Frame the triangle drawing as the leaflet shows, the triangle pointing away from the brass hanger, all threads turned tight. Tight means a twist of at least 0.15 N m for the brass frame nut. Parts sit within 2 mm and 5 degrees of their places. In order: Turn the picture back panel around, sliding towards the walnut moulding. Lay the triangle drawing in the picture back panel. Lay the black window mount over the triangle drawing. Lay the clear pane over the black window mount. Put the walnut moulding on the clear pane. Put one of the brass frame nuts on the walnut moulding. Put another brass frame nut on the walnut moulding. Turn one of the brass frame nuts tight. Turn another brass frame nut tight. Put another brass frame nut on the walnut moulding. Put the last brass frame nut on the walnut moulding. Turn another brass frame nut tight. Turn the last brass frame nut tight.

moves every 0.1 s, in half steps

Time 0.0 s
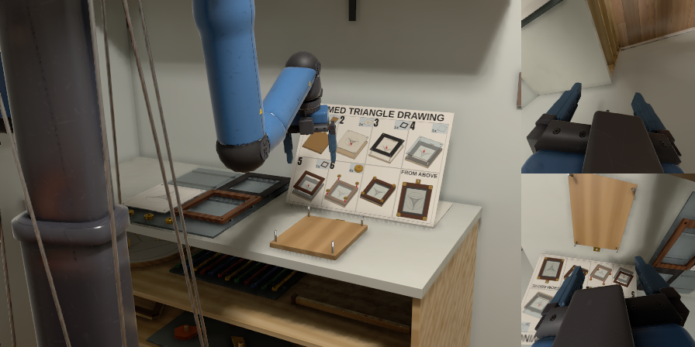C517 R525604614508598519402505518094e487573535 L326596670505597522415516450094e357562588

L500500500500500500472
L511504506503492497500
L530512515506476494500
L543518522507468490500
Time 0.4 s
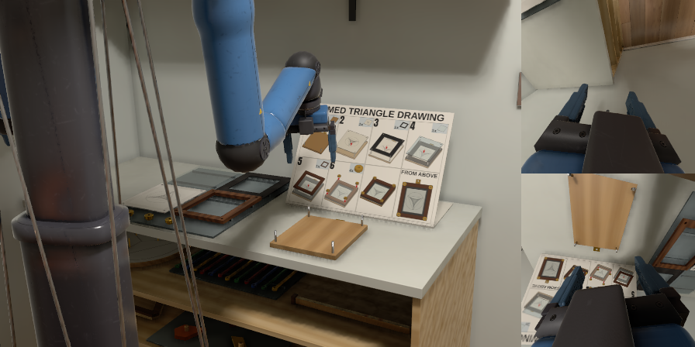C517 R525604614508598519402505518094e487573535 L330598672506597525422520441066e359562587

L547518524508466489500
L546518522508466489500
L547518521507468487500
L545516519507468487500
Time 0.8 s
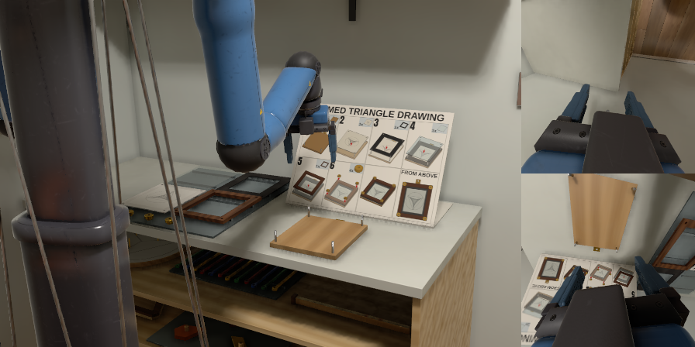C517 R525604614508598519402505518094e487573535 L341602677507594532441530425066e363564585

L545516516507468487500
L547516515507468484500
L545516514507468484500
L547516512505470483500
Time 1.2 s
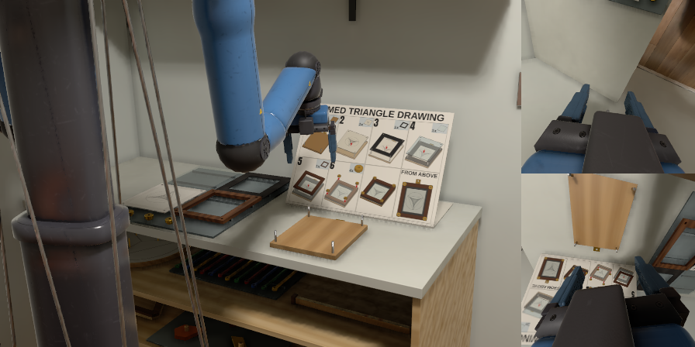C517 R525604614508598519402505518094e487573535 L351606680509592539465539415066e367566582

L547512512507470482500
L545512511507470482500
L547514509505470483500
L545512508505470480500
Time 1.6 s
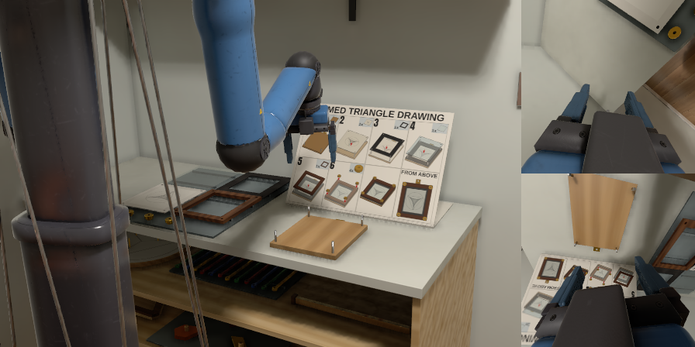C517 R525604614508598519402505518094e487573535 L361609683511588545492546412066e370568579

L545510505504472479500
L545510505504472479500
L547510504504472479500
L545510502504472479500
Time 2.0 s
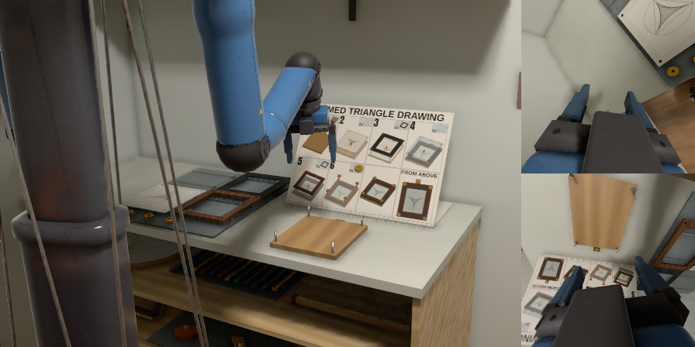C517 R525604614508598519402505518094e487573535 L371611684515585551519548414066e373569576

L545510502503472477500
L544508501503472477500
L544510498501474476500
L544508498503474475500
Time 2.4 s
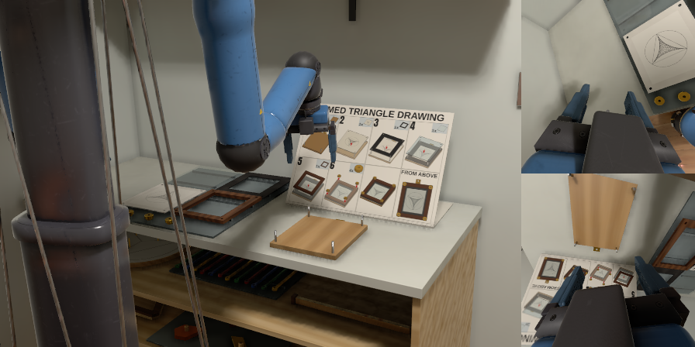C517 R525604614508598519402505518094e487573535 L381613684519581555545543422066e375570572

L542508497503474475500
L542508494501476476500
L542506494500476475500
L542504494500476475500
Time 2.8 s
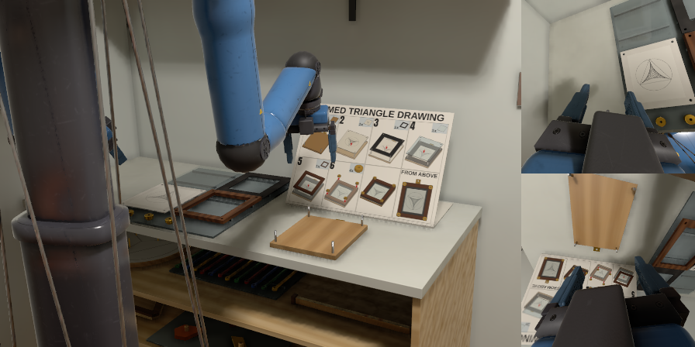C517 R525604614508598519402505518094e487573535 L391615683523577560566533433066e377571568

L541506492500476475500
L540506491500476472500
L540506491498476470500
L538506490498478473500
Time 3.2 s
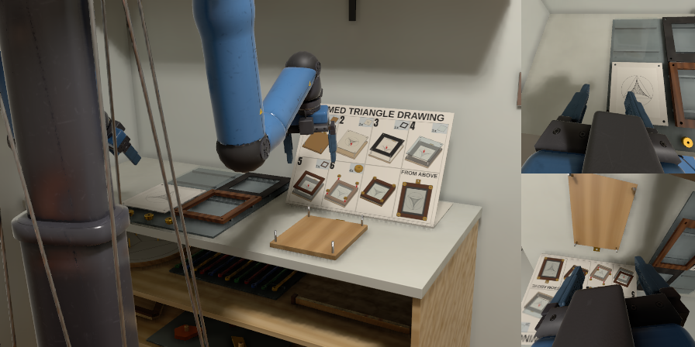C517 R525604614508598519402505518094e487573535 L399616681527572564583517447066e378572564

L537504488498478473500
L537504488497478472500
L538504487495480470500
L537504485495480470500
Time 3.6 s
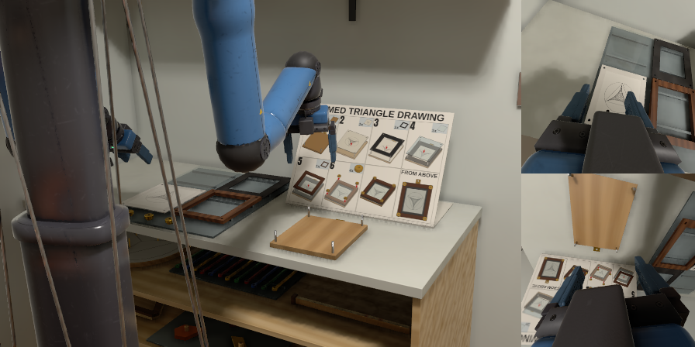C517 R525604614508598519402505518094e487573535 L408617679531568567592496461066e379572561

L535502484497480472500
L525502488497486480500
L511500494498494490500
hold
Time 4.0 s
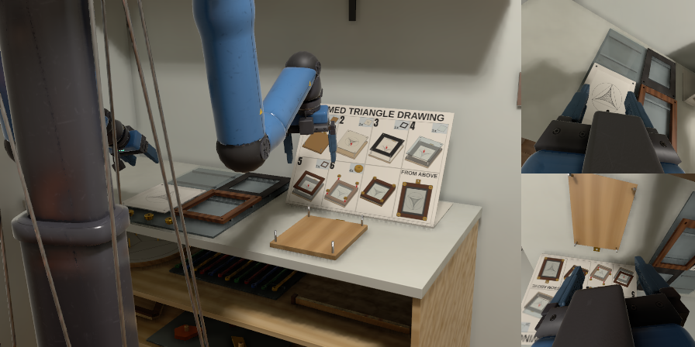C517 R525604614508598519402505518094e487573535 L412618677533565569594484470066e379573558

hold
hold
B500504497
B500514489
B501526479
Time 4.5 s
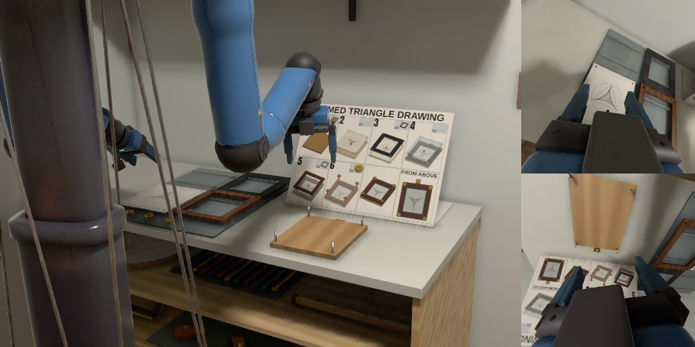C517 R525604613508598519402505519094e485573534 L413618677534565568594484468066e377573559

B502538471
B503546466
B503549463
B503548462
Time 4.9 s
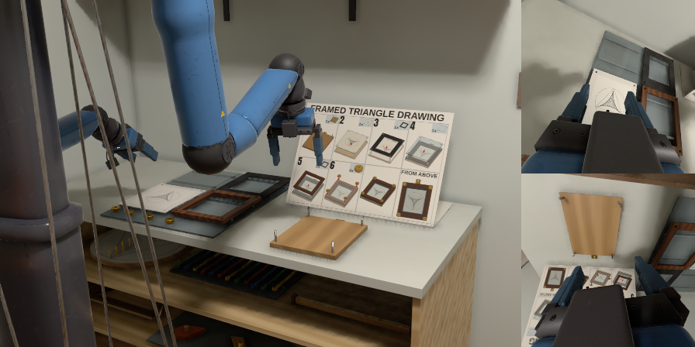C517 R515604608511598518404505529094e469573534 L410618684541565564590484459066e364573569

B503544465
B502535472
B501524481
B501511490
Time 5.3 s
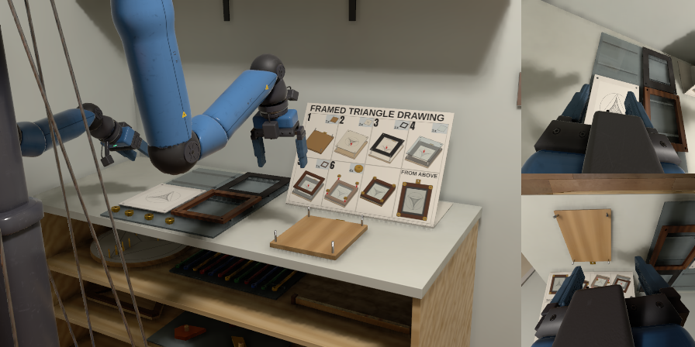C517 R507604605512598517407505537094e455573535 L409618689546565560586484451066e353573579

hold
hold
hold
hold
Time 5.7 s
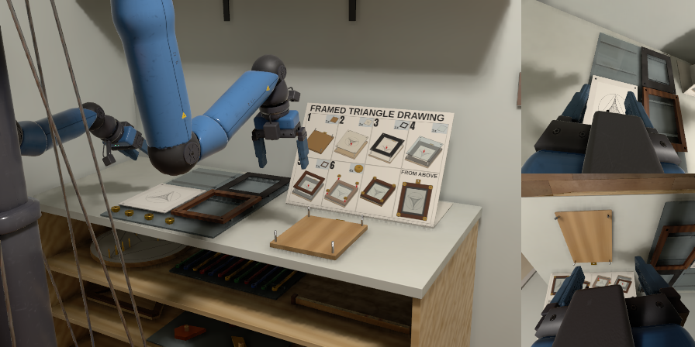C517 R508604604512598517408505538094e455573535 L410618689547565560586484451066e353573580

hold
R520520525499502501460 L497514503
R547544546496504504460 L500530503
R560554553493506504460 L503534503
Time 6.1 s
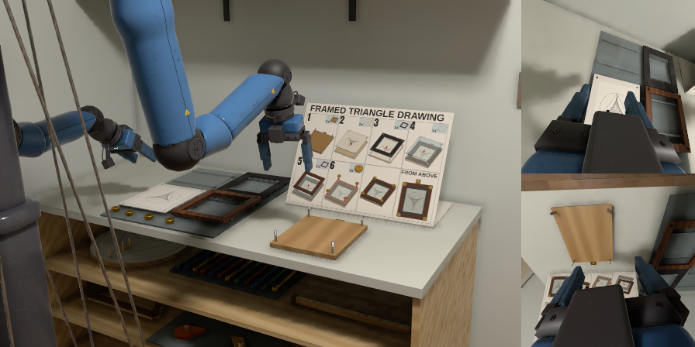C517 R512608609511598515408504539094e459571540 L409621689547565560586484451066e353573580

R563554553493506504500 L504534501
R563552550494506506500 L500534500
R561548549496508504462 L497534497
R560546545494508503500 L494532497
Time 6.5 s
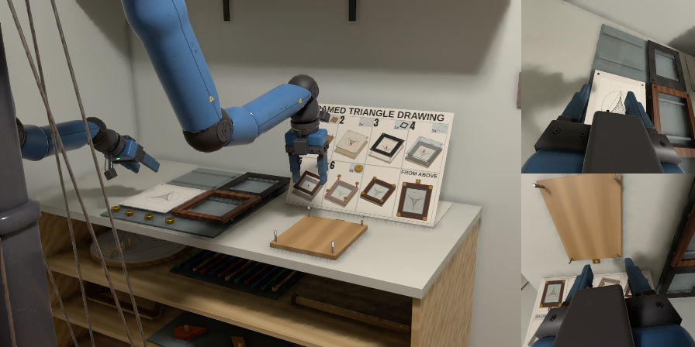C517 R526621621507599509410502543054e471566554 L410629690547565560586484451066e354573582

R558544540493508504500 L496530499
R553536532493508507500 L497518500
R546528522493508507500 L500506500
R541524515494508506500
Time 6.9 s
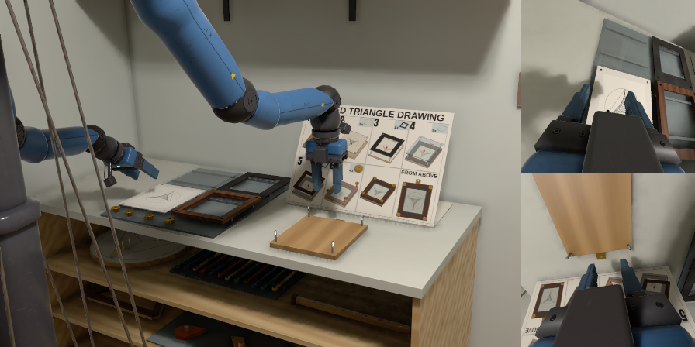C517 R537629628502600503412501548043e484554567 L409633690547565560586484451066e354572583

R535520512494506503500
R520508505
hold
R499500499500500500500
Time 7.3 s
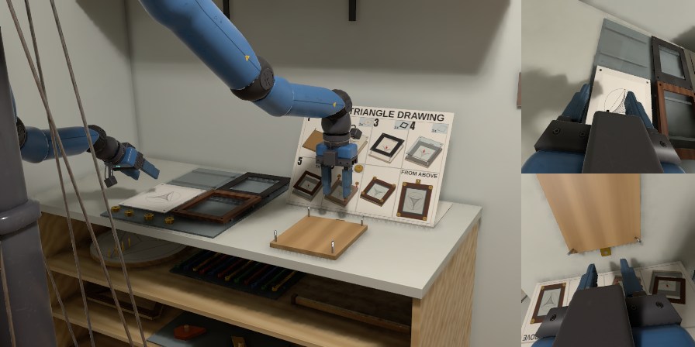C517 R542632629500600500414501551043e491546573 L409633690547565560586484451066e354572583

hold
hold
hold
hold
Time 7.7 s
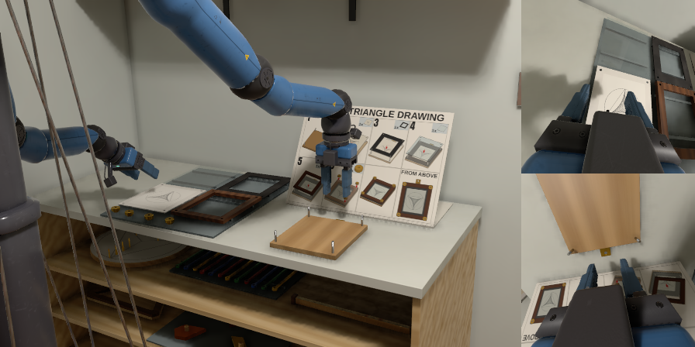C517 R542632629500600500414500551043e491545574 L409633690547565560586484451066e354572583

L501500499
R501498499
hold
hold
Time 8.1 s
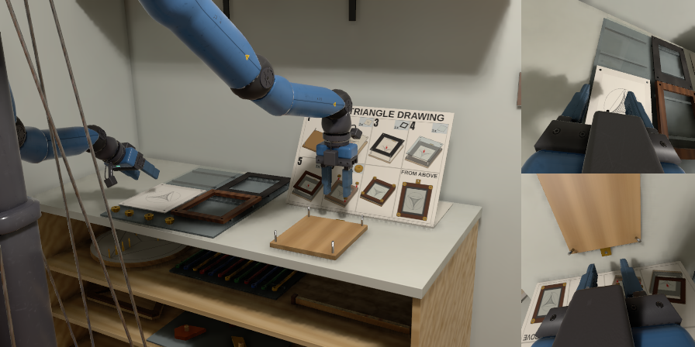C517 R542632629500600500414500551043e491545574 L409633689547565560586484451066e354572583

hold
R500498500 L500498500
Re496512496 Le500508497
Re493526493 L500498500e499518496
Re493536490 Le497526494
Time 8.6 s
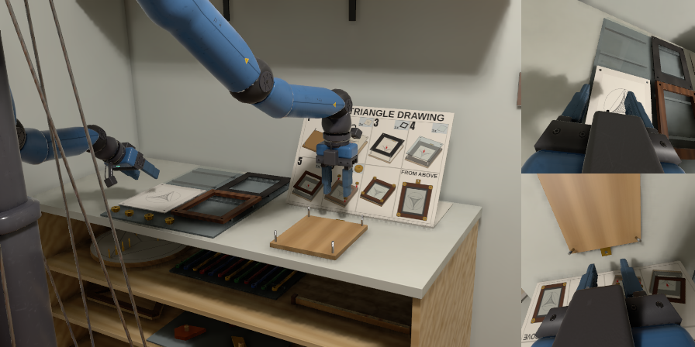C517 R542632629500600500414500551043e491548573 L410633689547565560586484451066e354574582

Re493540490 Le499530493
R500498500e494544492 L500498500e497534492
Re493546493 Le497538494
Re494546494 Le497540494
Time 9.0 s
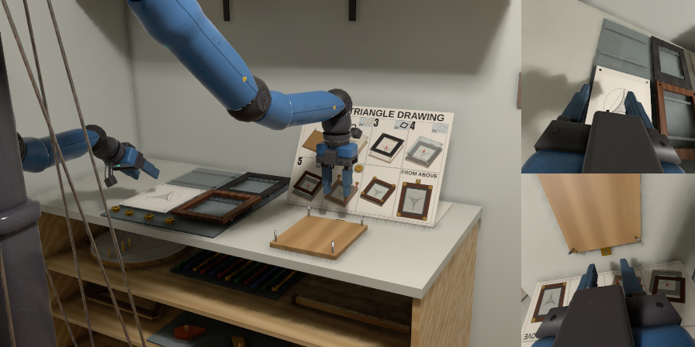C517 R542632629501600500414500551043e489558571 L410633689547565560586484451066e353582581

Re496546496 Le499540496
Re497542497 Le499538496
Re499538499 L500500500e500536497
Re499532499 Le499532499
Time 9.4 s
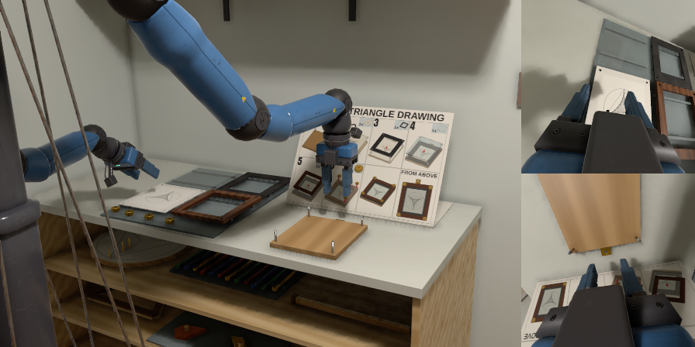C517 R542631629501600500414500551043e488567570 L410633689547565560586484451066e353590580

R499502499e500528500 Le500526500
Re500520500 L500500500e500520500
Le500512500
hold
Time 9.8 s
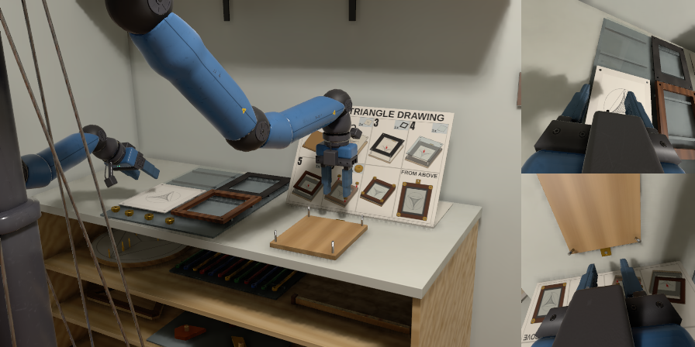C517 R542632629500600500414500551043e488572570 L410633689547565560586484451066e353595580

hold
hold
R503534500
R507566499
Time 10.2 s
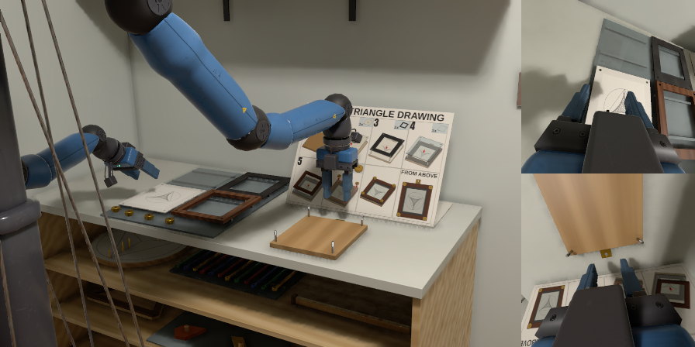C517 R542637629500600500414500551043e488572570 L409633689547565560586484451066e353595580

R506570497501500501500
R504560499
R503542500
R501524499
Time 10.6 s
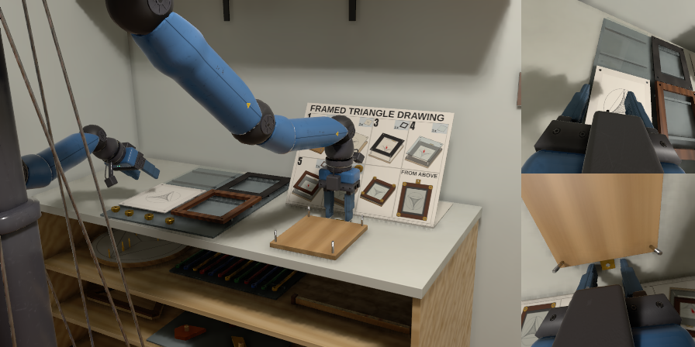C517 R543648629499600500414499551043e491569572 L410633690547565560586484451066e353595580

R500516500
R499514499
R500508500
hold
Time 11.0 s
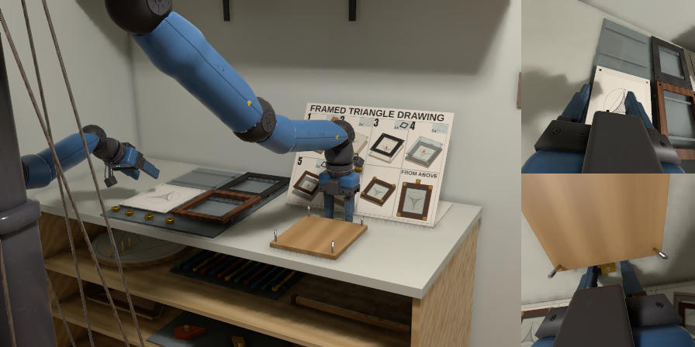C517 R544651629500600500414500551043e492568573 L410633689547565560586484451066e353595580

R500500500
R499500499500500500460
R499500499500500500460
R500500500500500500460
R500500500500500500462
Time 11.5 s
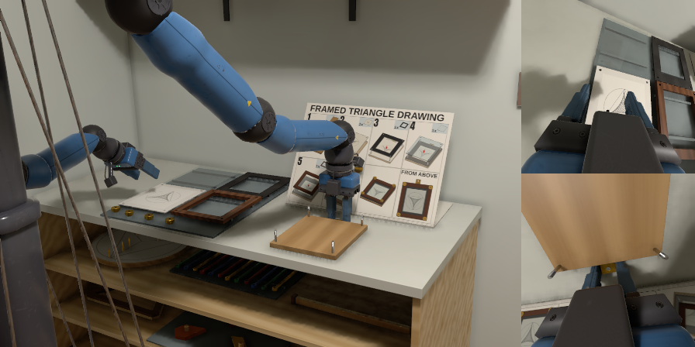C517 R543651629500600500414500551025e492568573 L410633689547565560586484451066e353595580

hold
hold
hold
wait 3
R487500507500492500500
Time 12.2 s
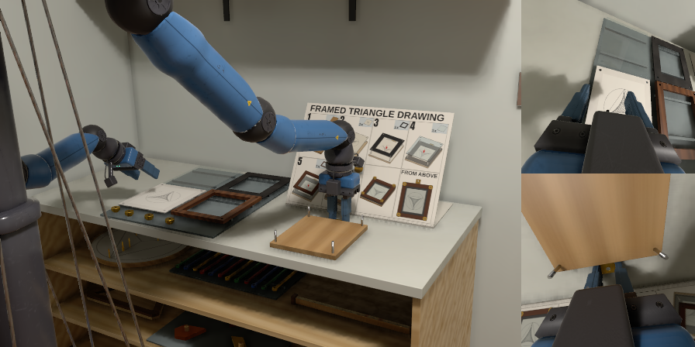C517 R543651629500600500414500550025e492568573 L410633689547565560586484451066e353595580

R478500514500482500500
R469498517500474500500
R466498517500472500500
R462498519500468500500
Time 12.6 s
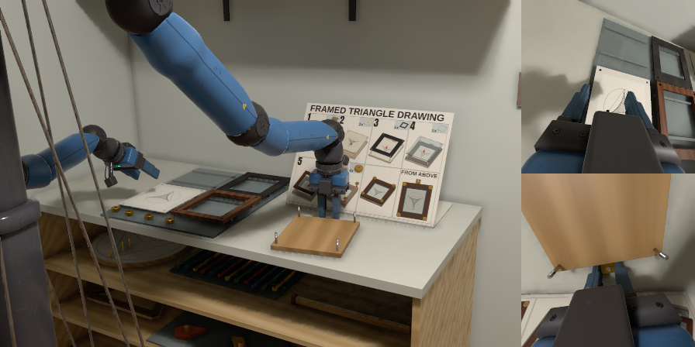C517 R536651633500600500405500533025e488570573 L410633690547565560586484451066e353595580

R458500517500464500500
R454498516500462500500
R453498513500462500500
R455500509499462501500
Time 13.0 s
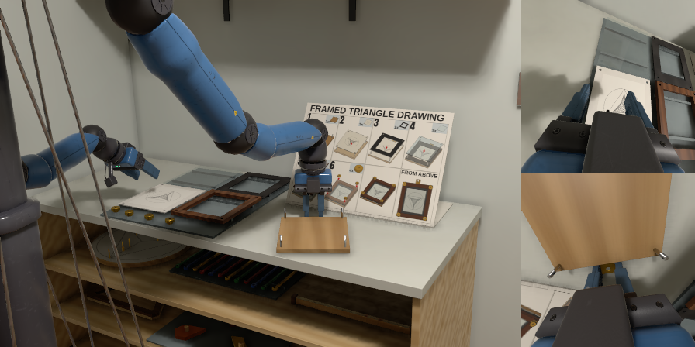C517 R526651636500600500400500505026e482574572 L410633689547565560586484451066e353595580

R458500506499464501500
R455498503500464500500
R455498501500464500500
R458498498500462500500
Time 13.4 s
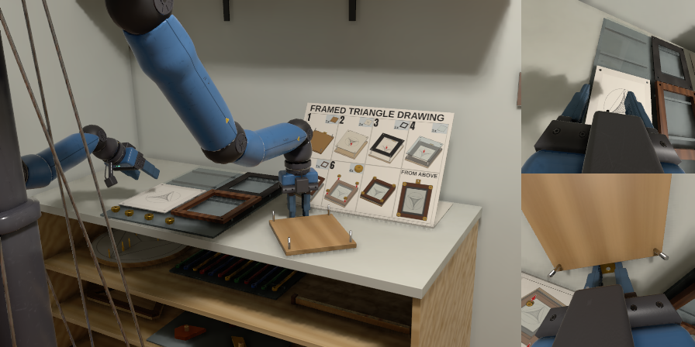C517 R517651636500600500403500477026e476578570 L410633690547565560586484451066e353595580

R459500496500462500500
R460500492499462501500
R460500489499462501500
R462500488500462500500
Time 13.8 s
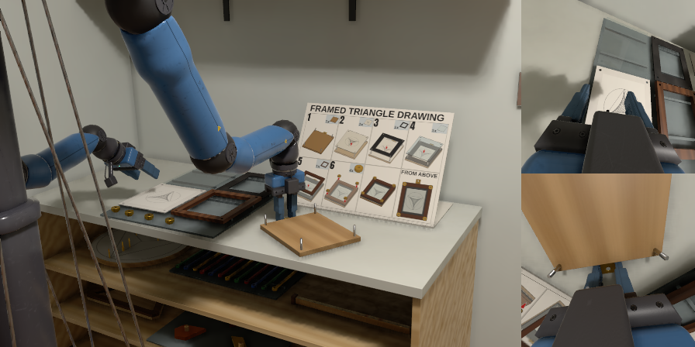C517 R508651635500600500413500450026e470582566 L410633689547565560586484451066e353595580

R463498483500462500500
R466498481500462500500
R469500481500462500500
R470500479500462500500
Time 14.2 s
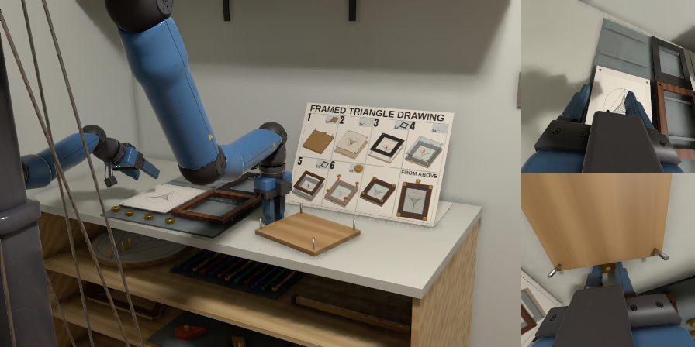C517 R501651630500600500431500428025e465587560 L410633689547565560586484451066e353595580

R470500476499464501500
R473500473499462501500
R477500472500462500500
R478500471500462500500
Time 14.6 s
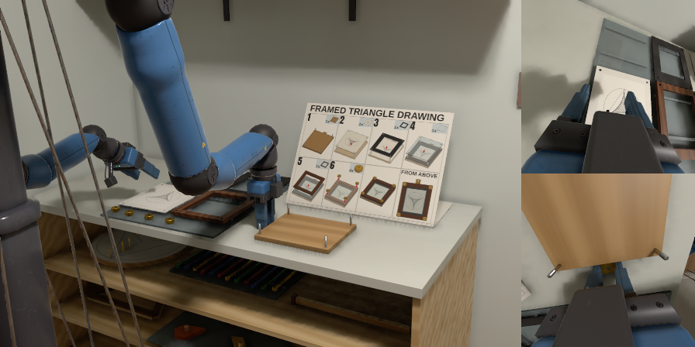C517 R495651625500600500453500412025e461590553 L410633689547565560586484451066e353595580

R480500469500462500500
R483500469500462500500
R486500469500462500500
R487498468500460500500
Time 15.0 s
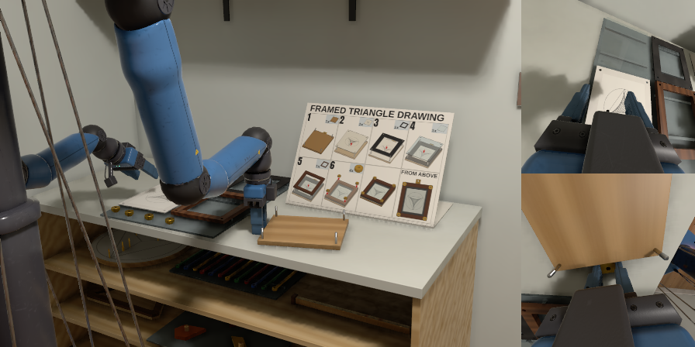C517 R491651618500600500480500402025e457592546 L410633689547565560586484451066e353595580

R491500466499462499500
R493500468499462499500
R494500466500462500500
R497500466499462501500
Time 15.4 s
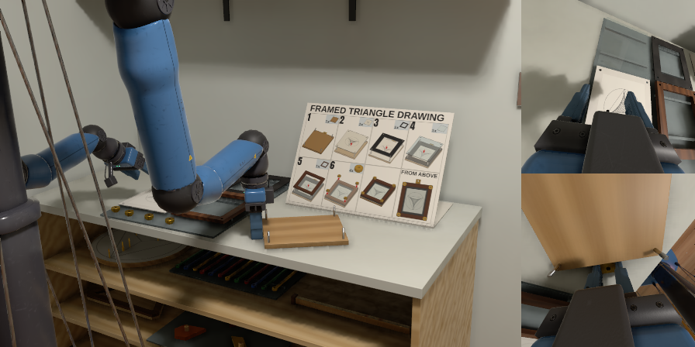C517 R490651610500600500508500400025e454594539 L410633689547565560586484451066e353595580

R500500469499462501500
R500500472500462500500
R503500472500460500500
R504500473500460500500
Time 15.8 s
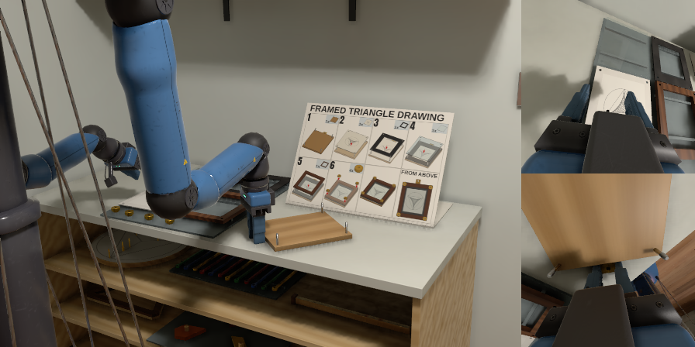C517 R490651604500600500536500407025e452595534 L410633689547565560586484451066e353595580

R504498476500460500500
R504500479499462499500
R505500483500462500500
R505500486500460500500
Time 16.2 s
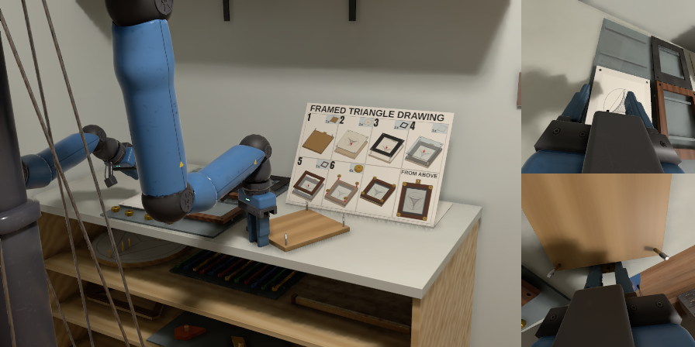C517 R492651599500600500560500420026e451595531 L410633689547565560586484451066e353595580

R503500491500460500500
R499498499499460501500
R494498506500460500500
R487500516500464500500
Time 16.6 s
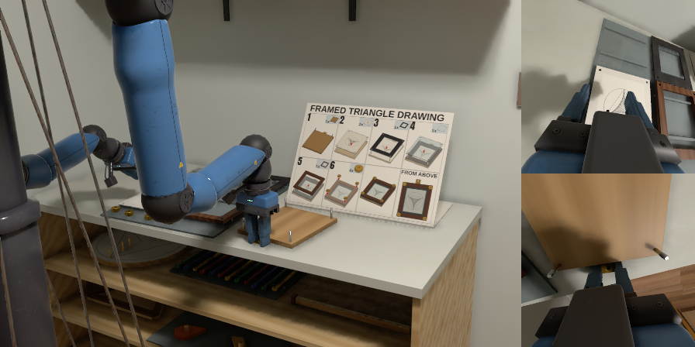C517 R491651599500600500580500440026e450595531 L410633689547565560586484451066e353595580

R485500521500468500514
R487500516500480500500
hold
hold
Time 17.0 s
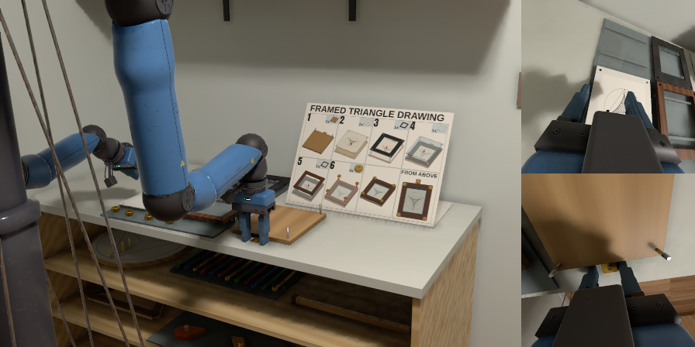C517 R489651602500600500586500450040e451595532 L409633690547565560586484451066e353595580

hold
hold
R501456507501500499500 L501500499
R500416520503502494526 L501500499
R495426554507506484500 L501500499
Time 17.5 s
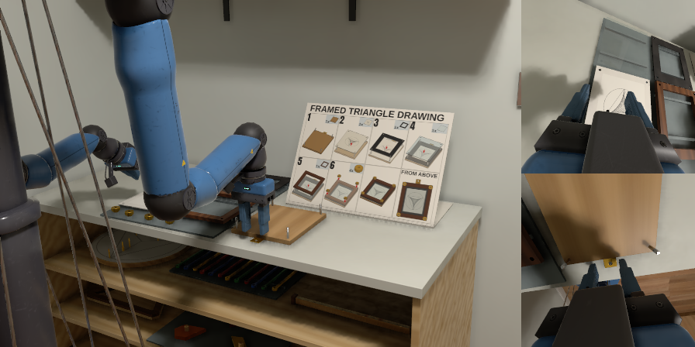C517 R489642604502600501586499449040e451595533 L410633689547565560586484451066e353595580

R491458586512510476500 L501500499
R484474602518512473500
R476480605522510474500
R469484604528508477500
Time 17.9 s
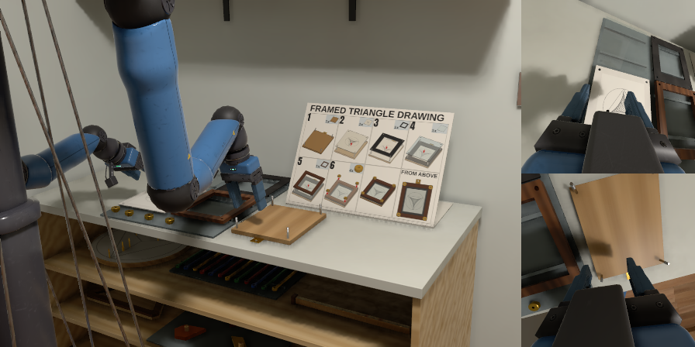C517 R486635625521597512581490442066e452594542 L410633689547565560586484451066e353595580

R460486601528506480500
R450488597528504483500
R443492593531502486500
R436494588531500488500
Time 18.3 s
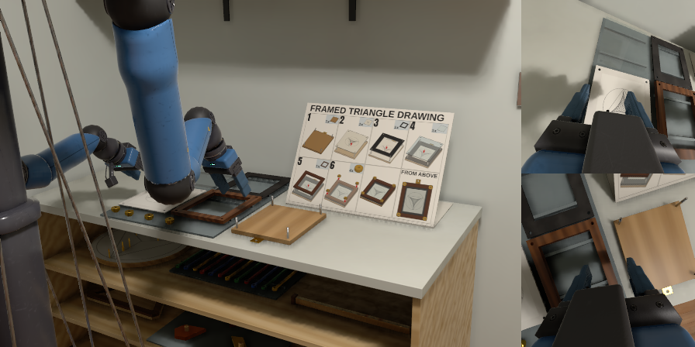C517 R475633646535588531577492437066e449592549 L410633689547565560586484451066e353595580

R427496583531496491500
R422498577531494494500
R416502569531492497500
R410502563530490498500
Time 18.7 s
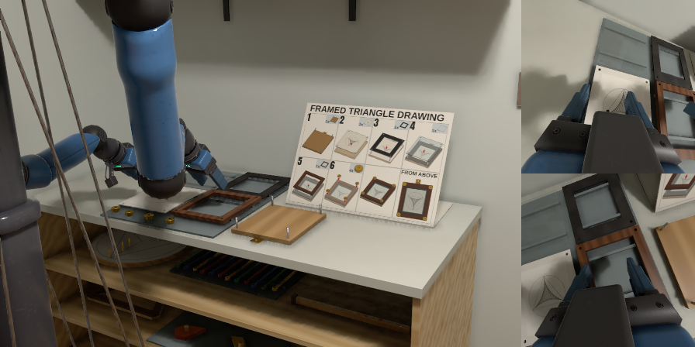C517 R458632663538577551579502439066e444591554 L410633689547565560586484451066e353595580

R404502558527488501500
R400502548527484504500
R404500541523484505500
R439500522513490504500
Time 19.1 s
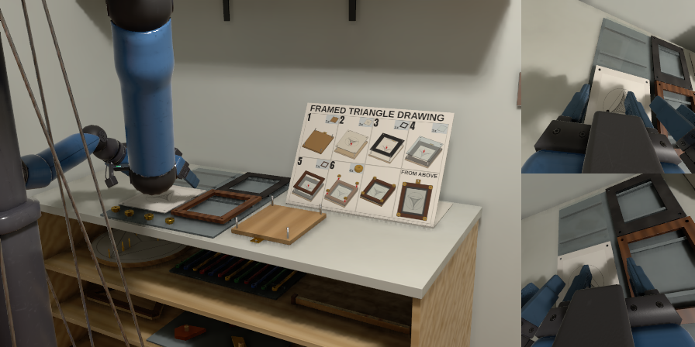C517 R437633674531566568585514449066e439589557 L410633689547565560586484451066e353595580

R480500506
hold
R503500500501500501500
hold
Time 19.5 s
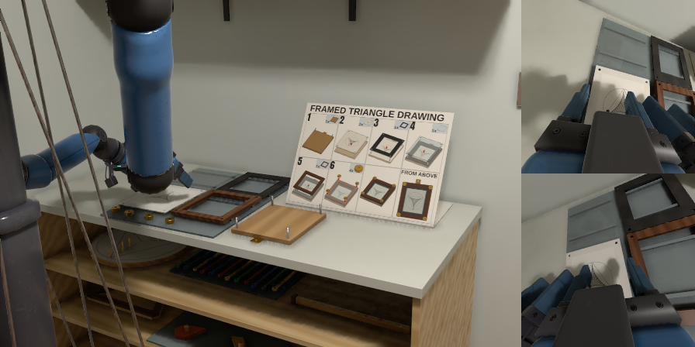C517 R435633675529565570585516450066e439589557 L410633689547565560586484451066e353595580

hold
R499524499 L499522499
R499544499500498497500 L499544499
R500540500 L500542500
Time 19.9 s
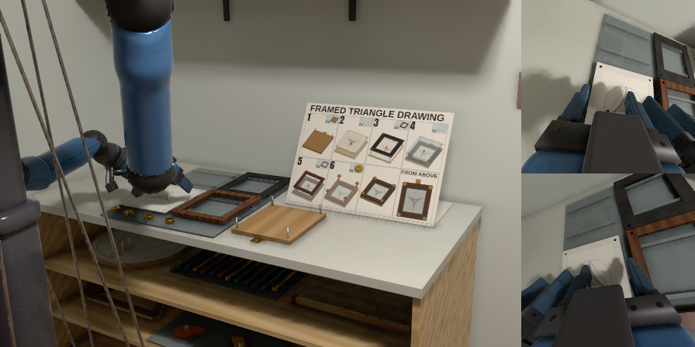C517 R435638675529565570586515451066e438589557 L410638689547565560586484451066e353595580

R500526500500500500500 L500526500
R501518499 L500516500
R500514497 L500512500
R499512499 L500512500
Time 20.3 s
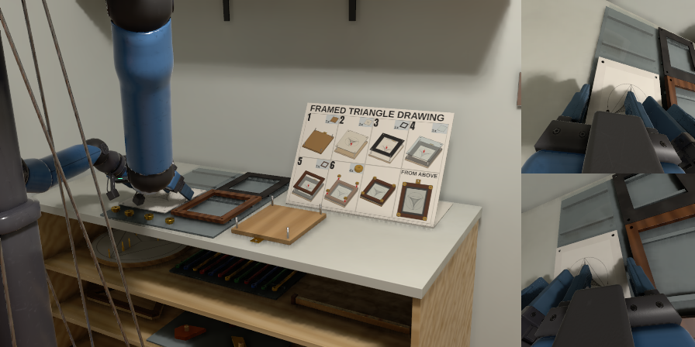C517 R435643675529565570586515451066e438589558 L410642689547565560586484451066e353595580

R500510500 L500510497
R497506503 L503506497
R494502503 L507502496
R492500503 L507500496
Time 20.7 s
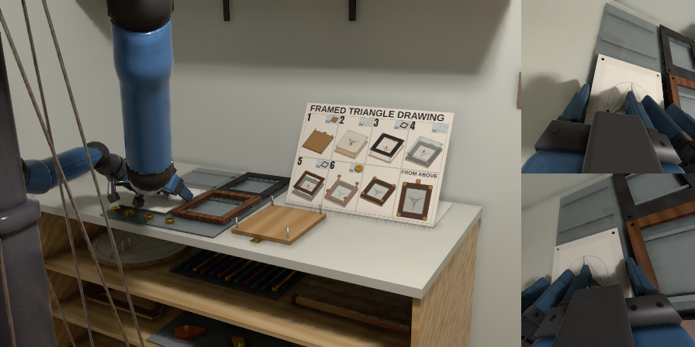C517 R434644675529565570586515451066e438588559 L411644689547565560586484451066e353595580

R494498503 L507500496
R494498503 L506500497500502500500
hold
hold
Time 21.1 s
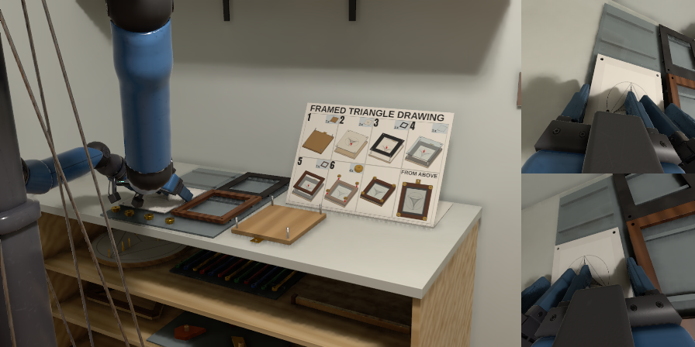C517 R434644675530565570586514450067e437588559 L411644689546565561586485451067e353595580

R494482503 L504484496
R494464503 L504466496
R494446503 L503448497
R494440503 L504442496
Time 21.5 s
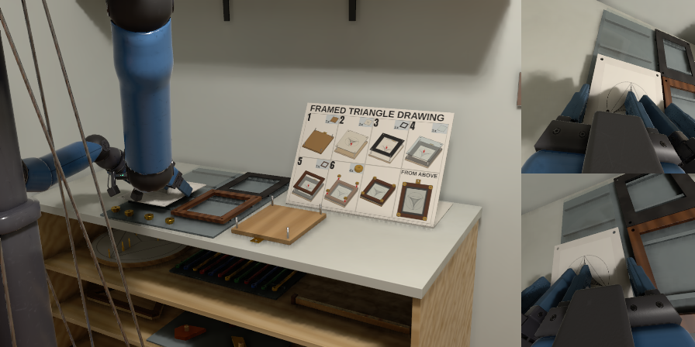C517 R434638675530565570586514450067e438589558 L411638689546565561586485451067e353595579

R494458503 L504460496
hold
L504498499499500499500
hold
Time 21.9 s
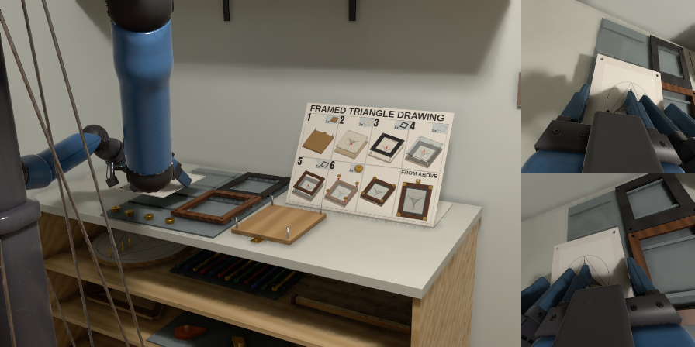C517 R434633675530565570586514450067e438589558 L411633689546565561586485451067e353595579

hold
L504500496
R501496499 L511500491
R532496478 L542498471499502499500
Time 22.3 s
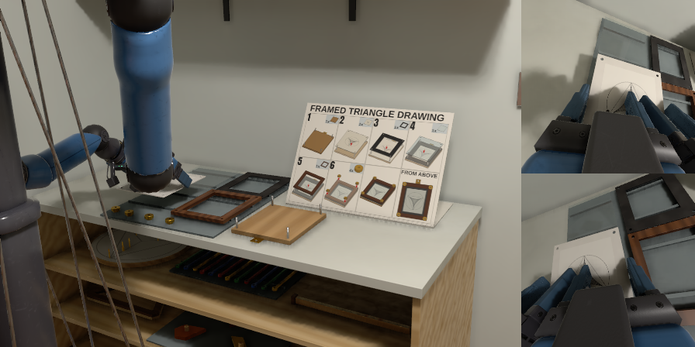C517 R434633675530565570586514450067e438589557 L411633688546565561586485451067e353595579

R566494455 L576498451
R584494445 L593496440
R586494444 L594494438
R584494445501500501500 L594496438
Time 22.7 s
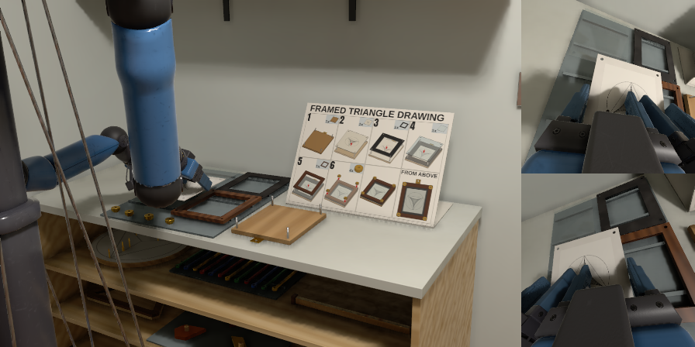C517 R451632664530565570586514450067e445593544 L429632677546565561586486451067e354595577

R583494447 L594496441
R583494447 L593496442
R584496445 L594496441499504496500
R584496445503502500500 L596496440
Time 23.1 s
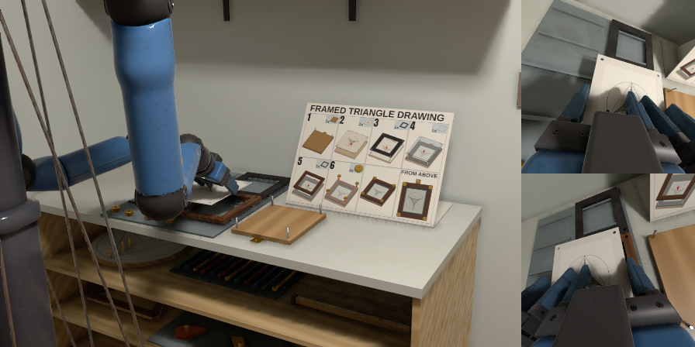C517 R470632652530565570586514450067e448595531 L448632665546565560586485450067e359594579

R586494444 L594496438
R584494445 L594494438
R586494447 L596494440
R586494447 L596494440497502497500
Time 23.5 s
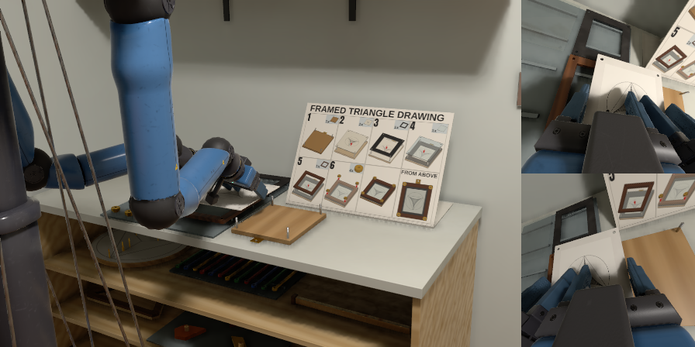C517 R490631640531565570585514449067e446595523 L467631653547565560585485450067e369592581

R584496445500500500500 L596494440
R584496445 L596496440
R581496448 L591494441
R565498457 L574494450
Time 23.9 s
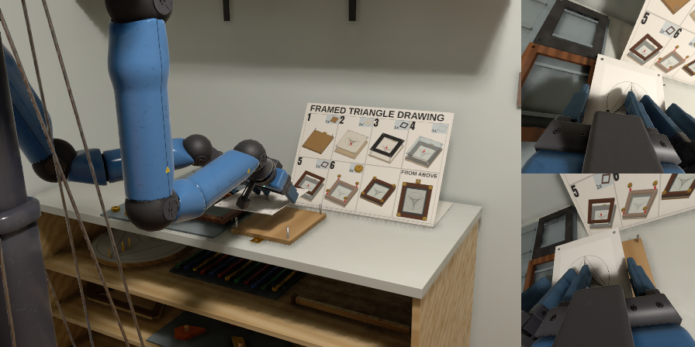C517 R509630628531565569585514449067e445595522 L486631641547565560585485450067e383588581

R544500470 L555498464499504496500
R525506483 L535504476
R513512490 L524508484
R504508496 L514506491499502499500
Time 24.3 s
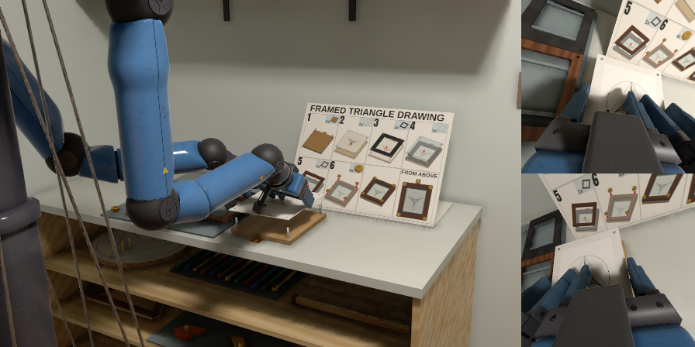C517 R517632622531565569585513449067e445595522 L494632636548565559585484449067e389585581

R499502501501500501500 L508500494
hold
hold
R494508500 L504504496
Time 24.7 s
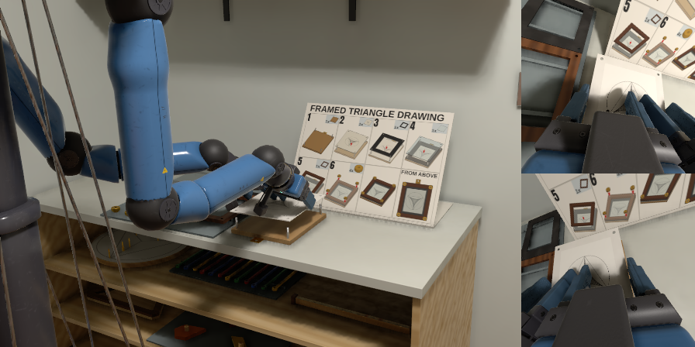C517 R517632622532565569585513449067e445595522 L495633636547565559585485449067e390585581

R494516500503500503500 L506514494
R496520499 L506516494499502499500
R496516499500500503500 L507512496
R494512500500500503500 L506508497
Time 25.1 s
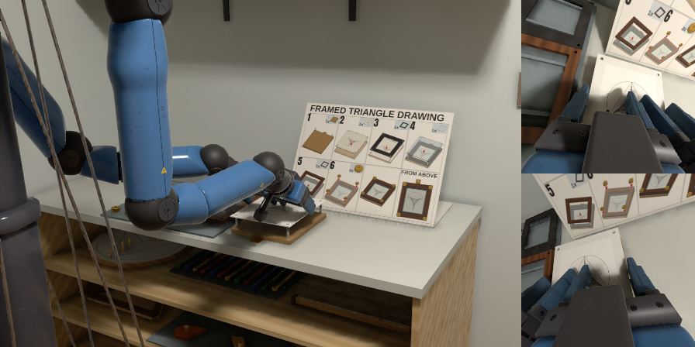C517 R517636622532565569584514448067e444595522 L495636635547565559585485449067e391585581

R494506503 L506504497500502497500
R494504503 L504502496
R494504503 L504502496
R494506503 L506502497
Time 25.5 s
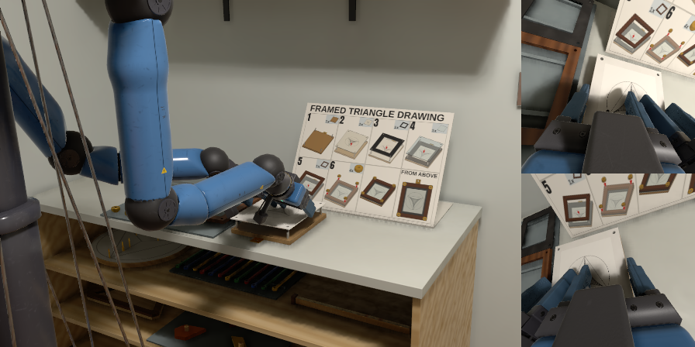C517 R517637622532565569584514448067e444595522 L495638635548565559584485448067e391585581

L506502497
R494502503
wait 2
R496500501
hold
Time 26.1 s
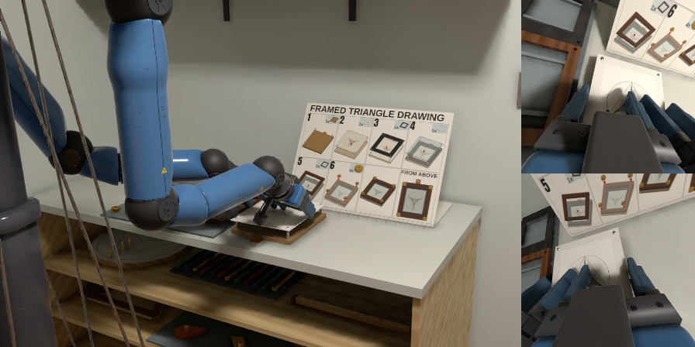C517 R517638622532565569584514448067e444595522 L495639635548565559584485448067e391584581

hold
R494506503 L506502497
R494512503 L506508497
R494512503 L506510497
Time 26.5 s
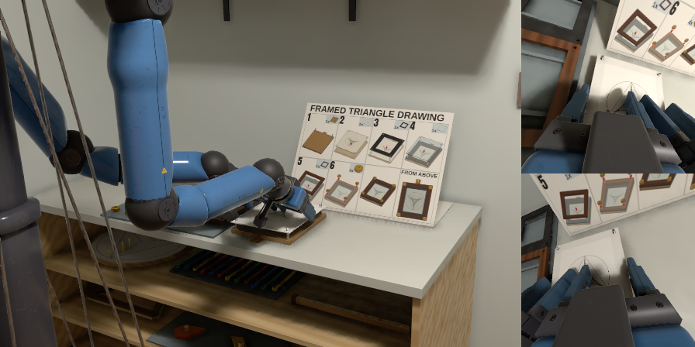C517 R517640622532565569584514448067e444595522 L495640635548565559584485448067e391584581

R496512504 L506510497
R496514504 L506510497
R496514501 L506510497
R499508499 L501506499
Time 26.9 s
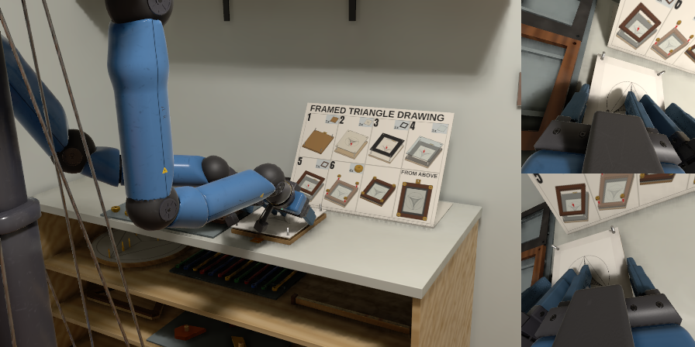C517 R517643622532565569584514448067e445595523 L495643635548565559584485448067e392584581

R501504499 L499502501
R501504499 L497502503
R501504499 L496504501
R504500499 L496502501
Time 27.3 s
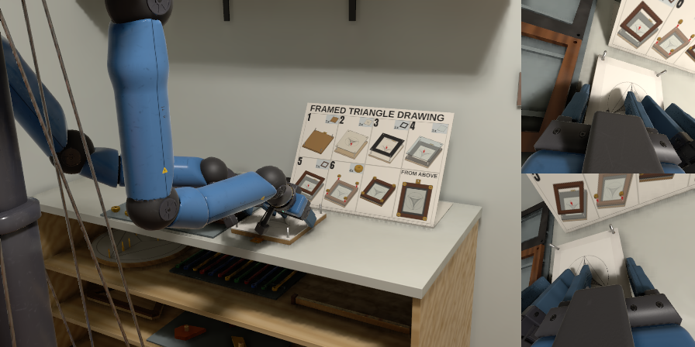C517 R518644621531565570584515448066e445595523 L494644636549565559584484448066e391584581

R506496497 L496496501
R503496497 L497494503
L499498501
hold
hold
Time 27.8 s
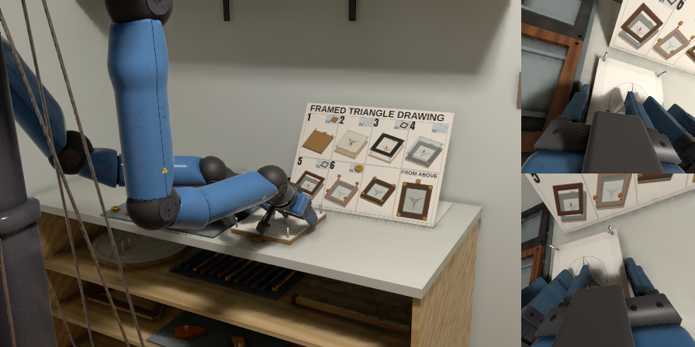C517 R518643621531565570584515448066e445595523 L494643636549565559584484448066e391585581

R500498500
L500498500
R500498500e499508499 Le497510500
Re499516499 Le496518499
Re499520499 Le496524499
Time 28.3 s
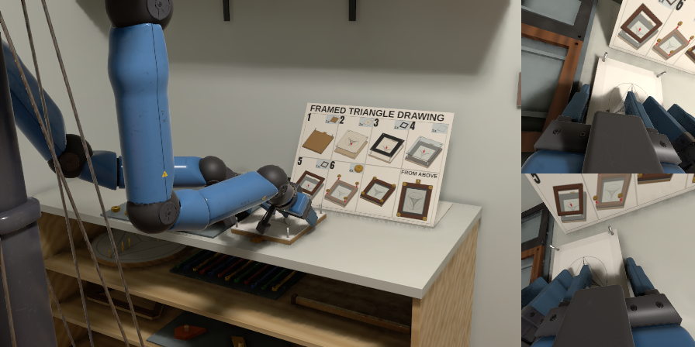C517 R518643621531565570584515448066e445597523 L494643636549565559584484448066e390587581

Re499522499 Le496526499
Re499528499 Le494530497
R500498500e499532499 L500498500e494534497
Re499534499 Le496538499
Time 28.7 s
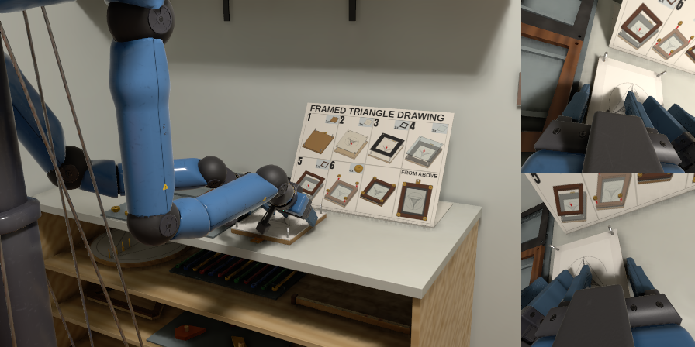C517 R518643621531565570584515448066e445603522 L494643636549565558584484448066e389593581

Re500538500 Le496540499
Re500540500 L500498500e497542500
Re501540501 Le499542499
Re503540503 Le500540500
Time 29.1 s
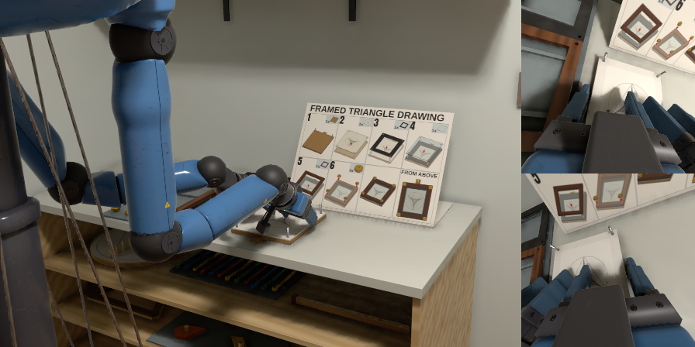C517 R518643621531565570584515448066e445611523 L494643636549565559584484448066e388602581

Re503540503 Le500540500
Re504540504 Le503540500
Re504540504 Le503538500
Re506540506 Le504538501
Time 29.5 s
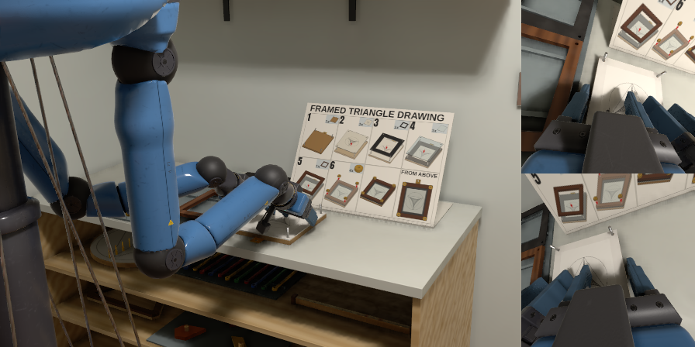C517 R518643621531565570584515448066e446620524 L494643636549565558584484448066e388611581

Re506540506 Le504538501
R500500500e507540507 Le507538501
Re507538507 L500500500e507534501
R500500500e507532507 Le507528501
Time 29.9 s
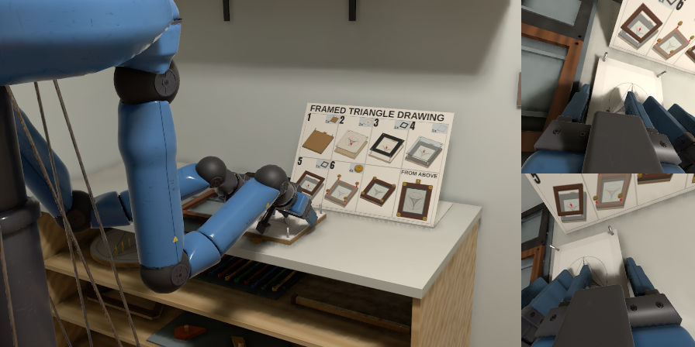C517 R518643621531565570584515448066e447629525 L494643636549565559584484448066e389619581

Re506524506 Le504522501
Re504520504 Le504518501
hold
R500502500e501510501 L500502500e503508500
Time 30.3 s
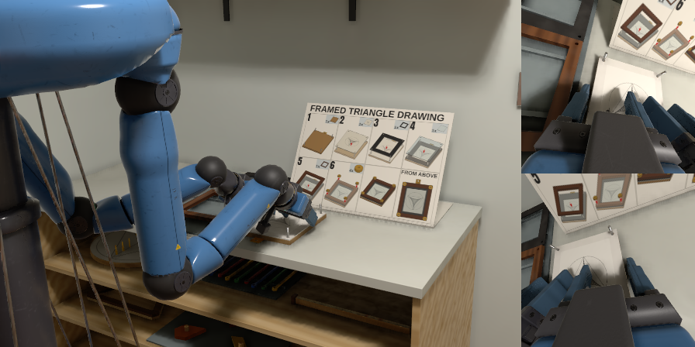C517 R518643621531565570584515448066e448633526 L494643636549565559584484448066e390623581

hold
hold
hold
hold
L500460508
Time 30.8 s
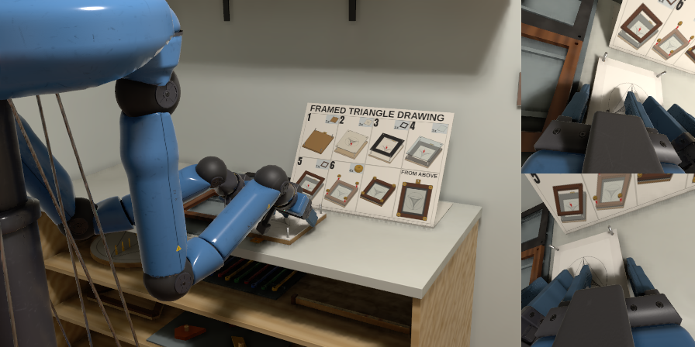C517 R518643621531565570584515448066e448634526 L494643636549565559584484448066e390624581

L502428521501500501500
L503444551500500503500
L504478582499502504500
L500498598
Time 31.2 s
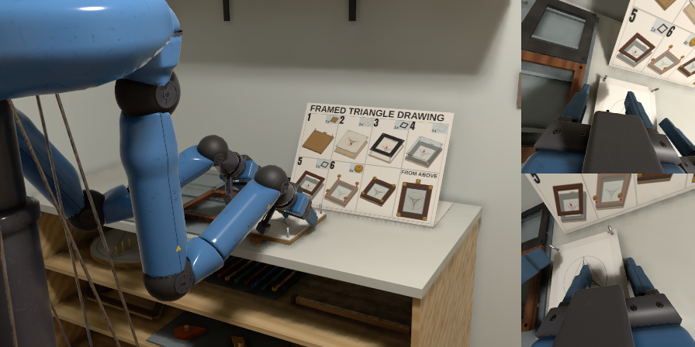C517 R518643621531565570584515448066e448634526 L494632647548566558584486447066e395620587

R499500501 L495504599
L491504598
R499492501 L487502596500500500500
R499460507 L481502594
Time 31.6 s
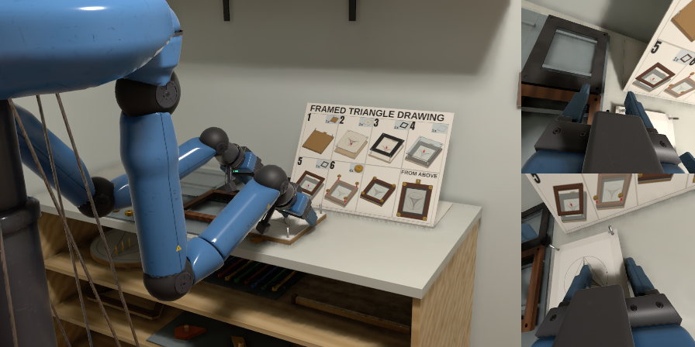C517 R518643621531565570584515448066e448634527 L493633669548566558584486447066e397615597

R499430521 L476502594500498500500
R492446551499502501500 L473500594
R484476582497502503500 L470500594500498500500
R477494595497500503500 L464498591501496499500
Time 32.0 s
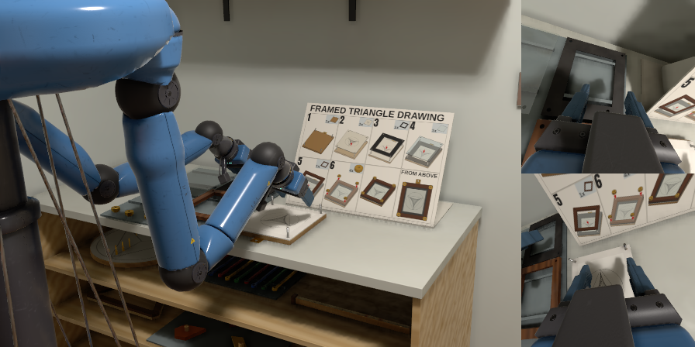C517 R516632632531566569584515447066e456633536 L487634689547566558584486448066e397611607

R471496595 L460496590
R467496591500500503500 L457496587500496497500
R463494590 L457494581
R461494591 L472496548501498499500
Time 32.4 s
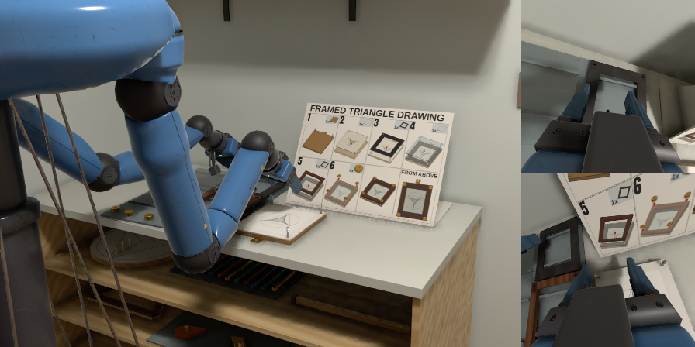C517 R509632653530567568583516447066e460630550 L478633709546565560586485451066e395606617

R461494591501500499500 L489498514
R466496592
R471498592501498499500
R481500594501496499500 L501500499
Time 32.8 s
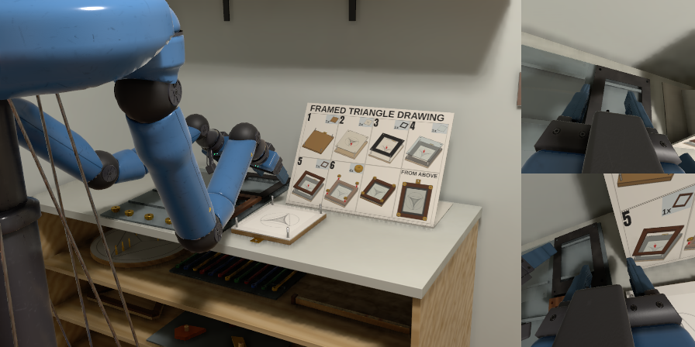C517 R502631673531566568584516447066e460624564 L476633710546565560586485451066e395606618

R490506596501496499500
R500508598503496497500
R504508590503494497500
R503506554
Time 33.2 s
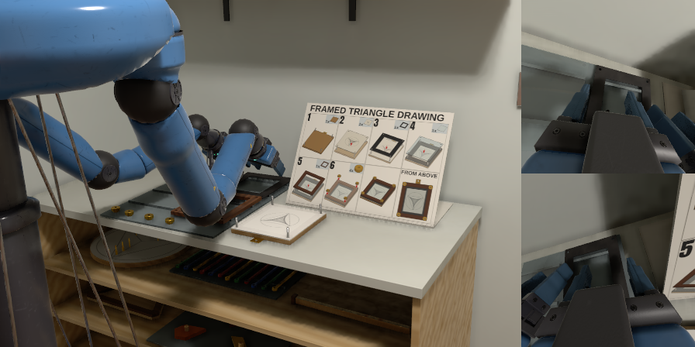C517 R501633694529565570585515450066e462615579 L477633711546565560586485451066e395606618

R502502516
hold
R503498497
hold
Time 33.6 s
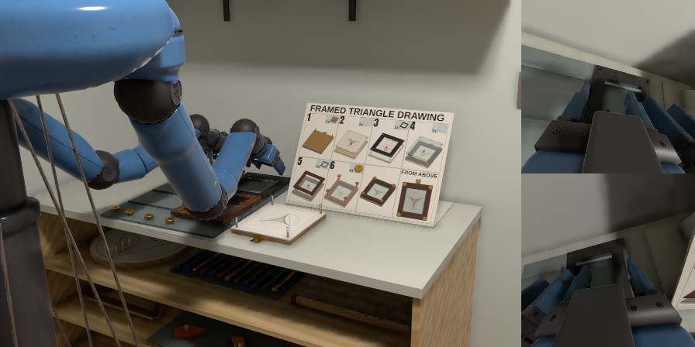C517 R501633696529565571586515451066e463614580 L477633710546565560586485451066e395606618

hold
R500524500 L501524501
R503544500500500503500 L501544501
R503542500 L500542500
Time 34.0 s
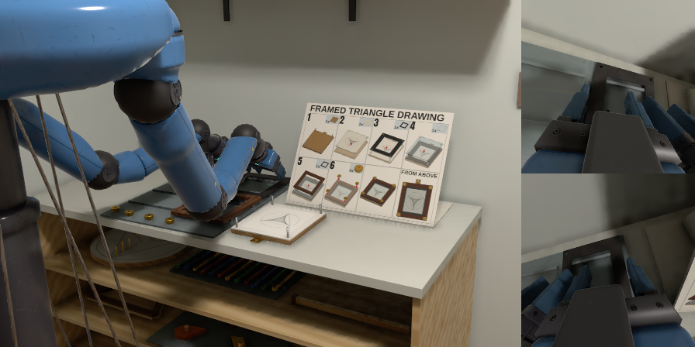C517 R501638697528565571586516451066e463614580 L477638711546565560586485451066e395606618

R501526499 L500526500
R499518499 L499518499
R499514499 L499512499
R499512499 L499512499
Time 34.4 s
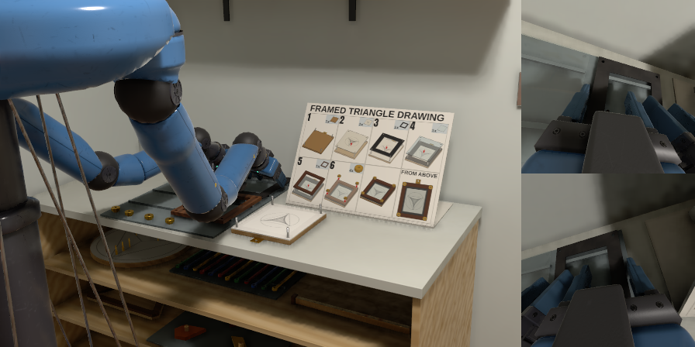C517 R501643697528565571586516451066e463615579 L477643711546565560586485451066e394606617

R500510500 L500512500
R497506503 L504508499
R494502503 L507502496
R492500503 L507498496
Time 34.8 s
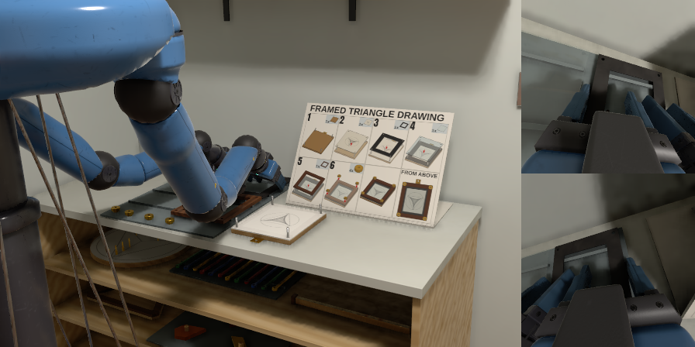C517 R501644697528565571586516451066e463615579 L478645710546565560586485451066e395606617

R492498503 L506498494
R494498503
L504498496500500497500
hold
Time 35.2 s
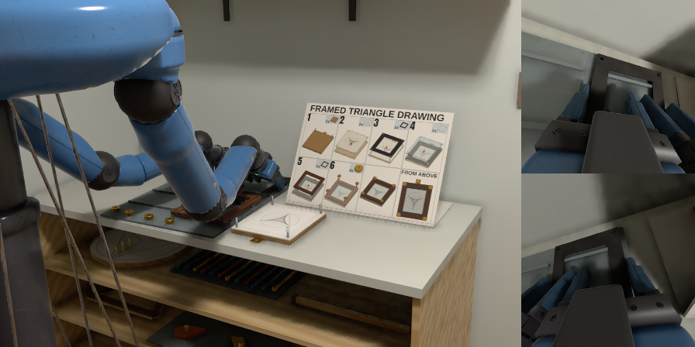C517 R501644697529565570586516451067e462615579 L478645710546565561586485451067e395606617

hold
R496482501 L506482497
R496464501 L506464497
R496448501 L504446496
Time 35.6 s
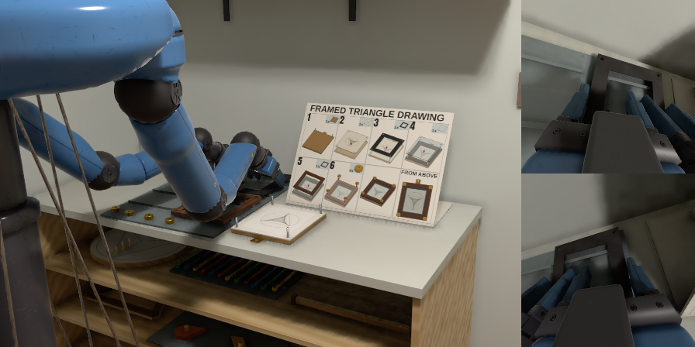C517 R501641697529565570586516451067e462614580 L478641710546565561586485451067e395606617

R496440501 L504440496
R496458501 L504458496
hold
hold
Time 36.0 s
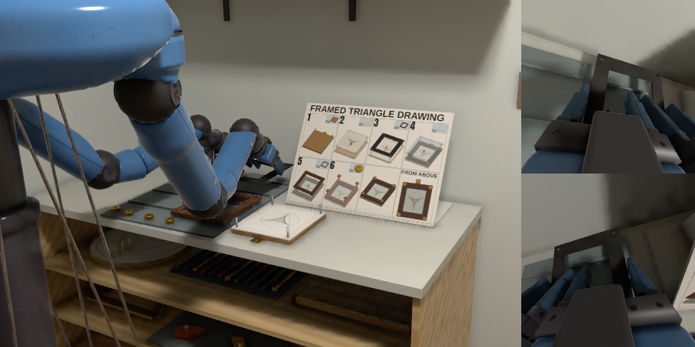C517 R501633697529565570586515451067e463613581 L478633710546565561586485451067e395606618

hold
R504494459 L514496455
R515492414500500500500 L524494409499502499500
R519494395 L528494391
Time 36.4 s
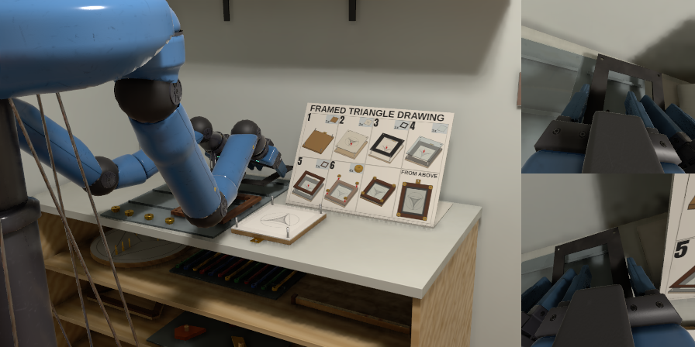C517 R503633688529565570585515450067e463618574 L480633701546565560586485451067e395610612

R519492395501502501500 L528492391
R519496398 L529496394499504499500
R519498401 L529496396
R520496399500500500500 L529496394
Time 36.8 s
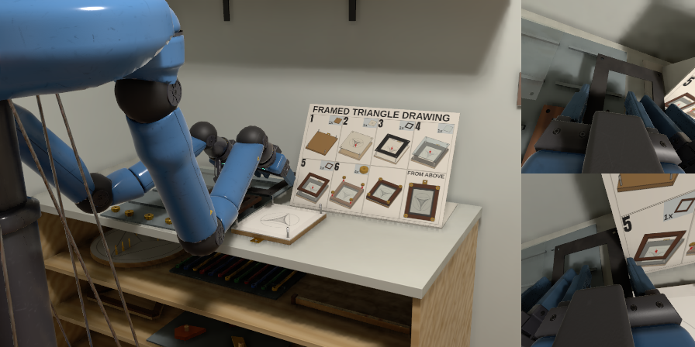C517 R508632665530565570585515449067e461627558 L485632679547565560585485450067e394616601

R520496397 L530496392
R520496397501502501500 L530494392500504497500
R520494397 L528494391
R519494398 L527494392
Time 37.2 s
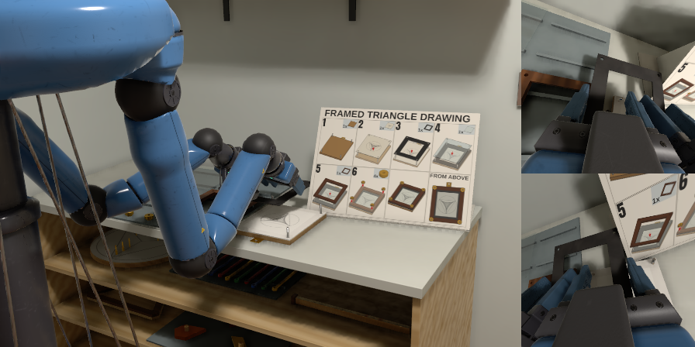C517 R513631643531565569584515448067e458632542 L490631656548565560585485449067e394620590

R517496402499500501500 L527496398
R513498421 L525496418497504497500
R508502443 L518500439
R505508466 L512506459499502499500
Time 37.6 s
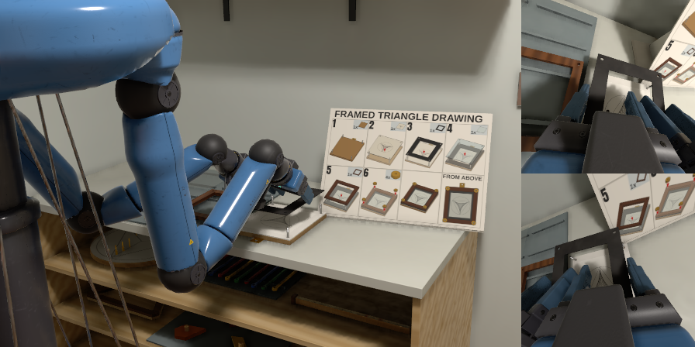C517 R517630625532565569584515448067e454633533 L495631639548565559584484448067e394621584

R501512482 L508512474
R497510492501500501500 L507510487
hold
hold
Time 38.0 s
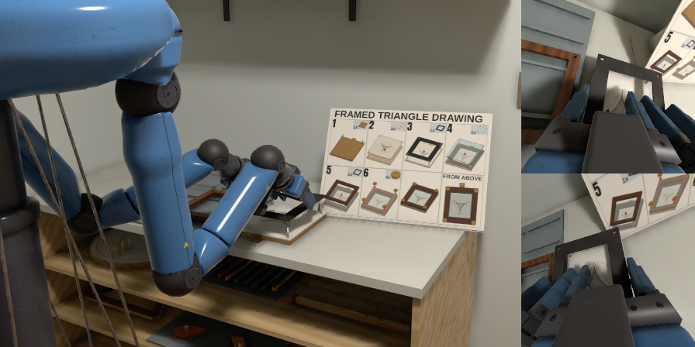C517 R517632622532565569584515447067e452634530 L495633636548565559584485448067e394621582

hold
R496508501 L503506494
R496516501 L503516494
R496520501 L503518494499500499500
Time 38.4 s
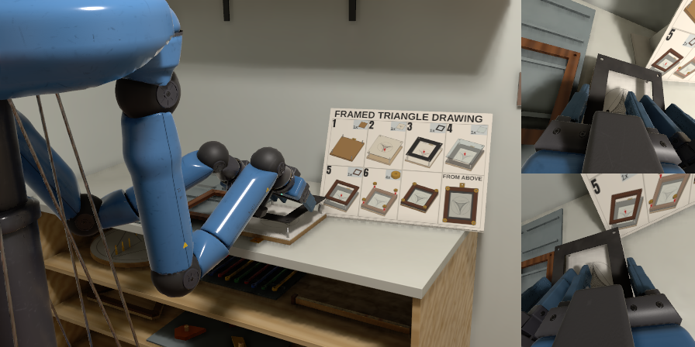C517 R517634622532565569584515447067e451634530 L495635636548565559584484448067e393622582

R496518501501498501500 L503516494
R494512500 L503510494
R496506501 L504506496
R496504501 L504504496
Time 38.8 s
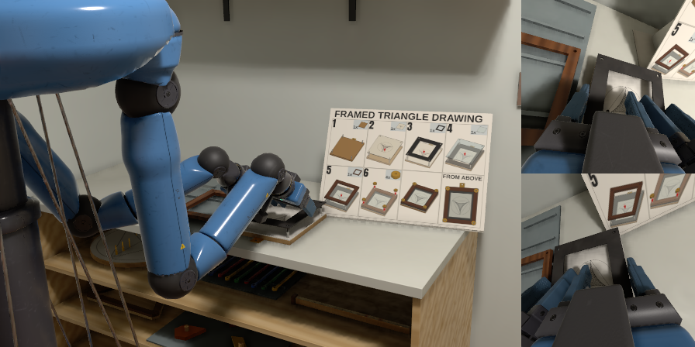C517 R517637622532565569584515448067e450634528 L495637635548565559584485449067e393622582

R496506501 L504504496
R496506501 L504504496
R496504501 L504504496
hold
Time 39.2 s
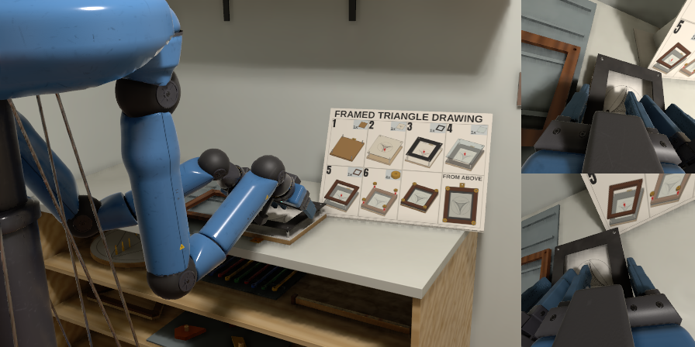C517 R517638622532565569584515448067e450634528 L495639635548565559585485449067e393622582

R494502503
hold
hold
R496506501 L504506499
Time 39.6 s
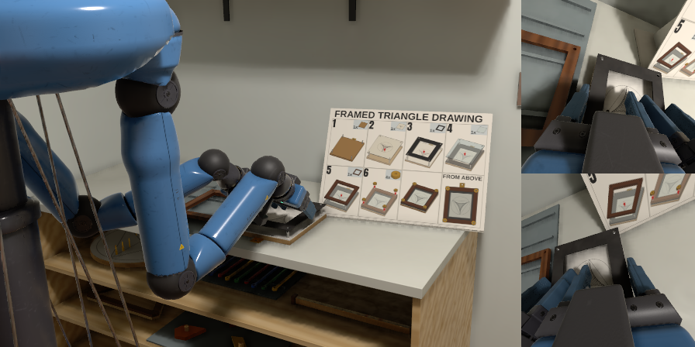C517 R517638622532565569584515447067e450634528 L495639635548565559585485449067e393622581

R496514501 L504514496
R496518501 L504516496
R496516501 L503516497
R499510501 L500510500
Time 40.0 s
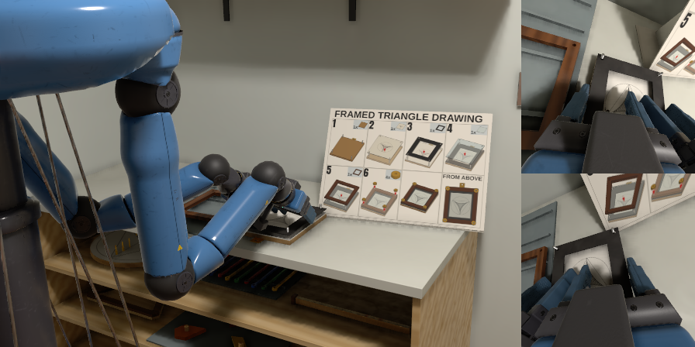C517 R517642622532565569584515448067e449634527 L495642635548565559584485449067e392623581

R501506499 L497504500
R503506497 L496504501
R503504497 L497504503
R504500499 L497502503
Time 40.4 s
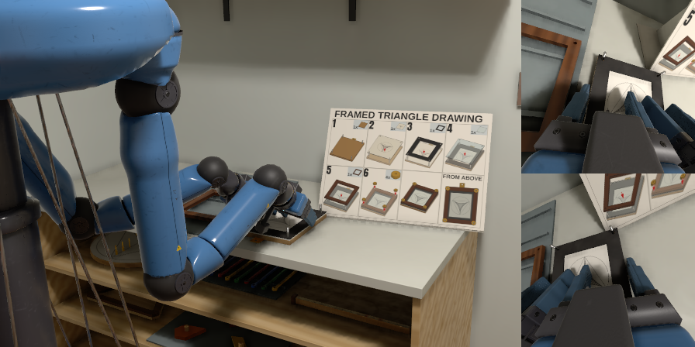C517 R518643621531565569584515448066e448634526 L494643636548565559584484448066e391623581

R506496497 L496496504
L496496501
hold
R500498500
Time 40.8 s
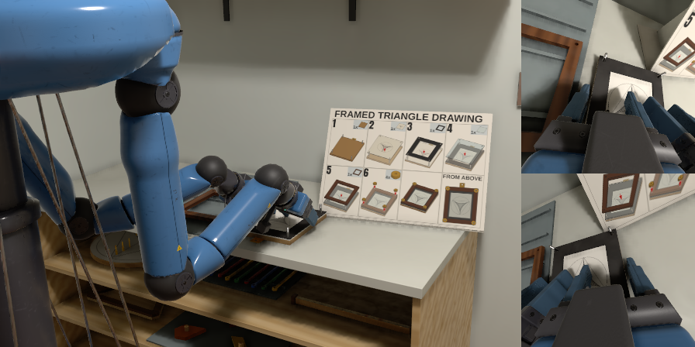C517 R519643621531565569584515448066e449634527 L494643636549565558584484448066e390623581

hold
L500494503
L499462513
L496432527500500503500
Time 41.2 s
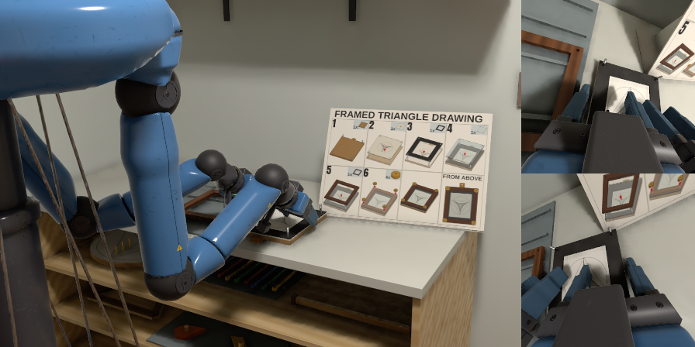C517 R519643621531565569584515448066e449634527 L494637638548565559584484448066e391623582

L491450558499500504500
L484486588497502506500
L477504601
L473508599497502503500
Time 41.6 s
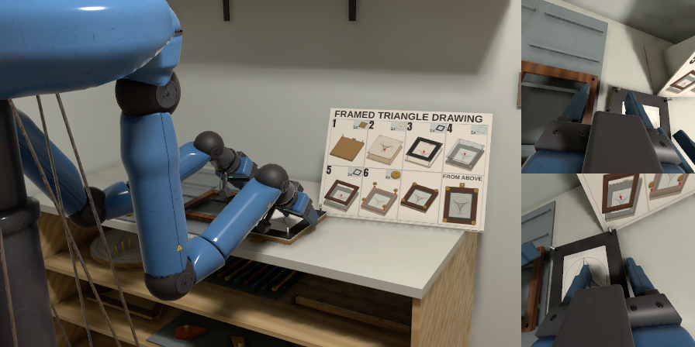C517 R519643621531565569584515448066e449634527 L490634657547568557584486448066e394620590

L469508598497502503500
R499492501 L464504597
R493458507 L461504594499500501500
R483424517499500501500 L457502592
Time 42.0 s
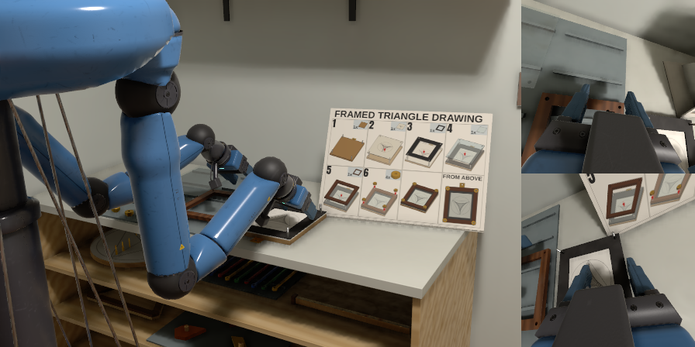C517 R518637622531565569584516448066e450634528 L482635678546569555584486447066e392618600

R459430539494500503500 L453502591
R437452559493502504500 L450500591
R431470570496504504500 L446500587
R437478578499506504500 L442498586
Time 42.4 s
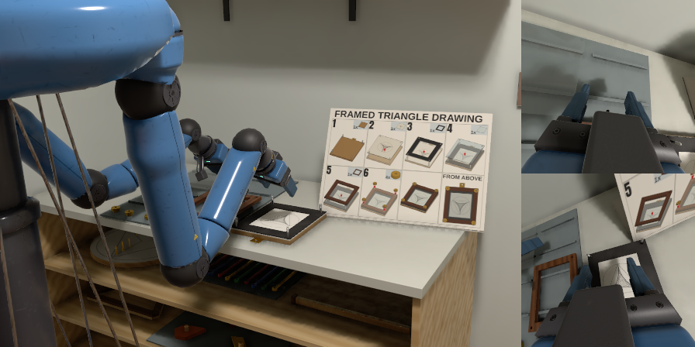C517 R505627635531568566582516445066e455633538 L470636698546569555584486447066e389615609

R449490587499506504500 L440496584501498499500
R461500594500506503500 L437496581
R470506599 L434496579501498496500
R471508601501502501500 L430494577501496496500
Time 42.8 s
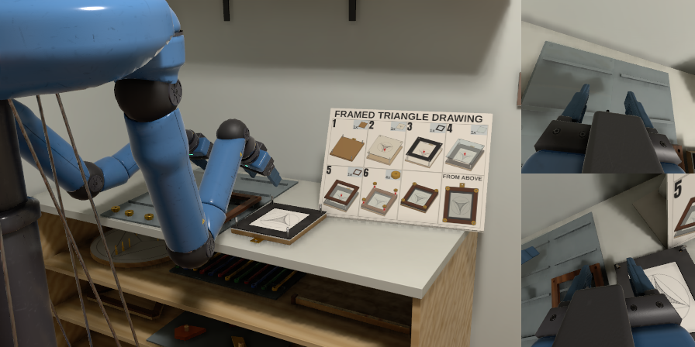C517 R496627656532569565580517442066e456629552 L456635716547568556584485448066e384612618

R471510601 L426496573503496497500
R471512601503500500500 L426492570503496497500
R470512599 L423490570504496496500
R466512598 L426490562506496497500
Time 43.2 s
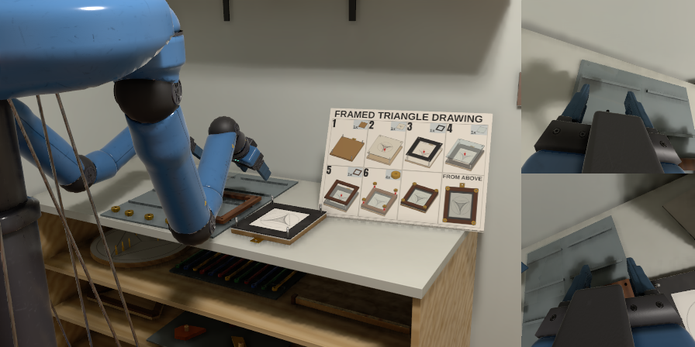C517 R490630679533569565579518442066e456623567 L439633731547565560585484450066e378610625

R463512598503498497500 L454494536
R460512595 L486498511
R456510591503496497500
R449508590503494497500
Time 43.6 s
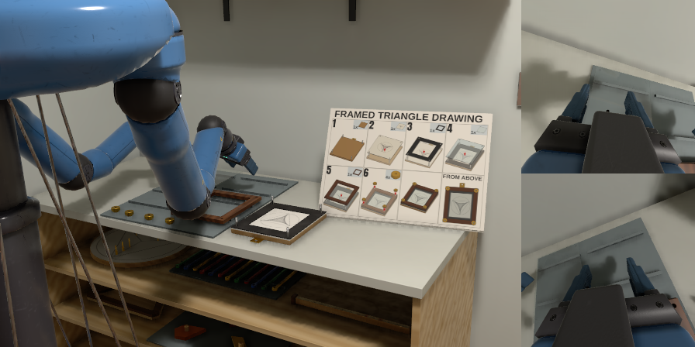C517 R480632700533567566581516443066e453614582 L436633734547565560586484451066e375609627

R440506584503492497500
R433504580503492497500
R424502574503490497500
R426500564501490499500
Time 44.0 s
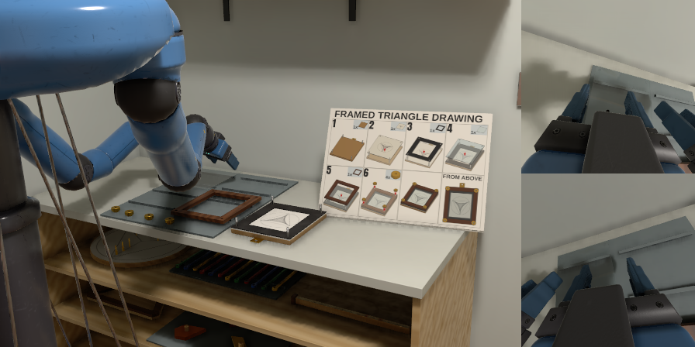C517 R464633717530565569584515449066e448602595 L436633734546565561586485451066e375609627

R455500537503492500500
R486498511
R501500499500500500500
hold
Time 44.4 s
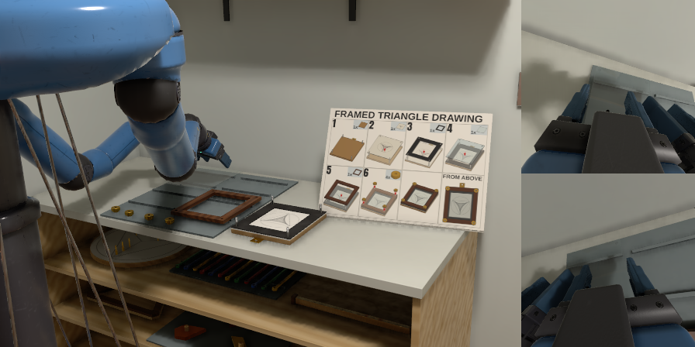C517 R460633720529565570585516450066e445597599 L436633734546565561586485451066e375609627

hold
R503526500 L499524499
R503546500 L499544499
R501540499 L500540500
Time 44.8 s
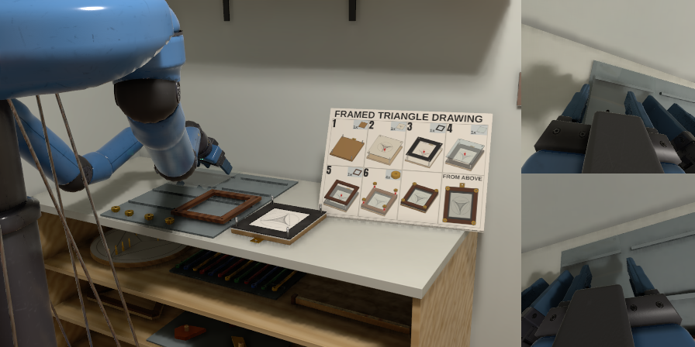C517 R460639720529565570585516450066e445596599 L435639734546565560586484451066e375610627

R500524500 L501524501
R500516500 L500516500
R499512499 L499512499
R499512499 L499512499
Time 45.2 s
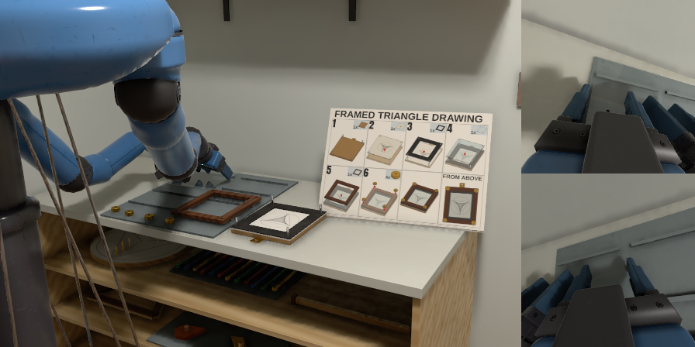C517 R460643720529565570585516451066e445596599 L436643734546565560586485451066e375610626

R499514499 L501512499
R497506503 L503506497
R494502503 L507502496
R493498504 L507500496
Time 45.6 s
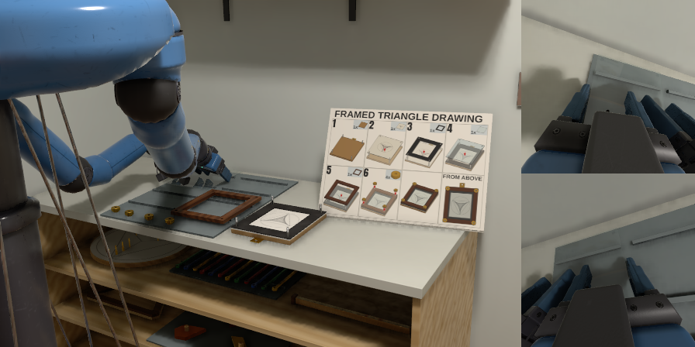C517 R460645721529565570585516450066e445595600 L437644734546565561586485451066e375610626

R494498503 L504498496
L504498496
hold
hold
R493482501 L504482496
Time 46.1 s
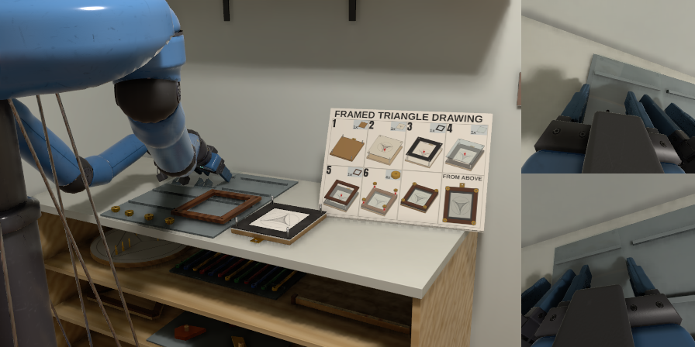C517 R460645721529565570585515450067e445594601 L437644734546565561586485451067e375610626

R493464501 L504464496
R493444501 L506448497
R494438500 L506440497
R494458503 L506458497
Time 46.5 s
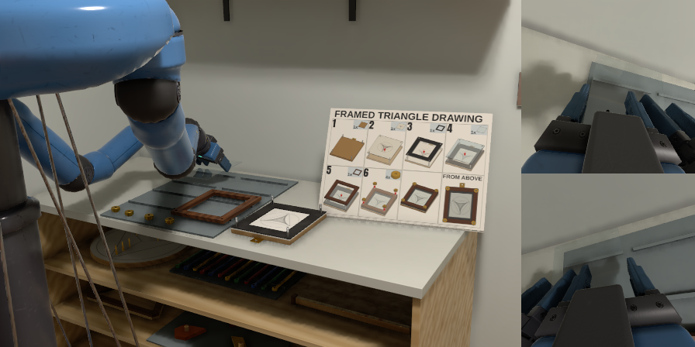C517 R459635721530565570585515450067e445596600 L437635734546565561586485451067e376610626

R494484503 L506484497
hold
hold
hold
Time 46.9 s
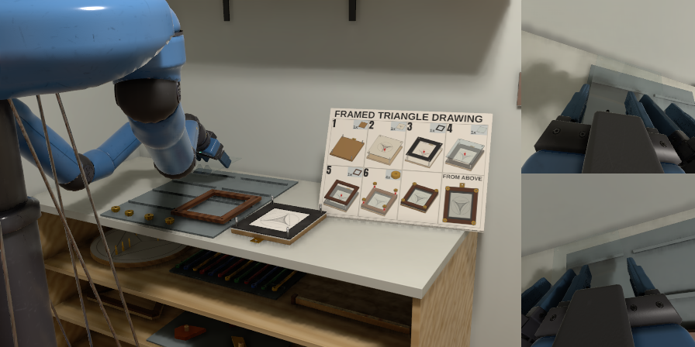C517 R460633721530565570585515450067e445595600 L437633734546565561586485451067e376609627

hold
R515496464 L525496460
R536494429 L546496425
R549496410 L558496406
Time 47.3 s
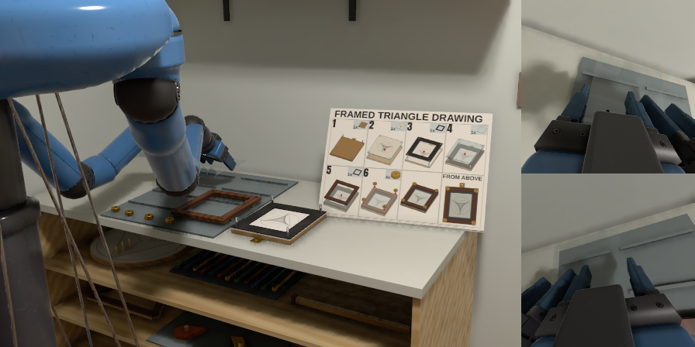C517 R465633711530565570585515450067e447604593 L442633724546565561586485451067e377613622

R551492408 L561494403
R551496408501500501500 L563496402499502499500
R550498409 L558496403
R548498408 L558496403
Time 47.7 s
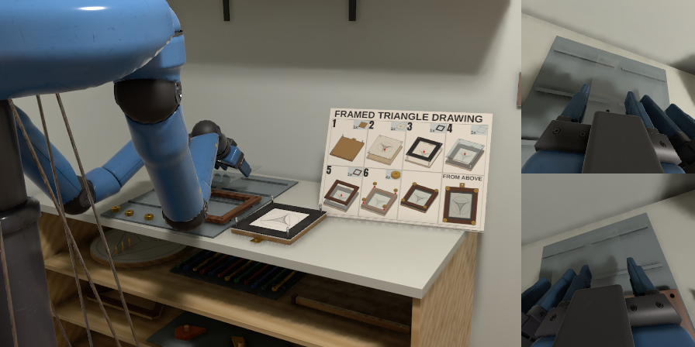C517 R477632690530565570585515450067e452618576 L454632704546565561586485451067e380619610

R550496409 L561496403500504497500
R551496408 L561496403
R550496406501500501500 L560496402499502499500
R551496408 L560496402
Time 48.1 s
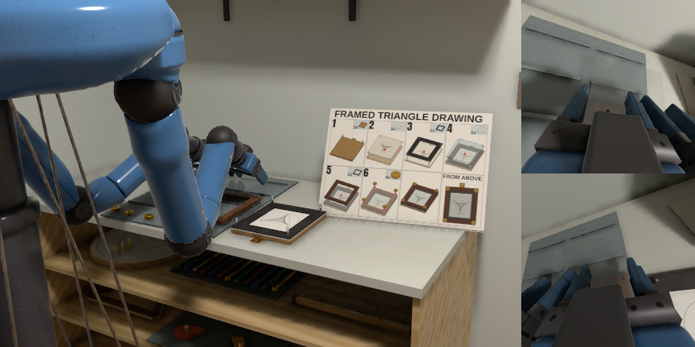C517 R489632670530565570585516450067e455627560 L467632683546565561586485450067e382622600

R551496408 L561496403
R551496408500502500500 L560496402
R550496409 L560494402
R548496408 L560496402499504499500
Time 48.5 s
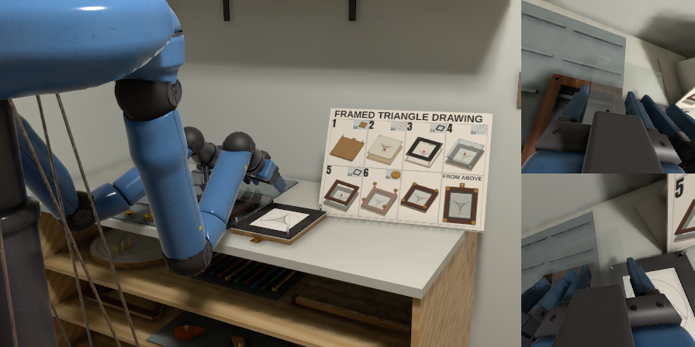C517 R501631650531565570584515449067e455631546 L479631663546565560585486450067e386623592

R550496406 L561496403
R551496408 L560494402
R550498409 L558494403
R540498425 L551496419
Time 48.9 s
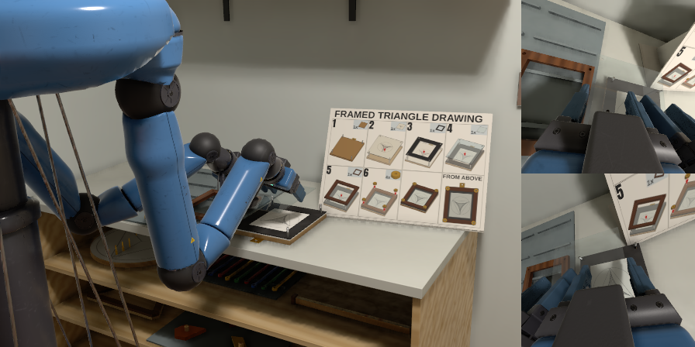C517 R513631630531565570584515449067e454633535 L490631643547565560585486449067e392622585

R528500443 L539498437
R518506464 L526504459
R508512480500500503500 L518512473
R501510490 L513508484
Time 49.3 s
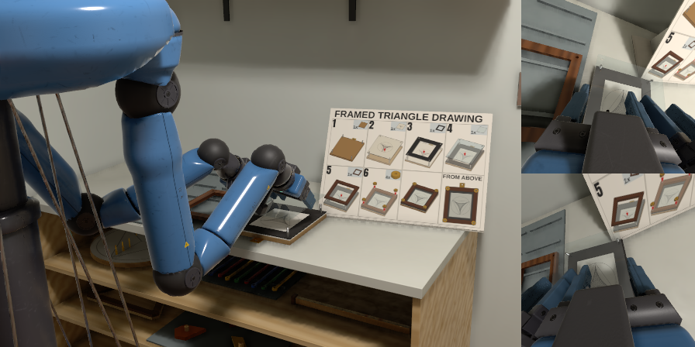C517 R517632622531565569584515448067e452634531 L495633636547565560585486449067e394621582

hold
L504498496
hold
hold
R494506503 L504504496500502497500
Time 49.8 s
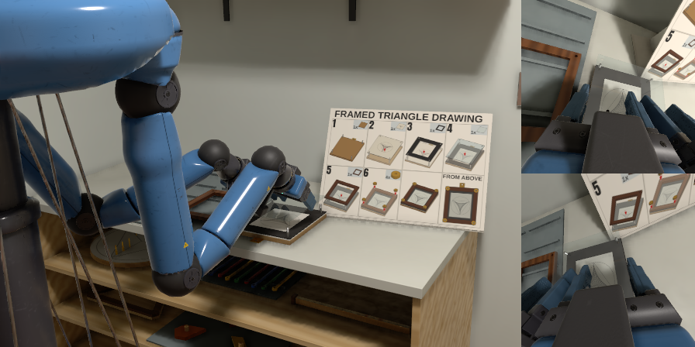C517 R518633622531565569584515448067e452634530 L495633636547565560585485449067e394621582

R494514503 L504512496
R494518503501500501500 L504516496
R494516503 L504514499
R494512503 L504510499
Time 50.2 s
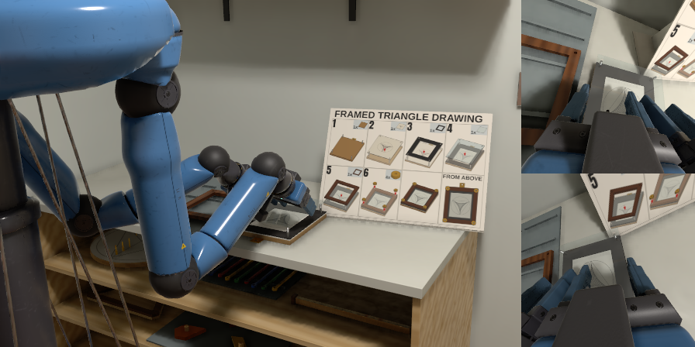C517 R518637622532565569584515447067e450634529 L495637636547565560585486449067e393622582

R494506503 L504506496
R494504503 L504504496
R494504503 L504504496
R493506501
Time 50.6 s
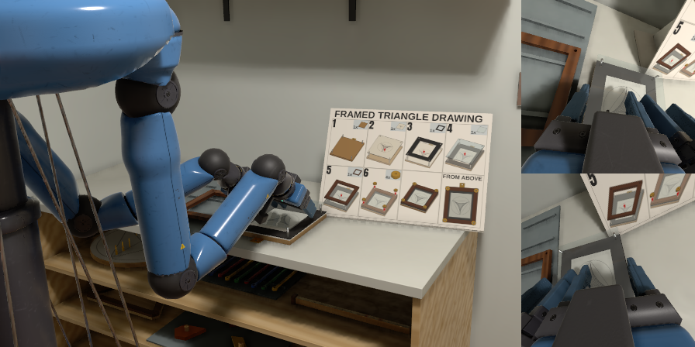C517 R518638622532565569584515447067e450634528 L495638636547565560585486449067e393622581

R494506503 L504502496
R494502503
hold
hold
R494506503 L506504497
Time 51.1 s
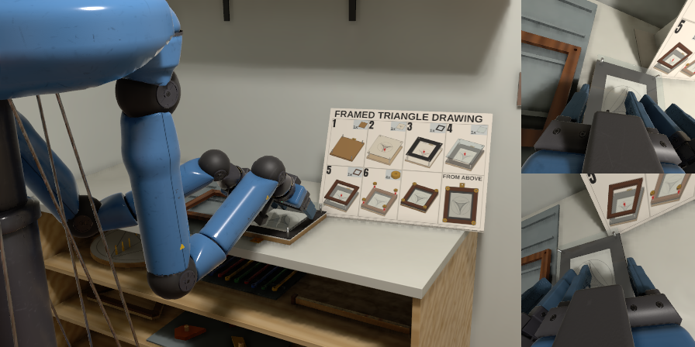C517 R518638622532565569584515447067e450634528 L495639636547565560585486449067e393622581

R494512503 L506510497
R493514501 L503512497
R493512501 L503512497
R497508500 L501508499
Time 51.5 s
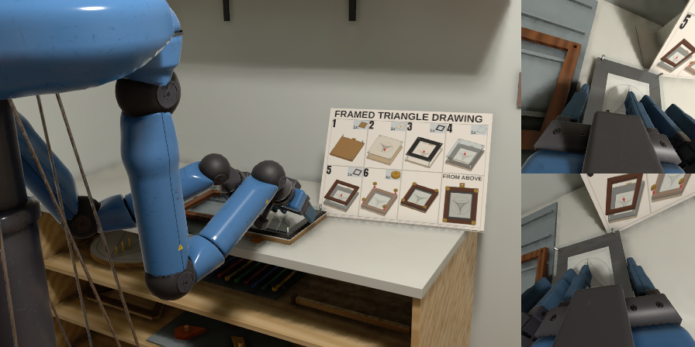C517 R517641622532565569584515447067e449634527 L495642636547565560585486449067e392623581

R501504499 L499502501
R501504499 L496502501
R503504497 L496504501
R503502497 L496500501
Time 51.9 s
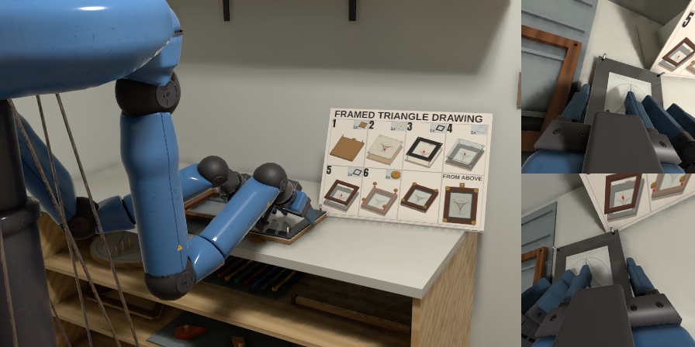C517 R518642622531565570584516448066e449634527 L494643636548565559584485449066e391623581

R504496499 L496496504
L497496503
R501498499
hold
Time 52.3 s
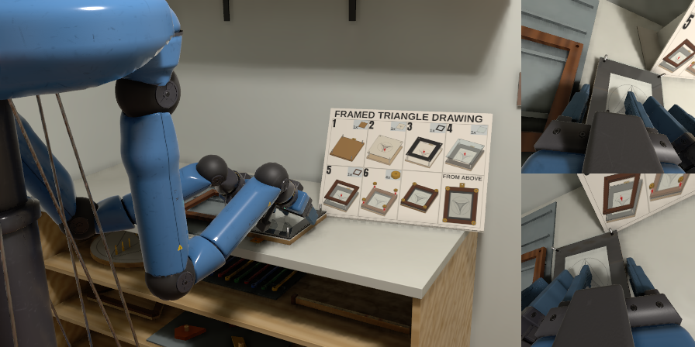C517 R519642621531565570584516448066e449634527 L494642636548565559584485449066e391623581

hold
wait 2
R492462509 L489464511
R480428523500498500500 L473432527
R458442543497498500500 L450450549499500501500
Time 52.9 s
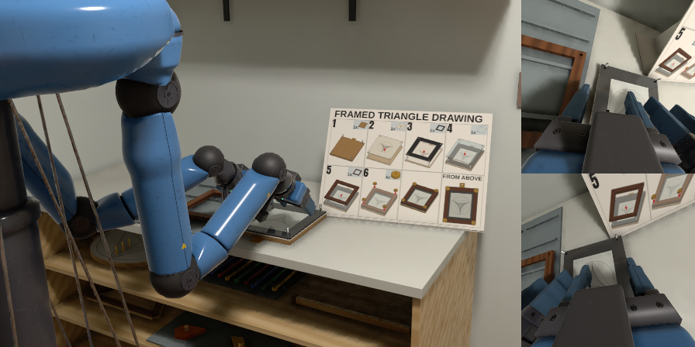C517 R517634623530565570584516448066e451634530 L491635639548564559584484448066e391623583

R437474562496498501500 L429488567499498501500
R427488569 L419504572
R423490564499498501500 L414504567499498501500
R420488559500496500500 L410502560500498500500
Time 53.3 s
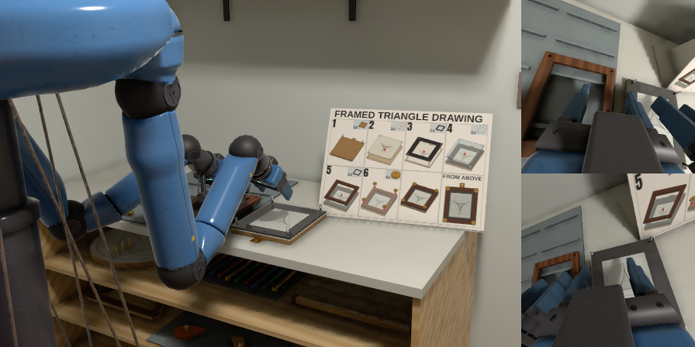C517 R502630637529567569585515449066e453633537 L474633654547566559585485449066e381627586

R417486556 L407500555
R414484550 L406498551501496499500
R414488545503498500500 L410496543
R430514535 L444498526
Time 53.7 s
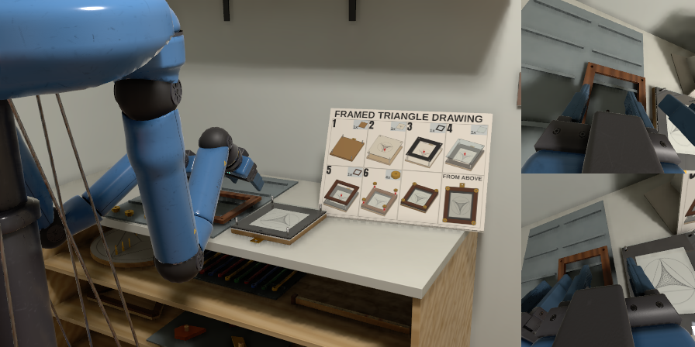C517 R483627649529566569585515450066e451632542 L454633665547565560586484451066e369630586

R451538522503500500500
R476532510 L501498499
hold
hold
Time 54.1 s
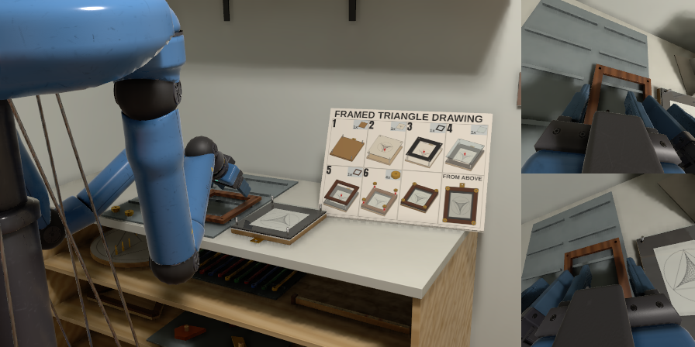C517 R476633652529565570585516450066e449633541 L452633666546565560586484451066e368631586

R500500500500498500500
R499500499
L500500500
R501502499 L500504500
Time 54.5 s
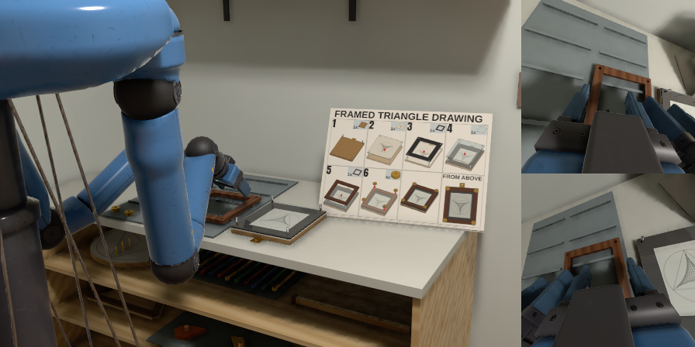C517 R476633652528565570586516451066e449633540 L451633666546565560586484451066e368631586

R500524500 L500524500
R499542501 L499542501
R499540501 L497540500
R500526500 L499526499
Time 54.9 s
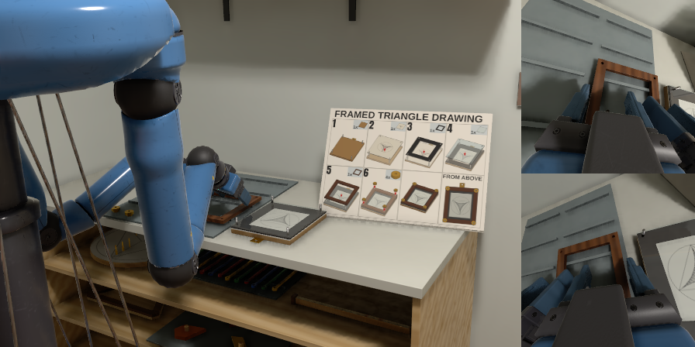C517 R476640652528565570586516451066e449633538 L451640666546565560586484451066e366631584

R499518499 L500516500
R499512499 L500514500
R500512500 L500514500
R500512500 L500512500
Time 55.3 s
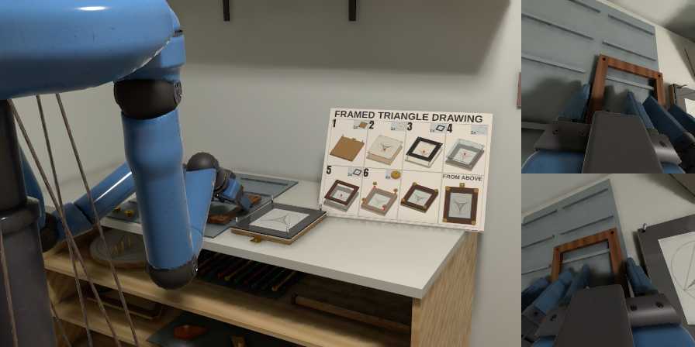C517 R476643652528565570586516451066e449633536 L451643666546565560586484451066e365632583

R497508500 L503506497
R494502503 L506502494
R493498504 L507500496
R493498504 L506498497
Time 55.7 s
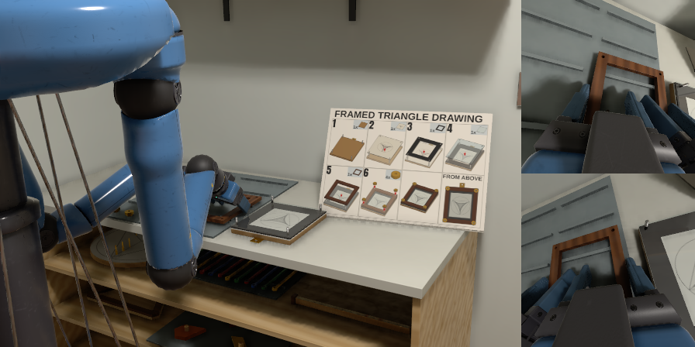C517 R475645652529565570586516451066e449633536 L452645665546565561586485451067e365632583

L506498497
hold
hold
R494482503 L504482496
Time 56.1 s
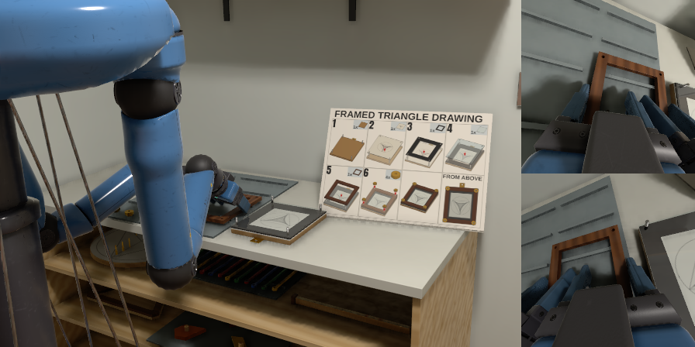C517 R475645652529565570586515450067e449633536 L452644665546565561586485451067e366632583

R494464503 L503464497
R494446503 L504448499
R496440501 L504442499
R496460501 L506458497
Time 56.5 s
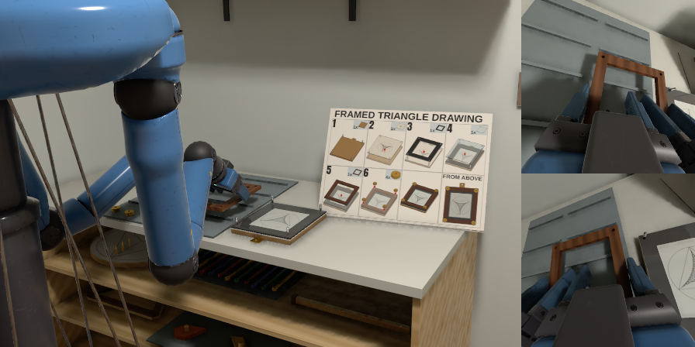C517 R475635652529565570586515450067e449633540 L452635665546565561586485451067e368631585

R496486501 L504484496
hold
hold
R529496478501500501500 L539496474
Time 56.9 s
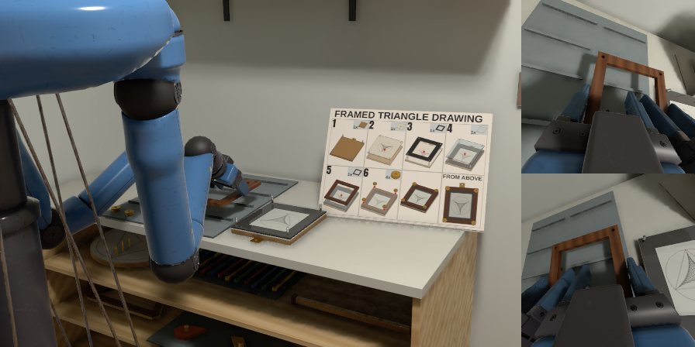C517 R475633652529565570586515450067e449633541 L452633665546565561586485451067e369631586

R563494453 L574494450
R577494441501500501500 L588492438499504499500
R579494443 L587492437
R577494444501502501500 L586494438
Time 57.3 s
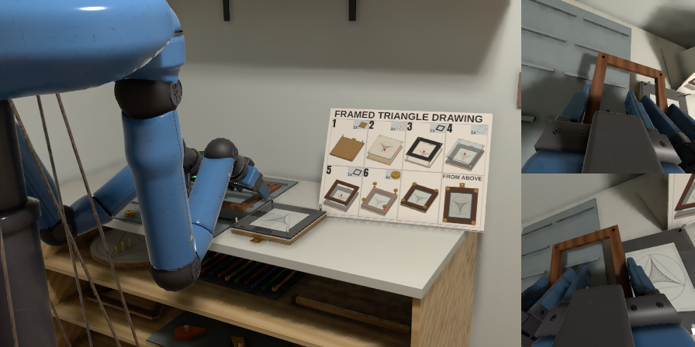C517 R491632641530565570585515450067e450633534 L469632654546565560586485451067e378628585

R576494443 L586494438500504497500
R576494443 L587492440
R574494444 L584492440
R565496451500502500500 L574494447
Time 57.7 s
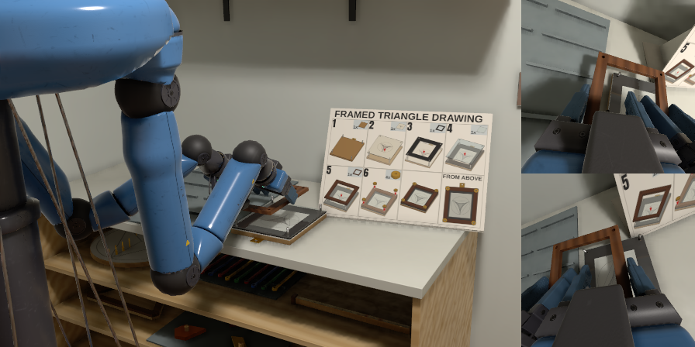C517 R509631628530565570585515449067e451634531 L486631642547565560585485450067e389624583

R551498463 L559496457499504499500
R529504478 L539504471
R514512489 L522510483
L511506491
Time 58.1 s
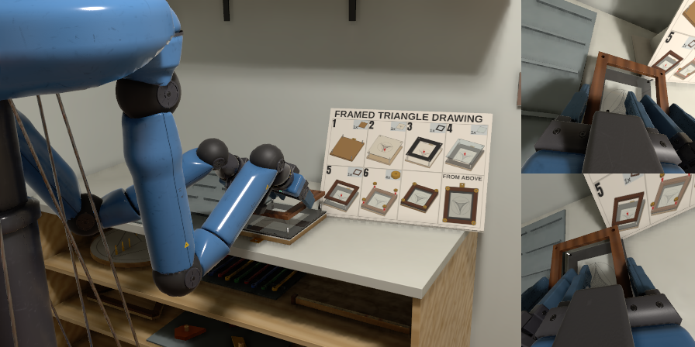C517 R517632622531565569584515448067e452634530 L495633636547565560585486449067e394621582

R497502500 L506500494
hold
hold
R496510501500500503500 L504506496
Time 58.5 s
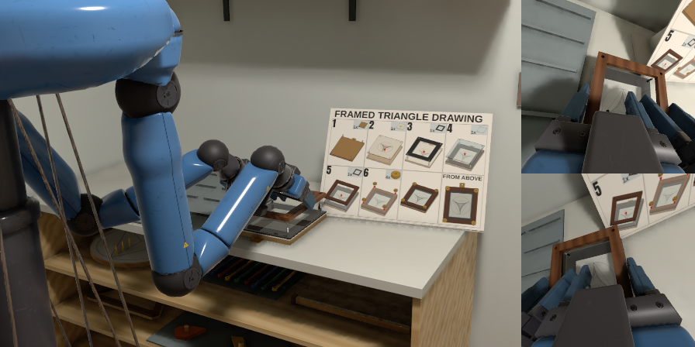C517 R517633622532565569584515448067e452634530 L495633636547565559585485449067e394621582

R496518501501500504500 L504514496
R494520500 L504516496
R494518500 L506514497499502499500
R496512501 L504510496
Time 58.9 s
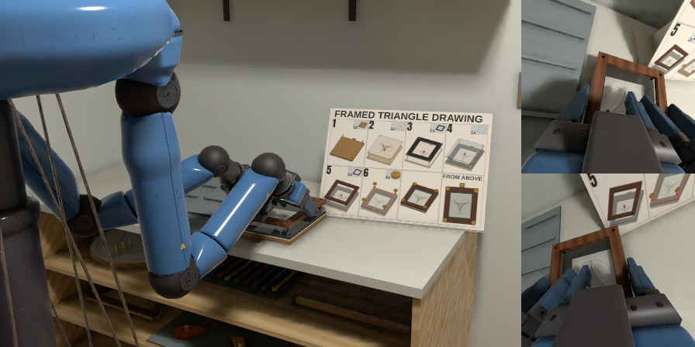C517 R517637622531565569584516447067e450634529 L495637636547565559584486448067e393622582

R496506501 L504506496
R496504501 L504504496
R494506503 L504504496
R494506503 L503504497
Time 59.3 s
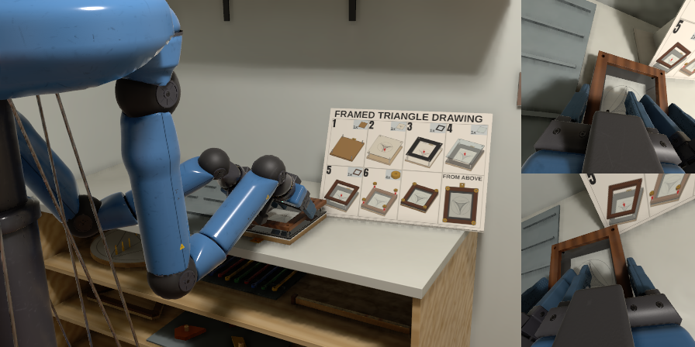C517 R517638622531565569584516447067e450634528 L495638635547565559584486448067e393622582

R494506503 L503504497
hold
hold
hold
R496504501 L506502497
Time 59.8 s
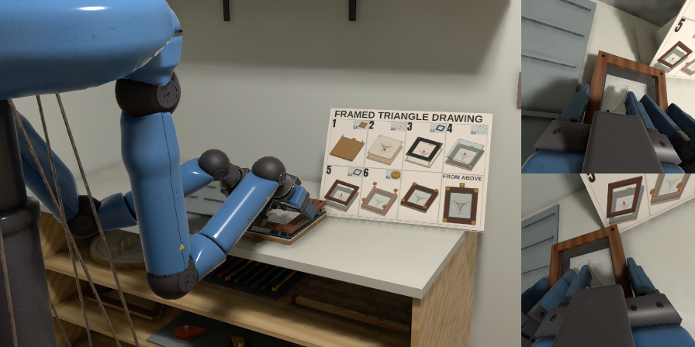C517 R517639622531565569584516447067e450634528 L495639635547565559584486448067e393622581

R496508501 L506506497
R494510503 L504508496
R496510501 L503508497
R497506500 L501506499
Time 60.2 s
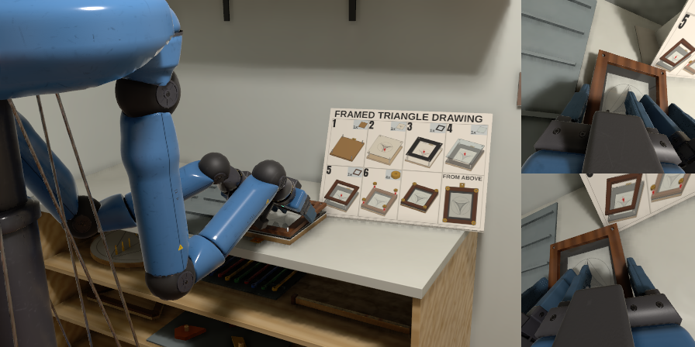C517 R518641622531565569584516447066e449634527 L495641635547565559584485448067e392622581

R500504497 L497504500
R503506497 L496504501500500500500
R503506497 L497504503
R503500497 L497500503
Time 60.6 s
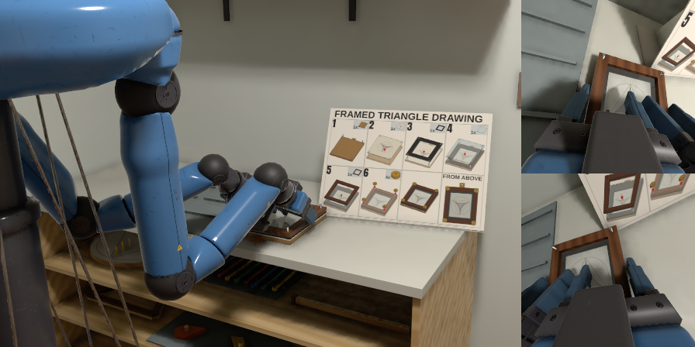C517 R518642621530565569584516448066e449634527 L494642636547565559584485448066e392623581

R503496497 L494496503
R504494499
hold
hold
hold
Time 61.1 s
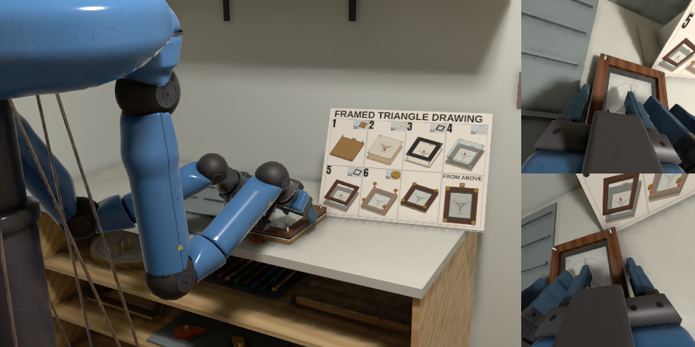C517 R519641621530565570584516448066e449634527 L494641636547565559584485448066e391623581

R497462500 L500460500
R497430500 L500428500
R500448500 L500448500
L500486500
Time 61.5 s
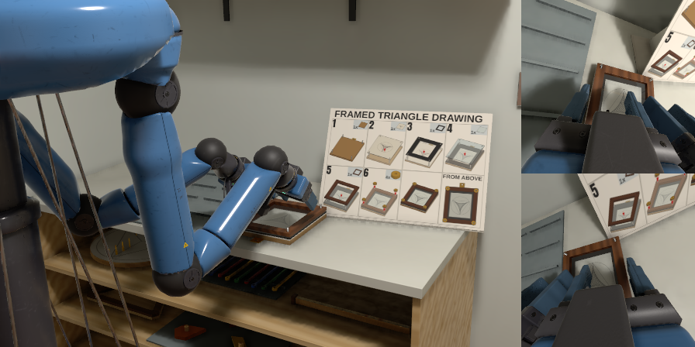C517 R518632621530565570584516448066e452634530 L494632636548565559584485448066e394622582

hold
hold
R500498500 B500499500
B501491500
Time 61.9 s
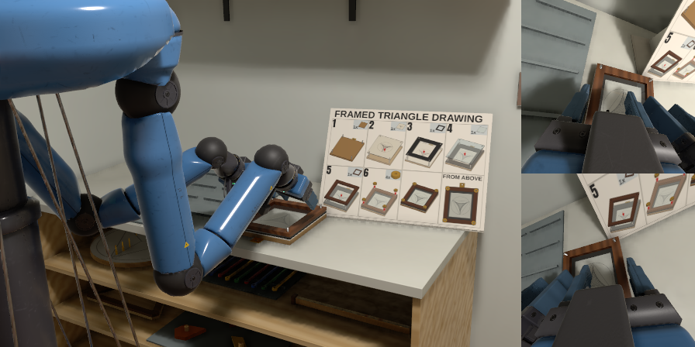C517 R519632621531565569584516448066e453634531 L494632636548565559584485448066e394621582

B503478500
B504466500
B505458500
B505457500
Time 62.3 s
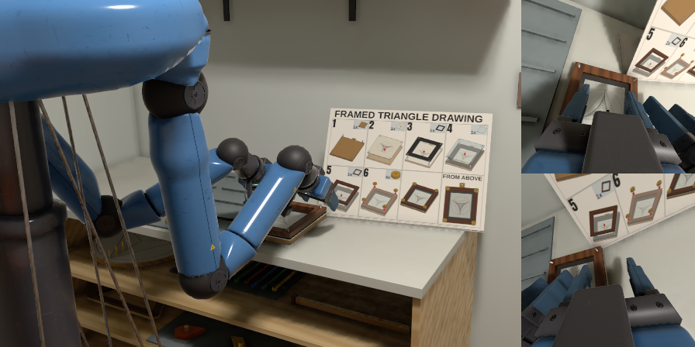C517 R534632616530565569584517448066e465634526 L509632631548565559584485448066e406622578

B504463500
B503475500
B501489500
hold
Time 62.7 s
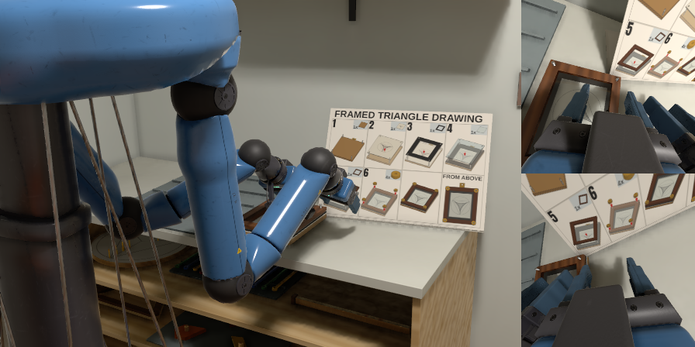C517 R543632613530565570584517448066e477634523 L519632628547565559584486448066e418621574

hold
hold
hold
L504500499
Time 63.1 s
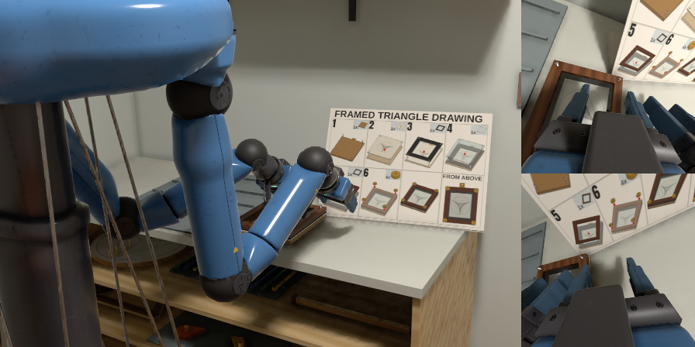C517 R542632613530565570584517448066e476634523 L518632628547565559584485448066e417622574

hold
hold
hold
R539486480500502497460
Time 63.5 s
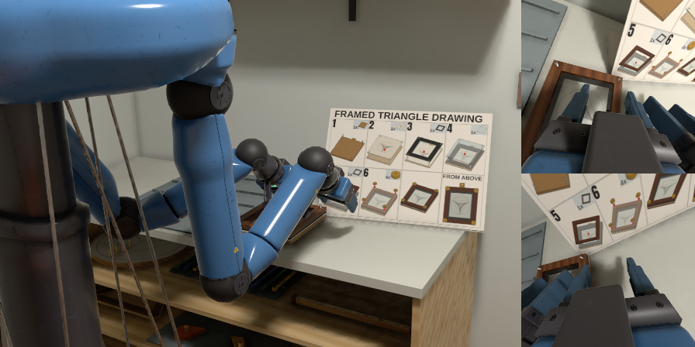C517 R543631613531565569584516448066e476634523 L517631628548565559584485448066e418621574

R580472458501506496460
R593468448503506494460
R590470448503506494500
R591474452501506493500
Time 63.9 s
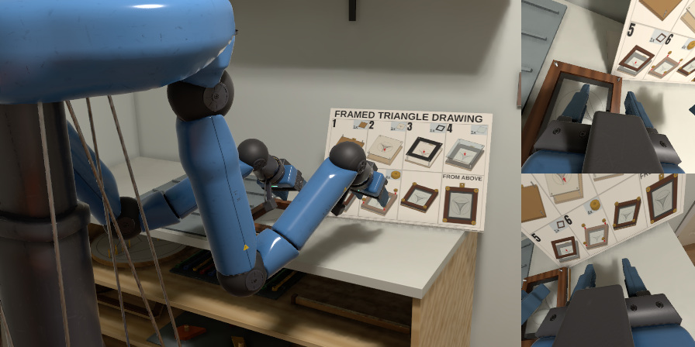C517 R564625602536562569582514444043e484633526 L518632628548565559584485448066e418622574

R596480462501506490460
R602490476503506491464
R606498489501506493500
R606504500501506493500
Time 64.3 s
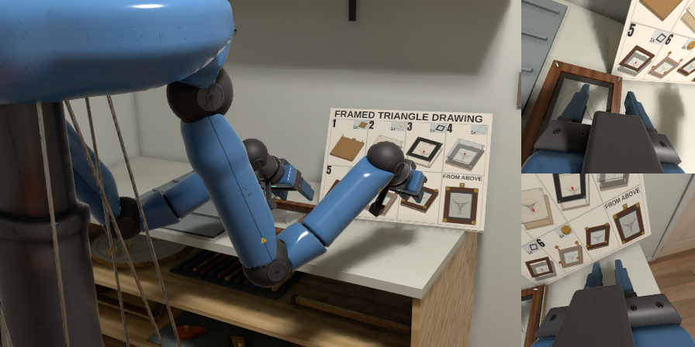C517 R586623597542559569581510442026e496630529 L518632628548565559584485448066e417622574

R606508509503506494500
R606512517503506494500
R603516523501508493500
R601520529500508494500
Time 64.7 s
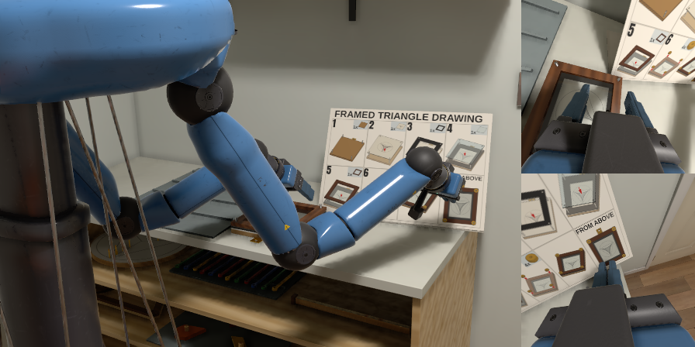C517 R610626601548556568578508438000e511623533 L518632628548565559584485448066e417622574

R597522533500508494500
R598522534499508493500
R597522536497508494500
R597522533496510493500
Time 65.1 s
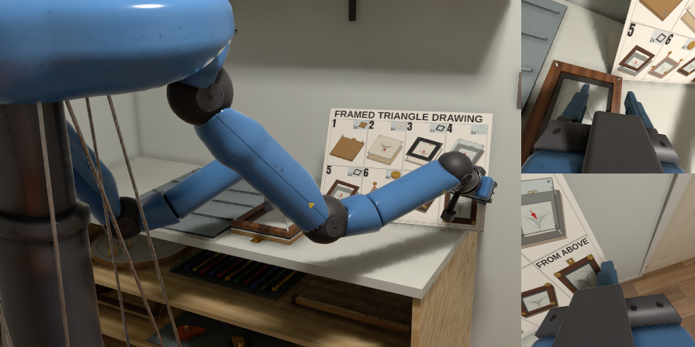C517 R632631609553555564575504434000e525613540 L518632628548565559584485448066e417622574

R591520530494510492500
R557512519
R518504507
R499500501499502499500
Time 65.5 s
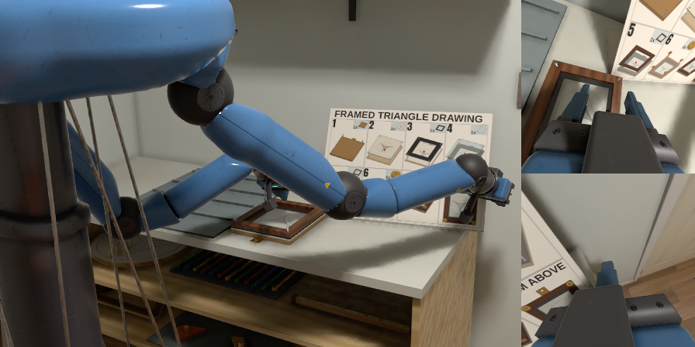C517 R642634612557555561573500431000e535602544 L518632628547565559584485448066e417622574

hold
hold
hold
hold
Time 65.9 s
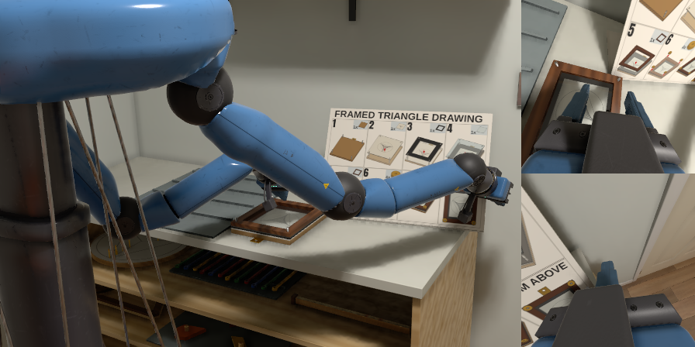C517 R642634612558555561572500431000e534602545 L518632628547565559584485448066e417621574

hold
R497500500
hold
R499500501
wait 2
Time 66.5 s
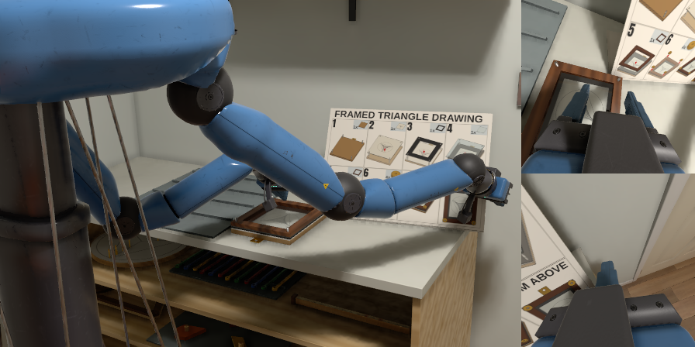C517 R641634612558555561572500431000e534603545 L518632628548565559584485448066e418621574

R490500507
R479498513
R472500514
R470498513
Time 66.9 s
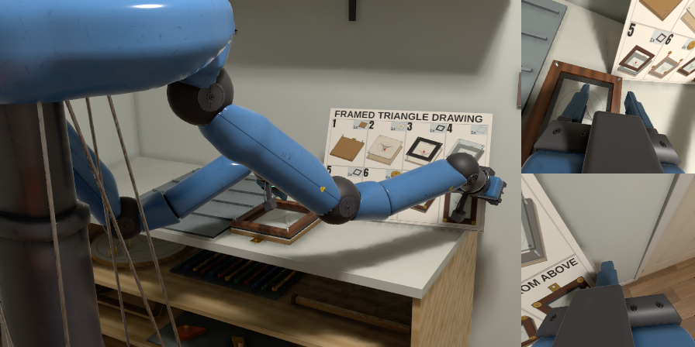C517 R638634614558555561572500431000e531605545 L518632628547565559584485448066e418621574

R469500512
R466500512
R463500512
R463500512
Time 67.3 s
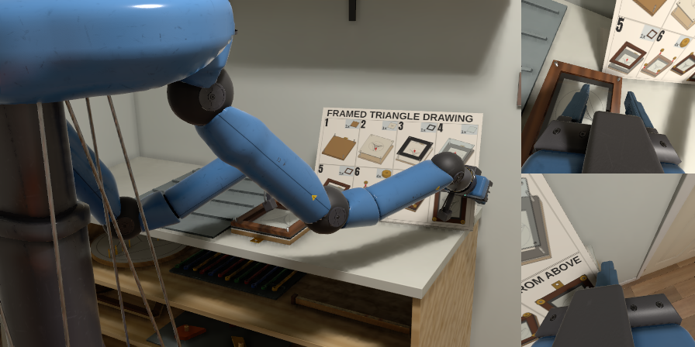C517 R630634617558555560572500431000e525610545 L518632628547565559584485448066e418621574

R465500513
R463500512
R465500510
R465500510
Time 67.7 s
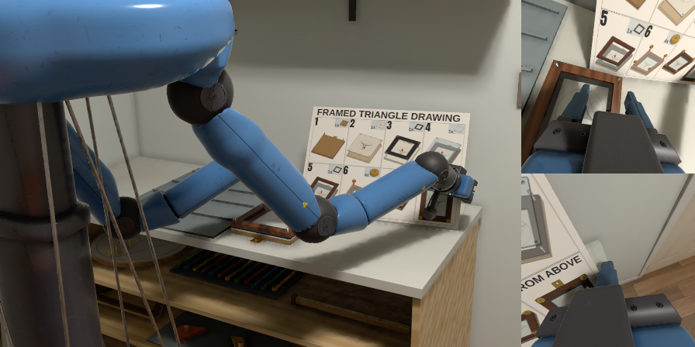C517 R623634619558555560572500431000e520615545 L518632628547565559584485448066e418621574

R463500512
R463500512
R465500513
R468498510
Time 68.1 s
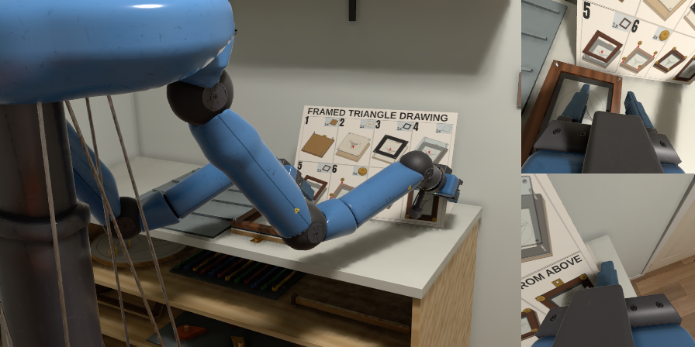C517 R615634622558554561572500431000e514618545 L518632628547565559584485448066e418621574

R480496497
R493492485
R493482473
R485470466
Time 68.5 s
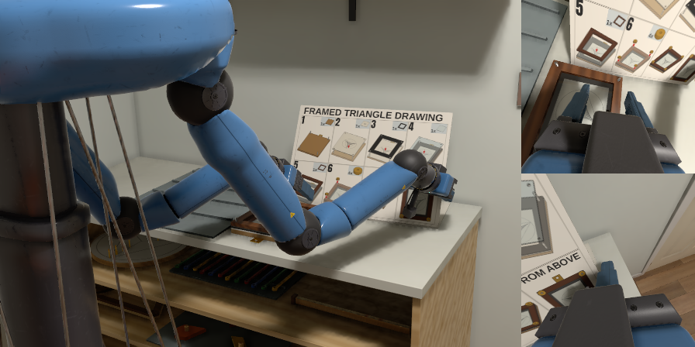C517 R611632619558555561572500431000e512620543 L518632628547565559584485448066e417621574

R476458462
R470456462
R479470476
hold
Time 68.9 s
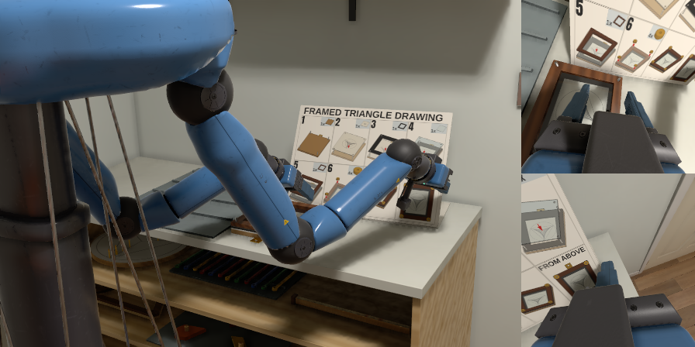C517 R606624612558554561572500431000e508623539 L518631628548565559584485448066e418621574

hold
hold
hold
hold
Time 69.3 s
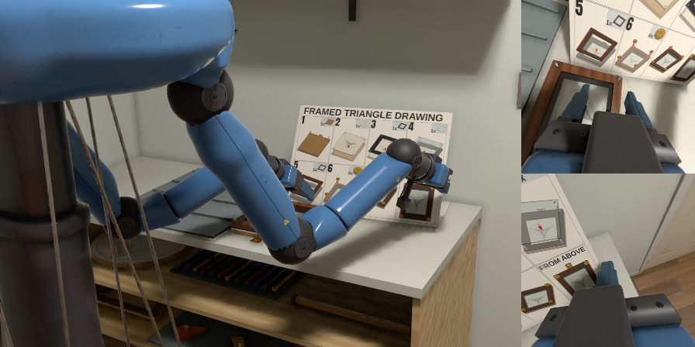C517 R606624612558555561572500431000e509623539 L518632628547565559584485448066e418622574

R499498499
R500496497
hold
hold
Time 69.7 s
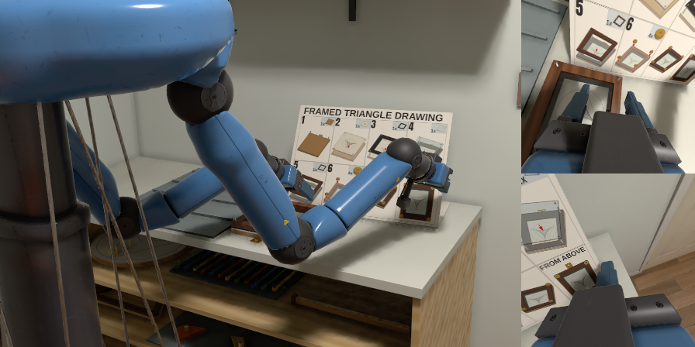C517 R606624612558555561572500431000e509623539 L518632628548565559584485448066e417621574

hold
L512500537
L525500575
L528500589
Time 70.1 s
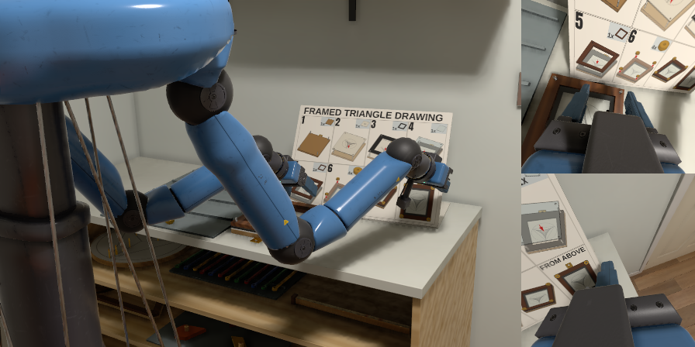C517 R606623611558555561572500431000e509623539 L521632639547565559584485448066e421619578

L528500586
L525498575
L520496562
L517498545
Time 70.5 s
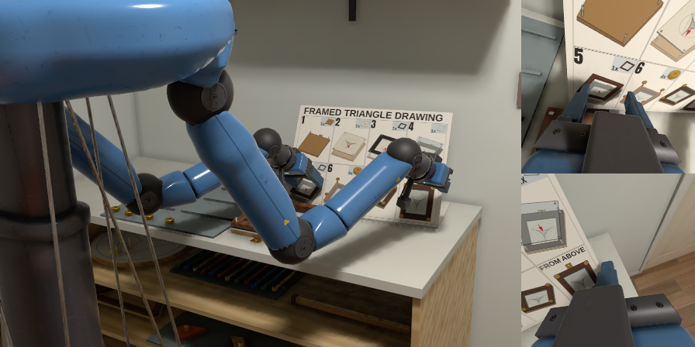C517 R606624612558555561572500431000e509623539 L526631654547565559584485448066e427612587

L515498534
L516500527
L514500525
L512498523
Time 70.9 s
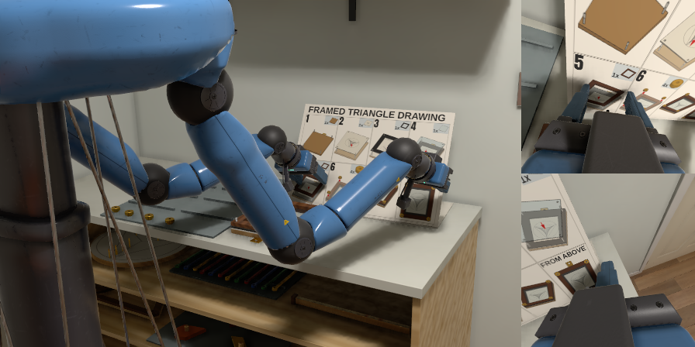C517 R606623611558555561572500431000e509623539 L530632660547565559584485448066e431608591

L509496517
L497490492
L483484469
L484488473
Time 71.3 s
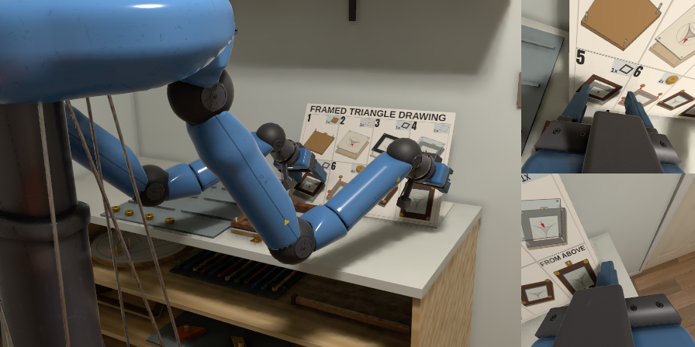C517 R606624612558555561572500431000e509623539 L528629658548565559584485448066e430608590

hold
hold
hold
hold
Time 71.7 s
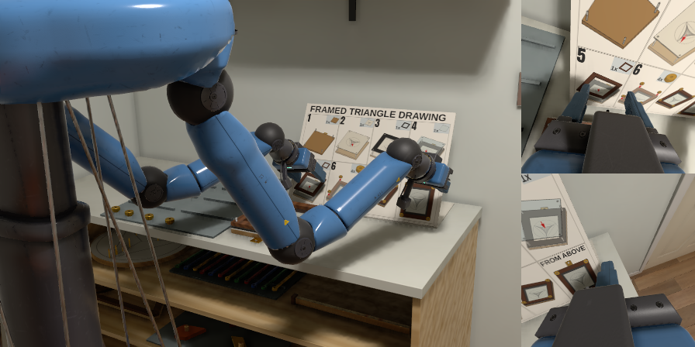C517 R606624612558555561572500431000e509623539 L528629657547565559584485448066e430609589

hold
L499498499
L499498499
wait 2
L500498500
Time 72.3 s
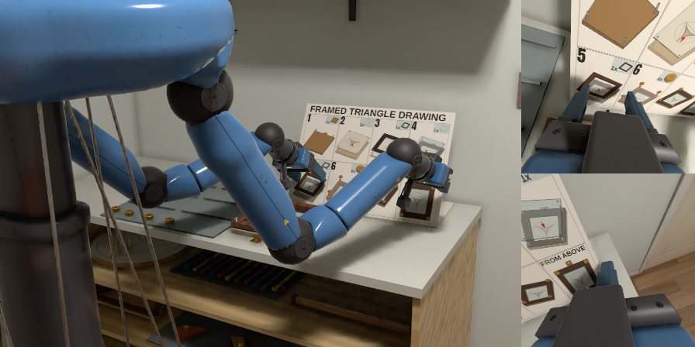C517 R606624612558555561572500431000e509623539 L528629657548565559584485448066e430609589

R500494500e499494499 L499492499e500494500
R500482500e499484499 L499482499e500484500
R499470499e499472499 L500470500e500472500
R497460500e500464500 L500460500e500462500
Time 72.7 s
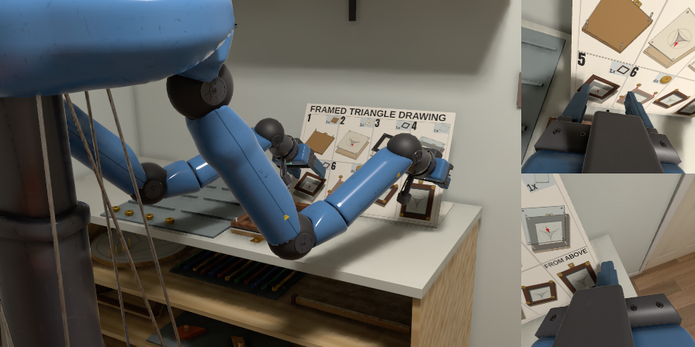C517 R606620612558555561572500431000e509620539 L528625657548565559584485448066e430606589

R500452500e501458501 L499450501e501458501
R500448500e501458501 L499450499e501458501
R500454500e500460500 L499456499e500460500
R500460500e499460499 L500460500e500460500
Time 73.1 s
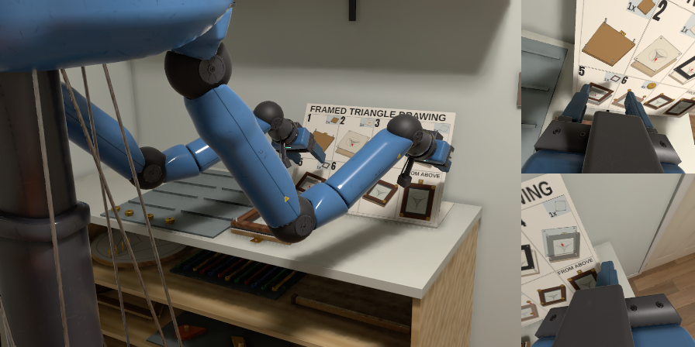C517 R606609612558554561572500431000e509610539 L528615657548565559584485448066e430596589

R500460500e499460499 L500460500e500460500
R499458499e499460499 L500458500e500460500
R499462499e499462499 L500462500e500460500
R500462500e499462499 L500460500e500460500
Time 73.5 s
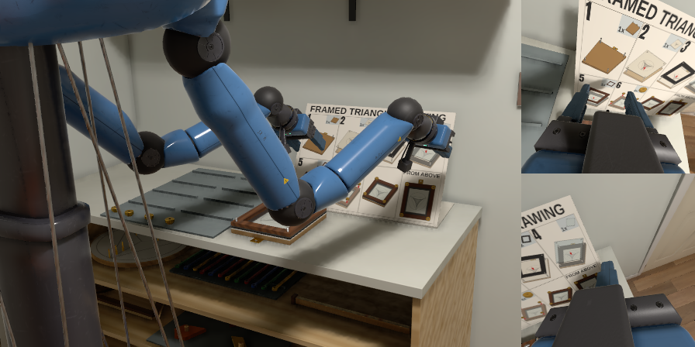C517 R606601612558555561572500431000e509601539 L528606657548565559584485448066e430587589

R500460500e500460500 L499458499e500460500
R500458500e499460499 L499458499e500460500
R500460500e499460499 L500462500e500460500
R499458499e499460499 L500460500e500460500
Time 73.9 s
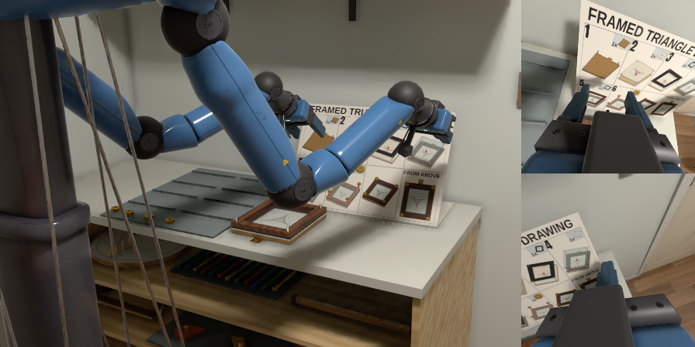C517 R606592612558555561572500431000e509592539 L528597657548565559584485448066e430579589

R499460499e499460499 L500460500e500460500
R500460500e499460499 L500460500e500460500
R500460500e499460499 L500460500e500460500
R500464500e497462497 L497464500e499462499
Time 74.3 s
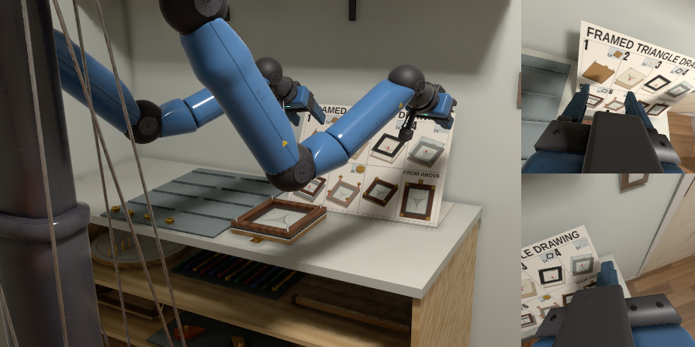C517 R606583612558555561572500431000e509583539 L528588657548565559584485448066e430570589

R500476500e494466497 L497474500e496466499
R500488500e496480499 L500488500e499480499
hold
R500498500
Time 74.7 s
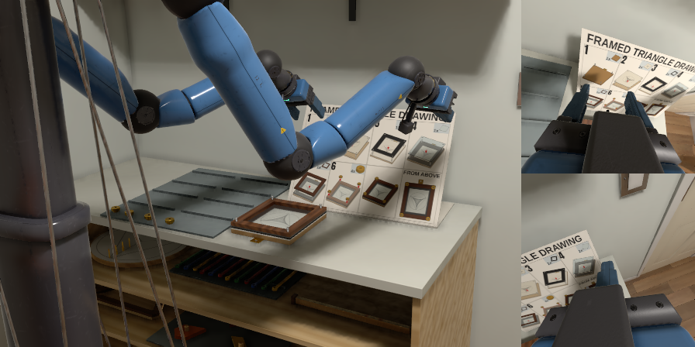C517 R606580612558555561572500431000e509579539 L528585657547565559584485448066e430565589

hold
hold
R493498504500500500538 L494500503500500500472
R459504527496490501500 L471512519497496503500
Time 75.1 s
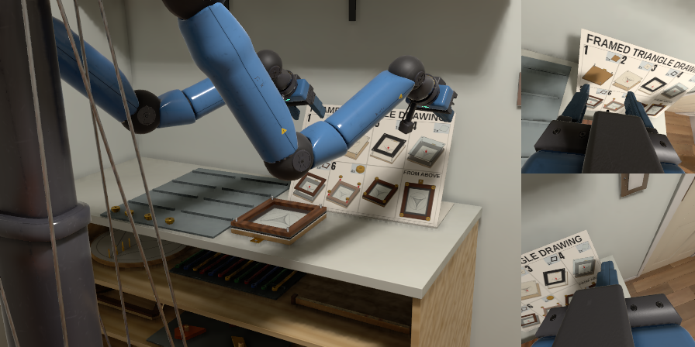C517 R606580612558555561572500431000e508579539 L528585658547565559584485448066e429565589

R424512552492482503500 L447526537494492509500
R407514560489478503500 L435532543493490510500
R402516558486476503500 L433532543493490510500
R400516551486476503500 L431532539492492509500
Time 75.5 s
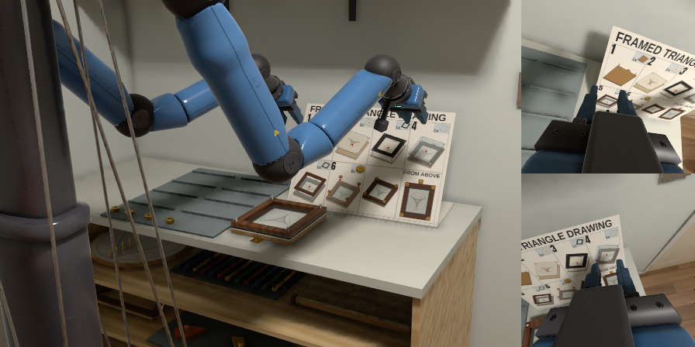C517 R587583624547561564582496443037e502581542 L515592666539571559589489455038e424568592

R400514545487476504500 L434530536493492507500
R399514541487476504500 L431532533493490510500
R396514538486476503500 L430530532492490509500
R393514532487476502500 L427532529492490509500
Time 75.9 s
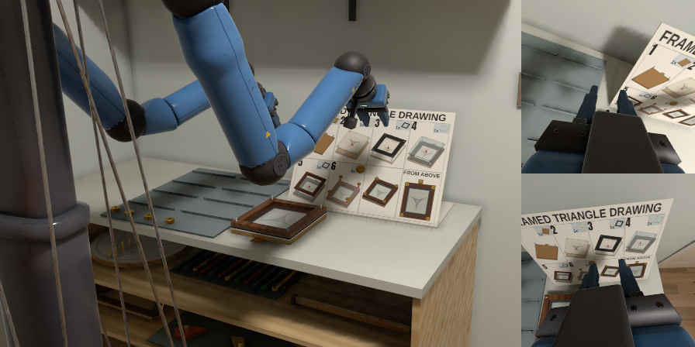C517 R565586633534569564591493460038e496582544 L500599674531577556592492461038e418571595

R391514525487474502500 L427532526492492509500
R390512521484474502500 L428528525492492509500
R391514517484474502500 L425530522492490509500
R391516514486474500500 L425530519490490507500
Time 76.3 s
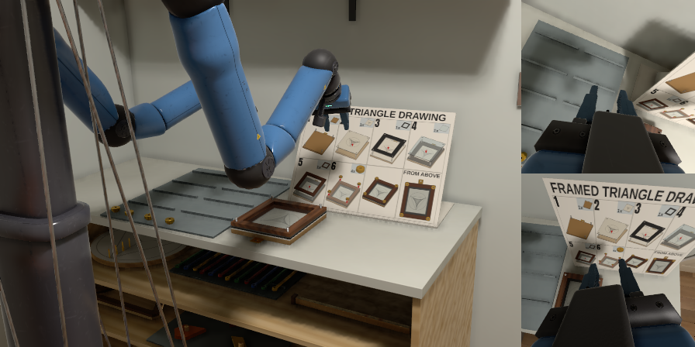C517 R540589638521576562597490479038e489584544 L483606679522582553595495468038e412574596

R393518513483472500500 L422530516490492507500
R391520511483470500500 L424528515490492507500
R393522513483470500500 L422528511489490509500
R394526514484470499500 L422526508487490507500
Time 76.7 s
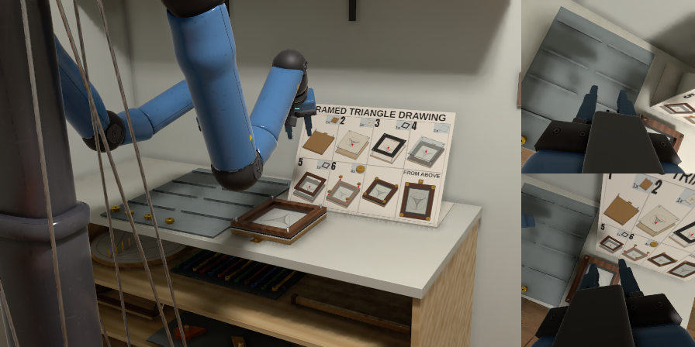C517 R517594640509583555599488502038e483585544 L466612682514587547597498475038e405577597

R394528514483470497500 L422528505489492506500
R394532514483468497500 L422528502489492506500
R397534517483468497500 L421528498487492507500
R400536517482468496500 L422524497487492504500
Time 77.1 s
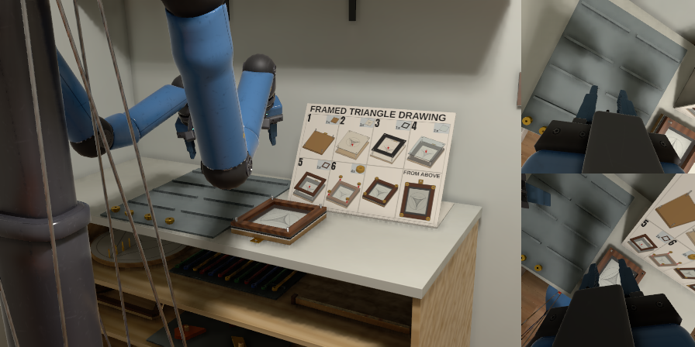C517 R493601644500589545596487526038e478585547 L449619683507591540598500481038e398580596

R401538518482468496500 L422524494487492504500
R401542518484468496500 L421526490486492506500
R404542518484468496500 L422526485484492504500
R405544517483468495500 L423522481486492503500
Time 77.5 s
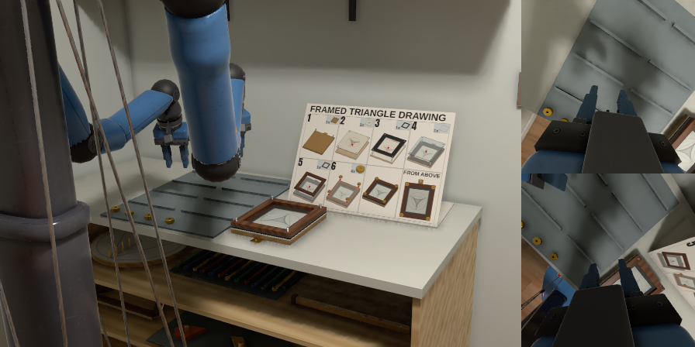C517 R472611648494595532586488550038e472582554 L432624681503595530599502487038e391582595

R404544515486468495500 L423522478486492503500
R403546511486468495500 L423522475486492503500
R404546507486468495500 L423520473486490503500
R404542501487468493500 L428518468484492502500
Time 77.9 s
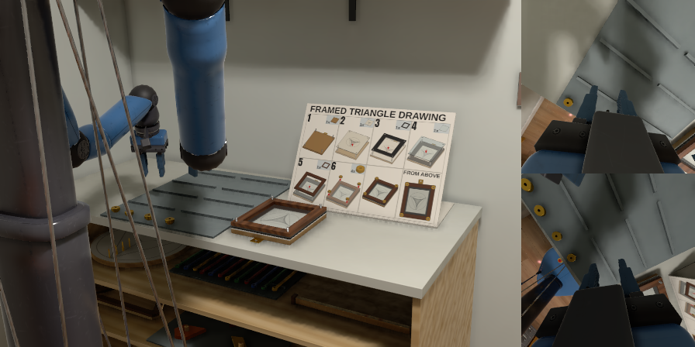C517 R450621650493598519570492571038e465578561 L415629675499598520600502493038e385585591

R405542494486468492500 L430518465483492500500
R404540487486468492500 L429518461483492500500
R405538480487468493500 L430518457484492499500
R406538473487466493500 L432516453484492499500
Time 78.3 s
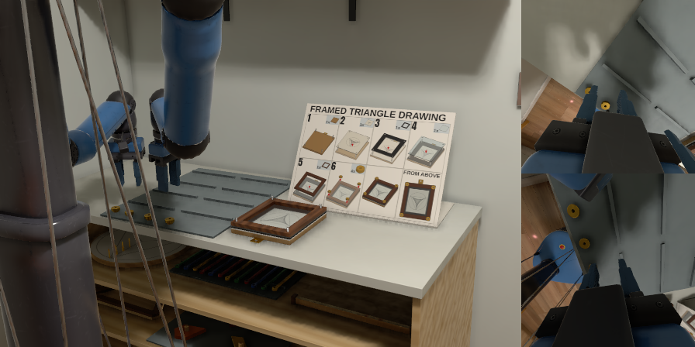C517 R429630647496600506550496587038e455573567 L399633667499600507600501498038e379587586

R413534468489468492500 L440512455484492499500
R447518479493482496500 L466506472
R484504493497494500500 L490502490
hold
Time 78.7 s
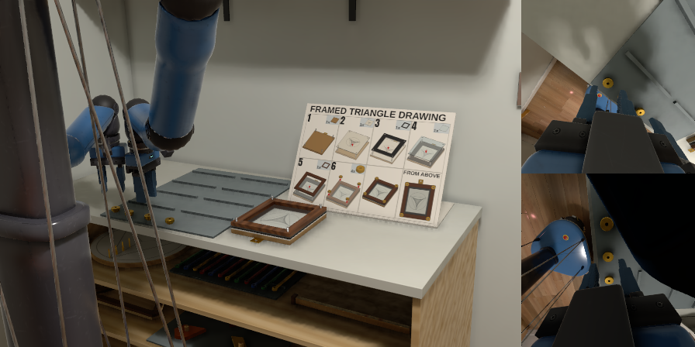C517 R417635643500600500536500593038e449570570 L391635660500600501600500502038e377588582

hold
hold
hold
R497536500 L496536499499500499500
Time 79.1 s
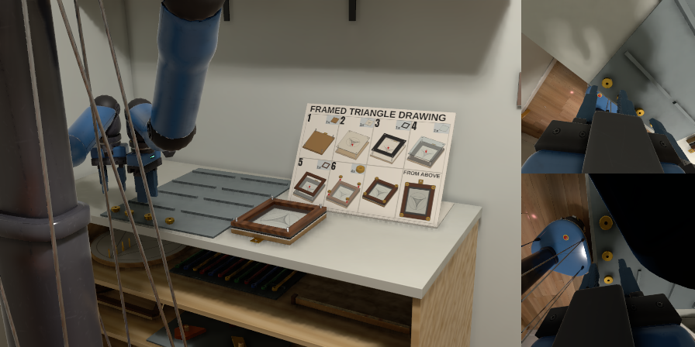C517 R418635643499600500536500593038e449570570 L391635661500600501600500502038e377588582

R496570499501500499500 L497568497
R499558499 L499560499
R500530500500500500500 L500532500
R500520500 L500518500
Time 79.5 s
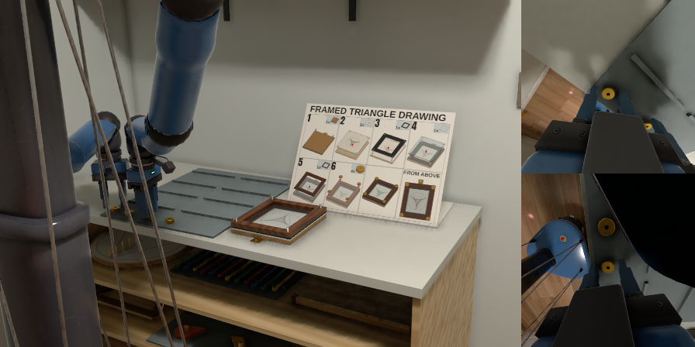C517 R417646643500600500536500593038e448568572 L391647660500600500600500502038e376588582

R500516500 L501516499
R500508500 L501510499
hold
hold
R500500500500500500462 L500498500500500500462
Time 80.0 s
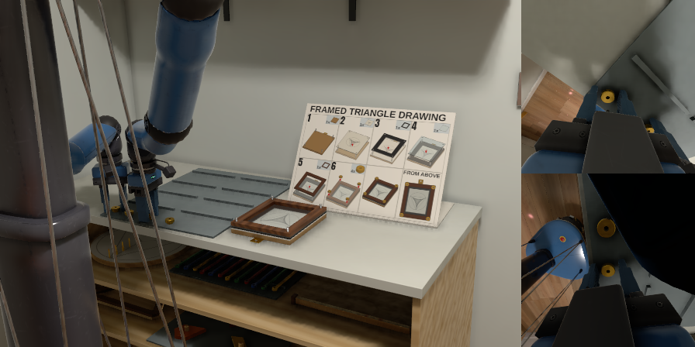C517 R417649643500600500536500593038e447567573 L391649660500600500600500502038e376588582

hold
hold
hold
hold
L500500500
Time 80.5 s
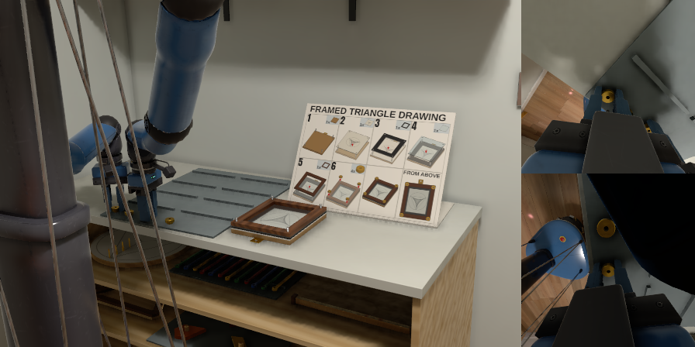C517 R417649643500600500536500593024e447567573 L391649660500600500600500502024e376588582

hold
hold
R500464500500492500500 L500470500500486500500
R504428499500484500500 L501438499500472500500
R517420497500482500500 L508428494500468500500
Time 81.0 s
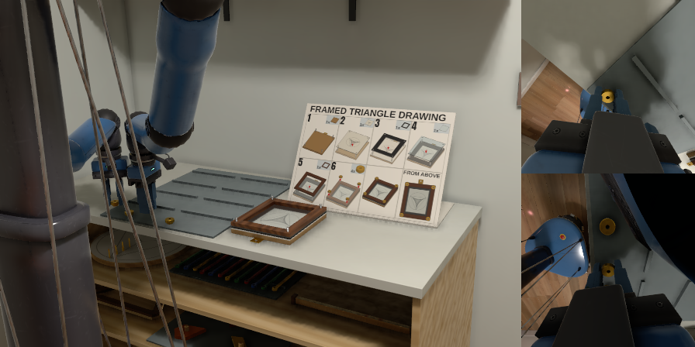C517 R417641643500600500531500595024e448570570 L391642660500600500599500512024e376588582

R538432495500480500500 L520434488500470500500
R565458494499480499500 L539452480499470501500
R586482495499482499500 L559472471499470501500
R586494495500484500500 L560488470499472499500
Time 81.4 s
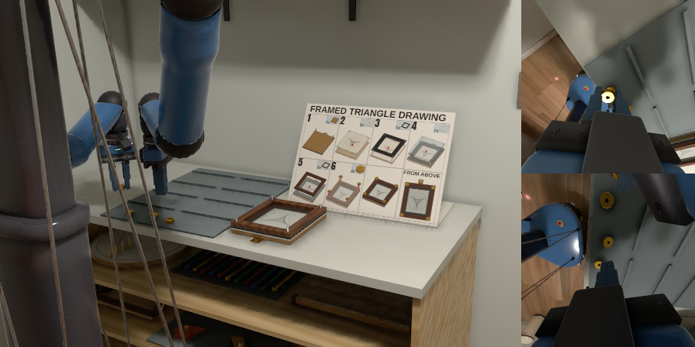C517 R430631642500600500517500599000e455574566 L399632656500600500594500535024e378588581

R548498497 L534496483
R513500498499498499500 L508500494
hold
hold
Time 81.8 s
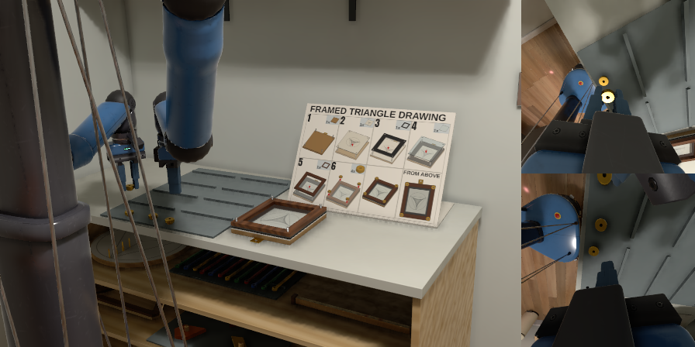C517 R436631642500600500513500599000e458575565 L404631654501600500591500541024e379588580

R467508502500494500538 L466500498
R438516506500488500500 L433498494501500501500
R424516507500484500500 L421498492
R428514505500486500500 L425500491
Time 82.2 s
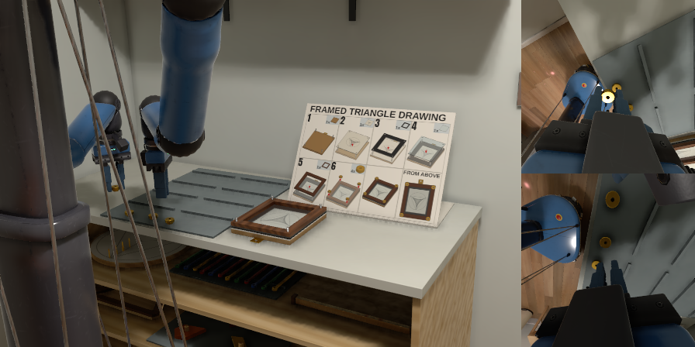C517 R425634643500600500505500600020e453572568 L392631653501600500591499541024e376589576

R456508502500492500500 L453500493
R487502502
hold
hold
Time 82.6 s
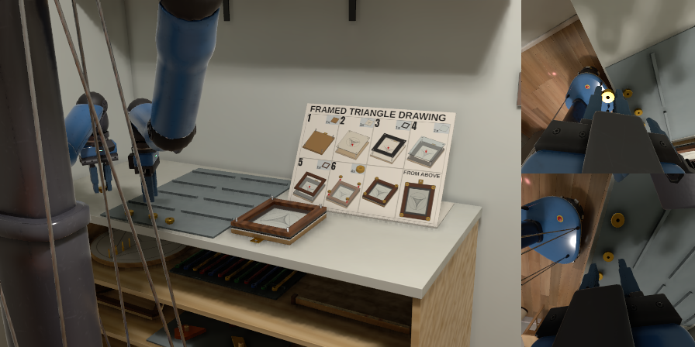C517 R420635643500600500501500600038e450570570 L386631652500600500591500541024e375589575

hold
hold
L496500501
hold
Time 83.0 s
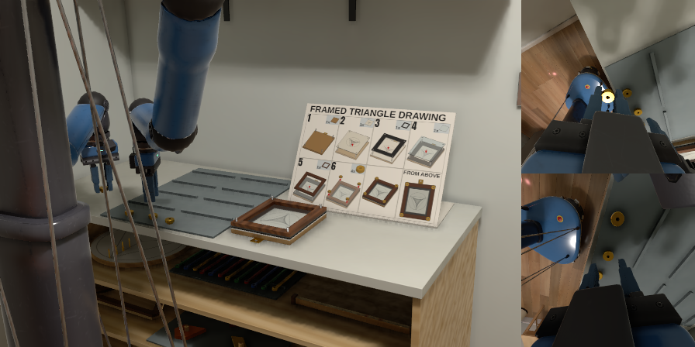C517 R420635643500600500501500600038e450570570 L386631652500600500591500541024e375589575

R500500500
hold
hold
hold
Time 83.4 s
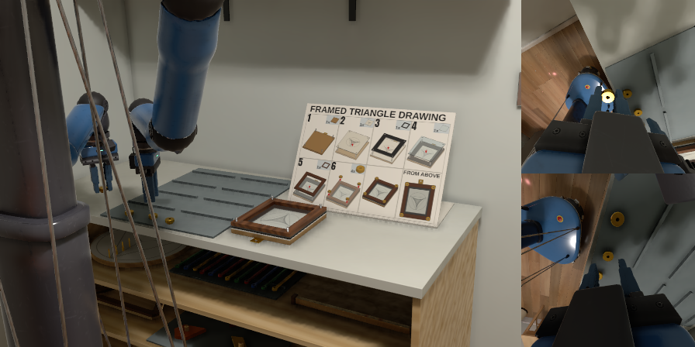C517 R420635643500600500501500600038e450570570 L386631652500600500591500541024e375589575

R500536500
R500568500
R500558500
R499530501
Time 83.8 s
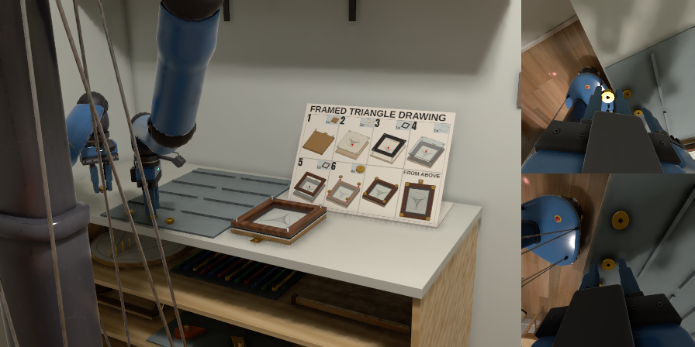C517 R420645644500600499501501600038e449569572 L386631652500600500591500541024e375589575

R500520500
R501516499
R501508499
R500502500
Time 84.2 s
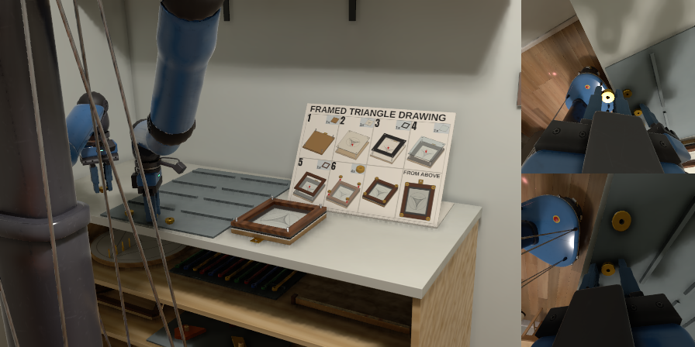C517 R420649643500600500501500600038e449568572 L386631652500600500591500541024e375589575

hold
R500500500501500499462
hold
hold
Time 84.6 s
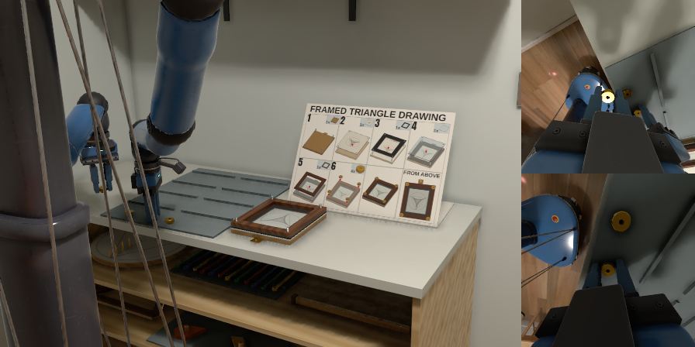C517 R420649644501600500501500600024e449568572 L386631652500600500591500541024e375589575

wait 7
R500500500
hold
hold
R500454503
R507414507500498500500
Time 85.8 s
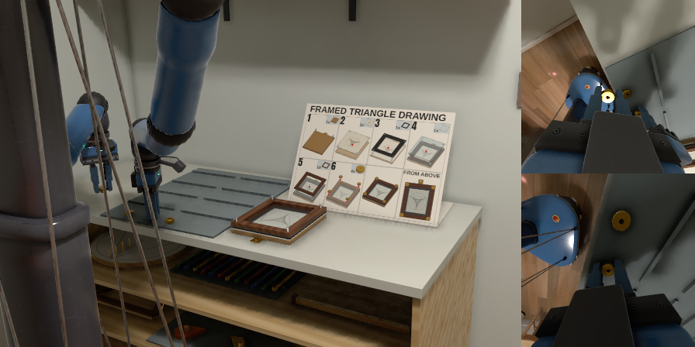C517 R420645644501600500501500600024e449569571 L386631652500600500591500541024e375589575

R538416512500494500500
R571440519499490501500
R594468524499488501500
R604488526500488500500
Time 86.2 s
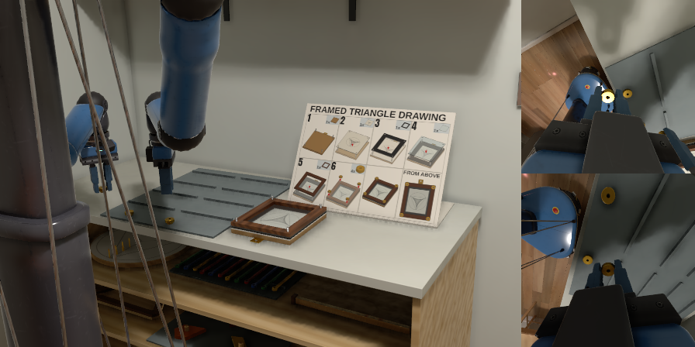C517 R433632648500600500495500600024e456571571 L386631652500600500591500541024e375589575

R606496520500488500500
R605496516501486499500 L507500501500498500500
R605496513501486499500 L544500504500486500500
R605496507499488499500 L584500506500474500500
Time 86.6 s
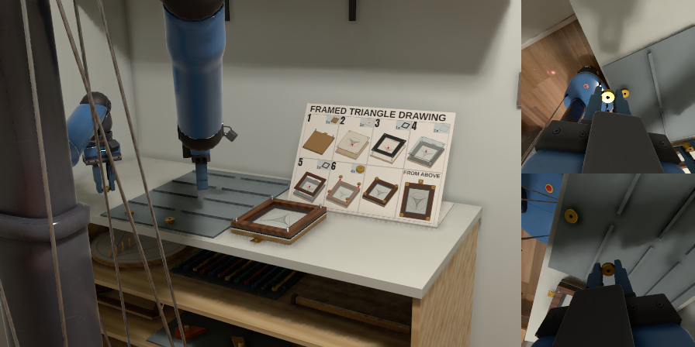C517 R456631652500600501485499599024e465572572 L390631653500600500589500545024e375589576

R608498502499488499500 L602500505500468500500
R609498500501486499500 L603500500500468500500
R607498493501486499500 L605500493499468499500
R605498488500488500500 L603498486500468497500
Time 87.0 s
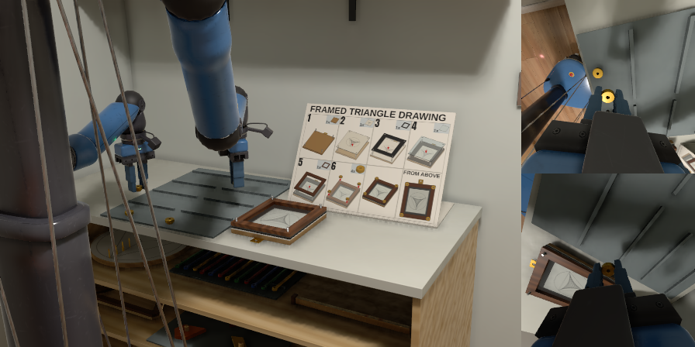C517 R480631652500600501475499597024e475572572 L412632653499600499576501565024e381588581

R603498483500488500500 L599498479501468499500
R603496480500486500500 L599498473501470499500
R604496473499486499500 L599498468499470499500
R603498469500488497500 L596496462499470499500
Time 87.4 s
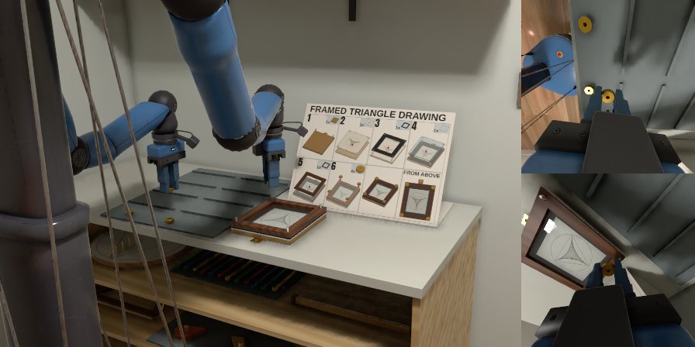C517 R503630648499600500465500594024e484572570 L434631647499600500558501581024e388586584

R600500466501488499500 L594496458501470499500
R599498462500486500500 L591496452501472499500
R596496457500486500500 L587496445499472499500
R587496457500488500500 L584496442499472499500
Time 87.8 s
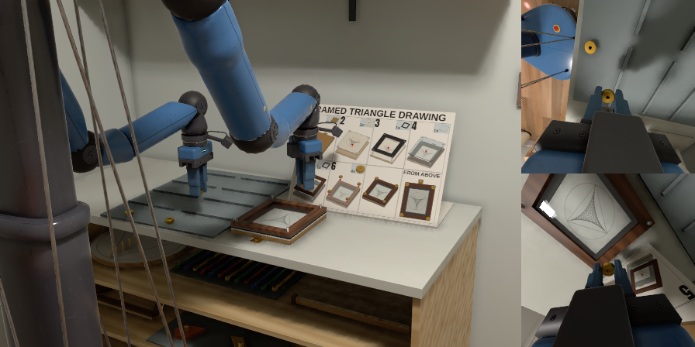C517 R525630640499600501455499590024e493573566 L455631637500600500539500592024e397584584

R553498471 L581496437500472500500
R518498490499498499500 L578494434500472500500
L574494430500472497500
L566494433500474497500
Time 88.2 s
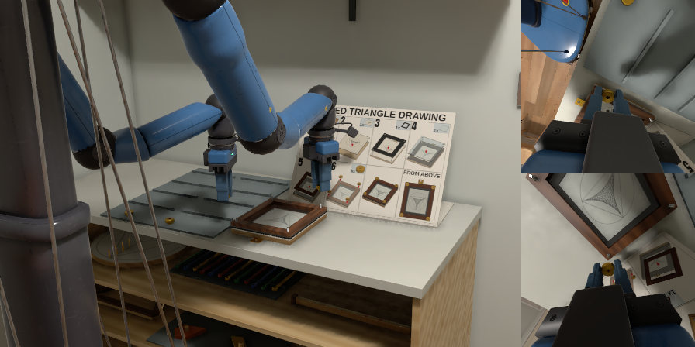C517 R533630636500600500453500588024e496573565 L473630623500600500518500598024e405582582

L539496457
L513498484499496499500
hold
R499500501
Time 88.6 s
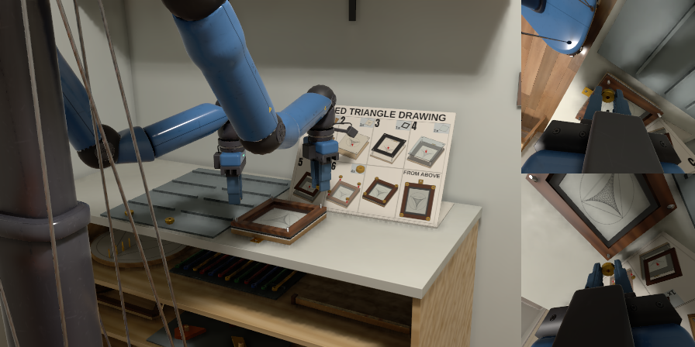C517 R532630636500600500453500588024e496572565 L478630617500600500512500599024e407581580

hold
hold
R500524500501500499500 L500526500501500501500
R501548499 L500550500
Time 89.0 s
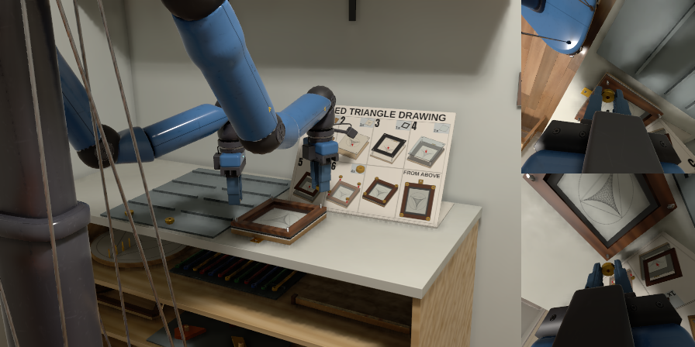C517 R532632636500600500453500588024e496572565 L478632617500600500512500599024e407581580

R500546497 L499546501
R500526500500496500500 L499526501500498500500
R499514501500484500500 L500514500500484500500
R499506501501472499500 L499506499500470500500
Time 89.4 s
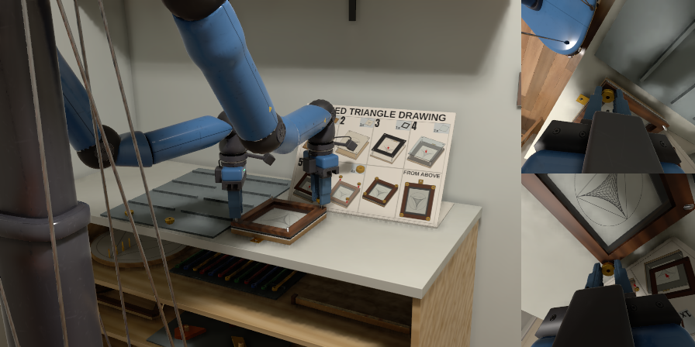C517 R532639636500600500448500585024e496572565 L477639617499600500507500600024e407581580

R499504499501466499500 L499504499500464500500
R500504497500464500500 L501504499500464500500
R500504500500464500500 L501504499500464500500
R500504500500466500500 L500504500500466500500
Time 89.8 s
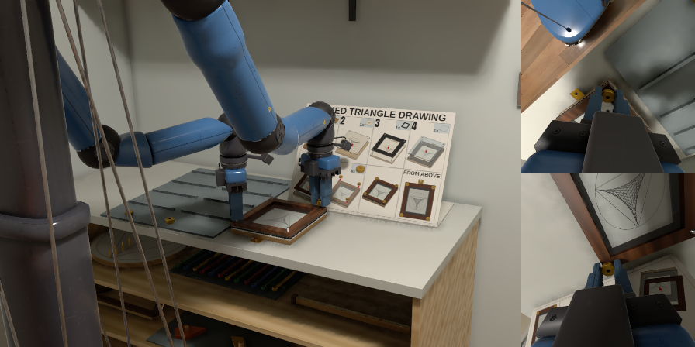C517 R532640636500600501427500569024e496572565 L478640617499600500479500598024e407581580

R500506500500478500500 L499508499500480500500
R500508500 L499508499
hold
L500506500500500500500
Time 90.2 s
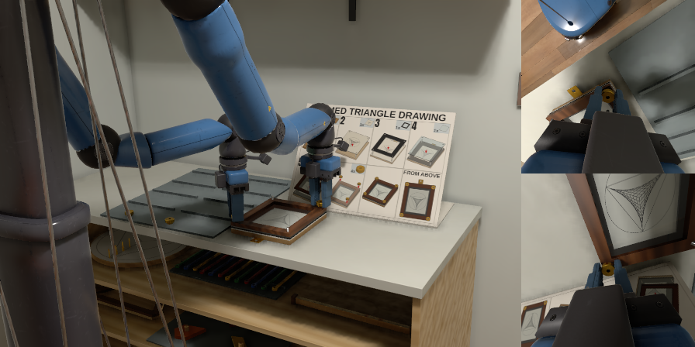C517 R532641636500600501421500561024e496572565 L477641617500600500470500595024e407581580

hold
hold
R500504500500546500500 L500506500500546500500
R500504500500594500500 L500506500500594500500
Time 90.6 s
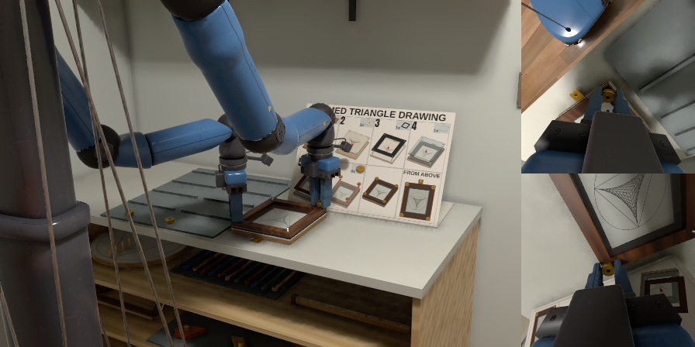C517 R532641636501600501437500578024e496572565 L477641617500600500493500600024e407581580

R500504500500610500500 L499506501500610500500
R500504500500612500500 L500506503500612500500
R500504500500612500500 L500506503500612500500
R500504500500612500500 L500506503500612500500
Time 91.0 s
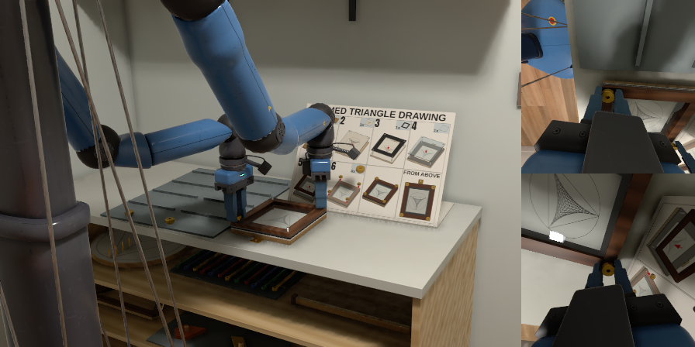C517 R532641636501600500515500599024e496572565 L477641617500600500569500572024e407581580

R500504500500612500500 L501506501500612500500
R500504500500612500500 L503506503500612500500
R500504500500612500500 L503506503500612500500
R500504500500612500500 L503506503500612500500
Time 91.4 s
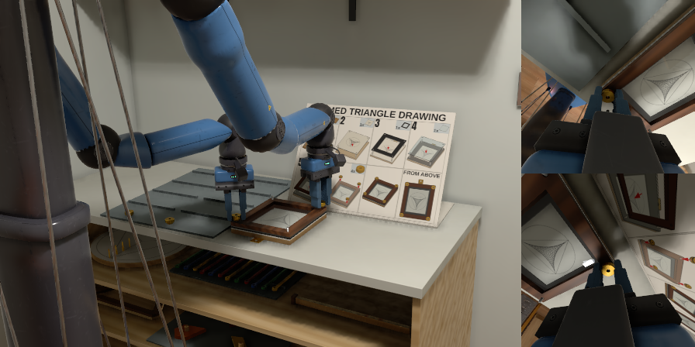C517 R532641636501600499584500555024e496572566 L478641617500600500600500497024e407581580

R500504500500612500500 L503506503500612500500
R501504501500612500500 L504506501500612500500
R501504501500612500500 L504506501500612500500
R501506501500612500500 L504506501500612500500
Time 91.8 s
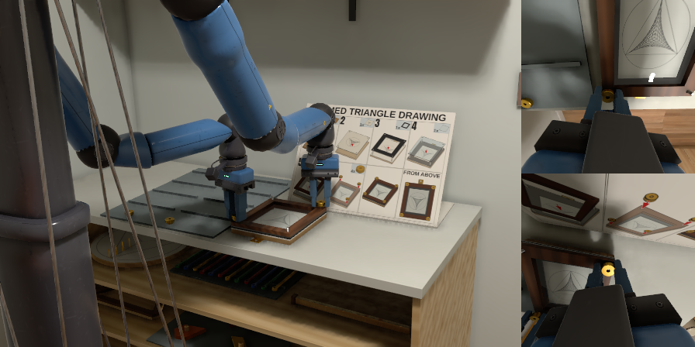C517 R532641636500600499597500474024e496571566 L478641617500600500565500424024e407581580

R501506501500612500500 L504506501500612500500
R501506501500612500500 L506506500500612500500
R501506501500612500500 L506506500500612500500
R501506501500612500500 L504506499499612499500
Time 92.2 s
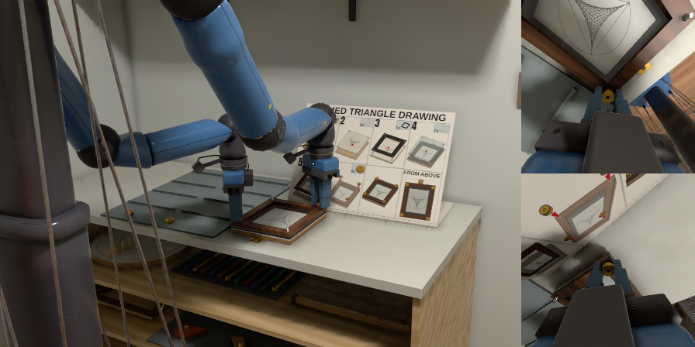C517 R532641636499600499546500411024e496571566 L478641617500600500487500401024e407581580

R501506501500612500500 L504506499499614499500
R501506501500612500500 L504506499500612500500
R501506501500612500500 L504506499500612500500
R501506501500612500500 L503506497499614499500
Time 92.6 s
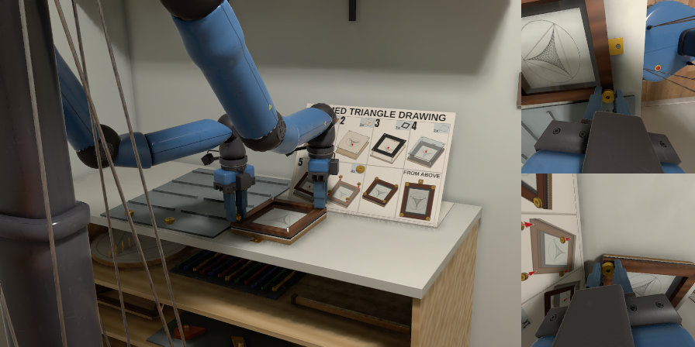C517 R532641636499600500465500406024e496571566 L478641617500600500418500443024e407581580

R500506500500612500500 L503506497499612499500
R500506500500612500500 L501506499500612500500
R500506500500612500500 L501506499500612500500
R501506499500612500500 L501506499499612501500
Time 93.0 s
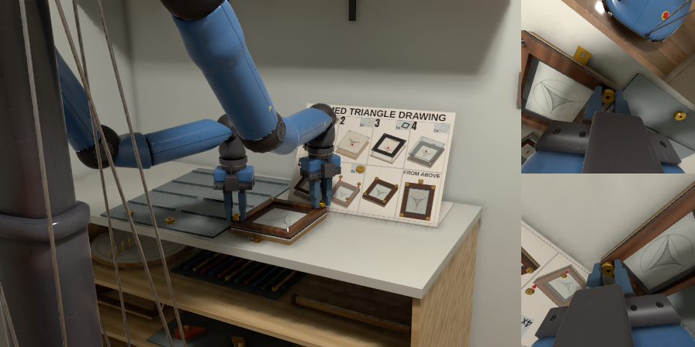C517 R532641636499600501407500463024e496572566 L478641617500600500403500523024e407582580

R501506499500612500500 L501506499499612501500
R500506500500606500510 L501506499500606500510
R500506500500566500508 L501506499500566500508
L501506499499524501500
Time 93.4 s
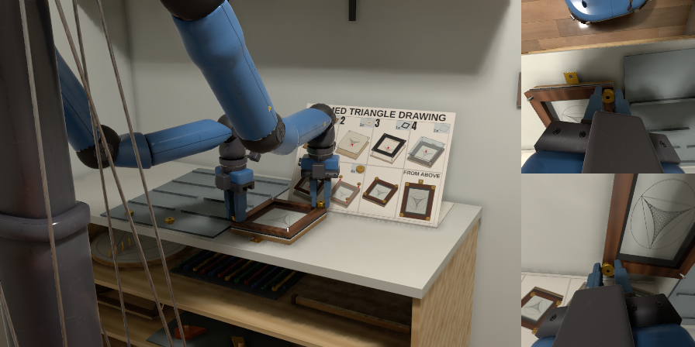C517 R532641636500600501402500522024e496572565 L477642617500600500433500574027e407581580

hold
R500504500500502500500
hold
R499498499500494500500 L499498499501494499500
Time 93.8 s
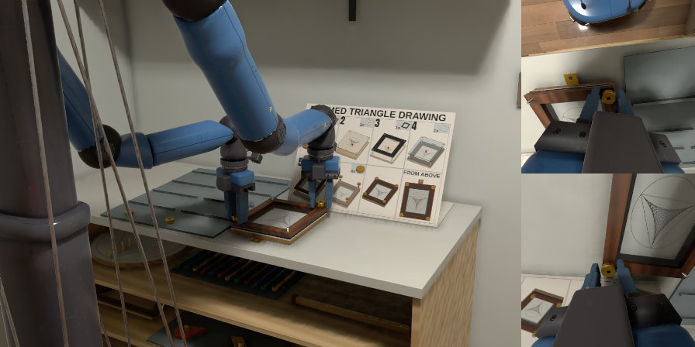C517 R532642636500600501403500522032e496572565 L478642617499600500433500574032e407581580

R499500499500458500500 L499498499501458499500
R500500500500418500500 L500500500500418500500
R500500500500402500500 L500500500500400500500
R501500499500398500500 L500500500500398500500
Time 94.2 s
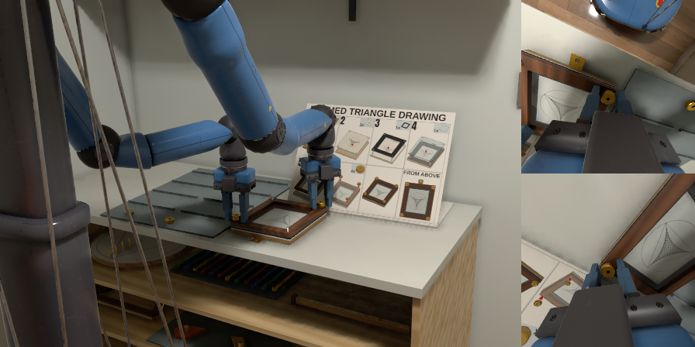C517 R532642636499600500407500463032e496572565 L478642617500600500403500523032e407581580

R501500499500398500500 L500500500500398500500
R500498500500398500500 L500500500500398500500
R500498500500398500500 L500500500500398500500
R499500499500398500500 L500500500500398500500
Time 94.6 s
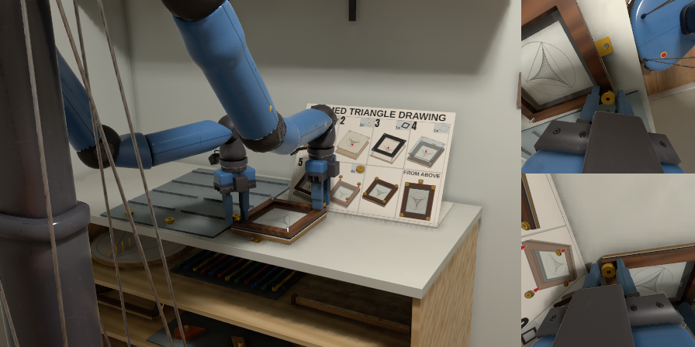C517 R532642636499600500460500408032e496572566 L478642617500600500415500448032e407581580

R500500500500398500500 L500500500500398500500
R500500500500398500500 L500500500500398500500
R500500500500398500500 L500498500500398500500
R499500499500398500500 L500498500500398500500
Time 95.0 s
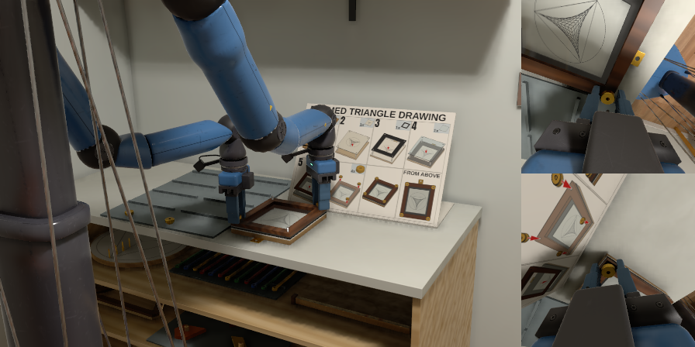C517 R532642636499600499536500407032e496572566 L478642617500600500476500403032e407582580

R500498500500398500500 L500500500500398500500
R500498500500398500500 L500500500500398500500
R500500500500398500500 L500500500500398500500
R500500500500398500500 L500500500500398500500
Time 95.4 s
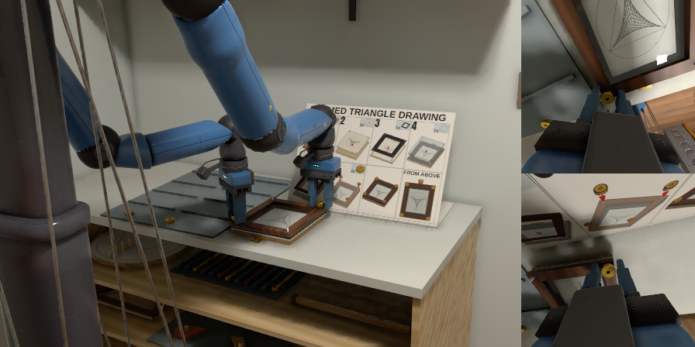C517 R532642636500600499591500459032e496572566 L478642617500600500551500414032e407582580

R500500500500398500500 L500500500500398500500
R500498500500398500500 L500500500500398500500
R499500499500398500500 L500498500500398500500
R499500499500398500500 L500498500500400500500
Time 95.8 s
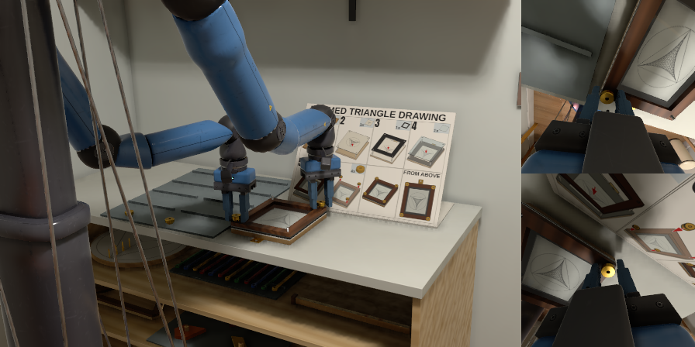C517 R532642636500600499594500535032e496572566 L478642617500600500597500475032e407581580

R500500500500398500500 L500500500500400500500
R500498500500398500500 L500500500500398500500
R500498500501398499500 L500500500500396500500
R500500500501398499500 L500500500500398500500
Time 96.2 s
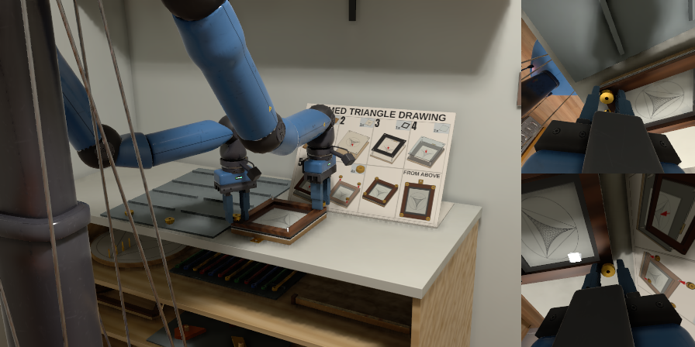C517 R532642636501600500543499590032e496572565 L478642617500600500587500550032e407581580

R500500500500398500500 L500498500500398500500
R500500500500398500500 L500498500500398500500
R500500500500398500500 L500500500500398500500
R499500499500404500468 L500500500500404500468
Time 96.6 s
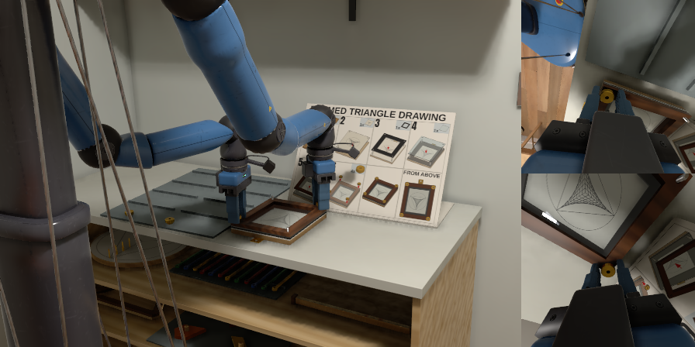C517 R532642636500600500467500595032e496572565 L478642617500600500527500596032e407581581

R500498500500436500500 L500500500500436500500
R500498500500470500500 L499500499500470500500
hold
hold
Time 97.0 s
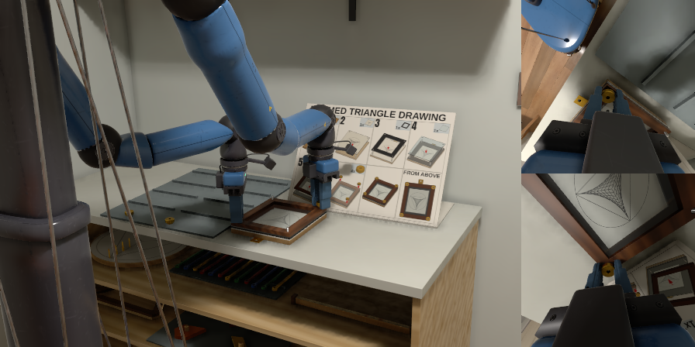C517 R532642636500600501448500585023e496572565 L478642617500600500506501600024e407581581

hold
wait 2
R499500499500546500500 L500500500501546501500
R500500500500592500500 L500500500501592501500
R500500500500608500500 L500500500501608499500
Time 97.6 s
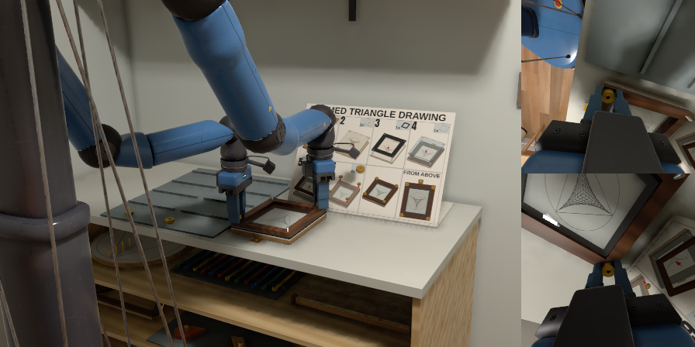C517 R532642636500600500489500599024e496572565 L478642617499600500548500587024e408581580

R500500500500610500500 L500500500501610499500
R500500500500610500500 L501500501500610500500
R500500500500610500500 L501500501500610500500
R500500500500610500500 L501498501500610500500
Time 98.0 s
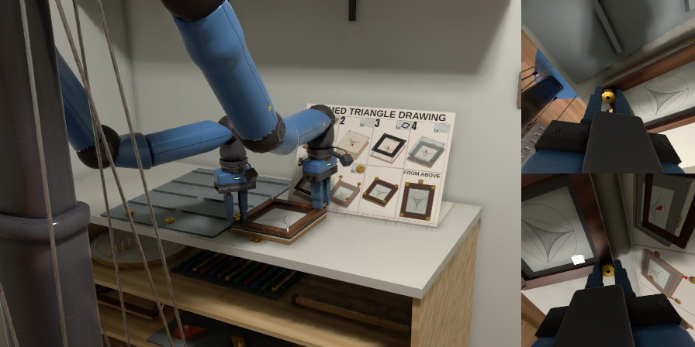C517 R532642636501600500567500574024e496572566 L478642617500600500597500523024e407581580

R500500500500610500500 L503498503500610500500
R500500500500610500500 L503498503500610500500
R500500500500610500500 L503498503500610500500
R500500500500610500500 L504498501500610500500
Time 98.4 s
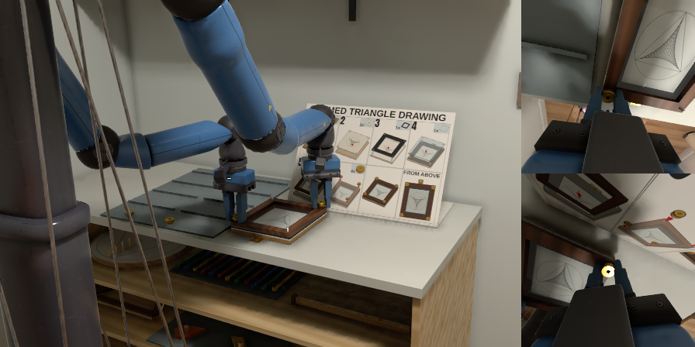C517 R532642636500600499600500500024e496572566 L477642617500600500582500443024e407582580

R500500500500610500500 L504498501500610500500
R500500500500610500500 L506498503499610499500
R500500500500610500500 L506498500500610497500
R500500500500610500500 L506498500500610497500
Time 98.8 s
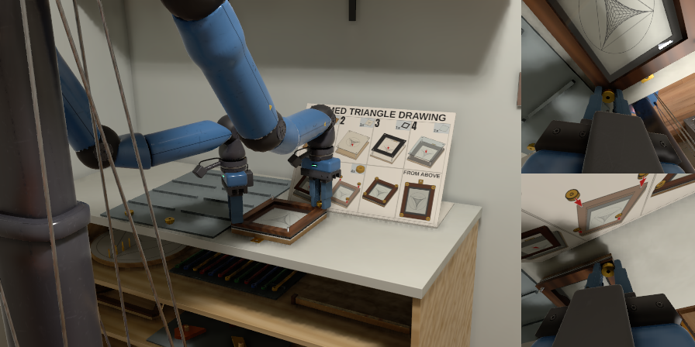C517 R532642636500600499567499426024e496572566 L477642617500600500512500401024e407582580

R500500500500610500500 L506498500499610499500
R499500499500610500500 L506498500500610500500
R499500499500610500500 L506498500500610500500
R499500499500610500500 L504498499499610499500
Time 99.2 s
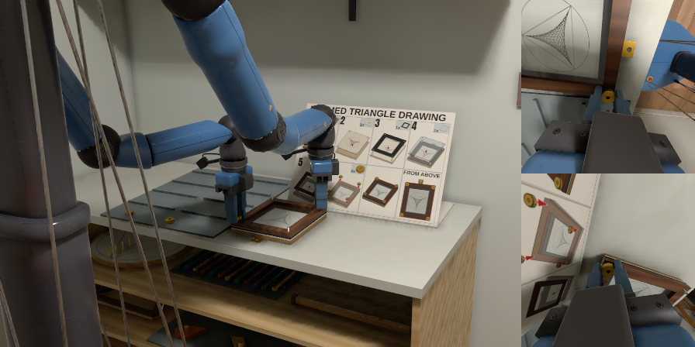C517 R532642636500600500490500401024e496572566 L477642618499600500435500424024e407581580

R499500499500610500500 L504498499499610499500
R499500499500610500500 L504498499499610499500
R499498499500610500500 L503498497499610499500
R499498499500610500500 L503498497499610499500
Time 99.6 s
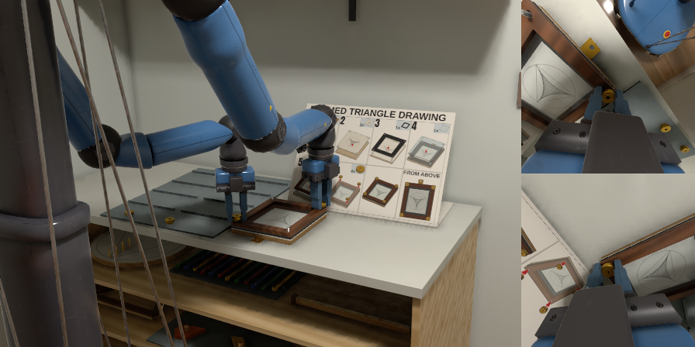C517 R532642636499600500419500441024e496572566 L478642618500600499400500498024e407581581

R499498499500610500500 L503498497500610500500
R499498499500610500500 L501498499500610500500
R499498499500602500510 L501498499500604500510
R499498499500564500508 L499498499500564500508
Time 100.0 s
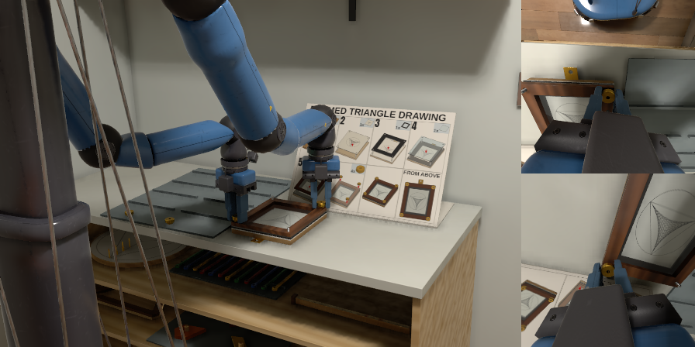C517 R533642636500600500401500514023e496572566 L478642617499600500427499568024e408581581

L499498499499522499500
hold
hold
hold
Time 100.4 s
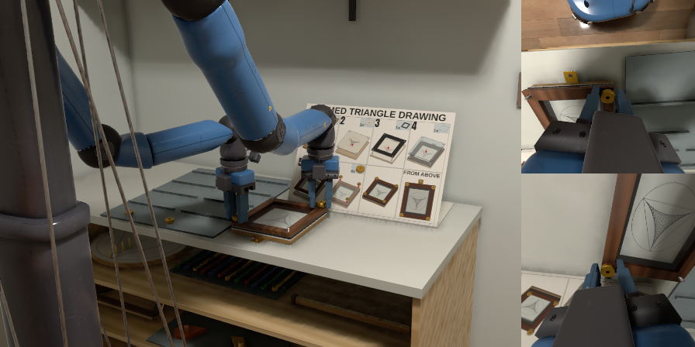C517 R532642636500600500402500517031e496572565 L478642617500600499429500571032e407581581

R500500500500494500500 L500500500500492500500
R500500500500458500500 L500500500500456500500
R500500500500418500500 L500500500500418500500
R500500500500400500500 L500498500500402500500
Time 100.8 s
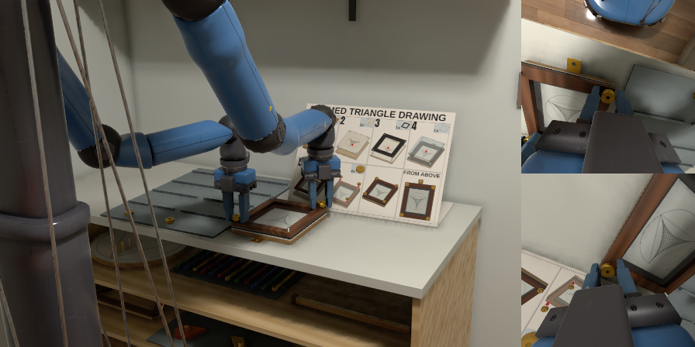C517 R532642636500600500403500476032e496572566 L478642617500600499407500536032e407581581

R500498500500398500500 L500498500500400500500
R501498499500398500500 L500500500500398500500
R501500499500398500500 L500500500500398500500
R500500500500398500500 L500500500500398500500
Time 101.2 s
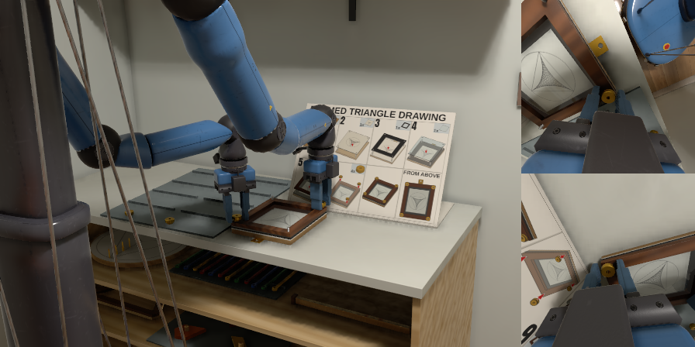C517 R532642636500600500448500415032e496572566 L478642617501600499408500460032e407581580

R500498500500398500500 L501498499500398500500
R499498499500398500500 L500498497500398500500
R499500499500398500500 L499500499499398501500
R500500500500398500500 L500500500499398501500
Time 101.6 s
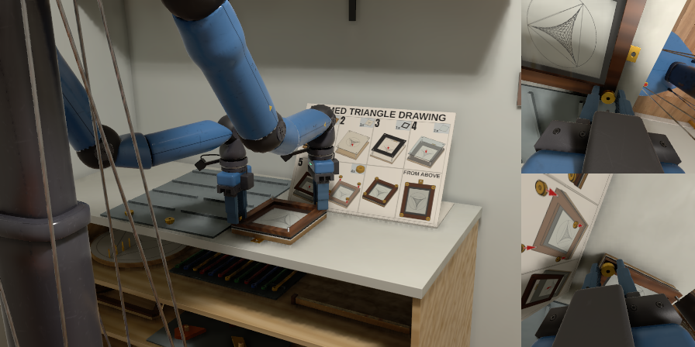C517 R532642636500600500523500403032e496572566 L478642617500600499463500407032e407582580

R500500500500398500500 L501498501500398500500
R500500500500398500500 L500500500500398500500
R500500500500398500500 L499500499500398500500
R500498500500398500500 L499500499500398500500
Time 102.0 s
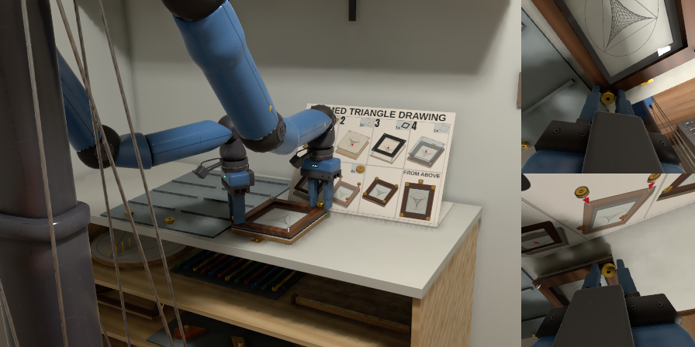C517 R532642636500600500585500447032e496572566 L478642617500600500539500408032e407582580

R499498499500398500500 L500498500500398500500
R499500499500398500500 L500500500500398500500
R500500500500398500500 L500500500500398500500
R500498500500398500500 L500500500500398500500
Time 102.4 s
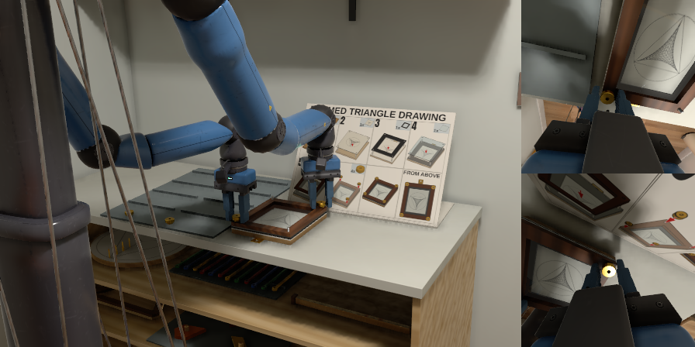C517 R532642636500600500598500521032e496572566 L478642617500600500592500461032e407581580

R500498500500398500500 L500498500500398500500
R500500500499398499500 L500498500500398500500
R500500500500398500500 L500498500500398500500
R500500500500398500500 L499500501500398500500
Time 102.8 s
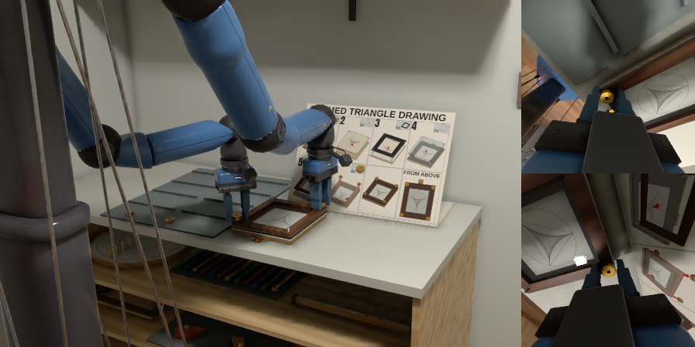C517 R532642636500600500554500584032e496572566 L478642617500600500593500537032e407581580

R500500500501400499500 L499500501500398500500
R500498500500398500500 L500500500500398500500
R500498500500398500500 L500500497500398500500
R500500500500398500500 L499500499501398499500
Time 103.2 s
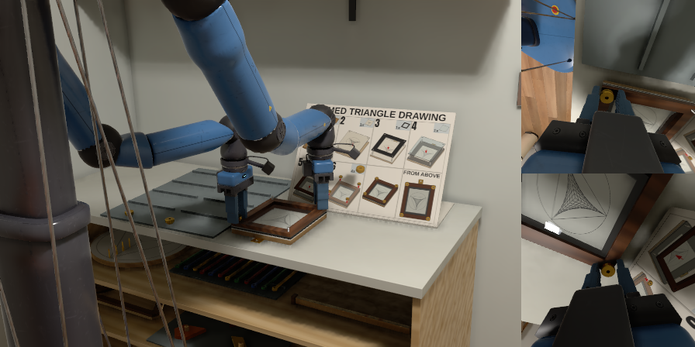C517 R532642636500600500480500598032e496572566 L478642617499600500540500592032e408581580

R499500499500404500468 L499500499501404499468
R500498500500436500500 L500498500500436500500
R500500500500470500500 L500498500500470500500
R500500500 L500500500500490500500
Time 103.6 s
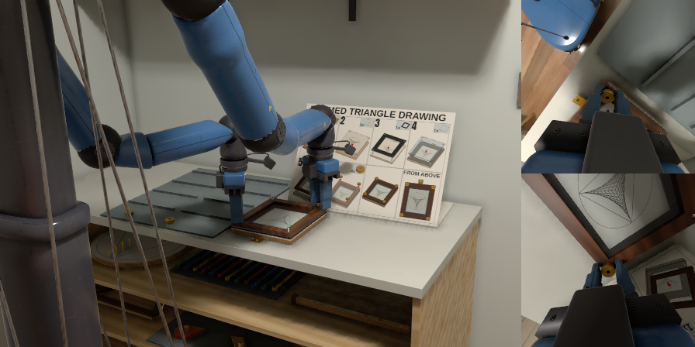C517 R532642636500600500443500582024e496572566 L478642617500600500500500600024e407581580

R499500499500498500500 L500500500
hold
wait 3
R500498500500546500500 L501500501500546500500
R500498500500594500500 L501500501500592500500
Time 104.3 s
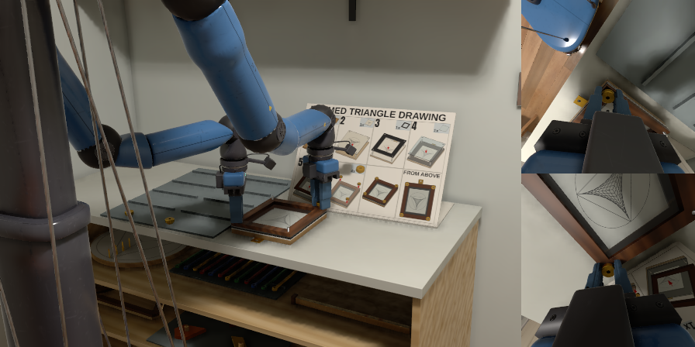C517 R532642636500600500454500589023e496572566 L478642617499600500513500599024e407581580

R500498500500610500500 L501500501500610500500
R499498499500608500500 L501500501500612500500
R499498499500610500500 L501500501500612500500
R500498500500610500500 L501500501500612500500
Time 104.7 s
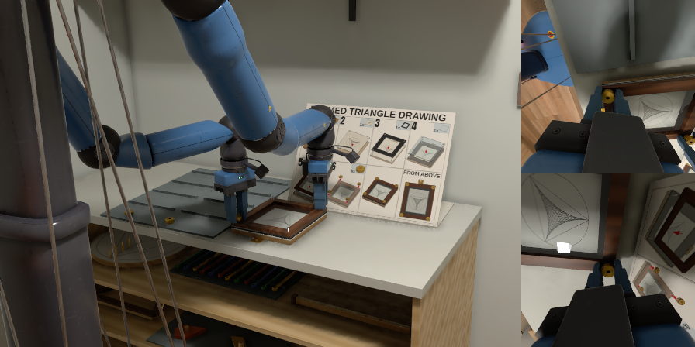C517 R533642636501600500535500593023e496572566 L478642617500600500582500557024e407581580

R499498501500610500500 L501500501500612500500
R499498499500610500500 L501500501500612500500
R499498499500610500500 L501500501500612500500
R499498501500610500500 L501500501500612500500
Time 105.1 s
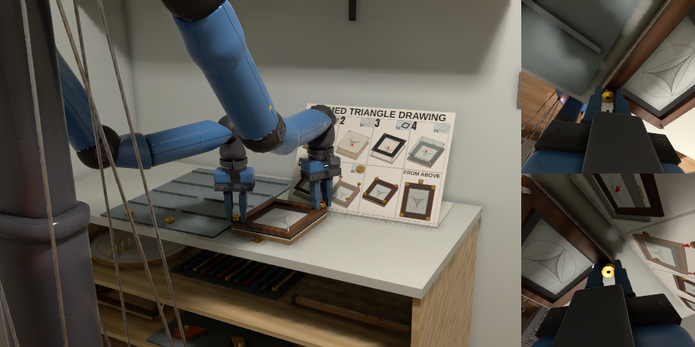C517 R533642636500600499593500536023e496572566 L478642617500600500597500477024e407582580

R499498501500610500500 L501500501500612500500
R499498501500610500500 L501500501500612500500
R497498500500610500500 L501500501500612500500
R497498500500610500500 L503500500500612500500
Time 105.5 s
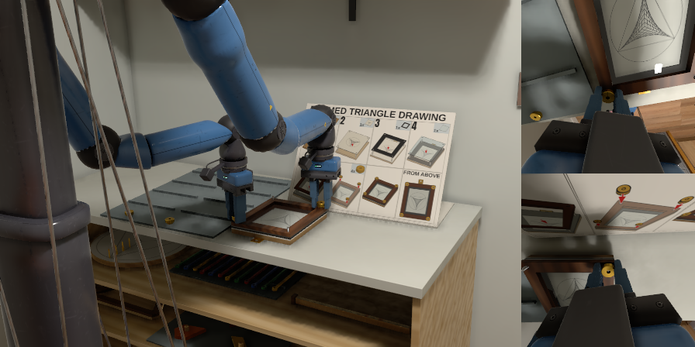C517 R533642636500600499589500455023e496572566 L478642617500600500548500412024e407582580

R497498500500610500500 L503500500500612500500
R497498500500610500500 L503500500499612499500
R497498500500610500500 L503498500499612499500
R497498500500610500500 L503498500499612499500
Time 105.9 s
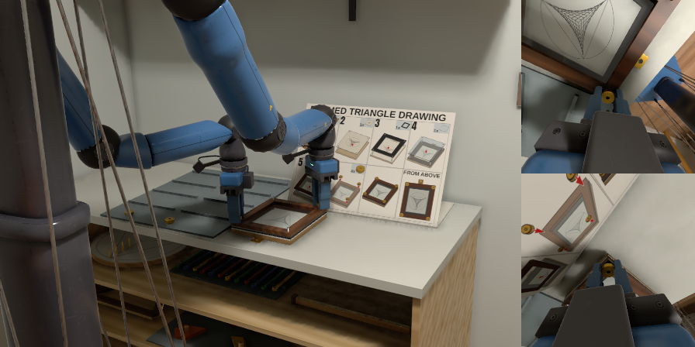C517 R533642636500600500527500404023e496572566 L478642617500600500467500406024e407581580

R497498500500610500500 L503498500499612499500
R497498500500610500500 L503498500500610500500
R497498500500610500500 L503498500501612499500
R497498500500610500500 L503498500499612499500
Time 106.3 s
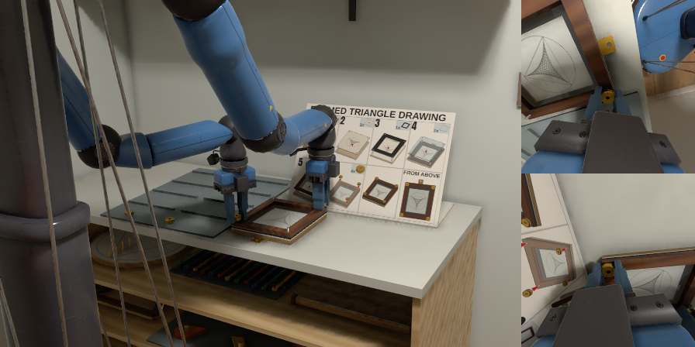C517 R533642636500600500446500416023e496572566 L478642617500600500408500461024e407581580

R497498500500608500500 L503498500499612499500
R497498500500610500500 L501498499501612499500
R497498500500610500500 L501498499501610499500
R497498500500602500510 L501498499499602499510
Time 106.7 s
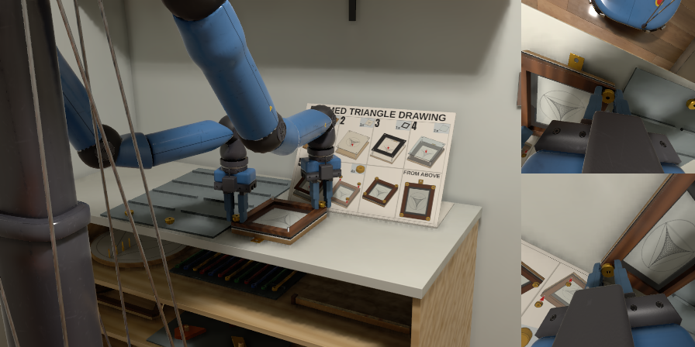C517 R533643636500600500401500483023e496572566 L478642617499600500410499543024e407581580

R497498500500564500508 L500498500499564499508
L500498500500522500500
hold
hold
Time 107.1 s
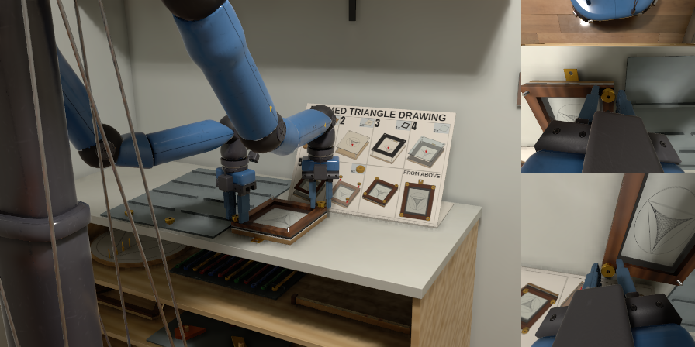C517 R532642636500600500401500512033e496572566 L478642617499600500425499567033e408581581

R500498500
R501498499500494500500 L500500500500492500500
R501500499500458500500 L500500500500458500500
R500500500500418500500 L500500500500420500500
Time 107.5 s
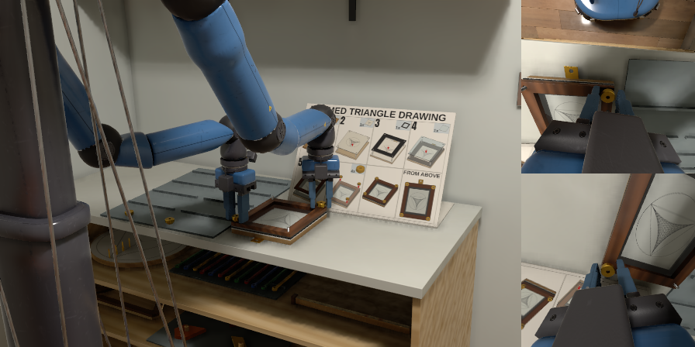C517 R532642636500600500400500498031e496572565 L478642617499600500417500556032e408581581

R500500500500400500500 L500500500500400500500
R500498500501398501500 L500500500500398500500
R500498500501398501500 L499498499501398499500
R500498500500398500500 L499498499500398500500
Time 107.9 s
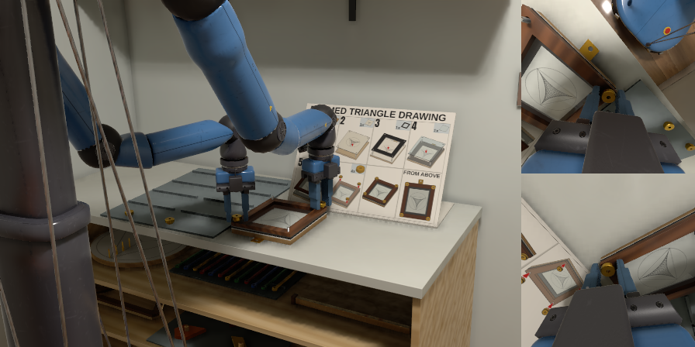C517 R532642636499600500429500429031e496572566 L478642617500600500402500482032e407581580

R499500499500398500500 L501500499500398500500
R500500500500398500500 L501500501500398500500
R500500500500398500500 L500500500500398500500
R500498500500398500500 L500498500500398500500
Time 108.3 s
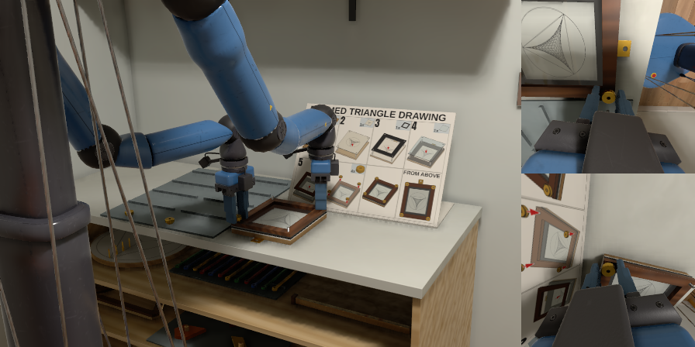C517 R532642636499600500499500400031e496572566 L478642617500600500442500418032e407581580

R499500499500398500500 L500498500500398500500
R500500500500398500500 L499500499500398500500
R500500500500398500500 L499500499500398500500
R500498500500398500500 L500500500500398500500
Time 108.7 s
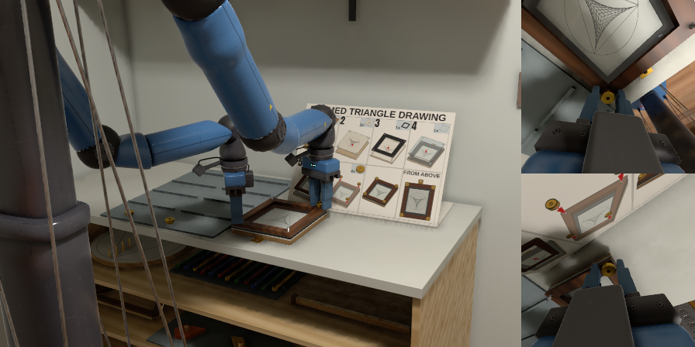C517 R532642636500600499570500428031e496571566 L478642617500600500516500401032e407582580

R500498500500398500500 L500498500500398500500
R500500500500398500500 L500498500500398500500
R500500500500398500500 L500500500500398500500
R499498499500398500500 L500500500500398500500
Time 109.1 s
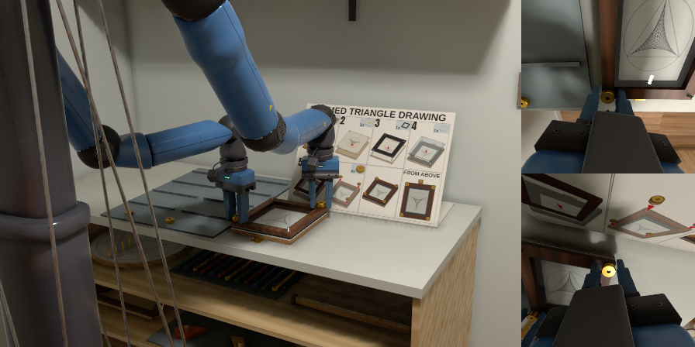C517 R532642636500600499600500498031e496572566 L478642617500600500581500441032e407581580

R500498500500398500500 L500498500500398500500
R500500500500398500500 L500498500500398500500
R500500500500398500500 L500500500500398500500
R500500500500398500500 L500500500500398500500
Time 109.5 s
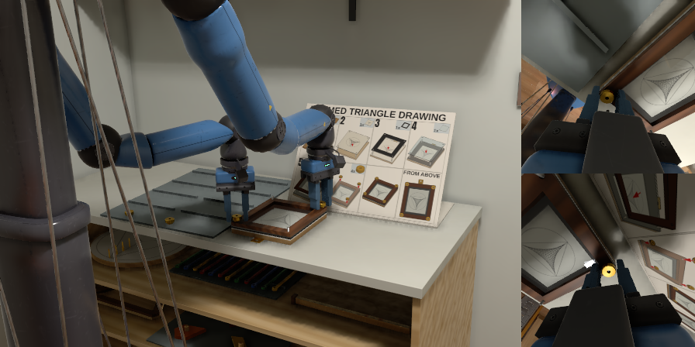C517 R532642636500600499573500569031e496572566 L478642617500600500599500515032e407581580

R500500500500398500500 L499500499501398499500
R499500499500398500500 L499500499501398499500
R499498499500398500500 L500500500500398500500
R500498500500398500500 L500498500500398500500
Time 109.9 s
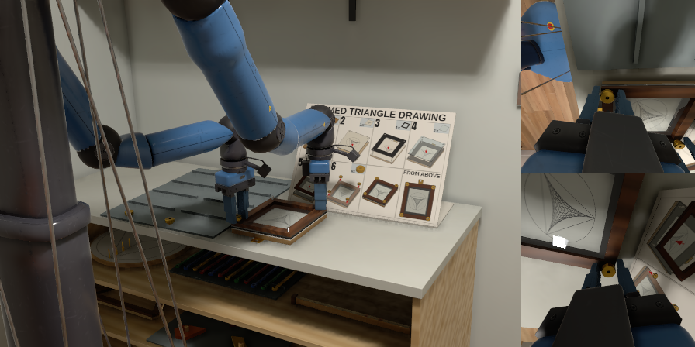C517 R532642636501600500503500600031e496572566 L478642617500600500560500580032e407581580

R500500500501398501500 L500498500500398500500
R500500500501404501468 L500500500500404500468
R500500500500436500500 L500500500500436500500
R500498500501470499500 L499500499500470500500
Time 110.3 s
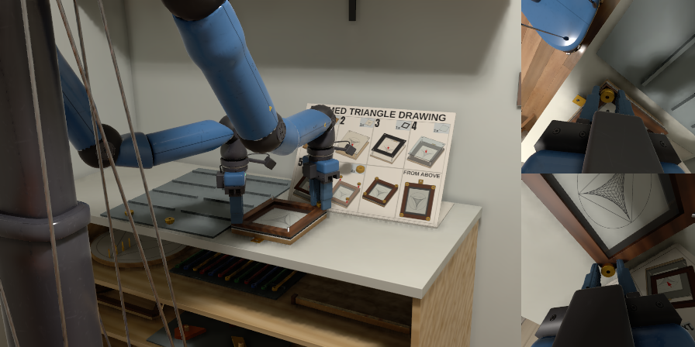C517 R532642636500600500441500581031e496572566 L478642617499600500499500600026e408581580

hold
R499500499500498500500
hold
hold
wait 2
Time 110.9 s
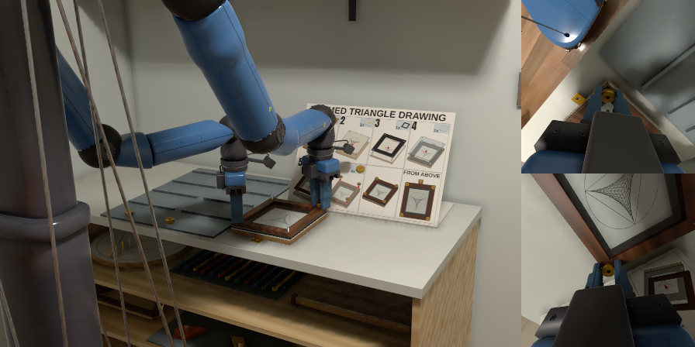C517 R532642636500600501438500578023e496572565 L478642617499600500494500600024e407581580

R500500500500546500500 L500500500500546500500
R500500500500594500500 L500500500500592500500
R500500500500610500500 L500500500500608500500
R499500499500610500500 L500500500500610500500
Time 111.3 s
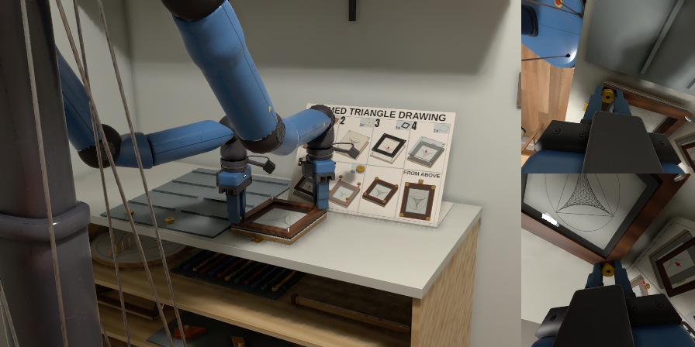C517 R532642636501600501489500599023e496572565 L478642617499600500547500588024e407581580

R499500499500610500500 L500500500500610500500
R499500499500610500500 L500500503500610500500
R499500499500610500500 L500500503500610500500
R499500499501610501500 L501500501500610500500
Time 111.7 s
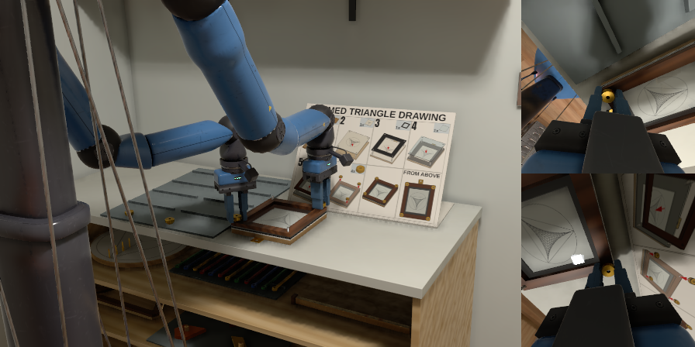C517 R532642636501600500566499575023e496572566 L478642617500600501597500524024e407581580

R499500499501610501500 L501498501500610500500
R499500499500610500500 L501498501500610500500
R499500499500610500500 L501498501500610500500
R499500499500608500500 L504498501500610500500
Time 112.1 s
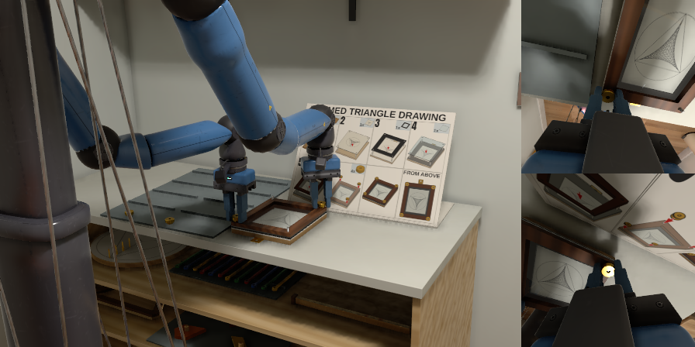C517 R533642636501600500600499501023e496572566 L478642617500600500582500443024e407582580

R499500499500608500500 L504498501500610500500
R499500499500610500500 L504498501500610500500
R499500499500610500500 L504498501499610499500
R499500499501610501500 L506498500499610499500
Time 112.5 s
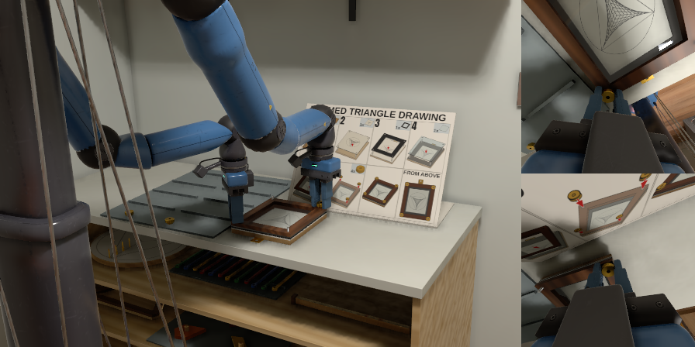C517 R533642636500600499568499427023e496572566 L477642617500600500513500401024e407581580

R499498499501610501500 L504498499500610497500
R497498500500610500500 L504498499500610497500
R497498500501610501500 L504498499499610499500
R497498500501610501500 L504498499500610500500
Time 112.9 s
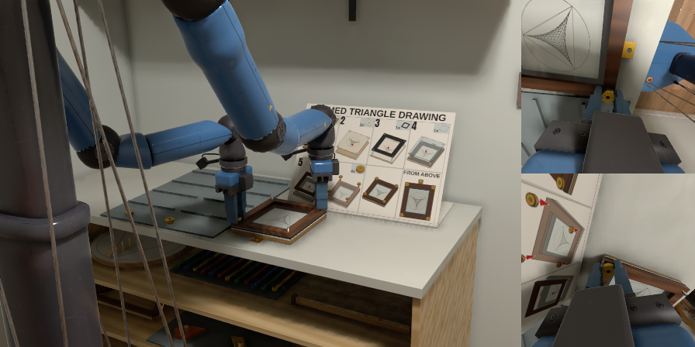C517 R533642636500600500491500400023e496572566 L478642617500600500435500424024e407582580

R499498499501610501500 L504498499500610500500
R499498499501610501500 L504498499499610499500
R499498499500610500500 L503498497499610499500
R497498500500610500500 L501498499500610500500
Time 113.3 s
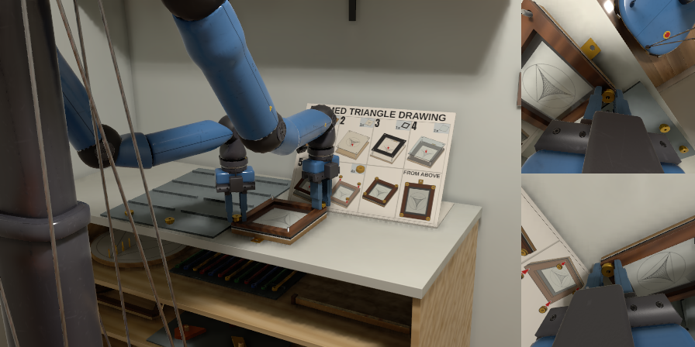C517 R533642636500600500420500440023e496572566 L478642618500600500400500497024e407581580

R497498500500610500500 L501498499500610500500
R499498499501602501510 L501498499500602500510
R499498499501564501508 L501498499500564500508
R499498499500522500500
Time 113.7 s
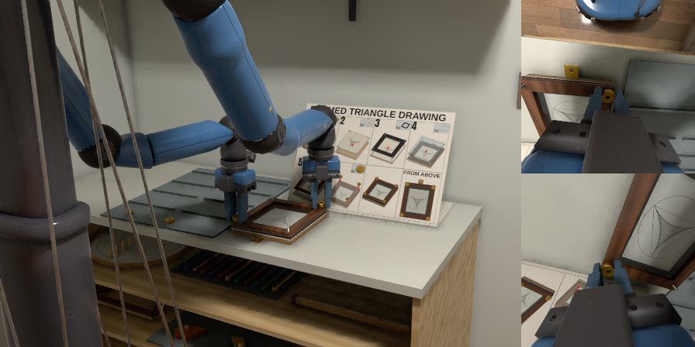C517 R532642636500600501400500505023e496572565 L478642617499600500421500561024e407581580

hold
L500498500500500500500
R500498500500500500500
R501500501500494500500 L499500499500492500500
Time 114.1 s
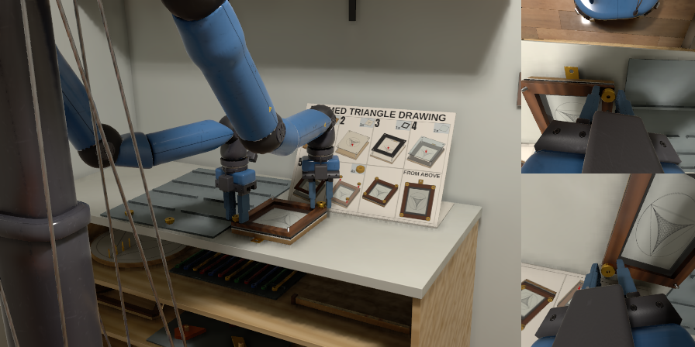C517 R532642636500600501400500506031e496572565 L478642617499600500422500562032e408581580

R501500501500456500500 L499500499500456500500
R500500500500418500500 L500500500500418500500
R499498499500402500500 L500500500500402500500
R499498499500398500500 L500498500500400500500
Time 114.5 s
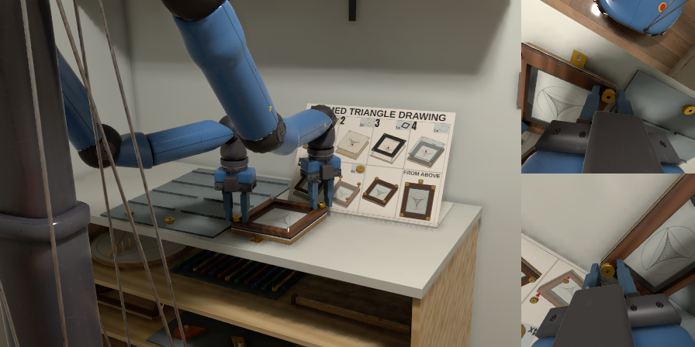C517 R532642636499600500410500457031e496572565 L478642617500600500401500516032e407581580

R500500500500398500500 L500498500500398500500
R500500500500398500500 L500500500500398500500
R500498500500398500500 L500500500500398500500
R500498500500398500500 L499500499500398500500
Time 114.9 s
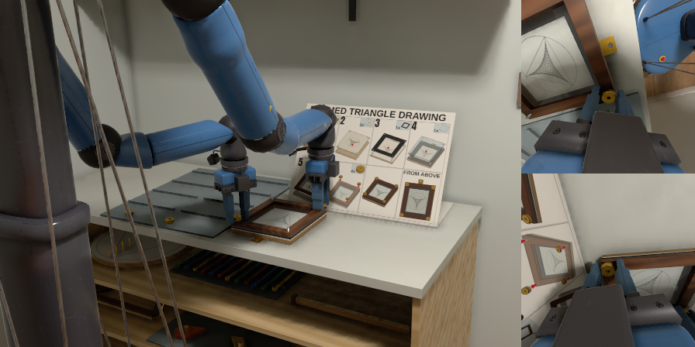C517 R532642636499600500466500406031e496572566 L478642617500600500419500442032e407581581

R500500500500398500500 L499500499500398500500
R499500499500398500500 L500500500500398500500
R500498500500398500500 L500498500500398500500
R500500500500398500500 L500498500500398500500
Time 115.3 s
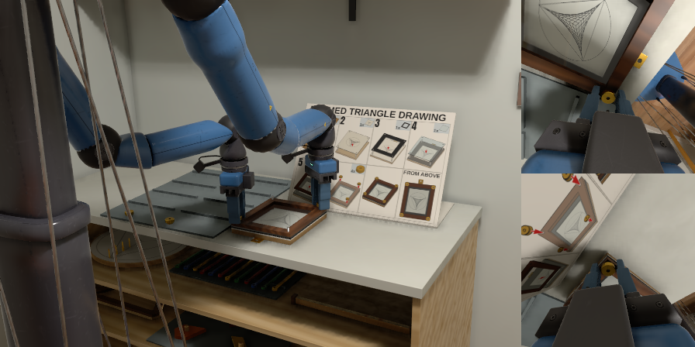C517 R532642636500600500542500409031e496572566 L478642617500600500483500402032e407581580

R500500500500398500500 L500500500500398500500
R500500500500398500500 L500500500500398500500
R500498500500398500500 L500498500500398500500
R500498500500398500500 L500498500500398500500
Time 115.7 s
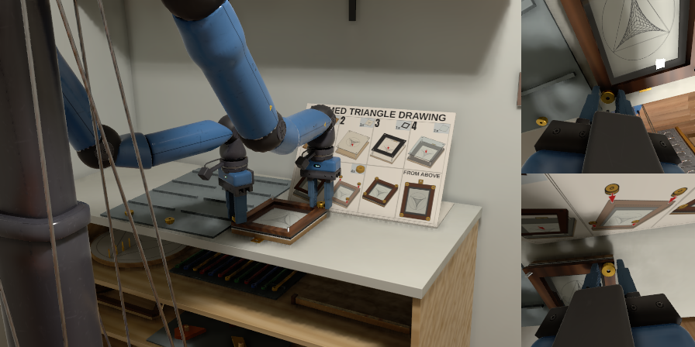C517 R532642636500600499594500465031e496572566 L478642617500600500557500418032e407581580

R499500499500398500500 L500500500500398500500
R499500499500398500500 L500500500500398500500
R500500500500398500500 L500500500500398500500
R500498500500398500500 L499500499500400500500
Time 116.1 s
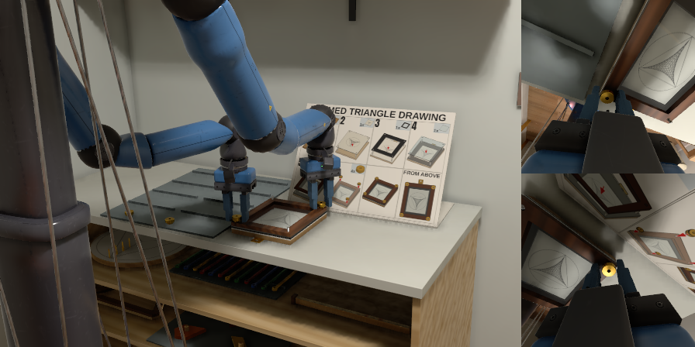C517 R532642636500600499591500541031e496572566 L478642617500600500598500481032e407581580

R500498500501398499500 L499498499500398500500
R500500500501400499500 L500498500500398500500
R500500500500400500500 L500500500500398500500
R500500500500404500468 L500500500500404500468
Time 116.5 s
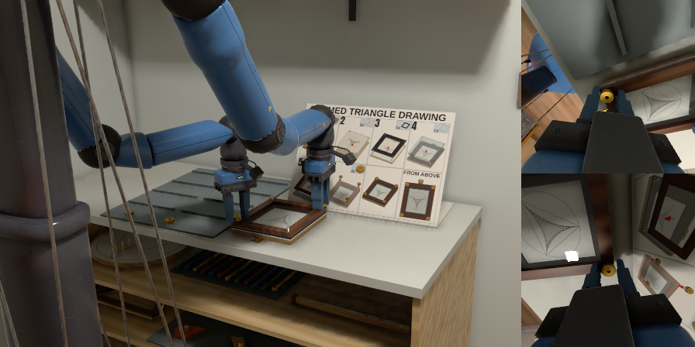C517 R532642636501600500537500593031e496572566 L478642617500600500583500556032e407581580

R500500500500434500500 L500500500500436500500
R501500499500470500500 L500500500500470500500
R500498500
R499498499500498500500
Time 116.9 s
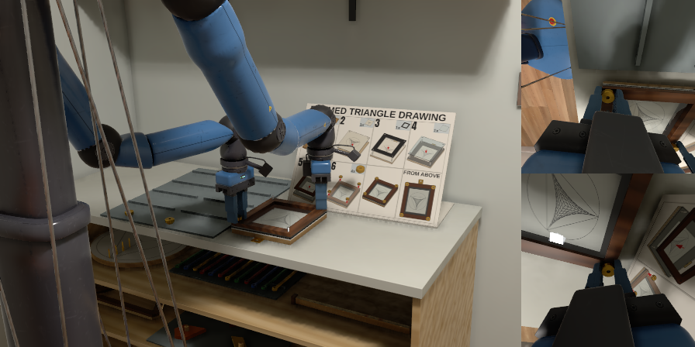C517 R533642636500600500506500600023e496572565 L478642617499600500562501578024e407581580

hold
hold
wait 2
R499498499500546500500 L500498500501546499500
R499498499500590500500 L500498500501590499500
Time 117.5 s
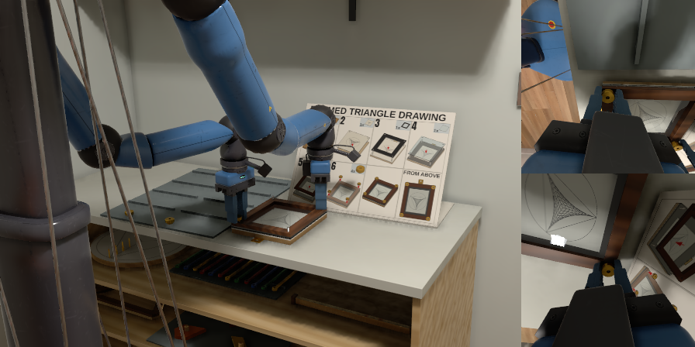C517 R533642636501600500519500598023e496572565 L478642617499600500572500569024e407581580

R499498499500606500500 L500498500501604499500
R499498499500606500500 L500498500500606500500
R499498499500606500500 L500498500500606500500
R499498499500606500500 L503498500500606500500
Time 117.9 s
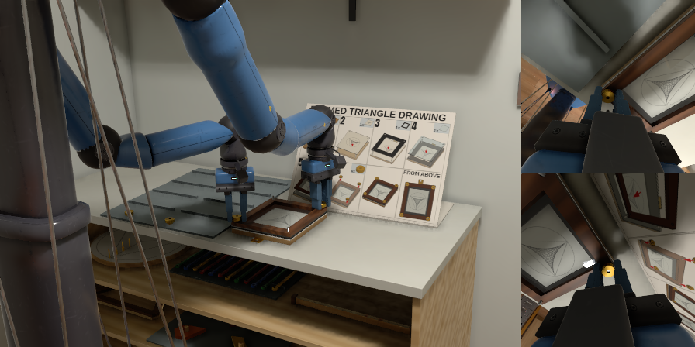C517 R533642636501600500584499554023e496572566 L478642617500600500600500496024e407581580

R497498500500606500500 L503498500500606500500
R497498500500606500500 L503498500500606500500
R497498500500606500500 L503498500499606499500
R497498500500606500500 L503498500499606499500
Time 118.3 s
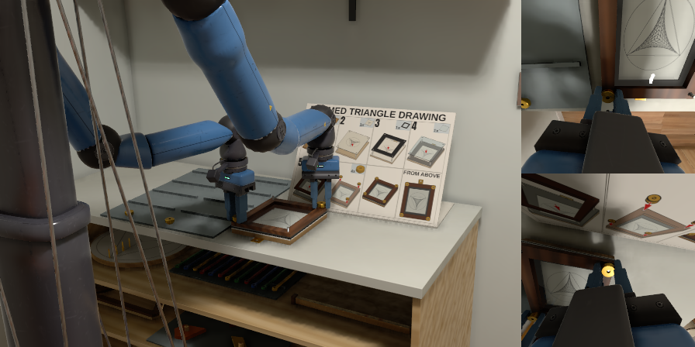C517 R533642636501600499597499476023e496572566 L478642617500600500566500425024e407581580

R497498500500604500500 L503498500500606497500
R497498500500606500500 L503498500500606497500
R497498500500606500500 L501498499500606500500
R497498500501606501500 L501498499500606500500
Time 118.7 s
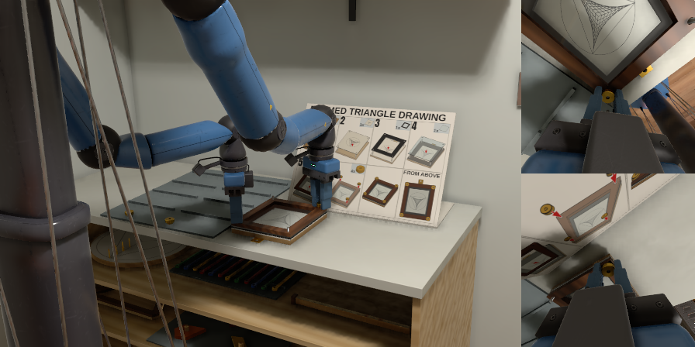C517 R533643636500600499551499414023e496571566 L478642617500600500492500400024e407581580

R497498500501606501500 L501498499499606499500
R497498500500598500500 L501498499499600499500
R500498500500562500500 L501498499500562500500
R500498500500522500500 L501498499500522500500
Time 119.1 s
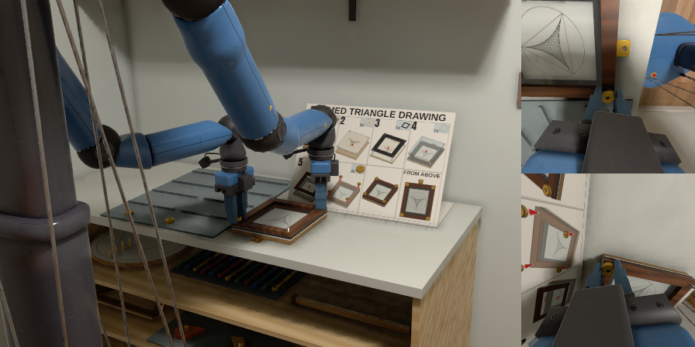C517 R532643636499600500487500401022e496572566 L478642617500600500433500426024e407581580

hold
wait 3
R499496499
hold
hold
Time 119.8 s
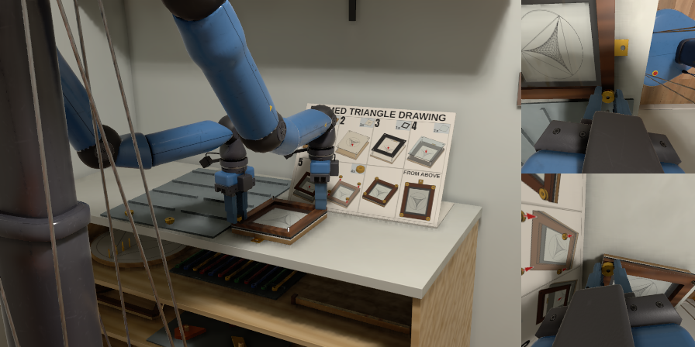C517 R532643636499600500485500401022e496572566 L478642617500600500431500428024e407581580

R497496500500546500500 L501498499500546500500
R497496500500586500500 L501498499500586500500
R497496500500564500500 L500498500500562500500
L500498500499522499500
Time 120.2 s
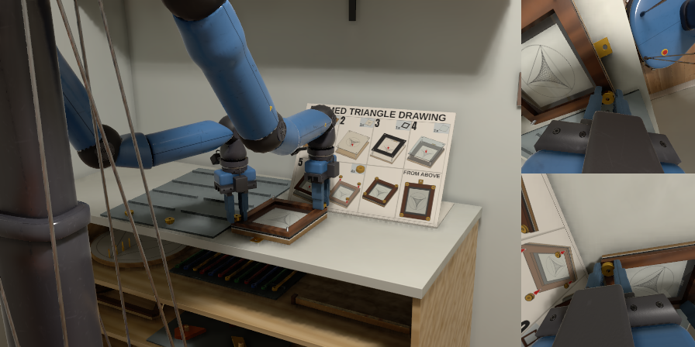C517 R532642636499600500447500415022e496572566 L478642617500600500408500461024e407581580

hold
hold
R499496501500528500500 L500498500500546500500
R499496501500550500500 L500498500500586500500
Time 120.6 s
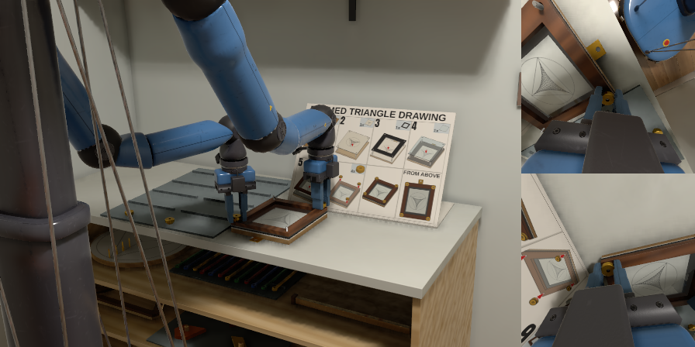C517 R533642636500600500437499423022e496572566 L478642617500600499401499484023e407581581

R497496500501538501500 L501498499501562499500
R497496500 L501498499501522499500
L504498499
hold
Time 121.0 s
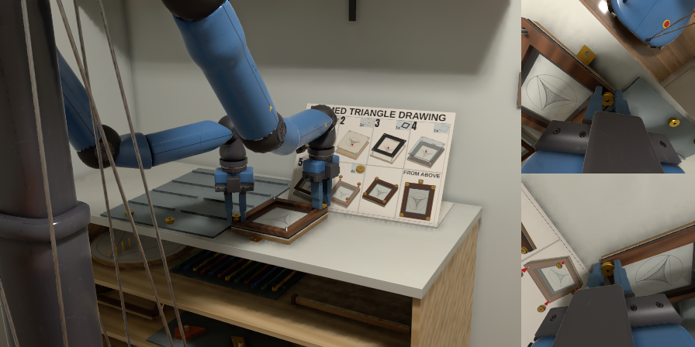C517 R533642636500600500429500429022e496572566 L478642617499600500400499501022e407581580

L504498499499506499500
L504498499499524499500
L504498499500540500500
L504498499501532499500
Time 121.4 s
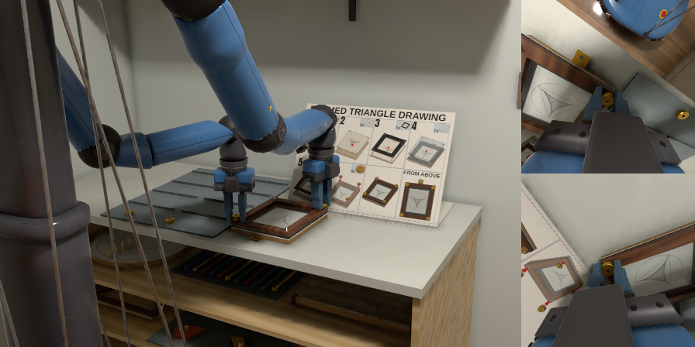C517 R533642636500600500429500430022e496572566 L477642617499600500402499519023e407581580

hold
hold
R494498500500502500516 L506496500499504499515
hold
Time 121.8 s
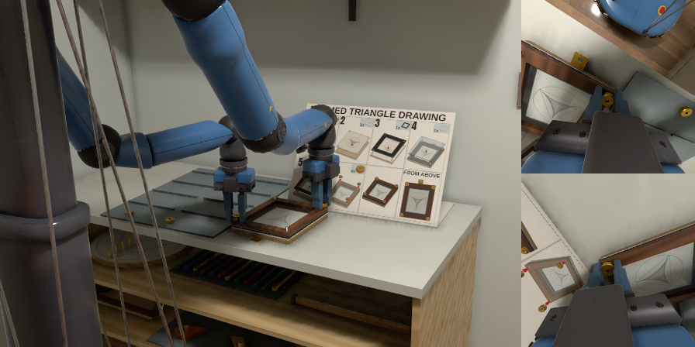C517 R533642636500600500429500430022e496572566 L477642617499600499402499522023e407581580

L506498500500502497500
hold
L504498499
hold
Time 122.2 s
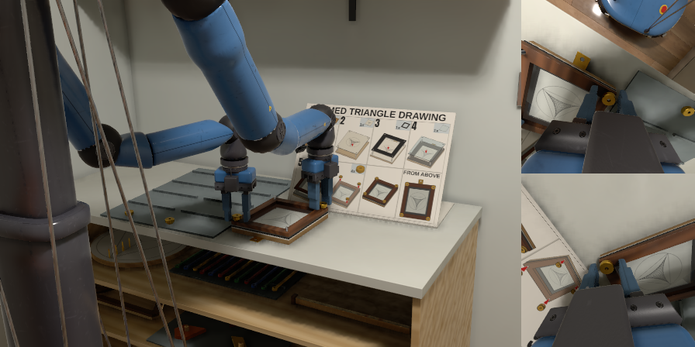C517 R532642636500600500428500430038e496572566 L478642617500600499403500522038e407581581

R501494499500498500500 L499496499500498500500
R500470500500484500500 L497474500500484500500
R494446500500470500500 L496452501500470500500
R472448500500464500500 L483450506500466500500
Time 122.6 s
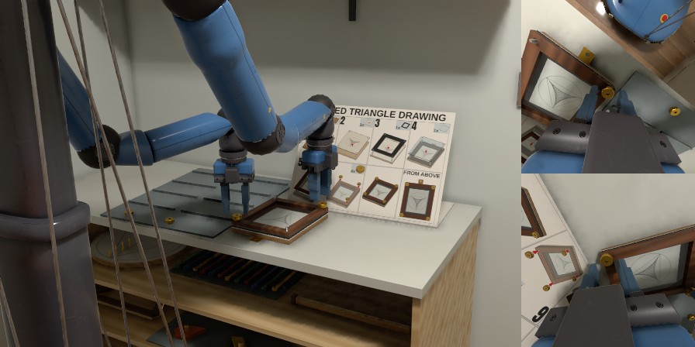C517 R531634636500600500440500420038e495573565 L478635618500600500400500508038e407581580

R446464498500464500500 L469460512500464500500
R429484498500464500500 L452478520500464500500
R419498499499464501500 L439494528500464500500
R414504500499462501500 L437502530499464501500
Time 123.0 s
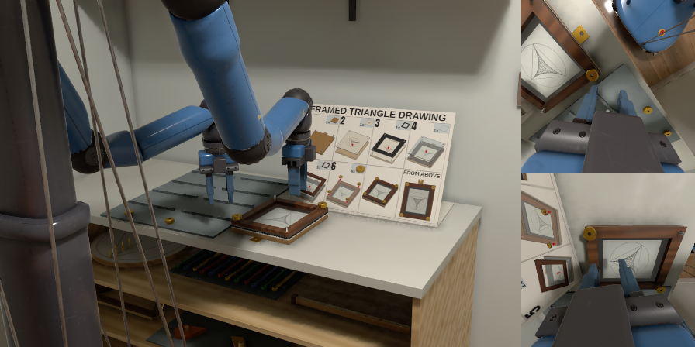C517 R515631636499600500464500407038e488577561 L466631622501600500402501480038e401584580

R415504501500462500500 L437504530499464501500
R415504498500464500500 L435504529501464501500
R417502497499464501500 L435504529501464501500
R418502498499464501500 L435504529500466500500
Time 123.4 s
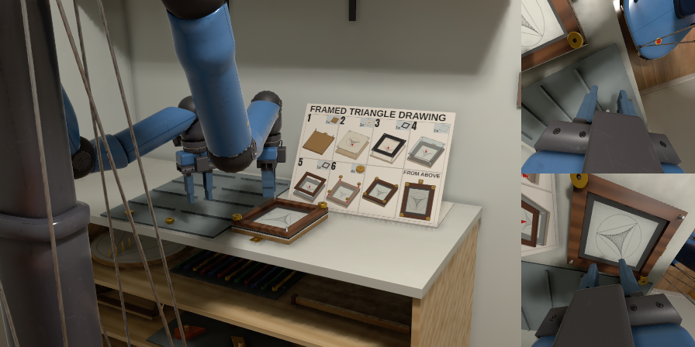C517 R497632635500600500492500400038e481580558 L452632629500600499411500454038e393586579

R417504500500464500500 L435504529500466500500
R414504500500464500500 L435504529501464501500
R415504498500464500500 L435502529501464501500
R417504500499464501500 L435504529499464501500
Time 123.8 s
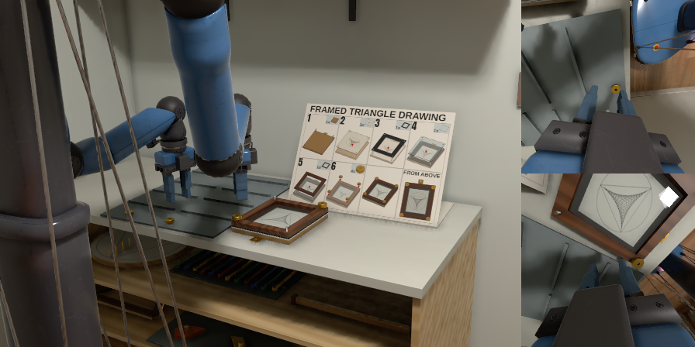C517 R478633635500600499520499402038e474581556 L438633636501600500427500432038e386588577

R417502500500464503500 L437504530500464500500
R417502500501464501500 L435504529500466500500
R415504498500462500500 L435502529501466501500
R415502498500462500500 L434502530501464501500
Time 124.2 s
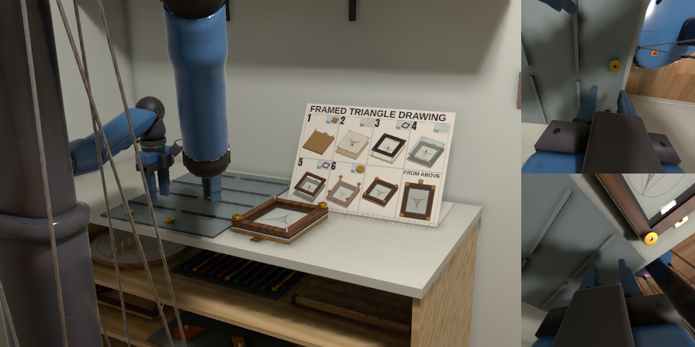C517 R459634635500600499547499412038e468581556 L423634642501600500448500415038e382589576

R417502500500464500500 L434504530500464500500
R417504500499464501500 L435504529499464501500
R417504500500464503500 L437502530500464503500
R417502500501464501500 L437502530501464501500
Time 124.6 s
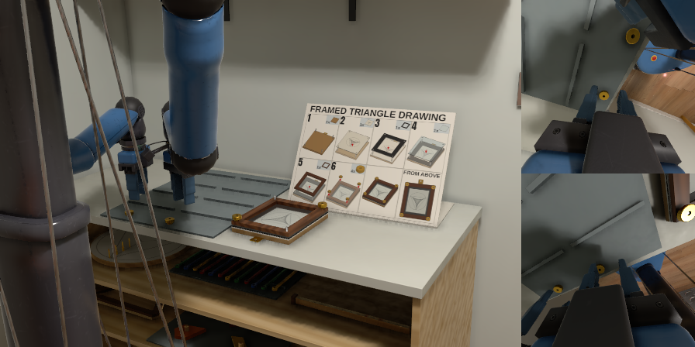C517 R441635635500600499569500428038e461580557 L409635649500600500474500404038e379589576

R422502499500466500500 L441502526500468500500
R452502498500478500500 L463502515500480500500
R484500499 L487500504
hold
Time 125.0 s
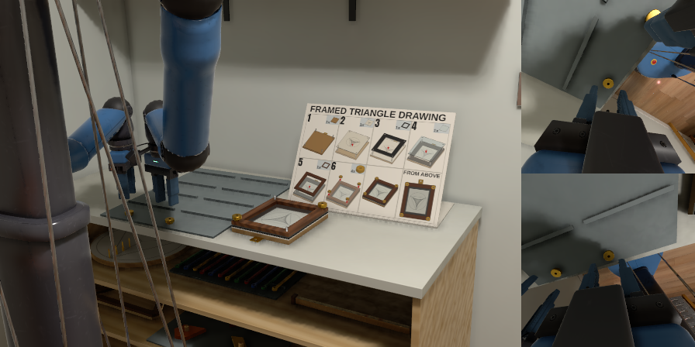C517 R432635634501600499578499438038e457579559 L402635652501600500486500401038e378589577

R503498500
hold
L500500500
R500520500 L499520501
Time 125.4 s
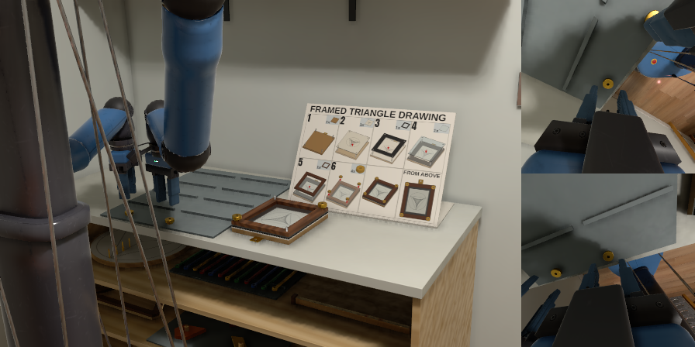C517 R432635635500600500578500438038e457579559 L403636652501600500486500401038e378589577

R500556500 L499556501500500503500
R501564499 L497564500
R503542500 L500542500
R500524500501500501500 L500522500
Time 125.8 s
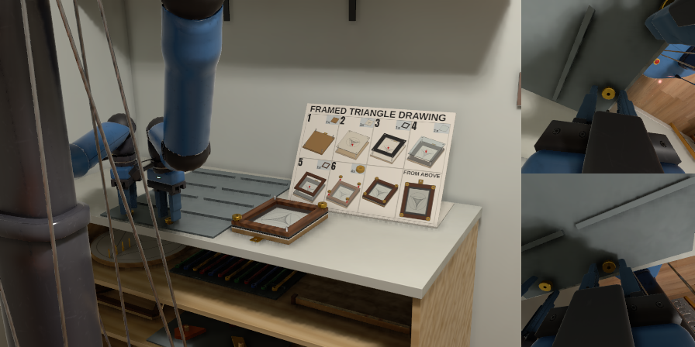C517 R432647635500600499578499438038e457579559 L402647652499600500486499401038e377589576

R499518499 L500518500
R499514499 L499514499
R500506500
L500500500
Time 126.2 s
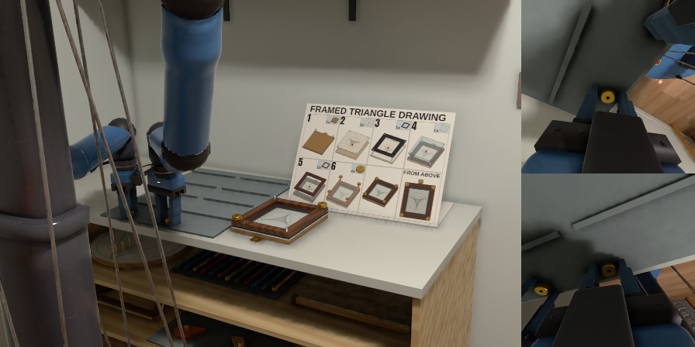C517 R432649634500600500578500438038e457578559 L402649652499600500486500401038e377589576

R500498500500500500462 L501498501500500500462
hold
hold
hold
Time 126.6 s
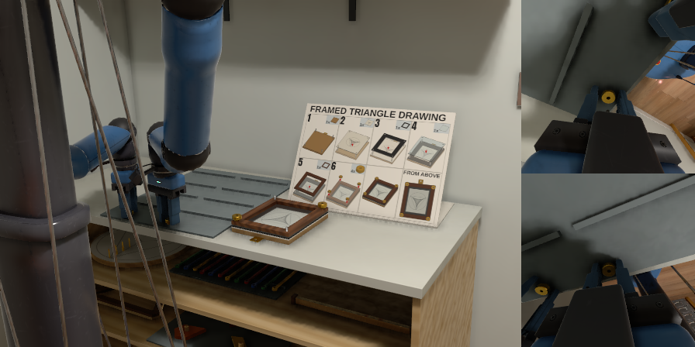C517 R432649634500600500578500438024e457578559 L402649652499600500486500401028e377589576

hold
hold
hold
hold
R500466500 L500466500
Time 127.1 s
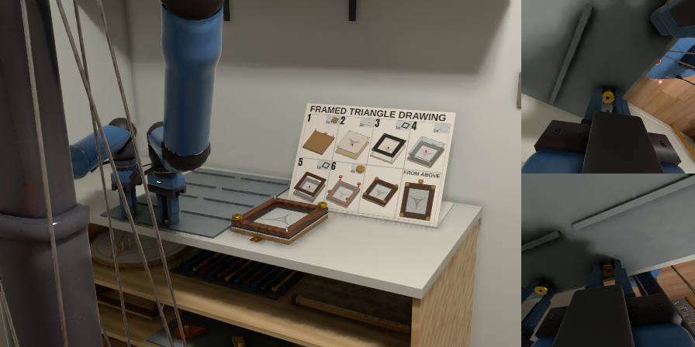C517 R432648634500600499578500438023e457578559 L402648652499600500486499401022e377589576

R500432500 L500432500
R501418499 L499418499
R501426499 L500426497
R500454500 L501454499
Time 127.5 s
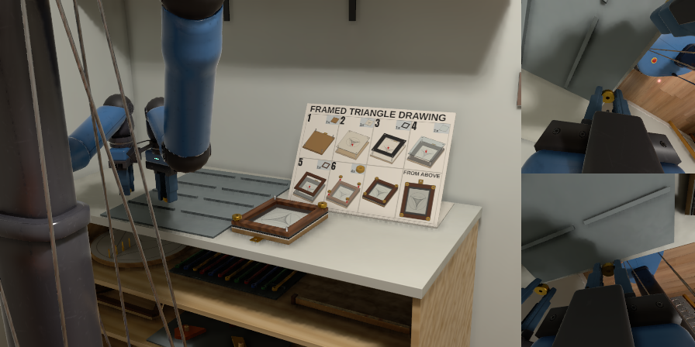C517 R432632634500600500578500438023e457579558 L402632652500600500486500401022e378589577

hold
hold
R500500500
hold
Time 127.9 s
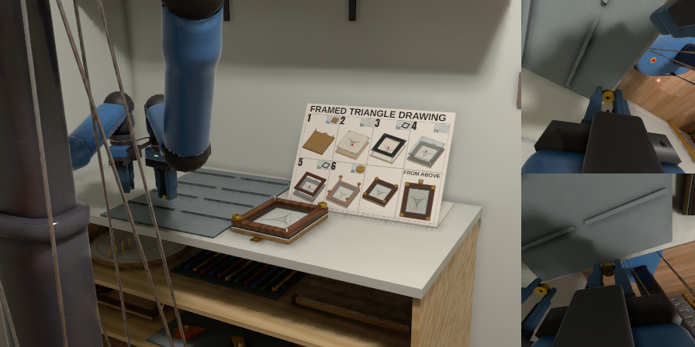C517 R432631635500600500578500438023e457579559 L402632652499600500486499401022e378589577

B505498500
B513495500
L501500501 B521492500
B526491500
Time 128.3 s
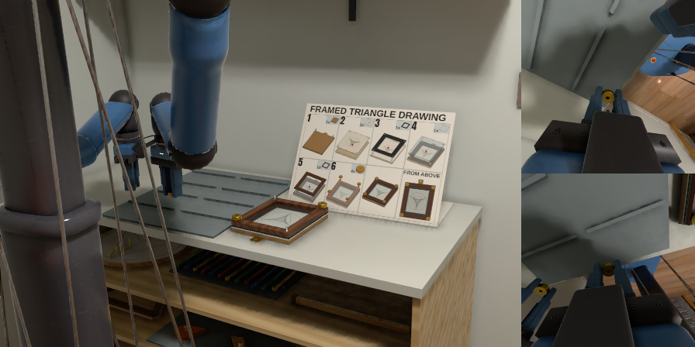C517 R437631639500600500578500438023e461579562 L407631656500600500486500401022e382589581

B526491500
B523492500
B516494501
L494496494501500499500 B507498501
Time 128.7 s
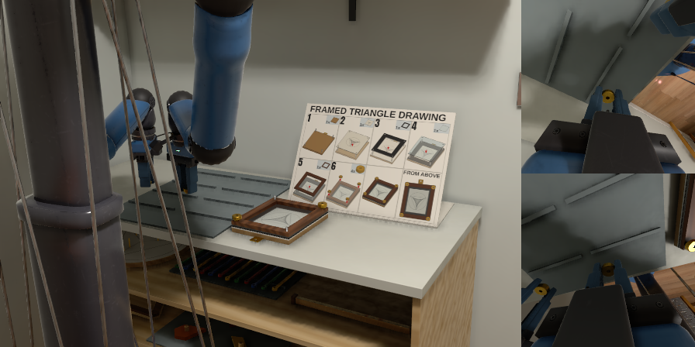C517 R444632647499600499578500438023e469579570 L414632664499600499486499401022e389589589

hold
hold
hold
hold
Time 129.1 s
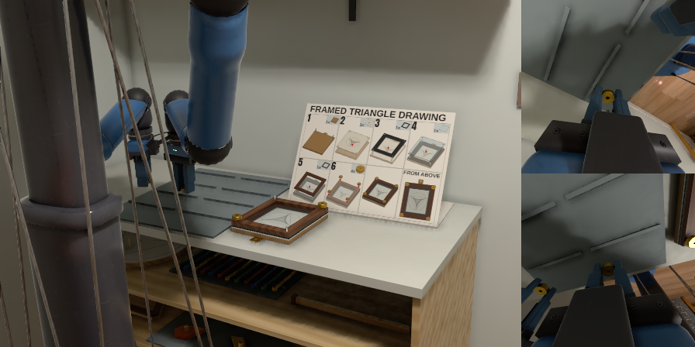C517 R443631646500600500578500438023e468579570 L413631663500600500486500401022e389589589

hold
R531500480500484500500 L541500498500484500500
R556498457500468500500 L575498492500468500500
R566496447500462500500 L589494489500462500500
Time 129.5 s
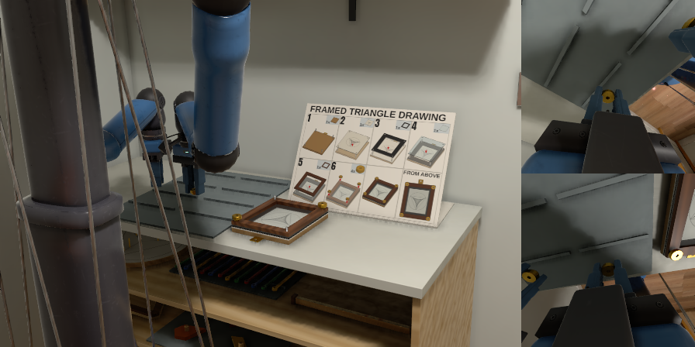C517 R451631641499600500587500451023e472582565 L424632663499600500501500400022e391588591

R567496448500462500500 L590494488501462499500
R567500451500462500500 L590496491501462499500
R566500453499462499500 L589498492499462499500
R566498453499462499500 L589498495499462499500
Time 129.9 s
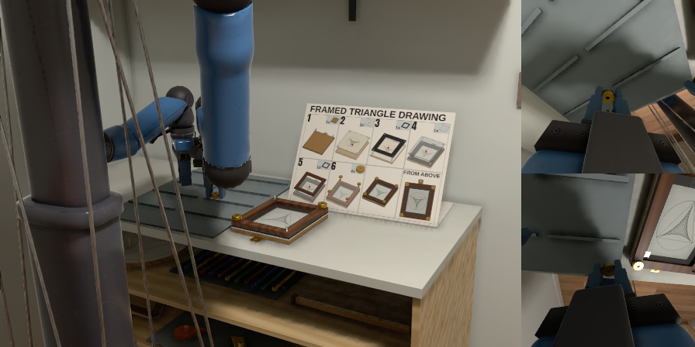C517 R466631629499600500598501478023e478587553 L444631661499600500530500405022e398586595

R566498453499462499500 L588498493499462499500
R567500451499462499500 L588498491501462499500
R567500451500462500500 L589496489501462499500
R566498450500462500500 L590496491500462500500
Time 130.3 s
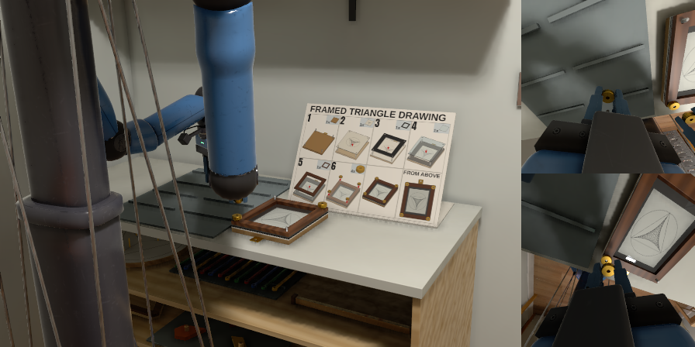C517 R481631619499600500600501507023e482589542 L463631659499600500557500418022e408583600

R566498450500462497500 L589496492499462499500
R566498453500462497500 L588498493500462497500
R566498453499462499500 L588498493501462499500
R566498453499462499500 L589496492500462500500
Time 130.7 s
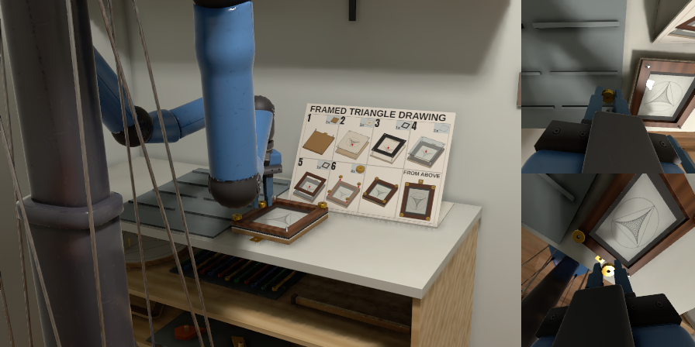C517 R496630608500600500593500536023e483590533 L483631657499600500578500437022e420576605

R567500451500462500500 L589496492500462500500
R567500451500462500500 L589496492501462499500
R560498455500458497500 L582496491500458497500
R538498473500436497500 L551496494500434497500
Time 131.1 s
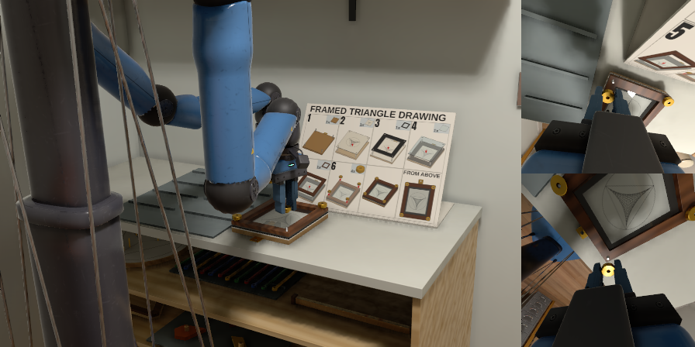C517 R509630598500600500577500564023e481590526 L501630656500600500594500466022e435566610

R511498491499414499500 L516498498501410499500
R499498501499402499500 L499500501500400500500
R497500503500400500500 L496498501500396500500
R499500501500402500500 L499498501501396499500
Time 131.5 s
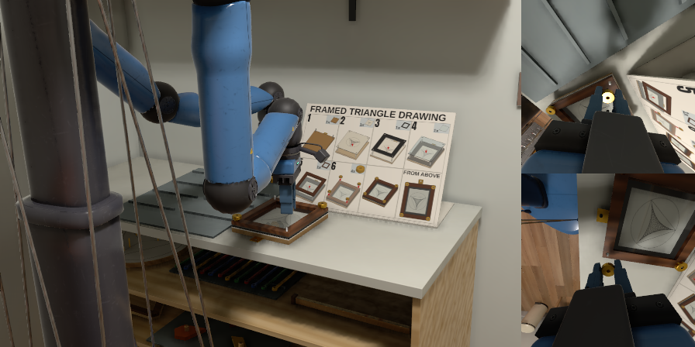C517 R510630598500600499514501599023e481590526 L502630656500600500591500541022e436564610

R501500499500402500500 L500500500501398499500
R501498499501400501500 L500500500500398500500
R500498500501406501500 L500500500500396500500
R499500501501442499500 L500500500500396500500
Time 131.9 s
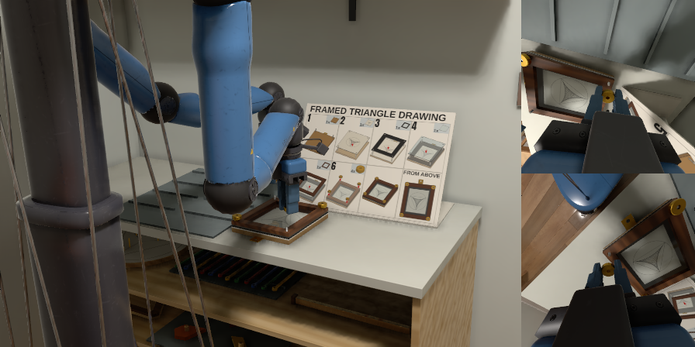C517 R510630598500600500447500585023e481590526 L502630656500600500536500593022e436564610

L499500499500404500500
R499498499500498500500 L499498499500440500500
L500498500500478500500
hold
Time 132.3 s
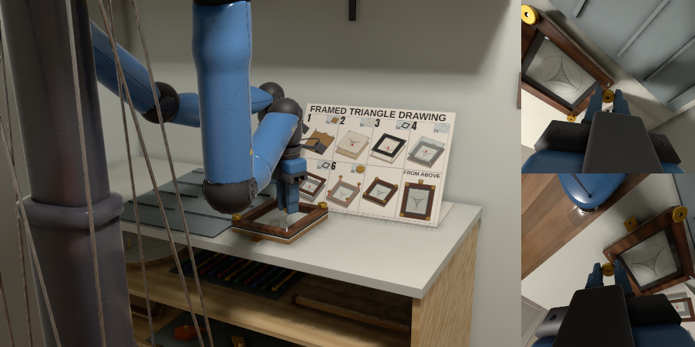C517 R510630598500600500445500583023e481590526 L502630656500600500499500600022e436564610

hold
R500500500
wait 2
R497500500
hold
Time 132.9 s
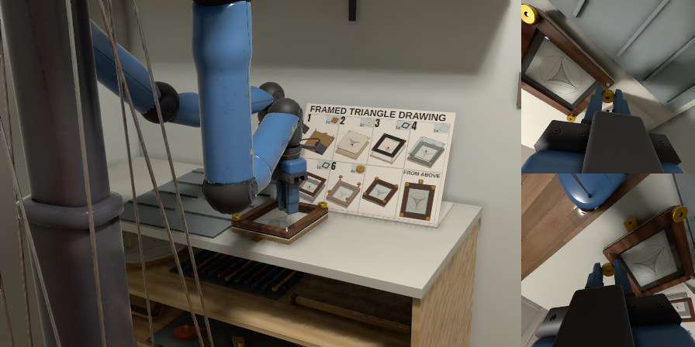C517 R510630598500600500445500583023e481590526 L502630656500600500499500600022e436564610

R500500500
hold
R500500500
R497514500500498500500 L500514500
R493538499 L503538500
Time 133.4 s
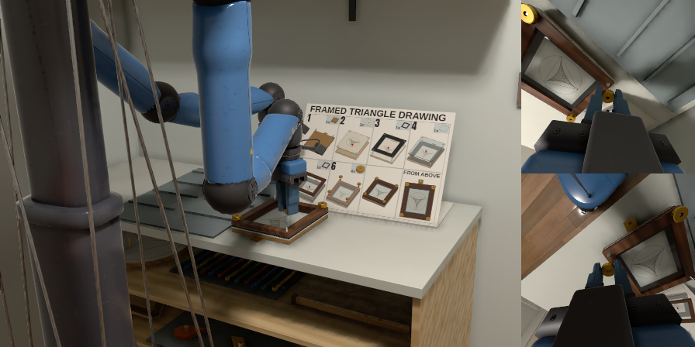C517 R509632598500600500444500583023e481590525 L502631656500600500499500600022e437564610

R492544500500498500500 L504546501
R496532501 L504534501
R500518500500492500500 L501520499500492497500
R500510497500476500500 L500508500500478497500
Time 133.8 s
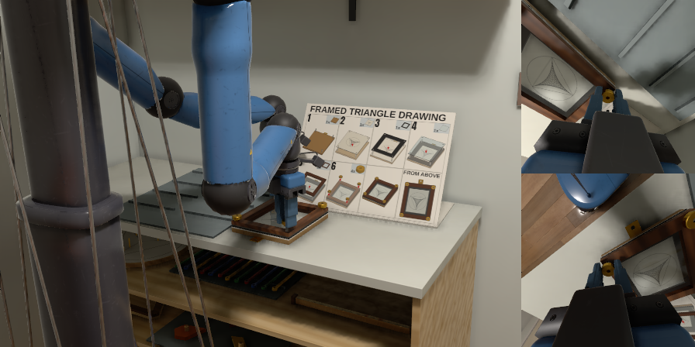C517 R509639599500600500442500581023e480590524 L503639656500600500497500600022e438562612

R499506499500466500500 L500504500500466500500
R499504499500462500500 L500504500500462500500
R500504500500462500500 L499504499500464500500
R500504500500464500500 L499506499500464500500
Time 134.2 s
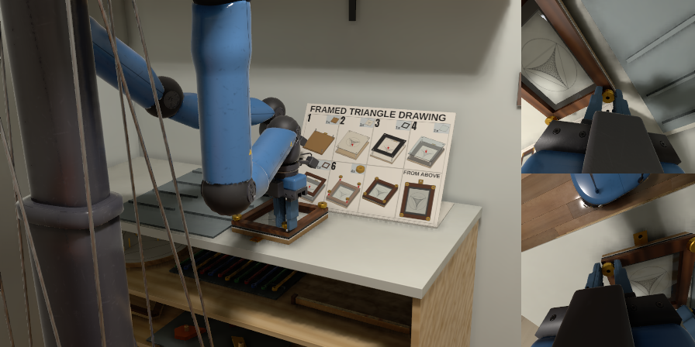C517 R508640598500600500422500562023e480590524 L502640656500600500471500596022e439561612

R500506500500472500500 L501506499500472500500
R500508500 L500506500
R500506500 L500504500500498500500
R500506500500500500500
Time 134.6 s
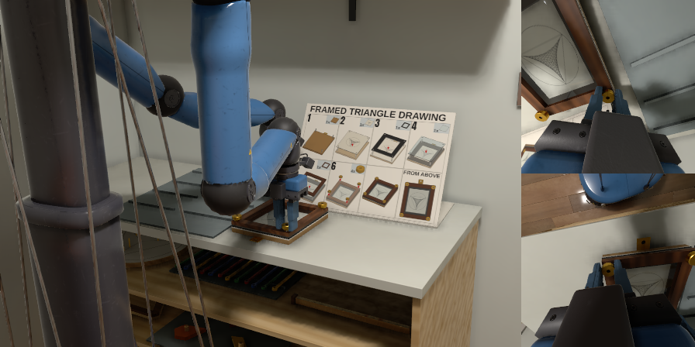C517 R508641598500600500414500552023e480590524 L502641656500600500459500591022e439560612

hold
hold
R500506500500546500500 L500504500500546500500
R500506500500594500500 L500504500500592500500
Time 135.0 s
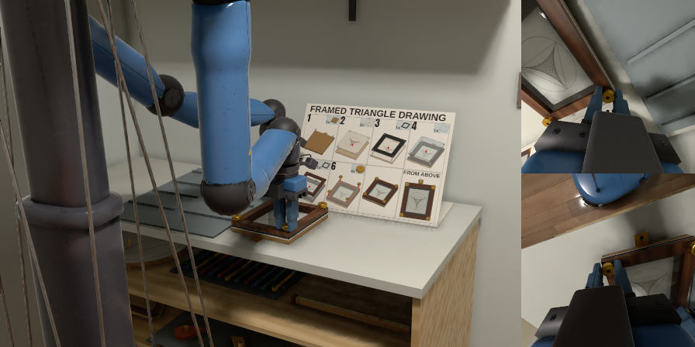C517 R508641598500600500429500570023e480590524 L502641656500600500481500598022e439560612

R500506500499610501500 L500504500500610500500
R500506500499612501500 L500504500500612500500
R499506501500612500500 L501504501500612500500
R499506501500612500500 L501504501500612500500
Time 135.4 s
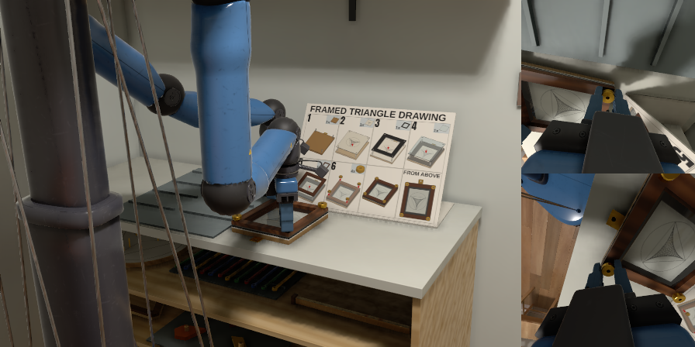C517 R508641598501600500504500600023e480590524 L503641656500600500560500580022e440560613

R499506501501612501500 L501504501500612500500
R500506503501612501500 L501504501500612500500
R501506501499612501500 L503504503500610500500
R501506501499612501500 L503504503500612500500
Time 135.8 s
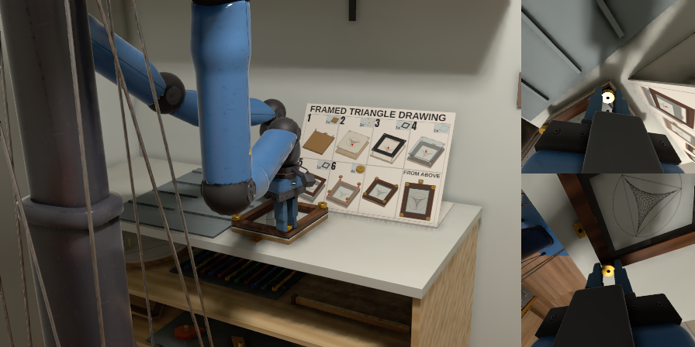C517 R508641599500600500577500564023e480590524 L503641656500600500600500509022e440559613

R501506501500612500500 L504504501500612500500
R501506501500612500500 L504504501500612500500
R501506501501612501500 L504504501500612500500
R501506501501612501500 L504504501500612500500
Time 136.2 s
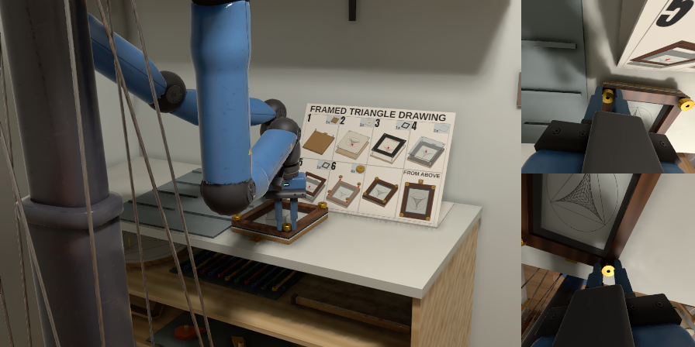C517 R509641599500600501599500486023e480590524 L503641656500600500573500432022e441558613

R501506501499614501500 L504504501501612499500
R501506501499612501500 L504504499501612499500
R501506501500612500500 L504504499500612500500
R501506501501612501500 L504504499500612500500
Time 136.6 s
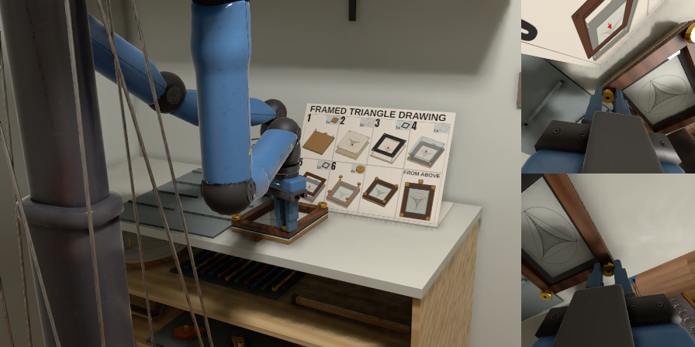C517 R509641599500600500556500417023e480590524 L503641656499600500499500400022e441559613

R501506501501612501500 L504504499500612500500
R503506500500612500500 L504504499500612500500
R503506500500612500500 L503504497500612500500
R501506499500612500500 L503504497500612500500
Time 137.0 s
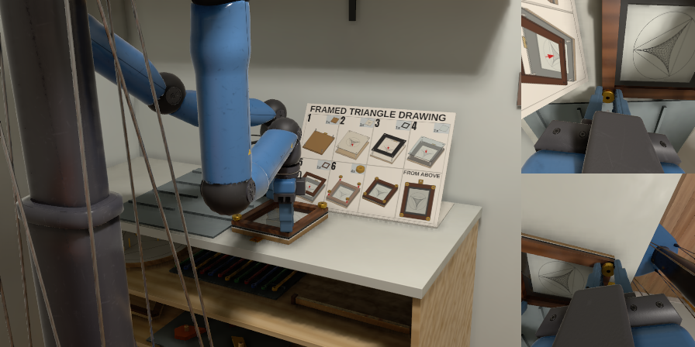C517 R509641598500600500476500403023e480590524 L503642656500600500425500434022e440559613

R500506500500612500500 L503504497500612500500
R500506500500612500500 L503504497500612500500
R500506500500612500500 L501504499500612500500
R500506500500614500500 L500504497500612500500
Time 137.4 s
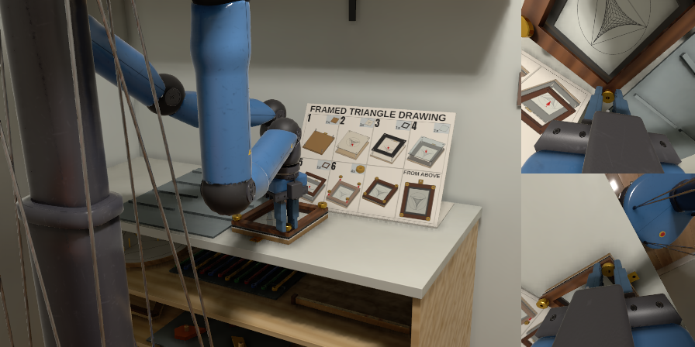C517 R509641598500600500412500453023e480590524 L503642656500600501401500512022e440560612

R500506500500612500500 L500504497500612500500
R500506500500604500510 L500504497500604500510
R500506500500566500509 L500504497500566500500
R501506499500524500500
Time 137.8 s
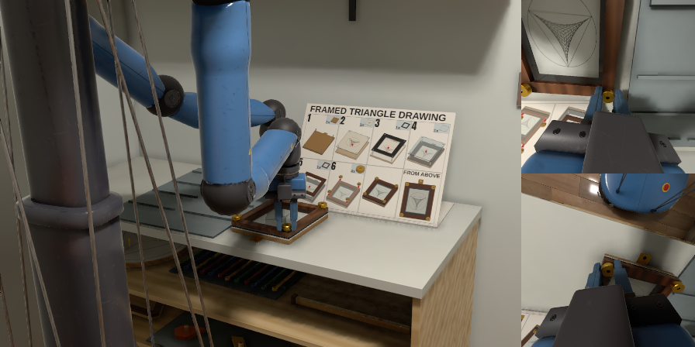C517 R509642598500600500401500510023e480590524 L503642656500600501424500566023e439561612

hold
R500504500500502500500
hold
R500500500500494500500 L500498500500494500500
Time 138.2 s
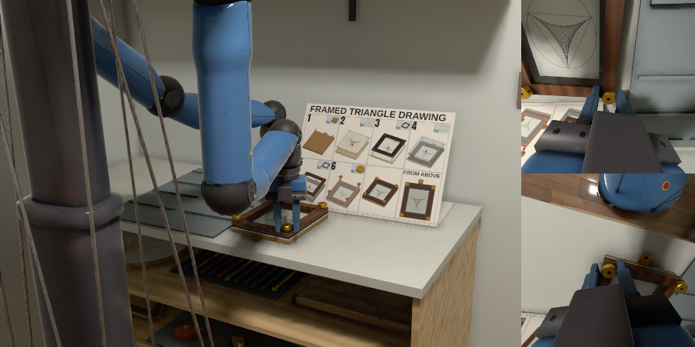C517 R509642598500600500401500511032e480590524 L503642655500600500424500565032e439561612

R500500500500458500500 L500498500500458500500
R500498500500418500500 L500500500500418500500
R500498500500400500500 L500500500500400500500
R500500500500398500500 L500500500500398500500
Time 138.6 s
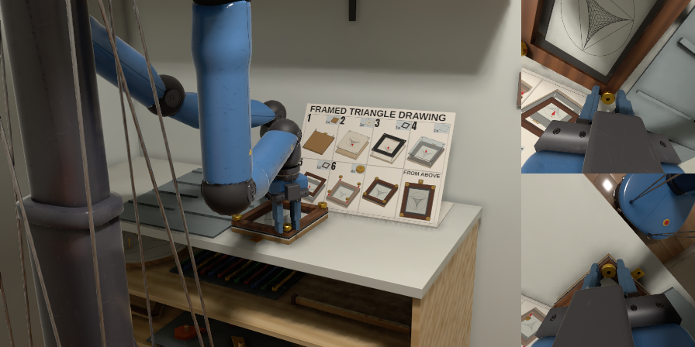C517 R509642598500600500412500452032e480590524 L503642656500600500401500511032e439560612

R500500500500398500500 L500500500500398500500
R500500500500398500500 L500500500500398500500
R500500500500398500500 L500498500500398500500
R500500500500398500500 L500498500500398500500
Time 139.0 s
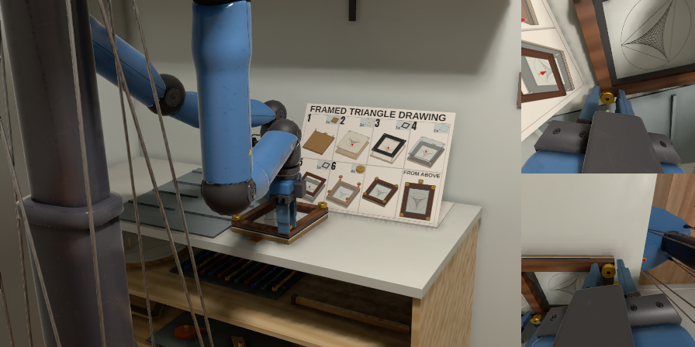C517 R509642598500600500471500404032e480590524 L503642656500600500422500438032e440560612

R500500500500398500500 L500500500500398500500
R500500500500398500500 L500500500500398500500
R500500500500398500500 L500500500500398500500
R500500500500398500500 L500498500500398500500
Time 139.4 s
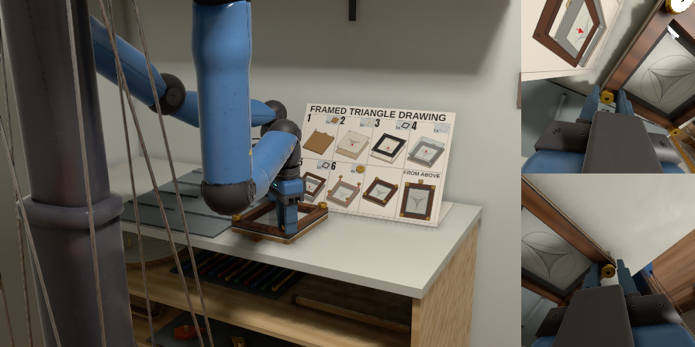C517 R509642598500600500546500411032e480590524 L503642656500600500488500401032e440560612

R500500500500398500500 L500498500500398500500
R499500499500398500500 L500500500500398500500
R499500499500398500500 L500500500500398500500
R499498501500398500500 L500500500500398500500
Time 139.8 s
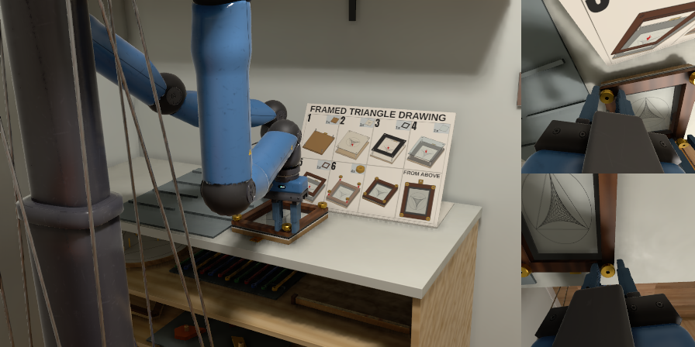C517 R509643598500600500595500470032e480590524 L503642656499600500561500421032e440559613

R499498501500398500500 L500498500500398500500
R500500500500398500500 L500498500500398500500
R500500500500398500500 L500500500501398499500
R500500500500398500500 L500500500501398499500
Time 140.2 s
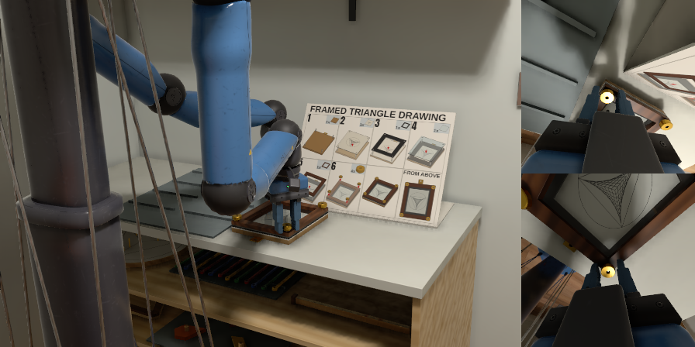C517 R509642599499600500589500545032e480590524 L503642656500600500599500486032e440560612

R500500500499398499500 L500500500500398500500
R500500500499398499500 L500500500500398500500
R500498500500398500500 L500500500500398500500
R500498500500398500500 L500500500500398500500
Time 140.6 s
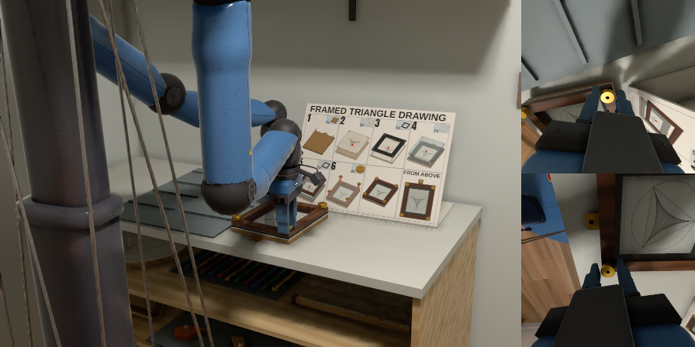C517 R509642599500600500532500595032e480590524 L503642656500600500580500560032e440560612

R500500500500398500500 L500498500500398500500
R500500500500398500500 L500498500500398500500
R500500500500398500500 L500500500501398499500
R500500500500404500468 L500500500501404499468
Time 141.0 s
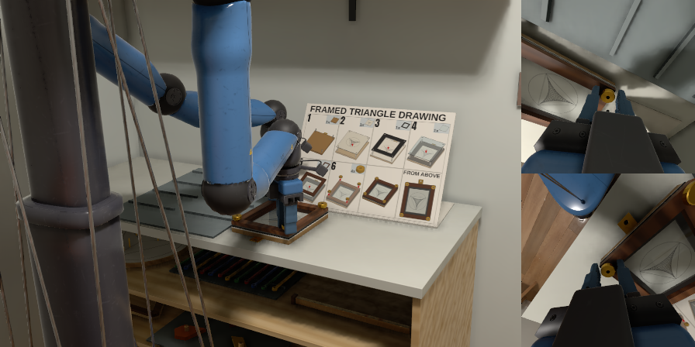C517 R509642599500600499457501590032e480590524 L503642656500600500515500599032e440560612

R500500500500436500500 L500500500500436500500
R500498500500470500500 L500500500500470500500
hold
hold
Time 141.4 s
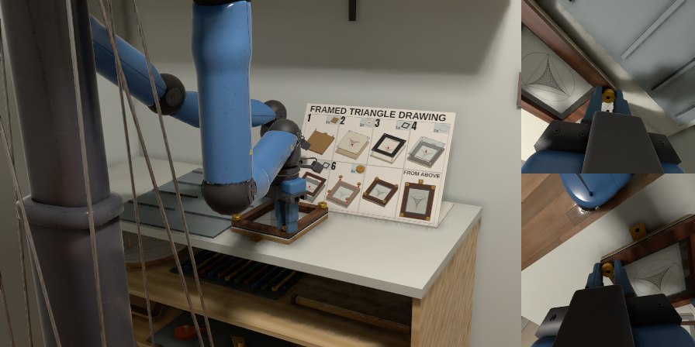C517 R509642599500600499438501578023e480590524 L503642656500600500493500600023e440560612

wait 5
R500498500
L500500497
hold
hold
R500498500501546501500 L500500497500546500500
R500498500501592501500 L500500497500592500500
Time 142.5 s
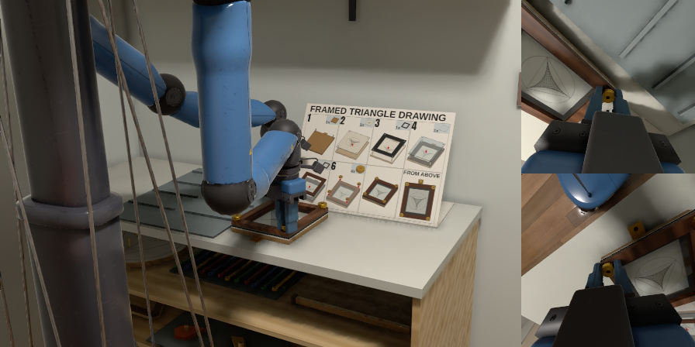C517 R509642599500600500450500586023e480590524 L503642656500600500507500600022e440560612

R500498500500608500500 L500498497500610500500
R499498499500610500500 L499498499500610500500
R499498501500610500500 L499498499500610500500
R499498501500610500500 L500498500500610500500
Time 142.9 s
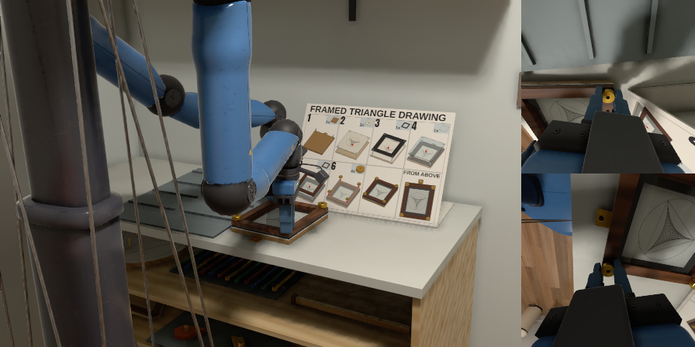C517 R509642598500600500530500595022e480590524 L503642656500600500579500562022e439560612

R499498501500610500500 L500498500500610500500
R499498501500610500500 L501498499500610500500
R500498503500610500500 L501498499500610500500
R500498503500610500500 L501498499500610500500
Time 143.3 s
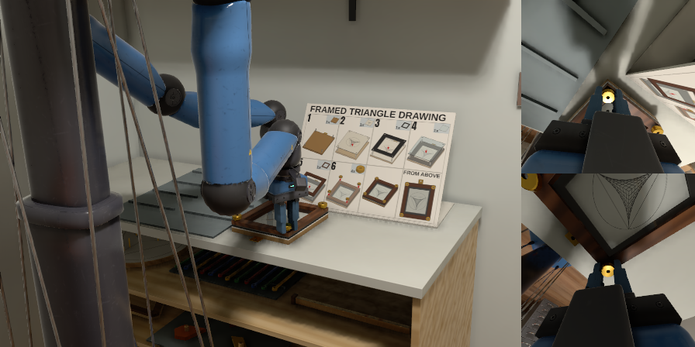C517 R509642598500600500591500542022e480590524 L503642656500600500599500483022e440560612

R500498503500610500500 L501498499500610500500
R500498503500610500500 L501498499500610500500
R501498501500610500500 L501498499500610500500
R501498501500608500500 L501498499500610500500
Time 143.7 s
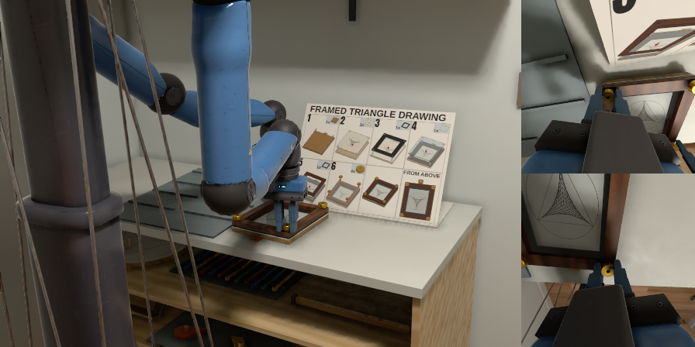C517 R509642598500600500592500460022e480590524 L503642656500600500554500416022e440559613

R501498501500610500500 L501498499500612500500
R501496501500610500500 L501498496500612500500
R501496501500610500500 L501498496500610500500
R500496503501610499500 L501498496500610500500
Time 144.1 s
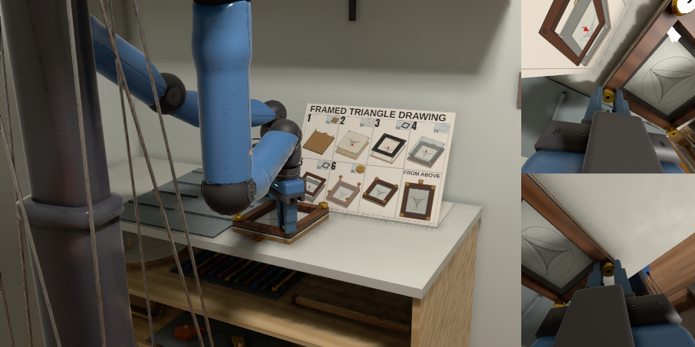C517 R509643598500600499532500405022e480590524 L503642656500600500473500404022e440559613

R499496501501610499500 L501498496500610500500
R499496501501610499500 L501498496500610500500
R500496503501610499500 L500498497500610500500
R500496503500610500500 L500498497500610500500
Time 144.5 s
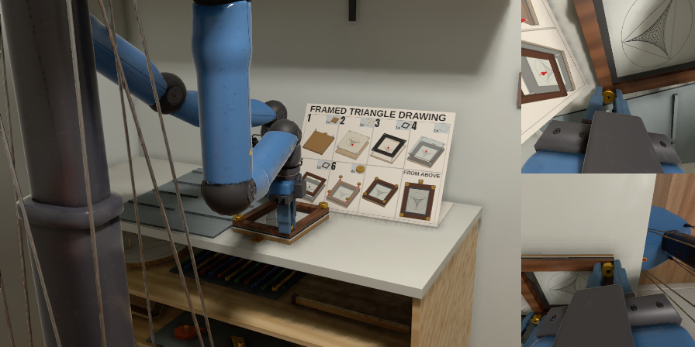C517 R509643598500600500451500413022e480590524 L503642656500600500410500456022e440559613

R500496500500610500500 L500498497500610500500
R499496501501610499500 L499498496500610500500
R499496501501610499500 L499498496500610500500
R499496501500602500510 L500498497500602500510
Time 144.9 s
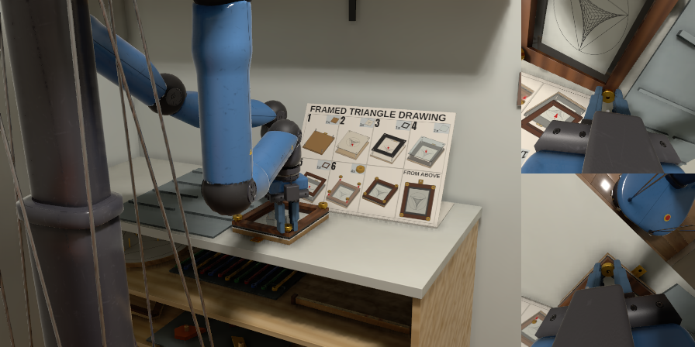C517 R509643598500600500402500478022e480590524 L503642656500600500407500537022e440560612

R500496500500564500500 L499498499500564500500
hold
hold
R500500500500492500500 L500500500500492500500
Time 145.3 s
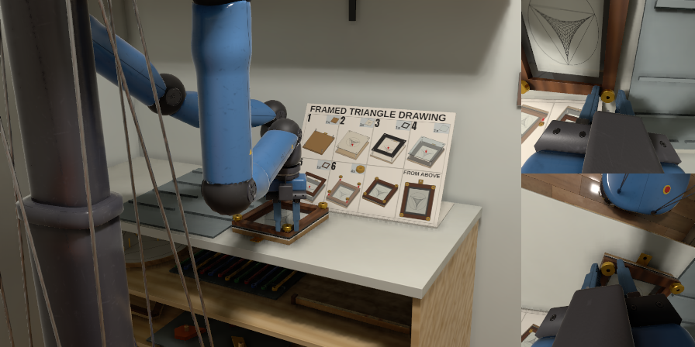C517 R509642599500600500400500506032e480590524 L503642656500600500421500562032e440560612

R500500500500456500500 L500500500500458500500
R500500500500418500500 L500498500500418500500
R499500499500402500500 L500498500500400500500
R499500499500398500500 L500500500500398500500
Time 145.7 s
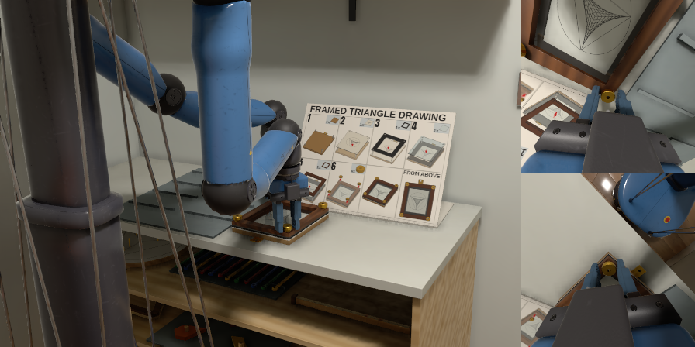C517 R509642599500600500410500456032e480590524 L503642656500600500401500515032e440560612

R500500500500398500500 L499500499500398500500
R500500500500398500500 L499498499500398500500
R500500500500398500500 L500498500500398500500
R500498500500398500500 L500500500500398500500
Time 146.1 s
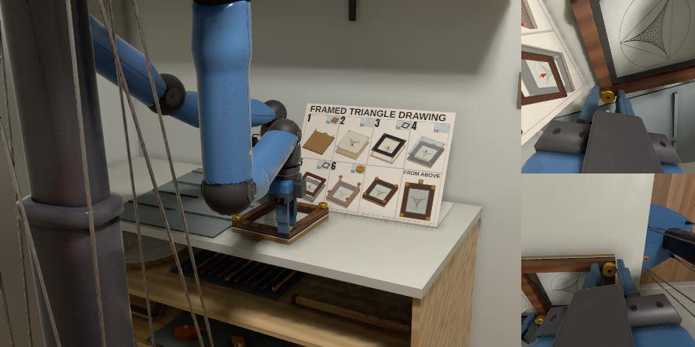C517 R509642599500600500467500406032e480590524 L503642656500600500419500441032e440560612

R500498500500398500500 L500500500500398500500
R500500500500398500500 L500500500500398500500
R499500499500398500500 L500498500500398500500
R499500499500398500500 L500498500500398500500
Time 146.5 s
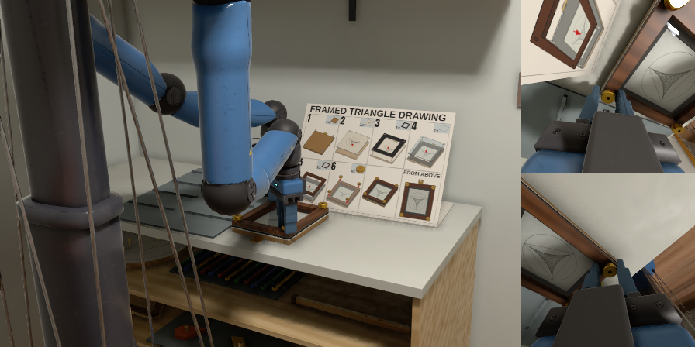C517 R509642599500600500543500410032e480590524 L503642656500600500484500401032e440559612

R500500500500398500500 L500500500500398500500
R500500500500398500500 L500500500500398500500
R500498500500398500500 L500498500500398500500
R500498500500398500500 L500498500500398500500
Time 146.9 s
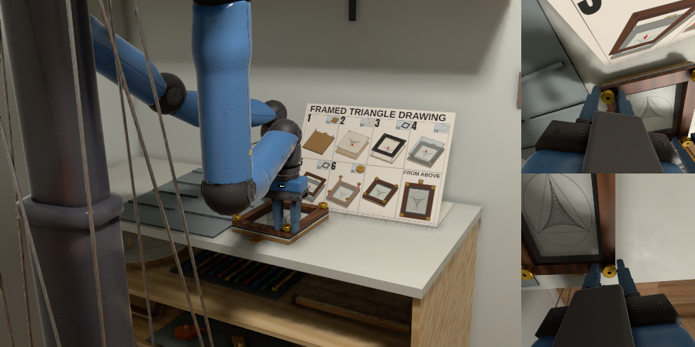C517 R509642599500600500594500466032e480590524 L503642656500600500558500418032e440559613

R500500500500398500500 L499500499500398500500
R500500500500398500500 L500500500500398500500
R500498500500398500500 L500500500500398500500
R500498500500398500500 L500498500500398500500
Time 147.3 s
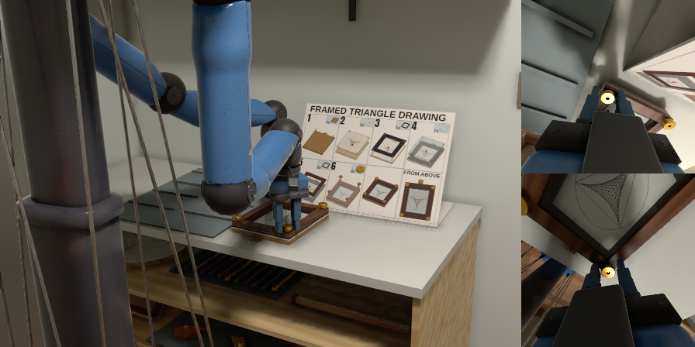C517 R509642599499600500591501541032e480590524 L503642656500600500598500482032e440559613

R500500500500398500500 L499500499500398500500
R499500499501398499500 L500500500501398499500
R499500499501398499500 L500498500501398499500
R500500500500398500500 L500498500500398500500
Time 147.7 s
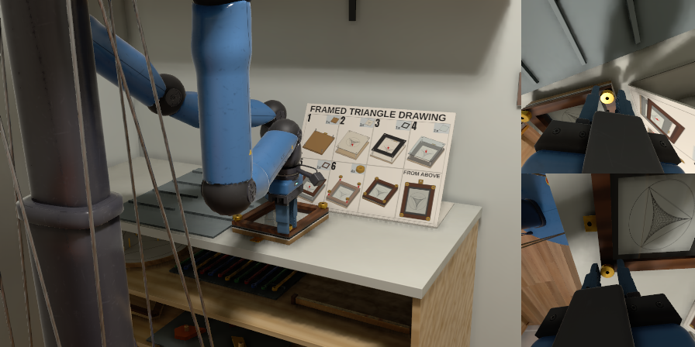C517 R509642599500600500536500593032e480590524 L503642656500600500582500557032e440560612

R500500500500398500500 L500500500500398500500
R500498500500398500500 L500500500500398500500
R500498500500398500500 L500500500500398500500
R500500500500404500468 L500500500500404500468
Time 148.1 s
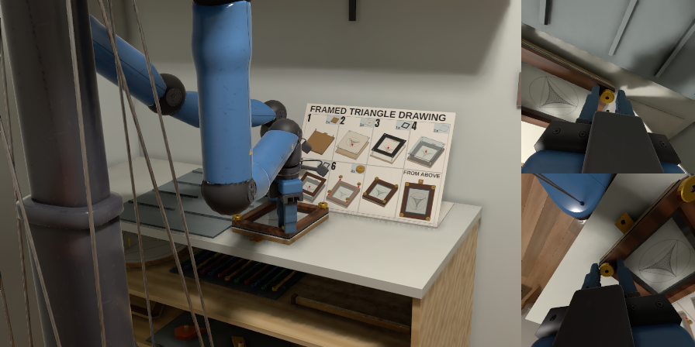C517 R509642599500600500460500591032e480590524 L503642656500600500519500598032e440560612

R499500499500436500500 L500500500500436500500
R500500500501470499500 L500498500500470500500
hold
R500498500500498500500 L500498500
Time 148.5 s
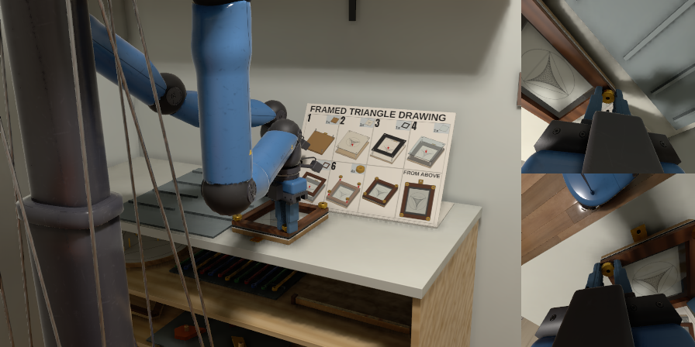C517 R509642598500600500434500575022e480590524 L503642656500600500488500599023e440559613

hold
hold
hold
hold
R499498501500548500500 L500498500501546499500
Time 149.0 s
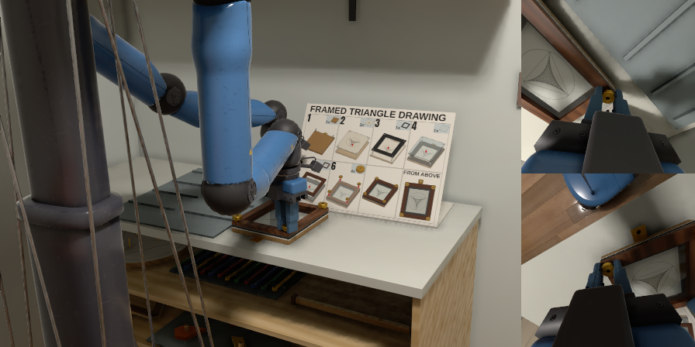C517 R509642598500600500433500574022e480590524 L503642656500600500488500599022e440560612

R499498501500594500500 L500498500501592499500
R499498501500608500500 L500498500500608500500
R499498501500610500500 L500498500500610500500
R499498501500612500500 L499498499500610500500
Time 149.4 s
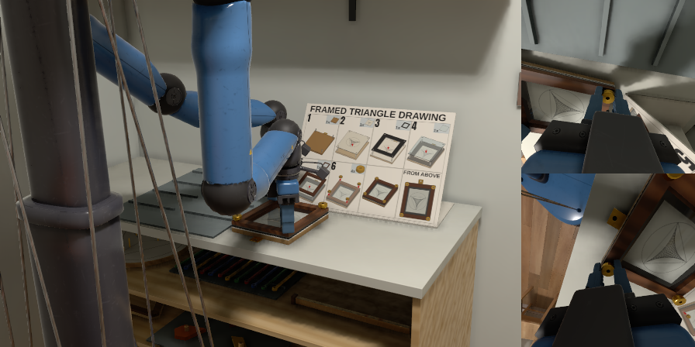C517 R509642598500600500502500600022e480590524 L503642656500600500560500580022e440560612

R499498501500612500500 L499498499500610500500
R500498503500612500500 L500498497500610500500
R500498503500612500500 L500498497500610500500
R500498503500612500500 L500498497500610500500
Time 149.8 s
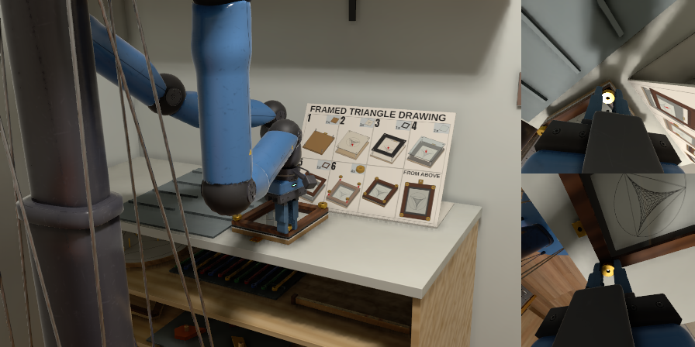C517 R509642598500600500576500565022e480590524 L503642656500600500600500509022e440560612

R500498503500612500500 L501498499500610500500
R501498504500612500500 L501498499500610500500
R501498504501612499500 L500498497500610500500
R501498504501612499500 L500498497500610500500
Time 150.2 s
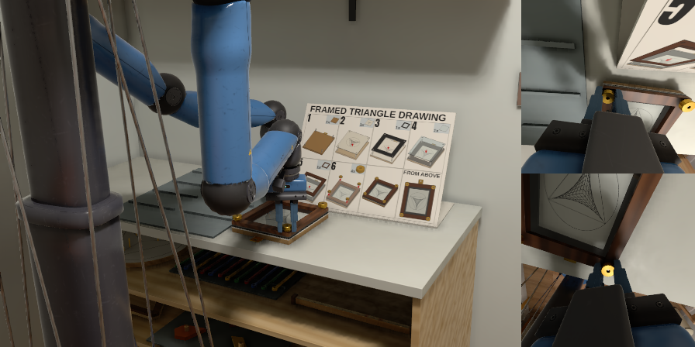C517 R509642598500600500599500487022e480590524 L503642656500600500574500432022e440560612

R501498504501612499500 L500498497500610500500
R501498504501612499500 L500498497500610500500
R501498504501612499500 L500498497500610500500
R501498504501612499500 L500498497500610500500
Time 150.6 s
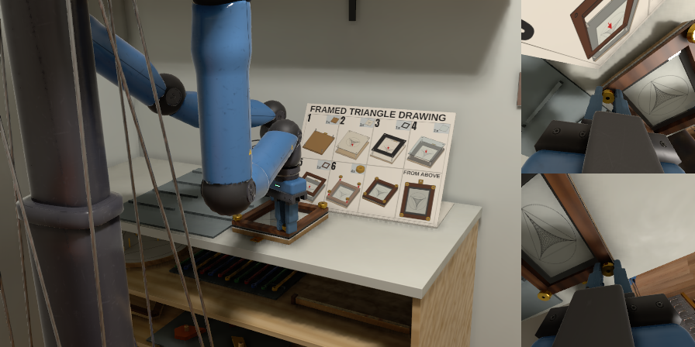C517 R508642598500600500557500418022e480590524 L503642656500600500499500400022e440560613

R503498503500612500500 L501498499500610500500
R501498501500612500500 L501496499500610500500
R501498501500610500500 L501496499500610500500
R500498500499610499500 L500498497500610500500
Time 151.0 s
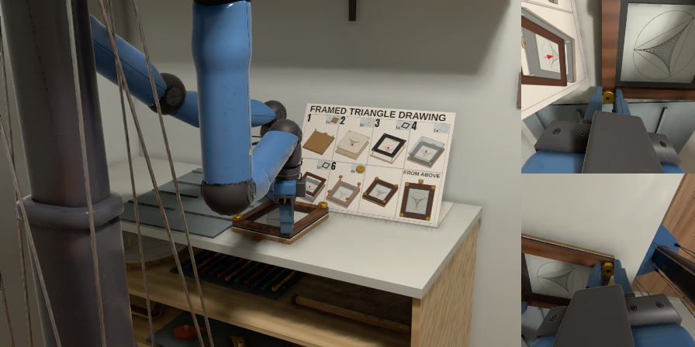C517 R509642599500600500476500403022e480590524 L503642656500600500425500434022e440559613

R500498500499610499500 L500496497500610500500
R500498500500610500500 L500496497500610500500
R499498499500610500500 L500496497500610500500
R499498499500610500500 L500496497500610500500
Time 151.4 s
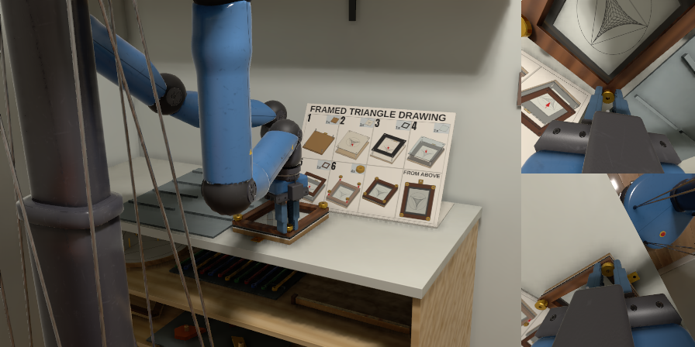C517 R509642599500600500412500453022e480590524 L503642656500600500401500511022e440560612

R499498499500602500510 L499498499500602500510
R499498499500564500500 L500498500500564500500
R497498500500522500500 L500496500500522500500
hold
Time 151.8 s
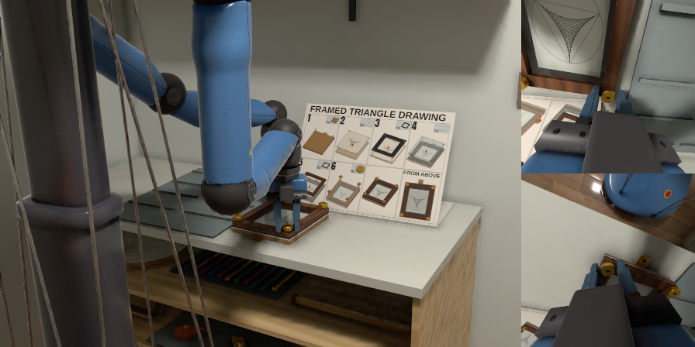C517 R509642599500600500400500500032e480590524 L503642656500600500418500557032e440559613

R500498500500492500500 L499500499500492500500
R501500499500456500500 L499502499500456500500
R501500499500418500500 L500500500500418500500
R500500500500402500500 L500500500500402500500
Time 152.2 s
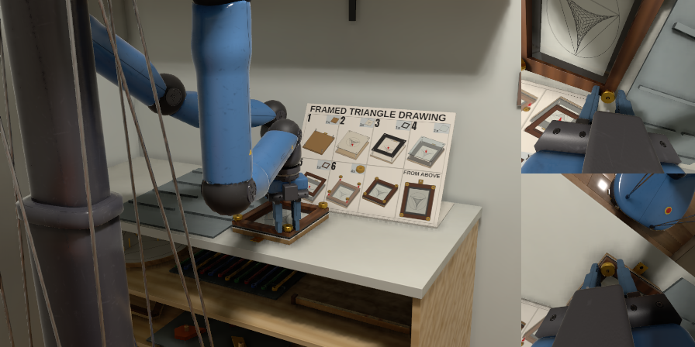C517 R509642598500600500405500468032e480590524 L503642656500600500404500528032e440560612

R500498500500398500500 L500500500500398500500
R500498500500398500500 L500498500500398500500
R500500500500398500500 L500498500500398500500
R500500500500398500500 L499500499500398500500
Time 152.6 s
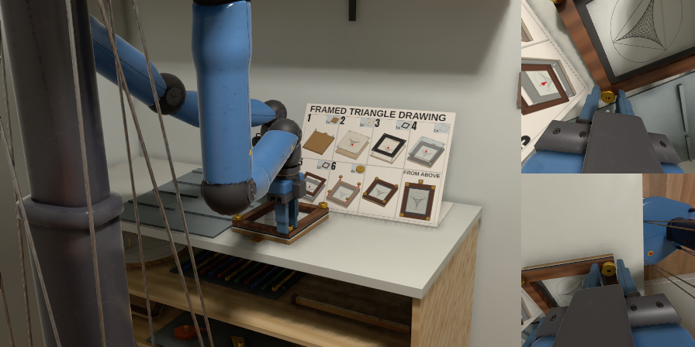C517 R509642599500600500455500411032e480590524 L503642656500600500412500453032e440560612

R500500500500398500500 L499500499500398500500
R499498499500398500500 L500498500500398500500
R499498499500398500500 L500500500500398500500
R500500500500398500500 L500500500500398500500
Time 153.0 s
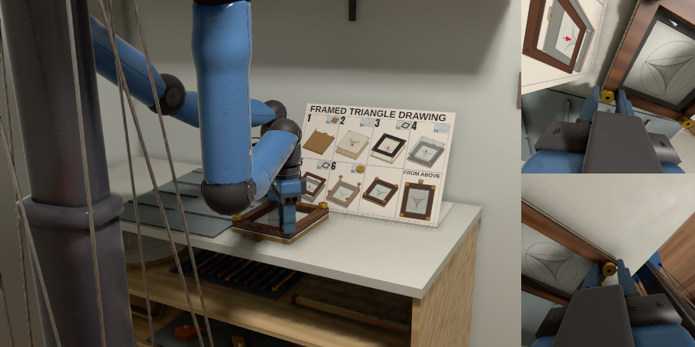C517 R509642599500600500530500405032e480590524 L503642656500600500471500404032e440560612

R500500500500398500500 L500500500500398500500
R500500500500398500500 L500498500500398500500
R500500500500398500500 L500498500500398500500
R500500500500398500500 L499500499500398500500
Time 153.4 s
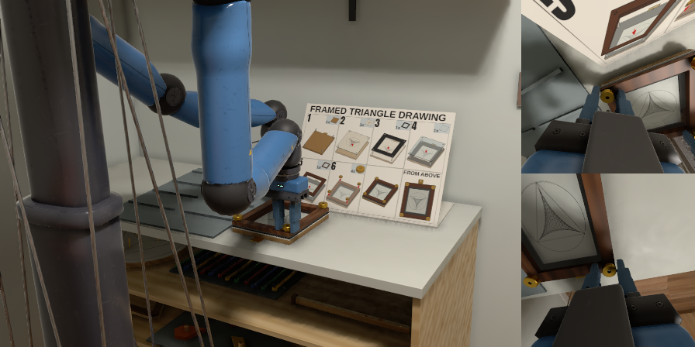C517 R509642599500600500589500454032e480590524 L503642656500600500546500411032e440560612

R500498500500398500500 L499500499500398500500
R500498500500398500500 L500500500500398500500
R500500500500400500500 L500498500499398499500
R499500499500398500500 L500498500499398499500
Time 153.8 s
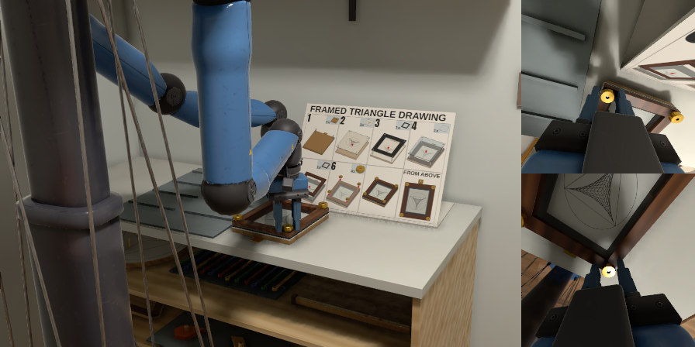C517 R509642599500600500596500529032e480590524 L503642656500600500595500469032e440560612

R499500499500398500500 L499500501500398500500
R500500500500398500500 L500500500500398500500
R500498500500398500500 L500500500500398500500
R500498500501398499500 L500500500500398500500
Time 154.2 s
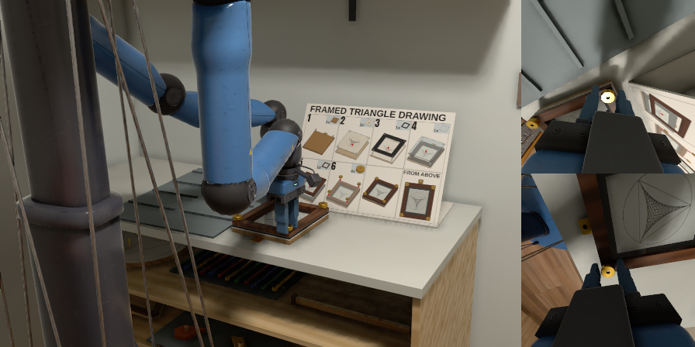C517 R509642599500600500548501588032e480590524 L503642656500600500589500545032e440560612

R500500500501398499500 L500498500500398500500
R500500500500398500500 L500498500500398500500
R500500500500398500500 L500500500500398500500
R500500500500398500500 L500500500500398500500
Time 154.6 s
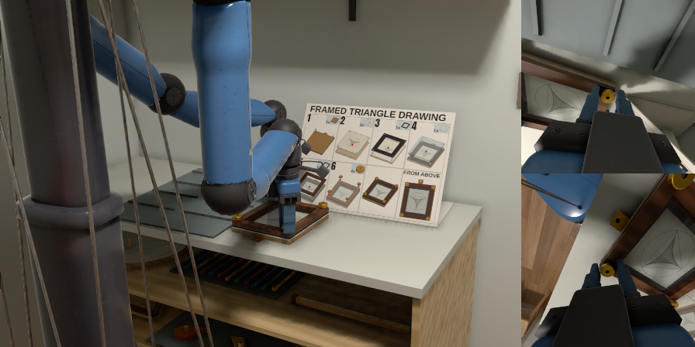C517 R509642599500600500473500596032e480590524 L503642656500600500532500595032e440560613

R499500499500404500468 L500498500500404500468
R500498500500436500500 L500498500500436500500
R500498500500470500500 L499500499500470500500
R500500500500490500500
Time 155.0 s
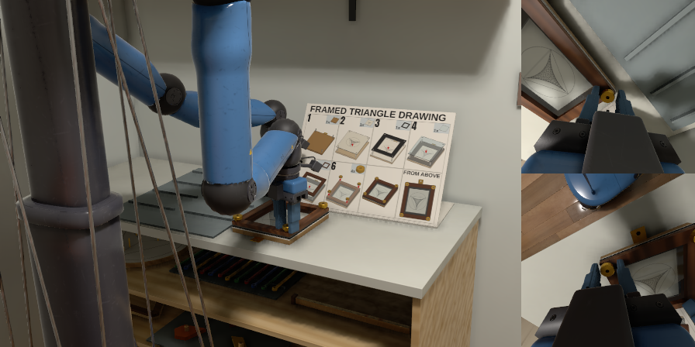C517 R509642599500600500430500571032e480590524 L503642656500600500483500599032e440560612

L500500500500498500500
hold
hold
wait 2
R499500501500546500500 L501500499500546500500
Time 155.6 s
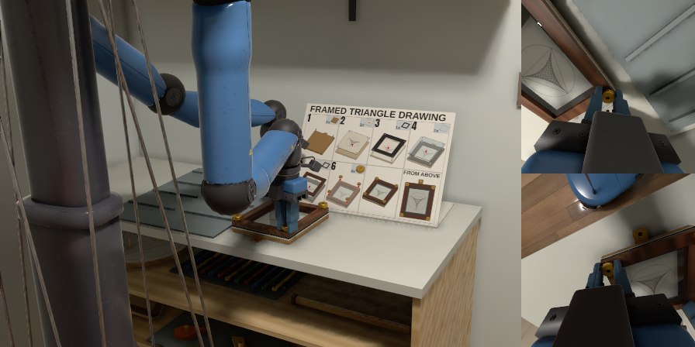C517 R509642598500600500429500571022e480590524 L503642656500600500482500598022e440560612

R499500501500594500500 L501500499500594500500
R499500501500610500500 L501500499500610500500
R499500501500610500500 L500500497500610500500
R499500501500612500500 L500500497500610500500
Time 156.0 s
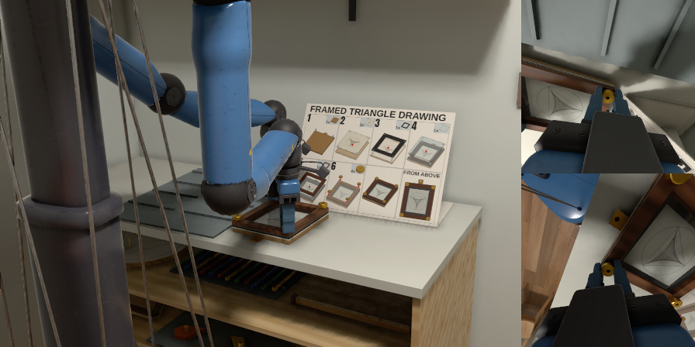C517 R509642598500600500497500600022e480590524 L503642656500600500554500584022e440560613

R499500501500612500500 L500500497500612500500
R499498501500612500500 L500500497500612500500
R499498501500612500500 L500498497500612500500
R499498501500612500500 L500498497500612500500
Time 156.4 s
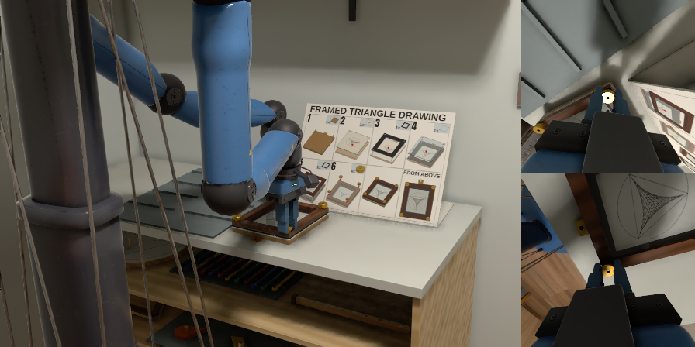C517 R509642598500600500572500569022e480590524 L503642656500600500599500516022e440560613

R499498501500610500500 L500498497500610500500
R500498503500612500500 L500498497500610500500
R500498503500612500500 L500498497500612500500
R500498503500612500500 L500498497500612500500
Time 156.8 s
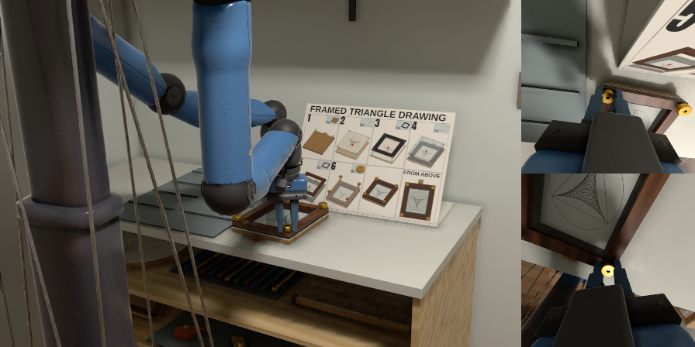C517 R509642598500600500600500493022e480590524 L503642656500600500578500437022e440559613

R500498503500612500500 L500498497500612500500
R500498503501612499500 L500498497500612500500
R500498503501612499500 L499498499500612500500
R500498503500612500500 L499498499500612500500
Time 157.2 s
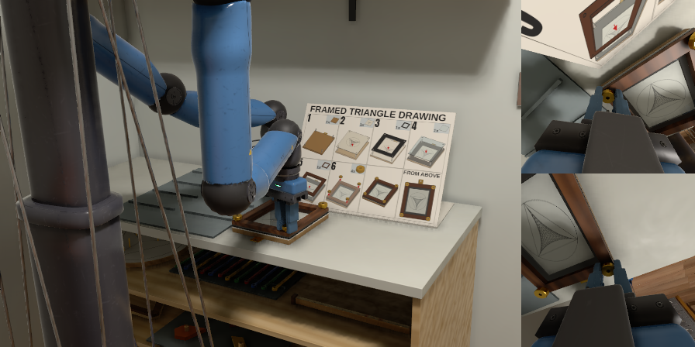C517 R509642598500600500561500421022e480590524 L503642656500600500505500400022e440559613

R500498503500612500500 L499498499500610500500
R501498501500612500500 L499498499500610500500
R501498501500612500500 L499498499500612500500
R501498501500612500500 L499498499500612500500
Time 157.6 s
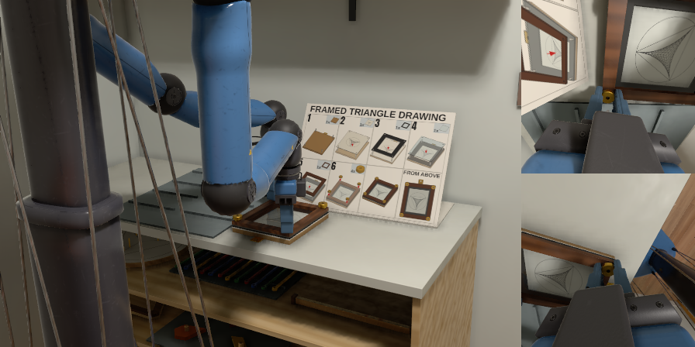C517 R509642598500600500482500402022e480590524 L503642656500600500429500430022e440560612

R499498501500610500500 L500498500500610500500
R499498501500610500500 L500498500500608500500
R500498500500610500500 L500498500500610500500
R500498500500610500500 L500498500500610500500
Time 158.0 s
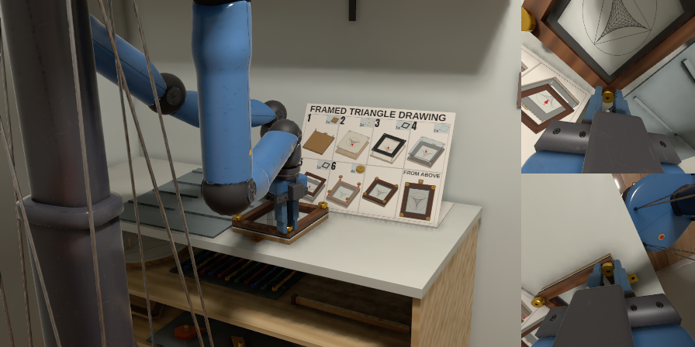C517 R509642599500600500415500448022e480590524 L503642656500600500400500505022e440559613

R500498500500602500510 L501498499500602500510
R500498500500564500500 L501498499500564500500
hold
hold
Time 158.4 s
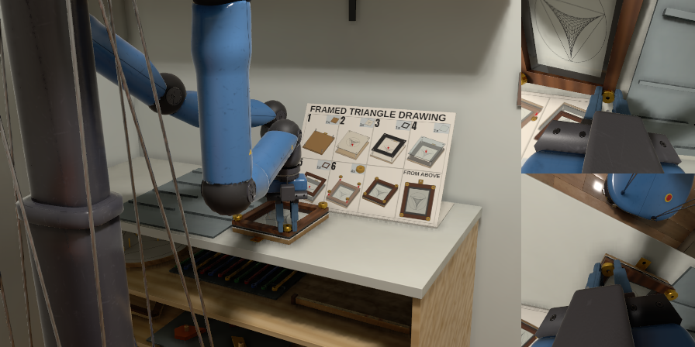C517 R509642599500600500400500494026e480590524 L503642656500600500415500552022e440559613

L500498500500500500500
hold
R499500499500494500500 L499500499500492500500
R499500499500458500500 L499500499500456500500
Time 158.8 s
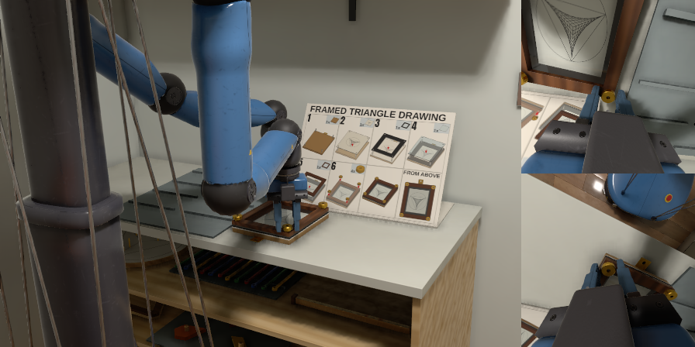C517 R509642599500600500400500493032e480590524 L503642656500600500414500550032e440559612

R500500500500418500500 L500500500500418500500
R500498500500400500500 L500498500500402500500
R500498500500398500500 L500498500500400500500
R500500500500398500500 L500500500500398500500
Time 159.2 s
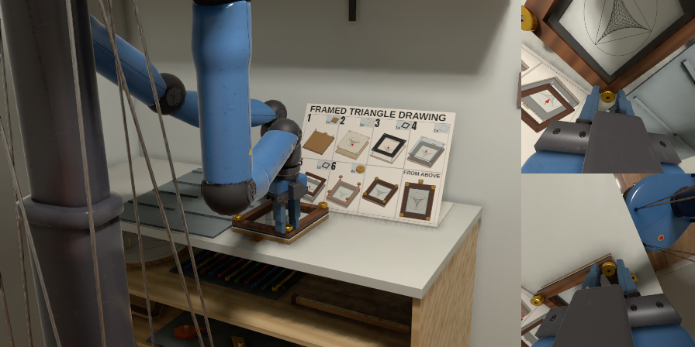C517 R509642599500600500428500431032e480590524 L503642656500600500401500484032e440560612

R500500500500398500500 L500500500500398500500
R500500500500398500500 L500500500500398500500
R499500499500398500500 L499500499500398500500
R499500499500398500500 L499498499500398500500
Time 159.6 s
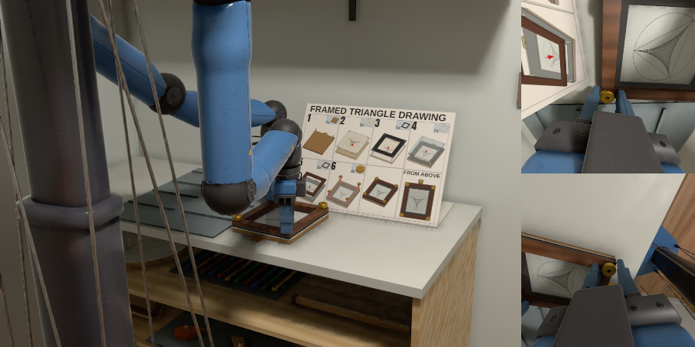C517 R509642599500600500497500400032e480590524 L503642656500600500441500420032e440560612

R500498500500398500500 L500498500500398500500
R500498500500398500500 L500500500500398500500
R500500500500398500500 L500500500500398500500
R500500500500398500500 L500500500500398500500
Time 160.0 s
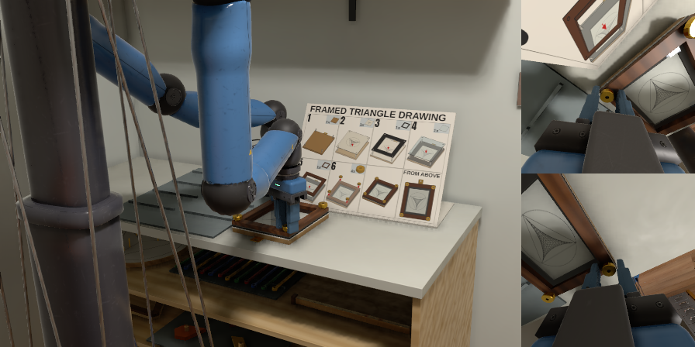C517 R509642599500600500568500427032e480590524 L503642656500600500514500401032e440560612

R500500500501398499500 L500500500500398500500
R500500500501398499500 L499498499500398500500
R499498499500400500500 L499498499500398500500
R499498499500398500500 L500500500500398500500
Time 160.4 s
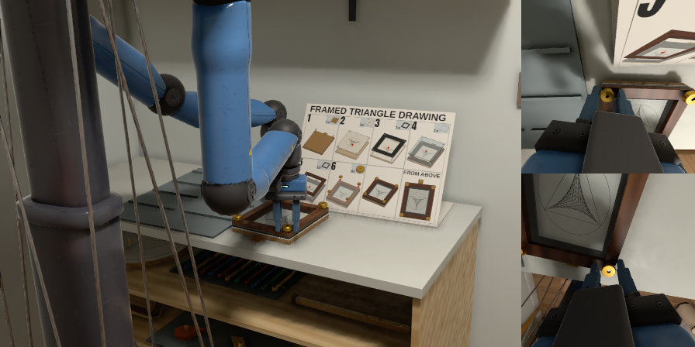C517 R509642599500600500600500495032e480590524 L503642656500600500580500440032e440560612

R500500500500398500500 L500500500500398500500
R500500500499398499500 L500500500500398500500
R500500500499398499500 L500500500499398499500
R500500500500398500500 L500498500499400499500
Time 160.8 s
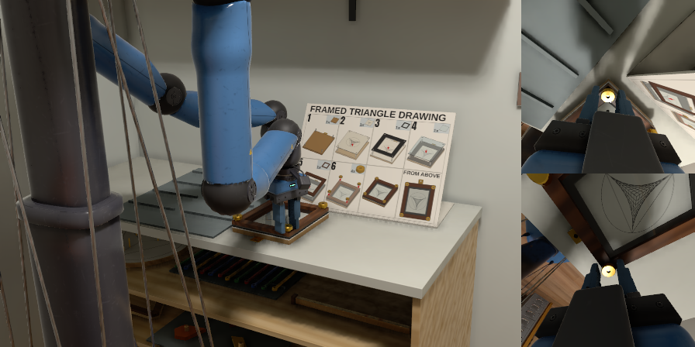C517 R509642599500600500574500567032e480590524 L503642656500600500599500513032e440560612

R500498500500398500500 L500498500500398500500
R500498500500398500500 L500500500500398500500
R500500500500404500468 L500500500500404500468
R500500500500436500500 L500500500500436500500
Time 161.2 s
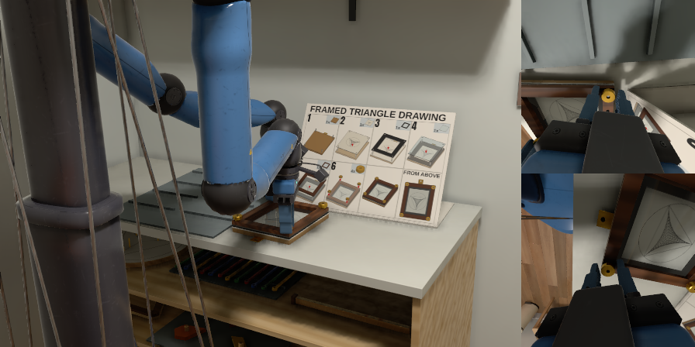C517 R509642599500600500508500600032e480590524 L503642656500600500563500577032e440560613

R500500500500470500500 L500498500500470500500
L500498500500490500500
hold
hold
R500498500
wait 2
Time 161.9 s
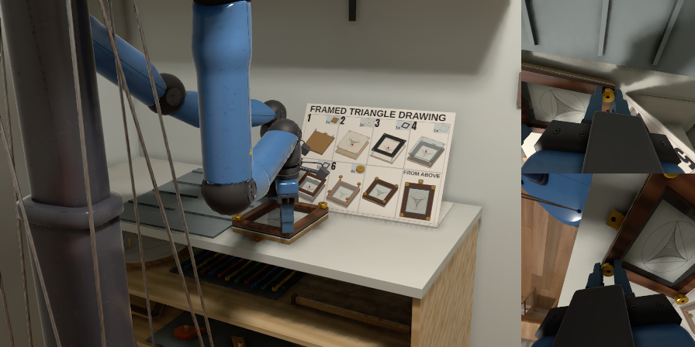C517 R509642598500600499494501600022e480590524 L503642656500600500552500585022e440560612

R500498500503542500500 L499500499500542500500
R500498500503582500500 L499500499500582500500
R500498500500596500500 L499500499500596500500
R500498500500598500500 L499500499500598500500
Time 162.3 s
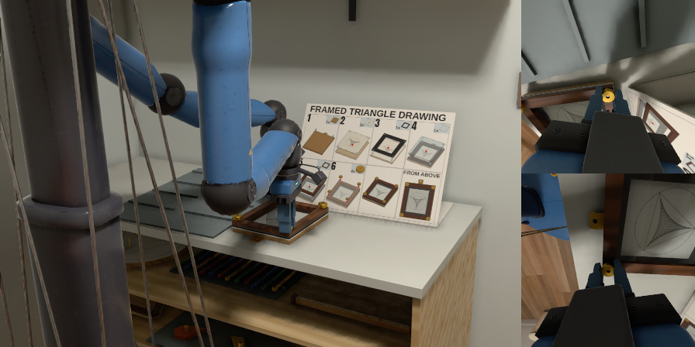C517 R509642599500600500542500591022e480590524 L503642656500600500586500551022e440560613

R500498500500598500500 L500500500500598500500
R500498500500598500500 L500500500500598500500
R500498500500598500500 L500498500500598500500
R500498500500598500500 L500498500500598500500
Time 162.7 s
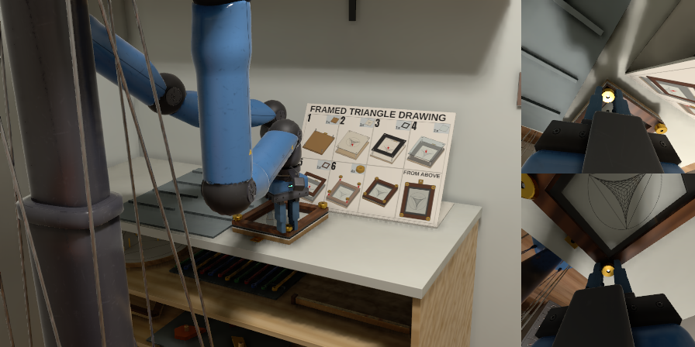C517 R509642599500600500593500538022e480590524 L503642656500600500598500478022e440560613

R500498500500598500500 L501498499500598500500
R500498500500598500500 L501498499500598500500
R500498500500598500500 L501498499500598500500
R500498500500598500500 L501498499500598500500
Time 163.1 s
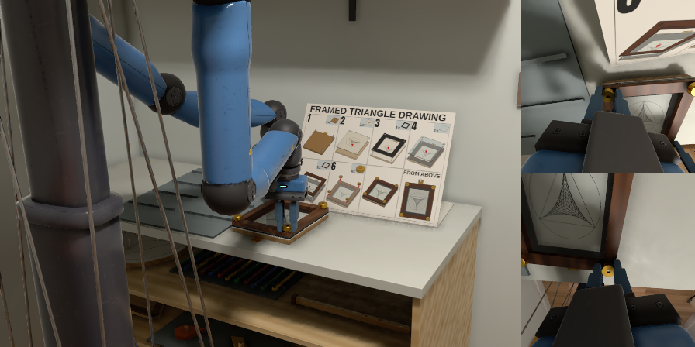C517 R509642599500600500594500465022e480590524 L503642656500600500557500418022e440559613

R500498500500598500500 L501498499500598500500
R499498501500598500500 L501498499500598500500
R499498501500598500500 L501498499500598500500
R500498500500598500500 L501498499500598500500
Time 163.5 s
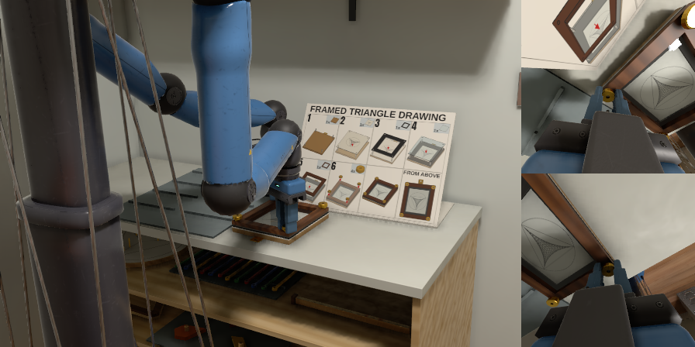C517 R509642599500600500545500410022e480590524 L503642656500600500486500401022e440559613

R500498500500596500500 L501498496500598500500
R500498500500590500500 L501498496500592500500
R499498501500558500500 L501498496500558500500
hold
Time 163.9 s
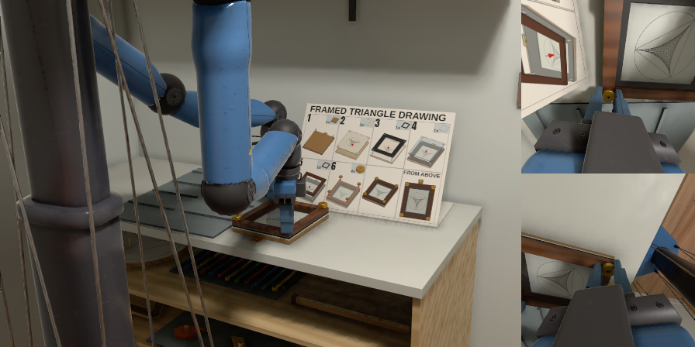C517 R509642598500600500485500401022e480590524 L503642656500600500432500427022e440560612

hold
hold
R500498500500546500500 L500498497500542500500
R500498500500584500500 L500498497500578500500
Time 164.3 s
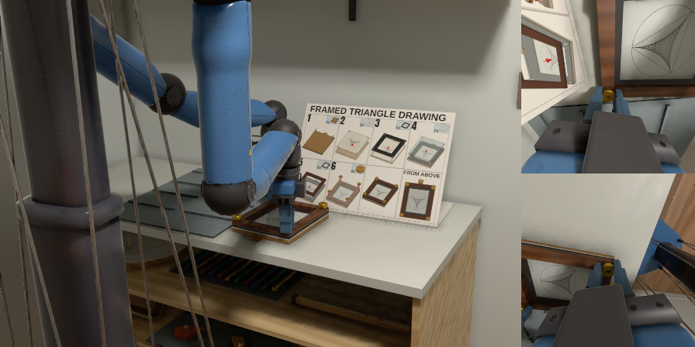C517 R509642598500600500470500405022e480590524 L503642656500600501423500437022e440560612

R500498500500562500500 L499498496500558500500
R501498501500524500500 L499498496
L499498496499506501500
R500498503
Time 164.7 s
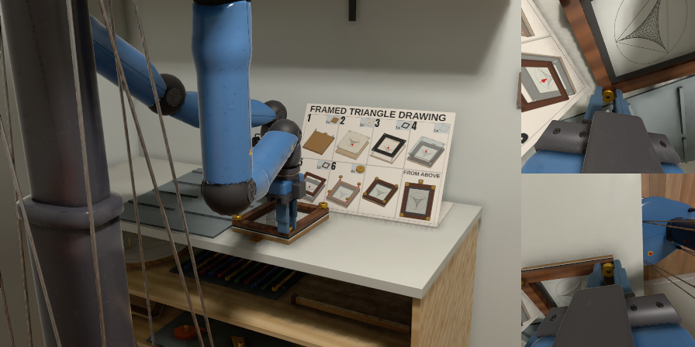C517 R509642598500600500446500416022e480590524 L503642656500600501409501458023e440560612

hold
R500498503501504499500
R500498503501522499500
R501498501500540500500
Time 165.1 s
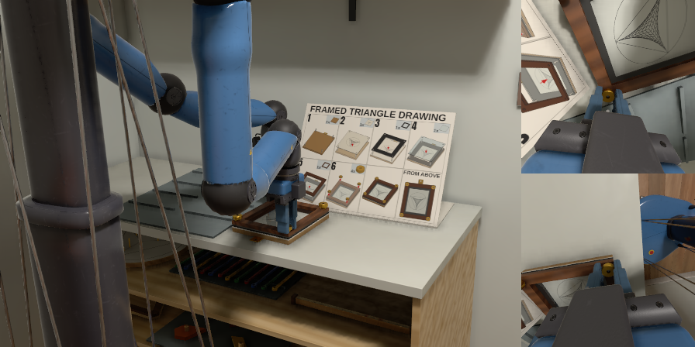C517 R509642598500600500440500420022e480590524 L503642656500600501409500458023e440559612

R501498501500532500500
hold
hold
R500498503503502500515 L496498496499500501515
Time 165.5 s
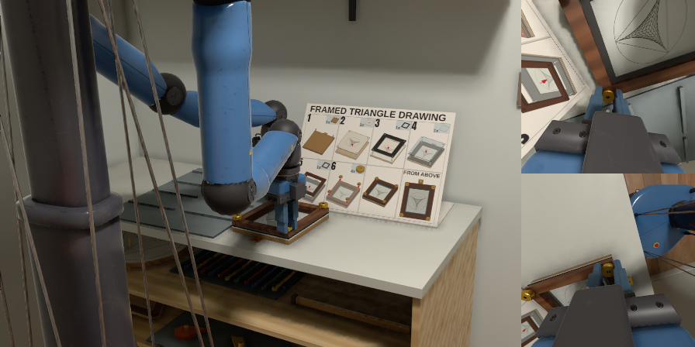C517 R509642598500600499430499428022e480590524 L503642656500600501409500458023e440559612

hold
hold
L499498499
hold
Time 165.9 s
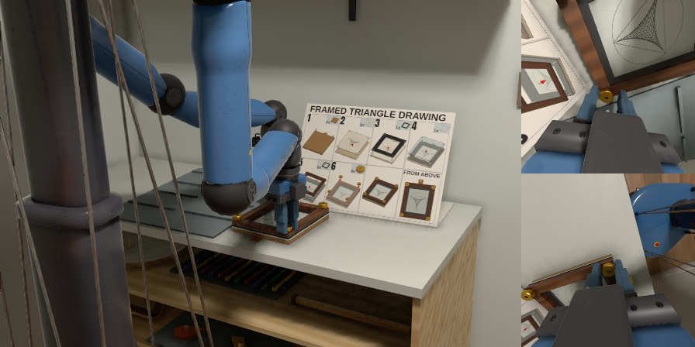C517 R509642598500600500430500429033e480590524 L503642655500600500409500458038e440560612

hold
R501494499 L500494500
R501468496501498499500 L500468500503496497500
R501444493506494497500 L500444500504492493500
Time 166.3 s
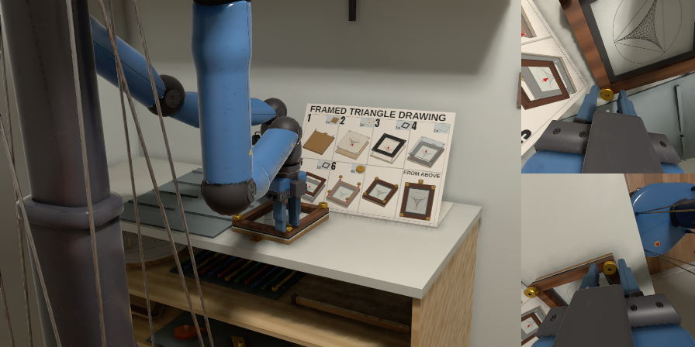C517 R509639599500600501430501428037e480590524 L503639656500600501410501457038e439562611

R501456484511488494500 L496456496507486487500
R503480477517484491500 L491482492510480484500
R504494476518482490500 L489496489510476482500
R504496476518480487500 L489496489508474480500
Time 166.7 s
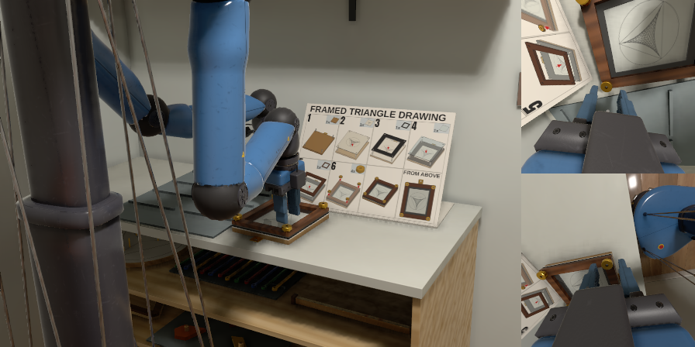C517 R510633594505599512439513422037e476589515 L502633654511599508417514446038e429572605

R504496476518480487500 L487496487508476480500
R504492476517482486500 L486494486507478479500
R504488476518482484500 L481488485507478479500
R501484476517482483500 L477484483505476477500
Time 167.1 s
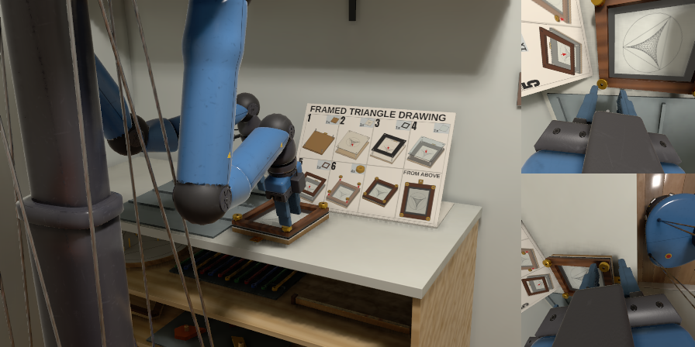C517 R511631589513595527453530417037e469585501 L498631652525595517432530433038e418580597

R501478476515482481500 L476480482505476477500
R501474476515482481500 L474476480504478479500
R503472477515484481500 L474472478503480477500
R503470480513486481500 L474470480503480477500
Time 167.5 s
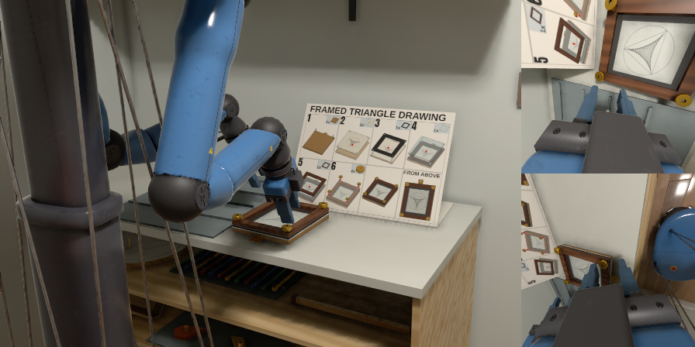C517 R511626584521589540470545416037e461578490 L493626647537589525450542424038e405586588

R501480487507492487500 L484480487501488484500
hold
hold
hold
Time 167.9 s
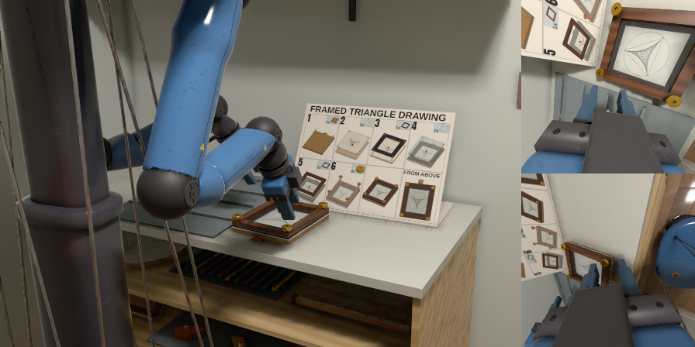C517 R511623582524586544475549417037e459576486 L491623645542586528458546422038e401588585

hold
hold
R497500497
hold
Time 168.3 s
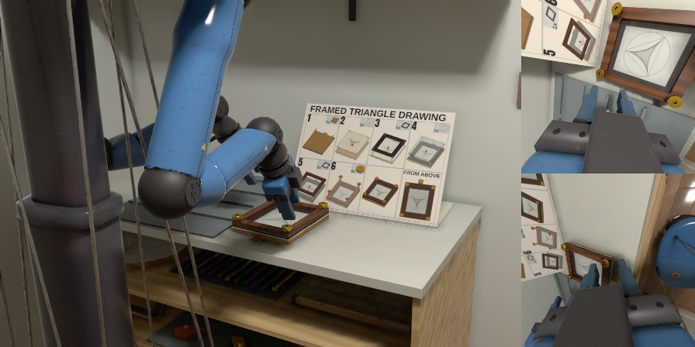C517 R511624582524586544475549417037e459576486 L491623645542586528458546422038e401588585

hold
hold
hold
R500500500
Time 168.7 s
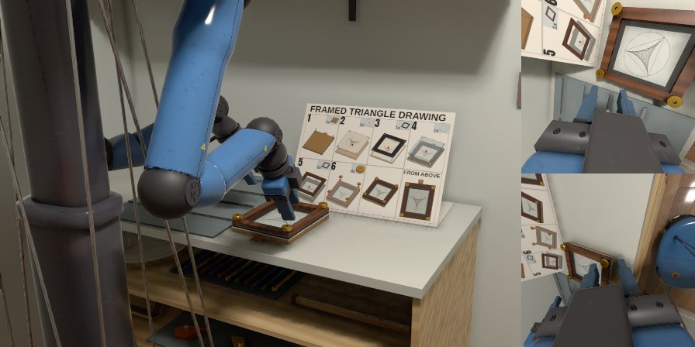C517 R511624582524587544475549417037e459576486 L491624646542587528457546422038e401588585

hold
hold
hold
hold
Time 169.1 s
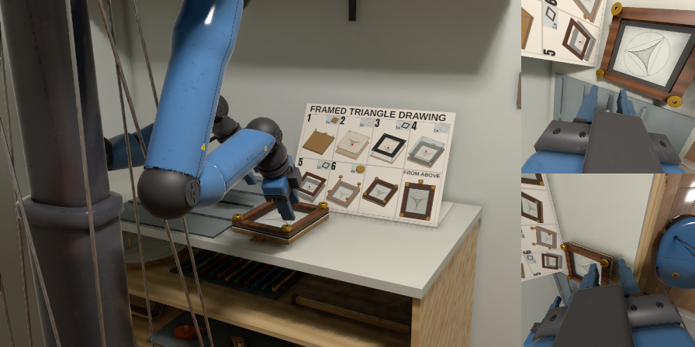C517 R511624582524586544475549417037e459576486 L491624645542586528457546422038e401588585

hold
hold
hold
hold
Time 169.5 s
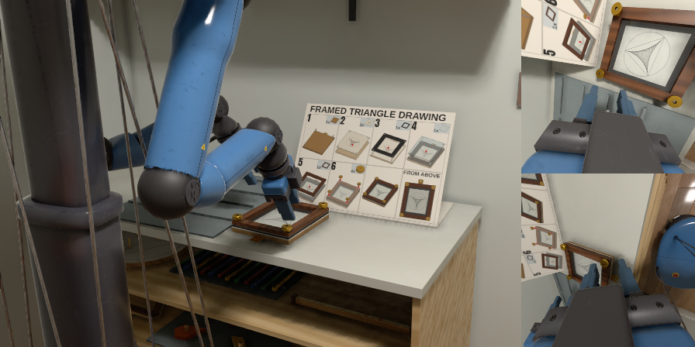C517 R511624582524586544475549417037e459576486 L491624645542586528457546422038e401588585

done
